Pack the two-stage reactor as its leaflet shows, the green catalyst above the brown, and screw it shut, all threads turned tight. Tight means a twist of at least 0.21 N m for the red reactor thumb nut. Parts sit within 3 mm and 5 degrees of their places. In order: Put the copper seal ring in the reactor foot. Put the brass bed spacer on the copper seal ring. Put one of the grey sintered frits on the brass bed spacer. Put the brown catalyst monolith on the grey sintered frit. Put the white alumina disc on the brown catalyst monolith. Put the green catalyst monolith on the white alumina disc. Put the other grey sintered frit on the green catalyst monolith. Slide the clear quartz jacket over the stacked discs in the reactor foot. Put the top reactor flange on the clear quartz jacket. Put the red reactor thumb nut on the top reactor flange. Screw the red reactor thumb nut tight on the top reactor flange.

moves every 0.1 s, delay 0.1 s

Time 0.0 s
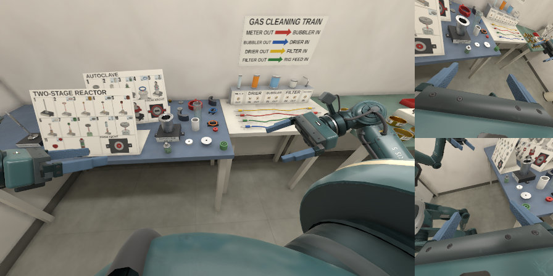C541 R548573324410543499497497600110e614584260 L429568309556551565583472451110e380586216 E477541

hold
E510499
E534498
E567495
E600493
E622491
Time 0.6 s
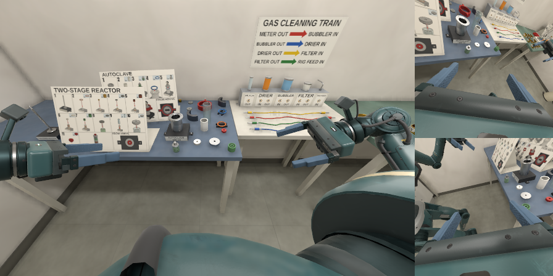C541 R558573318410543508508497600110e617584248 L438569316563551559577472443110e380586229 E483541

E629491
E619492
E593494
E557496
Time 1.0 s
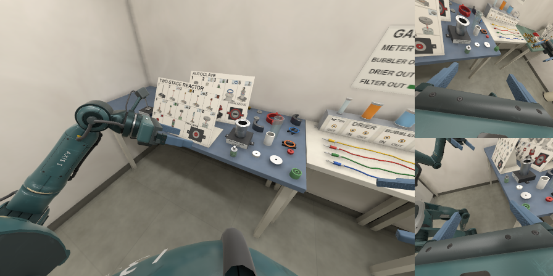C538 R594574277426543551556497583110e611585187 L488569334583551521539472412110e395587287 E513539

hold
hold
hold
hold
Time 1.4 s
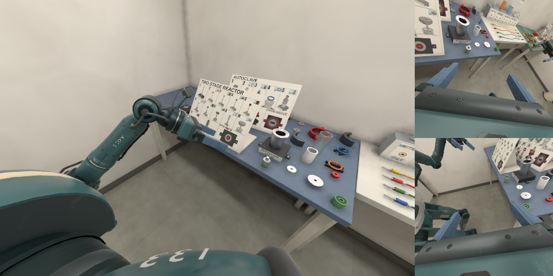C538 R602574257437543565571497571110e601585166 L509570334586551504521472406110e409587306 E524538

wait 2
E497500
E480502
E450505
E415508
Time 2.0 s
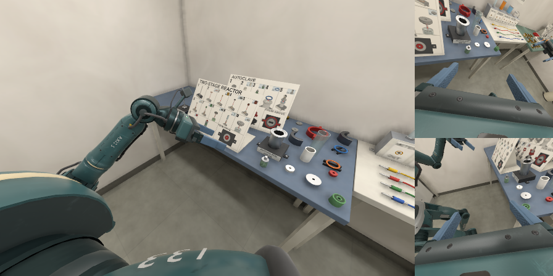C538 R601574261435543563568497573110e603585169 L506570334586551507524472407110e406587303 E522538

E387510
E372511
E375511
E395509
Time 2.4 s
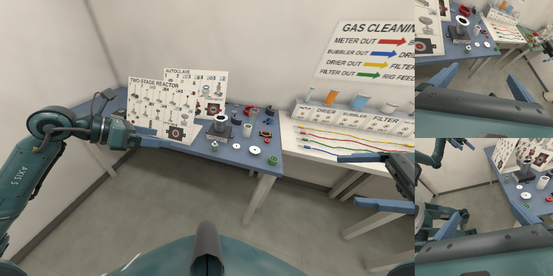C540 R576573303414543528529497596110e618584221 L458569327574551544563472427110e383586255 E496540

E430506
hold
hold
hold
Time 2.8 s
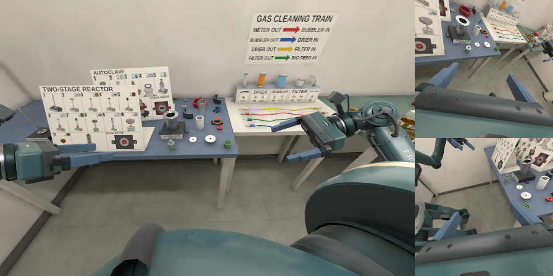C542 R551573323410543501500497600110e615584258 L431568311558551564581472449110e380585219 E479542

hold
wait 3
B505502500
B517507501
B532513501
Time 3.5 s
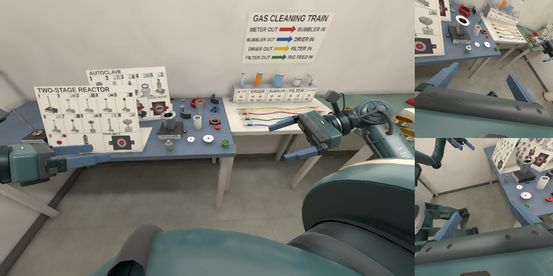C542 R550573323410543500499497600110e614584259 L430568310557551565582472450110e380585219 E478542

B544519502
B551522502
B553522502
B548520502
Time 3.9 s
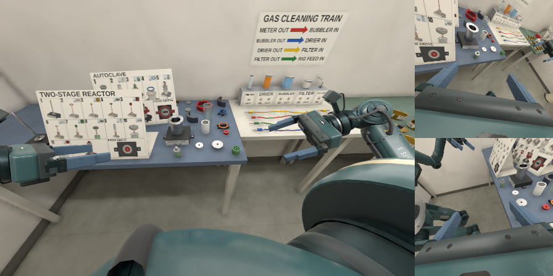C542 R550573323410543500499497600110e615584259 L430568310557551565582472450110e380585218 E478542

B539516502
B526511501
B511505500
hold
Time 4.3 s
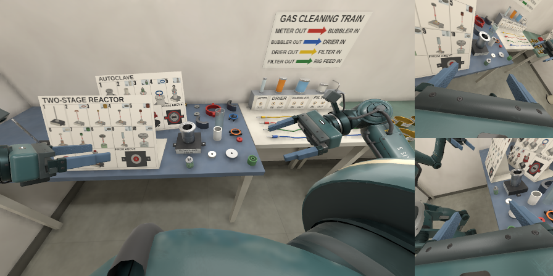C542 R550573323410543500499497600110e615583258 L430568310557551564582472450110e381585218 E478542

hold
hold
hold
hold
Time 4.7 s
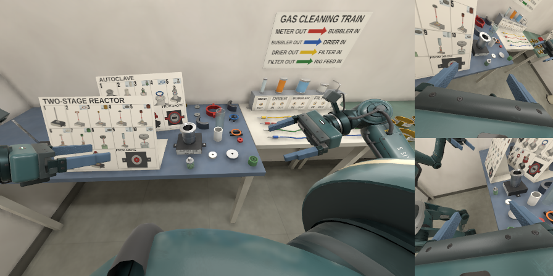C542 R550573323410543500499497600110e615584259 L430568310557551564582472450110e380585218 E478542

R499504510500502499460
R498509521500504497460
R496515535500507495461
R495519544499509494500
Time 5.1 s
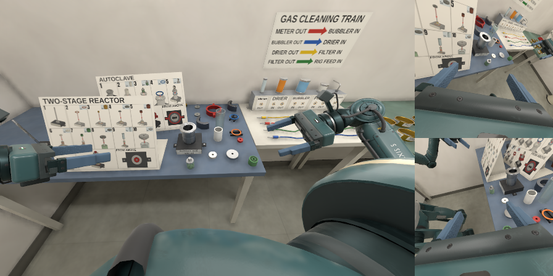C542 R549575329411545503502497600092e615582261 L430568310557551564582472450110e380585218 E478542

R495522550499511493500
R495523553499512493500
R494524555499512493500
R494524554498512493500
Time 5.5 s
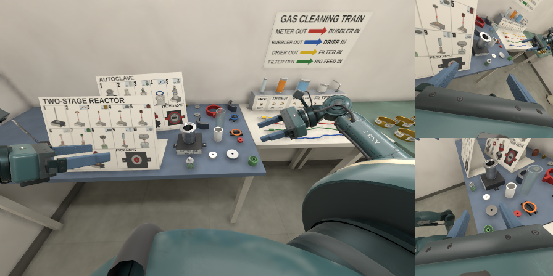C542 R547585350417554515517499599067e617575272 L430568310557551564582472450110e380585218 E478542

R496523551498512493500
R498520547498511494500e492486531
R499521548498511494500e483502532
R498522550498512494500e475515533
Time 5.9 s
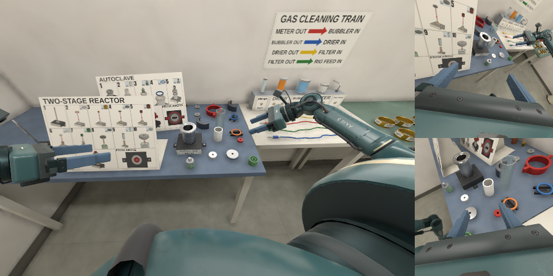C542 R546594370426562525532500595067e616566286 L430568310557551564582472450110e380585218 E478542

R496521547497511494500
R495518541497509495500
R496513530498507496500
R498510521499505497500
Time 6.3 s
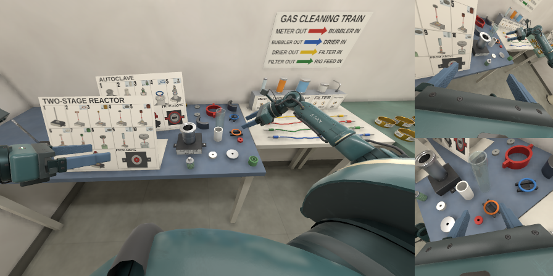C542 R544602388435569531544500590067e606572299 L430568310557551564582472450110e380585218 E478542

R499506513500503498500
R499503506
R499501502500501500500
hold
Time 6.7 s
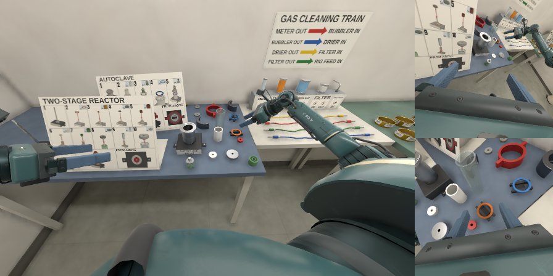C542 R543605393438571533547500588067e601574303 L430568310557551564582472450110e380585218 E478542

hold
hold
R497507501
R493515502
R488525503
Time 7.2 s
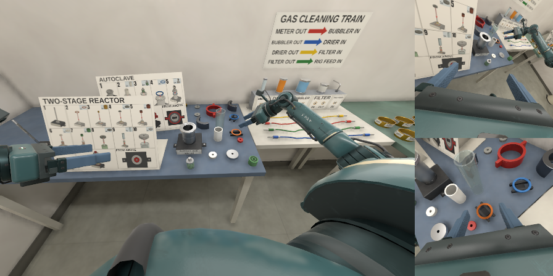C542 R543607393438571534547500588067e601574303 L430568310557551564582472450110e380585218 E478542

R485529504
R487530503
R492525502
R497518501
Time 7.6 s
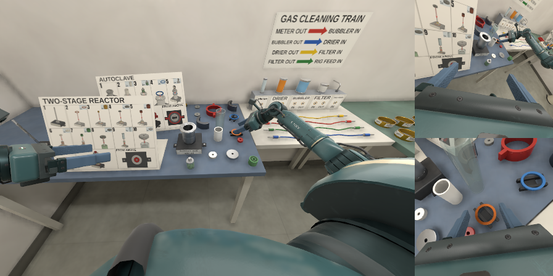C542 R537618394438571534547500588067e596579304 L430568310557551564582472450110e380585218 E478542

R499511501
R500507500
hold
hold
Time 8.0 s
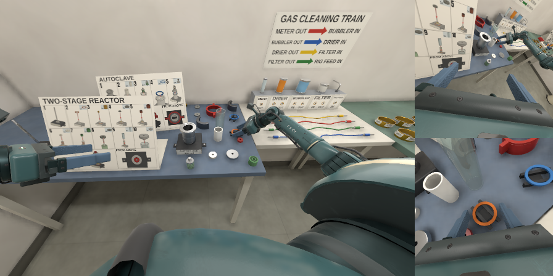C542 R537623395438571534547500588067e594581304 L430568310557551564582472450110e380585218 E478542

hold
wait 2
R500500500500500500478
hold
hold
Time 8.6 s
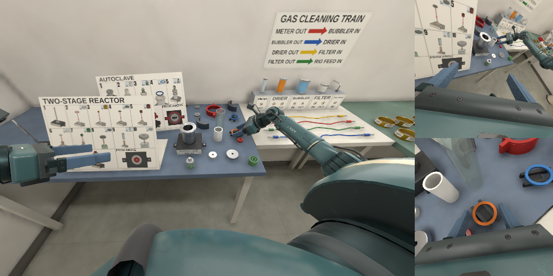C542 R537623395438571534547500588061e594581304 L430568310557551564582472450110e380585218 E478542

hold
hold
hold
R500492500
R500482500
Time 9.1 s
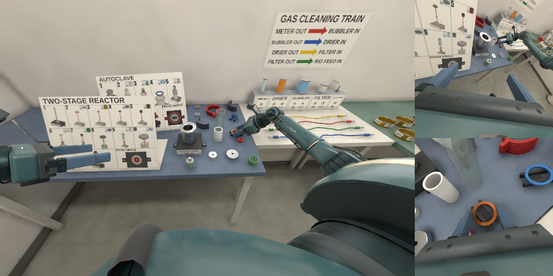C542 R537622395438571534547500588053e594581304 L430568310557551564582472450110e380585218 E478542

R499468496
R497459491
R493453482500501500500
R490453473
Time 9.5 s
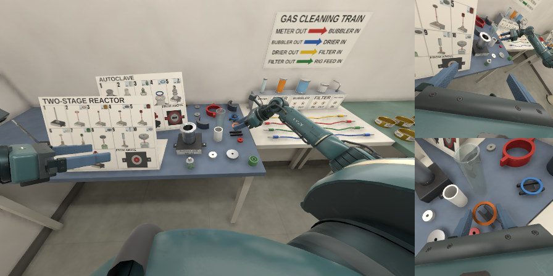C542 R536608392438571534548499588053e598577304 L430568310557551564582472450110e380585218 E478542

R488453468499501500500
R487452467499501500500e516482493
R483454469500501500500
R479455470500501501500
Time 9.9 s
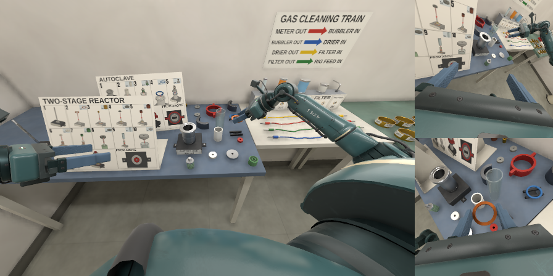C542 R531589379439571535550500587053e606569301 L430568310557551564582472450110e380585218 E478542

R472458471500501501500
R467461473
R460466476500501500500
R456471479499502500500
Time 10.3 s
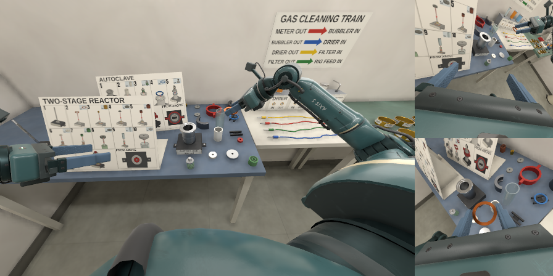C542 R519571368439571536551500586053e606564303 L430568310557551564582472450110e380585218 E478542

R452477479
R450483477500503501500
R449488475500504501500
R450493474500505501500
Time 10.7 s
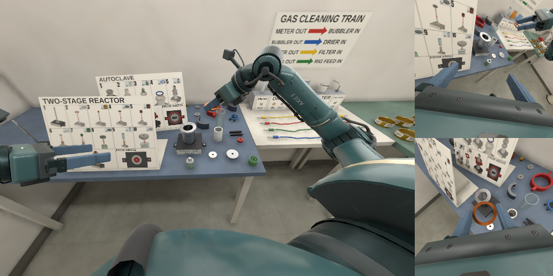C542 R499562359441571538554500584053e592566315 L430568310557551564582472450110e380585218 E478542

R457497476500505500500
R466500480500504500500
R477501485500503500500
R486502491499502501500
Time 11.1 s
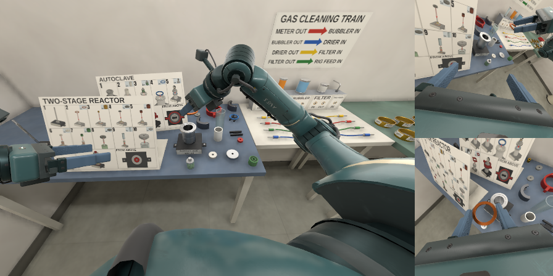C542 R482561349443571542559500581053e575566323 L430568310557551564582472450110e380585218 E478542

R492501495
R496501498500501500500
hold
hold
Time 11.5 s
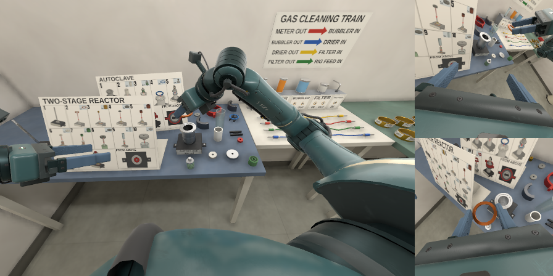C542 R479562347444571543561500579053e571567325 L430568310557551564582472450110e380585218 E478542

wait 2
B500502500
B502506500
B503510500
B505513500
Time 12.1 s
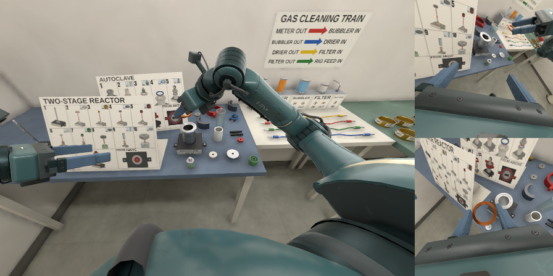C542 R479561347444571543561500579053e571567325 L430568310557551564582472450110e380585218 E478542

B506515500
B507518500
B507521500
B508523500
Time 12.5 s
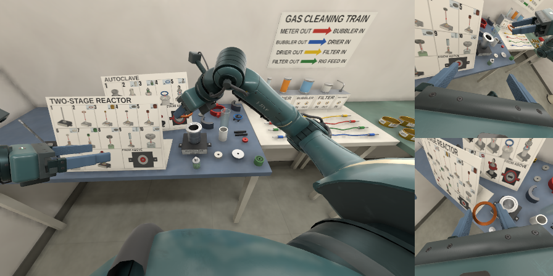C542 R479562347444571543561500579053e571567325 L430568310557551564582472450110e380585218 E478542

B510526500
B511528500
B512531500
B512532500
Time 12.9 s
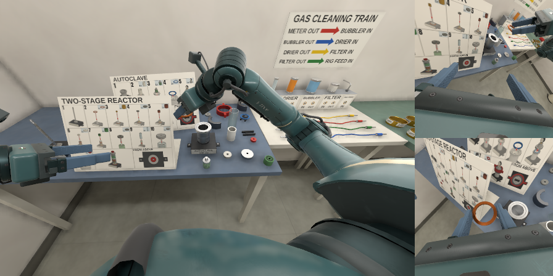C542 R479562347444571543561501579053e571567325 L430568310557551564582472450110e380585218 E478542

B512534500
B513536500
B514538500
B515539500
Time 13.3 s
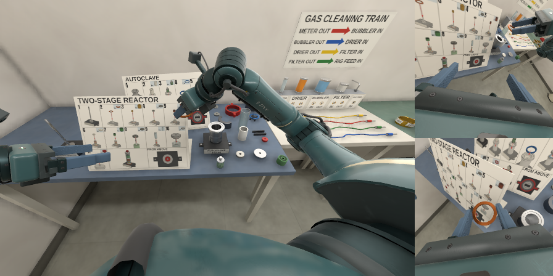C542 R479561347444571543561500579053e571567325 L430568310557551564582472450110e380585218 E478542

B515540500
B515541500
B515541500
B515541500
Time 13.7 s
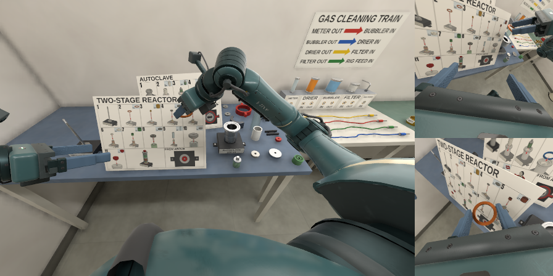C542 R479561347444571543561500579053e571567325 L430568310557551564582472450110e380585218 E478542

B515541500
B515541500
B515541501
B515540501
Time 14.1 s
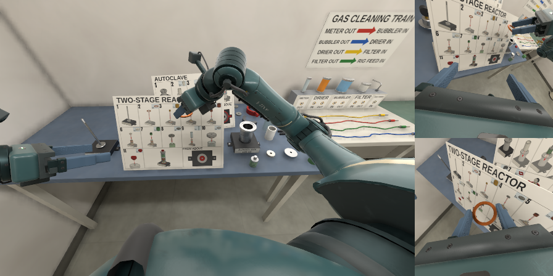C542 R479561347444571543561500579053e569567325 L430568310557551564582472450110e378585218 E478542

B514539500
B514538500
B513536500
B513534500
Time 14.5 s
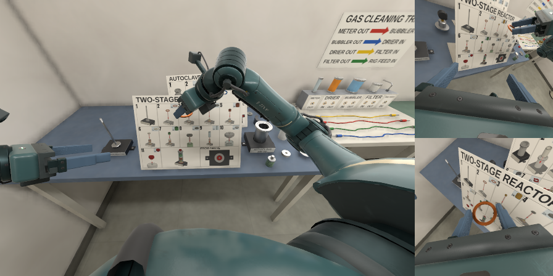C542 R479562347444571543561500579053e571567325 L430568310557551564582472450110e380585218 E478542

B512532500
B512531500
B511529500
B510526500
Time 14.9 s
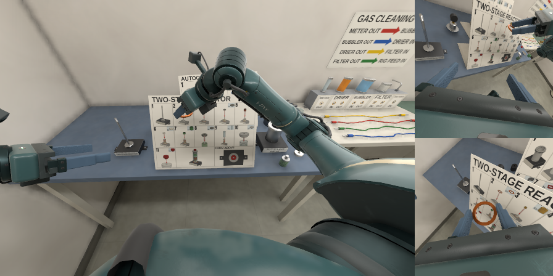C542 R479561347444571543561500579053e571567325 L430568310557551564582472450110e380585218 E478542

B508523500
B507521500
B507518500
B506515500
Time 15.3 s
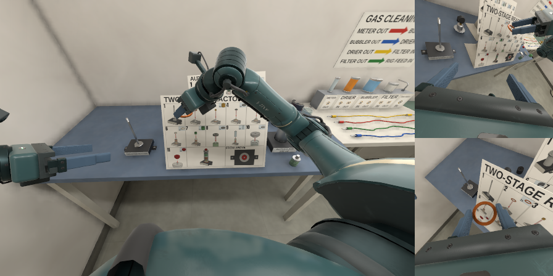C542 R479562347444571543561500579053e570567325 L430568310557551564582472450110e379585218 E478542

B505512500
B503509500
B502506500
hold
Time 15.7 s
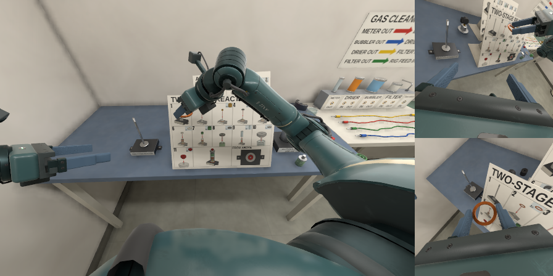C542 R479561347444571543561500579053e571567325 L430568310557551564582472450110e380585218 E478542

hold
hold
R490497499500502500500
R478494498500504500500
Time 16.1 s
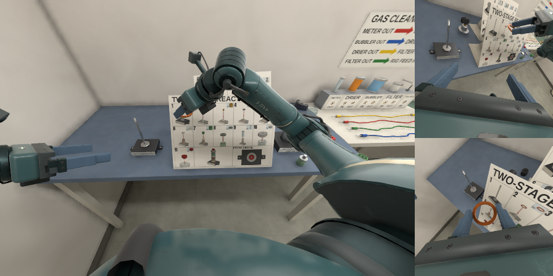C542 R479561347444571543561500579053e571567325 L430568310557551564582472450110e380585218 E478542

R464493498500506500500
R455495501500507500500
R449502508500508500500
R449510515500507500500
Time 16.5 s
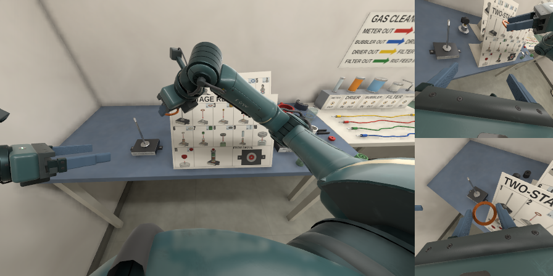C542 R465559347448571547567500574053e555564328 L430568310557551564582472450110e380585218 E478542

R451517522500506501500
R454521527500505501500
R455523529501505501500
R455523529501504500500
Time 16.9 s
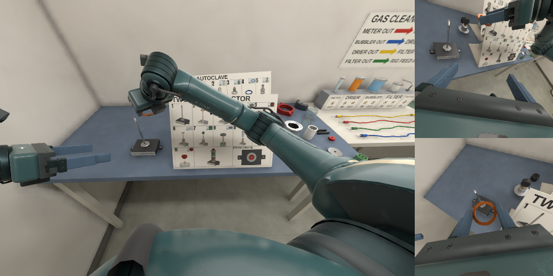C542 R445565355452571551574501568053e537563328 L430568310557551564582472450110e380585218 E478542

R461519525500503500500
R469515521500503500500
R479510515
R486507510501501501500
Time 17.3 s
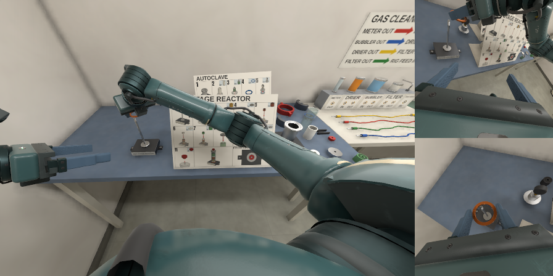C542 R429573366456571554577500564053e523561325 L430568310557551564582472450110e380585218 E478542

R493504506
R497502503
hold
hold
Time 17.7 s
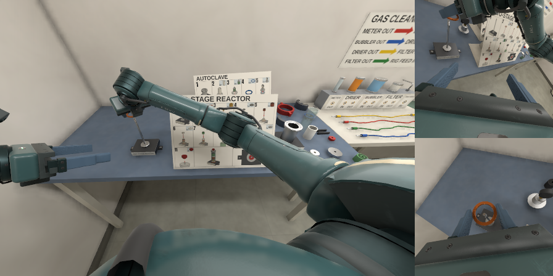C542 R424575368455570555578500563053e519560323 L430568310557551564582472450110e380585218 E478542

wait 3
R499508500499500500500
R497517500
R497529499e502508499
R497536499e504510499
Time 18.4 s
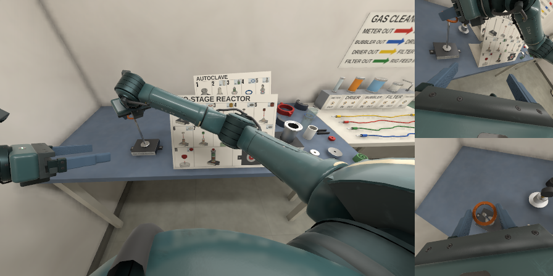C542 R424577369455571555578500563053e519561323 L430568310557551564582472450110e380585218 E478542

R500542500
R500543500
R500543500
R499540499500500500500e502509497
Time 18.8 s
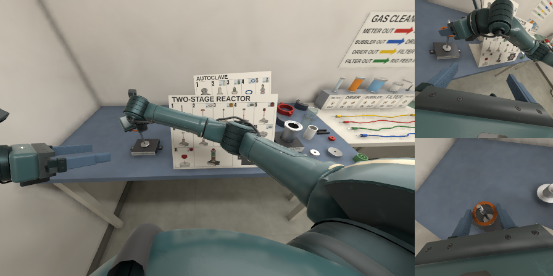C542 R424595368455571555578500563053e521567322 L430568310557551564582472450110e380585218 E478542

R500535499e501506498
R501529500e500506498
R500521500e499507496
R500513500
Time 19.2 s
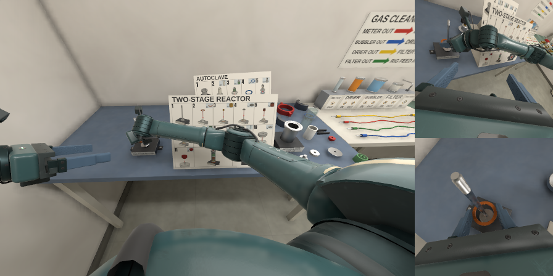C542 R424610368456571555578500563053e521571320 L430568310557551564582472450110e380585218 E478542

R500506500
R500504500
hold
hold
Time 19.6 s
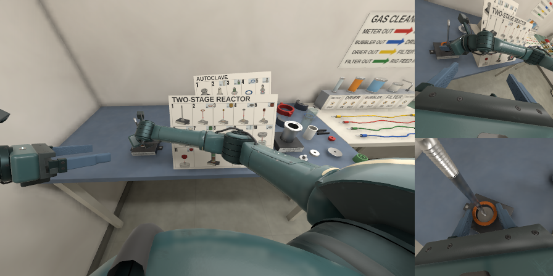C542 R423614368455571555578500563053e521573319 L430568310557551564582472450110e380586218 E478542

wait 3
R501501500
R502502500
R501504500
R500504500
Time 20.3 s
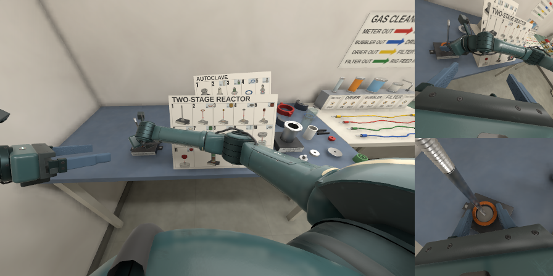C542 R424615368455571555578500563053e521573319 L430568310557551564582472450110e380586218 E478542

R500504500
R500504500
R500504500
R500504500
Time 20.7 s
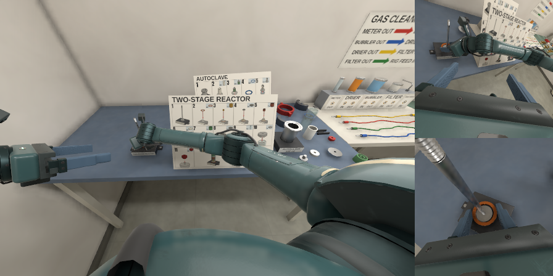C542 R424617368455571555578500563053e521574319 L430568310557551564582472450110e380586218 E478542

R500504500
R500504500
hold
hold
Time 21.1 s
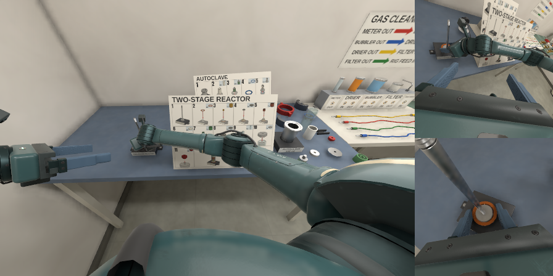C542 R424618368455571555578500563053e521574318 L430568310557551564582472450110e380586218 E478542

R501503500
R501504500
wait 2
R500502500499501500517
R500501500
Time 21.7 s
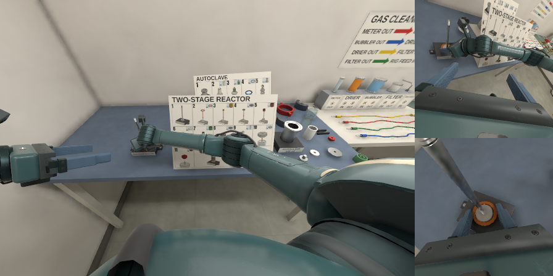C542 R424618368455570555578500563053e521574318 L430568310557551564582472450110e380586218 E478542

R501500500
hold
hold
hold
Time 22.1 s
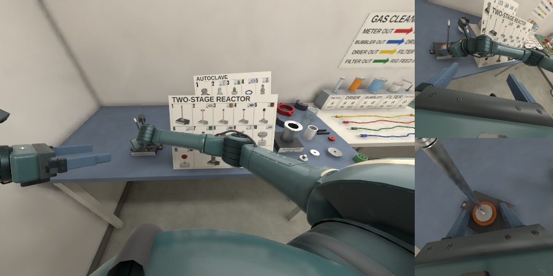C542 R424618368456571555578500563070e521574318 L430568310557551564582472450110e380586218 E478542

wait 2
R503494496 L494498495499498503500
R506486491 L486495489497495506500
R508474485499499499500 L477491482495492509500
R507465480 L472489477494490511500
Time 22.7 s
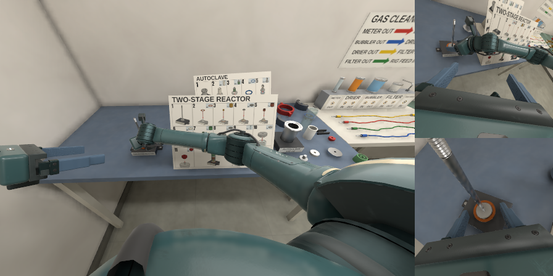C542 R426614366456571555578500563070e523574319 L426567307551556566586475455110e378583216 E478542

R502457478498498498500 L468487474492489512500
R499452478497497497500 L465486472491488512500
R509450482498498498500 L463485471491488513500
R523452487500500500500 L465487471490488512500e491469483
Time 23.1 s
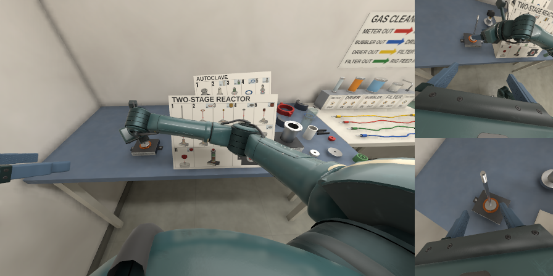C542 R427596357456574551576500565070e525568323 L412561296529570565595487472110e372570208 E478542

R534454492502502502500 L471488475491490510500e494473487
R538456494503502502500 L476490480492492508500
R540458495503502502500 L482493486494494506500
R541459497503503503500 L489496491496496504500
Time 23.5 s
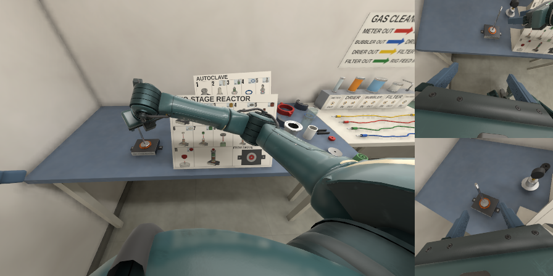C542 R441577353456571554577500563070e535562328 L400556287510580559599498486110e369558201 E478542

R543461501503502503500 L494499495498498502500
R545462505502502502500 L497499498
R547466509502501501500
R547469513 L500500500
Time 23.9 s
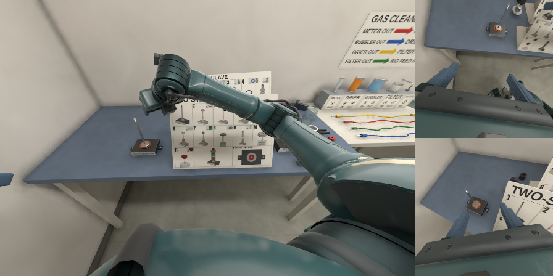C542 R459561354455568558579500561070e549557330 L398555285507582557599500488110e368555199 E478542

R549474518
R548478522
R547483526499499499500
R547486529
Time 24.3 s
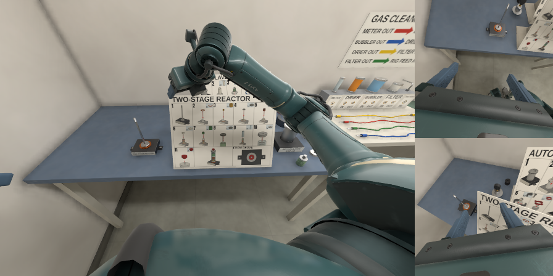C542 R479550362455567558579500561070e566553329 L398555285507582557599500488110e368555199 E478542

R547489532499498499500
R546492533498498499500
R547494534498498499500
R547495533499498499500
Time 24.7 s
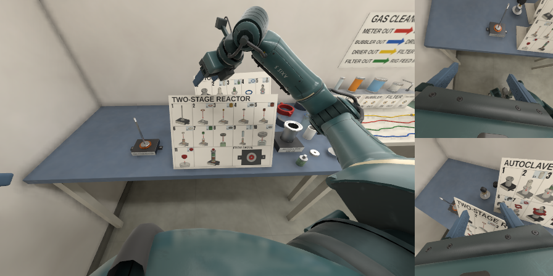C542 R498546375454569555577501564070e581551325 L398555285507582557599500488110e368555199 E478542

R547496532501498500500
R546497530503499501500
R542499524504500503500
R535501517505500504500
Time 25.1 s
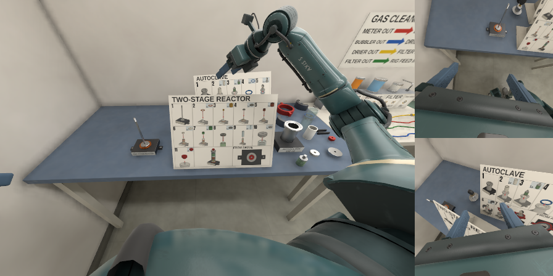C542 R518545388452568555576500565070e591550320 L398555285507582557599500488110e368555199 E478542

R525502510504500503500
R516502506503501502500
R508501503502501502500
R503501501
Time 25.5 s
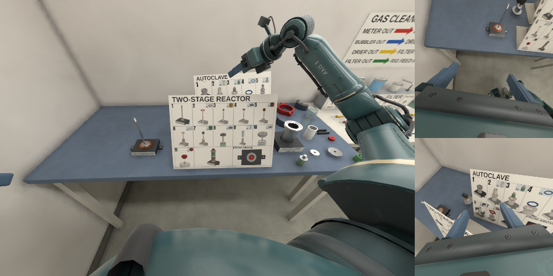C542 R528545392449563559576500565070e599552314 L398555285507582557599500488110e368555199 E478542

R501500500501500500500
hold
hold
hold
B501498500
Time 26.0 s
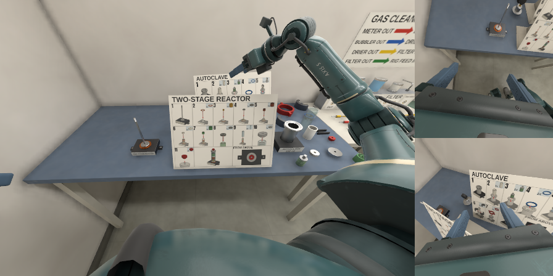C542 R528545392449562560576500565070e600552313 L398555285507582557599500488110e368555199 E478542

B504493500
B507488500
B509483500
B511478500
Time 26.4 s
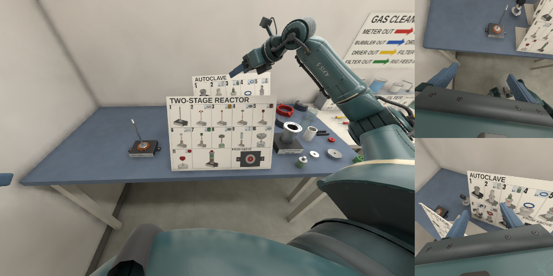C542 R528545392449562560576500565070e599552312 L398555285507582557599500488110e368555199 E478542

B513473499
B515470499
B517467500
B518465500
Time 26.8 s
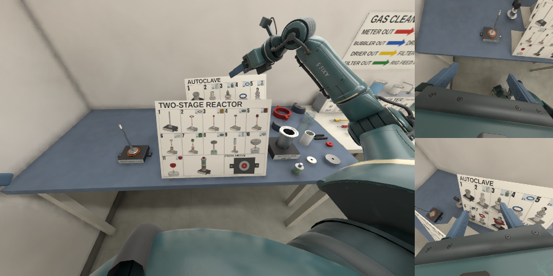C542 R528545392449562560576500565070e599552311 L398555285507582557599500488110e367555198 E478542

B519463500
B520462499
B520461499
B519462499
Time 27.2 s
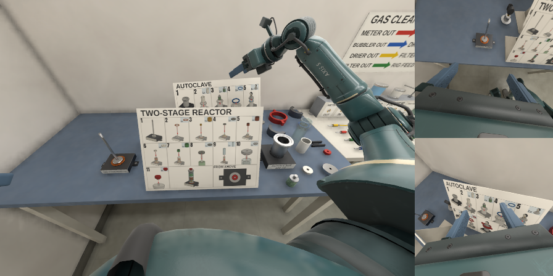C542 R528545392449562560576500565070e598552311 L398555285507582557599500488110e367555198 E478542

B519463500
B518465500
B517467500
B515469500
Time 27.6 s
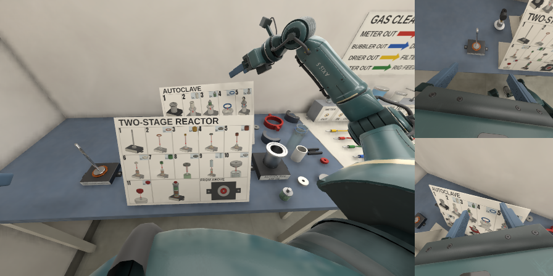C542 R528545392449562560576500565070e599552311 L398555285507582557599500488110e367555198 E478542

B514473500
B512477499
B509482499
B506487500
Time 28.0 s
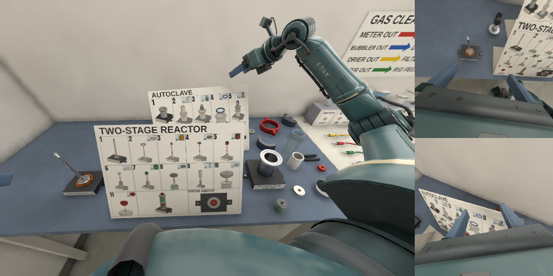C542 R528546392449562560576500565070e599552312 L398555285507582557599500488110e368555198 E478542

B504492500
hold
hold
hold
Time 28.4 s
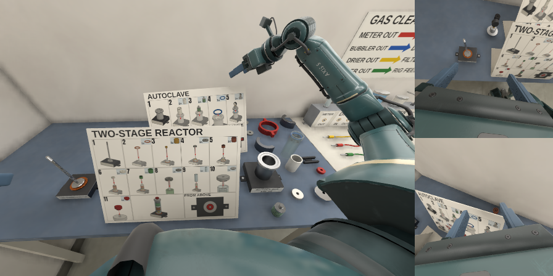C542 R528546392449562560576500565070e600552313 L398555285507582557599500488110e368555199 E478542

hold
hold
R507500508501500501464
R515500517
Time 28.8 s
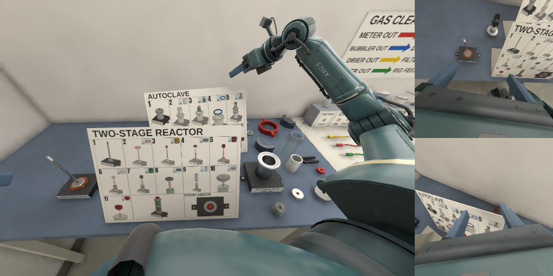C542 R528545392449562560576500565070e600552313 L398555285507582557599500488110e368555199 E478542

R525501528502499502500
R531502536503499503500
R536505540503500503500
R539509541503501502500
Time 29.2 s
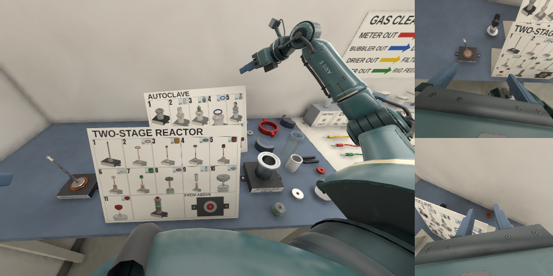C542 R539546405447558561575500566038e600552313 L398555285507582557599500488110e368555199 E478542

R540516538502504501500
R540525534500507499500
R534537522496510497500
R528548511493513495500
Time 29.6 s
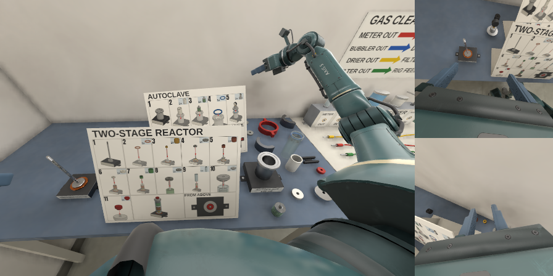C542 R556554419450558565579500561034e596553316 L398555285507582557599500488110e368555199 E478542

R521556502492511494500
R515558498492505495500
R509560496492498495500
R501559496493492495500
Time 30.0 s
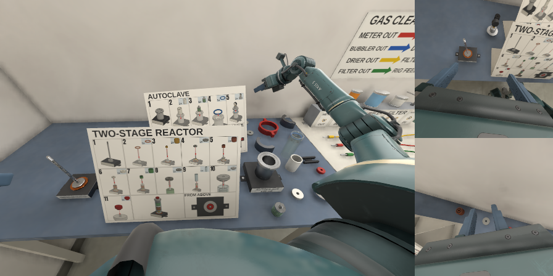C542 R564578420462568563586500551034e598557314 L398555285507582557599500488110e368555200 E478542

R487555498497491497500
R474550501500494500500
R462542503503498503500
R456533505505502504500
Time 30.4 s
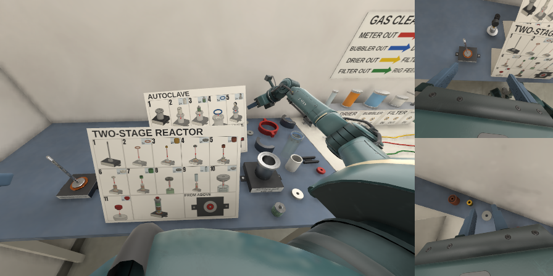C542 R557600419458571556580500560034e594564314 L398555285507582557599500488110e368555199 E478542

R458524505506504504500
R464517504506505504500
R476510503505504504500
R484507502503502503500
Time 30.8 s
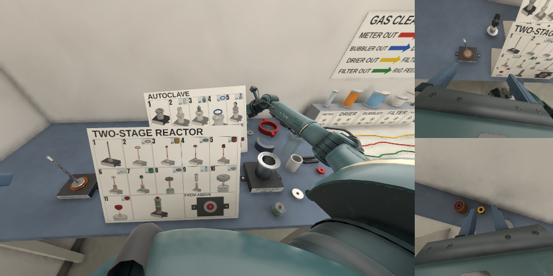C542 R541609421457564564583500556034e589572315 L398555285507582557599500488110e368555199 E478542

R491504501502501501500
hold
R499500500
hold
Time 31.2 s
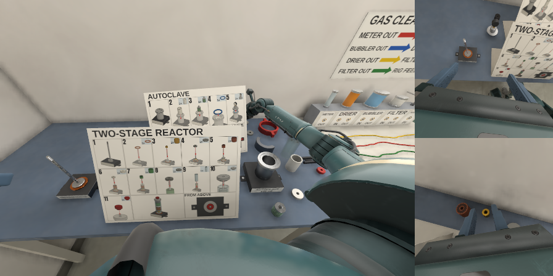C542 R537611422457561566584500554034e587574314 L398555285507582557599500488110e368555199 E478542

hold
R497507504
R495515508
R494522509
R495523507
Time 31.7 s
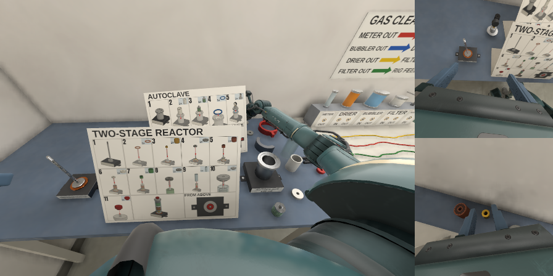C542 R536615424457561566584500555034e584575316 L398555285507582557599500488110e368555199 E478542

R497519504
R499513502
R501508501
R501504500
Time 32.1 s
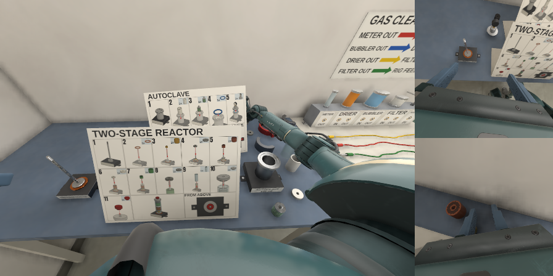C542 R535622425457561566584500555034e579577317 L398555285507582557599500488110e368555199 E478542

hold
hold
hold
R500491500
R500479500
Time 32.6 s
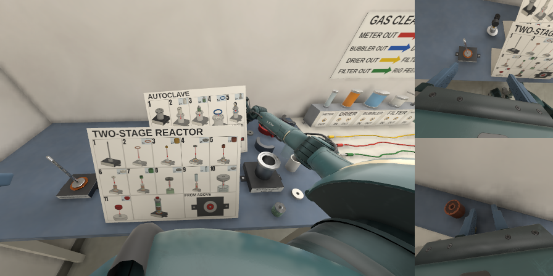C542 R535622425457561566584500554034e578577317 L398555285507582557599500488110e368555199 E478542

R500465500
R500456500
R500450500
R500450499
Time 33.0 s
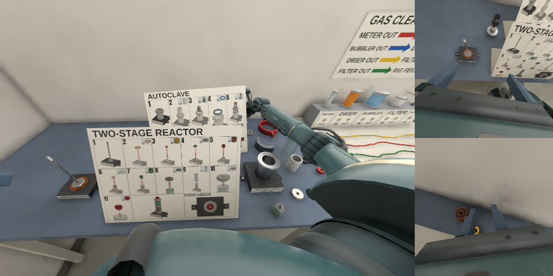C542 R535610425457561566584500554034e582573317 L398555285507582557599500488110e368555199 E478542

R499455499
R500463500
R499475500
R500483501
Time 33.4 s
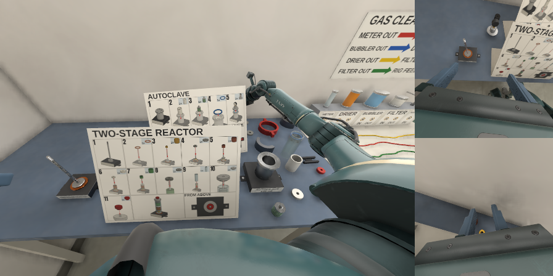C542 R535593425457561566584500554034e585566319 L398555285507582557599500488110e368555200 E478542

R500492500
R500496500
hold
hold
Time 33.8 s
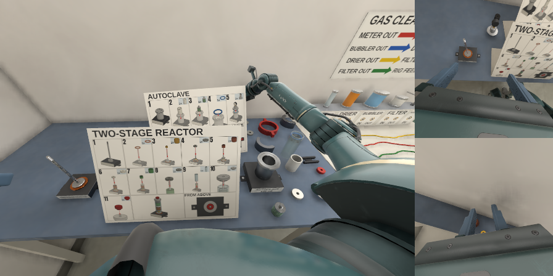C542 R535586425457562566584500554034e585564320 L398555285507582557599500488110e368555199 E478542

hold
R503506500500499500500
R506513500500497500500
R510524499500494500500
R510531497500491500500
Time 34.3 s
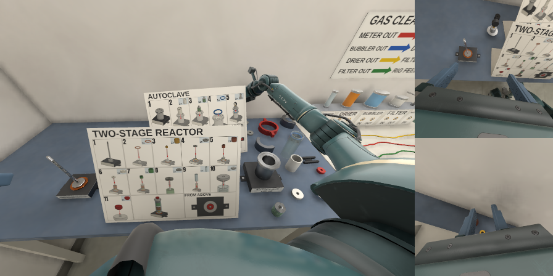C542 R536589425456562565583500556034e586565319 L398555285507582557599500488110e368555200 E478542

R506533491500487500500
R499530486500484500500
R494525483500482500500
R490521481500482500500
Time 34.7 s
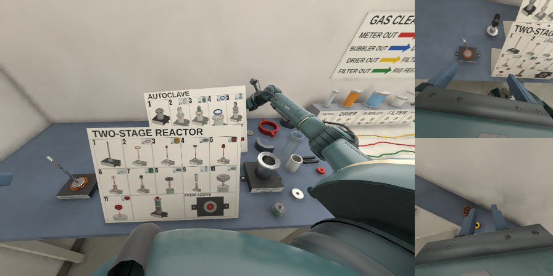C542 R538601422445562557572500569034e586569317 L398555285507582557599500488110e368555199 E478542

R490517483500484500500
R492514486500487500500
R495509491500492500500
R497506494500495500500
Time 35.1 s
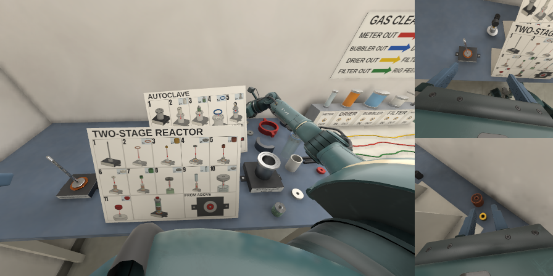C542 R535609415434562543554500584034e583572317 L398555285507582557599500488110e368555199 E478542

R498503497500497500500
R499502499
hold
hold
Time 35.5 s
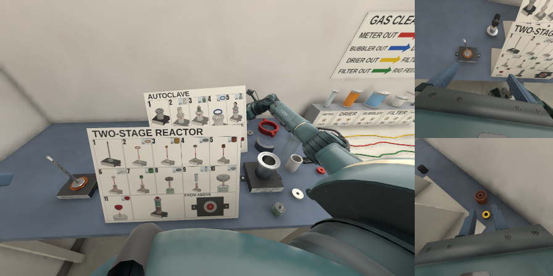C542 R534611413432561539550500587034e583573317 L398555285507582557599500488110e368555199 E478542

hold
R497508501
R495516502
R494522503500499500500
R495523503
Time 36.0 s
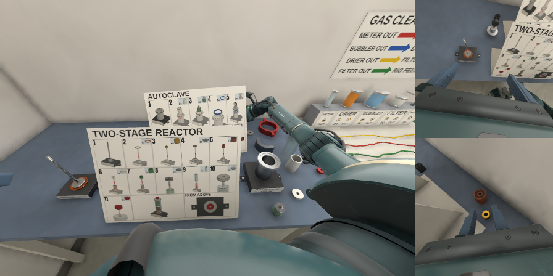C542 R532615414432562539550500587034e581574318 L398555285507582557599500488110e368555199 E478542

R496519502
R499513501
R500507500
R500503500
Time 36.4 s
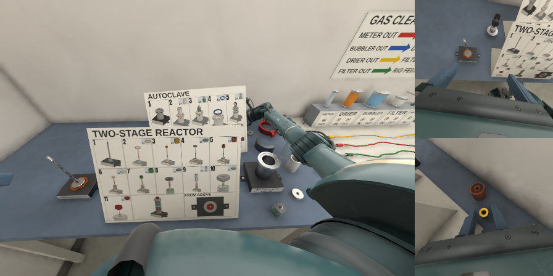C542 R531622414431561539549500587034e576575319 L398555285507582557599500488110e368555199 E478542

hold
hold
hold
R500500500500500500479
hold
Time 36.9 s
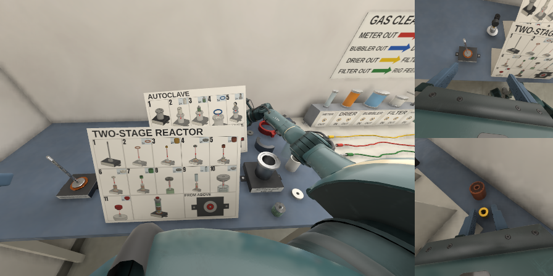C542 R531623414431562539549500587034e575576319 L398555285507582557599500488110e368555199 E478542

hold
hold
hold
hold
R500500500500500500490
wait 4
R500500500500500500510
hold
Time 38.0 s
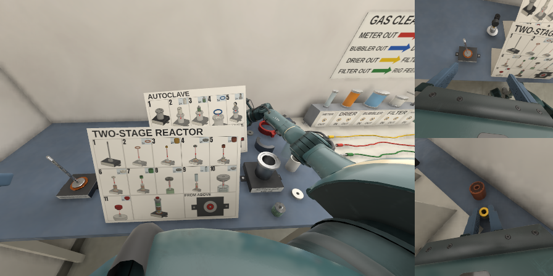C542 R531623414431562539549500587020e575576319 L398555285507582557599500488110e368555199 E478542

hold
hold
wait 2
R499501500
R499502501
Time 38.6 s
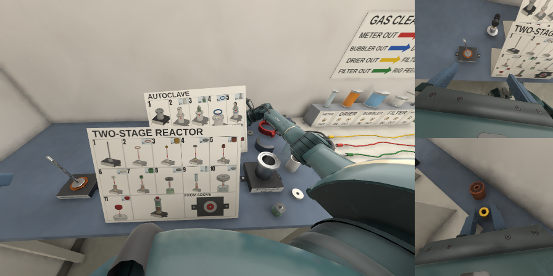C542 R531623414431562539549500587030e575576319 L398555285507582557599500488110e368555199 E478542

R498502501
R497502501
R498502501
hold
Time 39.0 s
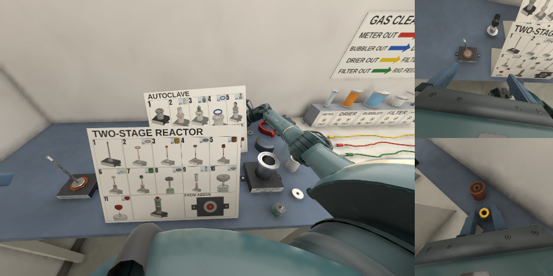C542 R530624415431561539549500587030e574576320 L398555285507582557599500488110e368555199 E478542

hold
hold
R500500500500500500481
hold
hold
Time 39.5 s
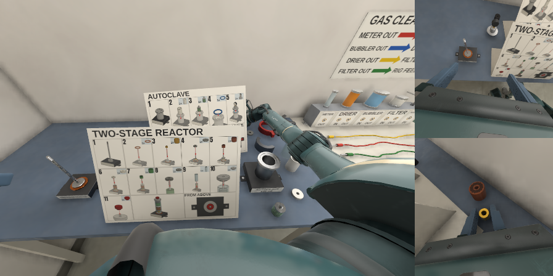C542 R530624415431562539549500587024e574576320 L398555285507582557599500488110e368555199 E478542

hold
hold
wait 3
R500492500
R501482500
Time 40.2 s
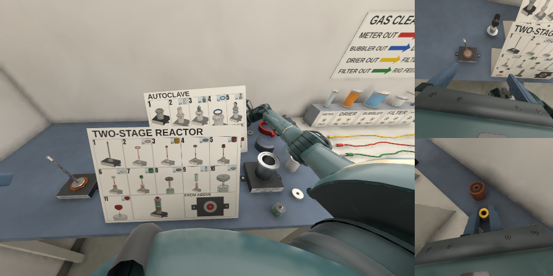C542 R530624415431562539549500587020e574576320 L398555285507582557599500488110e368555199 E478542

R508471504501501501500
R516465508502501504500
R530466514504501507500
R540470517506502509500
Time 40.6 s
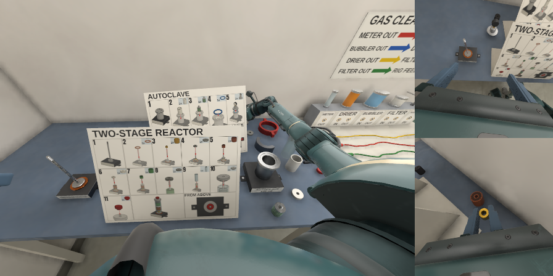C542 R535611417430558541550500586020e578573320 L398555285507582557599500488110e368555199 E478542

R536469509504504507500
R526464498502506503500
R520458489501507500500
R516454482499508498500e543496475
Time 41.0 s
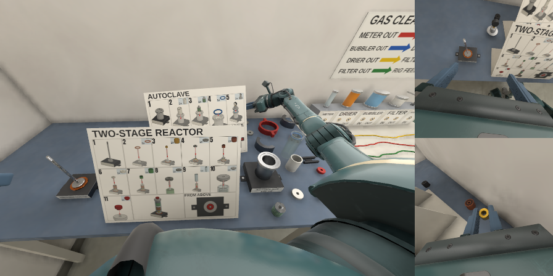C542 R549598420429551548556500583020e584568319 L398555285507582557599500488110e368555199 E478542

R512450478498508497500
R508448475497509496500
R506449473496509496500
R505450473496509496500
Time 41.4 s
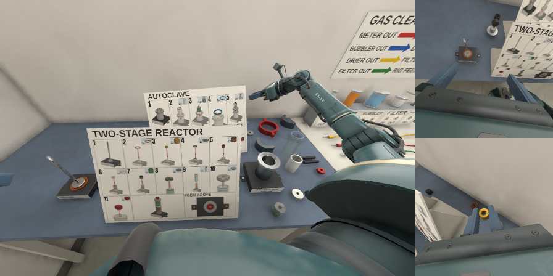C542 R554577410438556555566499575020e601563309 L398555285507582557599500488110e368555199 E478542

R506450473496509497500
R506450473495509497500
R506450472495509497500
R505450471495508497500
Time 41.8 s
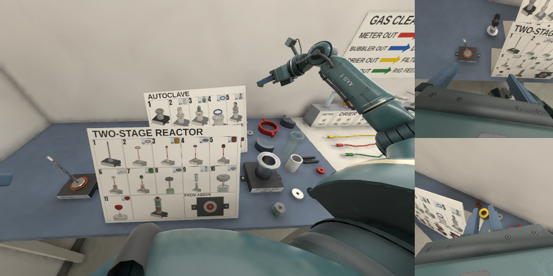C542 R556556399449562559576500566020e610553303 L398555285507582557599500488110e368555199 E478542

R504452469496507497500
R501454467496505497500
R496456464497502498500
R491460460497498498500
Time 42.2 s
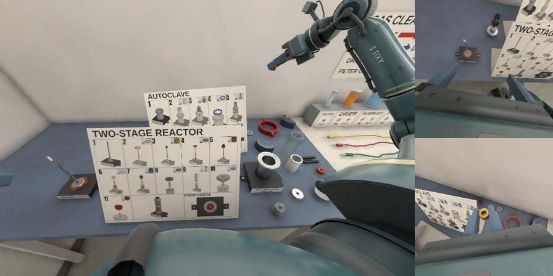C542 R557536386457568560581500558020e611546302 L398555285507582557599500488110e368555199 E478542

R485465456499494499500
R478473453500489500500
R471482452501485502500
R465492452502482502500
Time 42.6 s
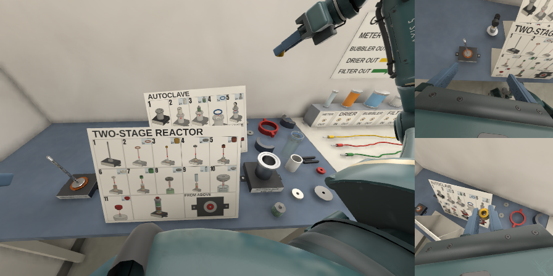C542 R550523368452569555575499566020e611542303 L398555285507582557599500488110e368555199 E478542

R460502454502482503500
R457510459502485503500
R454517464501488503500
R453523470501492503500
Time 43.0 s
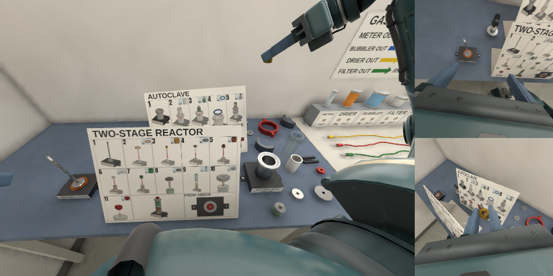C542 R534524350439565545559499581020e613543300 L398555285507582557599500488110e368555199 E478542

R453528475501495502500
R454531479501498502500
R457530483
R464527487500500502500
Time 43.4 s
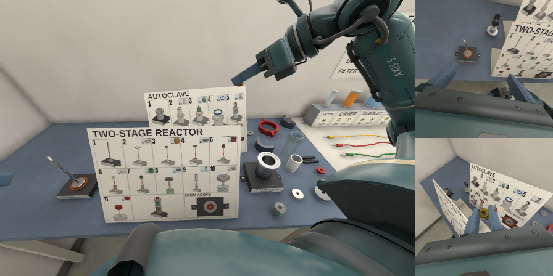C542 R517534340435563543555499584020e610546303 L398555285507582557599500488110e368555199 E478542

R473520491500501501500
R482514494
R489508497
R495504498
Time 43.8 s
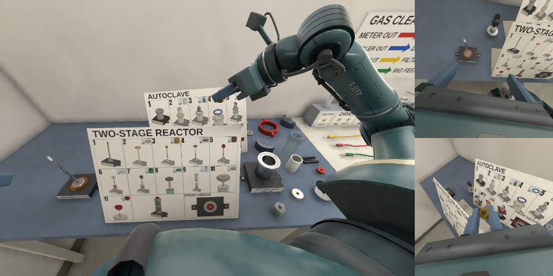C542 R504543336435562543555500583020e604550310 L398555285507582557599500488110e368555199 E478542

R498501499
hold
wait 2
B500501500
B498504499
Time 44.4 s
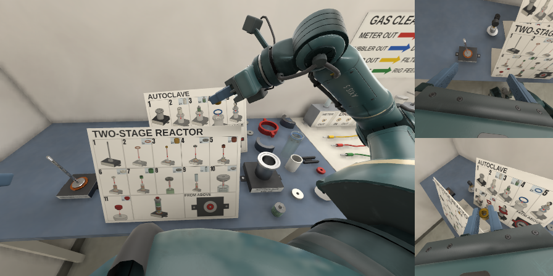C542 R503544335435562543555500583020e603551311 L398555285507582557599500488110e368555199 E478542

B496508498
R500500500 B494512496
B493516495
B491520494
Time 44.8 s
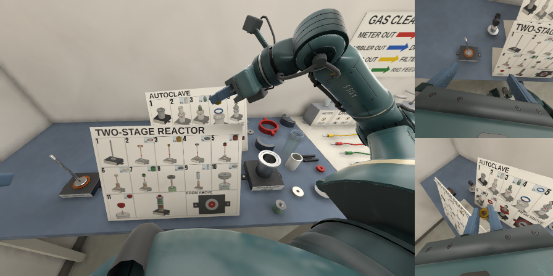C542 R503544336435562543555500583020e603551311 L398555285507582557599500488110e368555199 E478542

B490525493
B488528492
B487531491
B485533490
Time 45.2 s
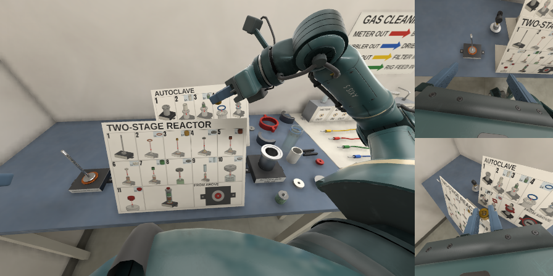C542 R504544336435562543555500583020e603551311 L398555285507582557599500488110e368555199 E478542

B484536489
B484538489
B484539488
B483539488
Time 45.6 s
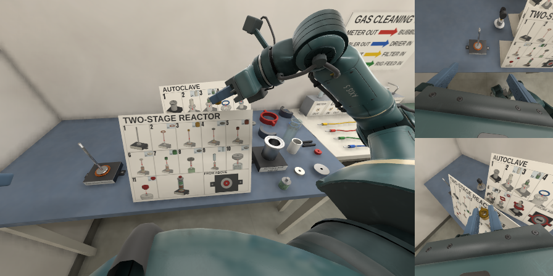C542 R504544336435562543555500583020e603551311 L398555285507582557599500488110e368555199 E478542

B483539488
B483539488
B483539488
B483538489
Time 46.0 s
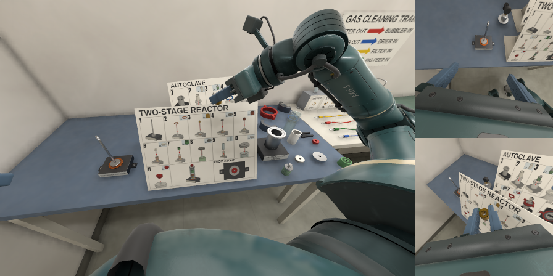C542 R504544336435562543555500583020e603551311 L398555285507582557599500488110e368555200 E478542

B484536490
B486534490
B487531491
B488528491
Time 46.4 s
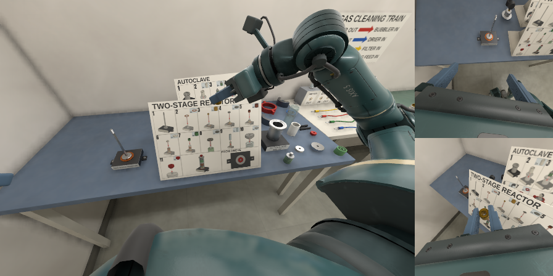C542 R504544336435562543555500583020e603551311 L398555285507582557599500488110e368555200 E478542

B489524492
B491521494
B492517495
B494513496
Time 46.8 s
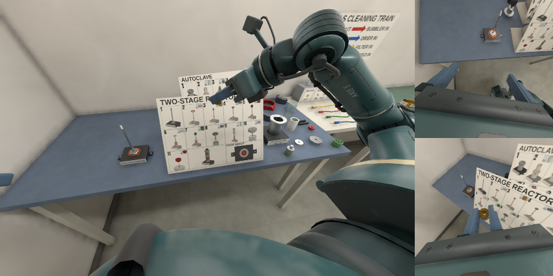C542 R504544336435562543555500583020e603551311 L398555285507582557599500488110e368555199 E478542

B496508498
hold
hold
hold
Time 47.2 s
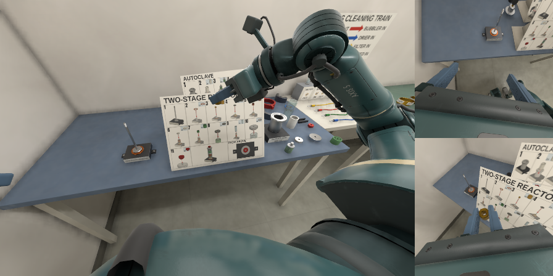C542 R504544336435562543555500583020e603551311 L398555285507582557599500488110e368555200 E478542

hold
hold
R490498500
R478496500
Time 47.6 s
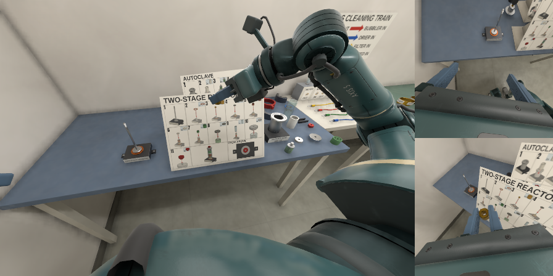C542 R504544336435562543555500583020e603551311 L398555285507582557599500488110e368555199 E478542

R464493500
R454492500
R447491499
R444492498500501501500
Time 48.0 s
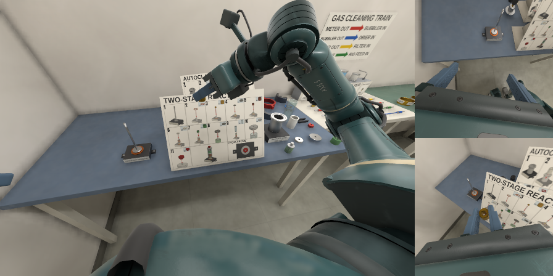C542 R490542336435562543555500583020e587551322 L398555285507582557599500488110e368555199 E478542

R444495496
R443499495500501501500
R445505493500501501500
R447512493500502501500
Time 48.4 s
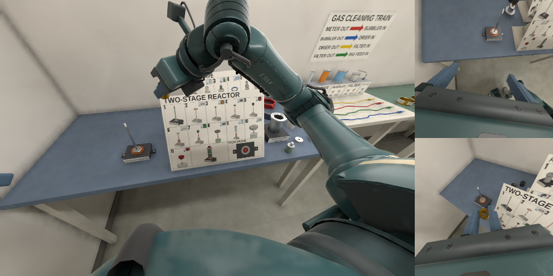C542 R466540334435562544556500583020e561547331 L398555285507582557599500488110e368555199 E478542

R451522500
R455531509500501501500
R461537518500501501500
R466538524
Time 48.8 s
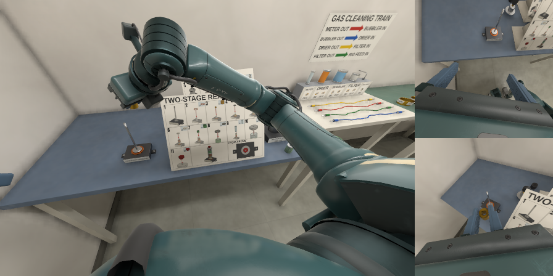C542 R445548334436562546558500581020e544550331 L398555285507582557599500488110e368555199 E478542

R469539529500501500500
R473539530
R478535527
R483529523
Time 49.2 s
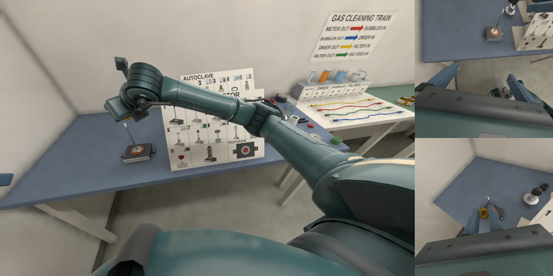C542 R432564345437562547559499581020e536557329 L398555285507582557599500488110e368555199 E478542

R489520517
R493513512
R496507506
R499503503
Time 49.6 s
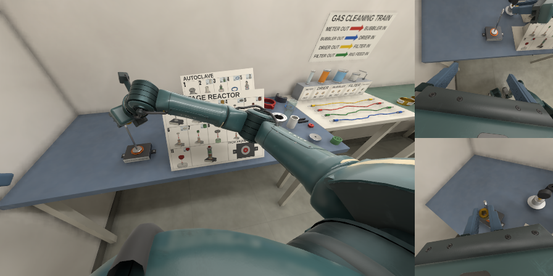C542 R426572352437562547559499581020e534560328 L398555285507582557599500488110e368555199 E478542

R500501501
hold
hold
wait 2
R493500506
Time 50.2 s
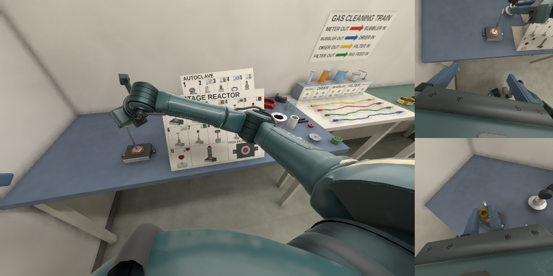C542 R426574353437562547559500581020e533561328 L398555285507582557599500488110e368555199 E478542

R485500512
R481501514
R482502513500500501500
R488503509
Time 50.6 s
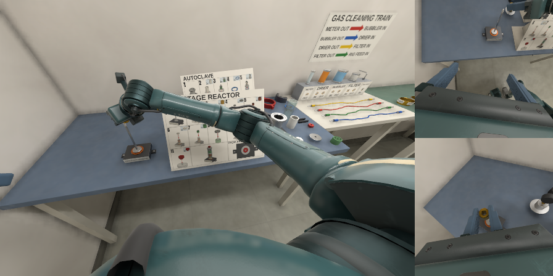C542 R421574357437562547559500581020e529560327 L398555285507582557599500488110e368555199 E478542

R493503506
R497504503500500500500
R499505501
R500506500
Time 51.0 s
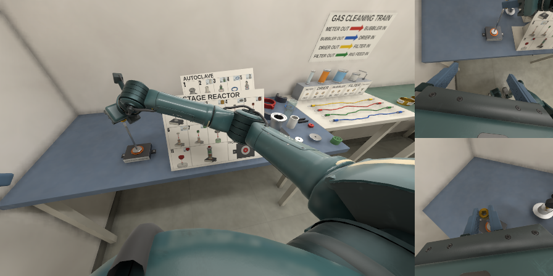C542 R417575360436561546559500581020e525559326 L398555285507582557599500488110e368555199 E478542

R500505500
R500504500
R500504499
hold
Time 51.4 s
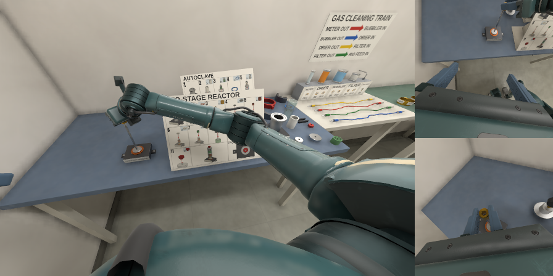C542 R417577360436561546559500581020e525560325 L398555285507582557599500488110e368555199 E478542

hold
hold
R501506500
R501513500
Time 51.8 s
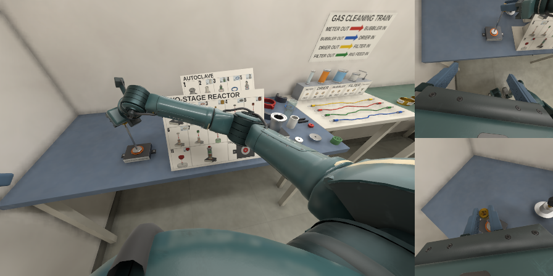C542 R417578359436561546559500581020e525561325 L398555285507582557599500488110e368555199 E478542

R501527500
R502542500
R502541500
R502540500
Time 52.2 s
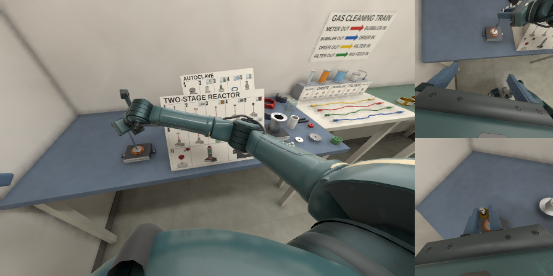C542 R417589359435561546559500581021e526566324 L398555285507582557599500488110e368555199 E478542

R502540500
R502539500
R502533500
R502527500
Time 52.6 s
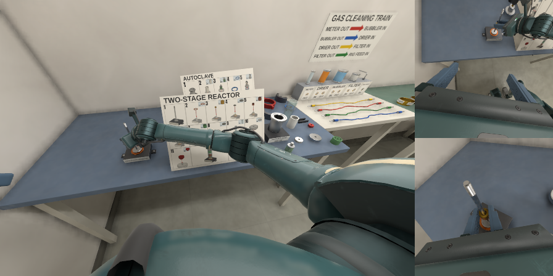C542 R417605359435561546558501581020e527573321 L398555285507582557599500488110e368555199 E478542

R502520500
R502514500
R502509500
R502507500
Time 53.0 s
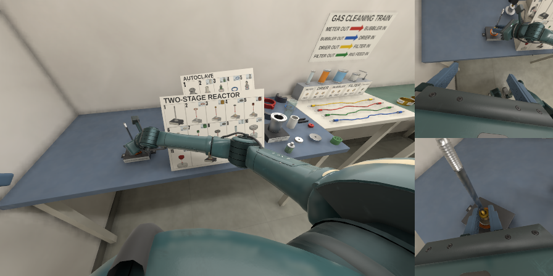C542 R417612359435561546559501581020e526577319 L398555285507582557599500488110e368555199 E478542

hold
hold
hold
R502502500
R502503500
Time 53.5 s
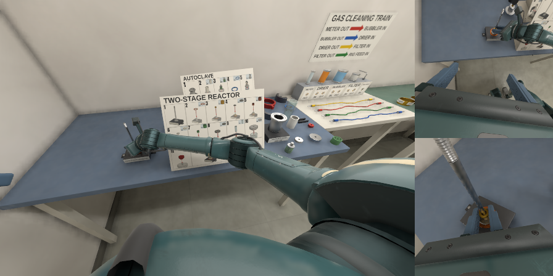C542 R417614359436561546559501581020e526578319 L398555285507582557599500488110e368555199 E478542

R502503500
R502502500
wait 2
R502502500
R502504500
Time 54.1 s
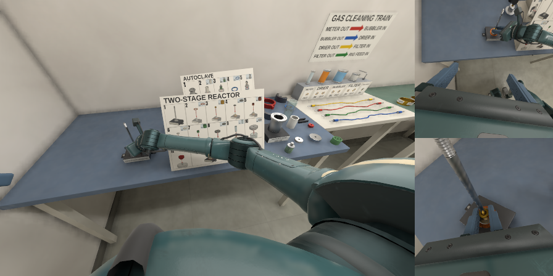C542 R417614359435561546559501581020e526578318 L398555285507582557599500488110e368555199 E478542

hold
hold
R502502500499501499517
R502500500
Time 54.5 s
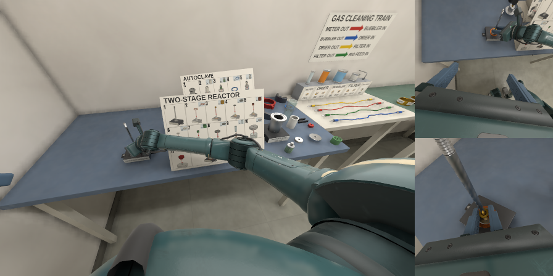C542 R417615359435561546558500581020e526578318 L398555285507582557599500488110e368555199 E478542

R500498500500500500500
hold
hold
hold
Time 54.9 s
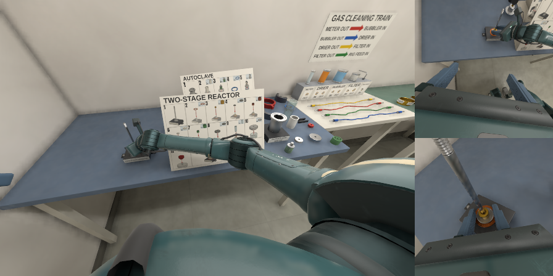C542 R417615359436561546559501581037e526578318 L398555285507582557599500488110e368555199 E478542

hold
R505494497500500500518e506496505
R509488493
R510481486499500498500
R507479478497499495500
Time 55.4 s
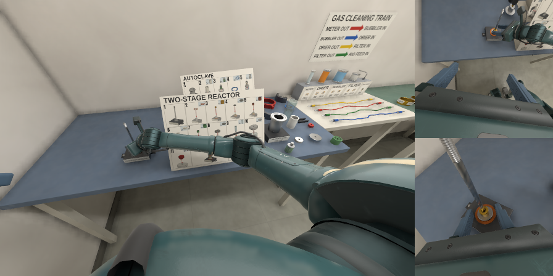C542 R419611357436562546559500581053e528577320 L398555285507582557599500488110e368555199 E478542

R496484472494499492500
R489491471492498490500
R502485473495498493500
R524473479499498498500
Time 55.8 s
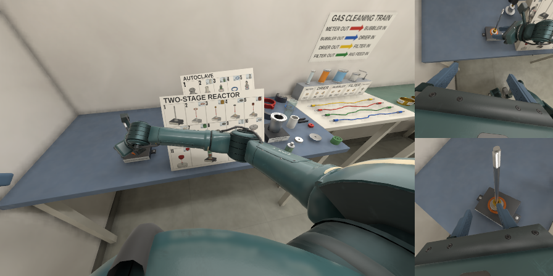C542 R418605346443572540557501582055e526573321 L398555285507582557599500488110e368555199 E478542

R538467484502499502500
R540466486502499503500
R540467487502499503500
R541467489502499503500
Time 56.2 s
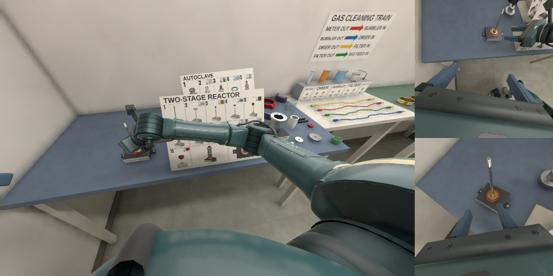C542 R433592339441570540556500583055e537570325 L398555285507582557599500488110e368555199 E478542

R542465491502500503500
R541466493502500502500
R540466495
R542464497500501500500
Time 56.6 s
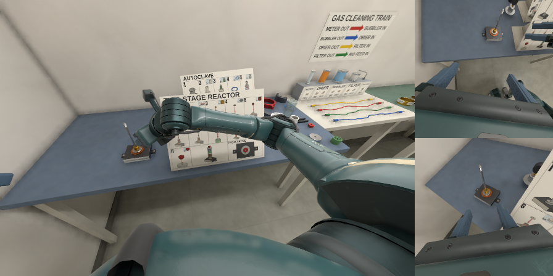C542 R450578335438567542556500583055e552567328 L398555285507582557599500488110e368555199 E478542

R541464499499502500500e533477503
R541464500499502499500e531476501
R541464503498503497500
R542466504498503496500
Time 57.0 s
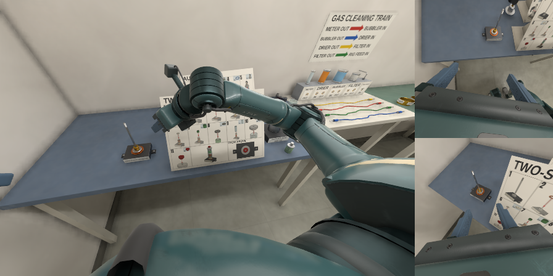C542 R467563335440568542557500582055e565558329 L398555285507582557599500488110e368555199 E478542

R544468505497503496500
R546473504496502495500
R550482503495500494500
R550494500495498493500
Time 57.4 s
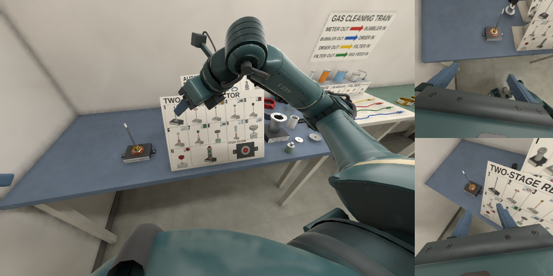C542 R486551337446573541560500580055e577550327 L398556285507582557599500488110e368555199 E478542

R544506497496497493500
R535512496497496494500
R522513496498497496500
R514510498498498498500
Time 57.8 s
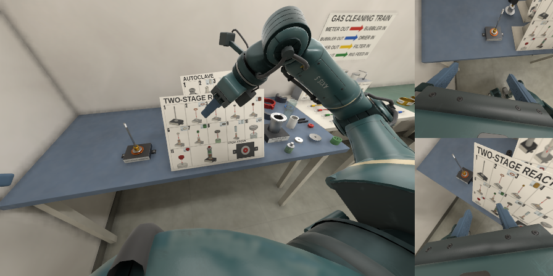C542 R502553335450580534556500583055e592549319 L398555285507582557599500488110e368555199 E478542

R507506499
hold
R501501500
R500500500
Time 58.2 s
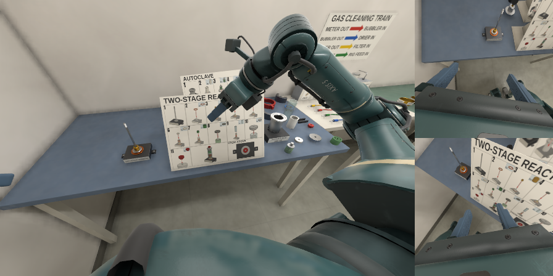C542 R505555335451581533555500583055e597549316 L398556285507582557599500488110e368555199 E478542

hold
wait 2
B500499501
B501495504
B501490508
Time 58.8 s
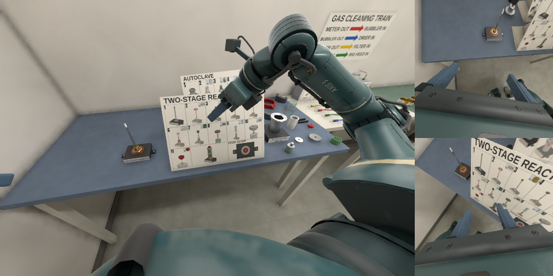C542 R505555335451581533555500583055e597549316 L398556285507582557599500488110e368555199 E478542

B502485513
B503480517
B504475520
B504471523
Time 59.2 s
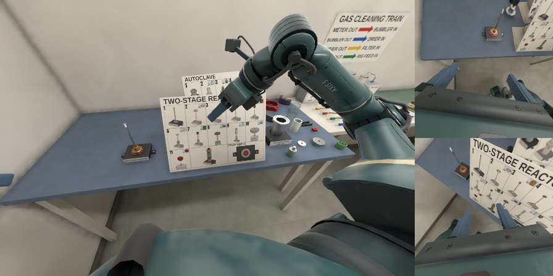C542 R505555335451581533555500583055e597549315 L398556285507582557599500488110e367555200 E478542

B504468527
B505466530
B506464531
B506462531
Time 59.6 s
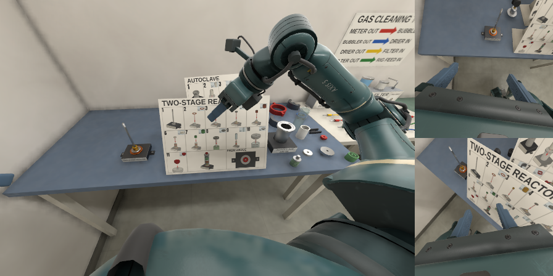C542 R505555335451581533555500583055e596549314 L398555285507582557599500488110e367555200 E478542

B506461532
B506461532
B505463532
B505465530
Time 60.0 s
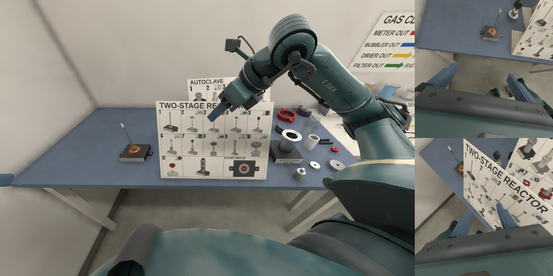C542 R505555335451581533555500583055e596549314 L398555285507582557599500488110e366555200 E478542

B505468528
B505470525
B504474522
B503478518
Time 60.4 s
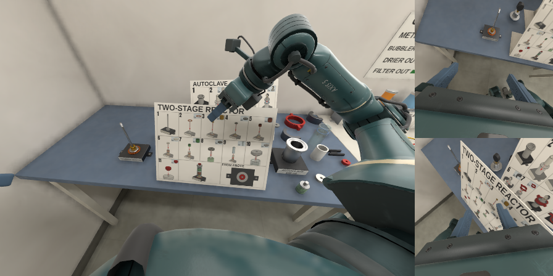C542 R505555335451581533555500583055e596549314 L398556285507582557599500488110e367555200 E478542

B502483514
B501488510
B501493506
hold
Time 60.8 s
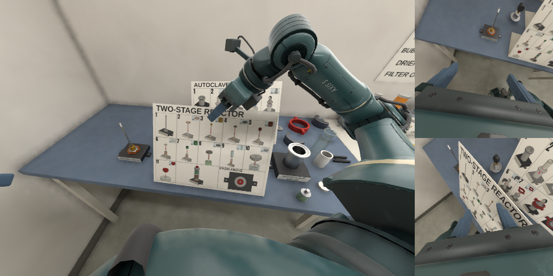C542 R505555335451581533555500583055e597549315 L398555285507582557599500488110e368555199 E478542

hold
hold
hold
hold
R497491498
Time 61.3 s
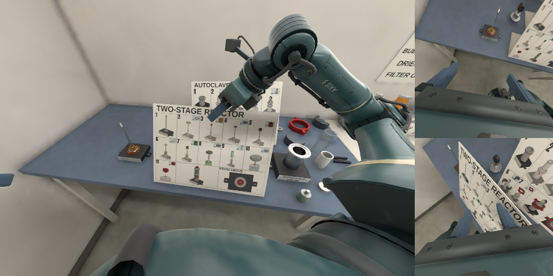C542 R505555335451581533555500583055e597549316 L398556285507582557599500488110e368555199 E478542

R494480496
R496466497500502500500
R503459503500504500500
R519463514500506500500
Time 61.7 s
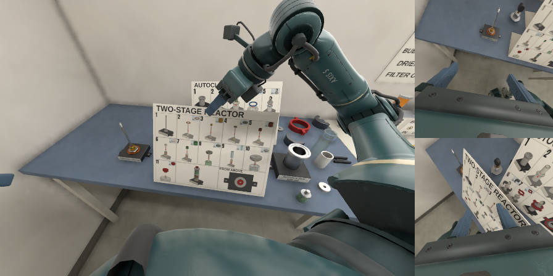C542 R504547334451581533556500583055e592546319 L398556285507582557599500488110e368555199 E478542

R534472524500507500500
R544482531500508500500
R545490532500509500500
R546494534500509500500
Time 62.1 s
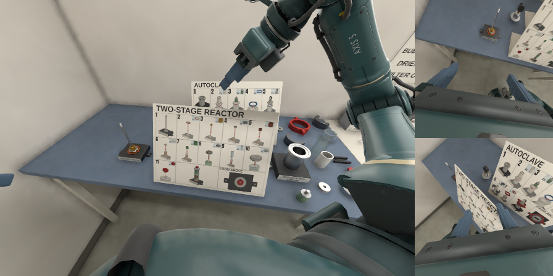C542 R515535343455581538564500577055e596541317 L398555285507582557599500488110e368555199 E478542

R547495534500509500500
R547496534500509500500
R547496534501509500500
R546497533501508500500
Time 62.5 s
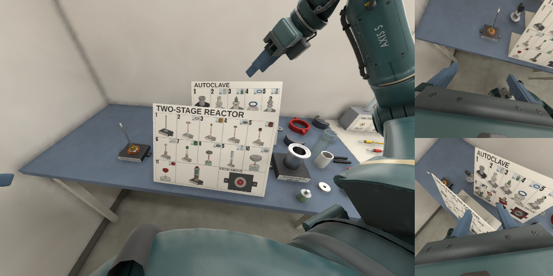C542 R535533357460581543573501568055e605541309 L398555285507582557599500488110e368555199 E478542

R546496533500509500500
R546496534500509500500
R546496534500509499500
R547496533500509499500
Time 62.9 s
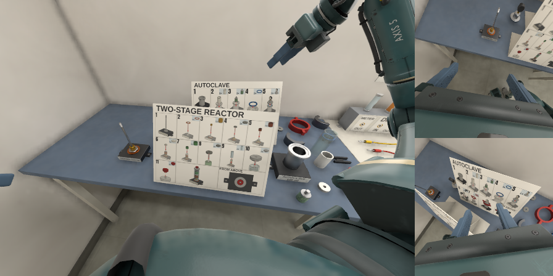C542 R555531371465581547581501558055e609541305 L398556285507582557599500488110e368555199 E478542

R547496533500509500500
R546497533501508500500
R546497534501508500500
R545498534500509500500
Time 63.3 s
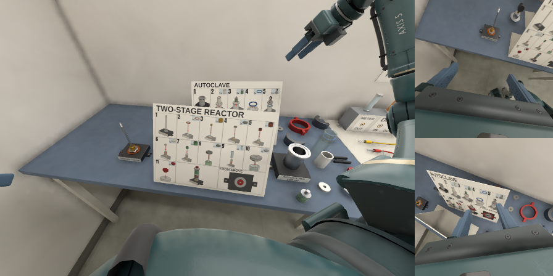C542 R572530383471581551587501549055e607540307 L398556285507582557599500488110e368555199 E478542

R545501534500509500500
R544509533501509499500
R541519531501508499500
R534531526501507499500
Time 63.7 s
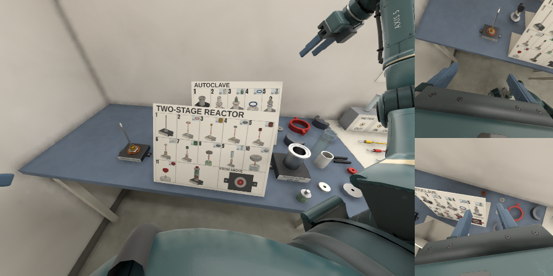C542 R594531398478581554593501537055e603536312 L398556285507582557599500488110e368555199 E478542

R526542520501506500500
R515549512500504500500
R508553506500503500500
R500555502
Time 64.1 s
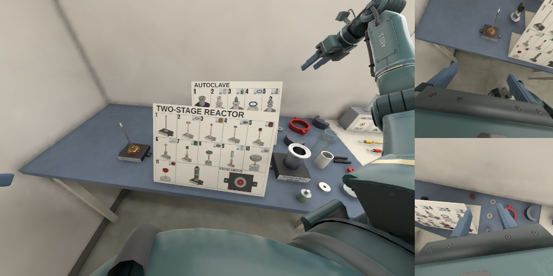C542 R605547406482581556596500530055e603540311 L398555285507582557599500488110e368555199 E478542

R497555499
R496555498
R497555499
R496556499
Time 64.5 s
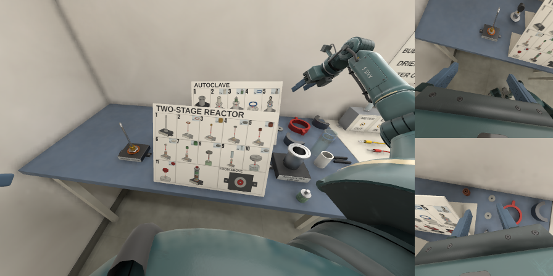C542 R605571406483581556596500528055e610548303 L398555285507582557599500488110e368555199 E478542

R496556498
R497556498500500499500
R497555498
R497547499
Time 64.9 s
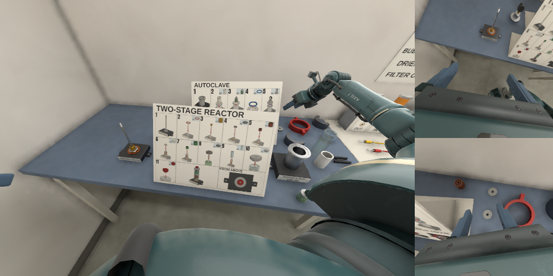C542 R604595405483581556596500528055e612553299 L398555285507582557599500488110e368555199 E478542

R498539499
R499526499
R499517499
R499508500
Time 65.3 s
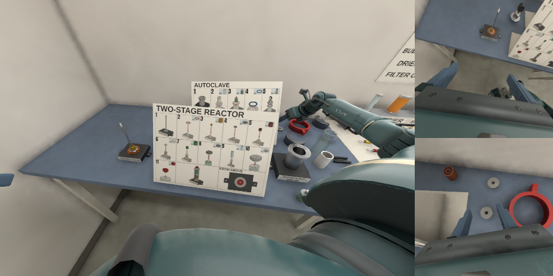C542 R603611405484581556596500528055e612557299 L398556285507582557599500488110e368555199 E478542

R499504500
hold
hold
R500500500
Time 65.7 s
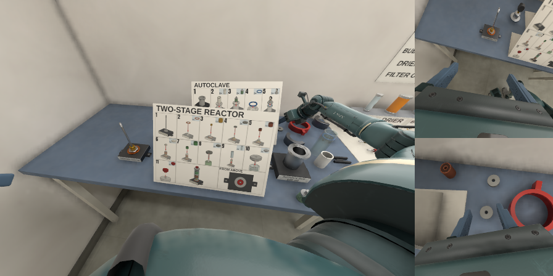C542 R603614405484581556596500528055e611558299 L398556285507582557599500488110e368555199 E478542

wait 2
R500508502
R500516504500499501500
R500522504
R500521503
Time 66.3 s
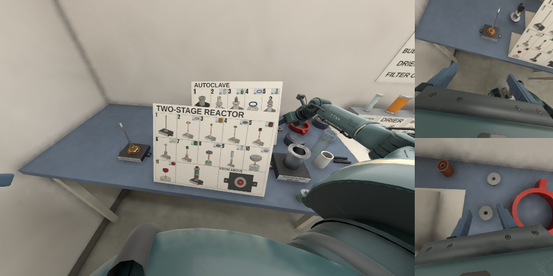C542 R603618406482581556596501529055e610560300 L398556285507582557599500488110e368555199 E478542

R500517502
R500512501
R500507500
hold
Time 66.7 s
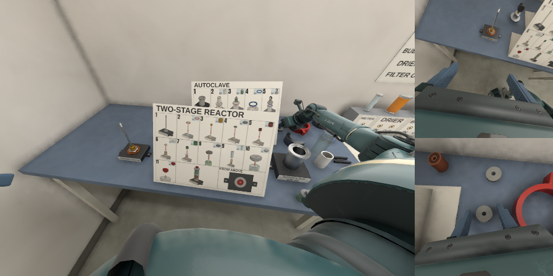C542 R603624406482581556596501529055e607564302 L398556285507582557599500488110e368555199 E478542

hold
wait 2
R500500500501500500473
hold
R500500500500500500500
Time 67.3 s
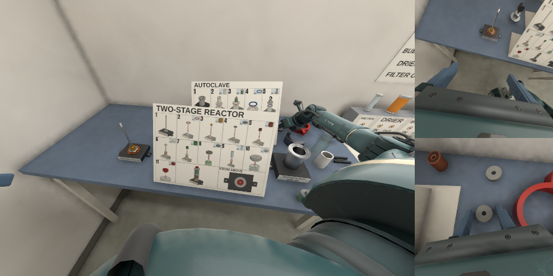C542 R603625406482580557596500529046e607564302 L398556285507582557599500488110e368555199 E478542

hold
hold
hold
R500500500500500500492
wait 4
R500492500
R500482500
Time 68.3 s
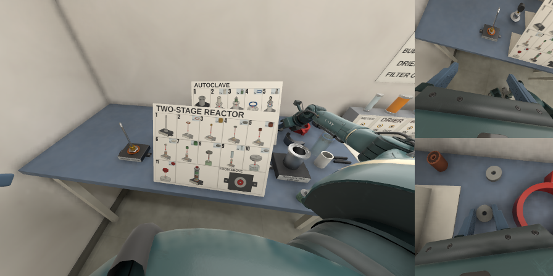C542 R603625406482581556596500529036e607564302 L398556285507582557599500488110e368555199 E478542

R502468500
R503458499500498500500
R506449498500496500500
R508445497500495500500
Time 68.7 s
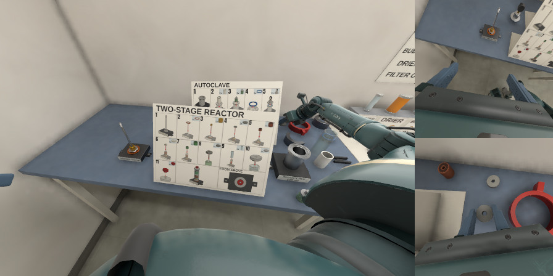C542 R603613406482581556595500530036e610559300 L398556285507582557599500488110e368555199 E478542

R511443496500494500500
R511444496500493500500
R511444496500493500500
R510445496500494500500
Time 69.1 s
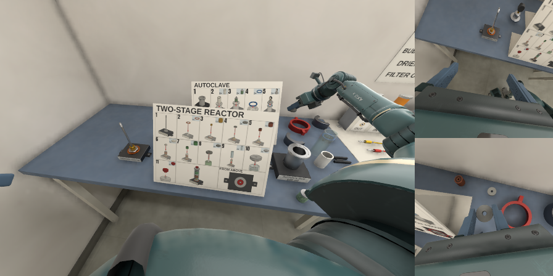C542 R607590405478581555593500538036e612552300 L398556285507582557599500488110e368555199 E478542

R506444496500494500500
R501445495500494500500
R490447494500494500500
R479450493500495500500
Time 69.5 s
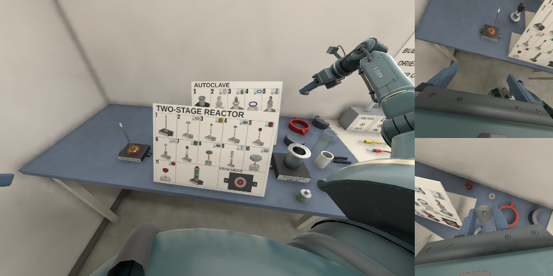C542 R610566403473581552589500546036e609546305 L398556285507582557599500488110e368555199 E478542

R465458493500496500500
R455467492
R448479492500498500500
R445486492
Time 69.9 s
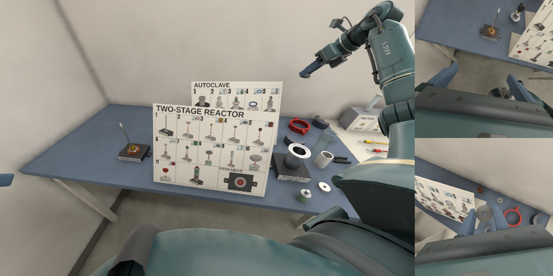C542 R597548400470581551586500551036e606542308 L398556285507582557599500488110e368555199 E478542

R444490493
R442491493
R443492492
R444492492
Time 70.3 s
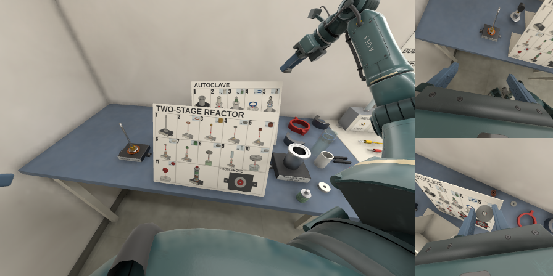C542 R573543397469581551585500552036e604543310 L398556285507582557599500488110e368555199 E478542

R443491493
R444491493499500500500
R443491493
R444492493
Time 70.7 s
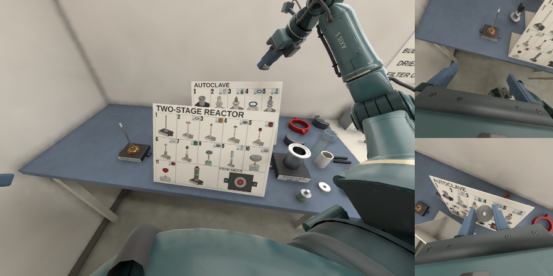C542 R549539394469581550585500552036e596543317 L398556285507582557599500488110e368555199 E478542

R444492493
R445491492
R452492493
R460493495
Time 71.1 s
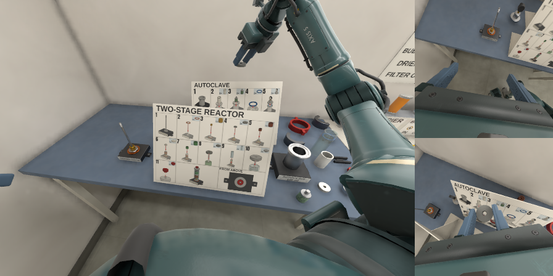C542 R526536391470581550585500552036e584541324 L398556285507582557599500488110e368555199 E478542

R469496497
R478497498
R488499498
R496499499
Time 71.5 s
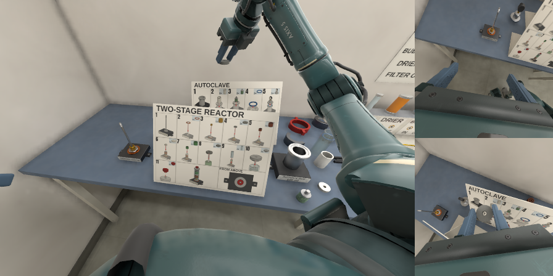C542 R512534390470581550585500552036e575539328 L398556285507582557599500488110e368555199 E478542

hold
hold
R492499499
R483497498
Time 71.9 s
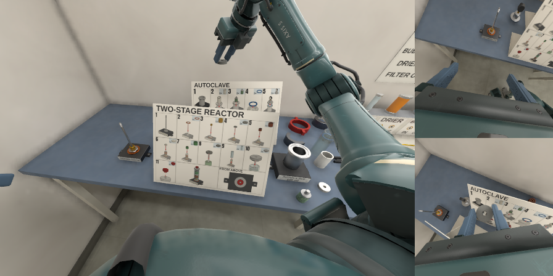C542 R511533389469581550585500552036e574538328 L398556285507582557599500488110e368555199 E478542

R473496496
R466494495
R455493494
R447492494
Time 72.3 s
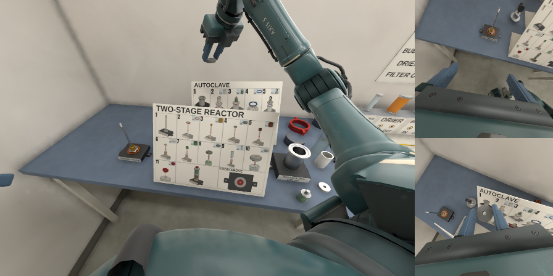C542 R499531388470581550585500552036e566536330 L398556285507582557599500488110e368555199 E478542

R443492493
R443491492
R444491492
R443491492500500501500
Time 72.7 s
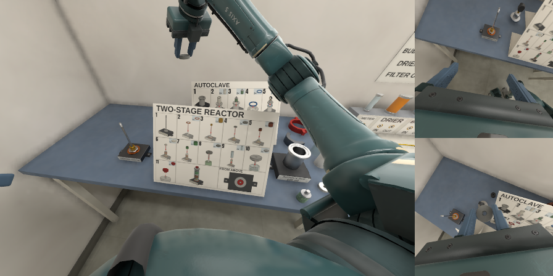C542 R475528385470581550585500552036e548530331 L398556285507582557599500488110e368555199 E478542

R442493492
R442497490500499500500
R445503488
R446511485500498500500
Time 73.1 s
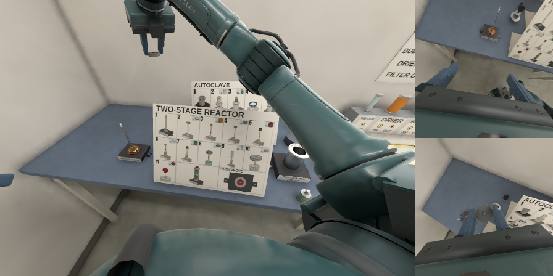C542 R451526381470581550585500553036e528523327 L398556285507582557599500488110e368555199 E478542

R452522482500497501500
R459531480500497501500
R467540478500497500500
R473545476500496500500
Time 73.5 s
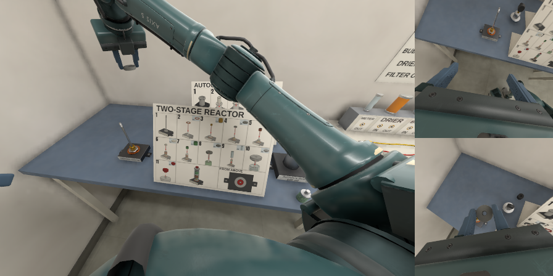C542 R432536373467581549583500555036e514524321 L398556285507582557599500488110e368555199 E478542

R480549476500495500500
R484551477500495500500
R486551477500496500500e501535503
R486550477500496500500e498533500
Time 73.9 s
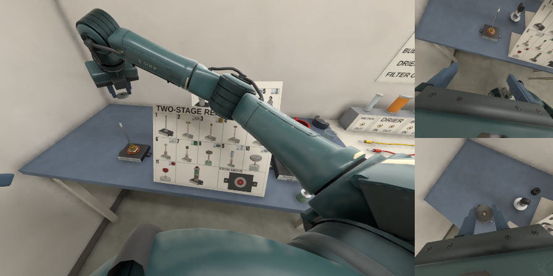C542 R424556363464581547579500561036e513536322 L398555285507582557599500488110e368555199 E478542

R487543480500496500500e498528498
R490534484500497500500
R493525488
R496516493500499500500
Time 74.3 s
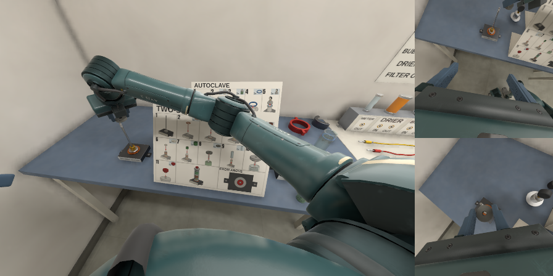C542 R419574355462581545576500565036e512548322 L398556285507582557599500488110e368556199 E478542

R498508496
R499503499
R500501500
hold
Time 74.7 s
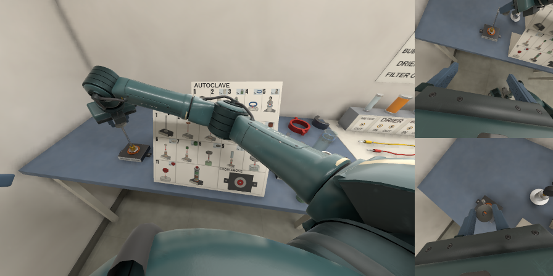C542 R418577354462581545576500565036e512551321 L398556285507582557599500488110e368556199 E478542

hold
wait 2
R495500505499499500500
R490500511
R487501514
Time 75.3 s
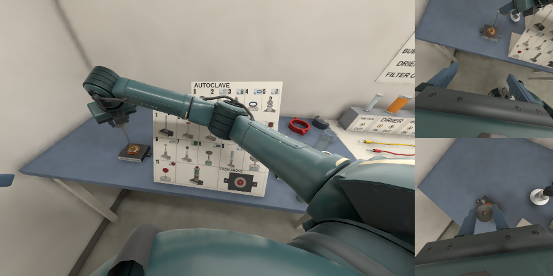C542 R417577355462581544576500565036e511550321 L398556285507582557599500488110e368556199 E478542

R488502513
R492503510
R495503506
R498504502
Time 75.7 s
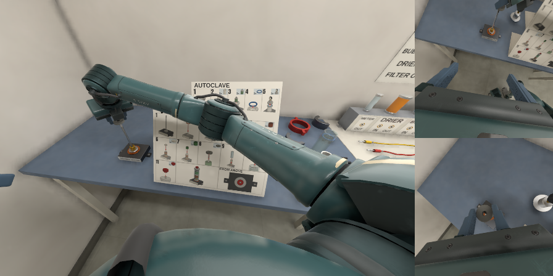C542 R413578360462581544575500566036e506548318 L398556285507582557599500488110e368556199 E478542

R499504500
R500505500
R501505500
R501505500
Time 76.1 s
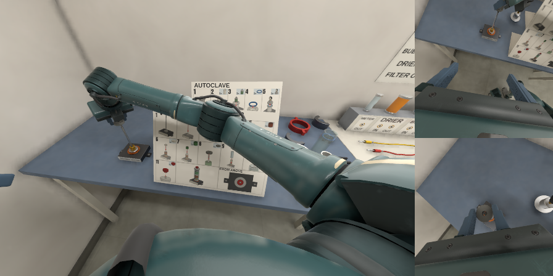C542 R412579361461581544575500566036e505549317 L398556285507582557599500488110e368556199 E478542

R500505500
hold
hold
hold
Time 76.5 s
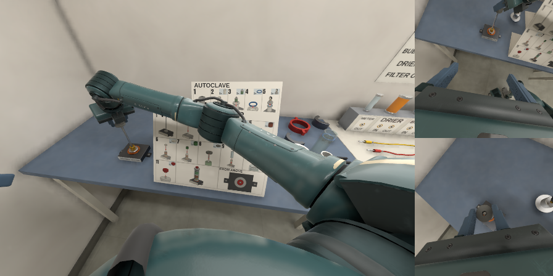C542 R412581360461581544575500566036e506550318 L398556285507582557599500488110e368556199 E478542

R500505500
R500511500
R500522500
R500529500
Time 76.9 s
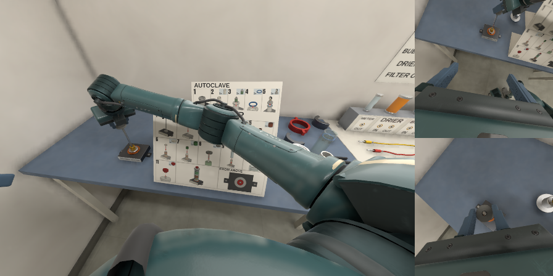C542 R412584361461581544575500566036e506551317 L398556285507582557599500488110e368556199 E478542

R500534500
R500534500
R500535500
R500533500
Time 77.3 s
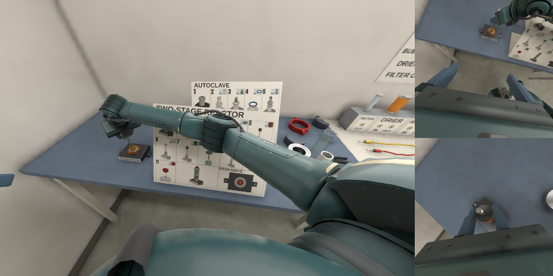C542 R412597360461581544575500566036e506557317 L398556285507582557599500488110e368556199 E478542

R500529500
R500522500
R500515500
R500511500
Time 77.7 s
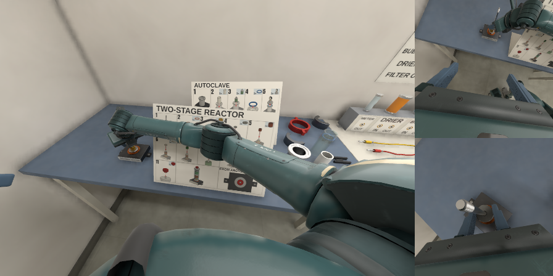C542 R412609360461581544575500566036e506563315 L398556285507582557599500488110e368556199 E478542

R500507500
R500505500
hold
hold
R500503500499501500518
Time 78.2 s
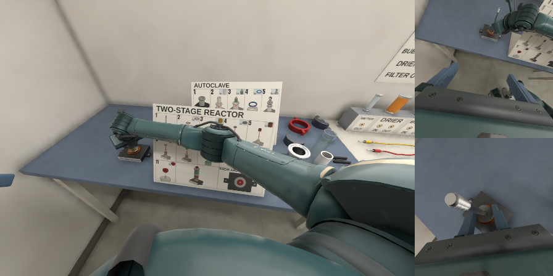C542 R412611361461581544575500566036e506564314 L398556285507582557599500488110e368556199 E478542

R500501500
R500498500500500500500
R500497499
R500499500
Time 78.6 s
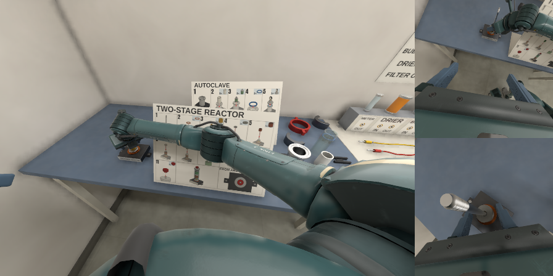C542 R412611360461581544576501565054e506564314 L398556285507582557599500488110e368556199 E478542

hold
hold
hold
R503493497
R506484493
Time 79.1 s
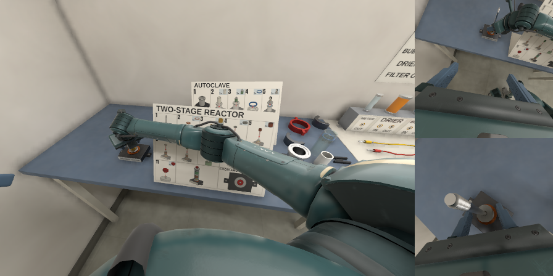C542 R412611360461581544576500566054e506564314 L398556285507582557599500488110e368556199 E478542

R508473488
R506465483500501499500
R498459477499504499500
R490456473498506499500
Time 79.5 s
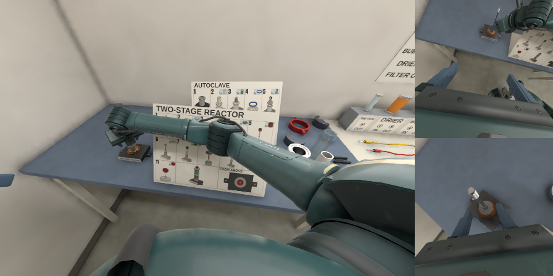C542 R415601356462581545576500565054e510561318 L398556285507582557599500488110e368556199 E478542

R490453474499506499500
R497451481499505499500e489478496
R511451492
R523452501500499500500
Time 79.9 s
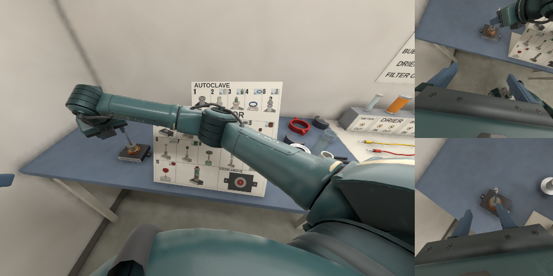C542 R412582346466582546581500559054e505552317 L398556285507582557599500488110e368555199 E478542

R532454510501497500500
R536458513501496501500
R537461515501495501500
R538462516501495501500
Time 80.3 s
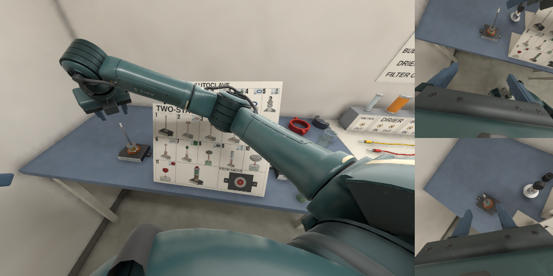C542 R424562348464581546579500561054e514545323 L398555285507582557599500488110e368555199 E478542

R540462517501495500500
R539464516501495500500
R539464516501495501500
R540465516501495501500
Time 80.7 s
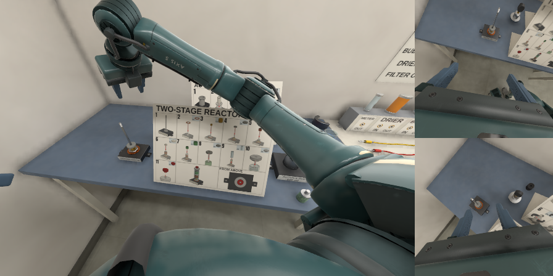C542 R440547355460580544574500567054e528539329 L398555285507582557599500488110e368555199 E478542

R543467516501496501500e530491506
R544469516501497501500e529494504
R546472515
R548475514501500501500
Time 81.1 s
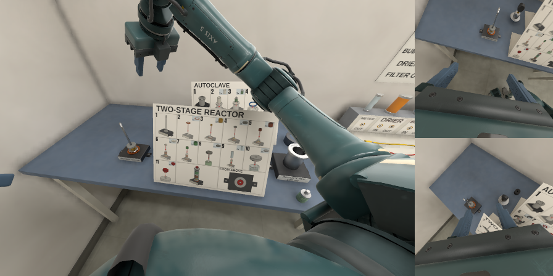C542 R457533362456579543570500571054e541535331 L398555285507582557599500488110e368555199 E478542

R551478513502501501500
R552481513502502501500
R553485512501503501500e543492496
R554489511501504501500e546493493
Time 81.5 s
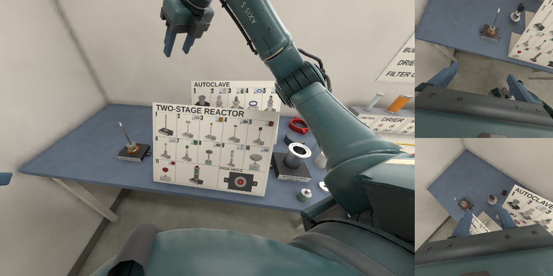C542 R478522367455577545571500571054e555533332 L398555285507582557599500488110e368555199 E478542

R556493510501505501500e542500492
R556496509501505501500e540507490
R556499509501505501500
R556502509502505501500
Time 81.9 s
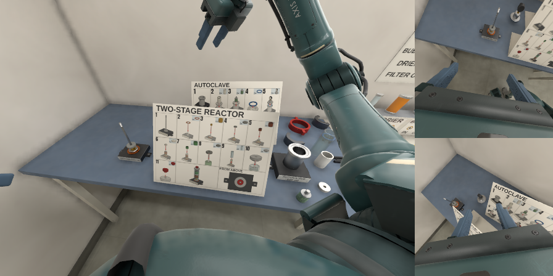C542 R501519372457576549575500566054e574533328 L398556285507582557599500488110e368555199 E478542

R556507509503503501500
R553512509503501502500
R551517509503499503500
R549522510504497503500
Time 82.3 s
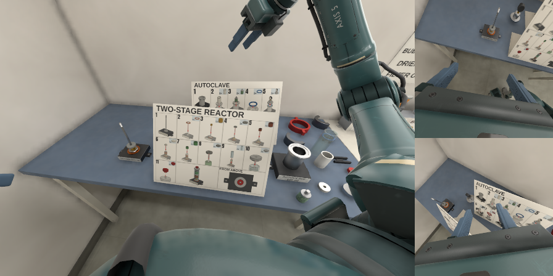C542 R525522375457573553578500563054e591538320 L398556285507582557599500488110e368555199 E478542

R546527509505494503500
R541530508505492504500e538514461
R533529507505491504500
R525526506504492503500
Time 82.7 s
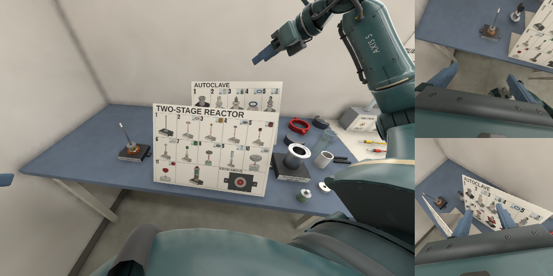C542 R544533379449567554573500568054e608545305 L398555285507582557599500488110e368555199 E478542

R516518504503495503500
R510513502501496502500
R505507501
R502503501500499500500
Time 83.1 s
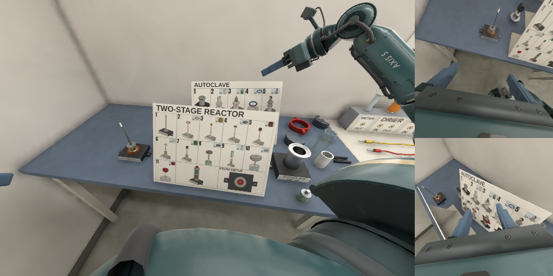C542 R552541381442562552567500574054e616544295 L398555285507582557599500488110e368555199 E478542

hold
hold
hold
B500499501
B501494505
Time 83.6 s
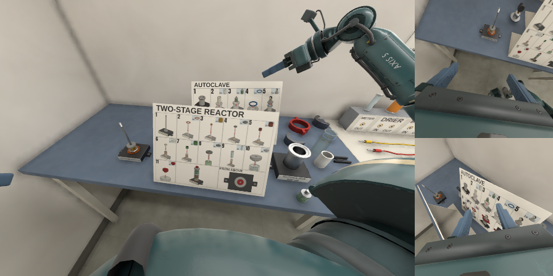C542 R553542381441562552566500575054e617544294 L398555285507582557599500488110e368555199 E478542

B503486510
B505479515
B506473519
B506469523
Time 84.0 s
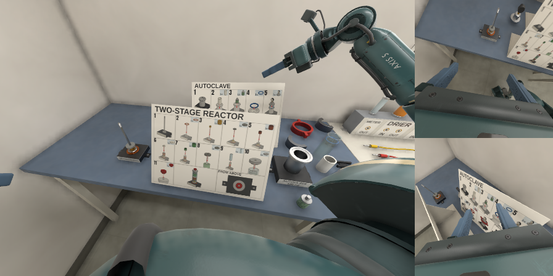C542 R553542381441562552566500575054e616544293 L398555285507582557599500488110e367555199 E478542

B507466525
B508465526
B508466525
B507468523
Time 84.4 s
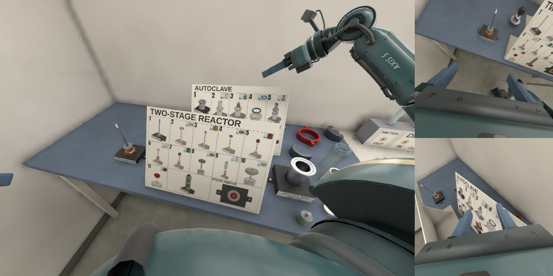C542 R552542381441562552566500575054e615544292 L398555285507582557599500488110e366555199 E478542

B506473520
B505478516
B503485512
B501491507
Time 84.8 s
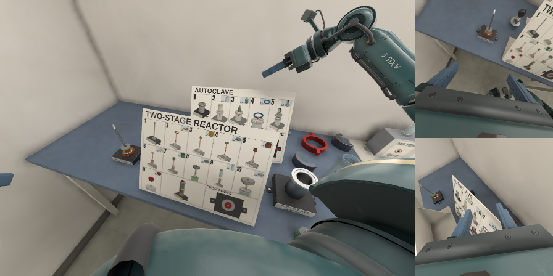C542 R552542381441562552566500575054e616544293 L398555285507582557599500488110e367555199 E478542

hold
hold
R500500500
hold
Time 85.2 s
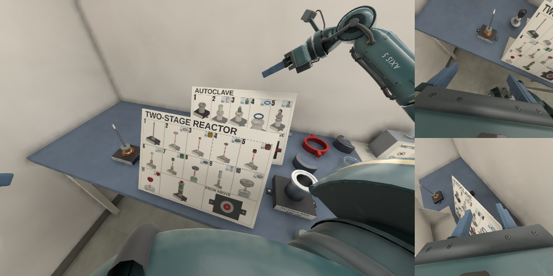C542 R553542381441562552566500575054e617544295 L398555285507582557599500488110e368555199 E478542

hold
hold
R507498507500498500500
R515496514500495500500
R525494523501493501500
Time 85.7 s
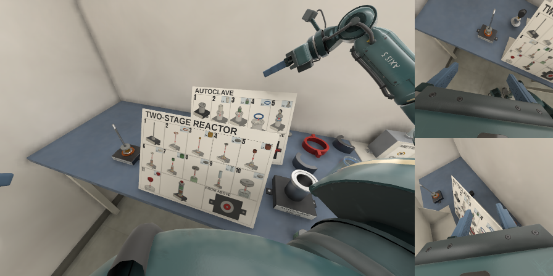C542 R554542382441562551565500576054e616545295 L398555285507582557599500488110e368555199 E478542

R533494528501493501500
R540499529500495500500
R544505526
R548515519498504498500
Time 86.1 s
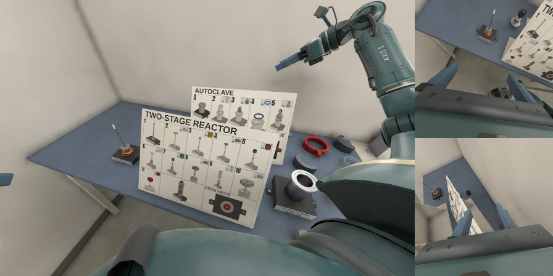C542 R569540394436562545558500582054e609547304 L398555285507582557599500488110e368555199 E478542

R549523510498510497500
R546529501497515496500
R541532494497517496500
R536536490497516496500
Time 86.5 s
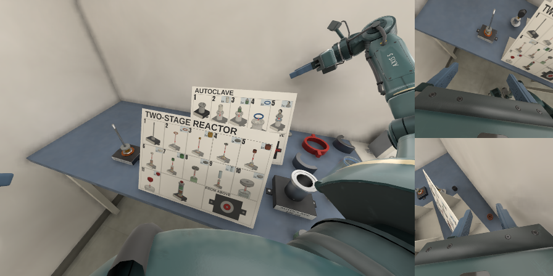C542 R588550397445566552569501572054e611547302 L398555285507582557599500488110e368555199 E478542

R534540489497514497500
R530543490
R528546491499501499500
R522546494501493500500
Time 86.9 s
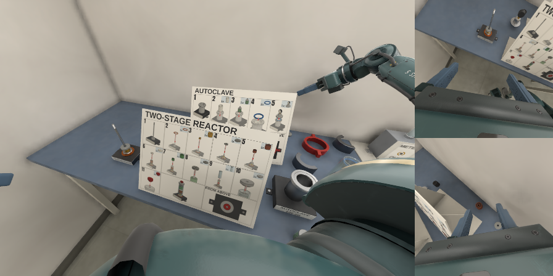C542 R602568392456569557580500561054e621539287 L398555285507582557599500488110e368555199 E478542

R515546496502487502500
R498546502502486503500
R482546509503488503500
R468542514503493502500
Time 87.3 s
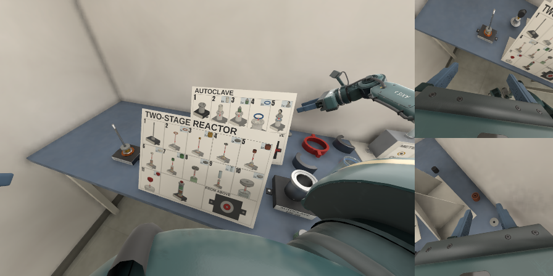C542 R605587391446566551569500573054e620543289 L398555285507582557599500488110e368555199 E478542

R461536516502498502500
R457529517501501502500
R456525518501503502500
R461519517502504501500
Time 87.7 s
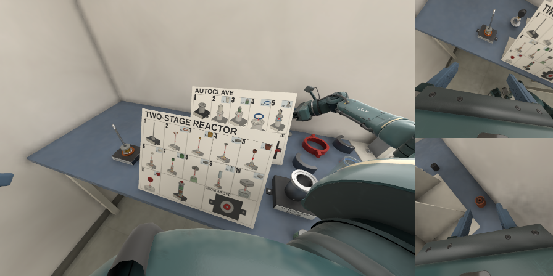C542 R589601398442563551566501575054e615554295 L398555285507582557599500488110e368555199 E478542

R468515513501504501500
R478510509501503501500
R485506506
R492503503500501500500
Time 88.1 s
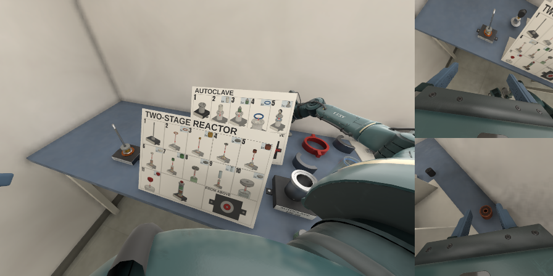C542 R577607403443561555570500572054e611559299 L398555285507582557599500488110e368555199 E478542

R498501502
R500501500
hold
hold
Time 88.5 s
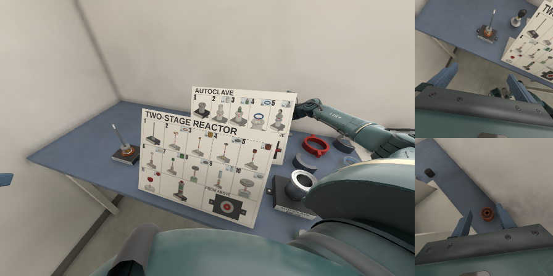C542 R576608404444562555570500571054e610560299 L398555285507582557599500488110e368555199 E478542

hold
R498509504500501500496
R496519508
R495526508
R497527506
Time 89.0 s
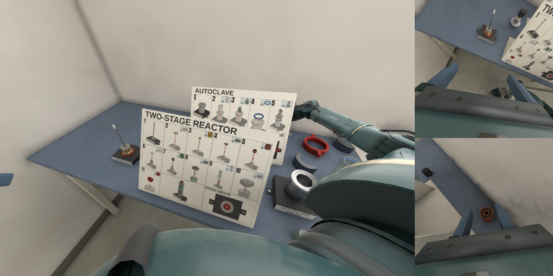C542 R575611405444562556571500571050e609562301 L398555285507582557599500488110e368555199 E478542

R498522503
R499515501
R500508500
R500505499
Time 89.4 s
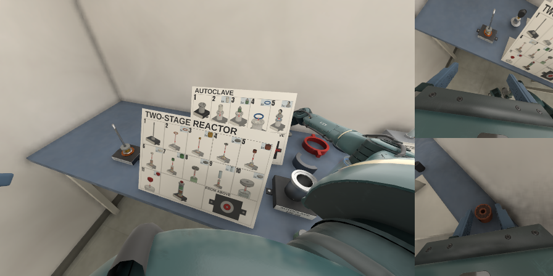C542 R574620407444562556571500571050e604567303 L398555285507582557599500488110e368555199 E478542

hold
R500500500
hold
hold
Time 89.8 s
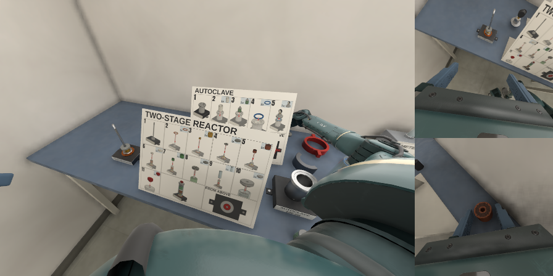C542 R574622407444562556571500571050e604568303 L398555285507582557599500488110e368555199 E478542

hold
R500500500500500500478
hold
hold
hold
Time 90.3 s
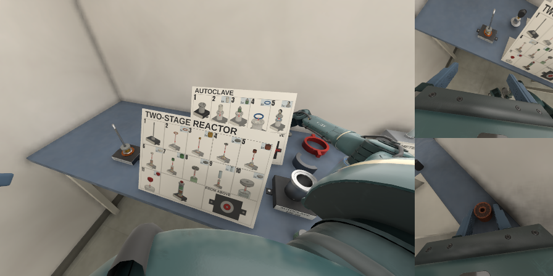C542 R574621407444562556571500571037e604568303 L398555285507582557599500488110e368555199 E478542

hold
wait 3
R506497496
R514493492
R524487486
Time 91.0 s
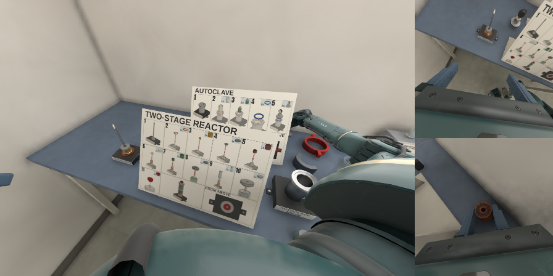C542 R576621406445562556571500570036e605568303 L398555285507582557599500488110e368555199 E478542

R530481481
R532472480
R529463483500499500500
R521454490
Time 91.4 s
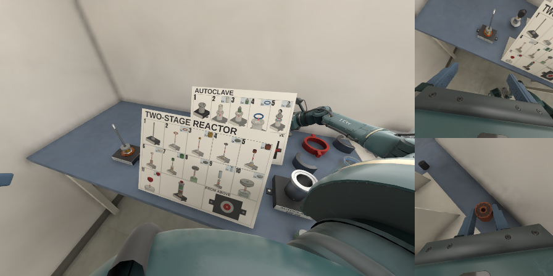C542 R588612398445562556571500570036e613560296 L398555285507582557599500488110e368555199 E478542

R513448496500498500500
R508444500500498500500
R508444501500498500500
R508446501
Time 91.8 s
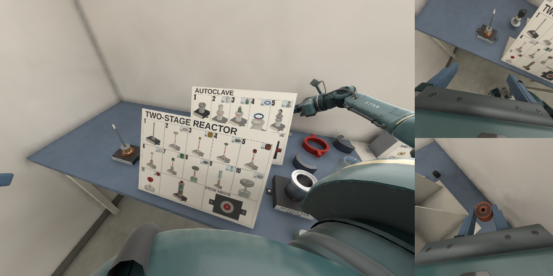C542 R593593397443562555570500572036e617550292 L398555285507582557599500488110e368555199 E478542

R508446500500499500500
R506444499500498500500
R501445498
R493448496500499500500
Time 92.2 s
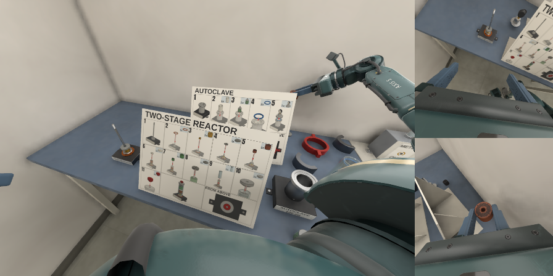C542 R596567397442562553568500574036e617547294 L398555285507582557599500488110e368555199 E478542

R485449492500499500500
R473455488500498500500
R464463485
R457473483
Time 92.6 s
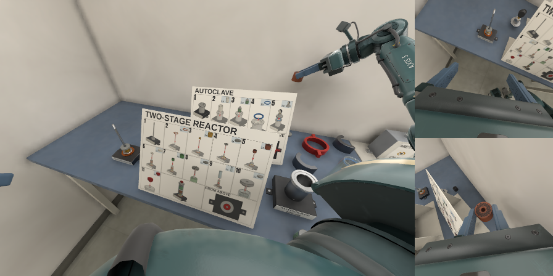C542 R588547393441562552566500575036e615545297 L398555285507582557599500488110e368555199 E478542

R452479481
R449486480
R449489480
R449491480
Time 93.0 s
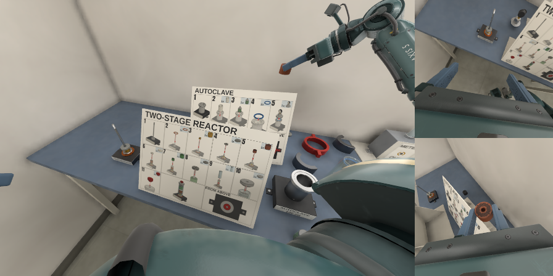C542 R568538386441562552566500575036e617543294 L398555285507582557599500488110e368555199 E478542

R448491480500499500500e496501508
R448491481
R449490481
R449491481500499501500
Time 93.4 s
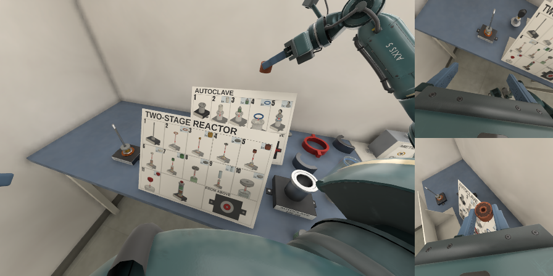C542 R546534378441562552566499575036e615543297 L398555285507582557599500488110e368555199 E478542

R449491480
R449490480
R449490481
R449490481
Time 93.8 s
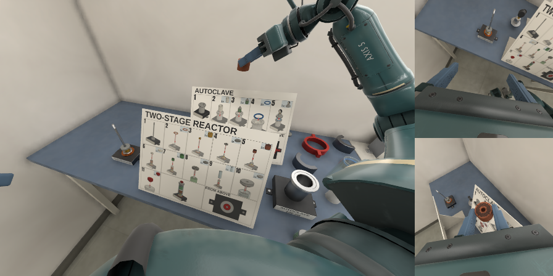C542 R524530369440561552565500576036e606545308 L398555285507582557599500488110e368555199 E478542

R449490481
R449490480
R449490480500499500500
R449490481
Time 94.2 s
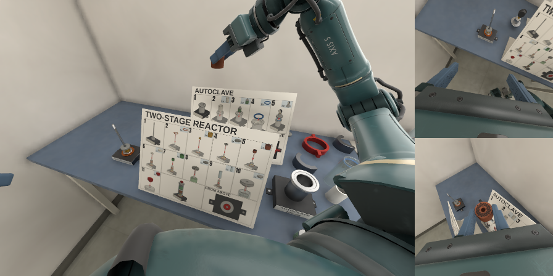C542 R503526361440562552565499576036e592544320 L398555285507582557599500488110e368555199 E478542

R448490481500499501500
R449491481
R450490481
R449489480
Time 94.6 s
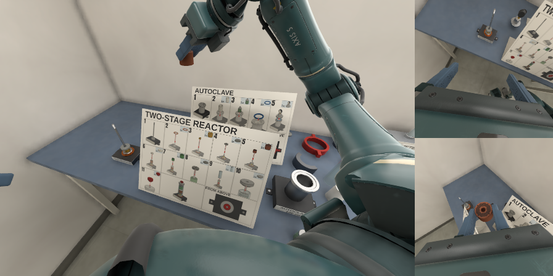C542 R481522353440561551564500577036e574539328 L398555285507582557599500488110e368555199 E478542

R448489480499499500500
R448487481
R451485483500498500500
R464481488501496501500
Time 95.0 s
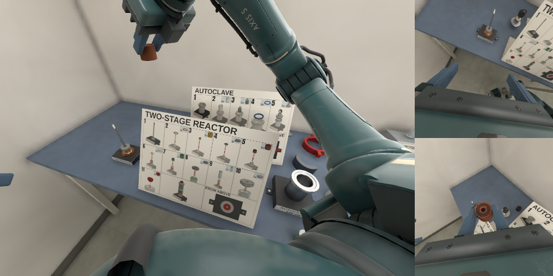C542 R460517345440562550564500577036e553531331 L398555285507582557599500488110e368555199 E478542

R478479495500494501500
R494482502500494501500
R503488504500496500500
R506493504500498500500
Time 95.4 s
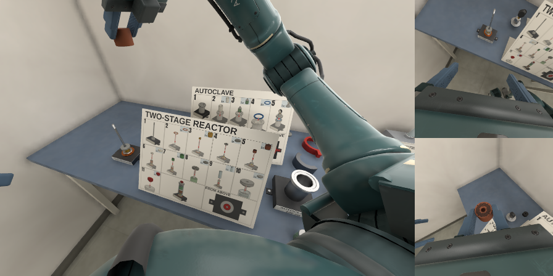C542 R452510343436562546558500582036e543525330 L398555285507582557599500488110e368555199 E478542

R503497502500499500500
R501500501
hold
hold
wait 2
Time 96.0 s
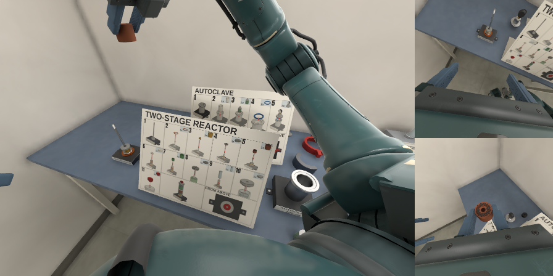C542 R453508344435562545557500582036e545524330 L398555285507582557599500488110e368555199 E478542

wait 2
B500501499
B499504497
B499507495
B498511492
B498514488
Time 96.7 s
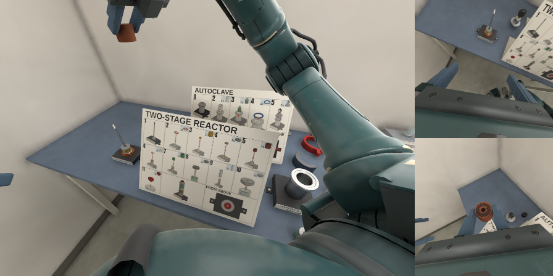C542 R453508344435562545557500582036e545524331 L398555285507582557599500488110e369555199 E478542

B498518485
B497521483
B497525480
B496528478
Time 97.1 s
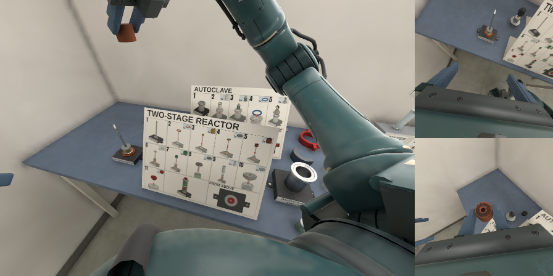C542 R453508344435562545557500582036e545524331 L398555285507582557599500488110e370555199 E478542

B496530476
B496532474
B496534472
B495537470
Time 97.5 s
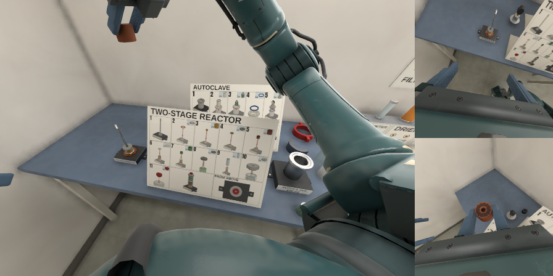C542 R453508344435562545557500582036e545524332 L398555285507582557599500488110e370555199 E478542

B495539469
B495539469
B495540468
B495540467
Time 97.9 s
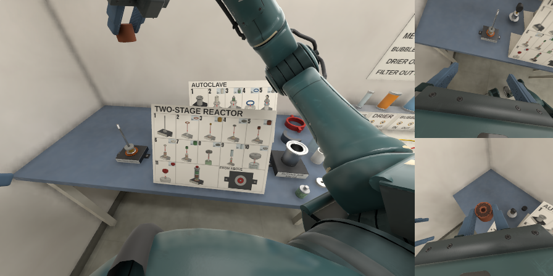C542 R453508344435562545557500582036e545524332 L398555285507582557599500488110e370555199 E478542

B495541467
B495540467
B495540468
B496539468
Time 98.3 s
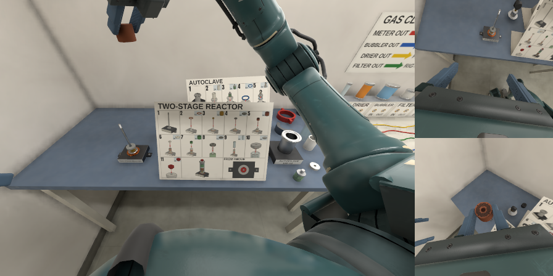C542 R453508344435562545557500582036e545524332 L398555285507582557599500488110e370555199 E478542

B496537470
B496536471
B495534473
B495532474
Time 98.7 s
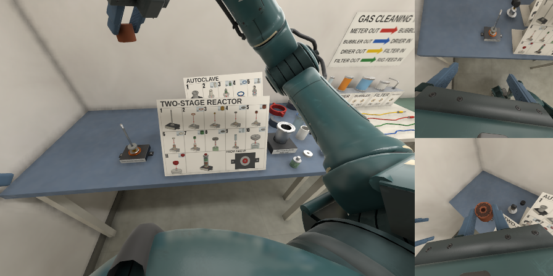C542 R453508344435562545557500582036e545524331 L398555285507582557599500488110e370555199 E478542

B496529476
B497527478
B497523481
B497520484
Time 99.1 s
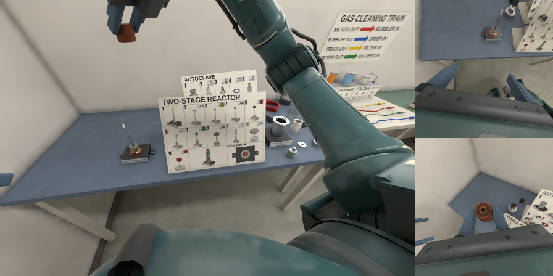C542 R453508344435562545557500582036e545524331 L398555285507582557599500488110e370555199 E478542

B498516487
B498513490
B499509493
B499506495
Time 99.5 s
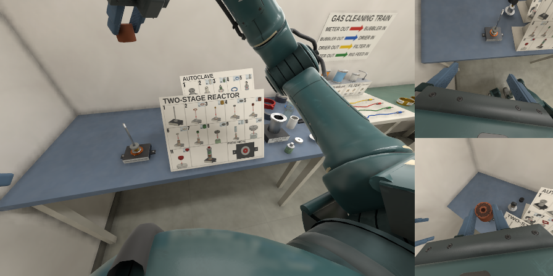C542 R453508344435562545557500582036e545524331 L398555285507582557599500488110e369555199 E478542

hold
hold
hold
R497509501
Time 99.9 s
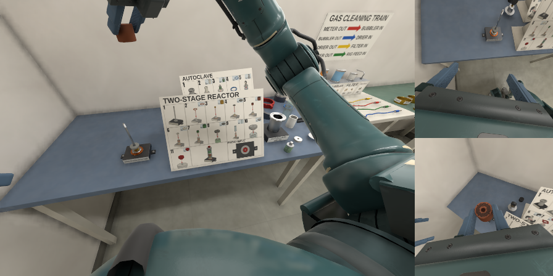C542 R453508344435562545557500582036e545524330 L398555285507582557599500488110e368555199 E478542

R493519501
R488532503
R485540504
R482547504
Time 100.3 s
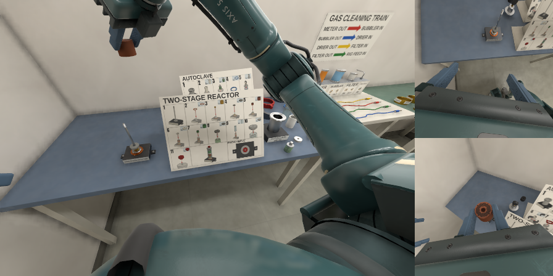C542 R450518345435562545557500582036e544528331 L398555285507582557599500488110e368555199 E478542

R482548504500501500500
R482550504
R482549504
R482549504
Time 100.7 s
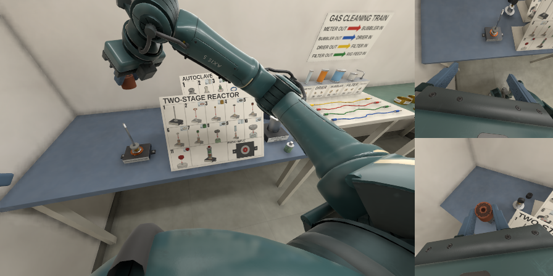C542 R442538347436562545558500582036e543540332 L398555285507582557599500488110e368555199 E478542

R482549504
R482550504
R482548504500501500500
R484541503
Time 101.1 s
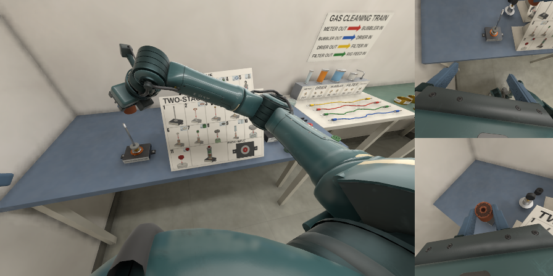C542 R435559348436562545558500582036e541551331 L398555285507582557599500488110e368555199 E478542

R488532503
R492524502
R495515501
R497508500
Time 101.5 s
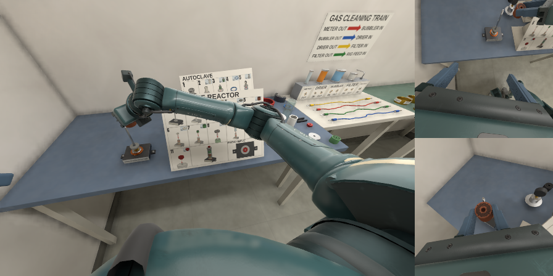C542 R430571349436562546558500581036e538558329 L398555285507582557599500488110e368555199 E478542

R498503500
hold
hold
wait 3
R490500508
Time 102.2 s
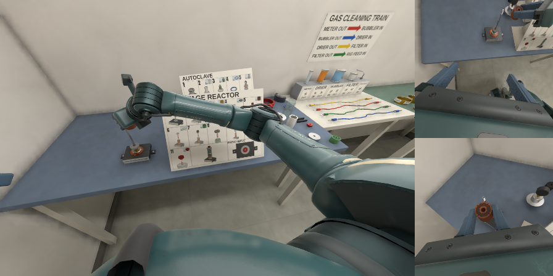C542 R429573349436562546558500581036e537559329 L398555285507582557599500488110e368555199 E478542

R479500516
R473501519
R475502517500500501500
R483503512
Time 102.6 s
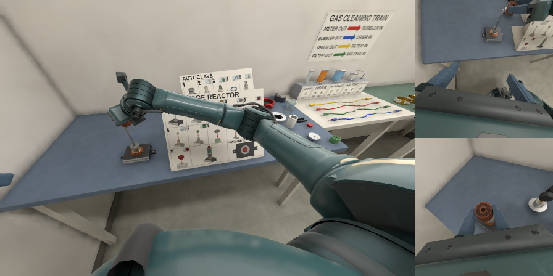C542 R424573353436562546558500581036e531558328 L398555285507582557599500488110e368555199 E478542

R490503507
R496504503
R499505501
R501506500
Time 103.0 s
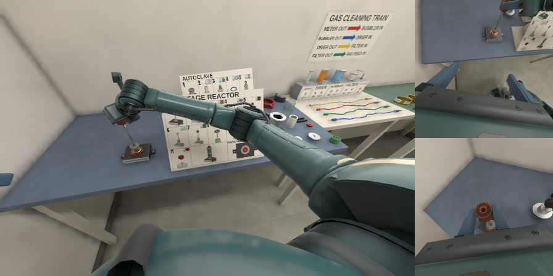C542 R417574358436561546558500582036e526558326 L398555285507582557599500488110e368555199 E478542

R501505500
R500505500
R500504500
hold
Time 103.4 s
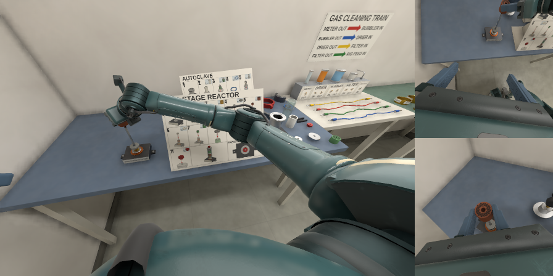C542 R417577358435561546558500582036e527559326 L398555285507582557599500488110e368555199 E478542

hold
hold
R500505500
R500511500
R500520500
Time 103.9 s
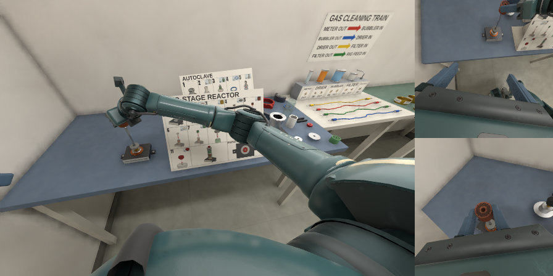C542 R417578358435561546558500582036e527560326 L398555285507582557599500488110e368555199 E478542

R500527500
R500532501
R499532501
R499533501
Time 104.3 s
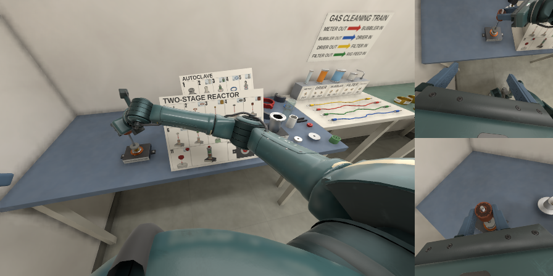C542 R417588358435561546558500582036e527565325 L398555285507582557599500488110e368555199 E478542

R499532501
R500527501
R500521501
R500516501
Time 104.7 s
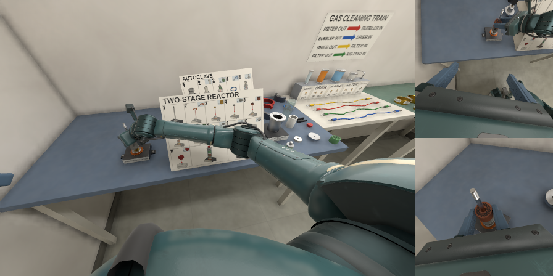C542 R417600358435561546558500582036e528571323 L398555285507582557599500488110e368555199 E478542

R499511501
R499507501
R499505501
hold
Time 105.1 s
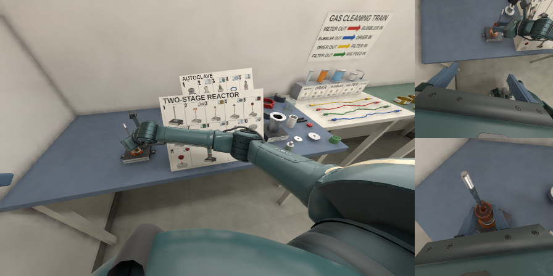C542 R417605358435561546558500582036e528573322 L398555285507582557599500488110e368555199 E478542

hold
R500501501499501499518
R500500501
hold
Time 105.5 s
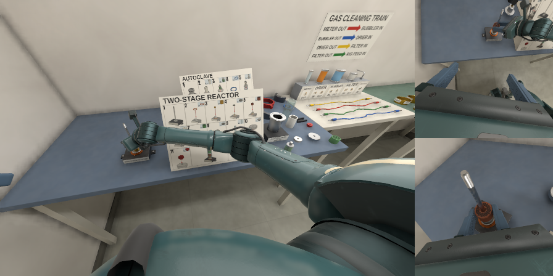C542 R417606358436561546558500581041e528573321 L398555285507582557599500488110e368555199 E478542

hold
hold
hold
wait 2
R504494497
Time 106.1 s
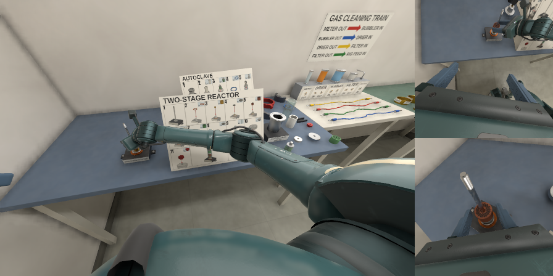C542 R417605358436562546558500581054e527573321 L398555285507582557599500488110e368555199 E478542

R510487493
R518479487e519493509
R524475481
R531475474500502499500
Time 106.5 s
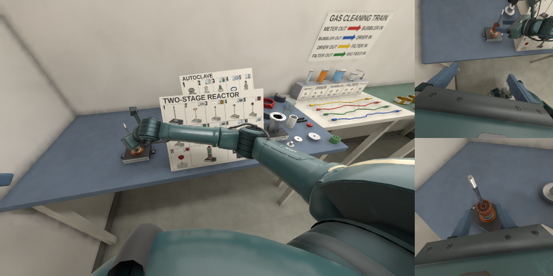C542 R423599354436561546559500581054e532572323 L398555285507582557599500488110e368555199 E478542

R536476468499503499500
R538480465499504499500
R539482465499505499500
R543484467499506498500
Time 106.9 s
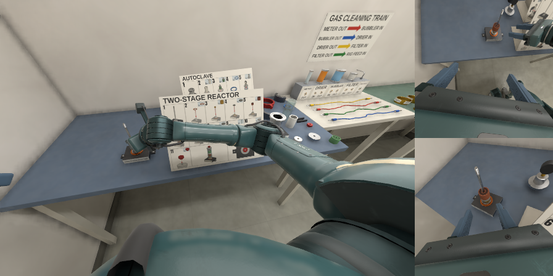C542 R437590341439562548562500578054e543571326 L398555285507582557599500488110e368555199 E478542

R546487471498506498500
R550489477498507498500e527496501
R553491485498508498500e533494501
R556493495498509497500
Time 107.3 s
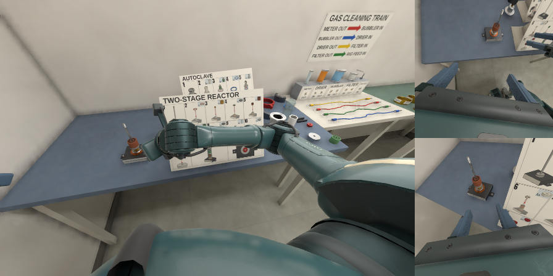C542 R457584330445565552569500572054e553571326 L398555285507582557599500488110e368555199 E478542

R555496505497510497500
R551498519497510497500
R548500530497510498500
R548501534497510498500
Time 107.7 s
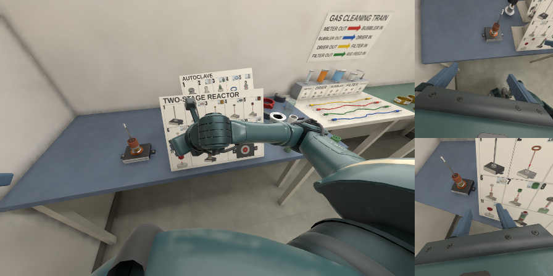C542 R479582334455568557578500562054e570568325 L398555285507582557599500488110e368555199 E478542

R548501532497509498500
R550500528498508498500e548482480
R552500525498508498500e547480476
R553500521498507498500e545479472
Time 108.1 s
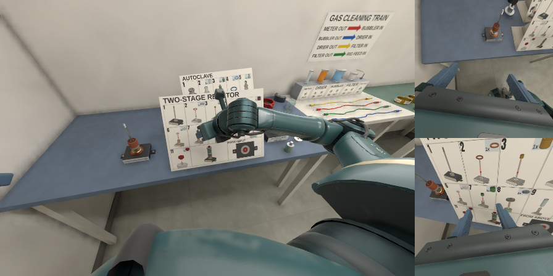C542 R499582347463572559585501552054e590562317 L398555285507582557599500488110e368555199 E478542

R554500519498507499500e544478467
R555501515498507499500e543475463
R556500511498507499500
R557500507498507498500
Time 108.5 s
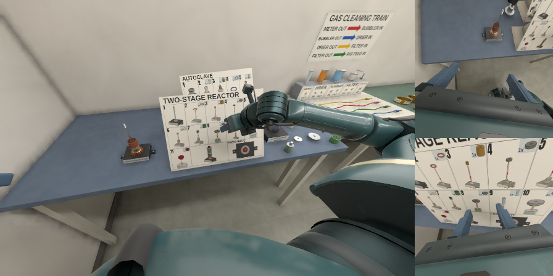C542 R522583354471574560590501543054e609553304 L398555285507582557599500488110e368555199 E478542

R557500503498507499500
R557501499498507499500
R557500496498507499500
R557500492498508499500
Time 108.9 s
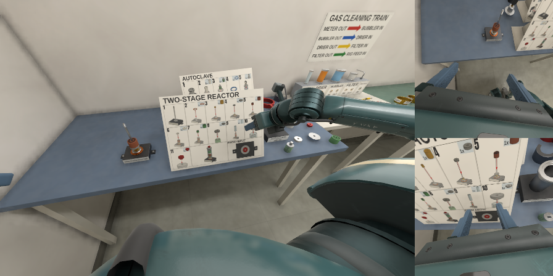C542 R546583355478576561594501533054e622539285 L398555285507582557599500488110e368555199 E478542

R556501488497508499500
R555501484497509499500e503470450
R554501483497509499500
R554503486497510499500
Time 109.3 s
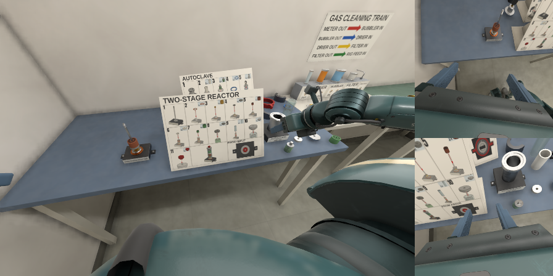C542 R569583349486579560598501522054e625523263 L398555285507582557599500488110e368555199 E478542

R554506493496510499500
R552510506496510499500
R548514519497508499500
R545519528497508500500
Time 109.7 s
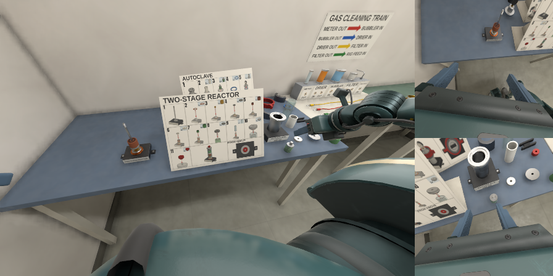C542 R589585348494581558600500510054e624516252 L398555285507582557599500488110e368555199 E478542

R540523532498507500500
R534527535498507500500
R528530537498506500500
R523532540498505500500
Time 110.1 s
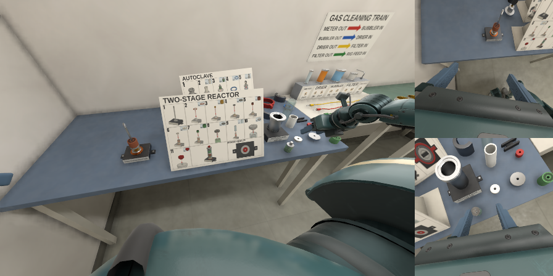C542 R607596362500584555600501498054e625521262 L398555285507582557599500488110e368555199 E478542

R519532540499504499500
R515529535499504499500
R512523528500503500500
R508516520500502500500
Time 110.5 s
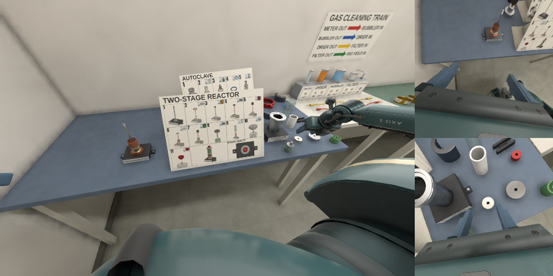C542 R615609377504585553600500492054e624533277 L398555285507582557599500488110e368555199 E478542

R505511513
R502505507500501500500
R501502503
hold
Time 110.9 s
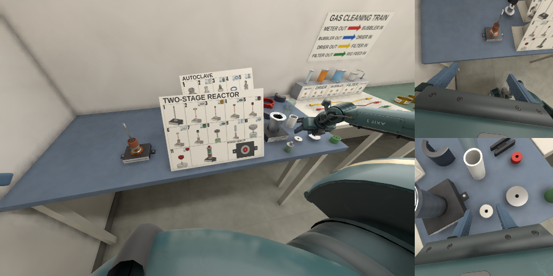C542 R617613382504585553600500491054e622538283 L398555285507582557599500488110e368555199 E478542

hold
R500500500
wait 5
R501507501
R501515503
R501522503
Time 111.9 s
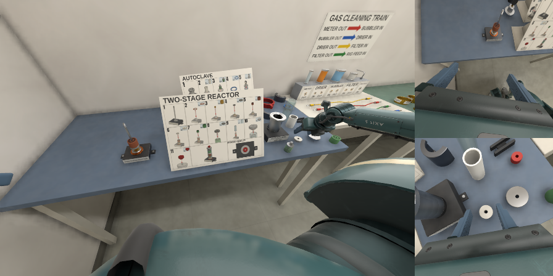C542 R618615382505585553600500491054e622539283 L398555285507582557599500488110e368555199 E478542

R501522502500500499500
R501518501
R500512500
R500506500
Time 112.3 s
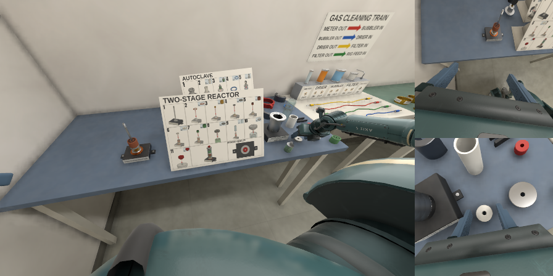C542 R618623383505585553600500491054e621542286 L398555285507582557599500488110e368555199 E478542

R500503500
hold
hold
hold
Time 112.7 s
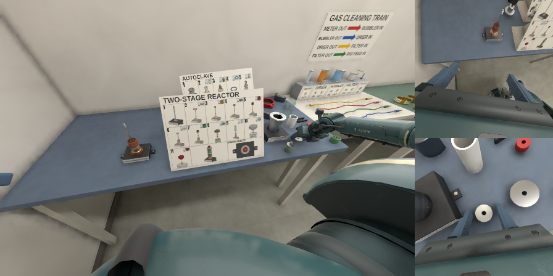C542 R618624383505585553600499491054e621543287 L398555285507582557599500488110e368555199 E478542

R500500500500500500474
hold
hold
hold
hold
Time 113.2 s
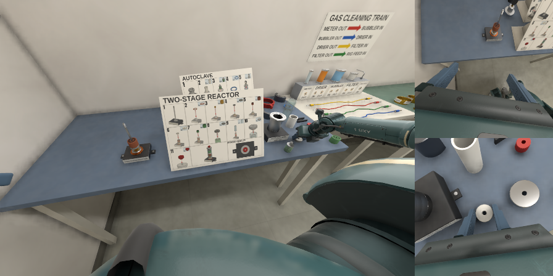C542 R618624383505585553600499491037e621543287 L398555285507582557599500488110e368555199 E478542

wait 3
R500492500
R499482499
R496469497
R491461493500499500500
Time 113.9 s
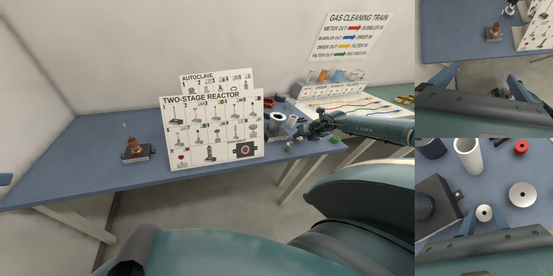C542 R618621383505585553600499491037e621541286 L398555285507582557599500488110e368555199 E478542

R482458485500496500500
R473459478500494500500
R468461474500494500500e506482476
R466461473500494500500
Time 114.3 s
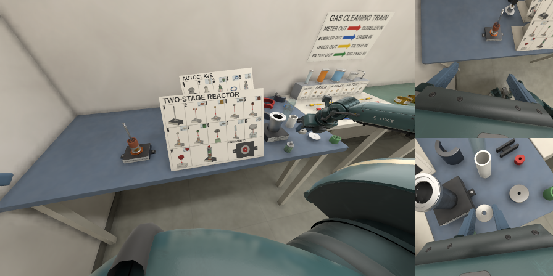C542 R611605377503585553600499495037e624533278 L398555285507582557599500488110e368555199 E478542

R466462473499493500500
R465464474499493501500
R462465475500492501500
R458469476500492500500
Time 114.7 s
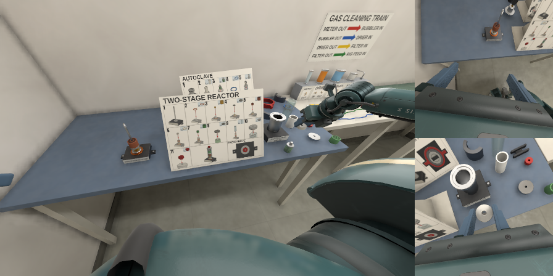C542 R597589366498585553600499504037e625527268 L398555285507582557599500488110e368555199 E478542

R454473478499492500500
R451477480499491500500
R448482482500491501500
R447487485500491501500
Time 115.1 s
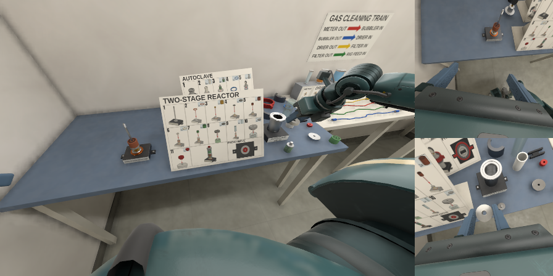C542 R578577357492585552599499516037e625526266 L398555285507582557599500488110e368555199 E478542

R445492488500490500500
R443496490500490500500
R443499491500490500500
R443499492500490500500
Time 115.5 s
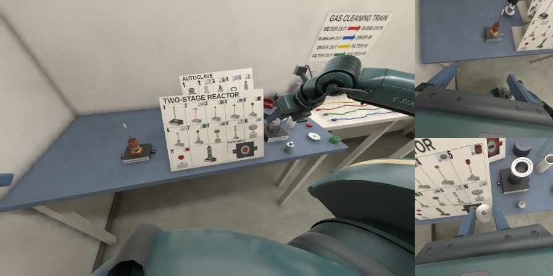C542 R555573352485585551596500529037e624533278 L398555285507582557599500488110e368555199 E478542

R444500492500490501500e473536551
R442500492500490501500e464531552
R442500492500490500500
R442500492500490500500
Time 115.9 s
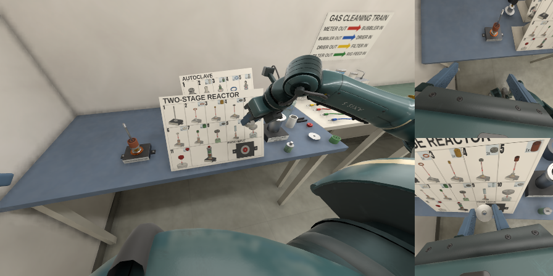C542 R531572348477585548590500543037e613548300 L398555285507582557599500488110e368555199 E478542

R443500491500491501500
R443500491500490501500
R443500492500490500500
R442500492500490500500
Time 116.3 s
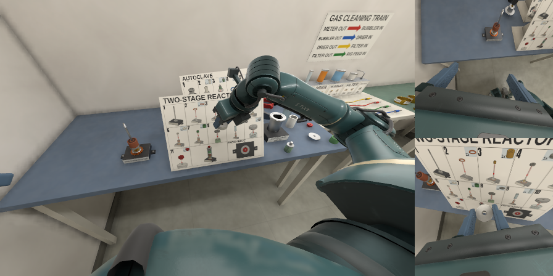C542 R507572345471585544584500555037e593556318 L398555285507582557599500488110e368555199 E478542

R442500493500490500500
R443501495500490501500
R443501498500491501500
R442501501500491501500
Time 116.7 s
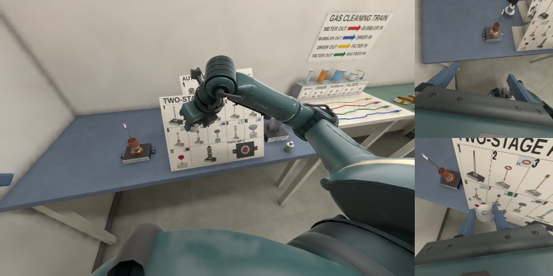C542 R483572342465585540575500566037e570558327 L398555285507582557599500488110e368555199 E478542

R443501505500490501500
R444502508500490501500
R445503511500491501500
R445504514500492501500
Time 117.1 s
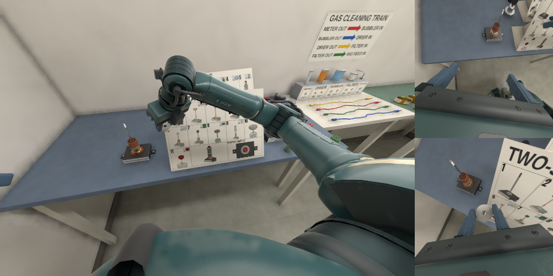C542 R459573344460585534565500576037e550558330 L398555285507582557599500488110e368555199 E478542

R445503517500492501500
R447504518500492501500
R455503517500493501500
R465503514500494501500
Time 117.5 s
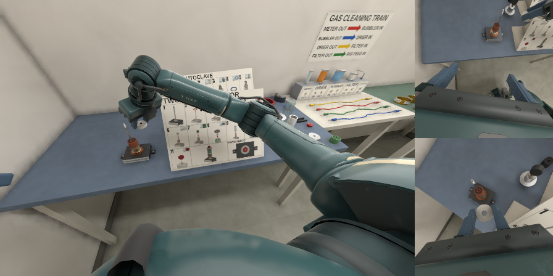C542 R436575350456585529556500583037e531555329 L398555285507582557599500488110e368555199 E478542

R475501511501496501500
R484501508501497501500
R492500505
R497500503
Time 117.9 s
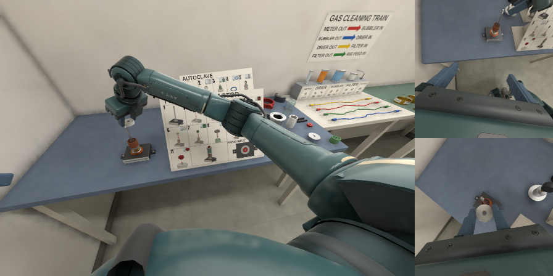C542 R425576354454585527550500587037e521552326 L398555285507582557599500488110e368555199 E478542

R499500501
hold
hold
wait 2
R494500503499500499500
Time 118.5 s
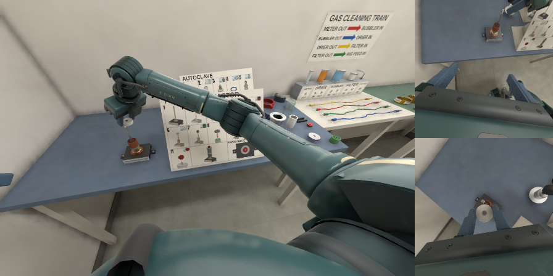C542 R424576355453584527550500587037e520552325 L398555285507582557599500488110e368555199 E478542

R488500506
R484501507
R485504507
R489505506
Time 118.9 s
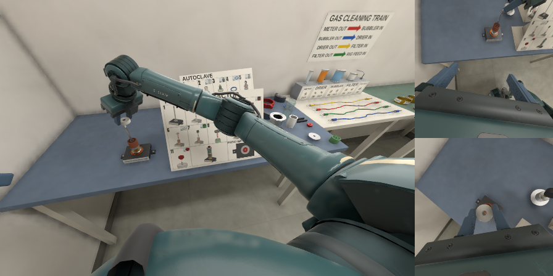C542 R420576357454585526549500587037e515549323 L398555285507582557599500488110e368555199 E478542

R494504504
R498504501
R500505500
R500506500
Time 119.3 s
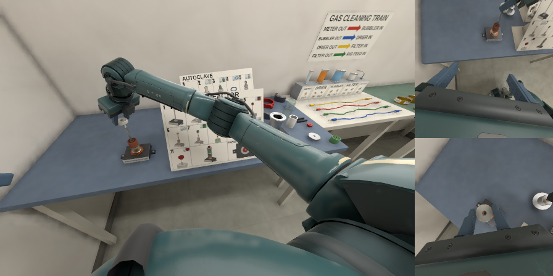C542 R417578358454585526550500587037e512549321 L398555285507582557599500488110e368555199 E478542

R500505501
R500505500
R500504500
hold
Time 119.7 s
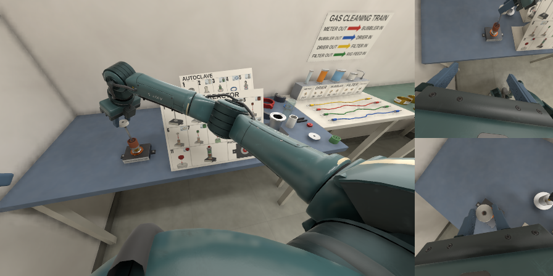C542 R417580358454585526550500587037e512550321 L398555285507582557599500488110e368555199 E478542

R500501500
hold
hold
R500504500
R500510500
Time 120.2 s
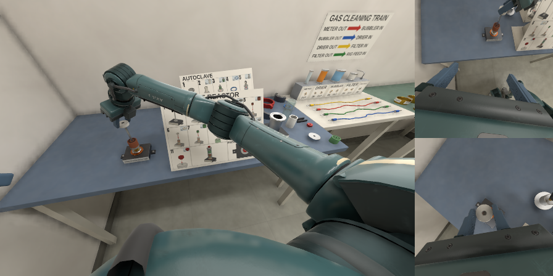C542 R417581358454585526550500587037e512550321 L398555285507582557599500488110e368555199 E478542

R501520500
R501526500
R500531500
R500529500
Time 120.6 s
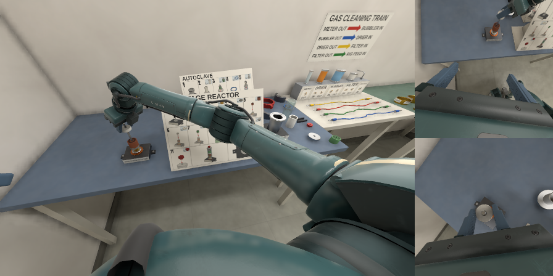C542 R417588358454585526550500587037e513554321 L398555285507582557599500488110e368555199 E478542

R500525500
R500519500
R500514500
R500510500
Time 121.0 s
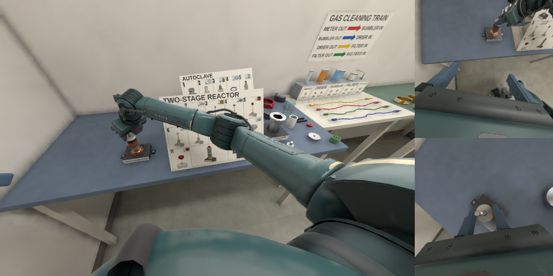C542 R417599358454585526549500587037e513559320 L398555285507582557599500488110e368555199 E478542

R500507500
R500504500
R500504499
hold
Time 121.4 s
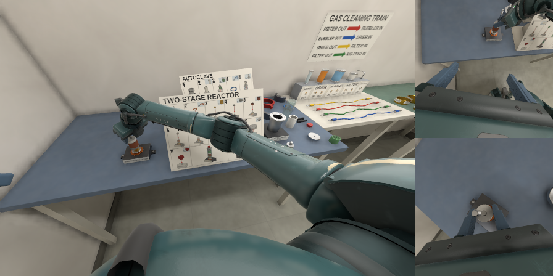C542 R417601359454585526549500587037e513561320 L398555285507582557599500488110e368555199 E478542

hold
R500502500499500499517
R500501500
R500500500
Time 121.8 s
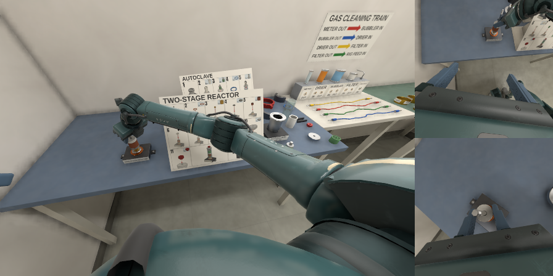C542 R417601359454585527549500587037e513561320 L398555285507582557599500488110e368555199 E478542

hold
hold
hold
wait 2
R503493498
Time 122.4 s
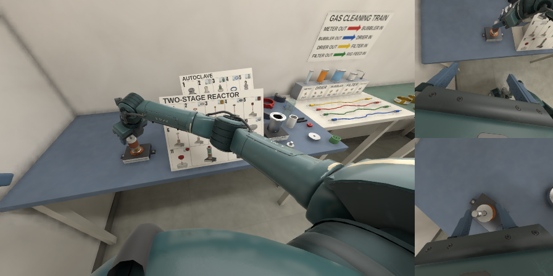C542 R417601358454585526549500587054e513560320 L398555285507582557599500488110e368555199 E478542

R508484495
R514473492
R520467487500501500500
R529468479500503500500
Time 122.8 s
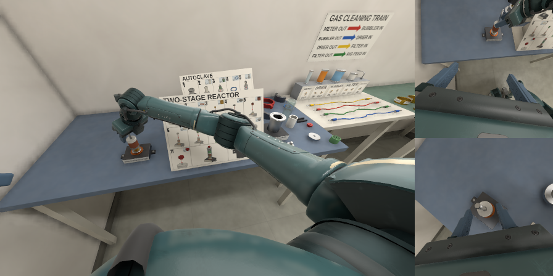C542 R420595356454585526550500587054e517559322 L398555285507582557599500488110e368555199 E478542

R537474472500505500500e535504512
R542480468500507500500
R543483466500507500500
R544485468499507499500
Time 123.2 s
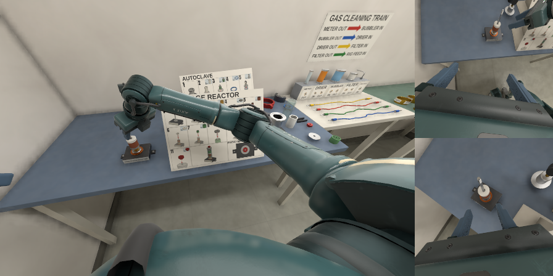C542 R434583346456585529555500583054e530559327 L398555285507582557599500488110e368555199 E478542

R547487470499508499500
R551489475499509499500
R553491480500510499500
R555493487499511499500
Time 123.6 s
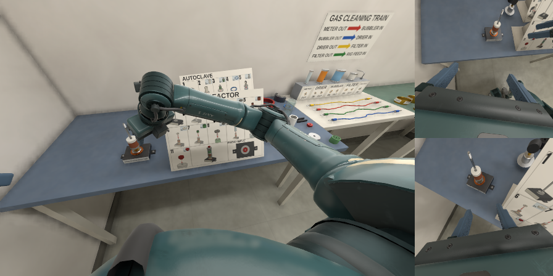C542 R453577333459585534564500577054e544560330 L398555285507582557599500488110e368555199 E478542

R557495491499511500500e544494500
R559497497499511500500e550489497
R559498501500512499500e552490494
R558499507500512499500e550494488
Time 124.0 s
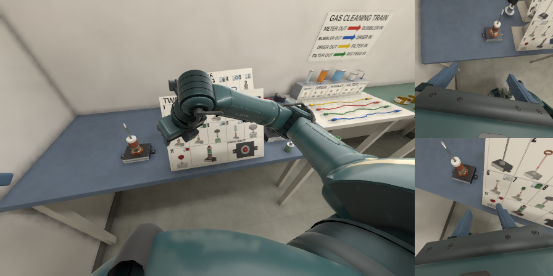C542 R477575329465585540575501566054e562558329 L398555285507582557599500488110e368555199 E478542

R557500513499513499500e553496484
R554501520499513499500e553495480
R552501526500512500500
R553500527500512500500
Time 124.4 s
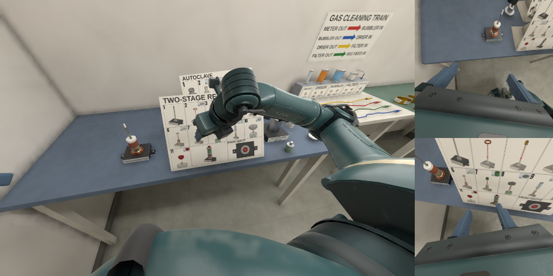C542 R500574334473585545586500551054e584555323 L398555285507582557599500488110e368555199 E478542

R553500523500511499500
R555500519500511499500
R556500515500510500500
R558500511500510500500
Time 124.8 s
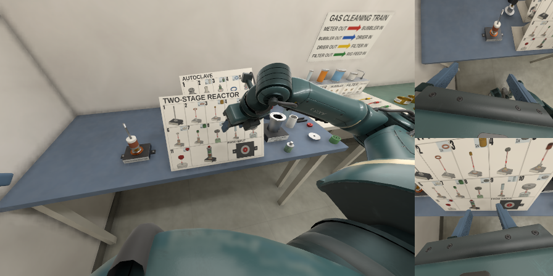C542 R523575344481585548593500537054e604551309 L398555285507582557599500488110e368555199 E478542

R557500508500510499500
R550499503500508499500
R541499500500507500500
R531500499500506500500
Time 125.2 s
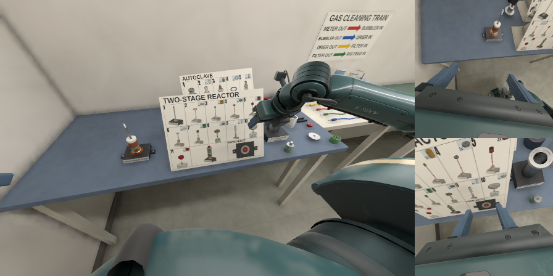C542 R546575348488585550597500524054e620540288 L398555285507582557599500488110e368555199 E478542

R523501500500504500500
R512500500500502500500
R504500500
R500500500
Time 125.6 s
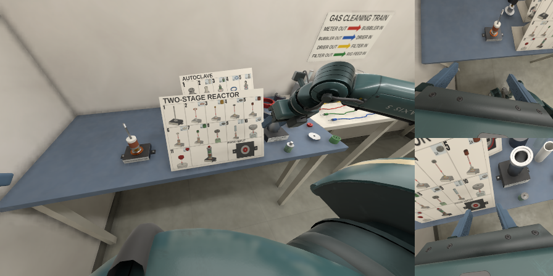C542 R556575347490585551598500518054e624534278 L398555285507582557599500488110e368555199 E478542

hold
R501500500
R508500498500502500500
R517500497500503500500
R527500495500505500500
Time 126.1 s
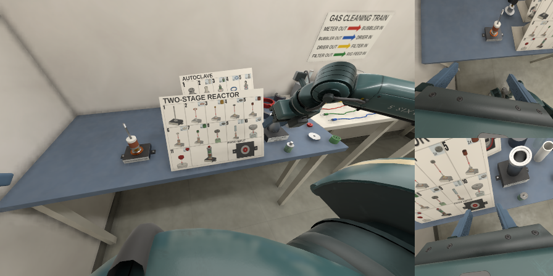C542 R557575347491585551599500517054e624533276 L398555285507582557599500488110e368555199 E478542

R535500493500507500500
R544500489500509500500
R551500486500511500500
R556500487500512500500
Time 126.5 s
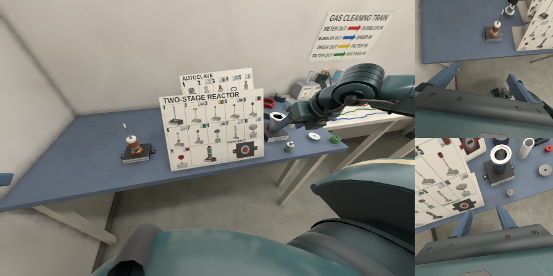C542 R571575344496585552600500507054e626525261 L398555285507582557599500488110e368555199 E478542

R557500490499513500500
R557500497499512500500
R558500503500512500500
R559500505500512499500e498499489
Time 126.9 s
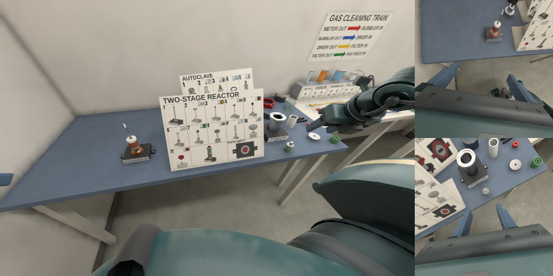C542 R595575340505586552599501489054e624518244 L398555285507582557599500488110e368555199 E478542

R558501506500512499500e500503495
R557504509500512500500
R557507513500512500500
R554512517500511500500
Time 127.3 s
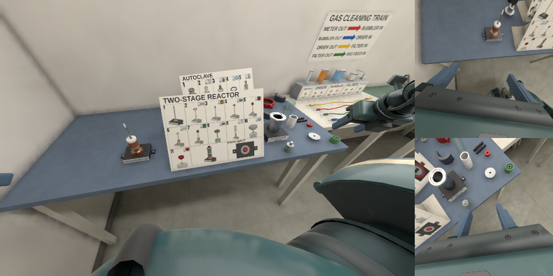C542 R619575343514586550596501473054e623519241 L398555285507582557599500488110e368555199 E478542

R550517521500511500500
R545523526500510500500
R540527530500509499500
R534531533500508499500
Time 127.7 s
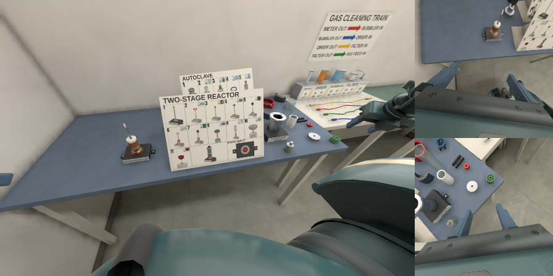C542 R641582351521586547591501458054e625522251 L398555285507582557599500488110e368555199 E478542

R530534536500508500500
R526536538500507500500
R523536537500506500500
R519531532500506500500
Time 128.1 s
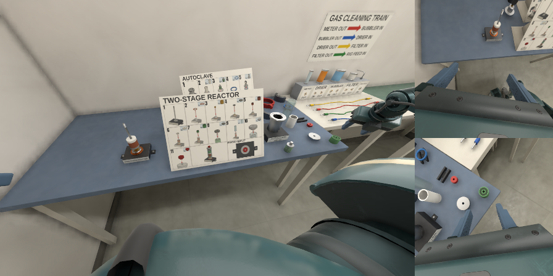C542 R654596365526586544586500448054e626530269 L398555285507582557599500488110e368555199 E478542

R515525526501505499500
R510518519501503499500
R505513513
R502507508500501500500
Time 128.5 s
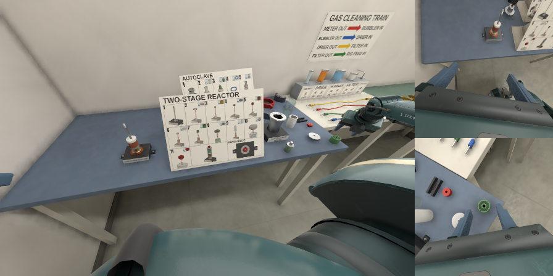C542 R661607375529586542582500443054e622539283 L398555285507582557599500488110e368555199 E478542

R501503504
hold
hold
hold
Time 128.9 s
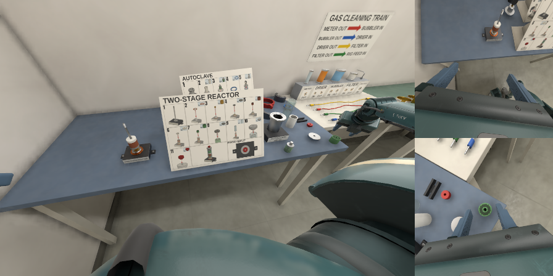C542 R662609378530586542581500442054e621542286 L398555285507582557599500488110e368555199 E478542

R502509503
R503518505
R502526505
R502527503501500500500
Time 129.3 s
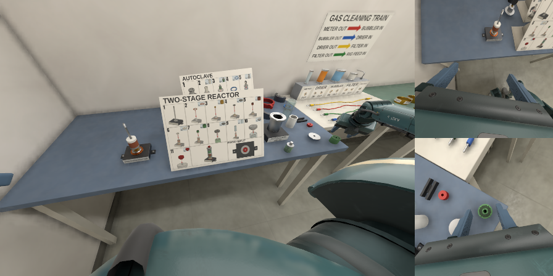C542 R663613379530586542581500442054e620543288 L398555285507582557599500488110e368555199 E478542

R501522502
R501514501
R500507500
R500503500
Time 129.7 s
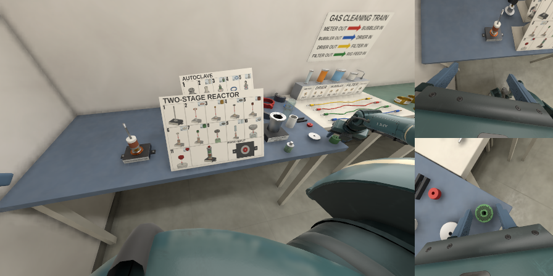C542 R663621379530585543581500442054e618547292 L398555285507582557599500488110e368555199 E478542

hold
R500501500
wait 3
R500500500500500500475
hold
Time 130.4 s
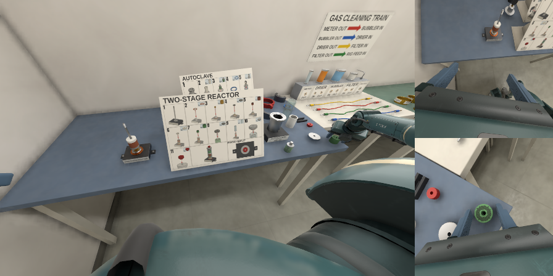C542 R663622380530585543581500442054e618548292 L398555285507582557599500488110e368555199 E478542

hold
hold
hold
hold
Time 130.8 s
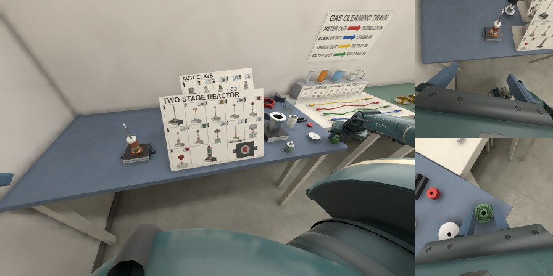C542 R663622380530585543581500442036e618548292 L398555285507582557599500488110e368555199 E478542

R500500500500500500491
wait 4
R500492500
R499482499
R495469497500499500500
R489462493500497500500
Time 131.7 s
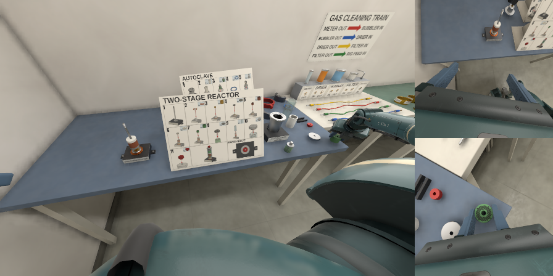C542 R663619379530585542581500442036e618546291 L398555285507582557599500488110e368555199 E478542

R478459486500495500500
R468460481500493500500e514474463
R462462477499491500500e511477460
R461464476499490501500e508480463
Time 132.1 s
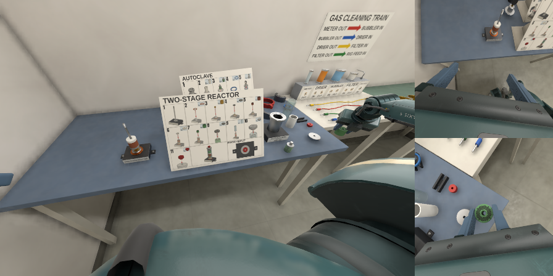C542 R655602375528585545585500447036e624536279 L398555285507582557599500488110e368555199 E478542

R461464476499490501500e505482465
R461465477500491500500e503485470
R458466478500490500500e502488471
R456468479500490501500e501491474
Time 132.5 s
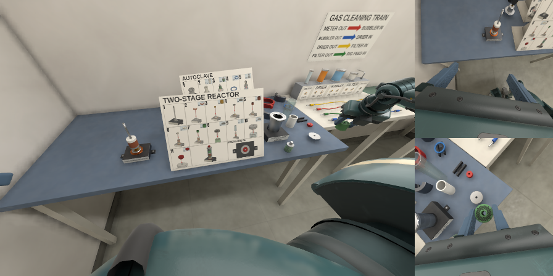C542 R639587365521585547591500459036e626528264 L398555285507582557599500488110e368554199 E478542

R453472479499489501500
R450476481499488500500
R447480484499488500500
R445484487500488501500
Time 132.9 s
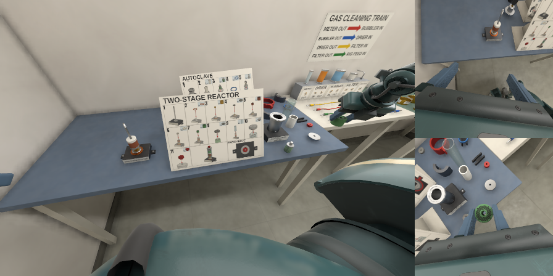C542 R620575356514585550596500474036e626525255 L398555285507582557599500488110e368555199 E478542

R443489489500487501500
R441494491500487500500e501506510
R441498493499487500500
R441499494499487501500
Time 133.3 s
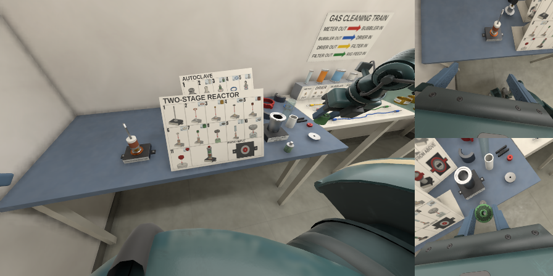C542 R596570351505585552600500491036e626525255 L398555285507582557599500488110e368555199 E478542

R441500494500487501500
R441500494500487500500
R442500494500488500500
R441501494500488500500
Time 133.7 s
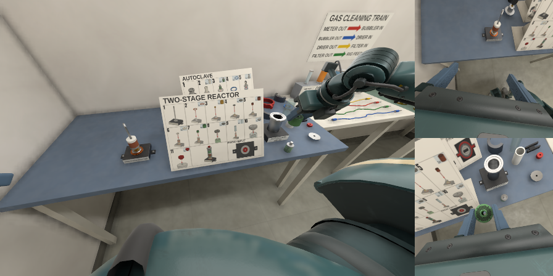C542 R572569349495586551600500509036e626529266 L398555285507582557599500488110e368555199 E478542

R441501494500487500500
R441500495500487501500
R441500495500487501500
R442500495500487500500e465527556
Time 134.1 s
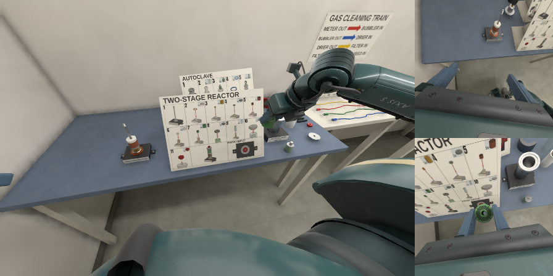C542 R547569347486586550596500527036e621539287 L398555285507582557599500488110e368555199 E478542

R442500494500488500500e461521552
R441500493500488500500e456520549
R441501492500487501500e451517543
R441500493500487501500e449514538
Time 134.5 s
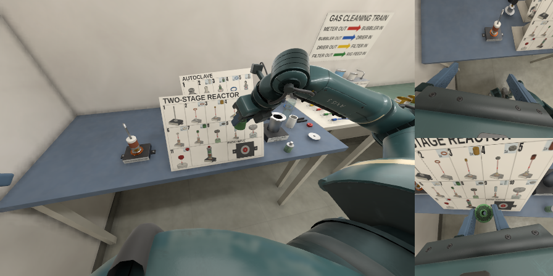C542 R522569344477586546590500544036e605549309 L398555285507582557599500488110e368555199 E478542

R442500494500487500500e448509533
R441500495500487500500e448506528
R442500497500488501500
R441501499500488501500
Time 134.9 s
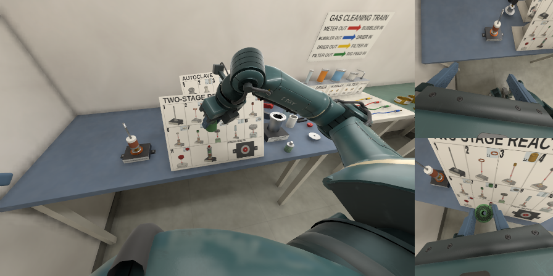C542 R498569341469586541580500560036e583553324 L398555285507582557599500488110e368554199 E478542

R442502503500488501500
R441502505500487500500
R443502508500488500500
R443502510500488501500
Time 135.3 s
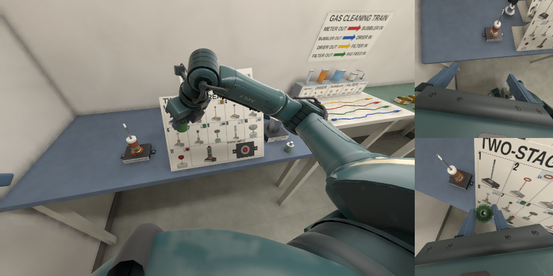C542 R473570342463586535568500573036e562554330 L398555285507582557599500488110e368554199 E478542

R444502513500489501500
R444503515500489501500
R444504517500489501500
R446504518500489501500
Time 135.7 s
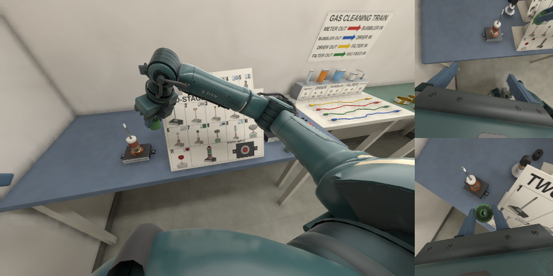C542 R450572347458586528555500583036e543553331 L398555285507582557599500488110e368554199 E478542

R454503516500490501500
R463502513501492501500
R475501509501495501500
R483501507500497501500
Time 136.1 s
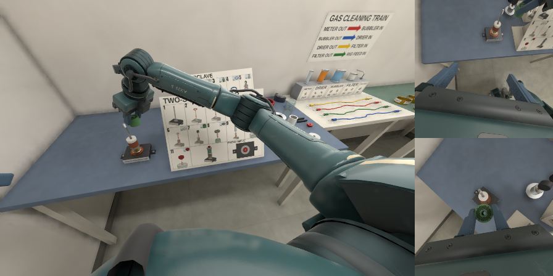C542 R430573353454586522543500590036e526550328 L398555285507582557599500488110e368554199 E478542

R492500504
hold
hold
R501500501
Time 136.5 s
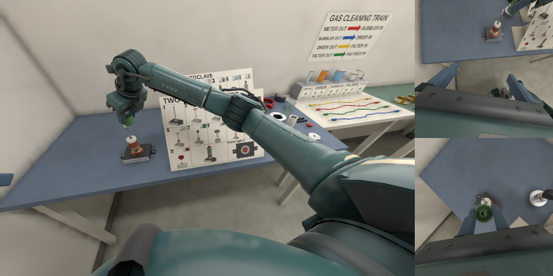C542 R425573354453586520540500592036e521548326 L398555285507582557599500488110e368554199 E478542

hold
hold
R499500500
R499500501
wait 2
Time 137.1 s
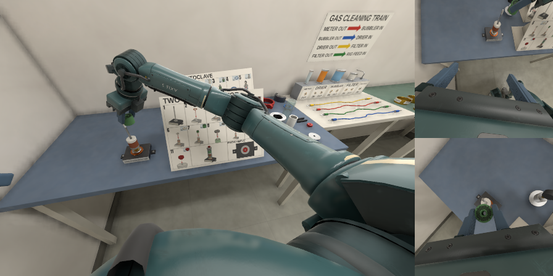C542 R425573355453586520540500591036e521548326 L398555285507582557599500488110e368555199 E478542

hold
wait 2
R492500503500499500500
R485500506
R480502507
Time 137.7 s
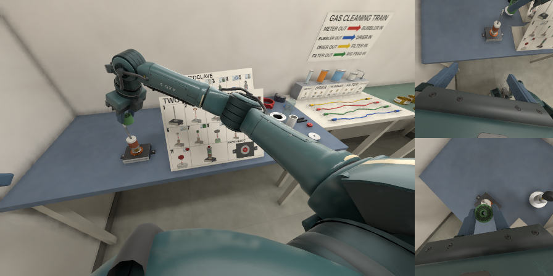C542 R423573356453586520540501592036e520548326 L398555285507582557599500488110e368555199 E478542

R482503506501500500500
R487504505
R493504503
R497504501
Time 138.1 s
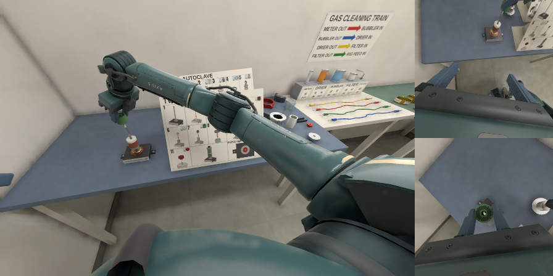C542 R417575358453586520539500592036e512546322 L398555285507582557599500488110e368554199 E478542

R499505500
R500505500
R500505501
R500504501
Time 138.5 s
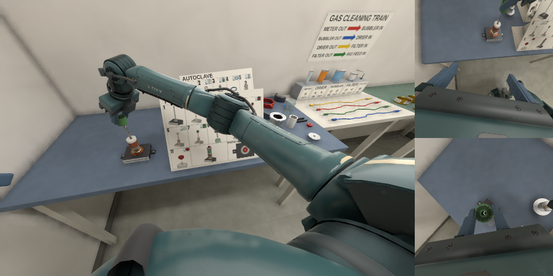C542 R416577358453586521540500592036e511546322 L398555285507582557599500488110e368554199 E478542

R500504500
hold
R501501500
hold
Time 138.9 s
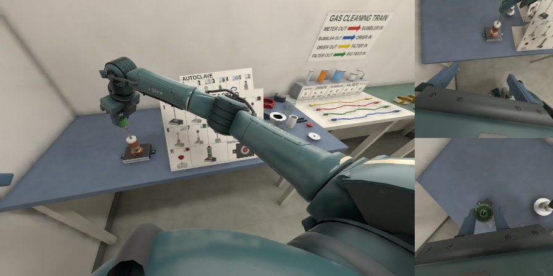C542 R416578358453586521540500592036e512547322 L398555285507582557599500488110e368554199 E478542

hold
R500505500
R500512500
R500524500
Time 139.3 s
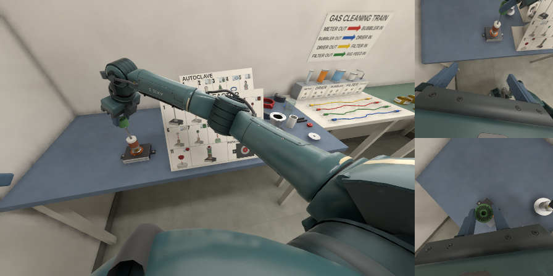C542 R417579358453586521540500592036e512548322 L398555285507582557599500488110e368554199 E478542

R500531500
R500531500
R500524500
R500517500
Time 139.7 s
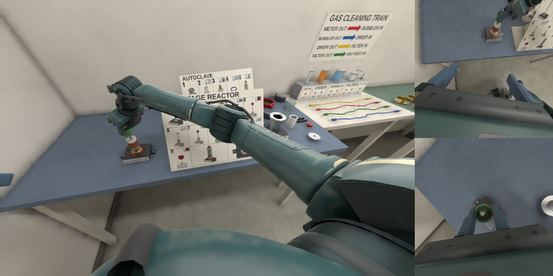C542 R417591358453586520539500592036e513553321 L398555285507582557599500488110e368555199 E478542

R500512501
R500509500
R500506500
hold
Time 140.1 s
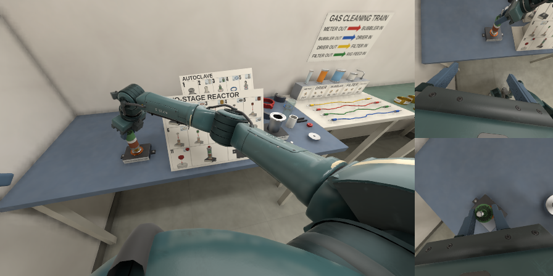C542 R417596358453586520539500592036e513556321 L398555285507582557599500488110e368554199 E478542

R500501500
hold
hold
R500502500
R500504500
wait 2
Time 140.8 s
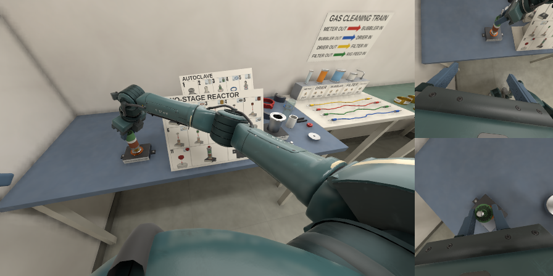C542 R416596358452585521539500592036e513557321 L398555285507582557599500488110e368555199 E478542

R500502501500500499518
R500501501
R500500500
hold
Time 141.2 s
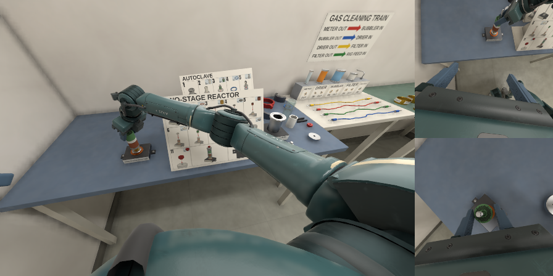C542 R417596359453586521539499592049e513557321 L398555285507582557599500488110e368554199 E478542

hold
hold
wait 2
R503493499
R507484497
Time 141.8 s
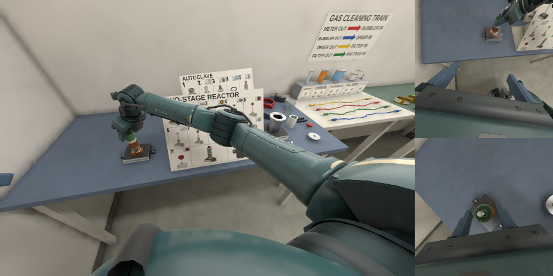C542 R417596358453586521539499592054e513556321 L398555285507582557599500488110e368554199 E478542

R513471496
R517463496500501500500
R522455499500502500500
R524451501499503500500
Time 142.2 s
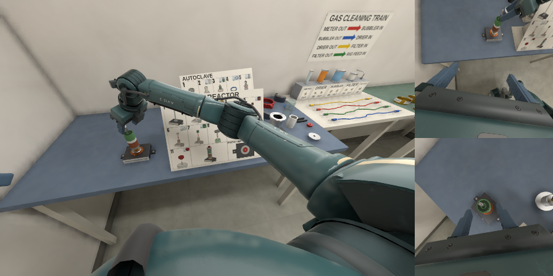C542 R422583357453586521540499592054e518553324 L398555285507582557599500488110e368554199 E478542

R526449504499503500500e518481508
R527449506500504500500
R531453508500505500500
R536457509500506500500
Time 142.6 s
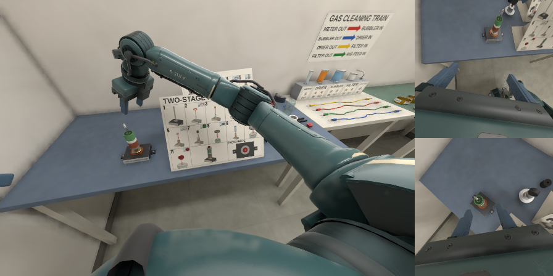C542 R433562359454586524545500589054e526545328 L398556285507582557599500488110e368555199 E478542

R543464511500507500500
R547472512500508500500
R551481514500508500500
R554486514500509500500
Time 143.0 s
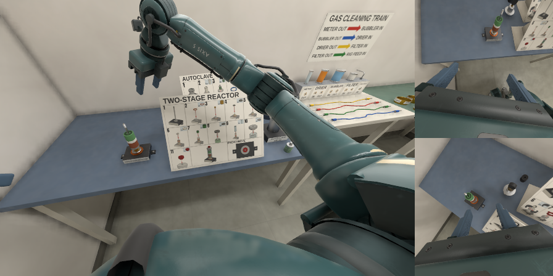C542 R452548363456585529555500584054e538538331 L398556285507582557599500488110e368555199 E478542

R557493514500509500500
R556498514500509500500
R557500515500509500500
R557500515500509500500
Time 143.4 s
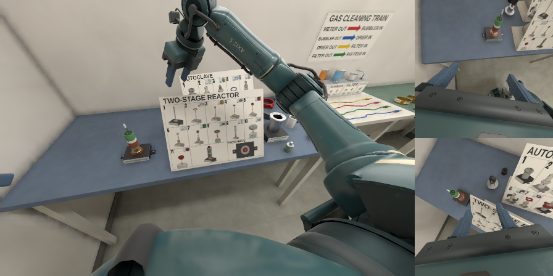C542 R475545369460585534565500576054e556539332 L398556285507582557599500488110e368555199 E478542

R556500514500509500500
R556501514500510500500
R557500514500510500500
R557500514500509500500
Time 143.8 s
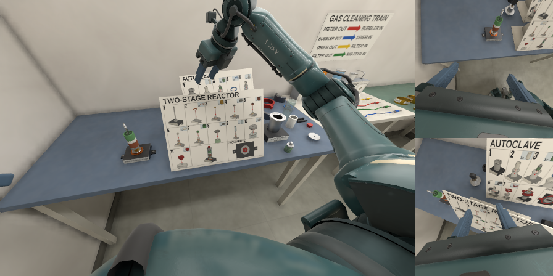C542 R499545375464585540575500566054e573541329 L398556285507582557599500488110e368555199 E478542

R557500514500509500500
R557500514501509500500
R557501514501509500500
R557501514500509500500
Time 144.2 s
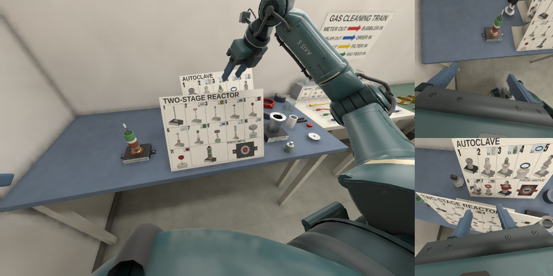C542 R523545381470584545583500556054e588542322 L398555285507582557599500488110e368555199 E478542

R557500514500510500500
R556500514500510500500
R557500514500510500500
R557500514500509500500
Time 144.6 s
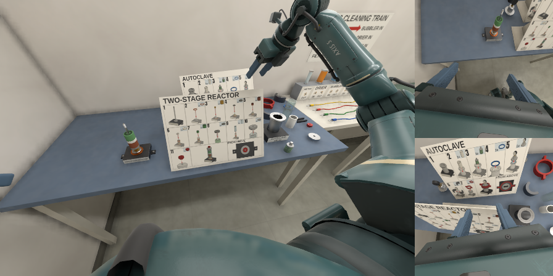C542 R547546387476584548590501544054e600542314 L398556285507582557599500488110e368555199 E478542

R557500514501509500500
R558500514501510500500
R557501514501510500500
R556501514500509500500
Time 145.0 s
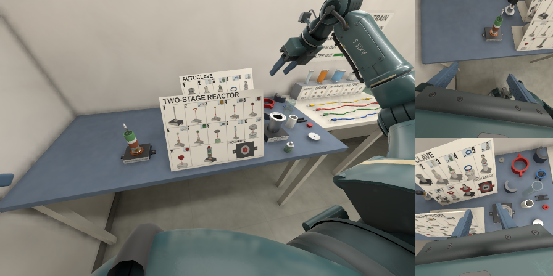C542 R571545393482584552595501532054e606542308 L398555285507582557599500488110e368555199 E478542

R556502514500509500500
R557503514501509500500
R557504513501510500500
R555505513501509500500
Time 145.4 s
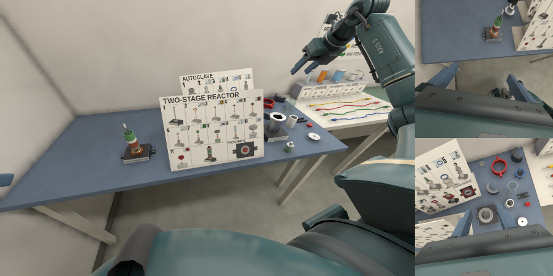C542 R595547398489583554598501519054e609541305 L398555285507582557599500488110e368555199 E478542

R547505512500508500500
R538506510500507499500
R526504507501505499500
R517503504
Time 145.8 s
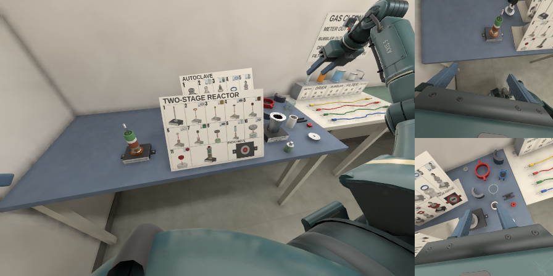C542 R613549403495583555600501508054e607540307 L398556285507582557599500488110e368555199 E478542

R509501502500501500500
R503500502500501500500
hold
R500500500
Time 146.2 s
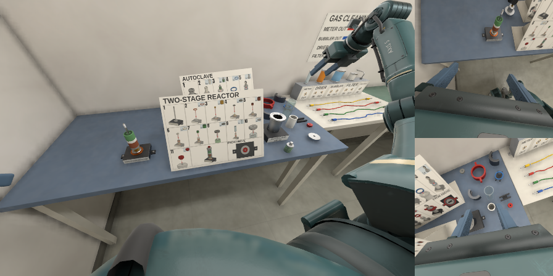C542 R617549404496583555600501506054e607539308 L398556285507582557599500488110e368555199 E478542

hold
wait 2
B501499501
B503495504
B507490509
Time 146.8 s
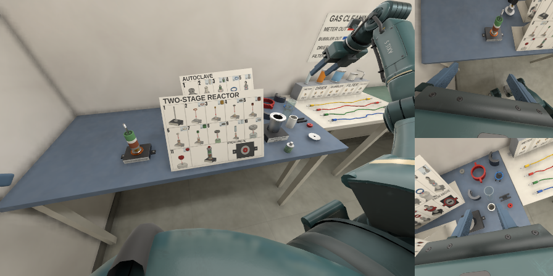C542 R617549404496583556600500506054e607539307 L398555285507582557599500488110e368555199 E478542

B511484515
B515479519
B518475523
B521471527
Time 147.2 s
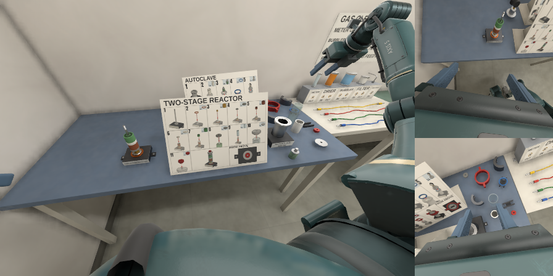C542 R617549404496583556600500506054e607539305 L398555285507582557599500488110e367555198 E478542

B523468531
R500501501 B525465533
B526464533
B528463535
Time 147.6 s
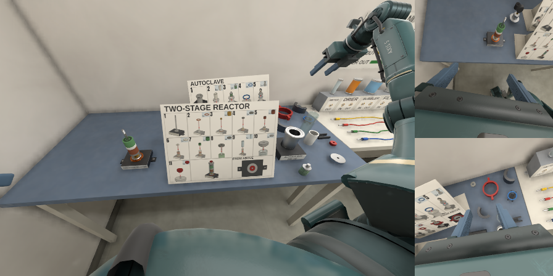C542 R617549404496583556600500506054e606539304 L398555285507582557599500488110e367555198 E478542

B527463535
B527463534
B525465532
B523469530
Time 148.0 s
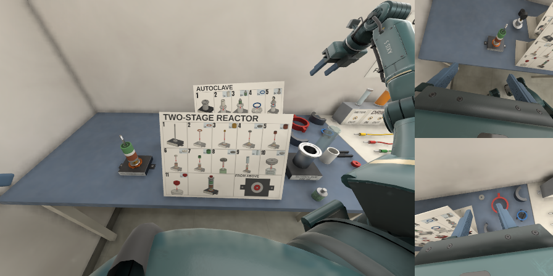C542 R617550404496583555600500506054e606539305 L398555285507582557599500488110e367555198 E478542

B521471528
B518475523
B515479519
B511485515
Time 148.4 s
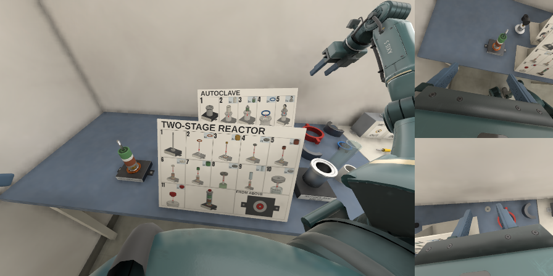C542 R617550404496583555600500506054e606539306 L398555285507582557599500488110e367555198 E478542

B507490510
hold
hold
hold
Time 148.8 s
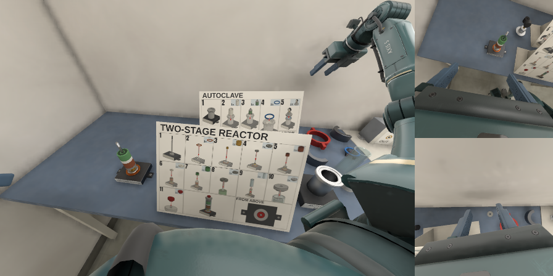C542 R617550404496583555600500506054e607539307 L398555285507582557599500488110e368555198 E478542

hold
hold
R502505493501499500500
R503511484503499500500
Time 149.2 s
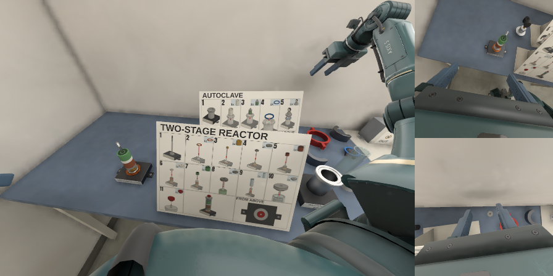C542 R617550403496583556600500507054e607539307 L398555285507582557599500488110e368555199 E478542

R507519475504498500500
R508527471505497500500
R509535472504498500500
R511542477503499501500
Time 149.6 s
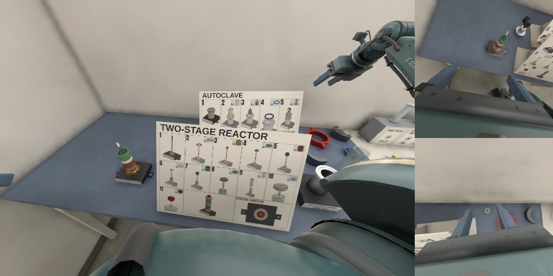C542 R620559393495580560600500509054e618541292 L398555285507582557599500488110e368555199 E478542

R514547486502500501500
R516550495
R516550504500502500500
R516550510499503500500
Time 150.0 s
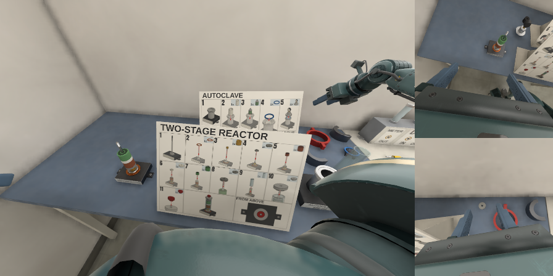C542 R626579388494578562600500509054e624535278 L398555285507582557599500488110e368555199 E478542

R515550514498504500500
R513550516498504500500
R507549519497505500500
R499547521496505500500
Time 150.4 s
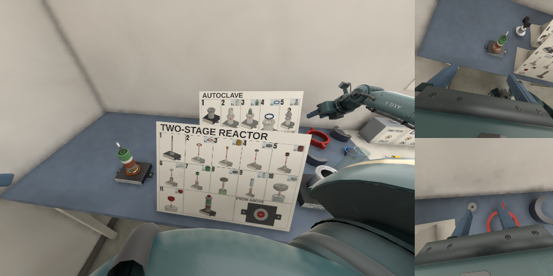C542 R631600394498579561600500503054e621540286 L398555285507582557599500488110e368555199 E478542

R483538523494504500500
R470527522494503499500
R466513515497499499500
R471505507499495500500
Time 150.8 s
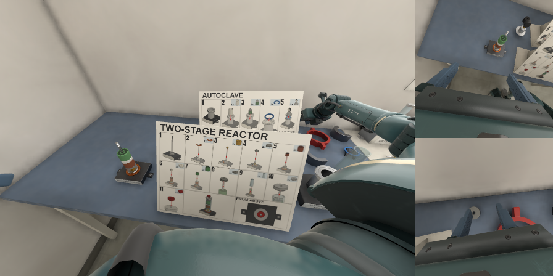C542 R623614403501584555600500499054e613551299 L398556285507582557599500488110e368555199 E478542

R482499501501494500500
R489497499502495500500
R496498498
hold
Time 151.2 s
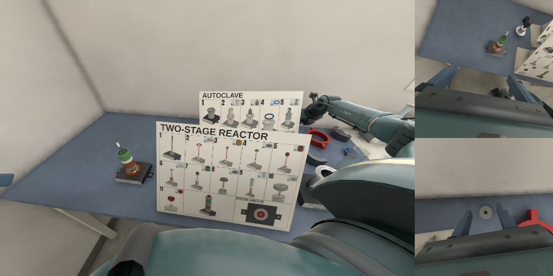C542 R616614403497583556600500506054e612552300 L398556285507582557599500488110e368555199 E478542

R499500500500499500500
hold
R500500500
hold
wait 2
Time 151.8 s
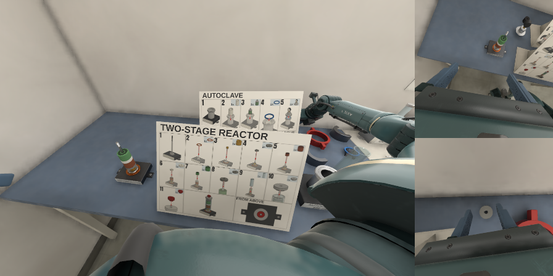C542 R616614403496583556600500507054e613552299 L398555285507582557599500488110e368555199 E478542

R500508501
R501516503
R501522504
R501522503e493507507
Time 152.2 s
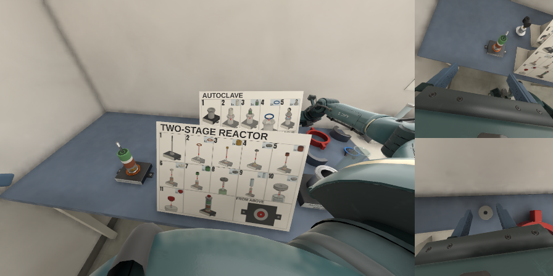C542 R616617404496583556600500507054e612553300 L398555285507582557599500488110e368555199 E478542

R500518501
R500512501
R500507500
R501504500
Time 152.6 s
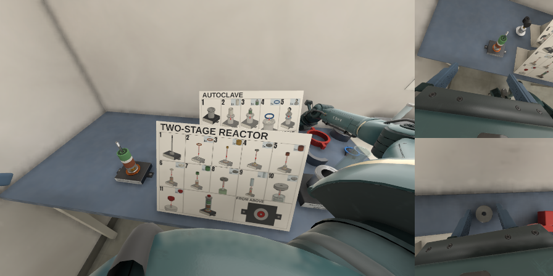C542 R616624405496583556600500507054e609555303 L398555285507582557599500488110e368554199 E478542

hold
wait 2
R500500500500500500474
hold
R500499500
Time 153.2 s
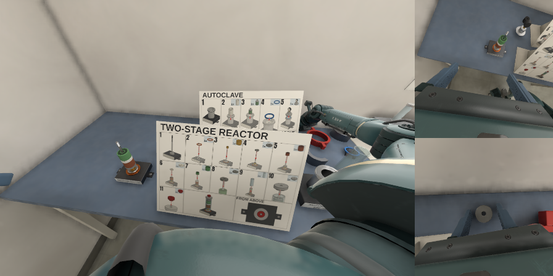C542 R617625405496583556600500507051e609556303 L398555285507582557599500488110e368554199 E478542

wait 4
R500500500
hold
hold
R500492500
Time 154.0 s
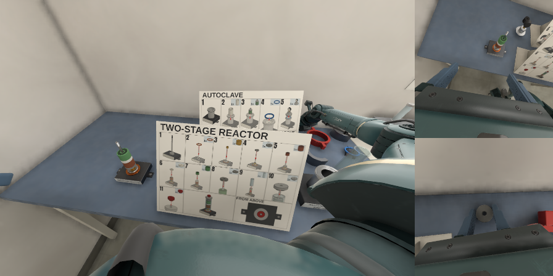C542 R616625405496583556600500507037e609556303 L398555285507582557599500488110e368554199 E478542

R500482499
R501468499
R502459498500498501500
R506450497500496500500
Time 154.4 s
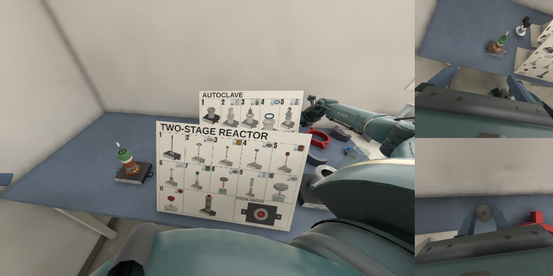C542 R617615404496583556600500507037e611553301 L398555285507582557599500488110e368554199 E478542

R508446496500494500500
R509444495500494500500
R509444495500494500500
R510444494500493500500
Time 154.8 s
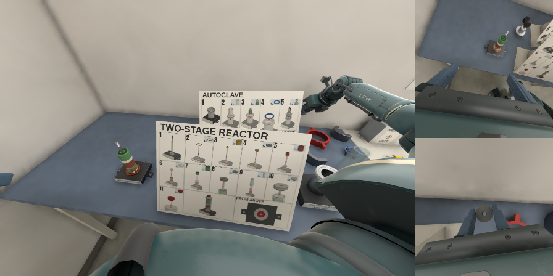C542 R619596403492583555599500514037e614546298 L398555285507582557599500488110e368554199 E478542

R509445495500493500500
R506445495500493500500
R499445494500493500500
R489448492500493500500
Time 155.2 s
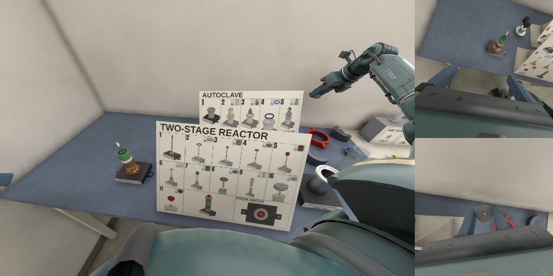C542 R623569401486583554597500525037e613542299 L398555285507582557599500488110e368554199 E478542

R477452492500494500500
R463462492500495500500
R452472492500495500500
R447484493e502498497
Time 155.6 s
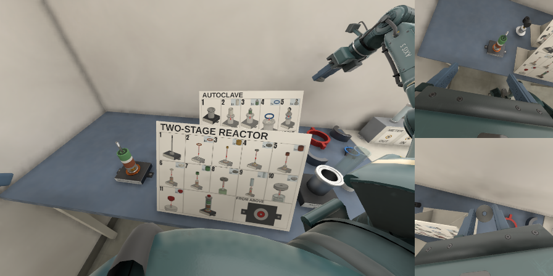C542 R611551397482583553594500533037e612539301 L398555285507582557599500488110e368554199 E478542

R445492494500498501500e502499497
R443497494500498501500
R443498493500498500500
R442498493500498500500
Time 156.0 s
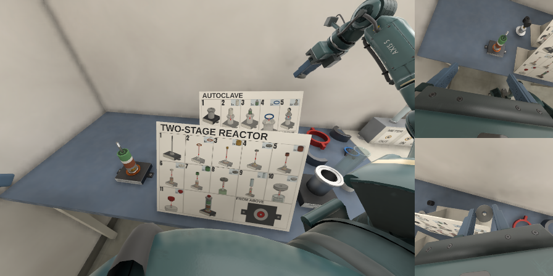C542 R588548395480583552593500536037e612539301 L398556285507582557599500488110e368555199 E478542

R443497493500498500500
R444498494500498501500
R444498494500498501500
R443498494
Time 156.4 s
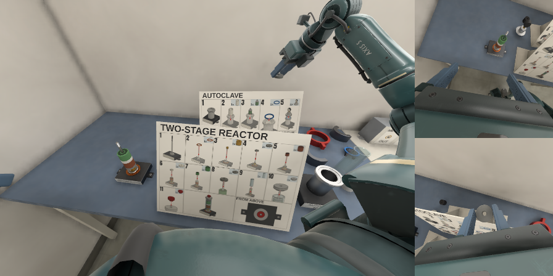C542 R565547392478583552592500538037e609539305 L398556285507582557599500488110e368555199 E478542

R442497494500498500500
R442497494e476496521
R443497494500498500500e474494521
R443497493500498500500
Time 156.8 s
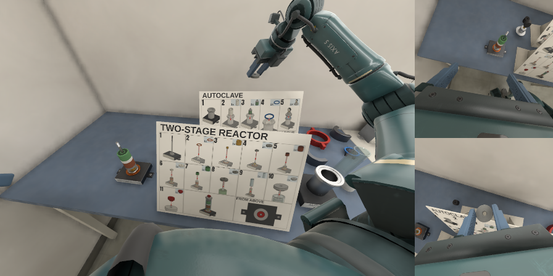C542 R540546389477583551592500540037e600539314 L398555285507582557599500488110e368554199 E478542

R443498493
R444498494500498500500
R442497494
R443497494500498501500
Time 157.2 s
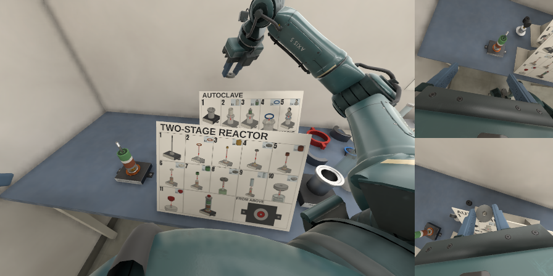C542 R517545387476583551590500543037e587537323 L398555285507582557599500488110e368554199 E478542

R443498493
R444497494500499500500
R443497493500498500500
R443498493
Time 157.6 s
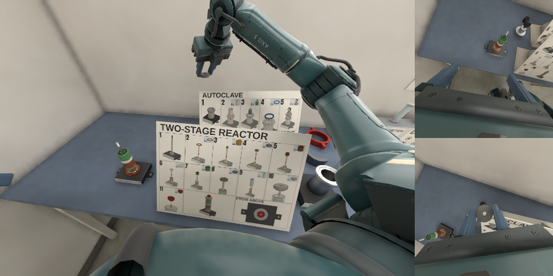C542 R493543384475583550590500544037e570534329 L398555285507582557599500488110e368554199 E478542

R442497493500498501500
R443496493500497500500
R443495491500496500500
R444492488501492500500
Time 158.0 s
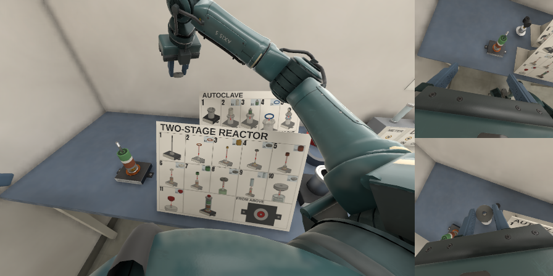C542 R469542381473583549588500548037e550530331 L398555285507582557599500488110e368554199 E478542

R448488485501488501500
R459485482500484501500
R474482480500481500500
R488482481500480500500
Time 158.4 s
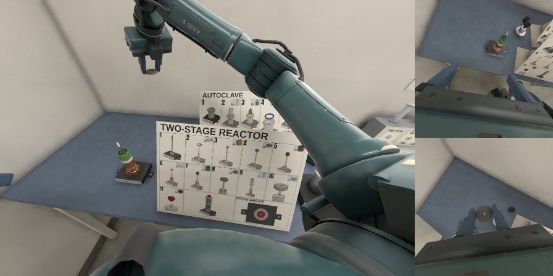C542 R449537375465583543578500563037e534526329 L398555285507582557599500488110e368554199 E478542

R496482482500481501500
R501485485500484501500
R502488487501487500500
R501494493500492500500
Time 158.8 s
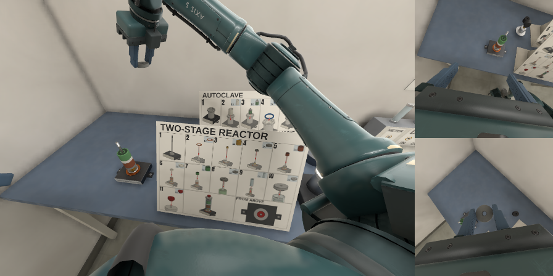C542 R448530368454582533559500581037e534524328 L398555285507582557599500488110e368554199 E478542

R500498497
hold
hold
R501498498500498500500
R501497497500497500500
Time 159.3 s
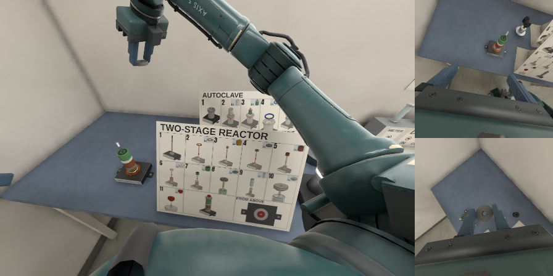C542 R448529366453583531555500583037e535523329 L398555285507582557599500488110e368554199 E478542

R501497498500497500500
hold
R500499499
hold
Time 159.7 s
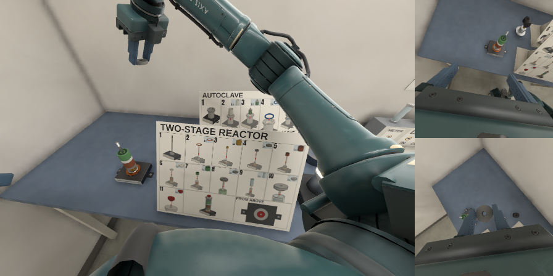C542 R448528365452583529552500585037e535523329 L398555285507582557599500488110e368554199 E478542

hold
hold
B498502500
B493507500
B486515500
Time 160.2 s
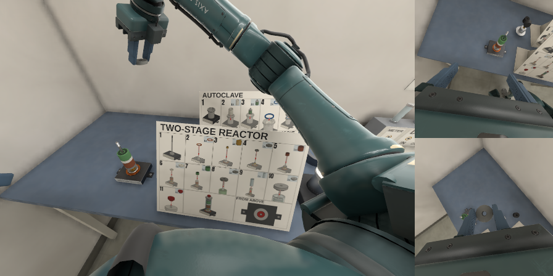C542 R448528365452583529552500585037e535523328 L398555285507582557599500488110e368554198 E478542

B479522500
B474528500
B470532501
R500500500 B467534501
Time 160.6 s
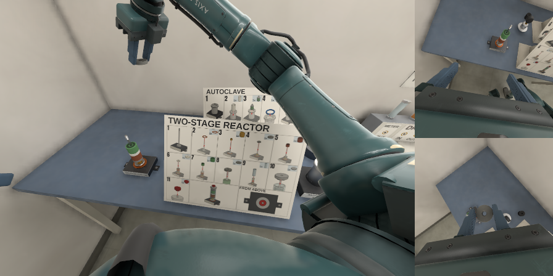C542 R448528365452583529552501585037e535523328 L398555285507582557599500488110e368554199 E478542

B467534501
B469532500
B473528500
B478522500
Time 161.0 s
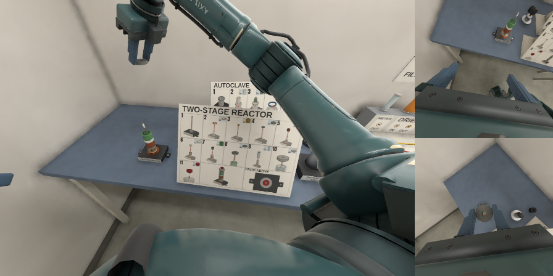C542 R448528365452583529552500585037e535523329 L398555285507582557599500488110e368554199 E478542

B485516500
B492509500
hold
hold
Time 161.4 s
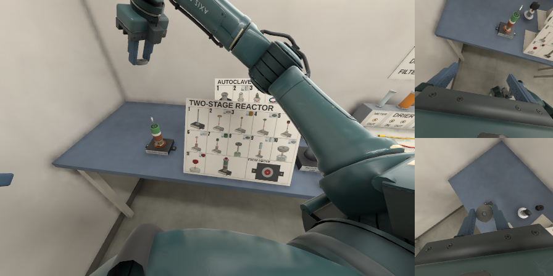C542 R448528365452583529552500585037e535523329 L398555285507582557599500488110e368555199 E478542

hold
hold
hold
hold
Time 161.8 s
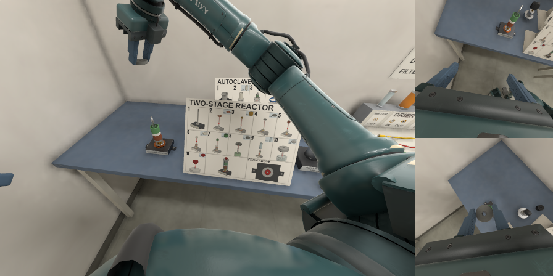C542 R448528365452583529552500585037e535523329 L398555285507582557599500488110e368554199 E478542

R500502500
R500510500
R500520500
R500534501
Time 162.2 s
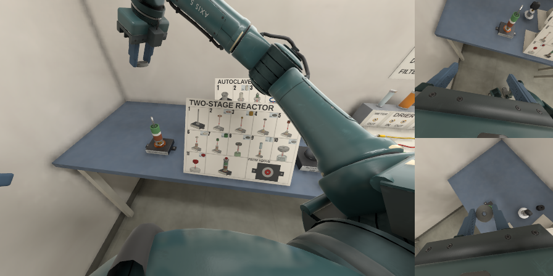C542 R448531365452583529552500585037e535524329 L398555285507582557599500488110e368554199 E478542

R499543501
R499550501
R499553500
R500554501
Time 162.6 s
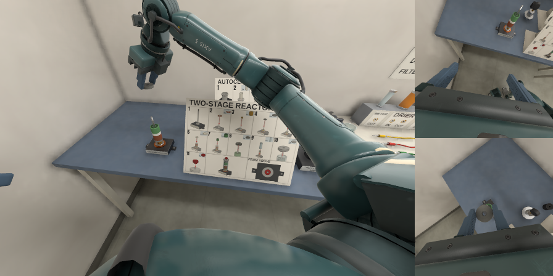C542 R448550365452583529552500585037e540534331 L398555285507582557599500488110e368554199 E478542

R499552501500500499500
R499546500
R499536500
R500525500
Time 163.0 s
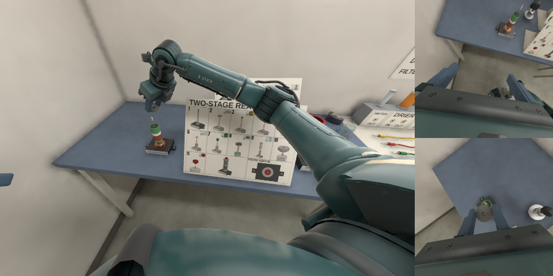C542 R447570365452583529552500586037e543546332 L398555285507582557599500488110e368554199 E478542

R500516500
R500508500
R500504500
hold
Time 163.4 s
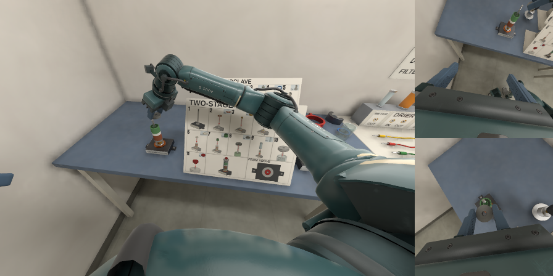C542 R447576365452583529552500586037e544550331 L398555285507582557599500488110e368554199 E478542

hold
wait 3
R494500504500499500500
R487500508
R484501510
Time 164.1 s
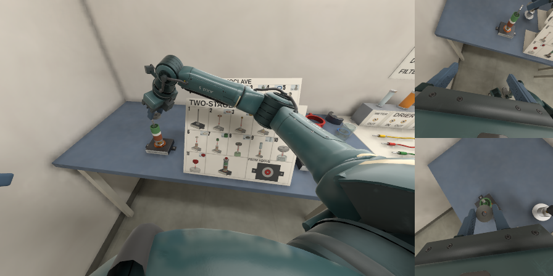C542 R447576366452583529552500586037e543550331 L398555285507582557599500488110e368554199 E478542

R485502510
R489503507
R494503504
R498504502
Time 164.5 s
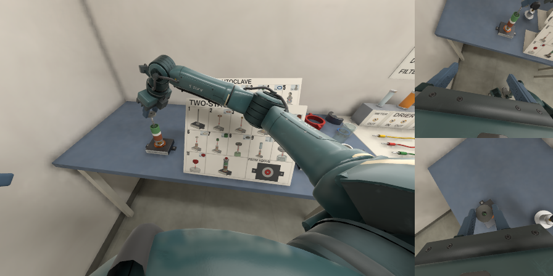C542 R440577370452583528551500586037e536549330 L398555285507582557599500488110e368554199 E478542

R499505500
R500505500
R500505500
R500505500
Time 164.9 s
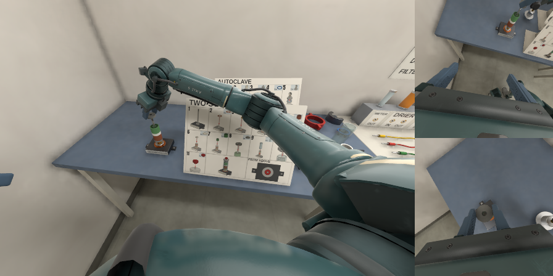C542 R440579370452583529551500586037e536550330 L398555285507582557599500488110e368554199 E478542

R500504500
R500502500
hold
hold
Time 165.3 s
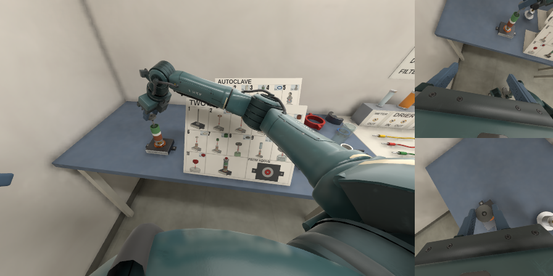C542 R440581370452583529551500586037e536551330 L398555285507582557599500488110e368554199 E478542

R500505500
R500512500
R500518500
R500519500
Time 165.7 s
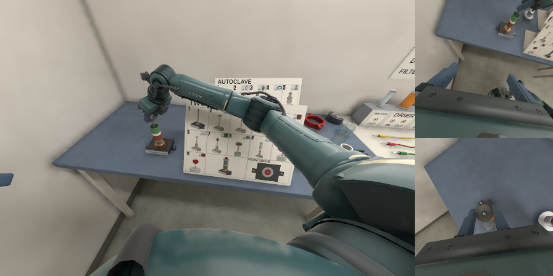C542 R440584370452583528551500586037e536552330 L398555285507582557599500488110e368554199 E478542

R500517500
R500514500
R500509500
R500505500
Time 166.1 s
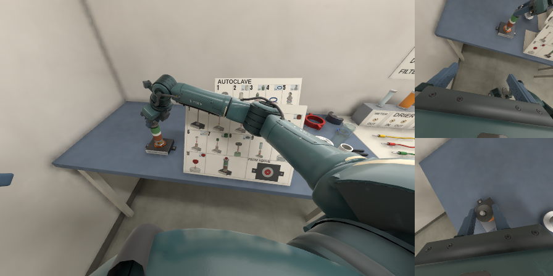C542 R440591370452583529551500586037e537555330 L398555285507582557599500488110e368554199 E478542

R500502500
hold
hold
R500503500
R500504500
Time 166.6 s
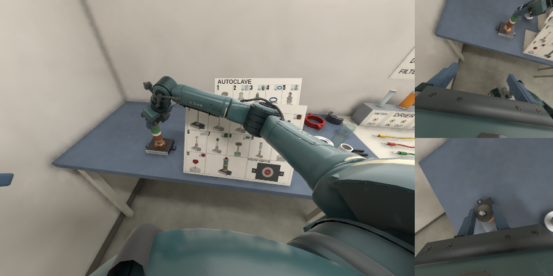C542 R440591370452583529551500586037e537556330 L398555285507582557599500488110e368554199 E478542

hold
R500504500
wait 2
R500502500499500500517
R500500500
R500499501500500500500
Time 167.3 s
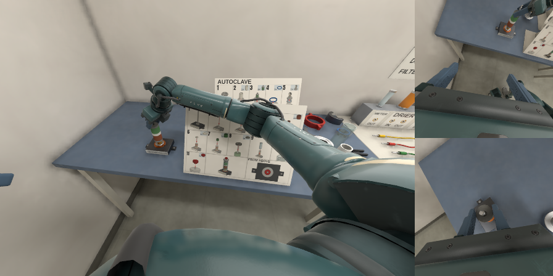C542 R440591370452583529551500586039e537556330 L398555285507582557599500488110e368554199 E478542

R500497500
hold
hold
hold
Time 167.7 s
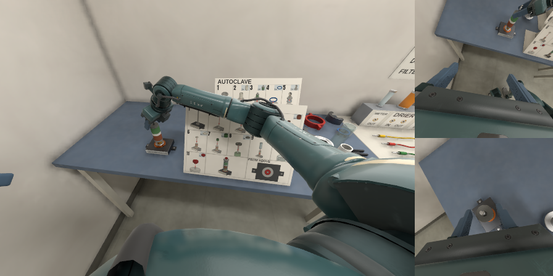C542 R440591370452583529551500586054e537556330 L398555285507582557599500488110e368554199 E478542

hold
R503493498500500500512
R507484496
R512471494
R513462492
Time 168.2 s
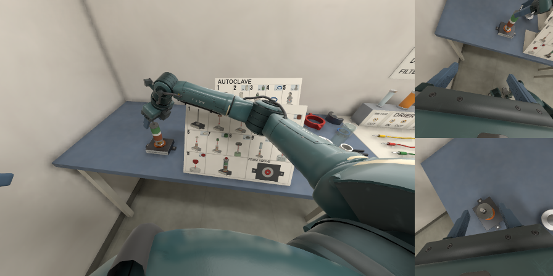C542 R442587369452583529551500586066e539555330 L398555285507582557599500488110e368554199 E478542

R510452493
R506446495
R503443498
R503443499
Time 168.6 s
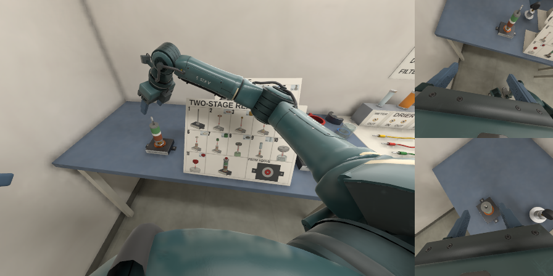C542 R446566367452583529551500586066e542546332 L398555285507582557599500488110e368554199 E478542

R509445500500501499500
R519448500500503500500
R534457501499506500500
R545468502499509499500
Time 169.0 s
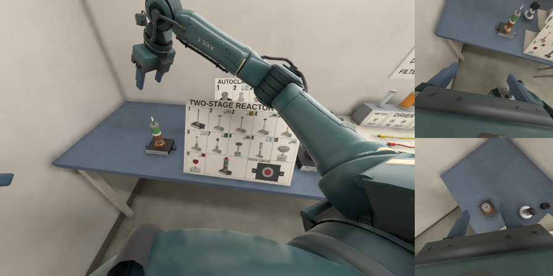C542 R451544367453583530554500584066e541534331 L398555285507582557599500488110e368554199 E478542

R553480503499510499500
R556490502500511499500
R559496502500511499500
R559499502499511499500
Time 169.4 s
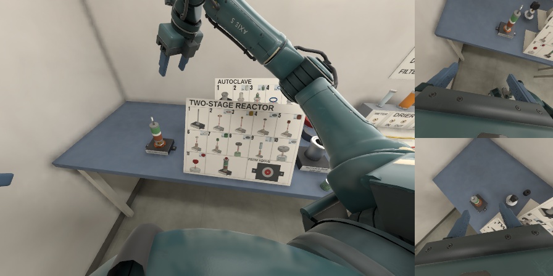C542 R473536368459583536566500575066e556530331 L398555285507582557599500488110e368554199 E478542

R558501502499511499500
R558501502499511499500
R559501502499511499500
R560501502498511499500
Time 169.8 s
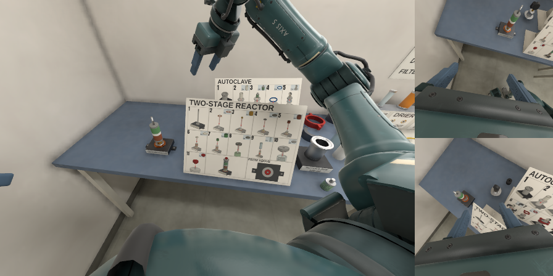C542 R498536368465584542577500564066e574532328 L398555285507582557599500488110e368554199 E478542

R559501502499511499500
R558500502499511499500
R558500501499511499500
R559500501499511499500
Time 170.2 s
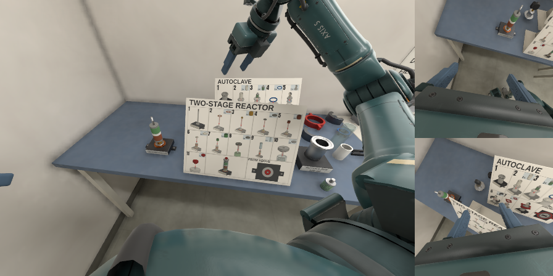C542 R523536369473585545586500551066e591535320 L398555285507582557599500488110e368555199 E478542

R560500502499511499500
R557500502499511499500
R550500501499509499500
R542500500499508499500
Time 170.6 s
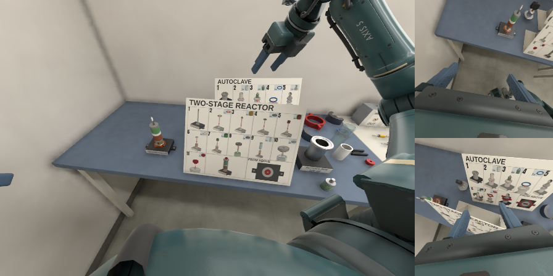C542 R547536370481586548593500537066e604536310 L398555285507582557599500488110e368555199 E478542

R532500500499506499500
R523500501499505500500
R512500501
hold
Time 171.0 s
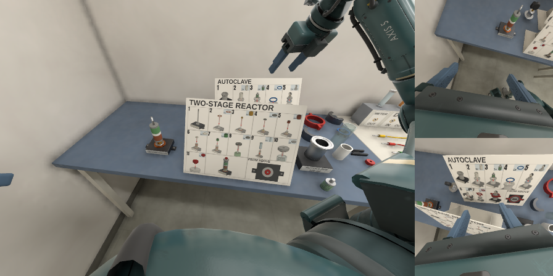C542 R559536370485586548596500529066e610537304 L398555285507582557599500488110e368554199 E478542

hold
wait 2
R508500500500501500500
R518500500500503500500
R528500500500505500500
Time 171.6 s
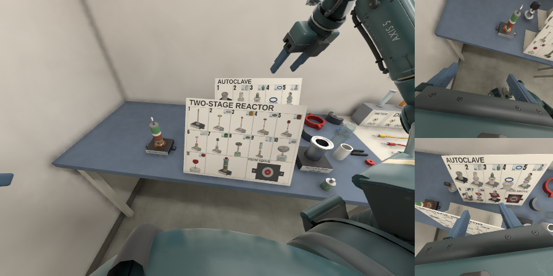C542 R561536370486587548596500529066e611537303 L398555285507582557599500488110e368554199 E478542

R536500501499507500500
R546500501499509499500
R555500501499511499500
R559500500499511500500
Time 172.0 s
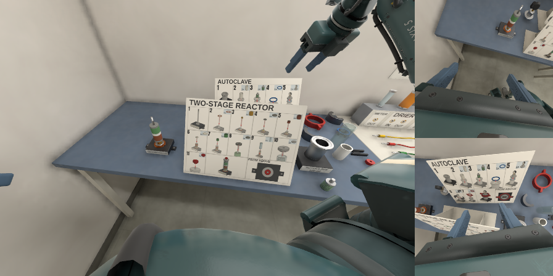C542 R575536370490587548598500520066e615537297 L398555285507582557599500488110e368554199 E478542

R559500501499511500500
R559500501499511500500
R559500501499511500500
R559500500499511500500
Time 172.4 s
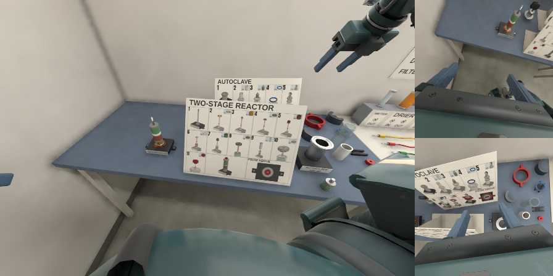C542 R600536371498588548600500504066e619537290 L398555285507582557599500488110e368554199 E478542

R559500501499511499500
R558501501499511499500
R557503501500511500500
R557508501500511500500
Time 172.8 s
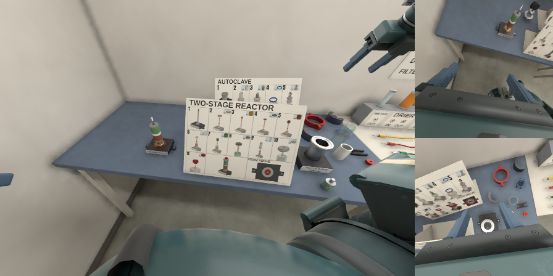C542 R625536371506589546599500488066e620537288 L398555285507582557599500488110e368554199 E478542

R555515501499511500500
R548527502499510499500
R540537502500508499500
R529546501500505499500
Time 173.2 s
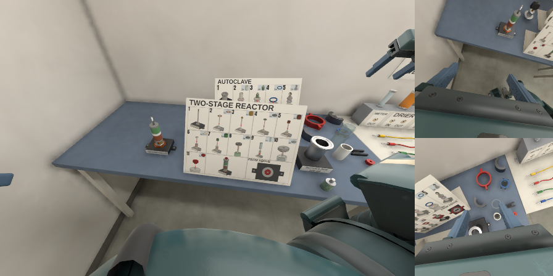C542 R647543371512589544596500473066e620537289 L398555285507582557599500488110e368554199 E478542

R519552501500503500500
R509555501500502500500e510501477
R503555501e507502480
R500548500
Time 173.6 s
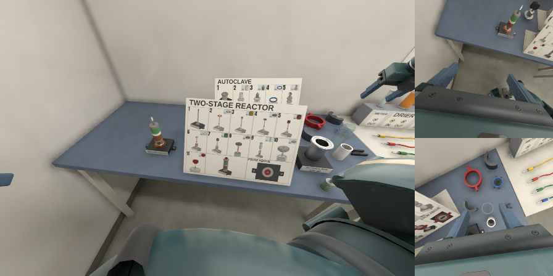C542 R656564371515589542595499468066e623538280 L398555285507582557599500488110e368554199 E478542

R499539500
R499526500
R500517500
R500509500
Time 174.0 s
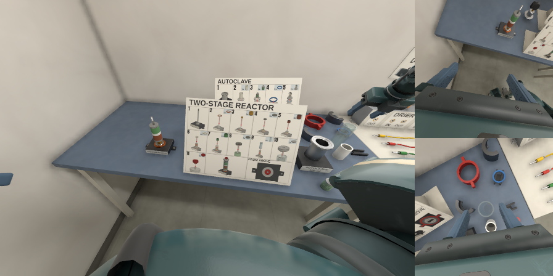C542 R656581371515589543595500468066e625538276 L398555285507582557599500488110e368554199 E478542

R500504500
hold
R500500500
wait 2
R501507502
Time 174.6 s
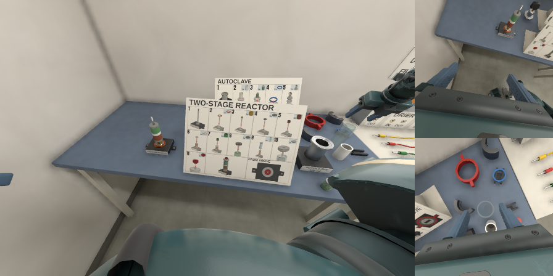C542 R657583371515589543595500468066e625538275 L398555285507582557599500488110e368554199 E478542

R501514503
R502524504
R501529503
R501528502
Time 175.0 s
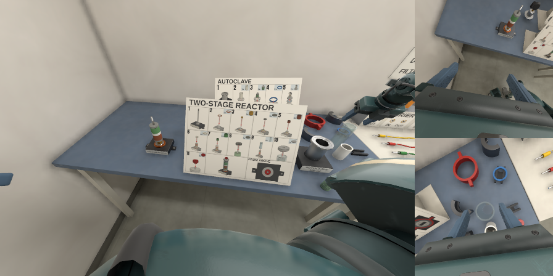C542 R657590372515589543595500468066e624538277 L398555285507582557599500488110e368554199 E478542

R500522501
R500516500
R500510500
R500506500
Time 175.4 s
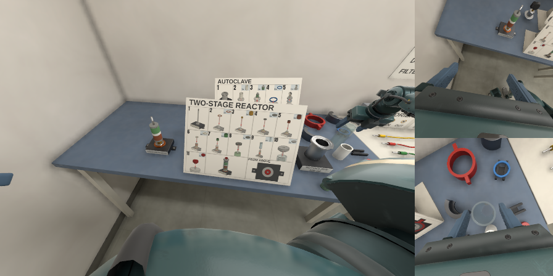C542 R657599372515589543595500468066e624539278 L398555285507582557599500488110e368554199 E478542

hold
hold
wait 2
R500500500500500500473
hold
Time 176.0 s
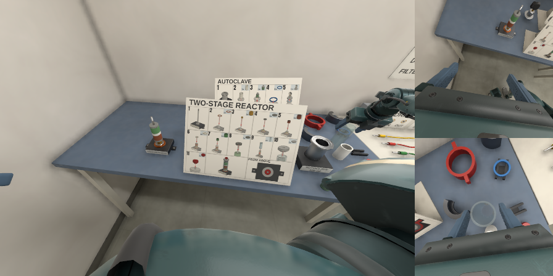C542 R657600372515589543595500468066e624539278 L398555285507582557599500488110e368554199 E478542

hold
hold
hold
hold
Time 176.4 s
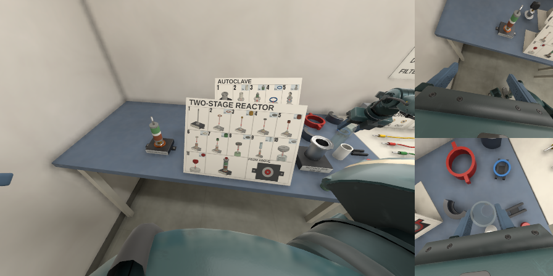C542 R657600372515589543595500468049e624539278 L398555285507582557599500488110e368554199 E478542

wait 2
R500492500
R500482499
R501468499
R500457500
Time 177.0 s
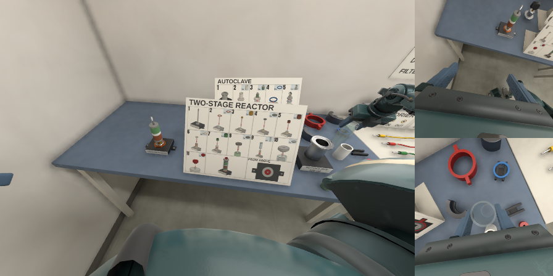C542 R657595372515589542595500468048e624538278 L398555285507582557599500488110e368554199 E478542

R495449502
R489447505
R478450511
R468457516
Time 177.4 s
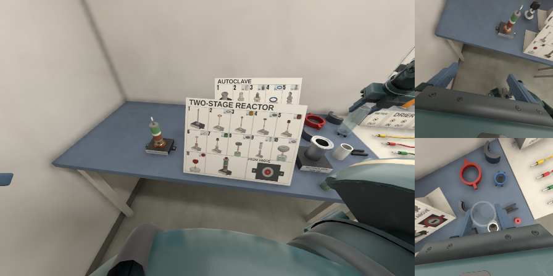C542 R654575373515589543595500467048e624538278 L398555285507582557599500488110e368554199 E478542

R462461520
R461461520
R461461520e484499530
R461462520e482494531 Le500499499
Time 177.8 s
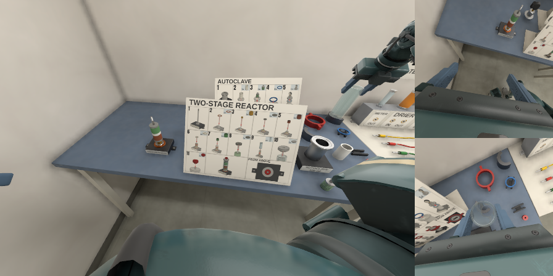C542 R639558381515589543595500468048e620539288 L398555285507582557599500488110e368554199 E478542

R461463519
R460463519
R457466518500498501500
R454469518500496501500
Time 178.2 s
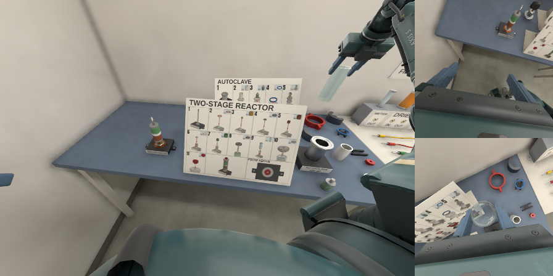C542 R622542390515589543595500468048e612536301 L398555285507582557599500488110e368554198 E478542

R451474515500494500500
R448477514501492500500
R445482512501490500500
R443488509500489500500
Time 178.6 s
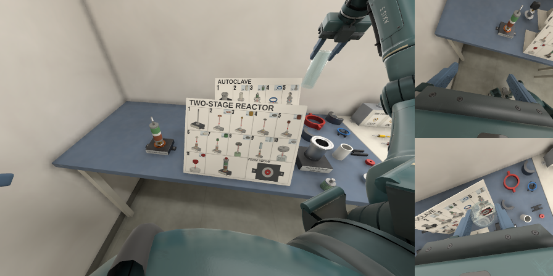C542 R601532396510589544597500477048e602530312 L398555285507582557599500488110e368554198 E478542

R442494506500487500500
R441498505500485500500
R441500504500484500500
R440501503500484500500
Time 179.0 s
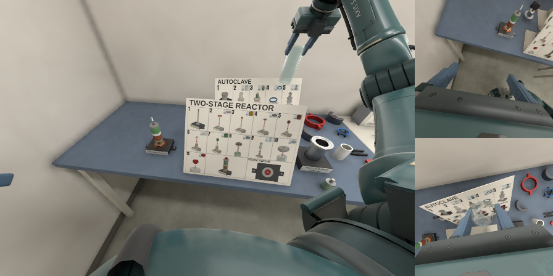C542 R577530399502589545600500496048e594529317 L398555285507582557599500488110e368554198 E478542

R440502502501484500500
R440502502501484500500
R440502502500484500500
R441502502500484500500
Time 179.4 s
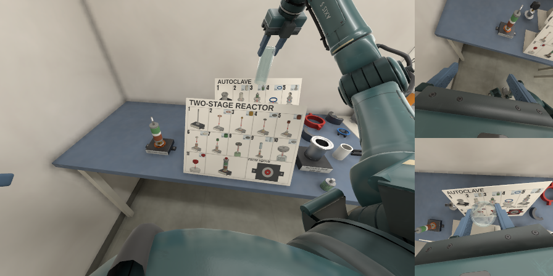C542 R552531400492589545598499519048e586529322 L398555285507582557599500488110e368554198 E478542

R441502502500484500500
R441502502500484501500
R440502502500484501500
R441502501500484500500
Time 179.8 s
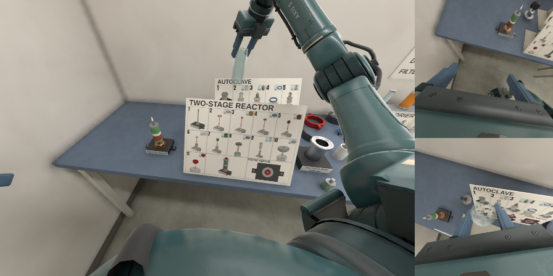C542 R527532401481589541591500541048e573528327 L398555285507582557599500488110e368554198 E478542

R440503499501484500500
R441504497501485500500
R443506494500487500500
R444507490500488500500
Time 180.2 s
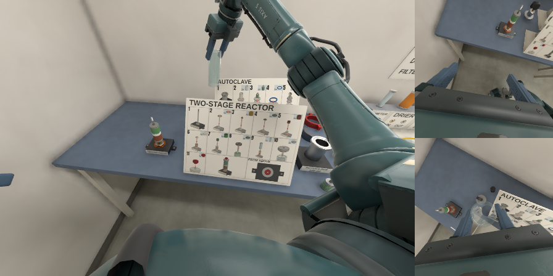C542 R505533400473589537581500559048e558526330 L398555285507582557599500488110e368554198 E478542

R444508485500489500500
R446510482500490500500
R448513479500492501500
R449515475500494501500
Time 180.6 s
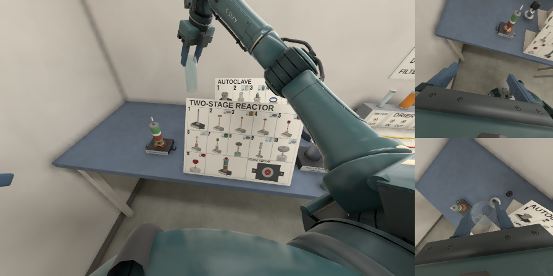C542 R479538394467589532569500572048e545526331 L398555285507582557599500488110e368554198 E478542

R452516473500495500500
R452516470500496500500
R454516470500496500500
R456516471500496500500
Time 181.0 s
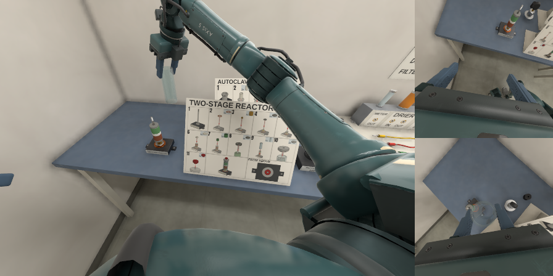C542 R458545382465589529564500577048e536530330 L398555285507582557599500488110e368554198 E478542

R461514474500497500500
R469512479500498500500
R478508485
R487504491500499500500
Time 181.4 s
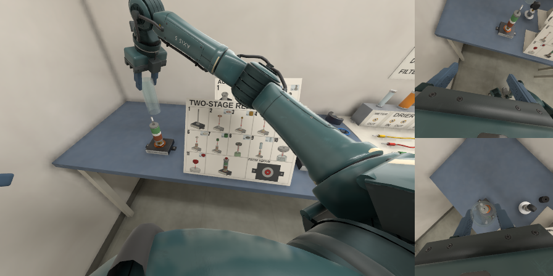C542 R443551372464589528561500579048e526532328 L398555285507582557599500488110e368554198 E478542

R494501496
hold
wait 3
R500500499
R499500499
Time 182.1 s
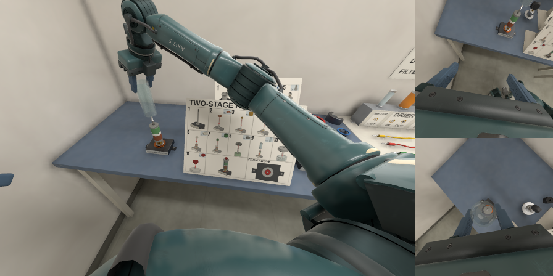C542 R441552371464589528561500580048e524532327 L398555285507582557599500488110e368554198 E478542

hold
hold
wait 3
R500503500
R500508501500499500500
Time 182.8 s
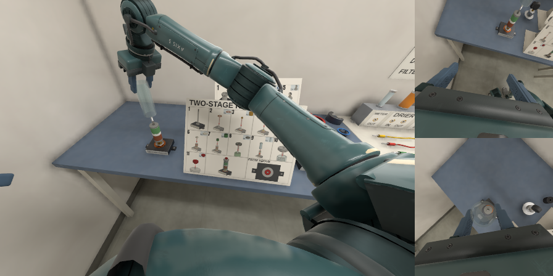C542 R440552370464589528561500580048e524532327 L398555285507582557599500488110e368554198 E478542

R501514501
R501517501
R500518500
R500517500
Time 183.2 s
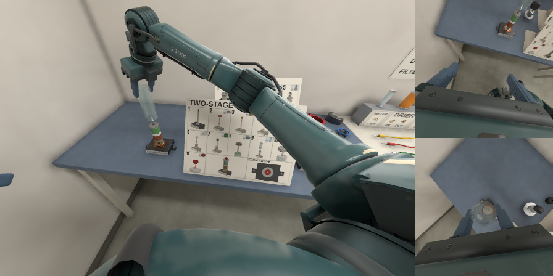C542 R441557371464589527560500580048e525536328 L398555285507582557599500488110e368554198 E478542

R500515500e502513501
R500511500
R500508500
R500507500
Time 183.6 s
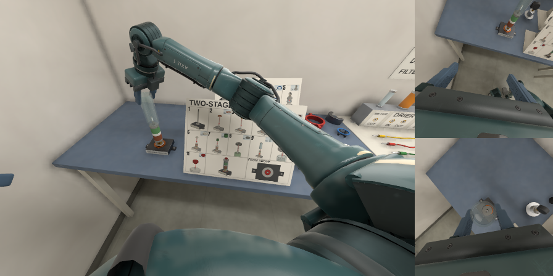C542 R440563371464589527560500580048e526540328 L398556285507582557599500488110e368554198 E478542

R500508500
R500507500
R500504500
hold
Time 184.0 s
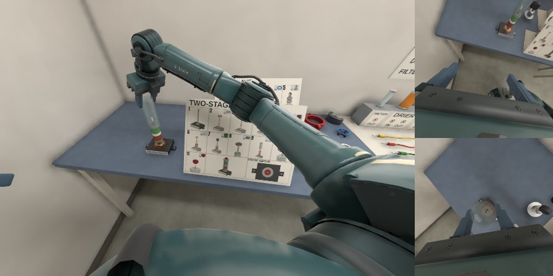C542 R440567371464589527560500580048e526542328 L398556285507582557599500488110e368554198 E478542

hold
hold
R500505500
R500511500
R501518500
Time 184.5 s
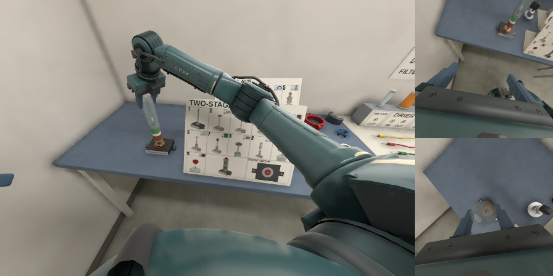C542 R440568371464589527560500580048e527543329 L398556285507582557599500488110e368554198 E478542

R500521500
R500524500
R500525500
R501524501
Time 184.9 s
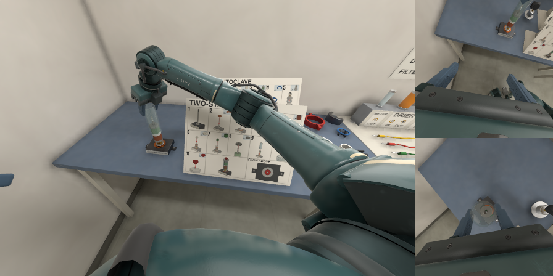C542 R440576371464589527560500580048e528548329 L398556285507582557599500488110e368554198 E478542

R501524501
R500521500
R500520500
R500515501
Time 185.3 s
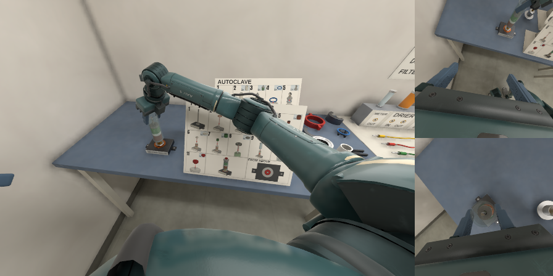C542 R440586371463589527560500580048e529553328 L398556285507582557599500488110e368554198 E478542

R500512501
R500509501
R500509501
R501507501
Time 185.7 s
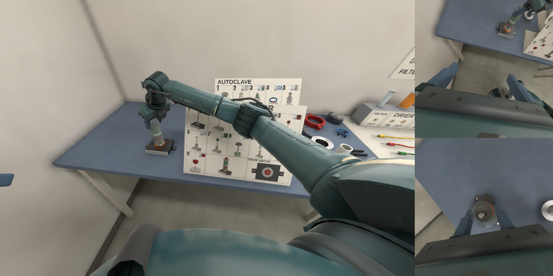C542 R440592371463589527560500580048e530556328 L398556285507582557599500488110e368554198 E478542

R501506501
hold
hold
R500502501500501500517
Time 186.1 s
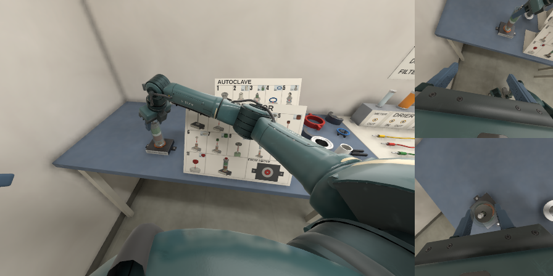C542 R440593371463589527560500580048e530557328 L398556285507582557599500488110e368554199 E478542

R500500501
R500499501
hold
hold
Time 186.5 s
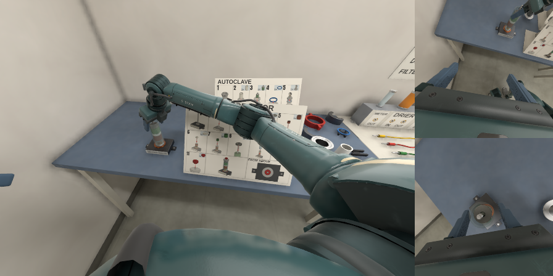C542 R441593371463589527560500580065e530556328 L398556285507582557599500488110e368554198 E478542

hold
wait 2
R503492498500500500508
R506484495
R511473490
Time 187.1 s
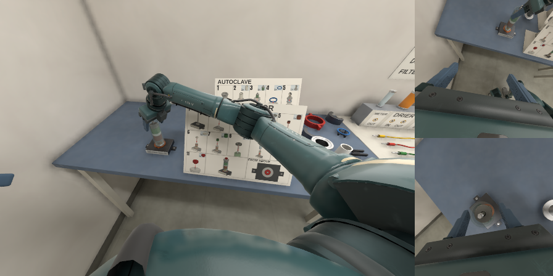C542 R441592371463589527560500580066e530556328 L398556285507582557599500488110e368554198 E478542

R517468483
R524471472
R530481461
R533488455500500499500
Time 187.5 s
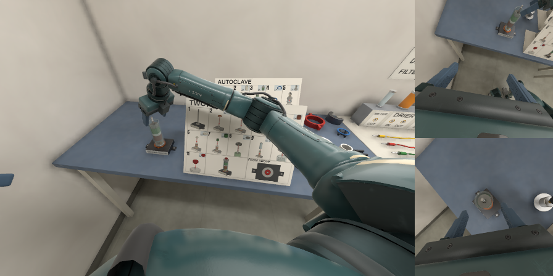C542 R447580363463589528560500580073e538553330 L398556285507582557599500488110e368554198 E478542

R535492454
R539493457500503499500
R545493463499505500500
R550493470499508500500
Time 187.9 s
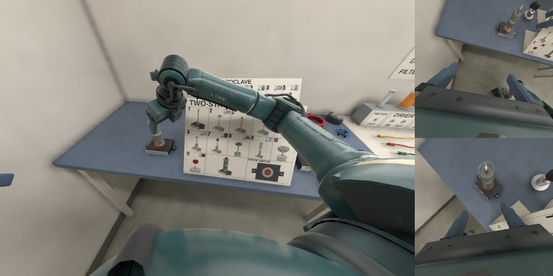C542 R462576345464589529561499579073e553554331 L398556285507582557599500488110e368554198 E478542

R555493477499511499500
R557493484499513499500
R558494490499515499500
R559494494499516499500e548489485
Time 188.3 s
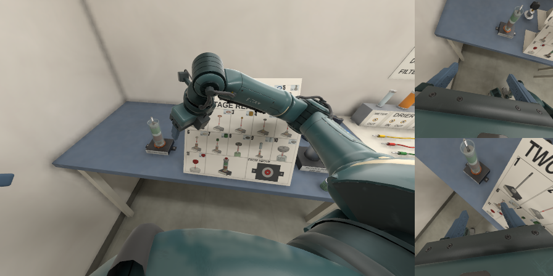C542 R484572335468589533572500569073e570553329 L398556285507582557599500488110e368554198 E478542

R559494497499517499500e550485481
R559493504499517499500e552485475
R559493512499518499500e549490471
R559493516499518500500
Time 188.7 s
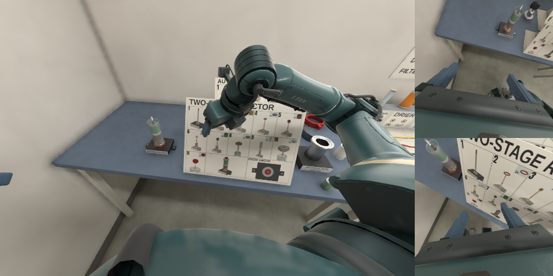C542 R508569334477589539586500551073e590548320 L398555285507582557599500488110e368554198 E478542

R558494515499517500500
R559493512500516499500
R559493508500515499500
R559493503500515499500
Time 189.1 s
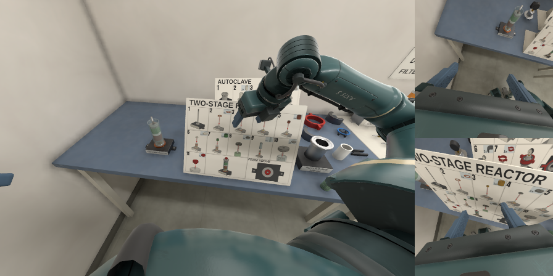C542 R533566340487589543596500528073e609544305 L398555285507582557599500488110e368554198 E478542

R560494499500515500500
R558494494499514500500
R559493490499515500500
R557493485500516499500
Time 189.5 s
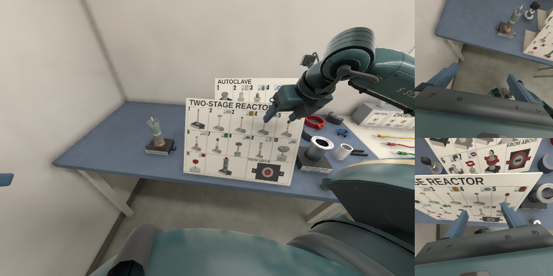C542 R558564340497590544600500507073e623537281 L398555285507582557599500488110e368554198 E478542

R557494482500516499500
R556493479500517500500e504491439
R556493480499517500500
R556493485499517500500
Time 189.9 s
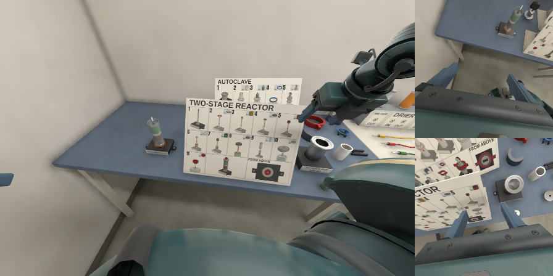C542 R582561333507590544599500483073e627530255 L398555285507582557599500488110e368554198 E478542

R558493492499517500500
R559492496500517500500
R560493497500517499500e497499483
R560493496500517499500
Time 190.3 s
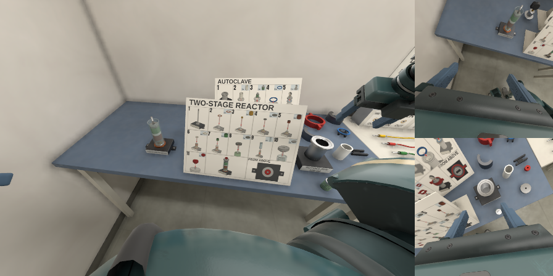C542 R606558328517590540592501460073e625528239 L398555285507582557599500488110e368554198 E478542

R559495496499517500500
R559501496499516500500
R557508497500515500500
R553520496500514500500e500504497
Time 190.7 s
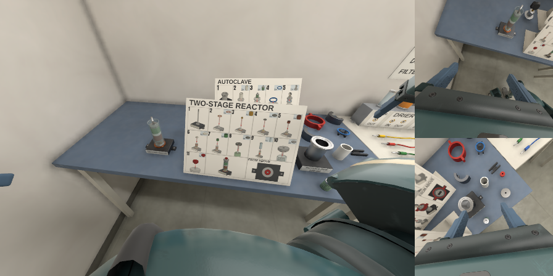C542 R631556327526591534580500439073e624527236 L398555285507582557599500488110e368554198 E478542

R548531496500512500500
R537541498500508500500
R528549498500506499500
R519554498e501511498
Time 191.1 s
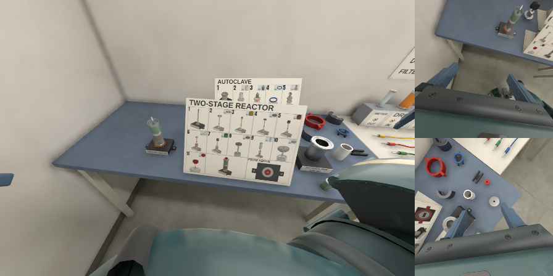C542 R651568325530591529568500427073e624529235 L398555285507582557599500488110e368554198 E478542

R513556498e501512498
R510558499501500500500e502513502
R509557499e502511503
R507548499e502508505
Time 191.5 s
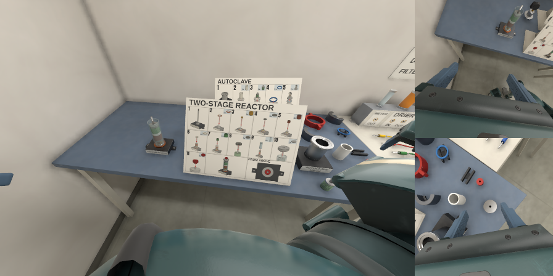C542 R658591323532591528566500425073e625533234 L398555285507582557599500488110e368554198 E478542

R506538498e502508506
R503521499
R501507500
R500500500
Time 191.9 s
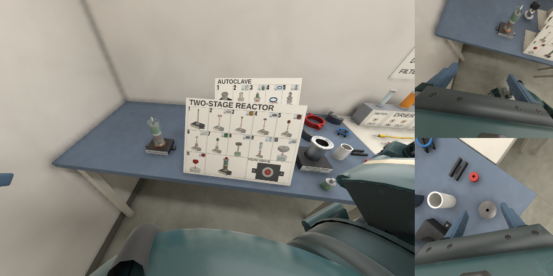C542 R660607323532590528566500425073e625537236 L398555285507582557599500488110e368554198 E478542

hold
R500501500
R501505500
R502510500
R502509500
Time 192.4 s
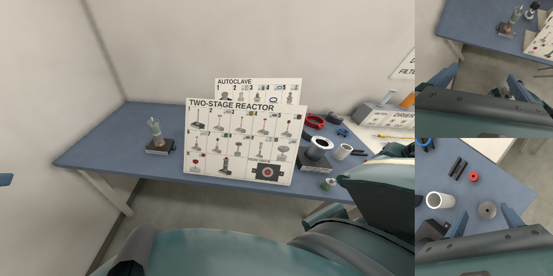C542 R660608323532590528566500425073e626537237 L398555285507582557599500488110e368554198 E478542

R501505500
hold
hold
hold
R499509499
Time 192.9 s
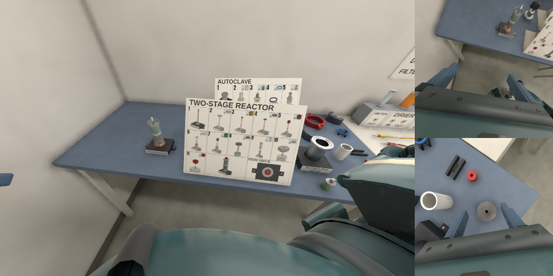C542 R661611323532590528566500425073e626537237 L398555285507582557599500488110e368554198 E478542

R499518498499501501500
R500525498
R500525498
R500520498e501507503
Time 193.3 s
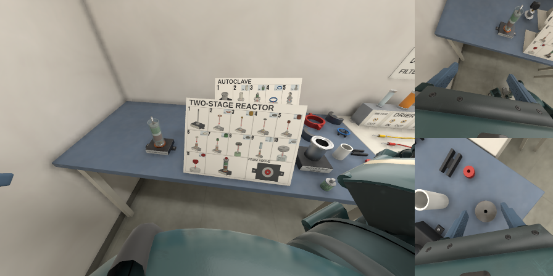C542 R661617322532591527565500424073e626538239 L398555285507582557599500488110e368554198 E478542

R500514499
R500508500
R500504500
hold
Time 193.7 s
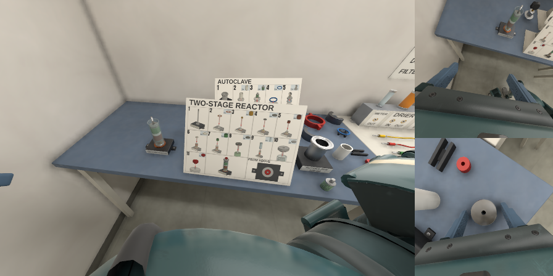C542 R661624322532591527566500424073e626540241 L398555285507582557599500488110e368554198 E478542

hold
hold
R500500500500500500473
hold
hold
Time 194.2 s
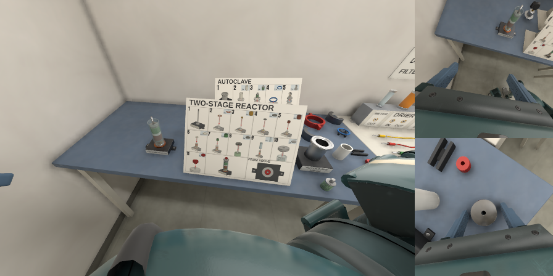C542 R661624322532591527566500424067e627540241 L398555285507582557599500488110e368554198 E478542

hold
hold
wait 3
R500492500
R499482500
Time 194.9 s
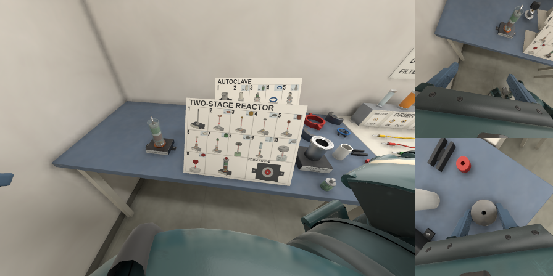C542 R661624322532591527566500424056e627540241 L398555285507582557599500488110e368554198 E478542

R495469500500497500500
R489459501501494500500e496490483
R478456502501489500500e495491481
R467457503500484500500e494490480
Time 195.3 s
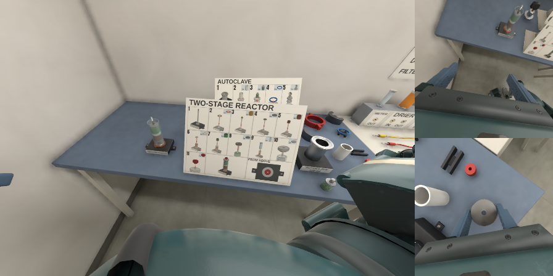C542 R658613322530591529568500427056e625537237 L398555285507582557599500488110e368554198 E478542

R461459503500481499500e494489482
R460459503500480499500e495493486
R460460502500480500500 Le500503501
R458462502500480500500
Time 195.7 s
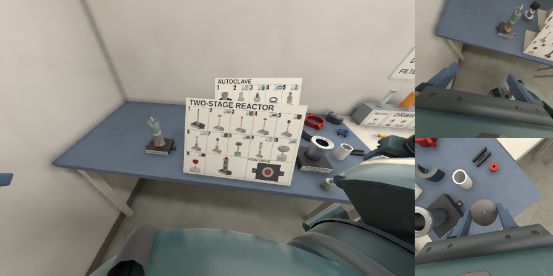C542 R644596323523591535584500446056e623534229 L398555285507582557599500488110e368554198 E478542

R455464502500480500500
R452465503500480500500
R450470502500481500500
R447474502500481500500
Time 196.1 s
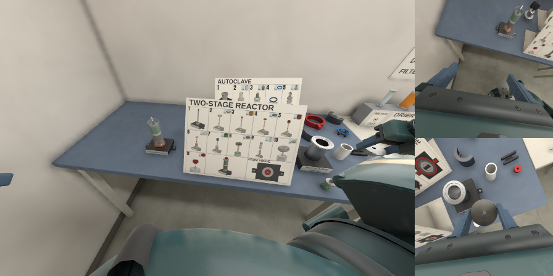C542 R626580324512591540596499472056e622531226 L398555285507582557599500488110e368554199 E478542

R445477502500482501500e504502508
R445481502500483501500e505502515
R443484502500484500500e507502519
R442488503500484500500
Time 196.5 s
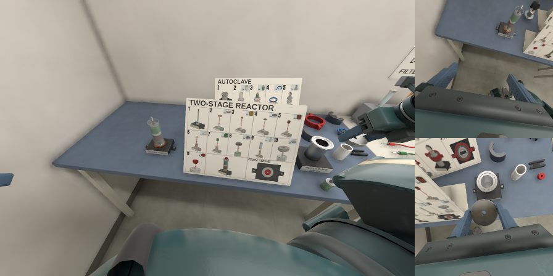C542 R603570325501591542600500498056e623531230 L398555285507582557599500488110e368554199 E478542

R444489510500484501500
R445489516500484501500
R444490518500485500500
R444490516501486500500e502508564
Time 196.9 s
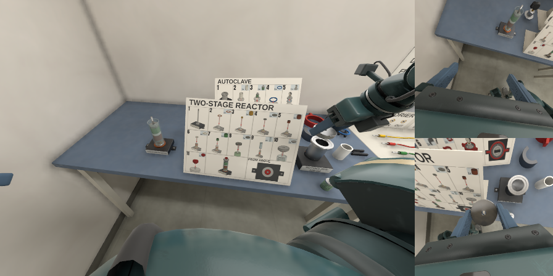C542 R580565329492591541598500521056e626530245 L398555285507582557599500488110e368554199 E478542

R444491511501487501500e496512565
R443490508500487501500e490515569
R444491503500487500500
R443491499500487500500
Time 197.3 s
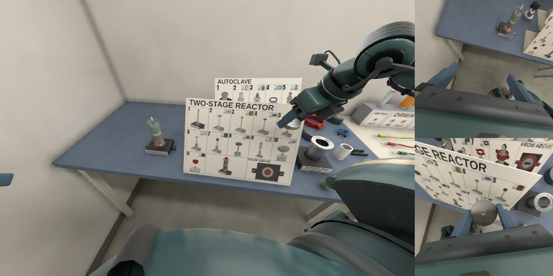C542 R556562334484591539592500539056e625534273 L398555285507582557599500488110e368554199 E478542

R443492494500488501500
R443492490500488501500e461512563
R445491485500487500500e458505555
R446490482501486500500
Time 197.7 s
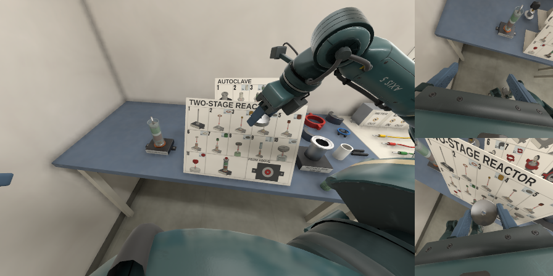C542 R532559332477591535583500555056e612542301 L398555285507582557599500488110e368554199 E478542

R445490484500486501500
R444491489500486501500e451491536 Le500500501
R444491494500485501500e450487529
R444490498500486500500e448488525
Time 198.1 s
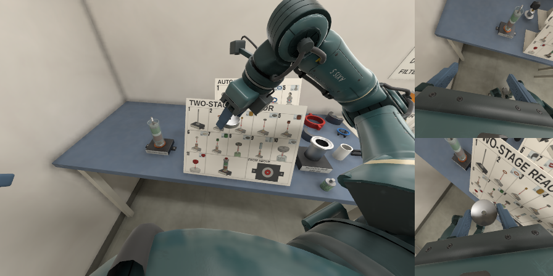C542 R509555326470591530571500571056e591541320 L398556285507582557599500488110e368554198 E478542

R443492502500486500500
R442495506500486501500
R445500513500488501500
R448505520500490501500
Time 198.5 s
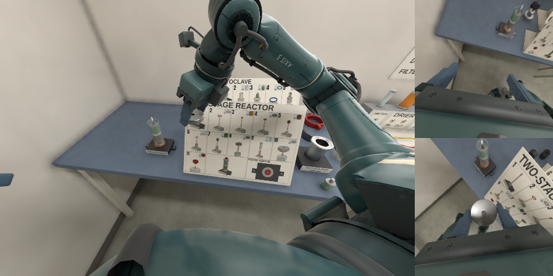C542 R486552326465591523555500584056e570537330 L398555285507582557599500488110e368554199 E478542

R453512528500491501500
R458518534500493501500
R467522539
R471525542501498501500
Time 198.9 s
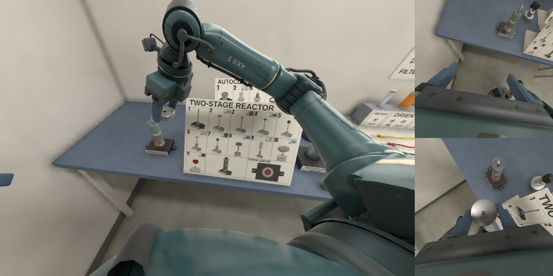C542 R466557336463591518544500590056e554540332 L398555285507582557599500488110e368554198 E478542

R475528545
R478528545
R483524539
R487520531
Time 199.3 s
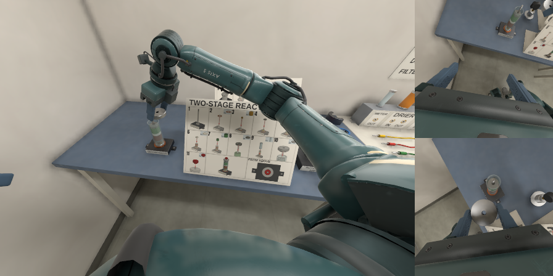C542 R454568354462591518542500591056e545544332 L398555285507582557599500488110e368554198 E478542

R492514523
R495509516
hold
R500501503
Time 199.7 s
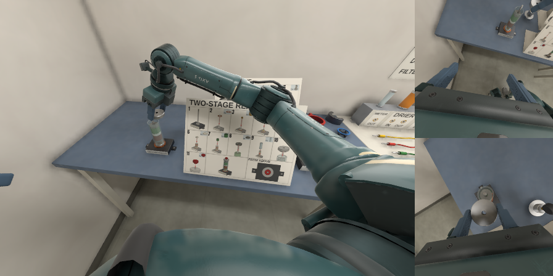C542 R450575364462591518542499591056e540546331 L398555285507582557599500488110e368554198 E478542

hold
hold
hold
hold
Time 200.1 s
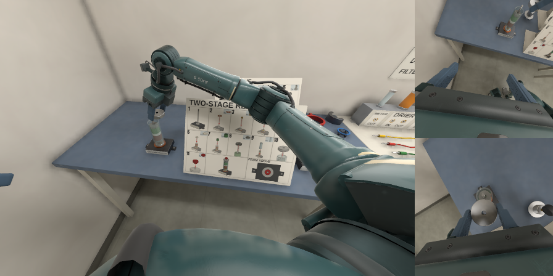C542 R450575364462590518542499591056e540546331 L398555285507582557599500488110e368554198 E478542

R500499501
hold
hold
R500499500
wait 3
R492499504499500500500
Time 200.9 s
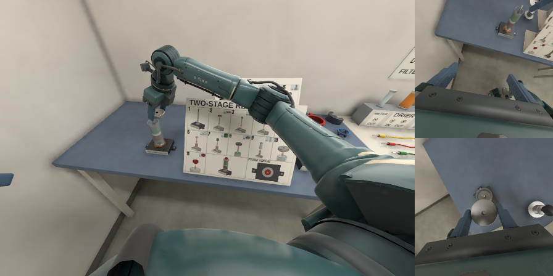C542 R450575365462590518542499591056e540546331 L398555285507582557599500488110e368554198 E478542

R484500508
R480501510
R482502510500500500500
R487502508
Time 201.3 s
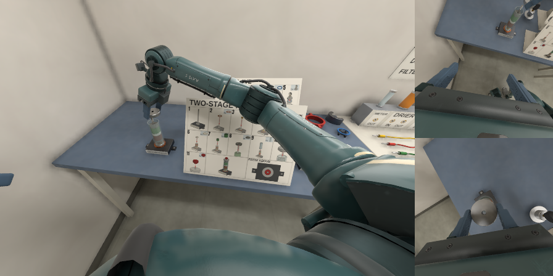C542 R444576368462591517542500591056e533545330 L398555285507582557599500488110e368554198 E478542

R492504504
R497504501
R499504500
R501504500
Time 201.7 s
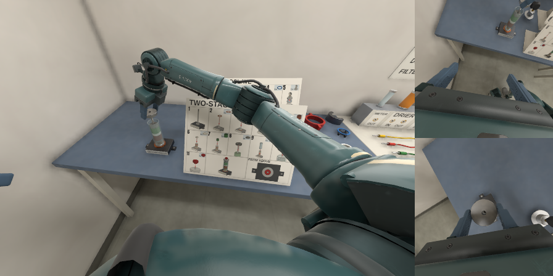C542 R440578370462591517542500591056e528544329 L398555285507582557599500488110e368554198 E478542

R501504500
R500504500
R500503500
hold
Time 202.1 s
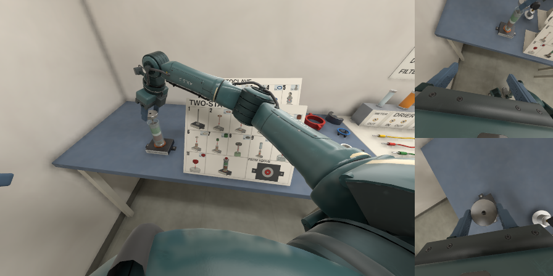C542 R441580370462591517542500591056e528546329 L398555285507582557599500488110e368554198 E478542

hold
hold
R500503499
R500506499
R500510500
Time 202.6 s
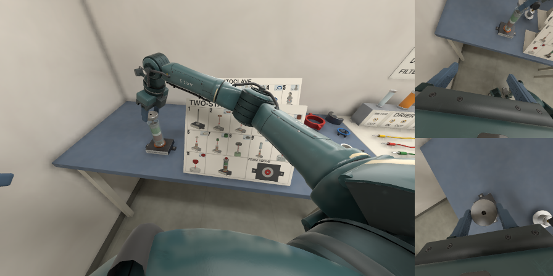C542 R441581370462591517542500591056e529546329 L398555285507582557599500488110e368554199 E478542

R500511500
R500510500
R500507500
R501504500
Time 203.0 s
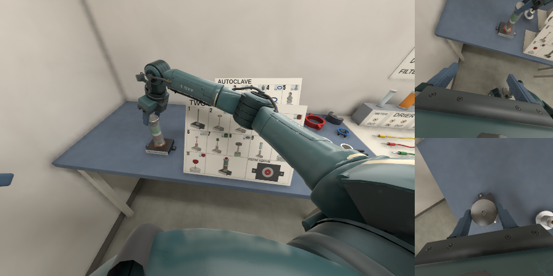C542 R441586370462591517542500591056e529548329 L398555285507582557599500488110e368554198 E478542

R500502500
R500500500
hold
hold
R500501500
R500502500
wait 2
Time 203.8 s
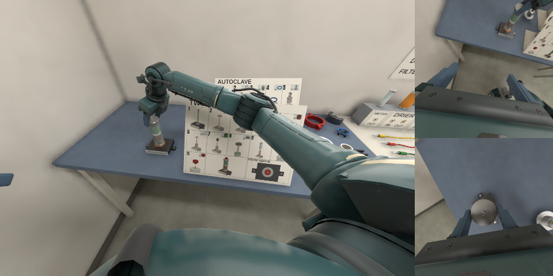C542 R440587370462591518542500591056e529549329 L398555285507582557599500488110e368554199 E478542

R500502500500500500516
R500500500
hold
hold
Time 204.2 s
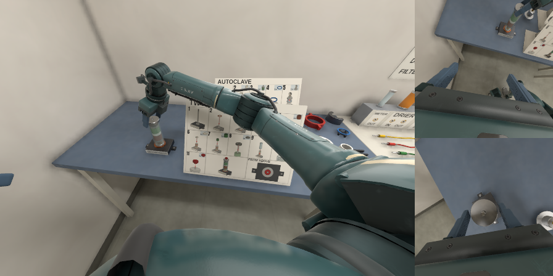C542 R441587370462591518542500591070e529549329 L398555285507582557599500488110e368554199 E478542

hold
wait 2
R503493499
R506484497
R511473492
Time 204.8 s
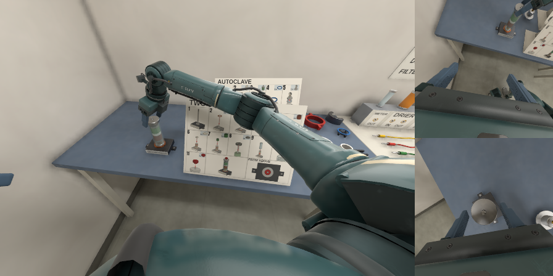C542 R441585370462591518542500591072e530549329 L398555285507582557599500488110e368554199 E478542

R515468485
R517474471
R520486458
R525495453499501499500
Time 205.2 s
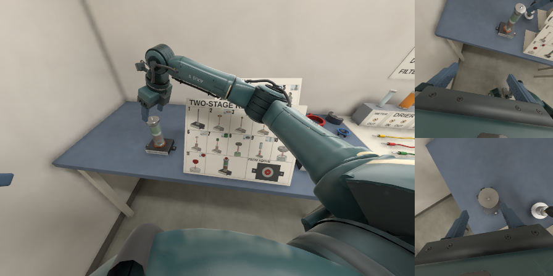C542 R447574361462591518542500591072e537545331 L398555285507582557599500488110e368554199 E478542

R532498456499503499500
R540500462498505498500
R546500469498507497500
R551499475498508496500
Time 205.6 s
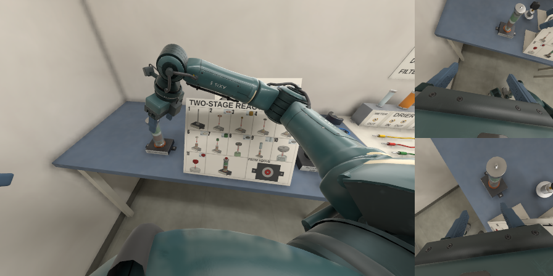C542 R462573344464591519547500588072e551547332 L398555285507582557599500488110e368554199 E478542

R553498479497509496500
R555498482497509496500
R554499484497509496500
R556499485496510496500
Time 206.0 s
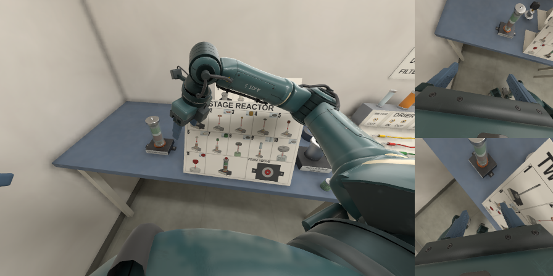C542 R484572335471593520557500582072e568546330 L398555285507582557599500488110e368554199 E478542

R556498486496510496500
R556498486496510496500
R555498486497509496500
R555498486497509496500
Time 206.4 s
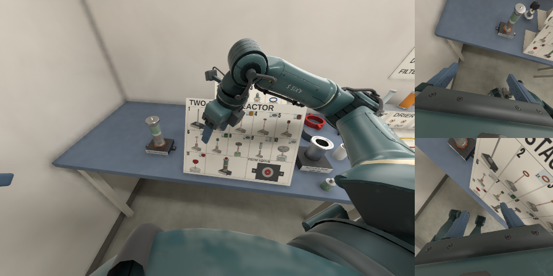C542 R506571329478596520569501573072e587545323 L398555285507582557599500488110e368554199 E478542

R556498488496510496500
R556497493495510496500
R557497498496510496500
R557497498496510497500
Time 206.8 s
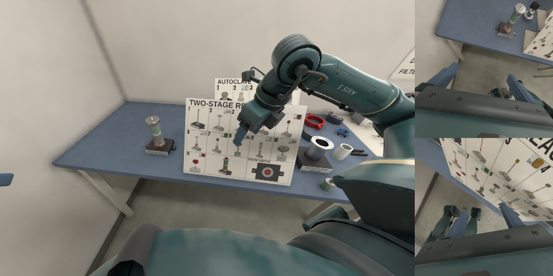C542 R530569325485597517578501563072e605543309 L398555285507582557599500488110e368554199 E478542

R557498496496510497500
R556497492496509497500
R555497489496509497500
R553497484497509498500e520490438
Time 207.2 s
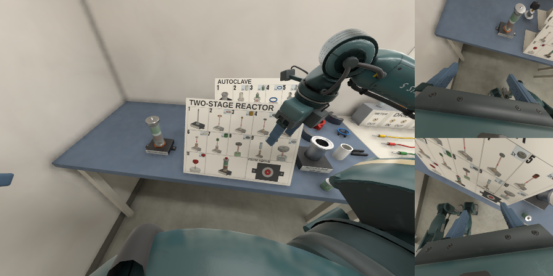C542 R553568323491599514586501551072e621538286 L398555285507582557599500488110e368554199 E478542

R552498480497509498500
R551499476496509498500
R550501475496509497500
R551504481496509498500
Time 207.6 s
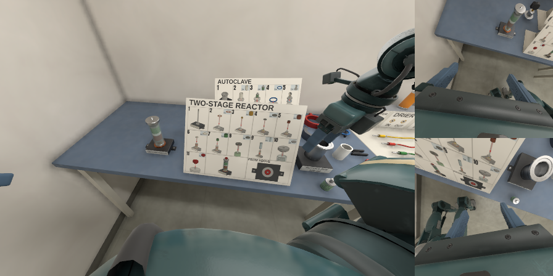C542 R572567315494599510591501541072e627535259 L398555285507582557599500488110e368554199 E478542

R552507489496509498500
R553512499496509498500e496500475
R552517506496509498500
R549521513497507499500
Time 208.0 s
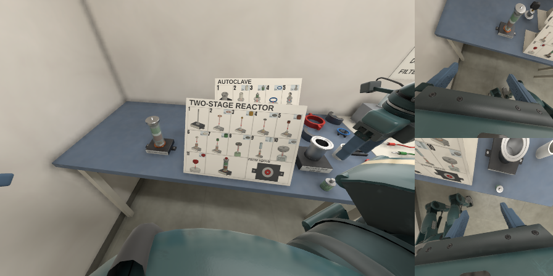C542 R597572310498600504596501527072e626534241 L398556285507582557599500488110e368554199 E478542

R546523517497506499500
R537522518498505499500
R528520517498504499500
R519515513499503499500e502503512
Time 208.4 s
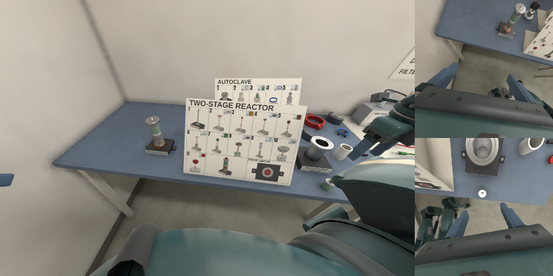C542 R614581316499600500598501519072e626532241 L398556285507582557599500488110e368554198 E478542

R512509509
R506504505
R502502502
R500501501
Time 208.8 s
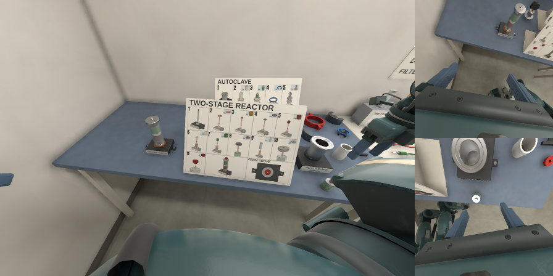C542 R619584319500600500599500517072e627533244 L398555285507582557599500488110e368554199 E478542

hold
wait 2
B504498500
B515492500
B529484501
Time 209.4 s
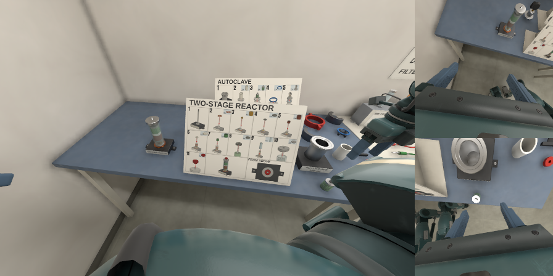C542 R619584320500600500599500517072e627533245 L398555285507582557599500488110e368554199 E478542

B540478501
B544475501
B541477501
B530483501
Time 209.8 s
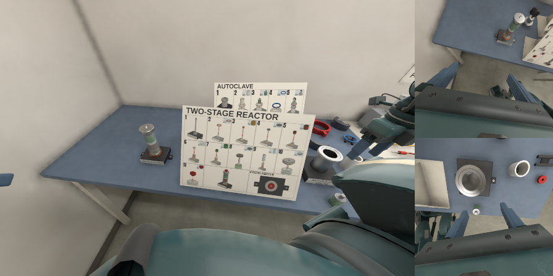C542 R619584320500600500599500517072e627533244 L398555285507582557599500488110e368554198 E478542

B515492500
hold
hold
hold
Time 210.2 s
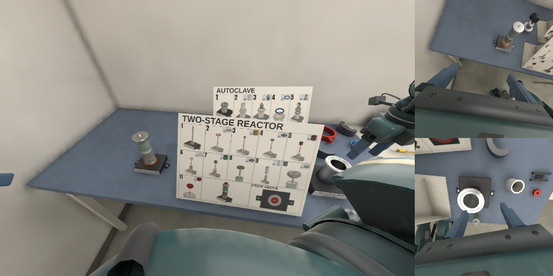C542 R619584320500600500599500517072e627533244 L398555285507582557599500488110e368554198 E478542

hold
hold
hold
R509505499500501500500
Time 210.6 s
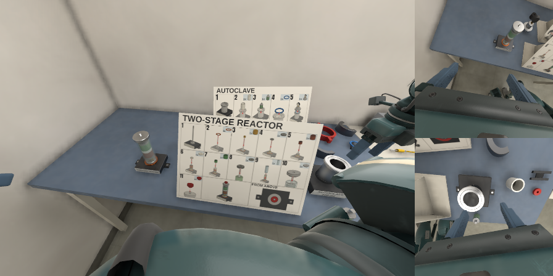C542 R619584320500600500599500517072e627533245 L398555285507582557599500488110e368554198 E478542

R520510498500502500500
R532516497500503500500
R541521496500504500500
R547524495500505500500e500503498
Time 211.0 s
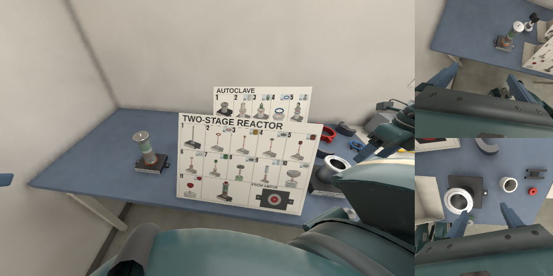C542 R628589319500600500599501514072e626533243 L398555285507582557599500488110e368554198 E478542

R550526495500505500500e501505503
R550526495501505500500e501506505
R550526496501505499500e502508510
R550526495500505499500e502509514
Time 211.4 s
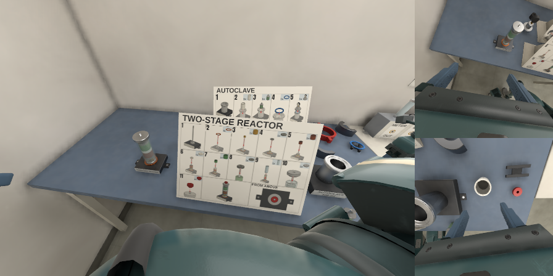C542 R649600316499600500600501507072e627534244 L398555285507582557599500488110e368554199 E478542

R549525496500505499500e502510518
R542522496500504500500
R534518497501504500500
R523513498
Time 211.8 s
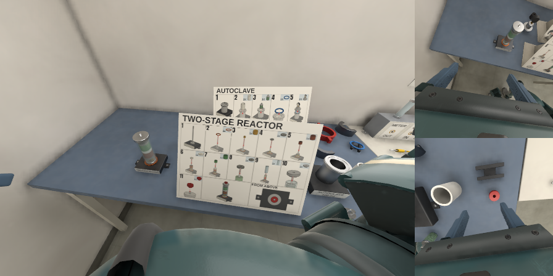C542 R668610314499600500600501500072e628539251 L398555285507582557599500488110e368554198 E478542

R516508499500502499500
R508504500
R503502500
hold
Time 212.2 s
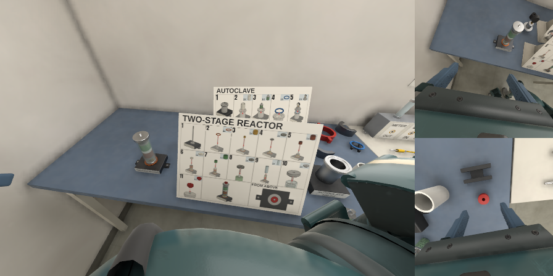C542 R674613313500600500600500498072e628540256 L398555285507582557599500488110e368554198 E478542

R500500501
R500500501
hold
hold
R500507504500500500475
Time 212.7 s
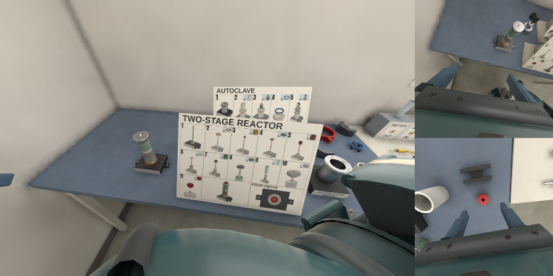C542 R674613314500600500600500498072e628540257 L398555285507582557599500488110e368554198 E478542

R500516508
R500523509
R500524506501500501500
R500519503
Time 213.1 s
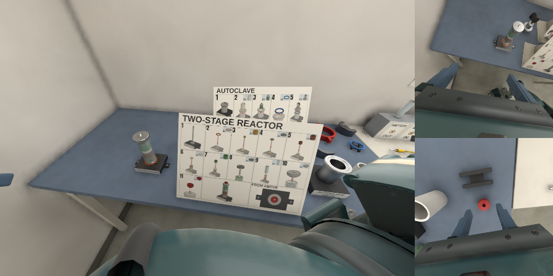C542 R674618316500600500600500498049e627542261 L398555285507582557599500488110e368554198 E478542

R500513501500500500500
R500507500
R500503500
R500501500
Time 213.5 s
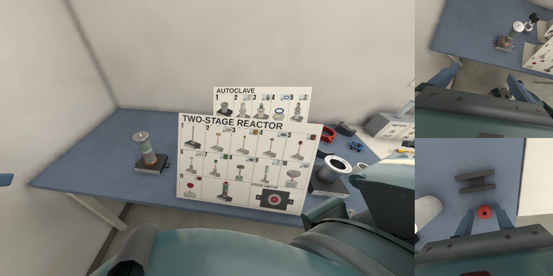C542 R674625317500600500600500498047e627544264 L398555285507582557599500488110e368554198 E478542

hold
hold
R500500500500500500475
hold
hold
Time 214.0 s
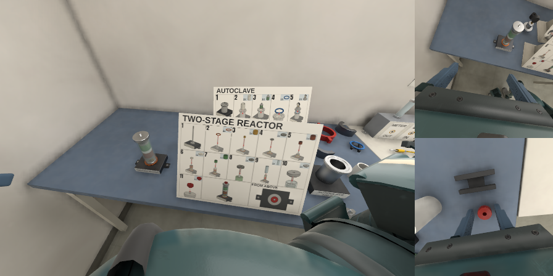C542 R674625317500600500600500498046e627544264 L398555285507582557599500488110e368554198 E478542

hold
hold
hold
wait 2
R500491500
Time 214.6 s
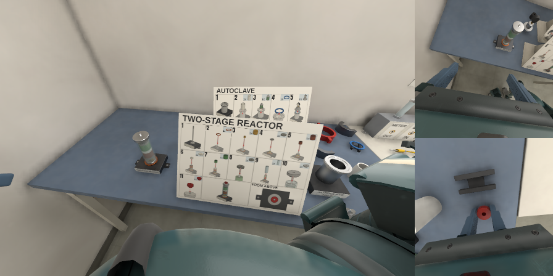C542 R674625317500600500600500498028e627544264 L398555285507582557599500488110e368554198 E478542

R499482500
R494470501500498500500e502494485
R486462503500495500500e502493479
R472460505500490500500
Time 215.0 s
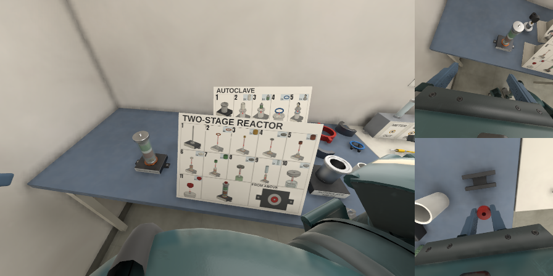C542 R672616317500600500600500500028e627542261 L398555285507582557599500488110e368554198 E478542

R460463507500486500500
R453466509500483500500
R451467509500483500500
R450469506501482500500e499495486
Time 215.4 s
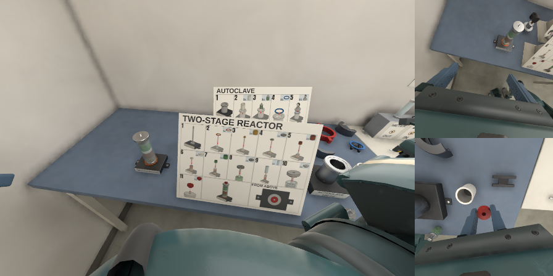C542 R656601321500600501598500520028e628537251 L398556285507582557599500488110e368554198 E478542

R450471502502482501500e499500486
R448472498503482502500
R447474495504482503500
R446477490505482504500
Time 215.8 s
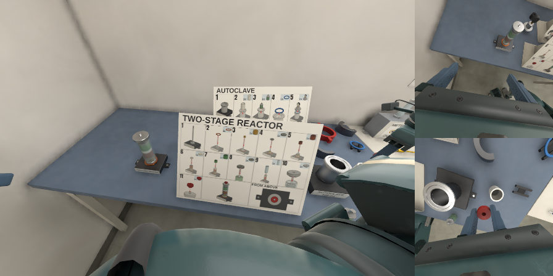C542 R635588321499600504590499544028e627536245 L398555285507582557599500488110e368554198 E478542

R446478486505482505500e497506480
R446480483505482505500
R446482482506482506500
R445483479506482507500
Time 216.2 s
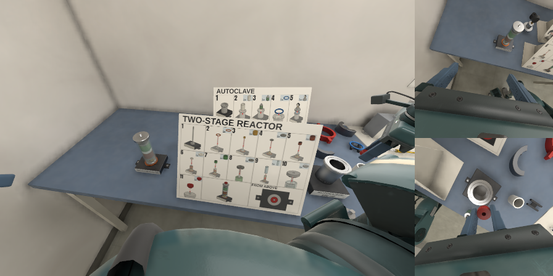C542 R613580316492599511576499565028e625537236 L398556285507582557599500488110e368555198 E478542

R445483478506481508500e495512483
R444483479505481508500e498514492
R444483483504481509500e501512500
R447483493503482509500e505507514
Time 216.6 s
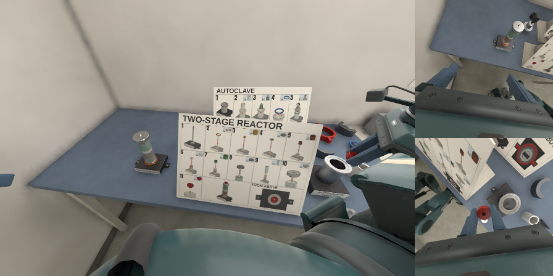C542 R590572307480597516556499583028e624541230 L398556285507582557599500488110e368554198 E478542

R448482503503481508500e509503531
R447481512503482507500e511498546
R445483516502483506500e509495558
R444485516501485504500e504494565
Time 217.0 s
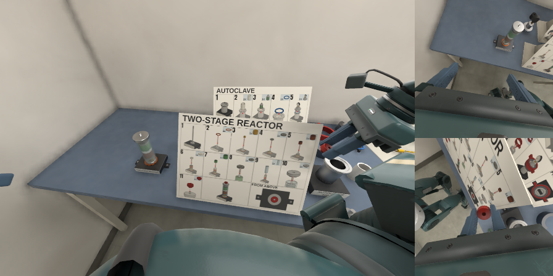C542 R569564309466593513534499594028e626542241 L398555285507582557599500488110e368554198 E478542

R446487513500488503500
R452490508500491502500
R459492505500493502500
R469494502500495501500
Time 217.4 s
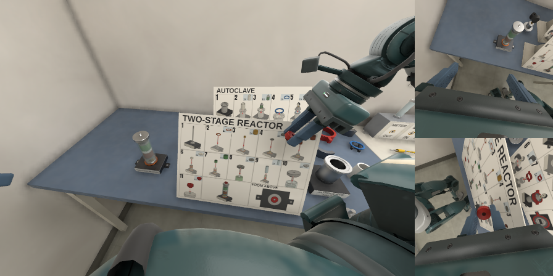C542 R547559313462592507518500598028e626539268 L398555285507582557599500488110e368554198 E478542

R478495502500496501500
R487498501
hold
hold
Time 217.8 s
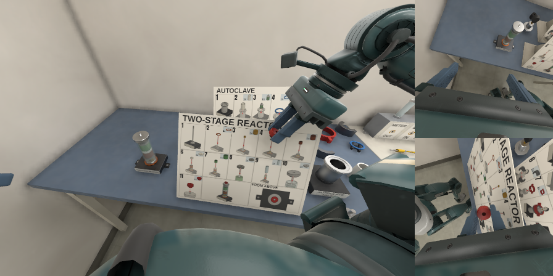C542 R539558314461592505513500599028e623538281 L398555285507582557599500488110e368554198 E478542

hold
hold
R492498499500498500500
R483496498500497500500
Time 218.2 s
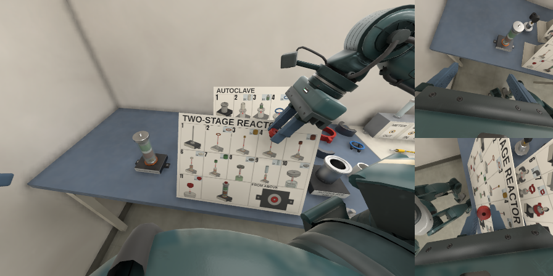C542 R539558314461592505513500599028e623538281 L398555285507582557599500488110e368554198 E478542

R473494497500495499500
R466493497500494499500
R457491505500492500500
R450489514500490500500e455492556
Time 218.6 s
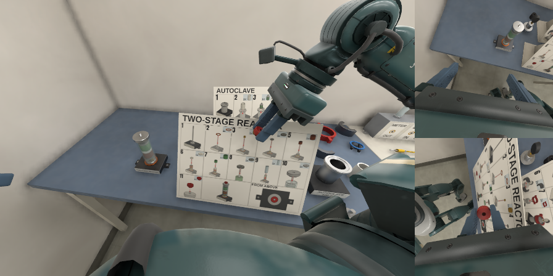C542 R527555313462592502505500600028e616538295 L398555285507582557599500488110e368554198 E478542

R447488520500489500500e448491553
R447488521501489500500e446491545
R447489522501490500500
R447489522500490500500
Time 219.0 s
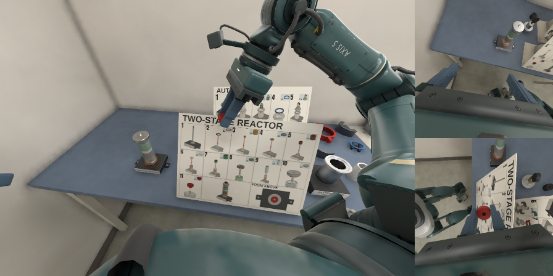C542 R505551321463593496490500599028e596535317 L398555285507582557599500488110e368554198 E478542

R447491522500489500500
R447494523501488499500
R448499524502487497500
R449504524502486496500
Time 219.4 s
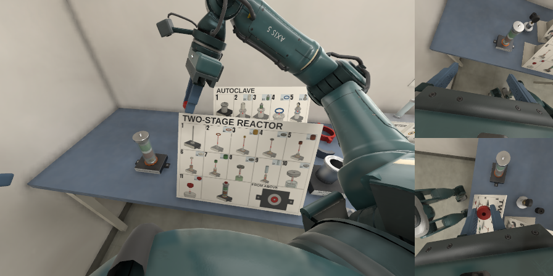C542 R483548330466593490474500596028e572532328 L398555285506582557599500488110e368554198 E478542

R451513523503485494500
R453521524504484493500
R458528523505484492500
R462532522506484491500
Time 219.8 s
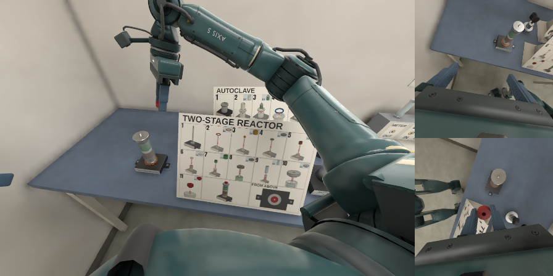C542 R463554340477597488453500588028e547529331 L398555285507582557599500488110e368554198 E478542

R467537520508484490500
R472539518508484490500
R478536516508487492500
R483529513507490494500
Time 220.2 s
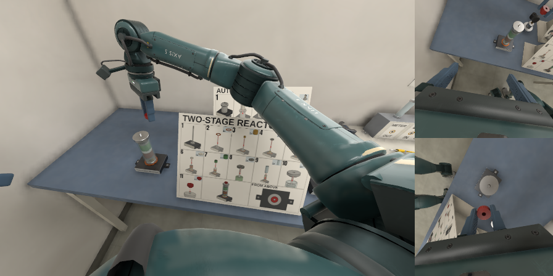C542 R450569347494600494434501576028e525530327 L398555285507582557599500488110e368554198 E478542

R489521510505492496500
R493513506503494498500
R496507504502497499500
R498503502
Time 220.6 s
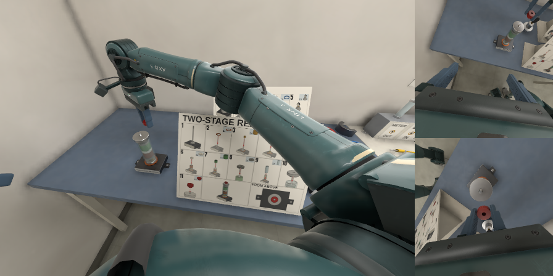C542 R445576351499600500427500568028e516532324 L398555285507582557599500488110e368554198 E478542

hold
hold
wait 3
R496500495
R492500489499500499500
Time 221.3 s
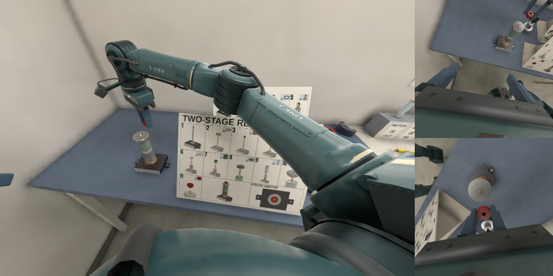C542 R445577351500600500427499568028e515533323 L398555285507582557599500488110e368554198 E478542

R488501486
R488502487
R490503489
R493504491
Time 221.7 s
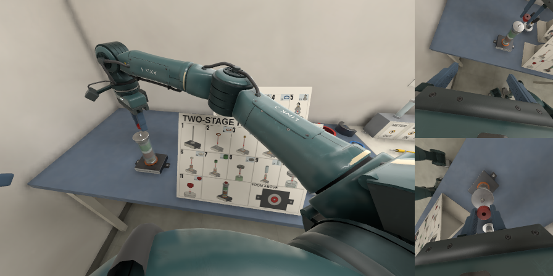C542 R441577346501600500427501568028e511533321 L398555285507582557599500488110e368554198 E478542

R496505494
R498506497
R500506500
R500505500
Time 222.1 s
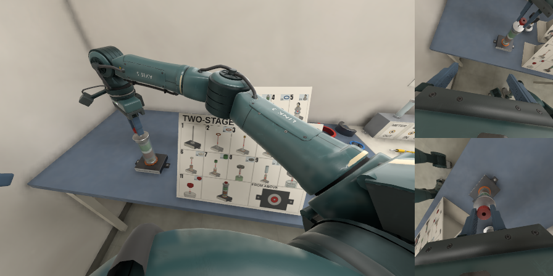C542 R439579344501600500427501568028e510534321 L398555285507582557599500488110e368554198 E478542

R500504500
R500504500
R500505500
R500505500
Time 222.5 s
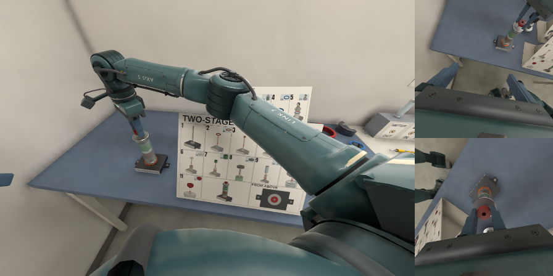C542 R439581343500600500427501568028e510535321 L398555285507582557599500488110e368554198 E478542

R500503500500500500504
hold
hold
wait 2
R500502500500507500500
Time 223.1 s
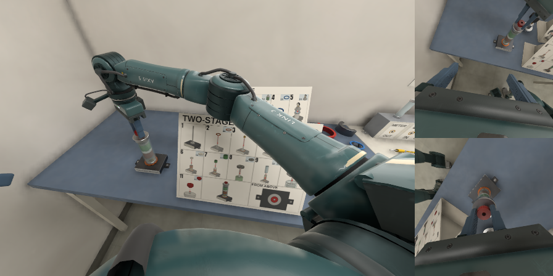C542 R439582344500600500427500568028e510535321 L398555285507582557599500488110e368554198 E478542

R500502500500515500500
R500502500500531500500
R500502500500544499500
R500502500500553499500
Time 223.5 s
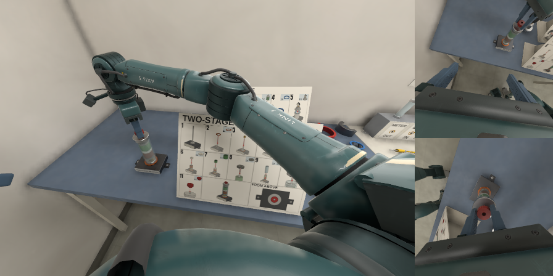C542 R439582344500600500451500587028e510535321 L398555285507582557599500488110e368554198 E478542

R500502500500554499500
R500502500499554499500
R500502500499554499500
R500502500500554499500
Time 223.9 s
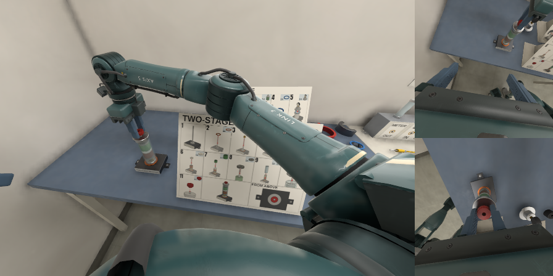C542 R439582344500600500525500597028e510535321 L398555285507582557599500488110e368554198 E478542

R500502500500554500500
R500502500500555500500
R500502499499555499500
R500502499499554499500
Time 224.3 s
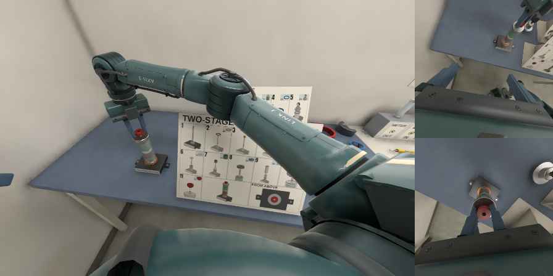C542 R439582344500600500585500553028e510535321 L398555285507582557599500488110e368554198 E478542

R500502499499554500500
R500502499500554500500
R500502499499555499500
R500502499499554499500
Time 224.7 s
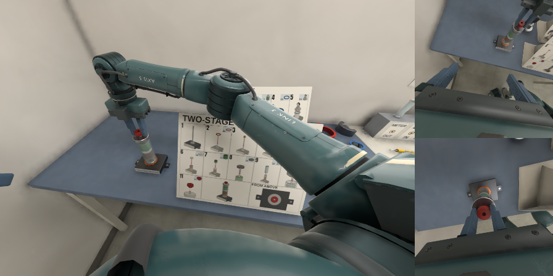C542 R439582344500600500598500479028e510535321 L398555285507582557599500488110e368554198 E478542

R500502499499554499500
R500501499499554499500
R500501499499552499500
R500500499500540499500
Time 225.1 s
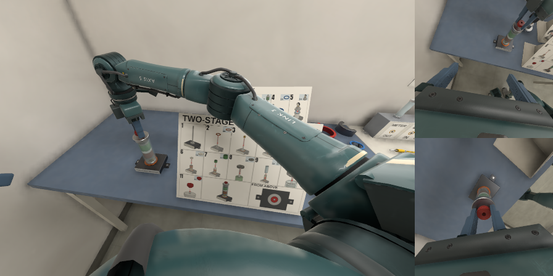C542 R439582344500600500555500417028e510535321 L398555285507582557599500488110e368554198 E478542

R500499499500526500500
R500498499499517500500
R500497499499513500500
R500497499500508500500
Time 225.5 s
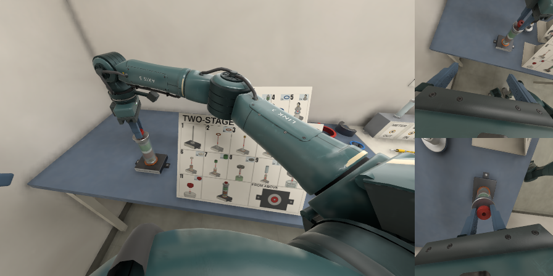C542 R439582344500600500521500402028e511535321 L398555285507582557599500488110e368554198 E478542

hold
hold
R500499499
hold
hold
hold
R500500500
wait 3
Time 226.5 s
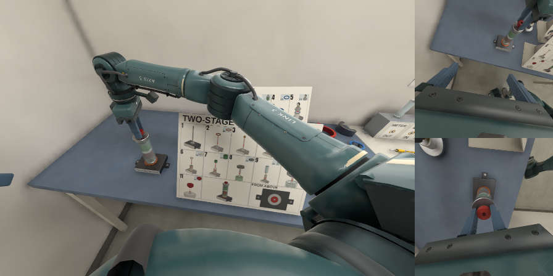C542 R439582344500600500516500401028e511535321 L398555285507582557599500488110e368554198 E478542

R500499500500499500510
R500498499500494500500
R500497499500486500500
R500499499500470500500
R500500500500454500500
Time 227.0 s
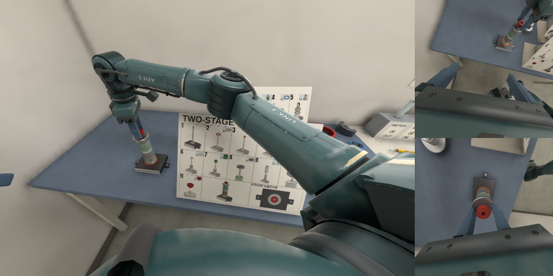C542 R439581344500600500526500403038e511535321 L398555285507582557599500488110e368554198 E478542

R500500500500445500500
R500500500500443501500
R500500500500444501500
R500500501500444501500
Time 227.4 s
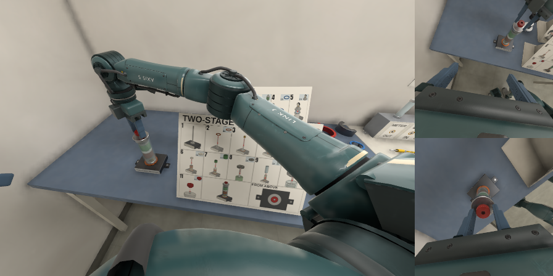C542 R439581343500600500583500445038e510534321 L398555285507582557599500488110e368554198 E478542

R500500500501443500500
R500500500501443500500
R500500500500444500500
R500501500500444501500
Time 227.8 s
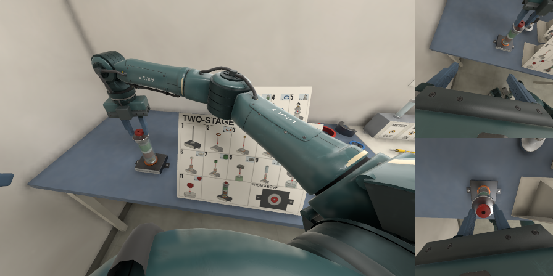C542 R439581344501600500597499522038e510534321 L398555285507582557599500488110e368554198 E478542

R500501500500443501500
R500500501500443501500
R499500500500443500500
R499500500501443500500
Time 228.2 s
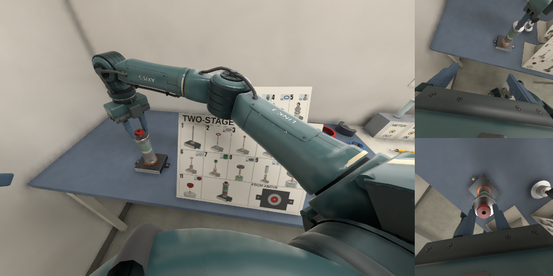C542 R439582344500600500552500586038e510534321 L398555285507582557599500488110e368554198 E478542

R500500500501444501500
R501500501500443501500
R500500500500443500500
R499501499500443500500
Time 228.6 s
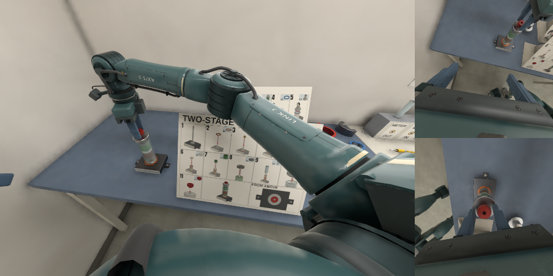C542 R439582344500600500473500596038e511534321 L398555285507582557599500488110e368554198 E478542

R500500500500443500500
R501500501500443501500
R500500500500444501500
R500500500500444500500
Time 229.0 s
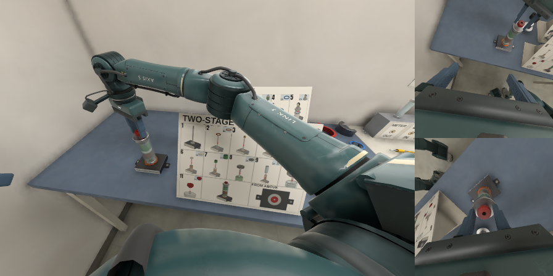C542 R439582344500600500411500547038e510534321 L398555285507582557599500488110e368554198 E478542

R499500500500443500500
R500500500500443500500
R500500500500444501500
R500500500500445501500
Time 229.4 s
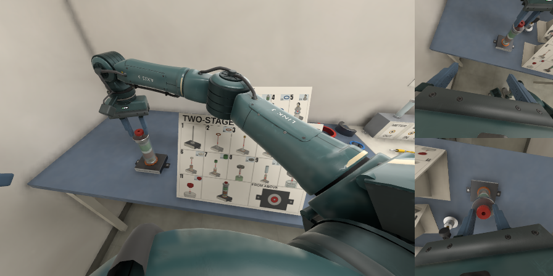C542 R439582344501600500405500468038e510534321 L398555285507582557599500488110e368554198 E478542

R500500500500452501500
R500501500500464500500
R500501500501479500500
hold
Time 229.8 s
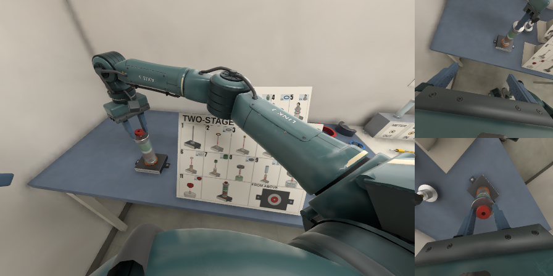C542 R439582344500600499446500416038e510534321 L398555285507582557599500488110e368554198 E478542

R500500500500499500500
hold
hold
R500500500500511500484
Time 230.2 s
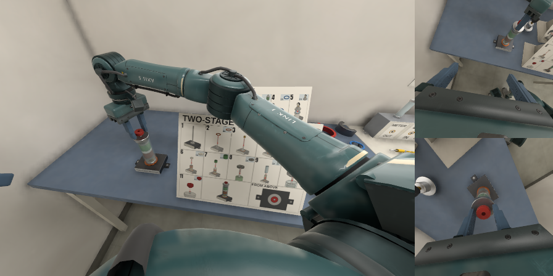C542 R439582344500600500452500412038e510534321 L398555285507582557599500488110e368554198 E478542

R500500500500524500500
R500500500500538500500
R500500499500549499500
R500500499499554499500
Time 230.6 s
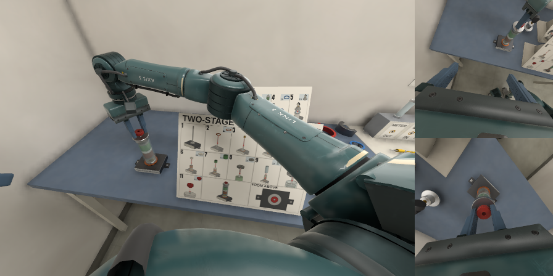C542 R439582344500600500427500431029e510534321 L398555285507582557599500488110e368554198 E478542

R500500499499555500493
R500500499500555500500
R500500499500556500500
R500500499500556500500
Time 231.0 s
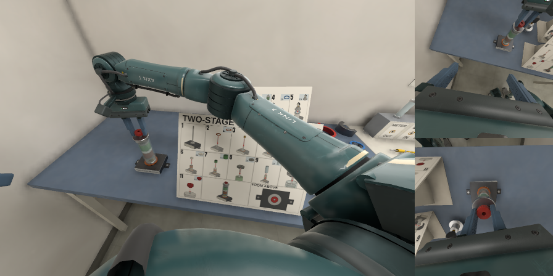C542 R439582344500600500400500502029e510534321 L398555285507582557599500488110e368554198 E478542

R500500499499555499500
R500500499499555499500
R500500499499556499500
R500500499500555500500
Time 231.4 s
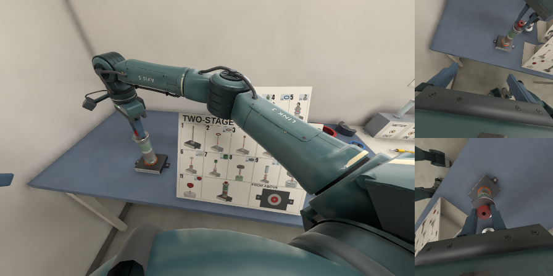C542 R439582344500600500432500573029e510534321 L398555285507582557599500488110e368554198 E478542

R500500499500555499500
R500500499499555499500e499504499
R500500499499556500500
R500500499499556500500
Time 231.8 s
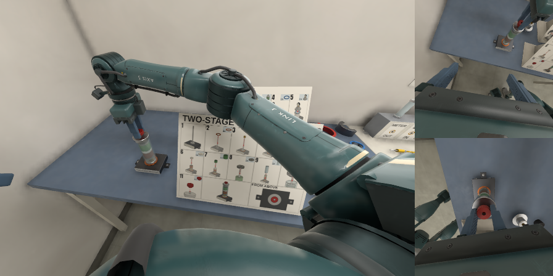C542 R439582344501600500505500600029e510534321 L398555285507582557599500488110e368554198 E478542

R500500499499556500500
R500500499499555500500
R500500499499556500500
R500500499499556499500
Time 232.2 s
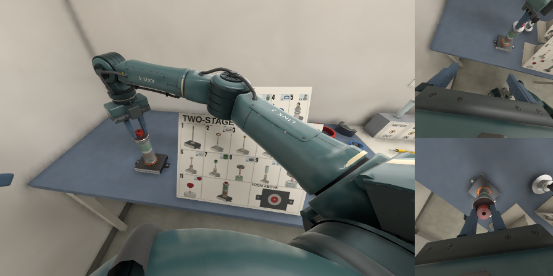C542 R439582344500600500575500567029e510535321 L398555285507582557599500488110e368554198 E478542

R500500499499555499500
R500500499500555500500
R500500499500556500500
R500500499499556499500
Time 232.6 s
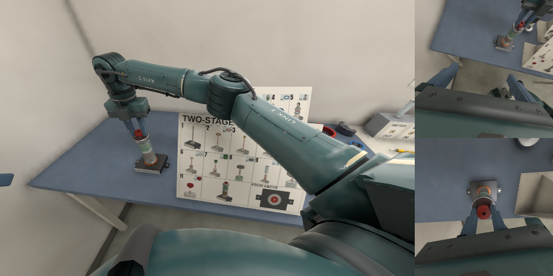C542 R439582344500600500600500493029e510535321 L398555285507582557599500488110e368554198 E478542

R500500499499555499500
R500500499500555499500
R500500499500554499500
R500500499499546500500
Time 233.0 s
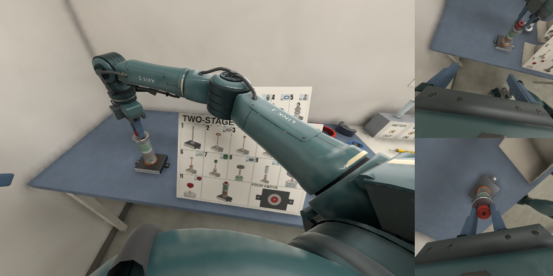C542 R439582344500600500564500423029e510535321 L398555285507582557599500488110e368554198 E478542

R500500499499537500500
R500500499499521500500
hold
hold
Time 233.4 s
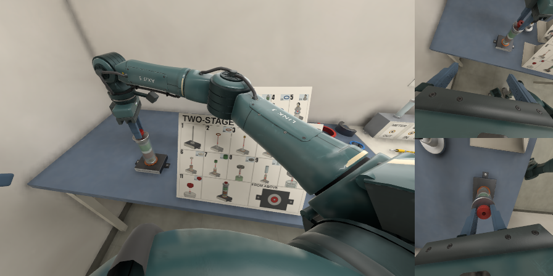C542 R439582344500600500518500402029e511535321 L398555285507582557599500488110e368554198 E478542

hold
R500500499500494500510
R500500499500486500509
R500500500500469500500
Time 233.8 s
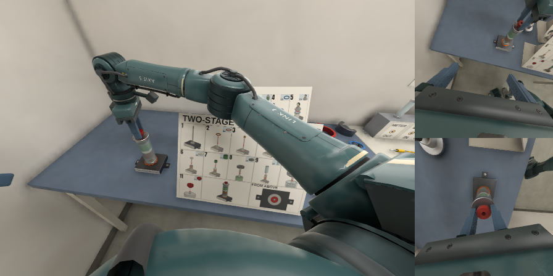C542 R439582344500600500520500402035e511535321 L398555285507582557599500488110e368554198 E478542

R500500501500454500500
R500500500500445500500
R500500500500444500500
R500500500500443500500
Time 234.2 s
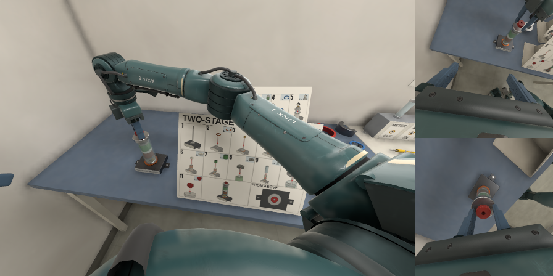C542 R439582344500600500570500428038e510535321 L398555285507582557599500488110e368554198 E478542

R500500500500444501500
R500499501500444501500
R500500501500443501500
R500500500501444500500
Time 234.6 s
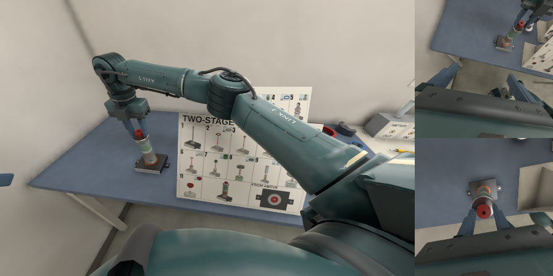C542 R439582344500600500600500502038e510534321 L398555285507582557599500488110e368554198 E478542

R500500500501444500500
R500500500500444501500
R500500500500443501500
R500500500500443501500
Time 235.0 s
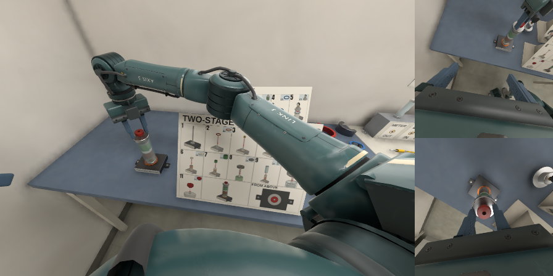C542 R439582344500600500568500573038e510534321 L398555285507582557599500488110e368554198 E478542

R500500500500444500500
R500500500500443500500
R500500500500444501500
R500500500500443501500
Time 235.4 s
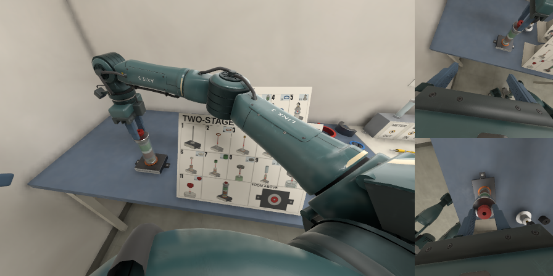C542 R439582344501600500493500600038e510534321 L398555285507582557599500488110e368554198 E478542

R500500500500443501500
R500500500501444500500
R500500500501443500500
R500500500500443500500
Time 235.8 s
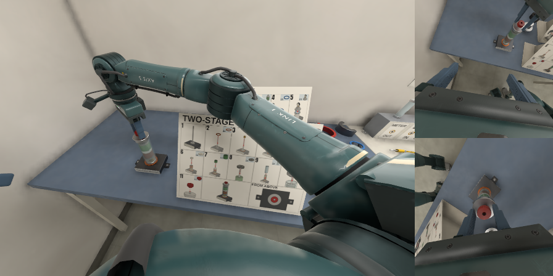C542 R439582344500600500430500571038e510534321 L398555285507582557599500488110e368554198 E478542

R500500500500444501500
R500500500500444501500
R500500500500444500500
R500500500500443500500
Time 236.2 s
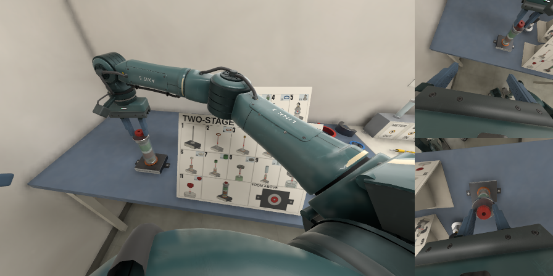C542 R439582344500600500401500489038e511534321 L398555285507582557599500488110e368554198 E478542

R500500500500444500500
R500500500500453501500
R500500500500464500500
R500500500500479500500
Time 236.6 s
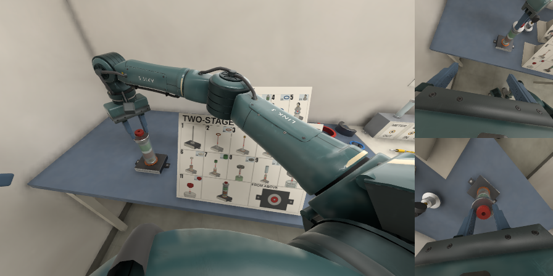C542 R439582344500600500436500423038e510534321 L398555285507582557599500488110e368554198 E478542

hold
hold
hold
R500500500500511500484
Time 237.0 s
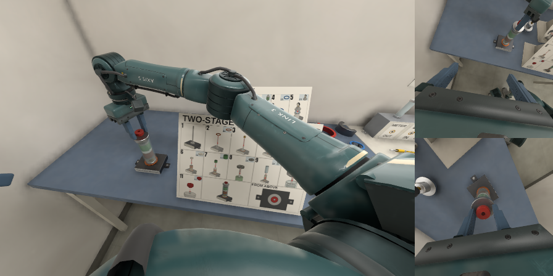C542 R439582344500600500452500412038e510534321 L398555285507582557599500488110e368554198 E478542

R500500500500524500500
R500500500500539500500
R499500499500549500500
R500500499500554499500
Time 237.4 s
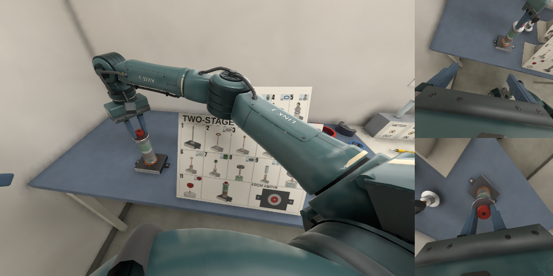C542 R439582344500600500427500432029e510534321 L398555285507582557599500488110e368554198 E478542

R500500499500555499500
R500500499500555499500
R500500499500555500500
R500500499499556500500
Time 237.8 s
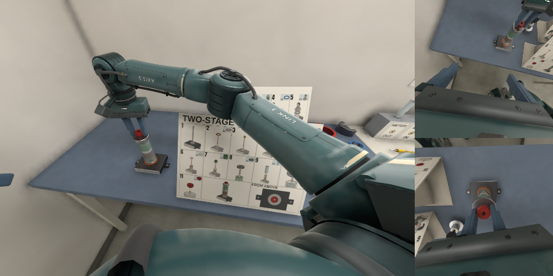C542 R439582344500600500400500503028e510534321 L398555285507582557599500488110e368554198 E478542

R500500499499555499500
R500500499499556499500
R500500499499555499500e500504499
R500500499499555499500
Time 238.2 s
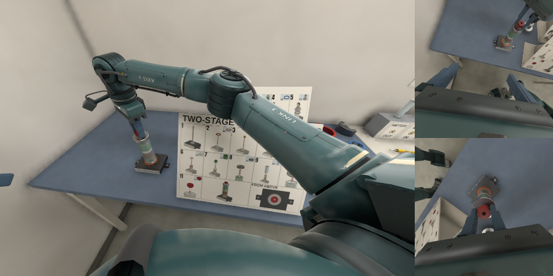C542 R439582344500600500432500574028e510534321 L398555285507582557599500488110e368554198 E478542

R500500499499556499500
R500500499499556499500
R500500499499555500500
R500500499499556500500
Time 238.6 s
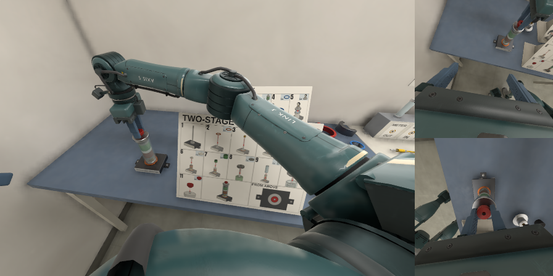C542 R439582344500600500505500600028e510534321 L398555285507582557599500488110e368554198 E478542

R500500499499555499500
R500500499499556499500
R500500499499555500500
R500500499500556500500
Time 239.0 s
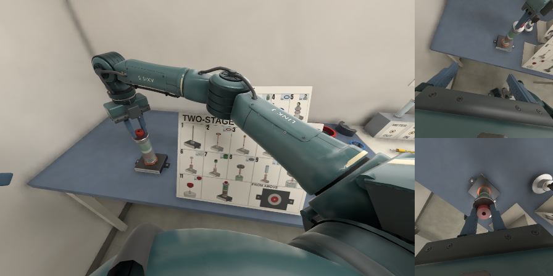C542 R439582344500600500575500566028e510534321 L398555285507582557599500488110e368554198 E478542

R500500499500556499500
R500500499499555499500
R500500499499555499500
R500500499499555499500
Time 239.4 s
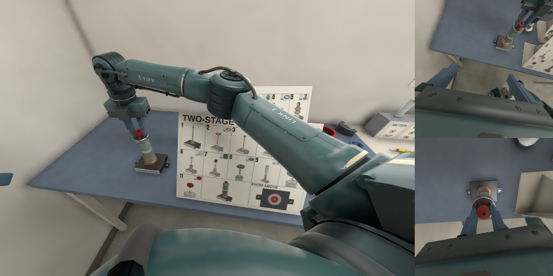C542 R439582344500600500600500492028e510534321 L398555285507582557599500488110e368554198 E478542

R500500499500556499500
R500500499500555499500
R500500499499554500500
R500500499499547500500
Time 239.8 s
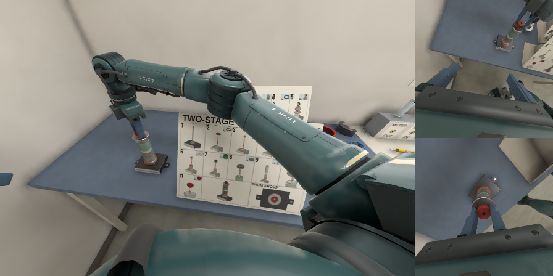C542 R439582344500600500564500424028e510534321 L398555285507582557599500488110e368554198 E478542

R499500499499536500500
R499500499499520500500
hold
hold
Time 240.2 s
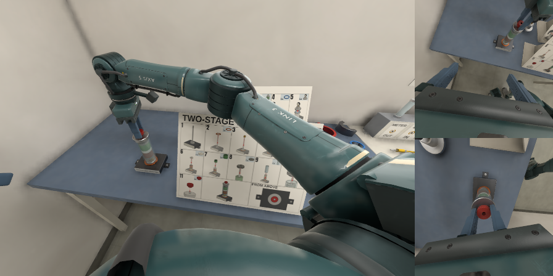C542 R439582344500600500518500402028e511534321 L398555285507582557599500488110e368554198 E478542

hold
R500500499500494500510
R500500499500486500500
R500500499500469500500
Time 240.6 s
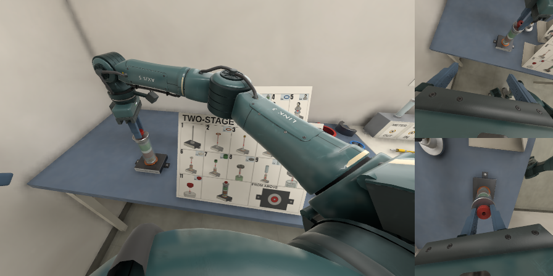C542 R439582344500600500519500402030e511534321 L398555285507582557599500488110e368554198 E478542

R500500500500453500500
R500500500500445500500
R500500500500444500500
R500500501500443500500
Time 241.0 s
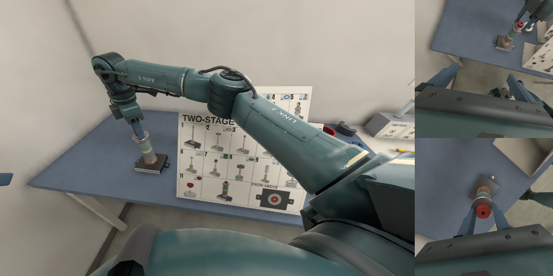C542 R439582343500600500570500429038e511534321 L398555285507582557599500488110e368554198 E478542

R500500501500444500500
R500500500500444501500
R500500500500443501500
R500500500500443501500
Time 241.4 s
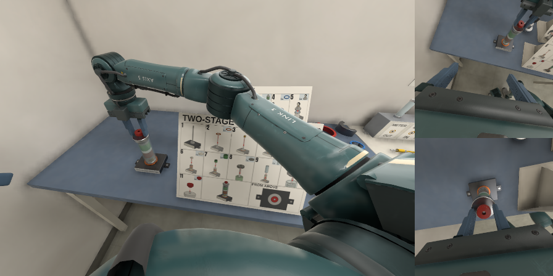C542 R439582344500600500600500501038e510534321 L398555285507582557599500488110e368554198 E478542

R500500500500443500500
R500500500500443500500
R500500500501444501500
R500500500500443501500
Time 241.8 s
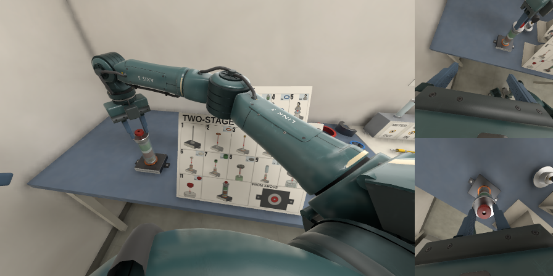C542 R439582344501600499568500573038e510534321 L398555285507582557599500488110e368554198 E478542

R500500500500443501500
R499500500500444500500
R500500501500444501500
R500500500500444501500
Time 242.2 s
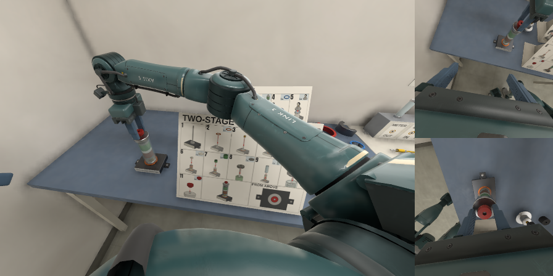C542 R439582344500600500493500600038e510534321 L398555285507582557599500488110e368554198 E478542

R501500500500443501500
R500500500501444500500
R500500500501443500500
R500500500500444500500
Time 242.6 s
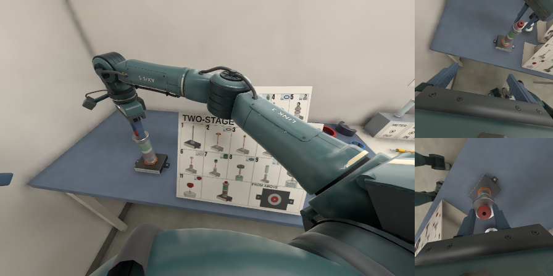C542 R439582344500600500423500564038e510534321 L398555285507582557599500488110e368554198 E478542

R500500500500443501500
R500500500500444501500
R500500500500444500500
R500500500500444500500
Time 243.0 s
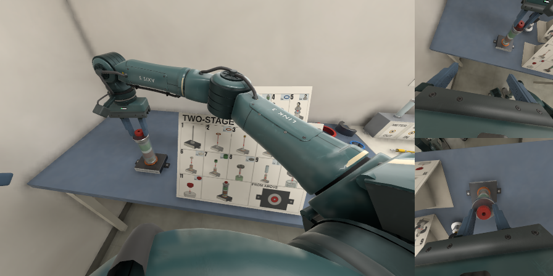C542 R439582344500600500401500488038e511534321 L398555285507582557599500488110e368554198 E478542

R499500500500444500500
R500500500500453501500
R500500500500464500500
R500500500500480500500
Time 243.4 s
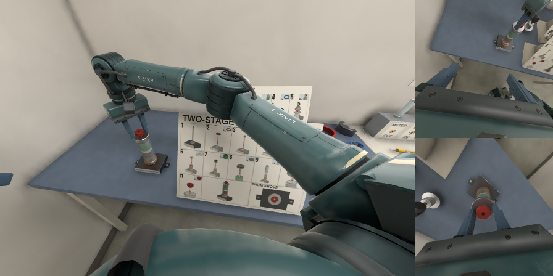C542 R439582344500600500436500423038e510534321 L398555285507582557599500488110e368554198 E478542

R500500500500492500500
hold
hold
R500500500500512500484
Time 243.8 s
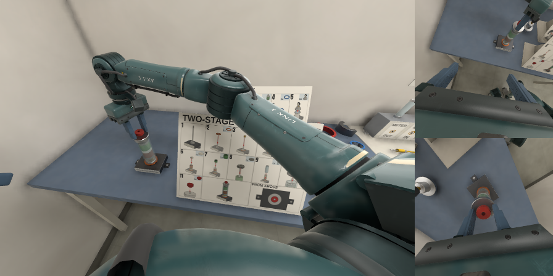C542 R439582344500600499452500412038e510534321 L398555285507582557599500488110e368554198 E478542

R500500500500524500500
R500500500500539500500
R500500499500549499500
R500500499500554499500
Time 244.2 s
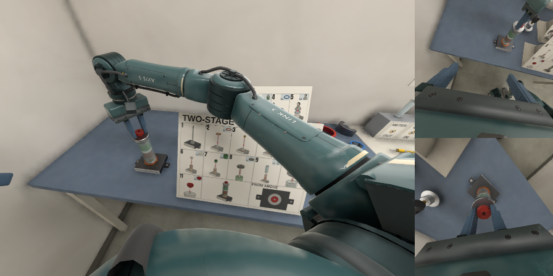C542 R439582344500600500427500431029e510534321 L398555285507582557599500488110e368554198 E478542

R500500499500555499493
R500500499500556500500
R500500499500556500500
R500500499499555500500
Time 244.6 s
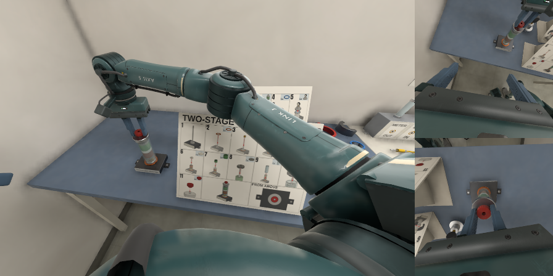C542 R439582344500600500400500503029e510534321 L398555285507582557599500488110e368554198 E478542

R500500499499556499500
R500500499499556499500
R500500499500556499500e499503500
R500500499500556499500
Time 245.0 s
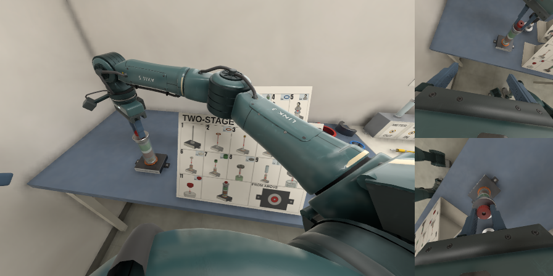C542 R439582344500600500432500574029e510534321 L398555285507582557599500488110e368554198 E478542

R500500499499555499500
R500500499499556500500
R500500499499555500500
R500500499499555500500
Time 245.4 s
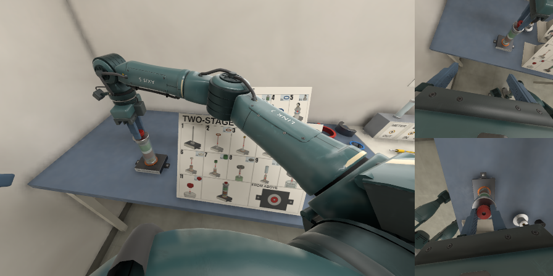C542 R439583344500600500506500600029e510535321 L398556285507582557599500488110e368554198 E478542

R500500499499556499500
R500500499499556499500
R500500499499555500500
R500500499500555500500
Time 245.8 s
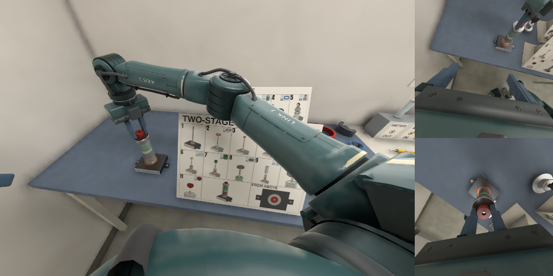C542 R439583344500600500576500566029e510535321 L398556285507582557599500488110e368554198 E478542

R500500499500556499500
R500500499499556499500
R500500499499555500500
R500500499500556500500
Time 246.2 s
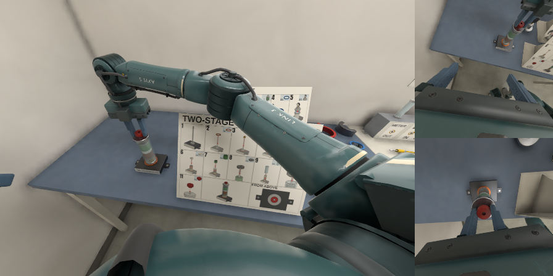C542 R439583344500600500600500492029e510535321 L398556285507582557599500488110e368554198 E478542

R500500499500555499500
R500500499499555499500
R500500499499554499500
R500500499499547500500
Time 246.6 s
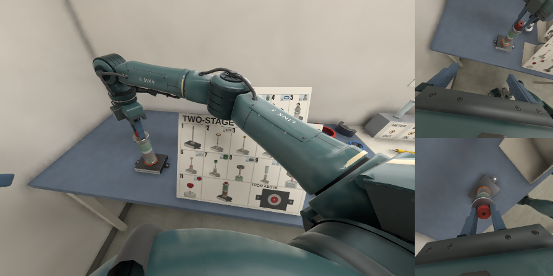C542 R439583344500600500564500424029e510535321 L398556285507582557599500488110e368554198 E478542

R500500499500536500500
R500500499500520500500
hold
R500500499500501500500
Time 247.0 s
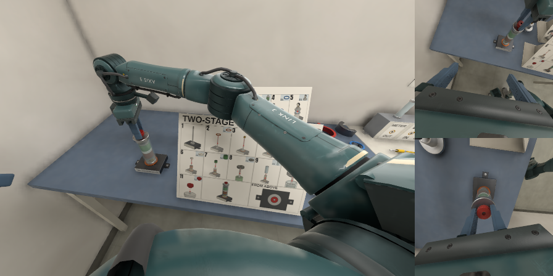C542 R439583344500600500517500402029e511535321 L398556285507582557599500488110e368554198 E478542

hold
hold
R500500499500494500510
R500500499500485500509
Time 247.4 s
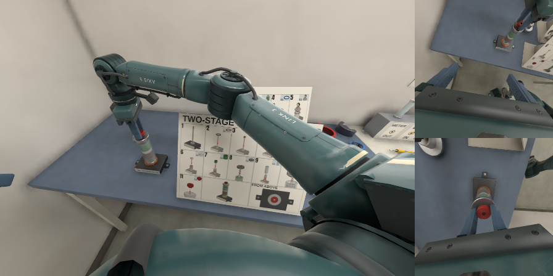C542 R439583344500600500516500401029e511535321 L398556285507582557599500488110e368554198 E478542

R500500500500469500500
R500500501500454500500
R500500500500445500500
R500500500500444500500
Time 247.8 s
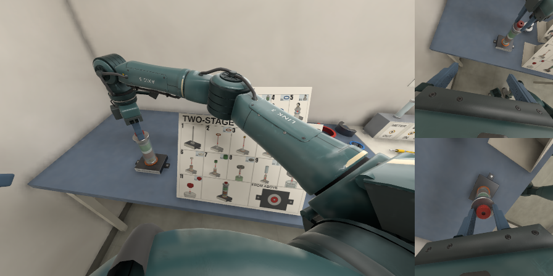C542 R439583344500600500562500422038e510535321 L398556285507582557599500488110e368554198 E478542

R500500500500444501500
R500500500500443501500
R500500500501443501500
R500500500501444500500
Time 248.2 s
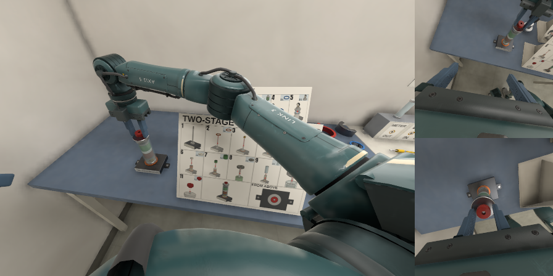C542 R439583343500600499600500491038e510535321 L398556285507582557599500488110e368554198 E478542

R500500501500443500500
R500500500500443500500
R500500500500443501500
R500500500500443501500
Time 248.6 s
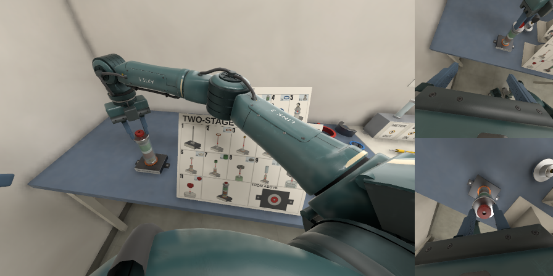C542 R439583343501600500575500566038e510535321 L398556285507582557599500488110e368554198 E478542

R500500500500444501500
R500500500500443501500
R500500500500443501500
R500500500500444500500
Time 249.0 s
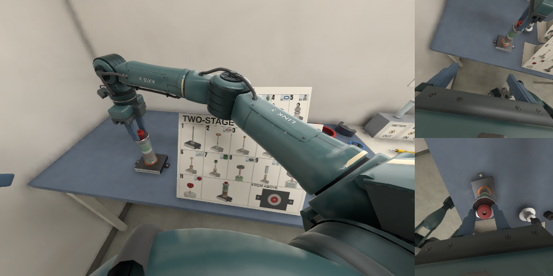C542 R439583344500600500503500600038e511535321 L398556285507582557599500488110e368554198 E478542

R500500500501443500500
R500500500501443501500
R500500501500444501500
R500500500500443500500
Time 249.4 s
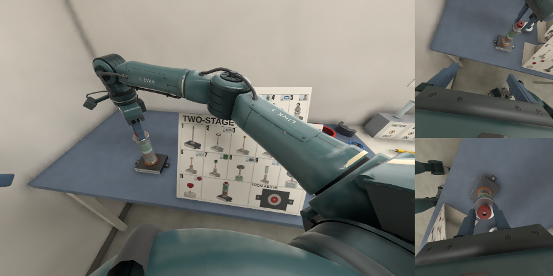C542 R439583344500600500430500571038e511535321 L398556285507582557599500488110e368554198 E478542

R500500500500443500500
R500500500500443500500
R500500500500443500500
R500500500500443501500
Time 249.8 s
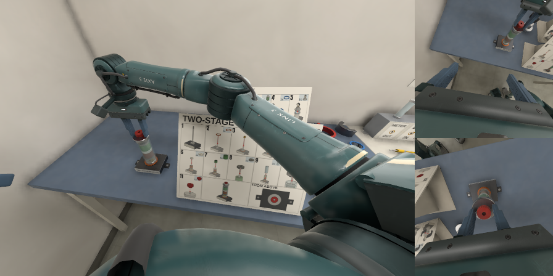C542 R439583344501600500400501498038e510535321 L398556285507582557599500488110e368554198 E478542

R500499500500443501500
R500500500500445501500
R500500500501453500500
R500500500501464500500
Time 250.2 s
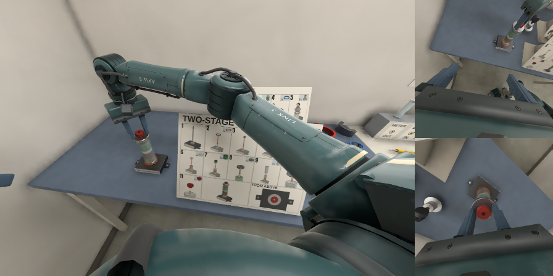C542 R439583344500600500431500427038e511535321 L398556285507582557599500488110e368554198 E478542

R500500500500479500500
hold
R500500500500499500500
hold
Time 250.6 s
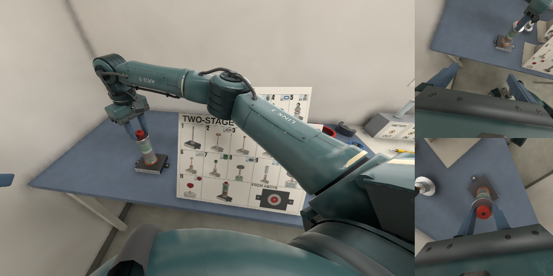C542 R439583344500600500452500412038e510535321 L398556285507582557599500488110e368554198 E478542

R500500500500502500484
R500500500500511500500
R500500500500523500500
R499500499500538500500
R499500499500549499500
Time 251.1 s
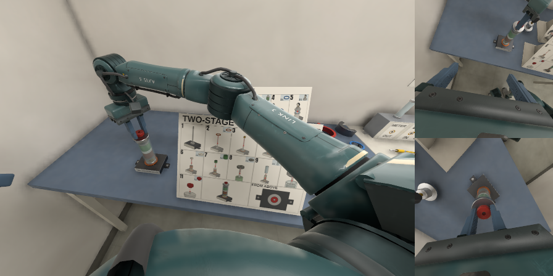C542 R439583344500600500439500421029e511535321 L398556285507582557599500488110e368554198 E478542

R500500499499554499500
R500500499499555500500
R500500499500556500500
R500500499500556500500
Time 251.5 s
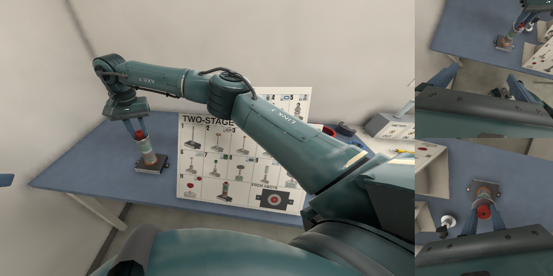C542 R439583344500600500401500483028e511535321 L398556285507582557599500488110e368554198 E478542

R500500499500556500500e498504501
R500500499499556499500
R500500499499555499500
R500500499499556499500
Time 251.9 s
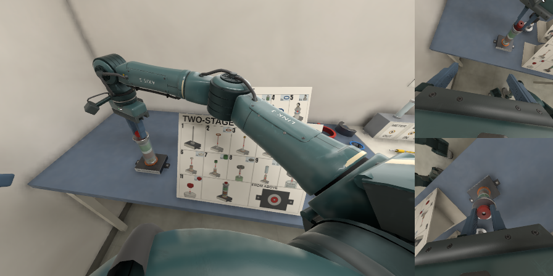C542 R439583344500600500419500558028e510536321 L398556285507582557599500488110e368554198 E478542

R500500499500556499500
R500500499500556499500
R500500499499555500500
R500500499499556500500
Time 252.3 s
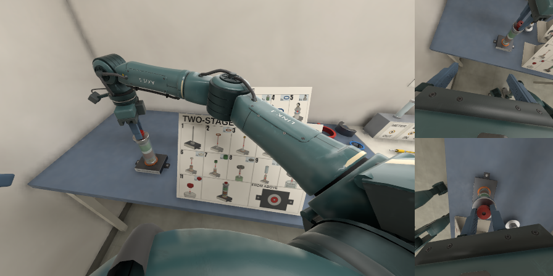C542 R439583344500600500485500599028e510535321 L398556285507582557599500488110e368554198 E478542

R500500499499555500500
R500500499499555499500
R500500499499556499500
R500500499499555500500
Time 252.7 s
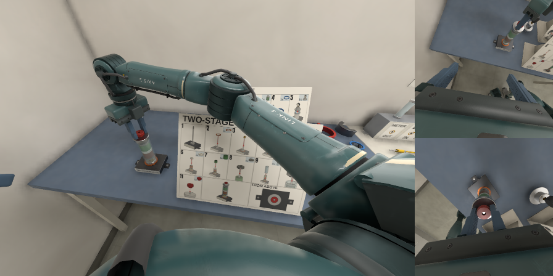C542 R439583344500600500560500580028e510535321 L398556285507582557599500488110e368554198 E478542

R500500499499556500500
R500500499499556500500
R500500499499556500500
R500500499499556499500
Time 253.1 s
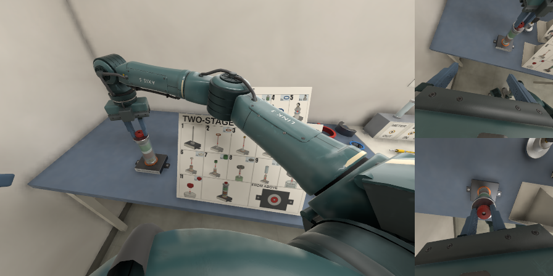C542 R439583344500600500599500513028e510535321 L398556285507582557599500488110e368554198 E478542

R500500499499556499500
R500500499500555499500
R500500499500556499500
R500500500500496500500
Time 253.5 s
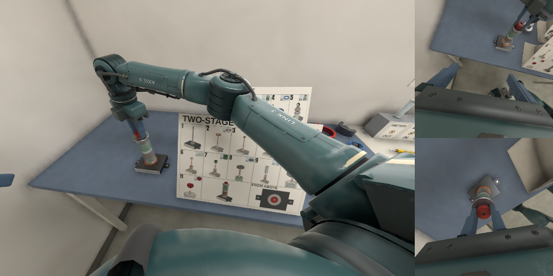C542 R439583344500600500579500438028e510535321 L398556285507582557599500488110e368554198 E478542

hold
hold
R500500501500499500500
hold
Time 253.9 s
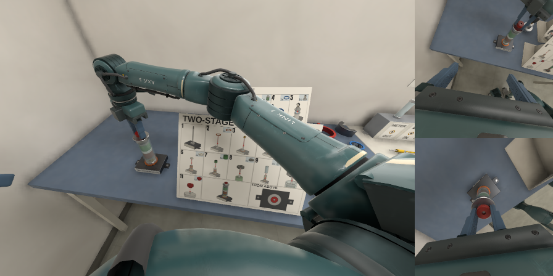C542 R439583344500600500581500441028e510535321 L398556285507582557599500488110e368554198 E478542

hold
R501500501500506500500
R501500501500514500500
R500500500500523500500
R500500500500530500500
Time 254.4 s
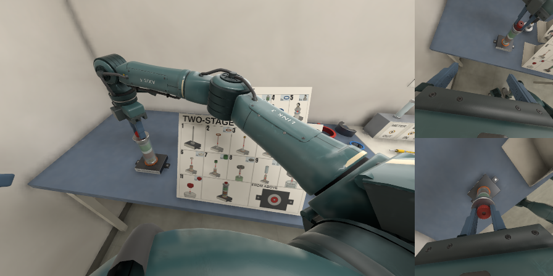C542 R439583344500600500573500432029e511535321 L398556285507582557599500488110e368554198 E478542

R500500500500523500500
R500500500500511500500
hold
hold
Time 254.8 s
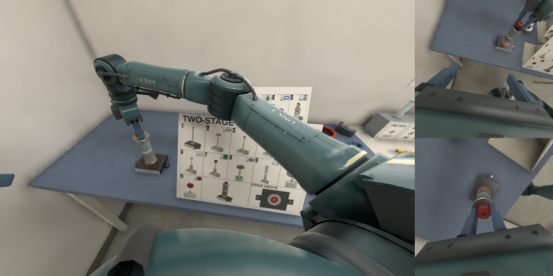C542 R439583344500600500553500415029e511535321 L398556285507582557599500488110e368554198 E478542

R500500500500506500500
R500500500500512499500
R500500500500515499500
R500500500500515500500
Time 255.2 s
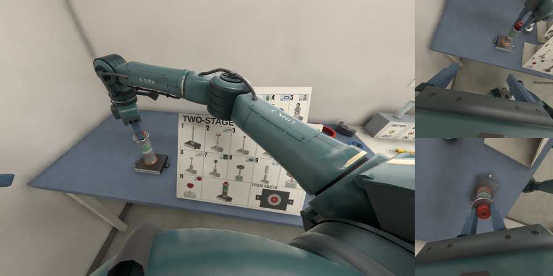C542 R439583344501600500544500410029e510535321 L398556285507582557599500488110e368554198 E478542

R500500500500510500500
hold
hold
R500500500500501500532
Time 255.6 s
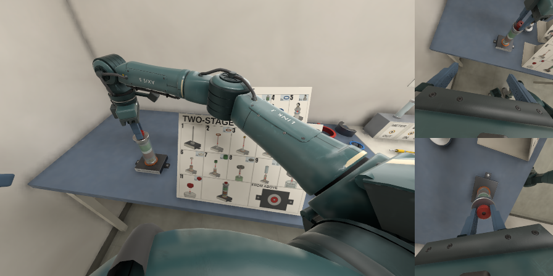C542 R439583344501600500534500406028e510535321 L398556285507582557599500488110e368554198 E478542

hold
hold
hold
hold
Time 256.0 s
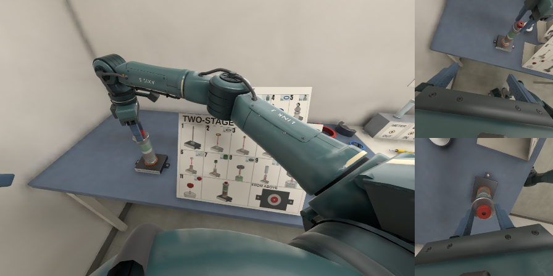C542 R439583344501600500533500406052e510535321 L398556285507582557599500488110e368554198 E478542

hold
hold
R500497500
R500493500
R500484499
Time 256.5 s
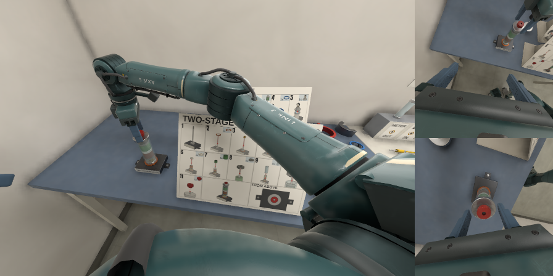C542 R439583344501600500533500406060e510535321 L398556285507582557599500488110e368554198 E478542

R501475498
R506466495
R511462492
R514467490
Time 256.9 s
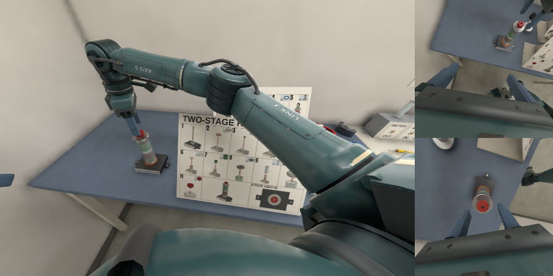C542 R440573343501600500533500406060e511530321 L398556285507582557599500488110e368554198 E478542

R514477490
R510487492
R507492495
hold
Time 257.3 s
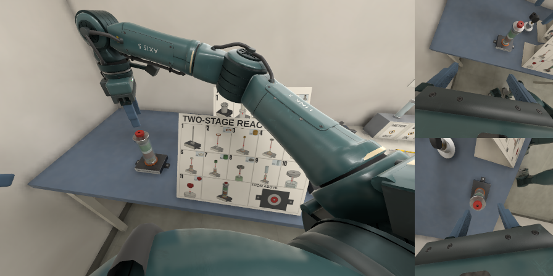C542 R445563339500600500533500406060e516525323 L398556285507582557599500488110e368554198 E478542

hold
hold
R500500499
hold
R500500500
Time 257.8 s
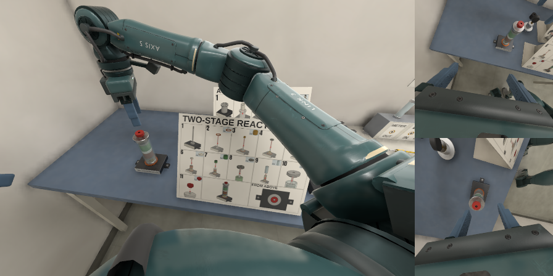C542 R446562338501600500533500406060e517524323 L398556285507582557599500488110e368554198 E478542

hold
hold
hold
hold
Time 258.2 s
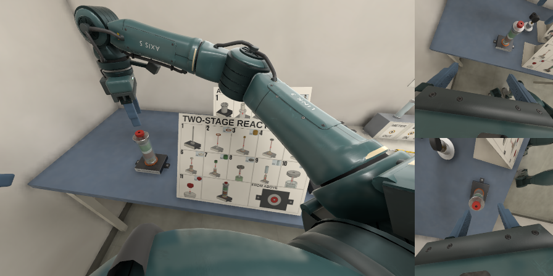C542 R446562338501600500533500406060e517524323 L398556285507582557599500488110e368554198 E478542

hold
hold
hold
hold
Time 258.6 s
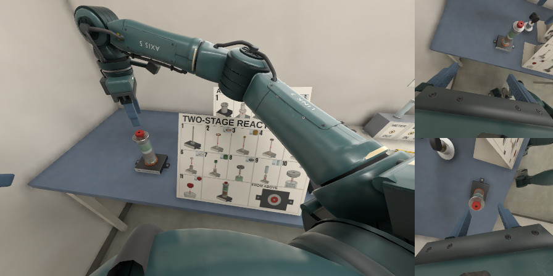C542 R446562338501600500533500406060e517524323 L398556285507582557599500488110e368554198 E478542

done
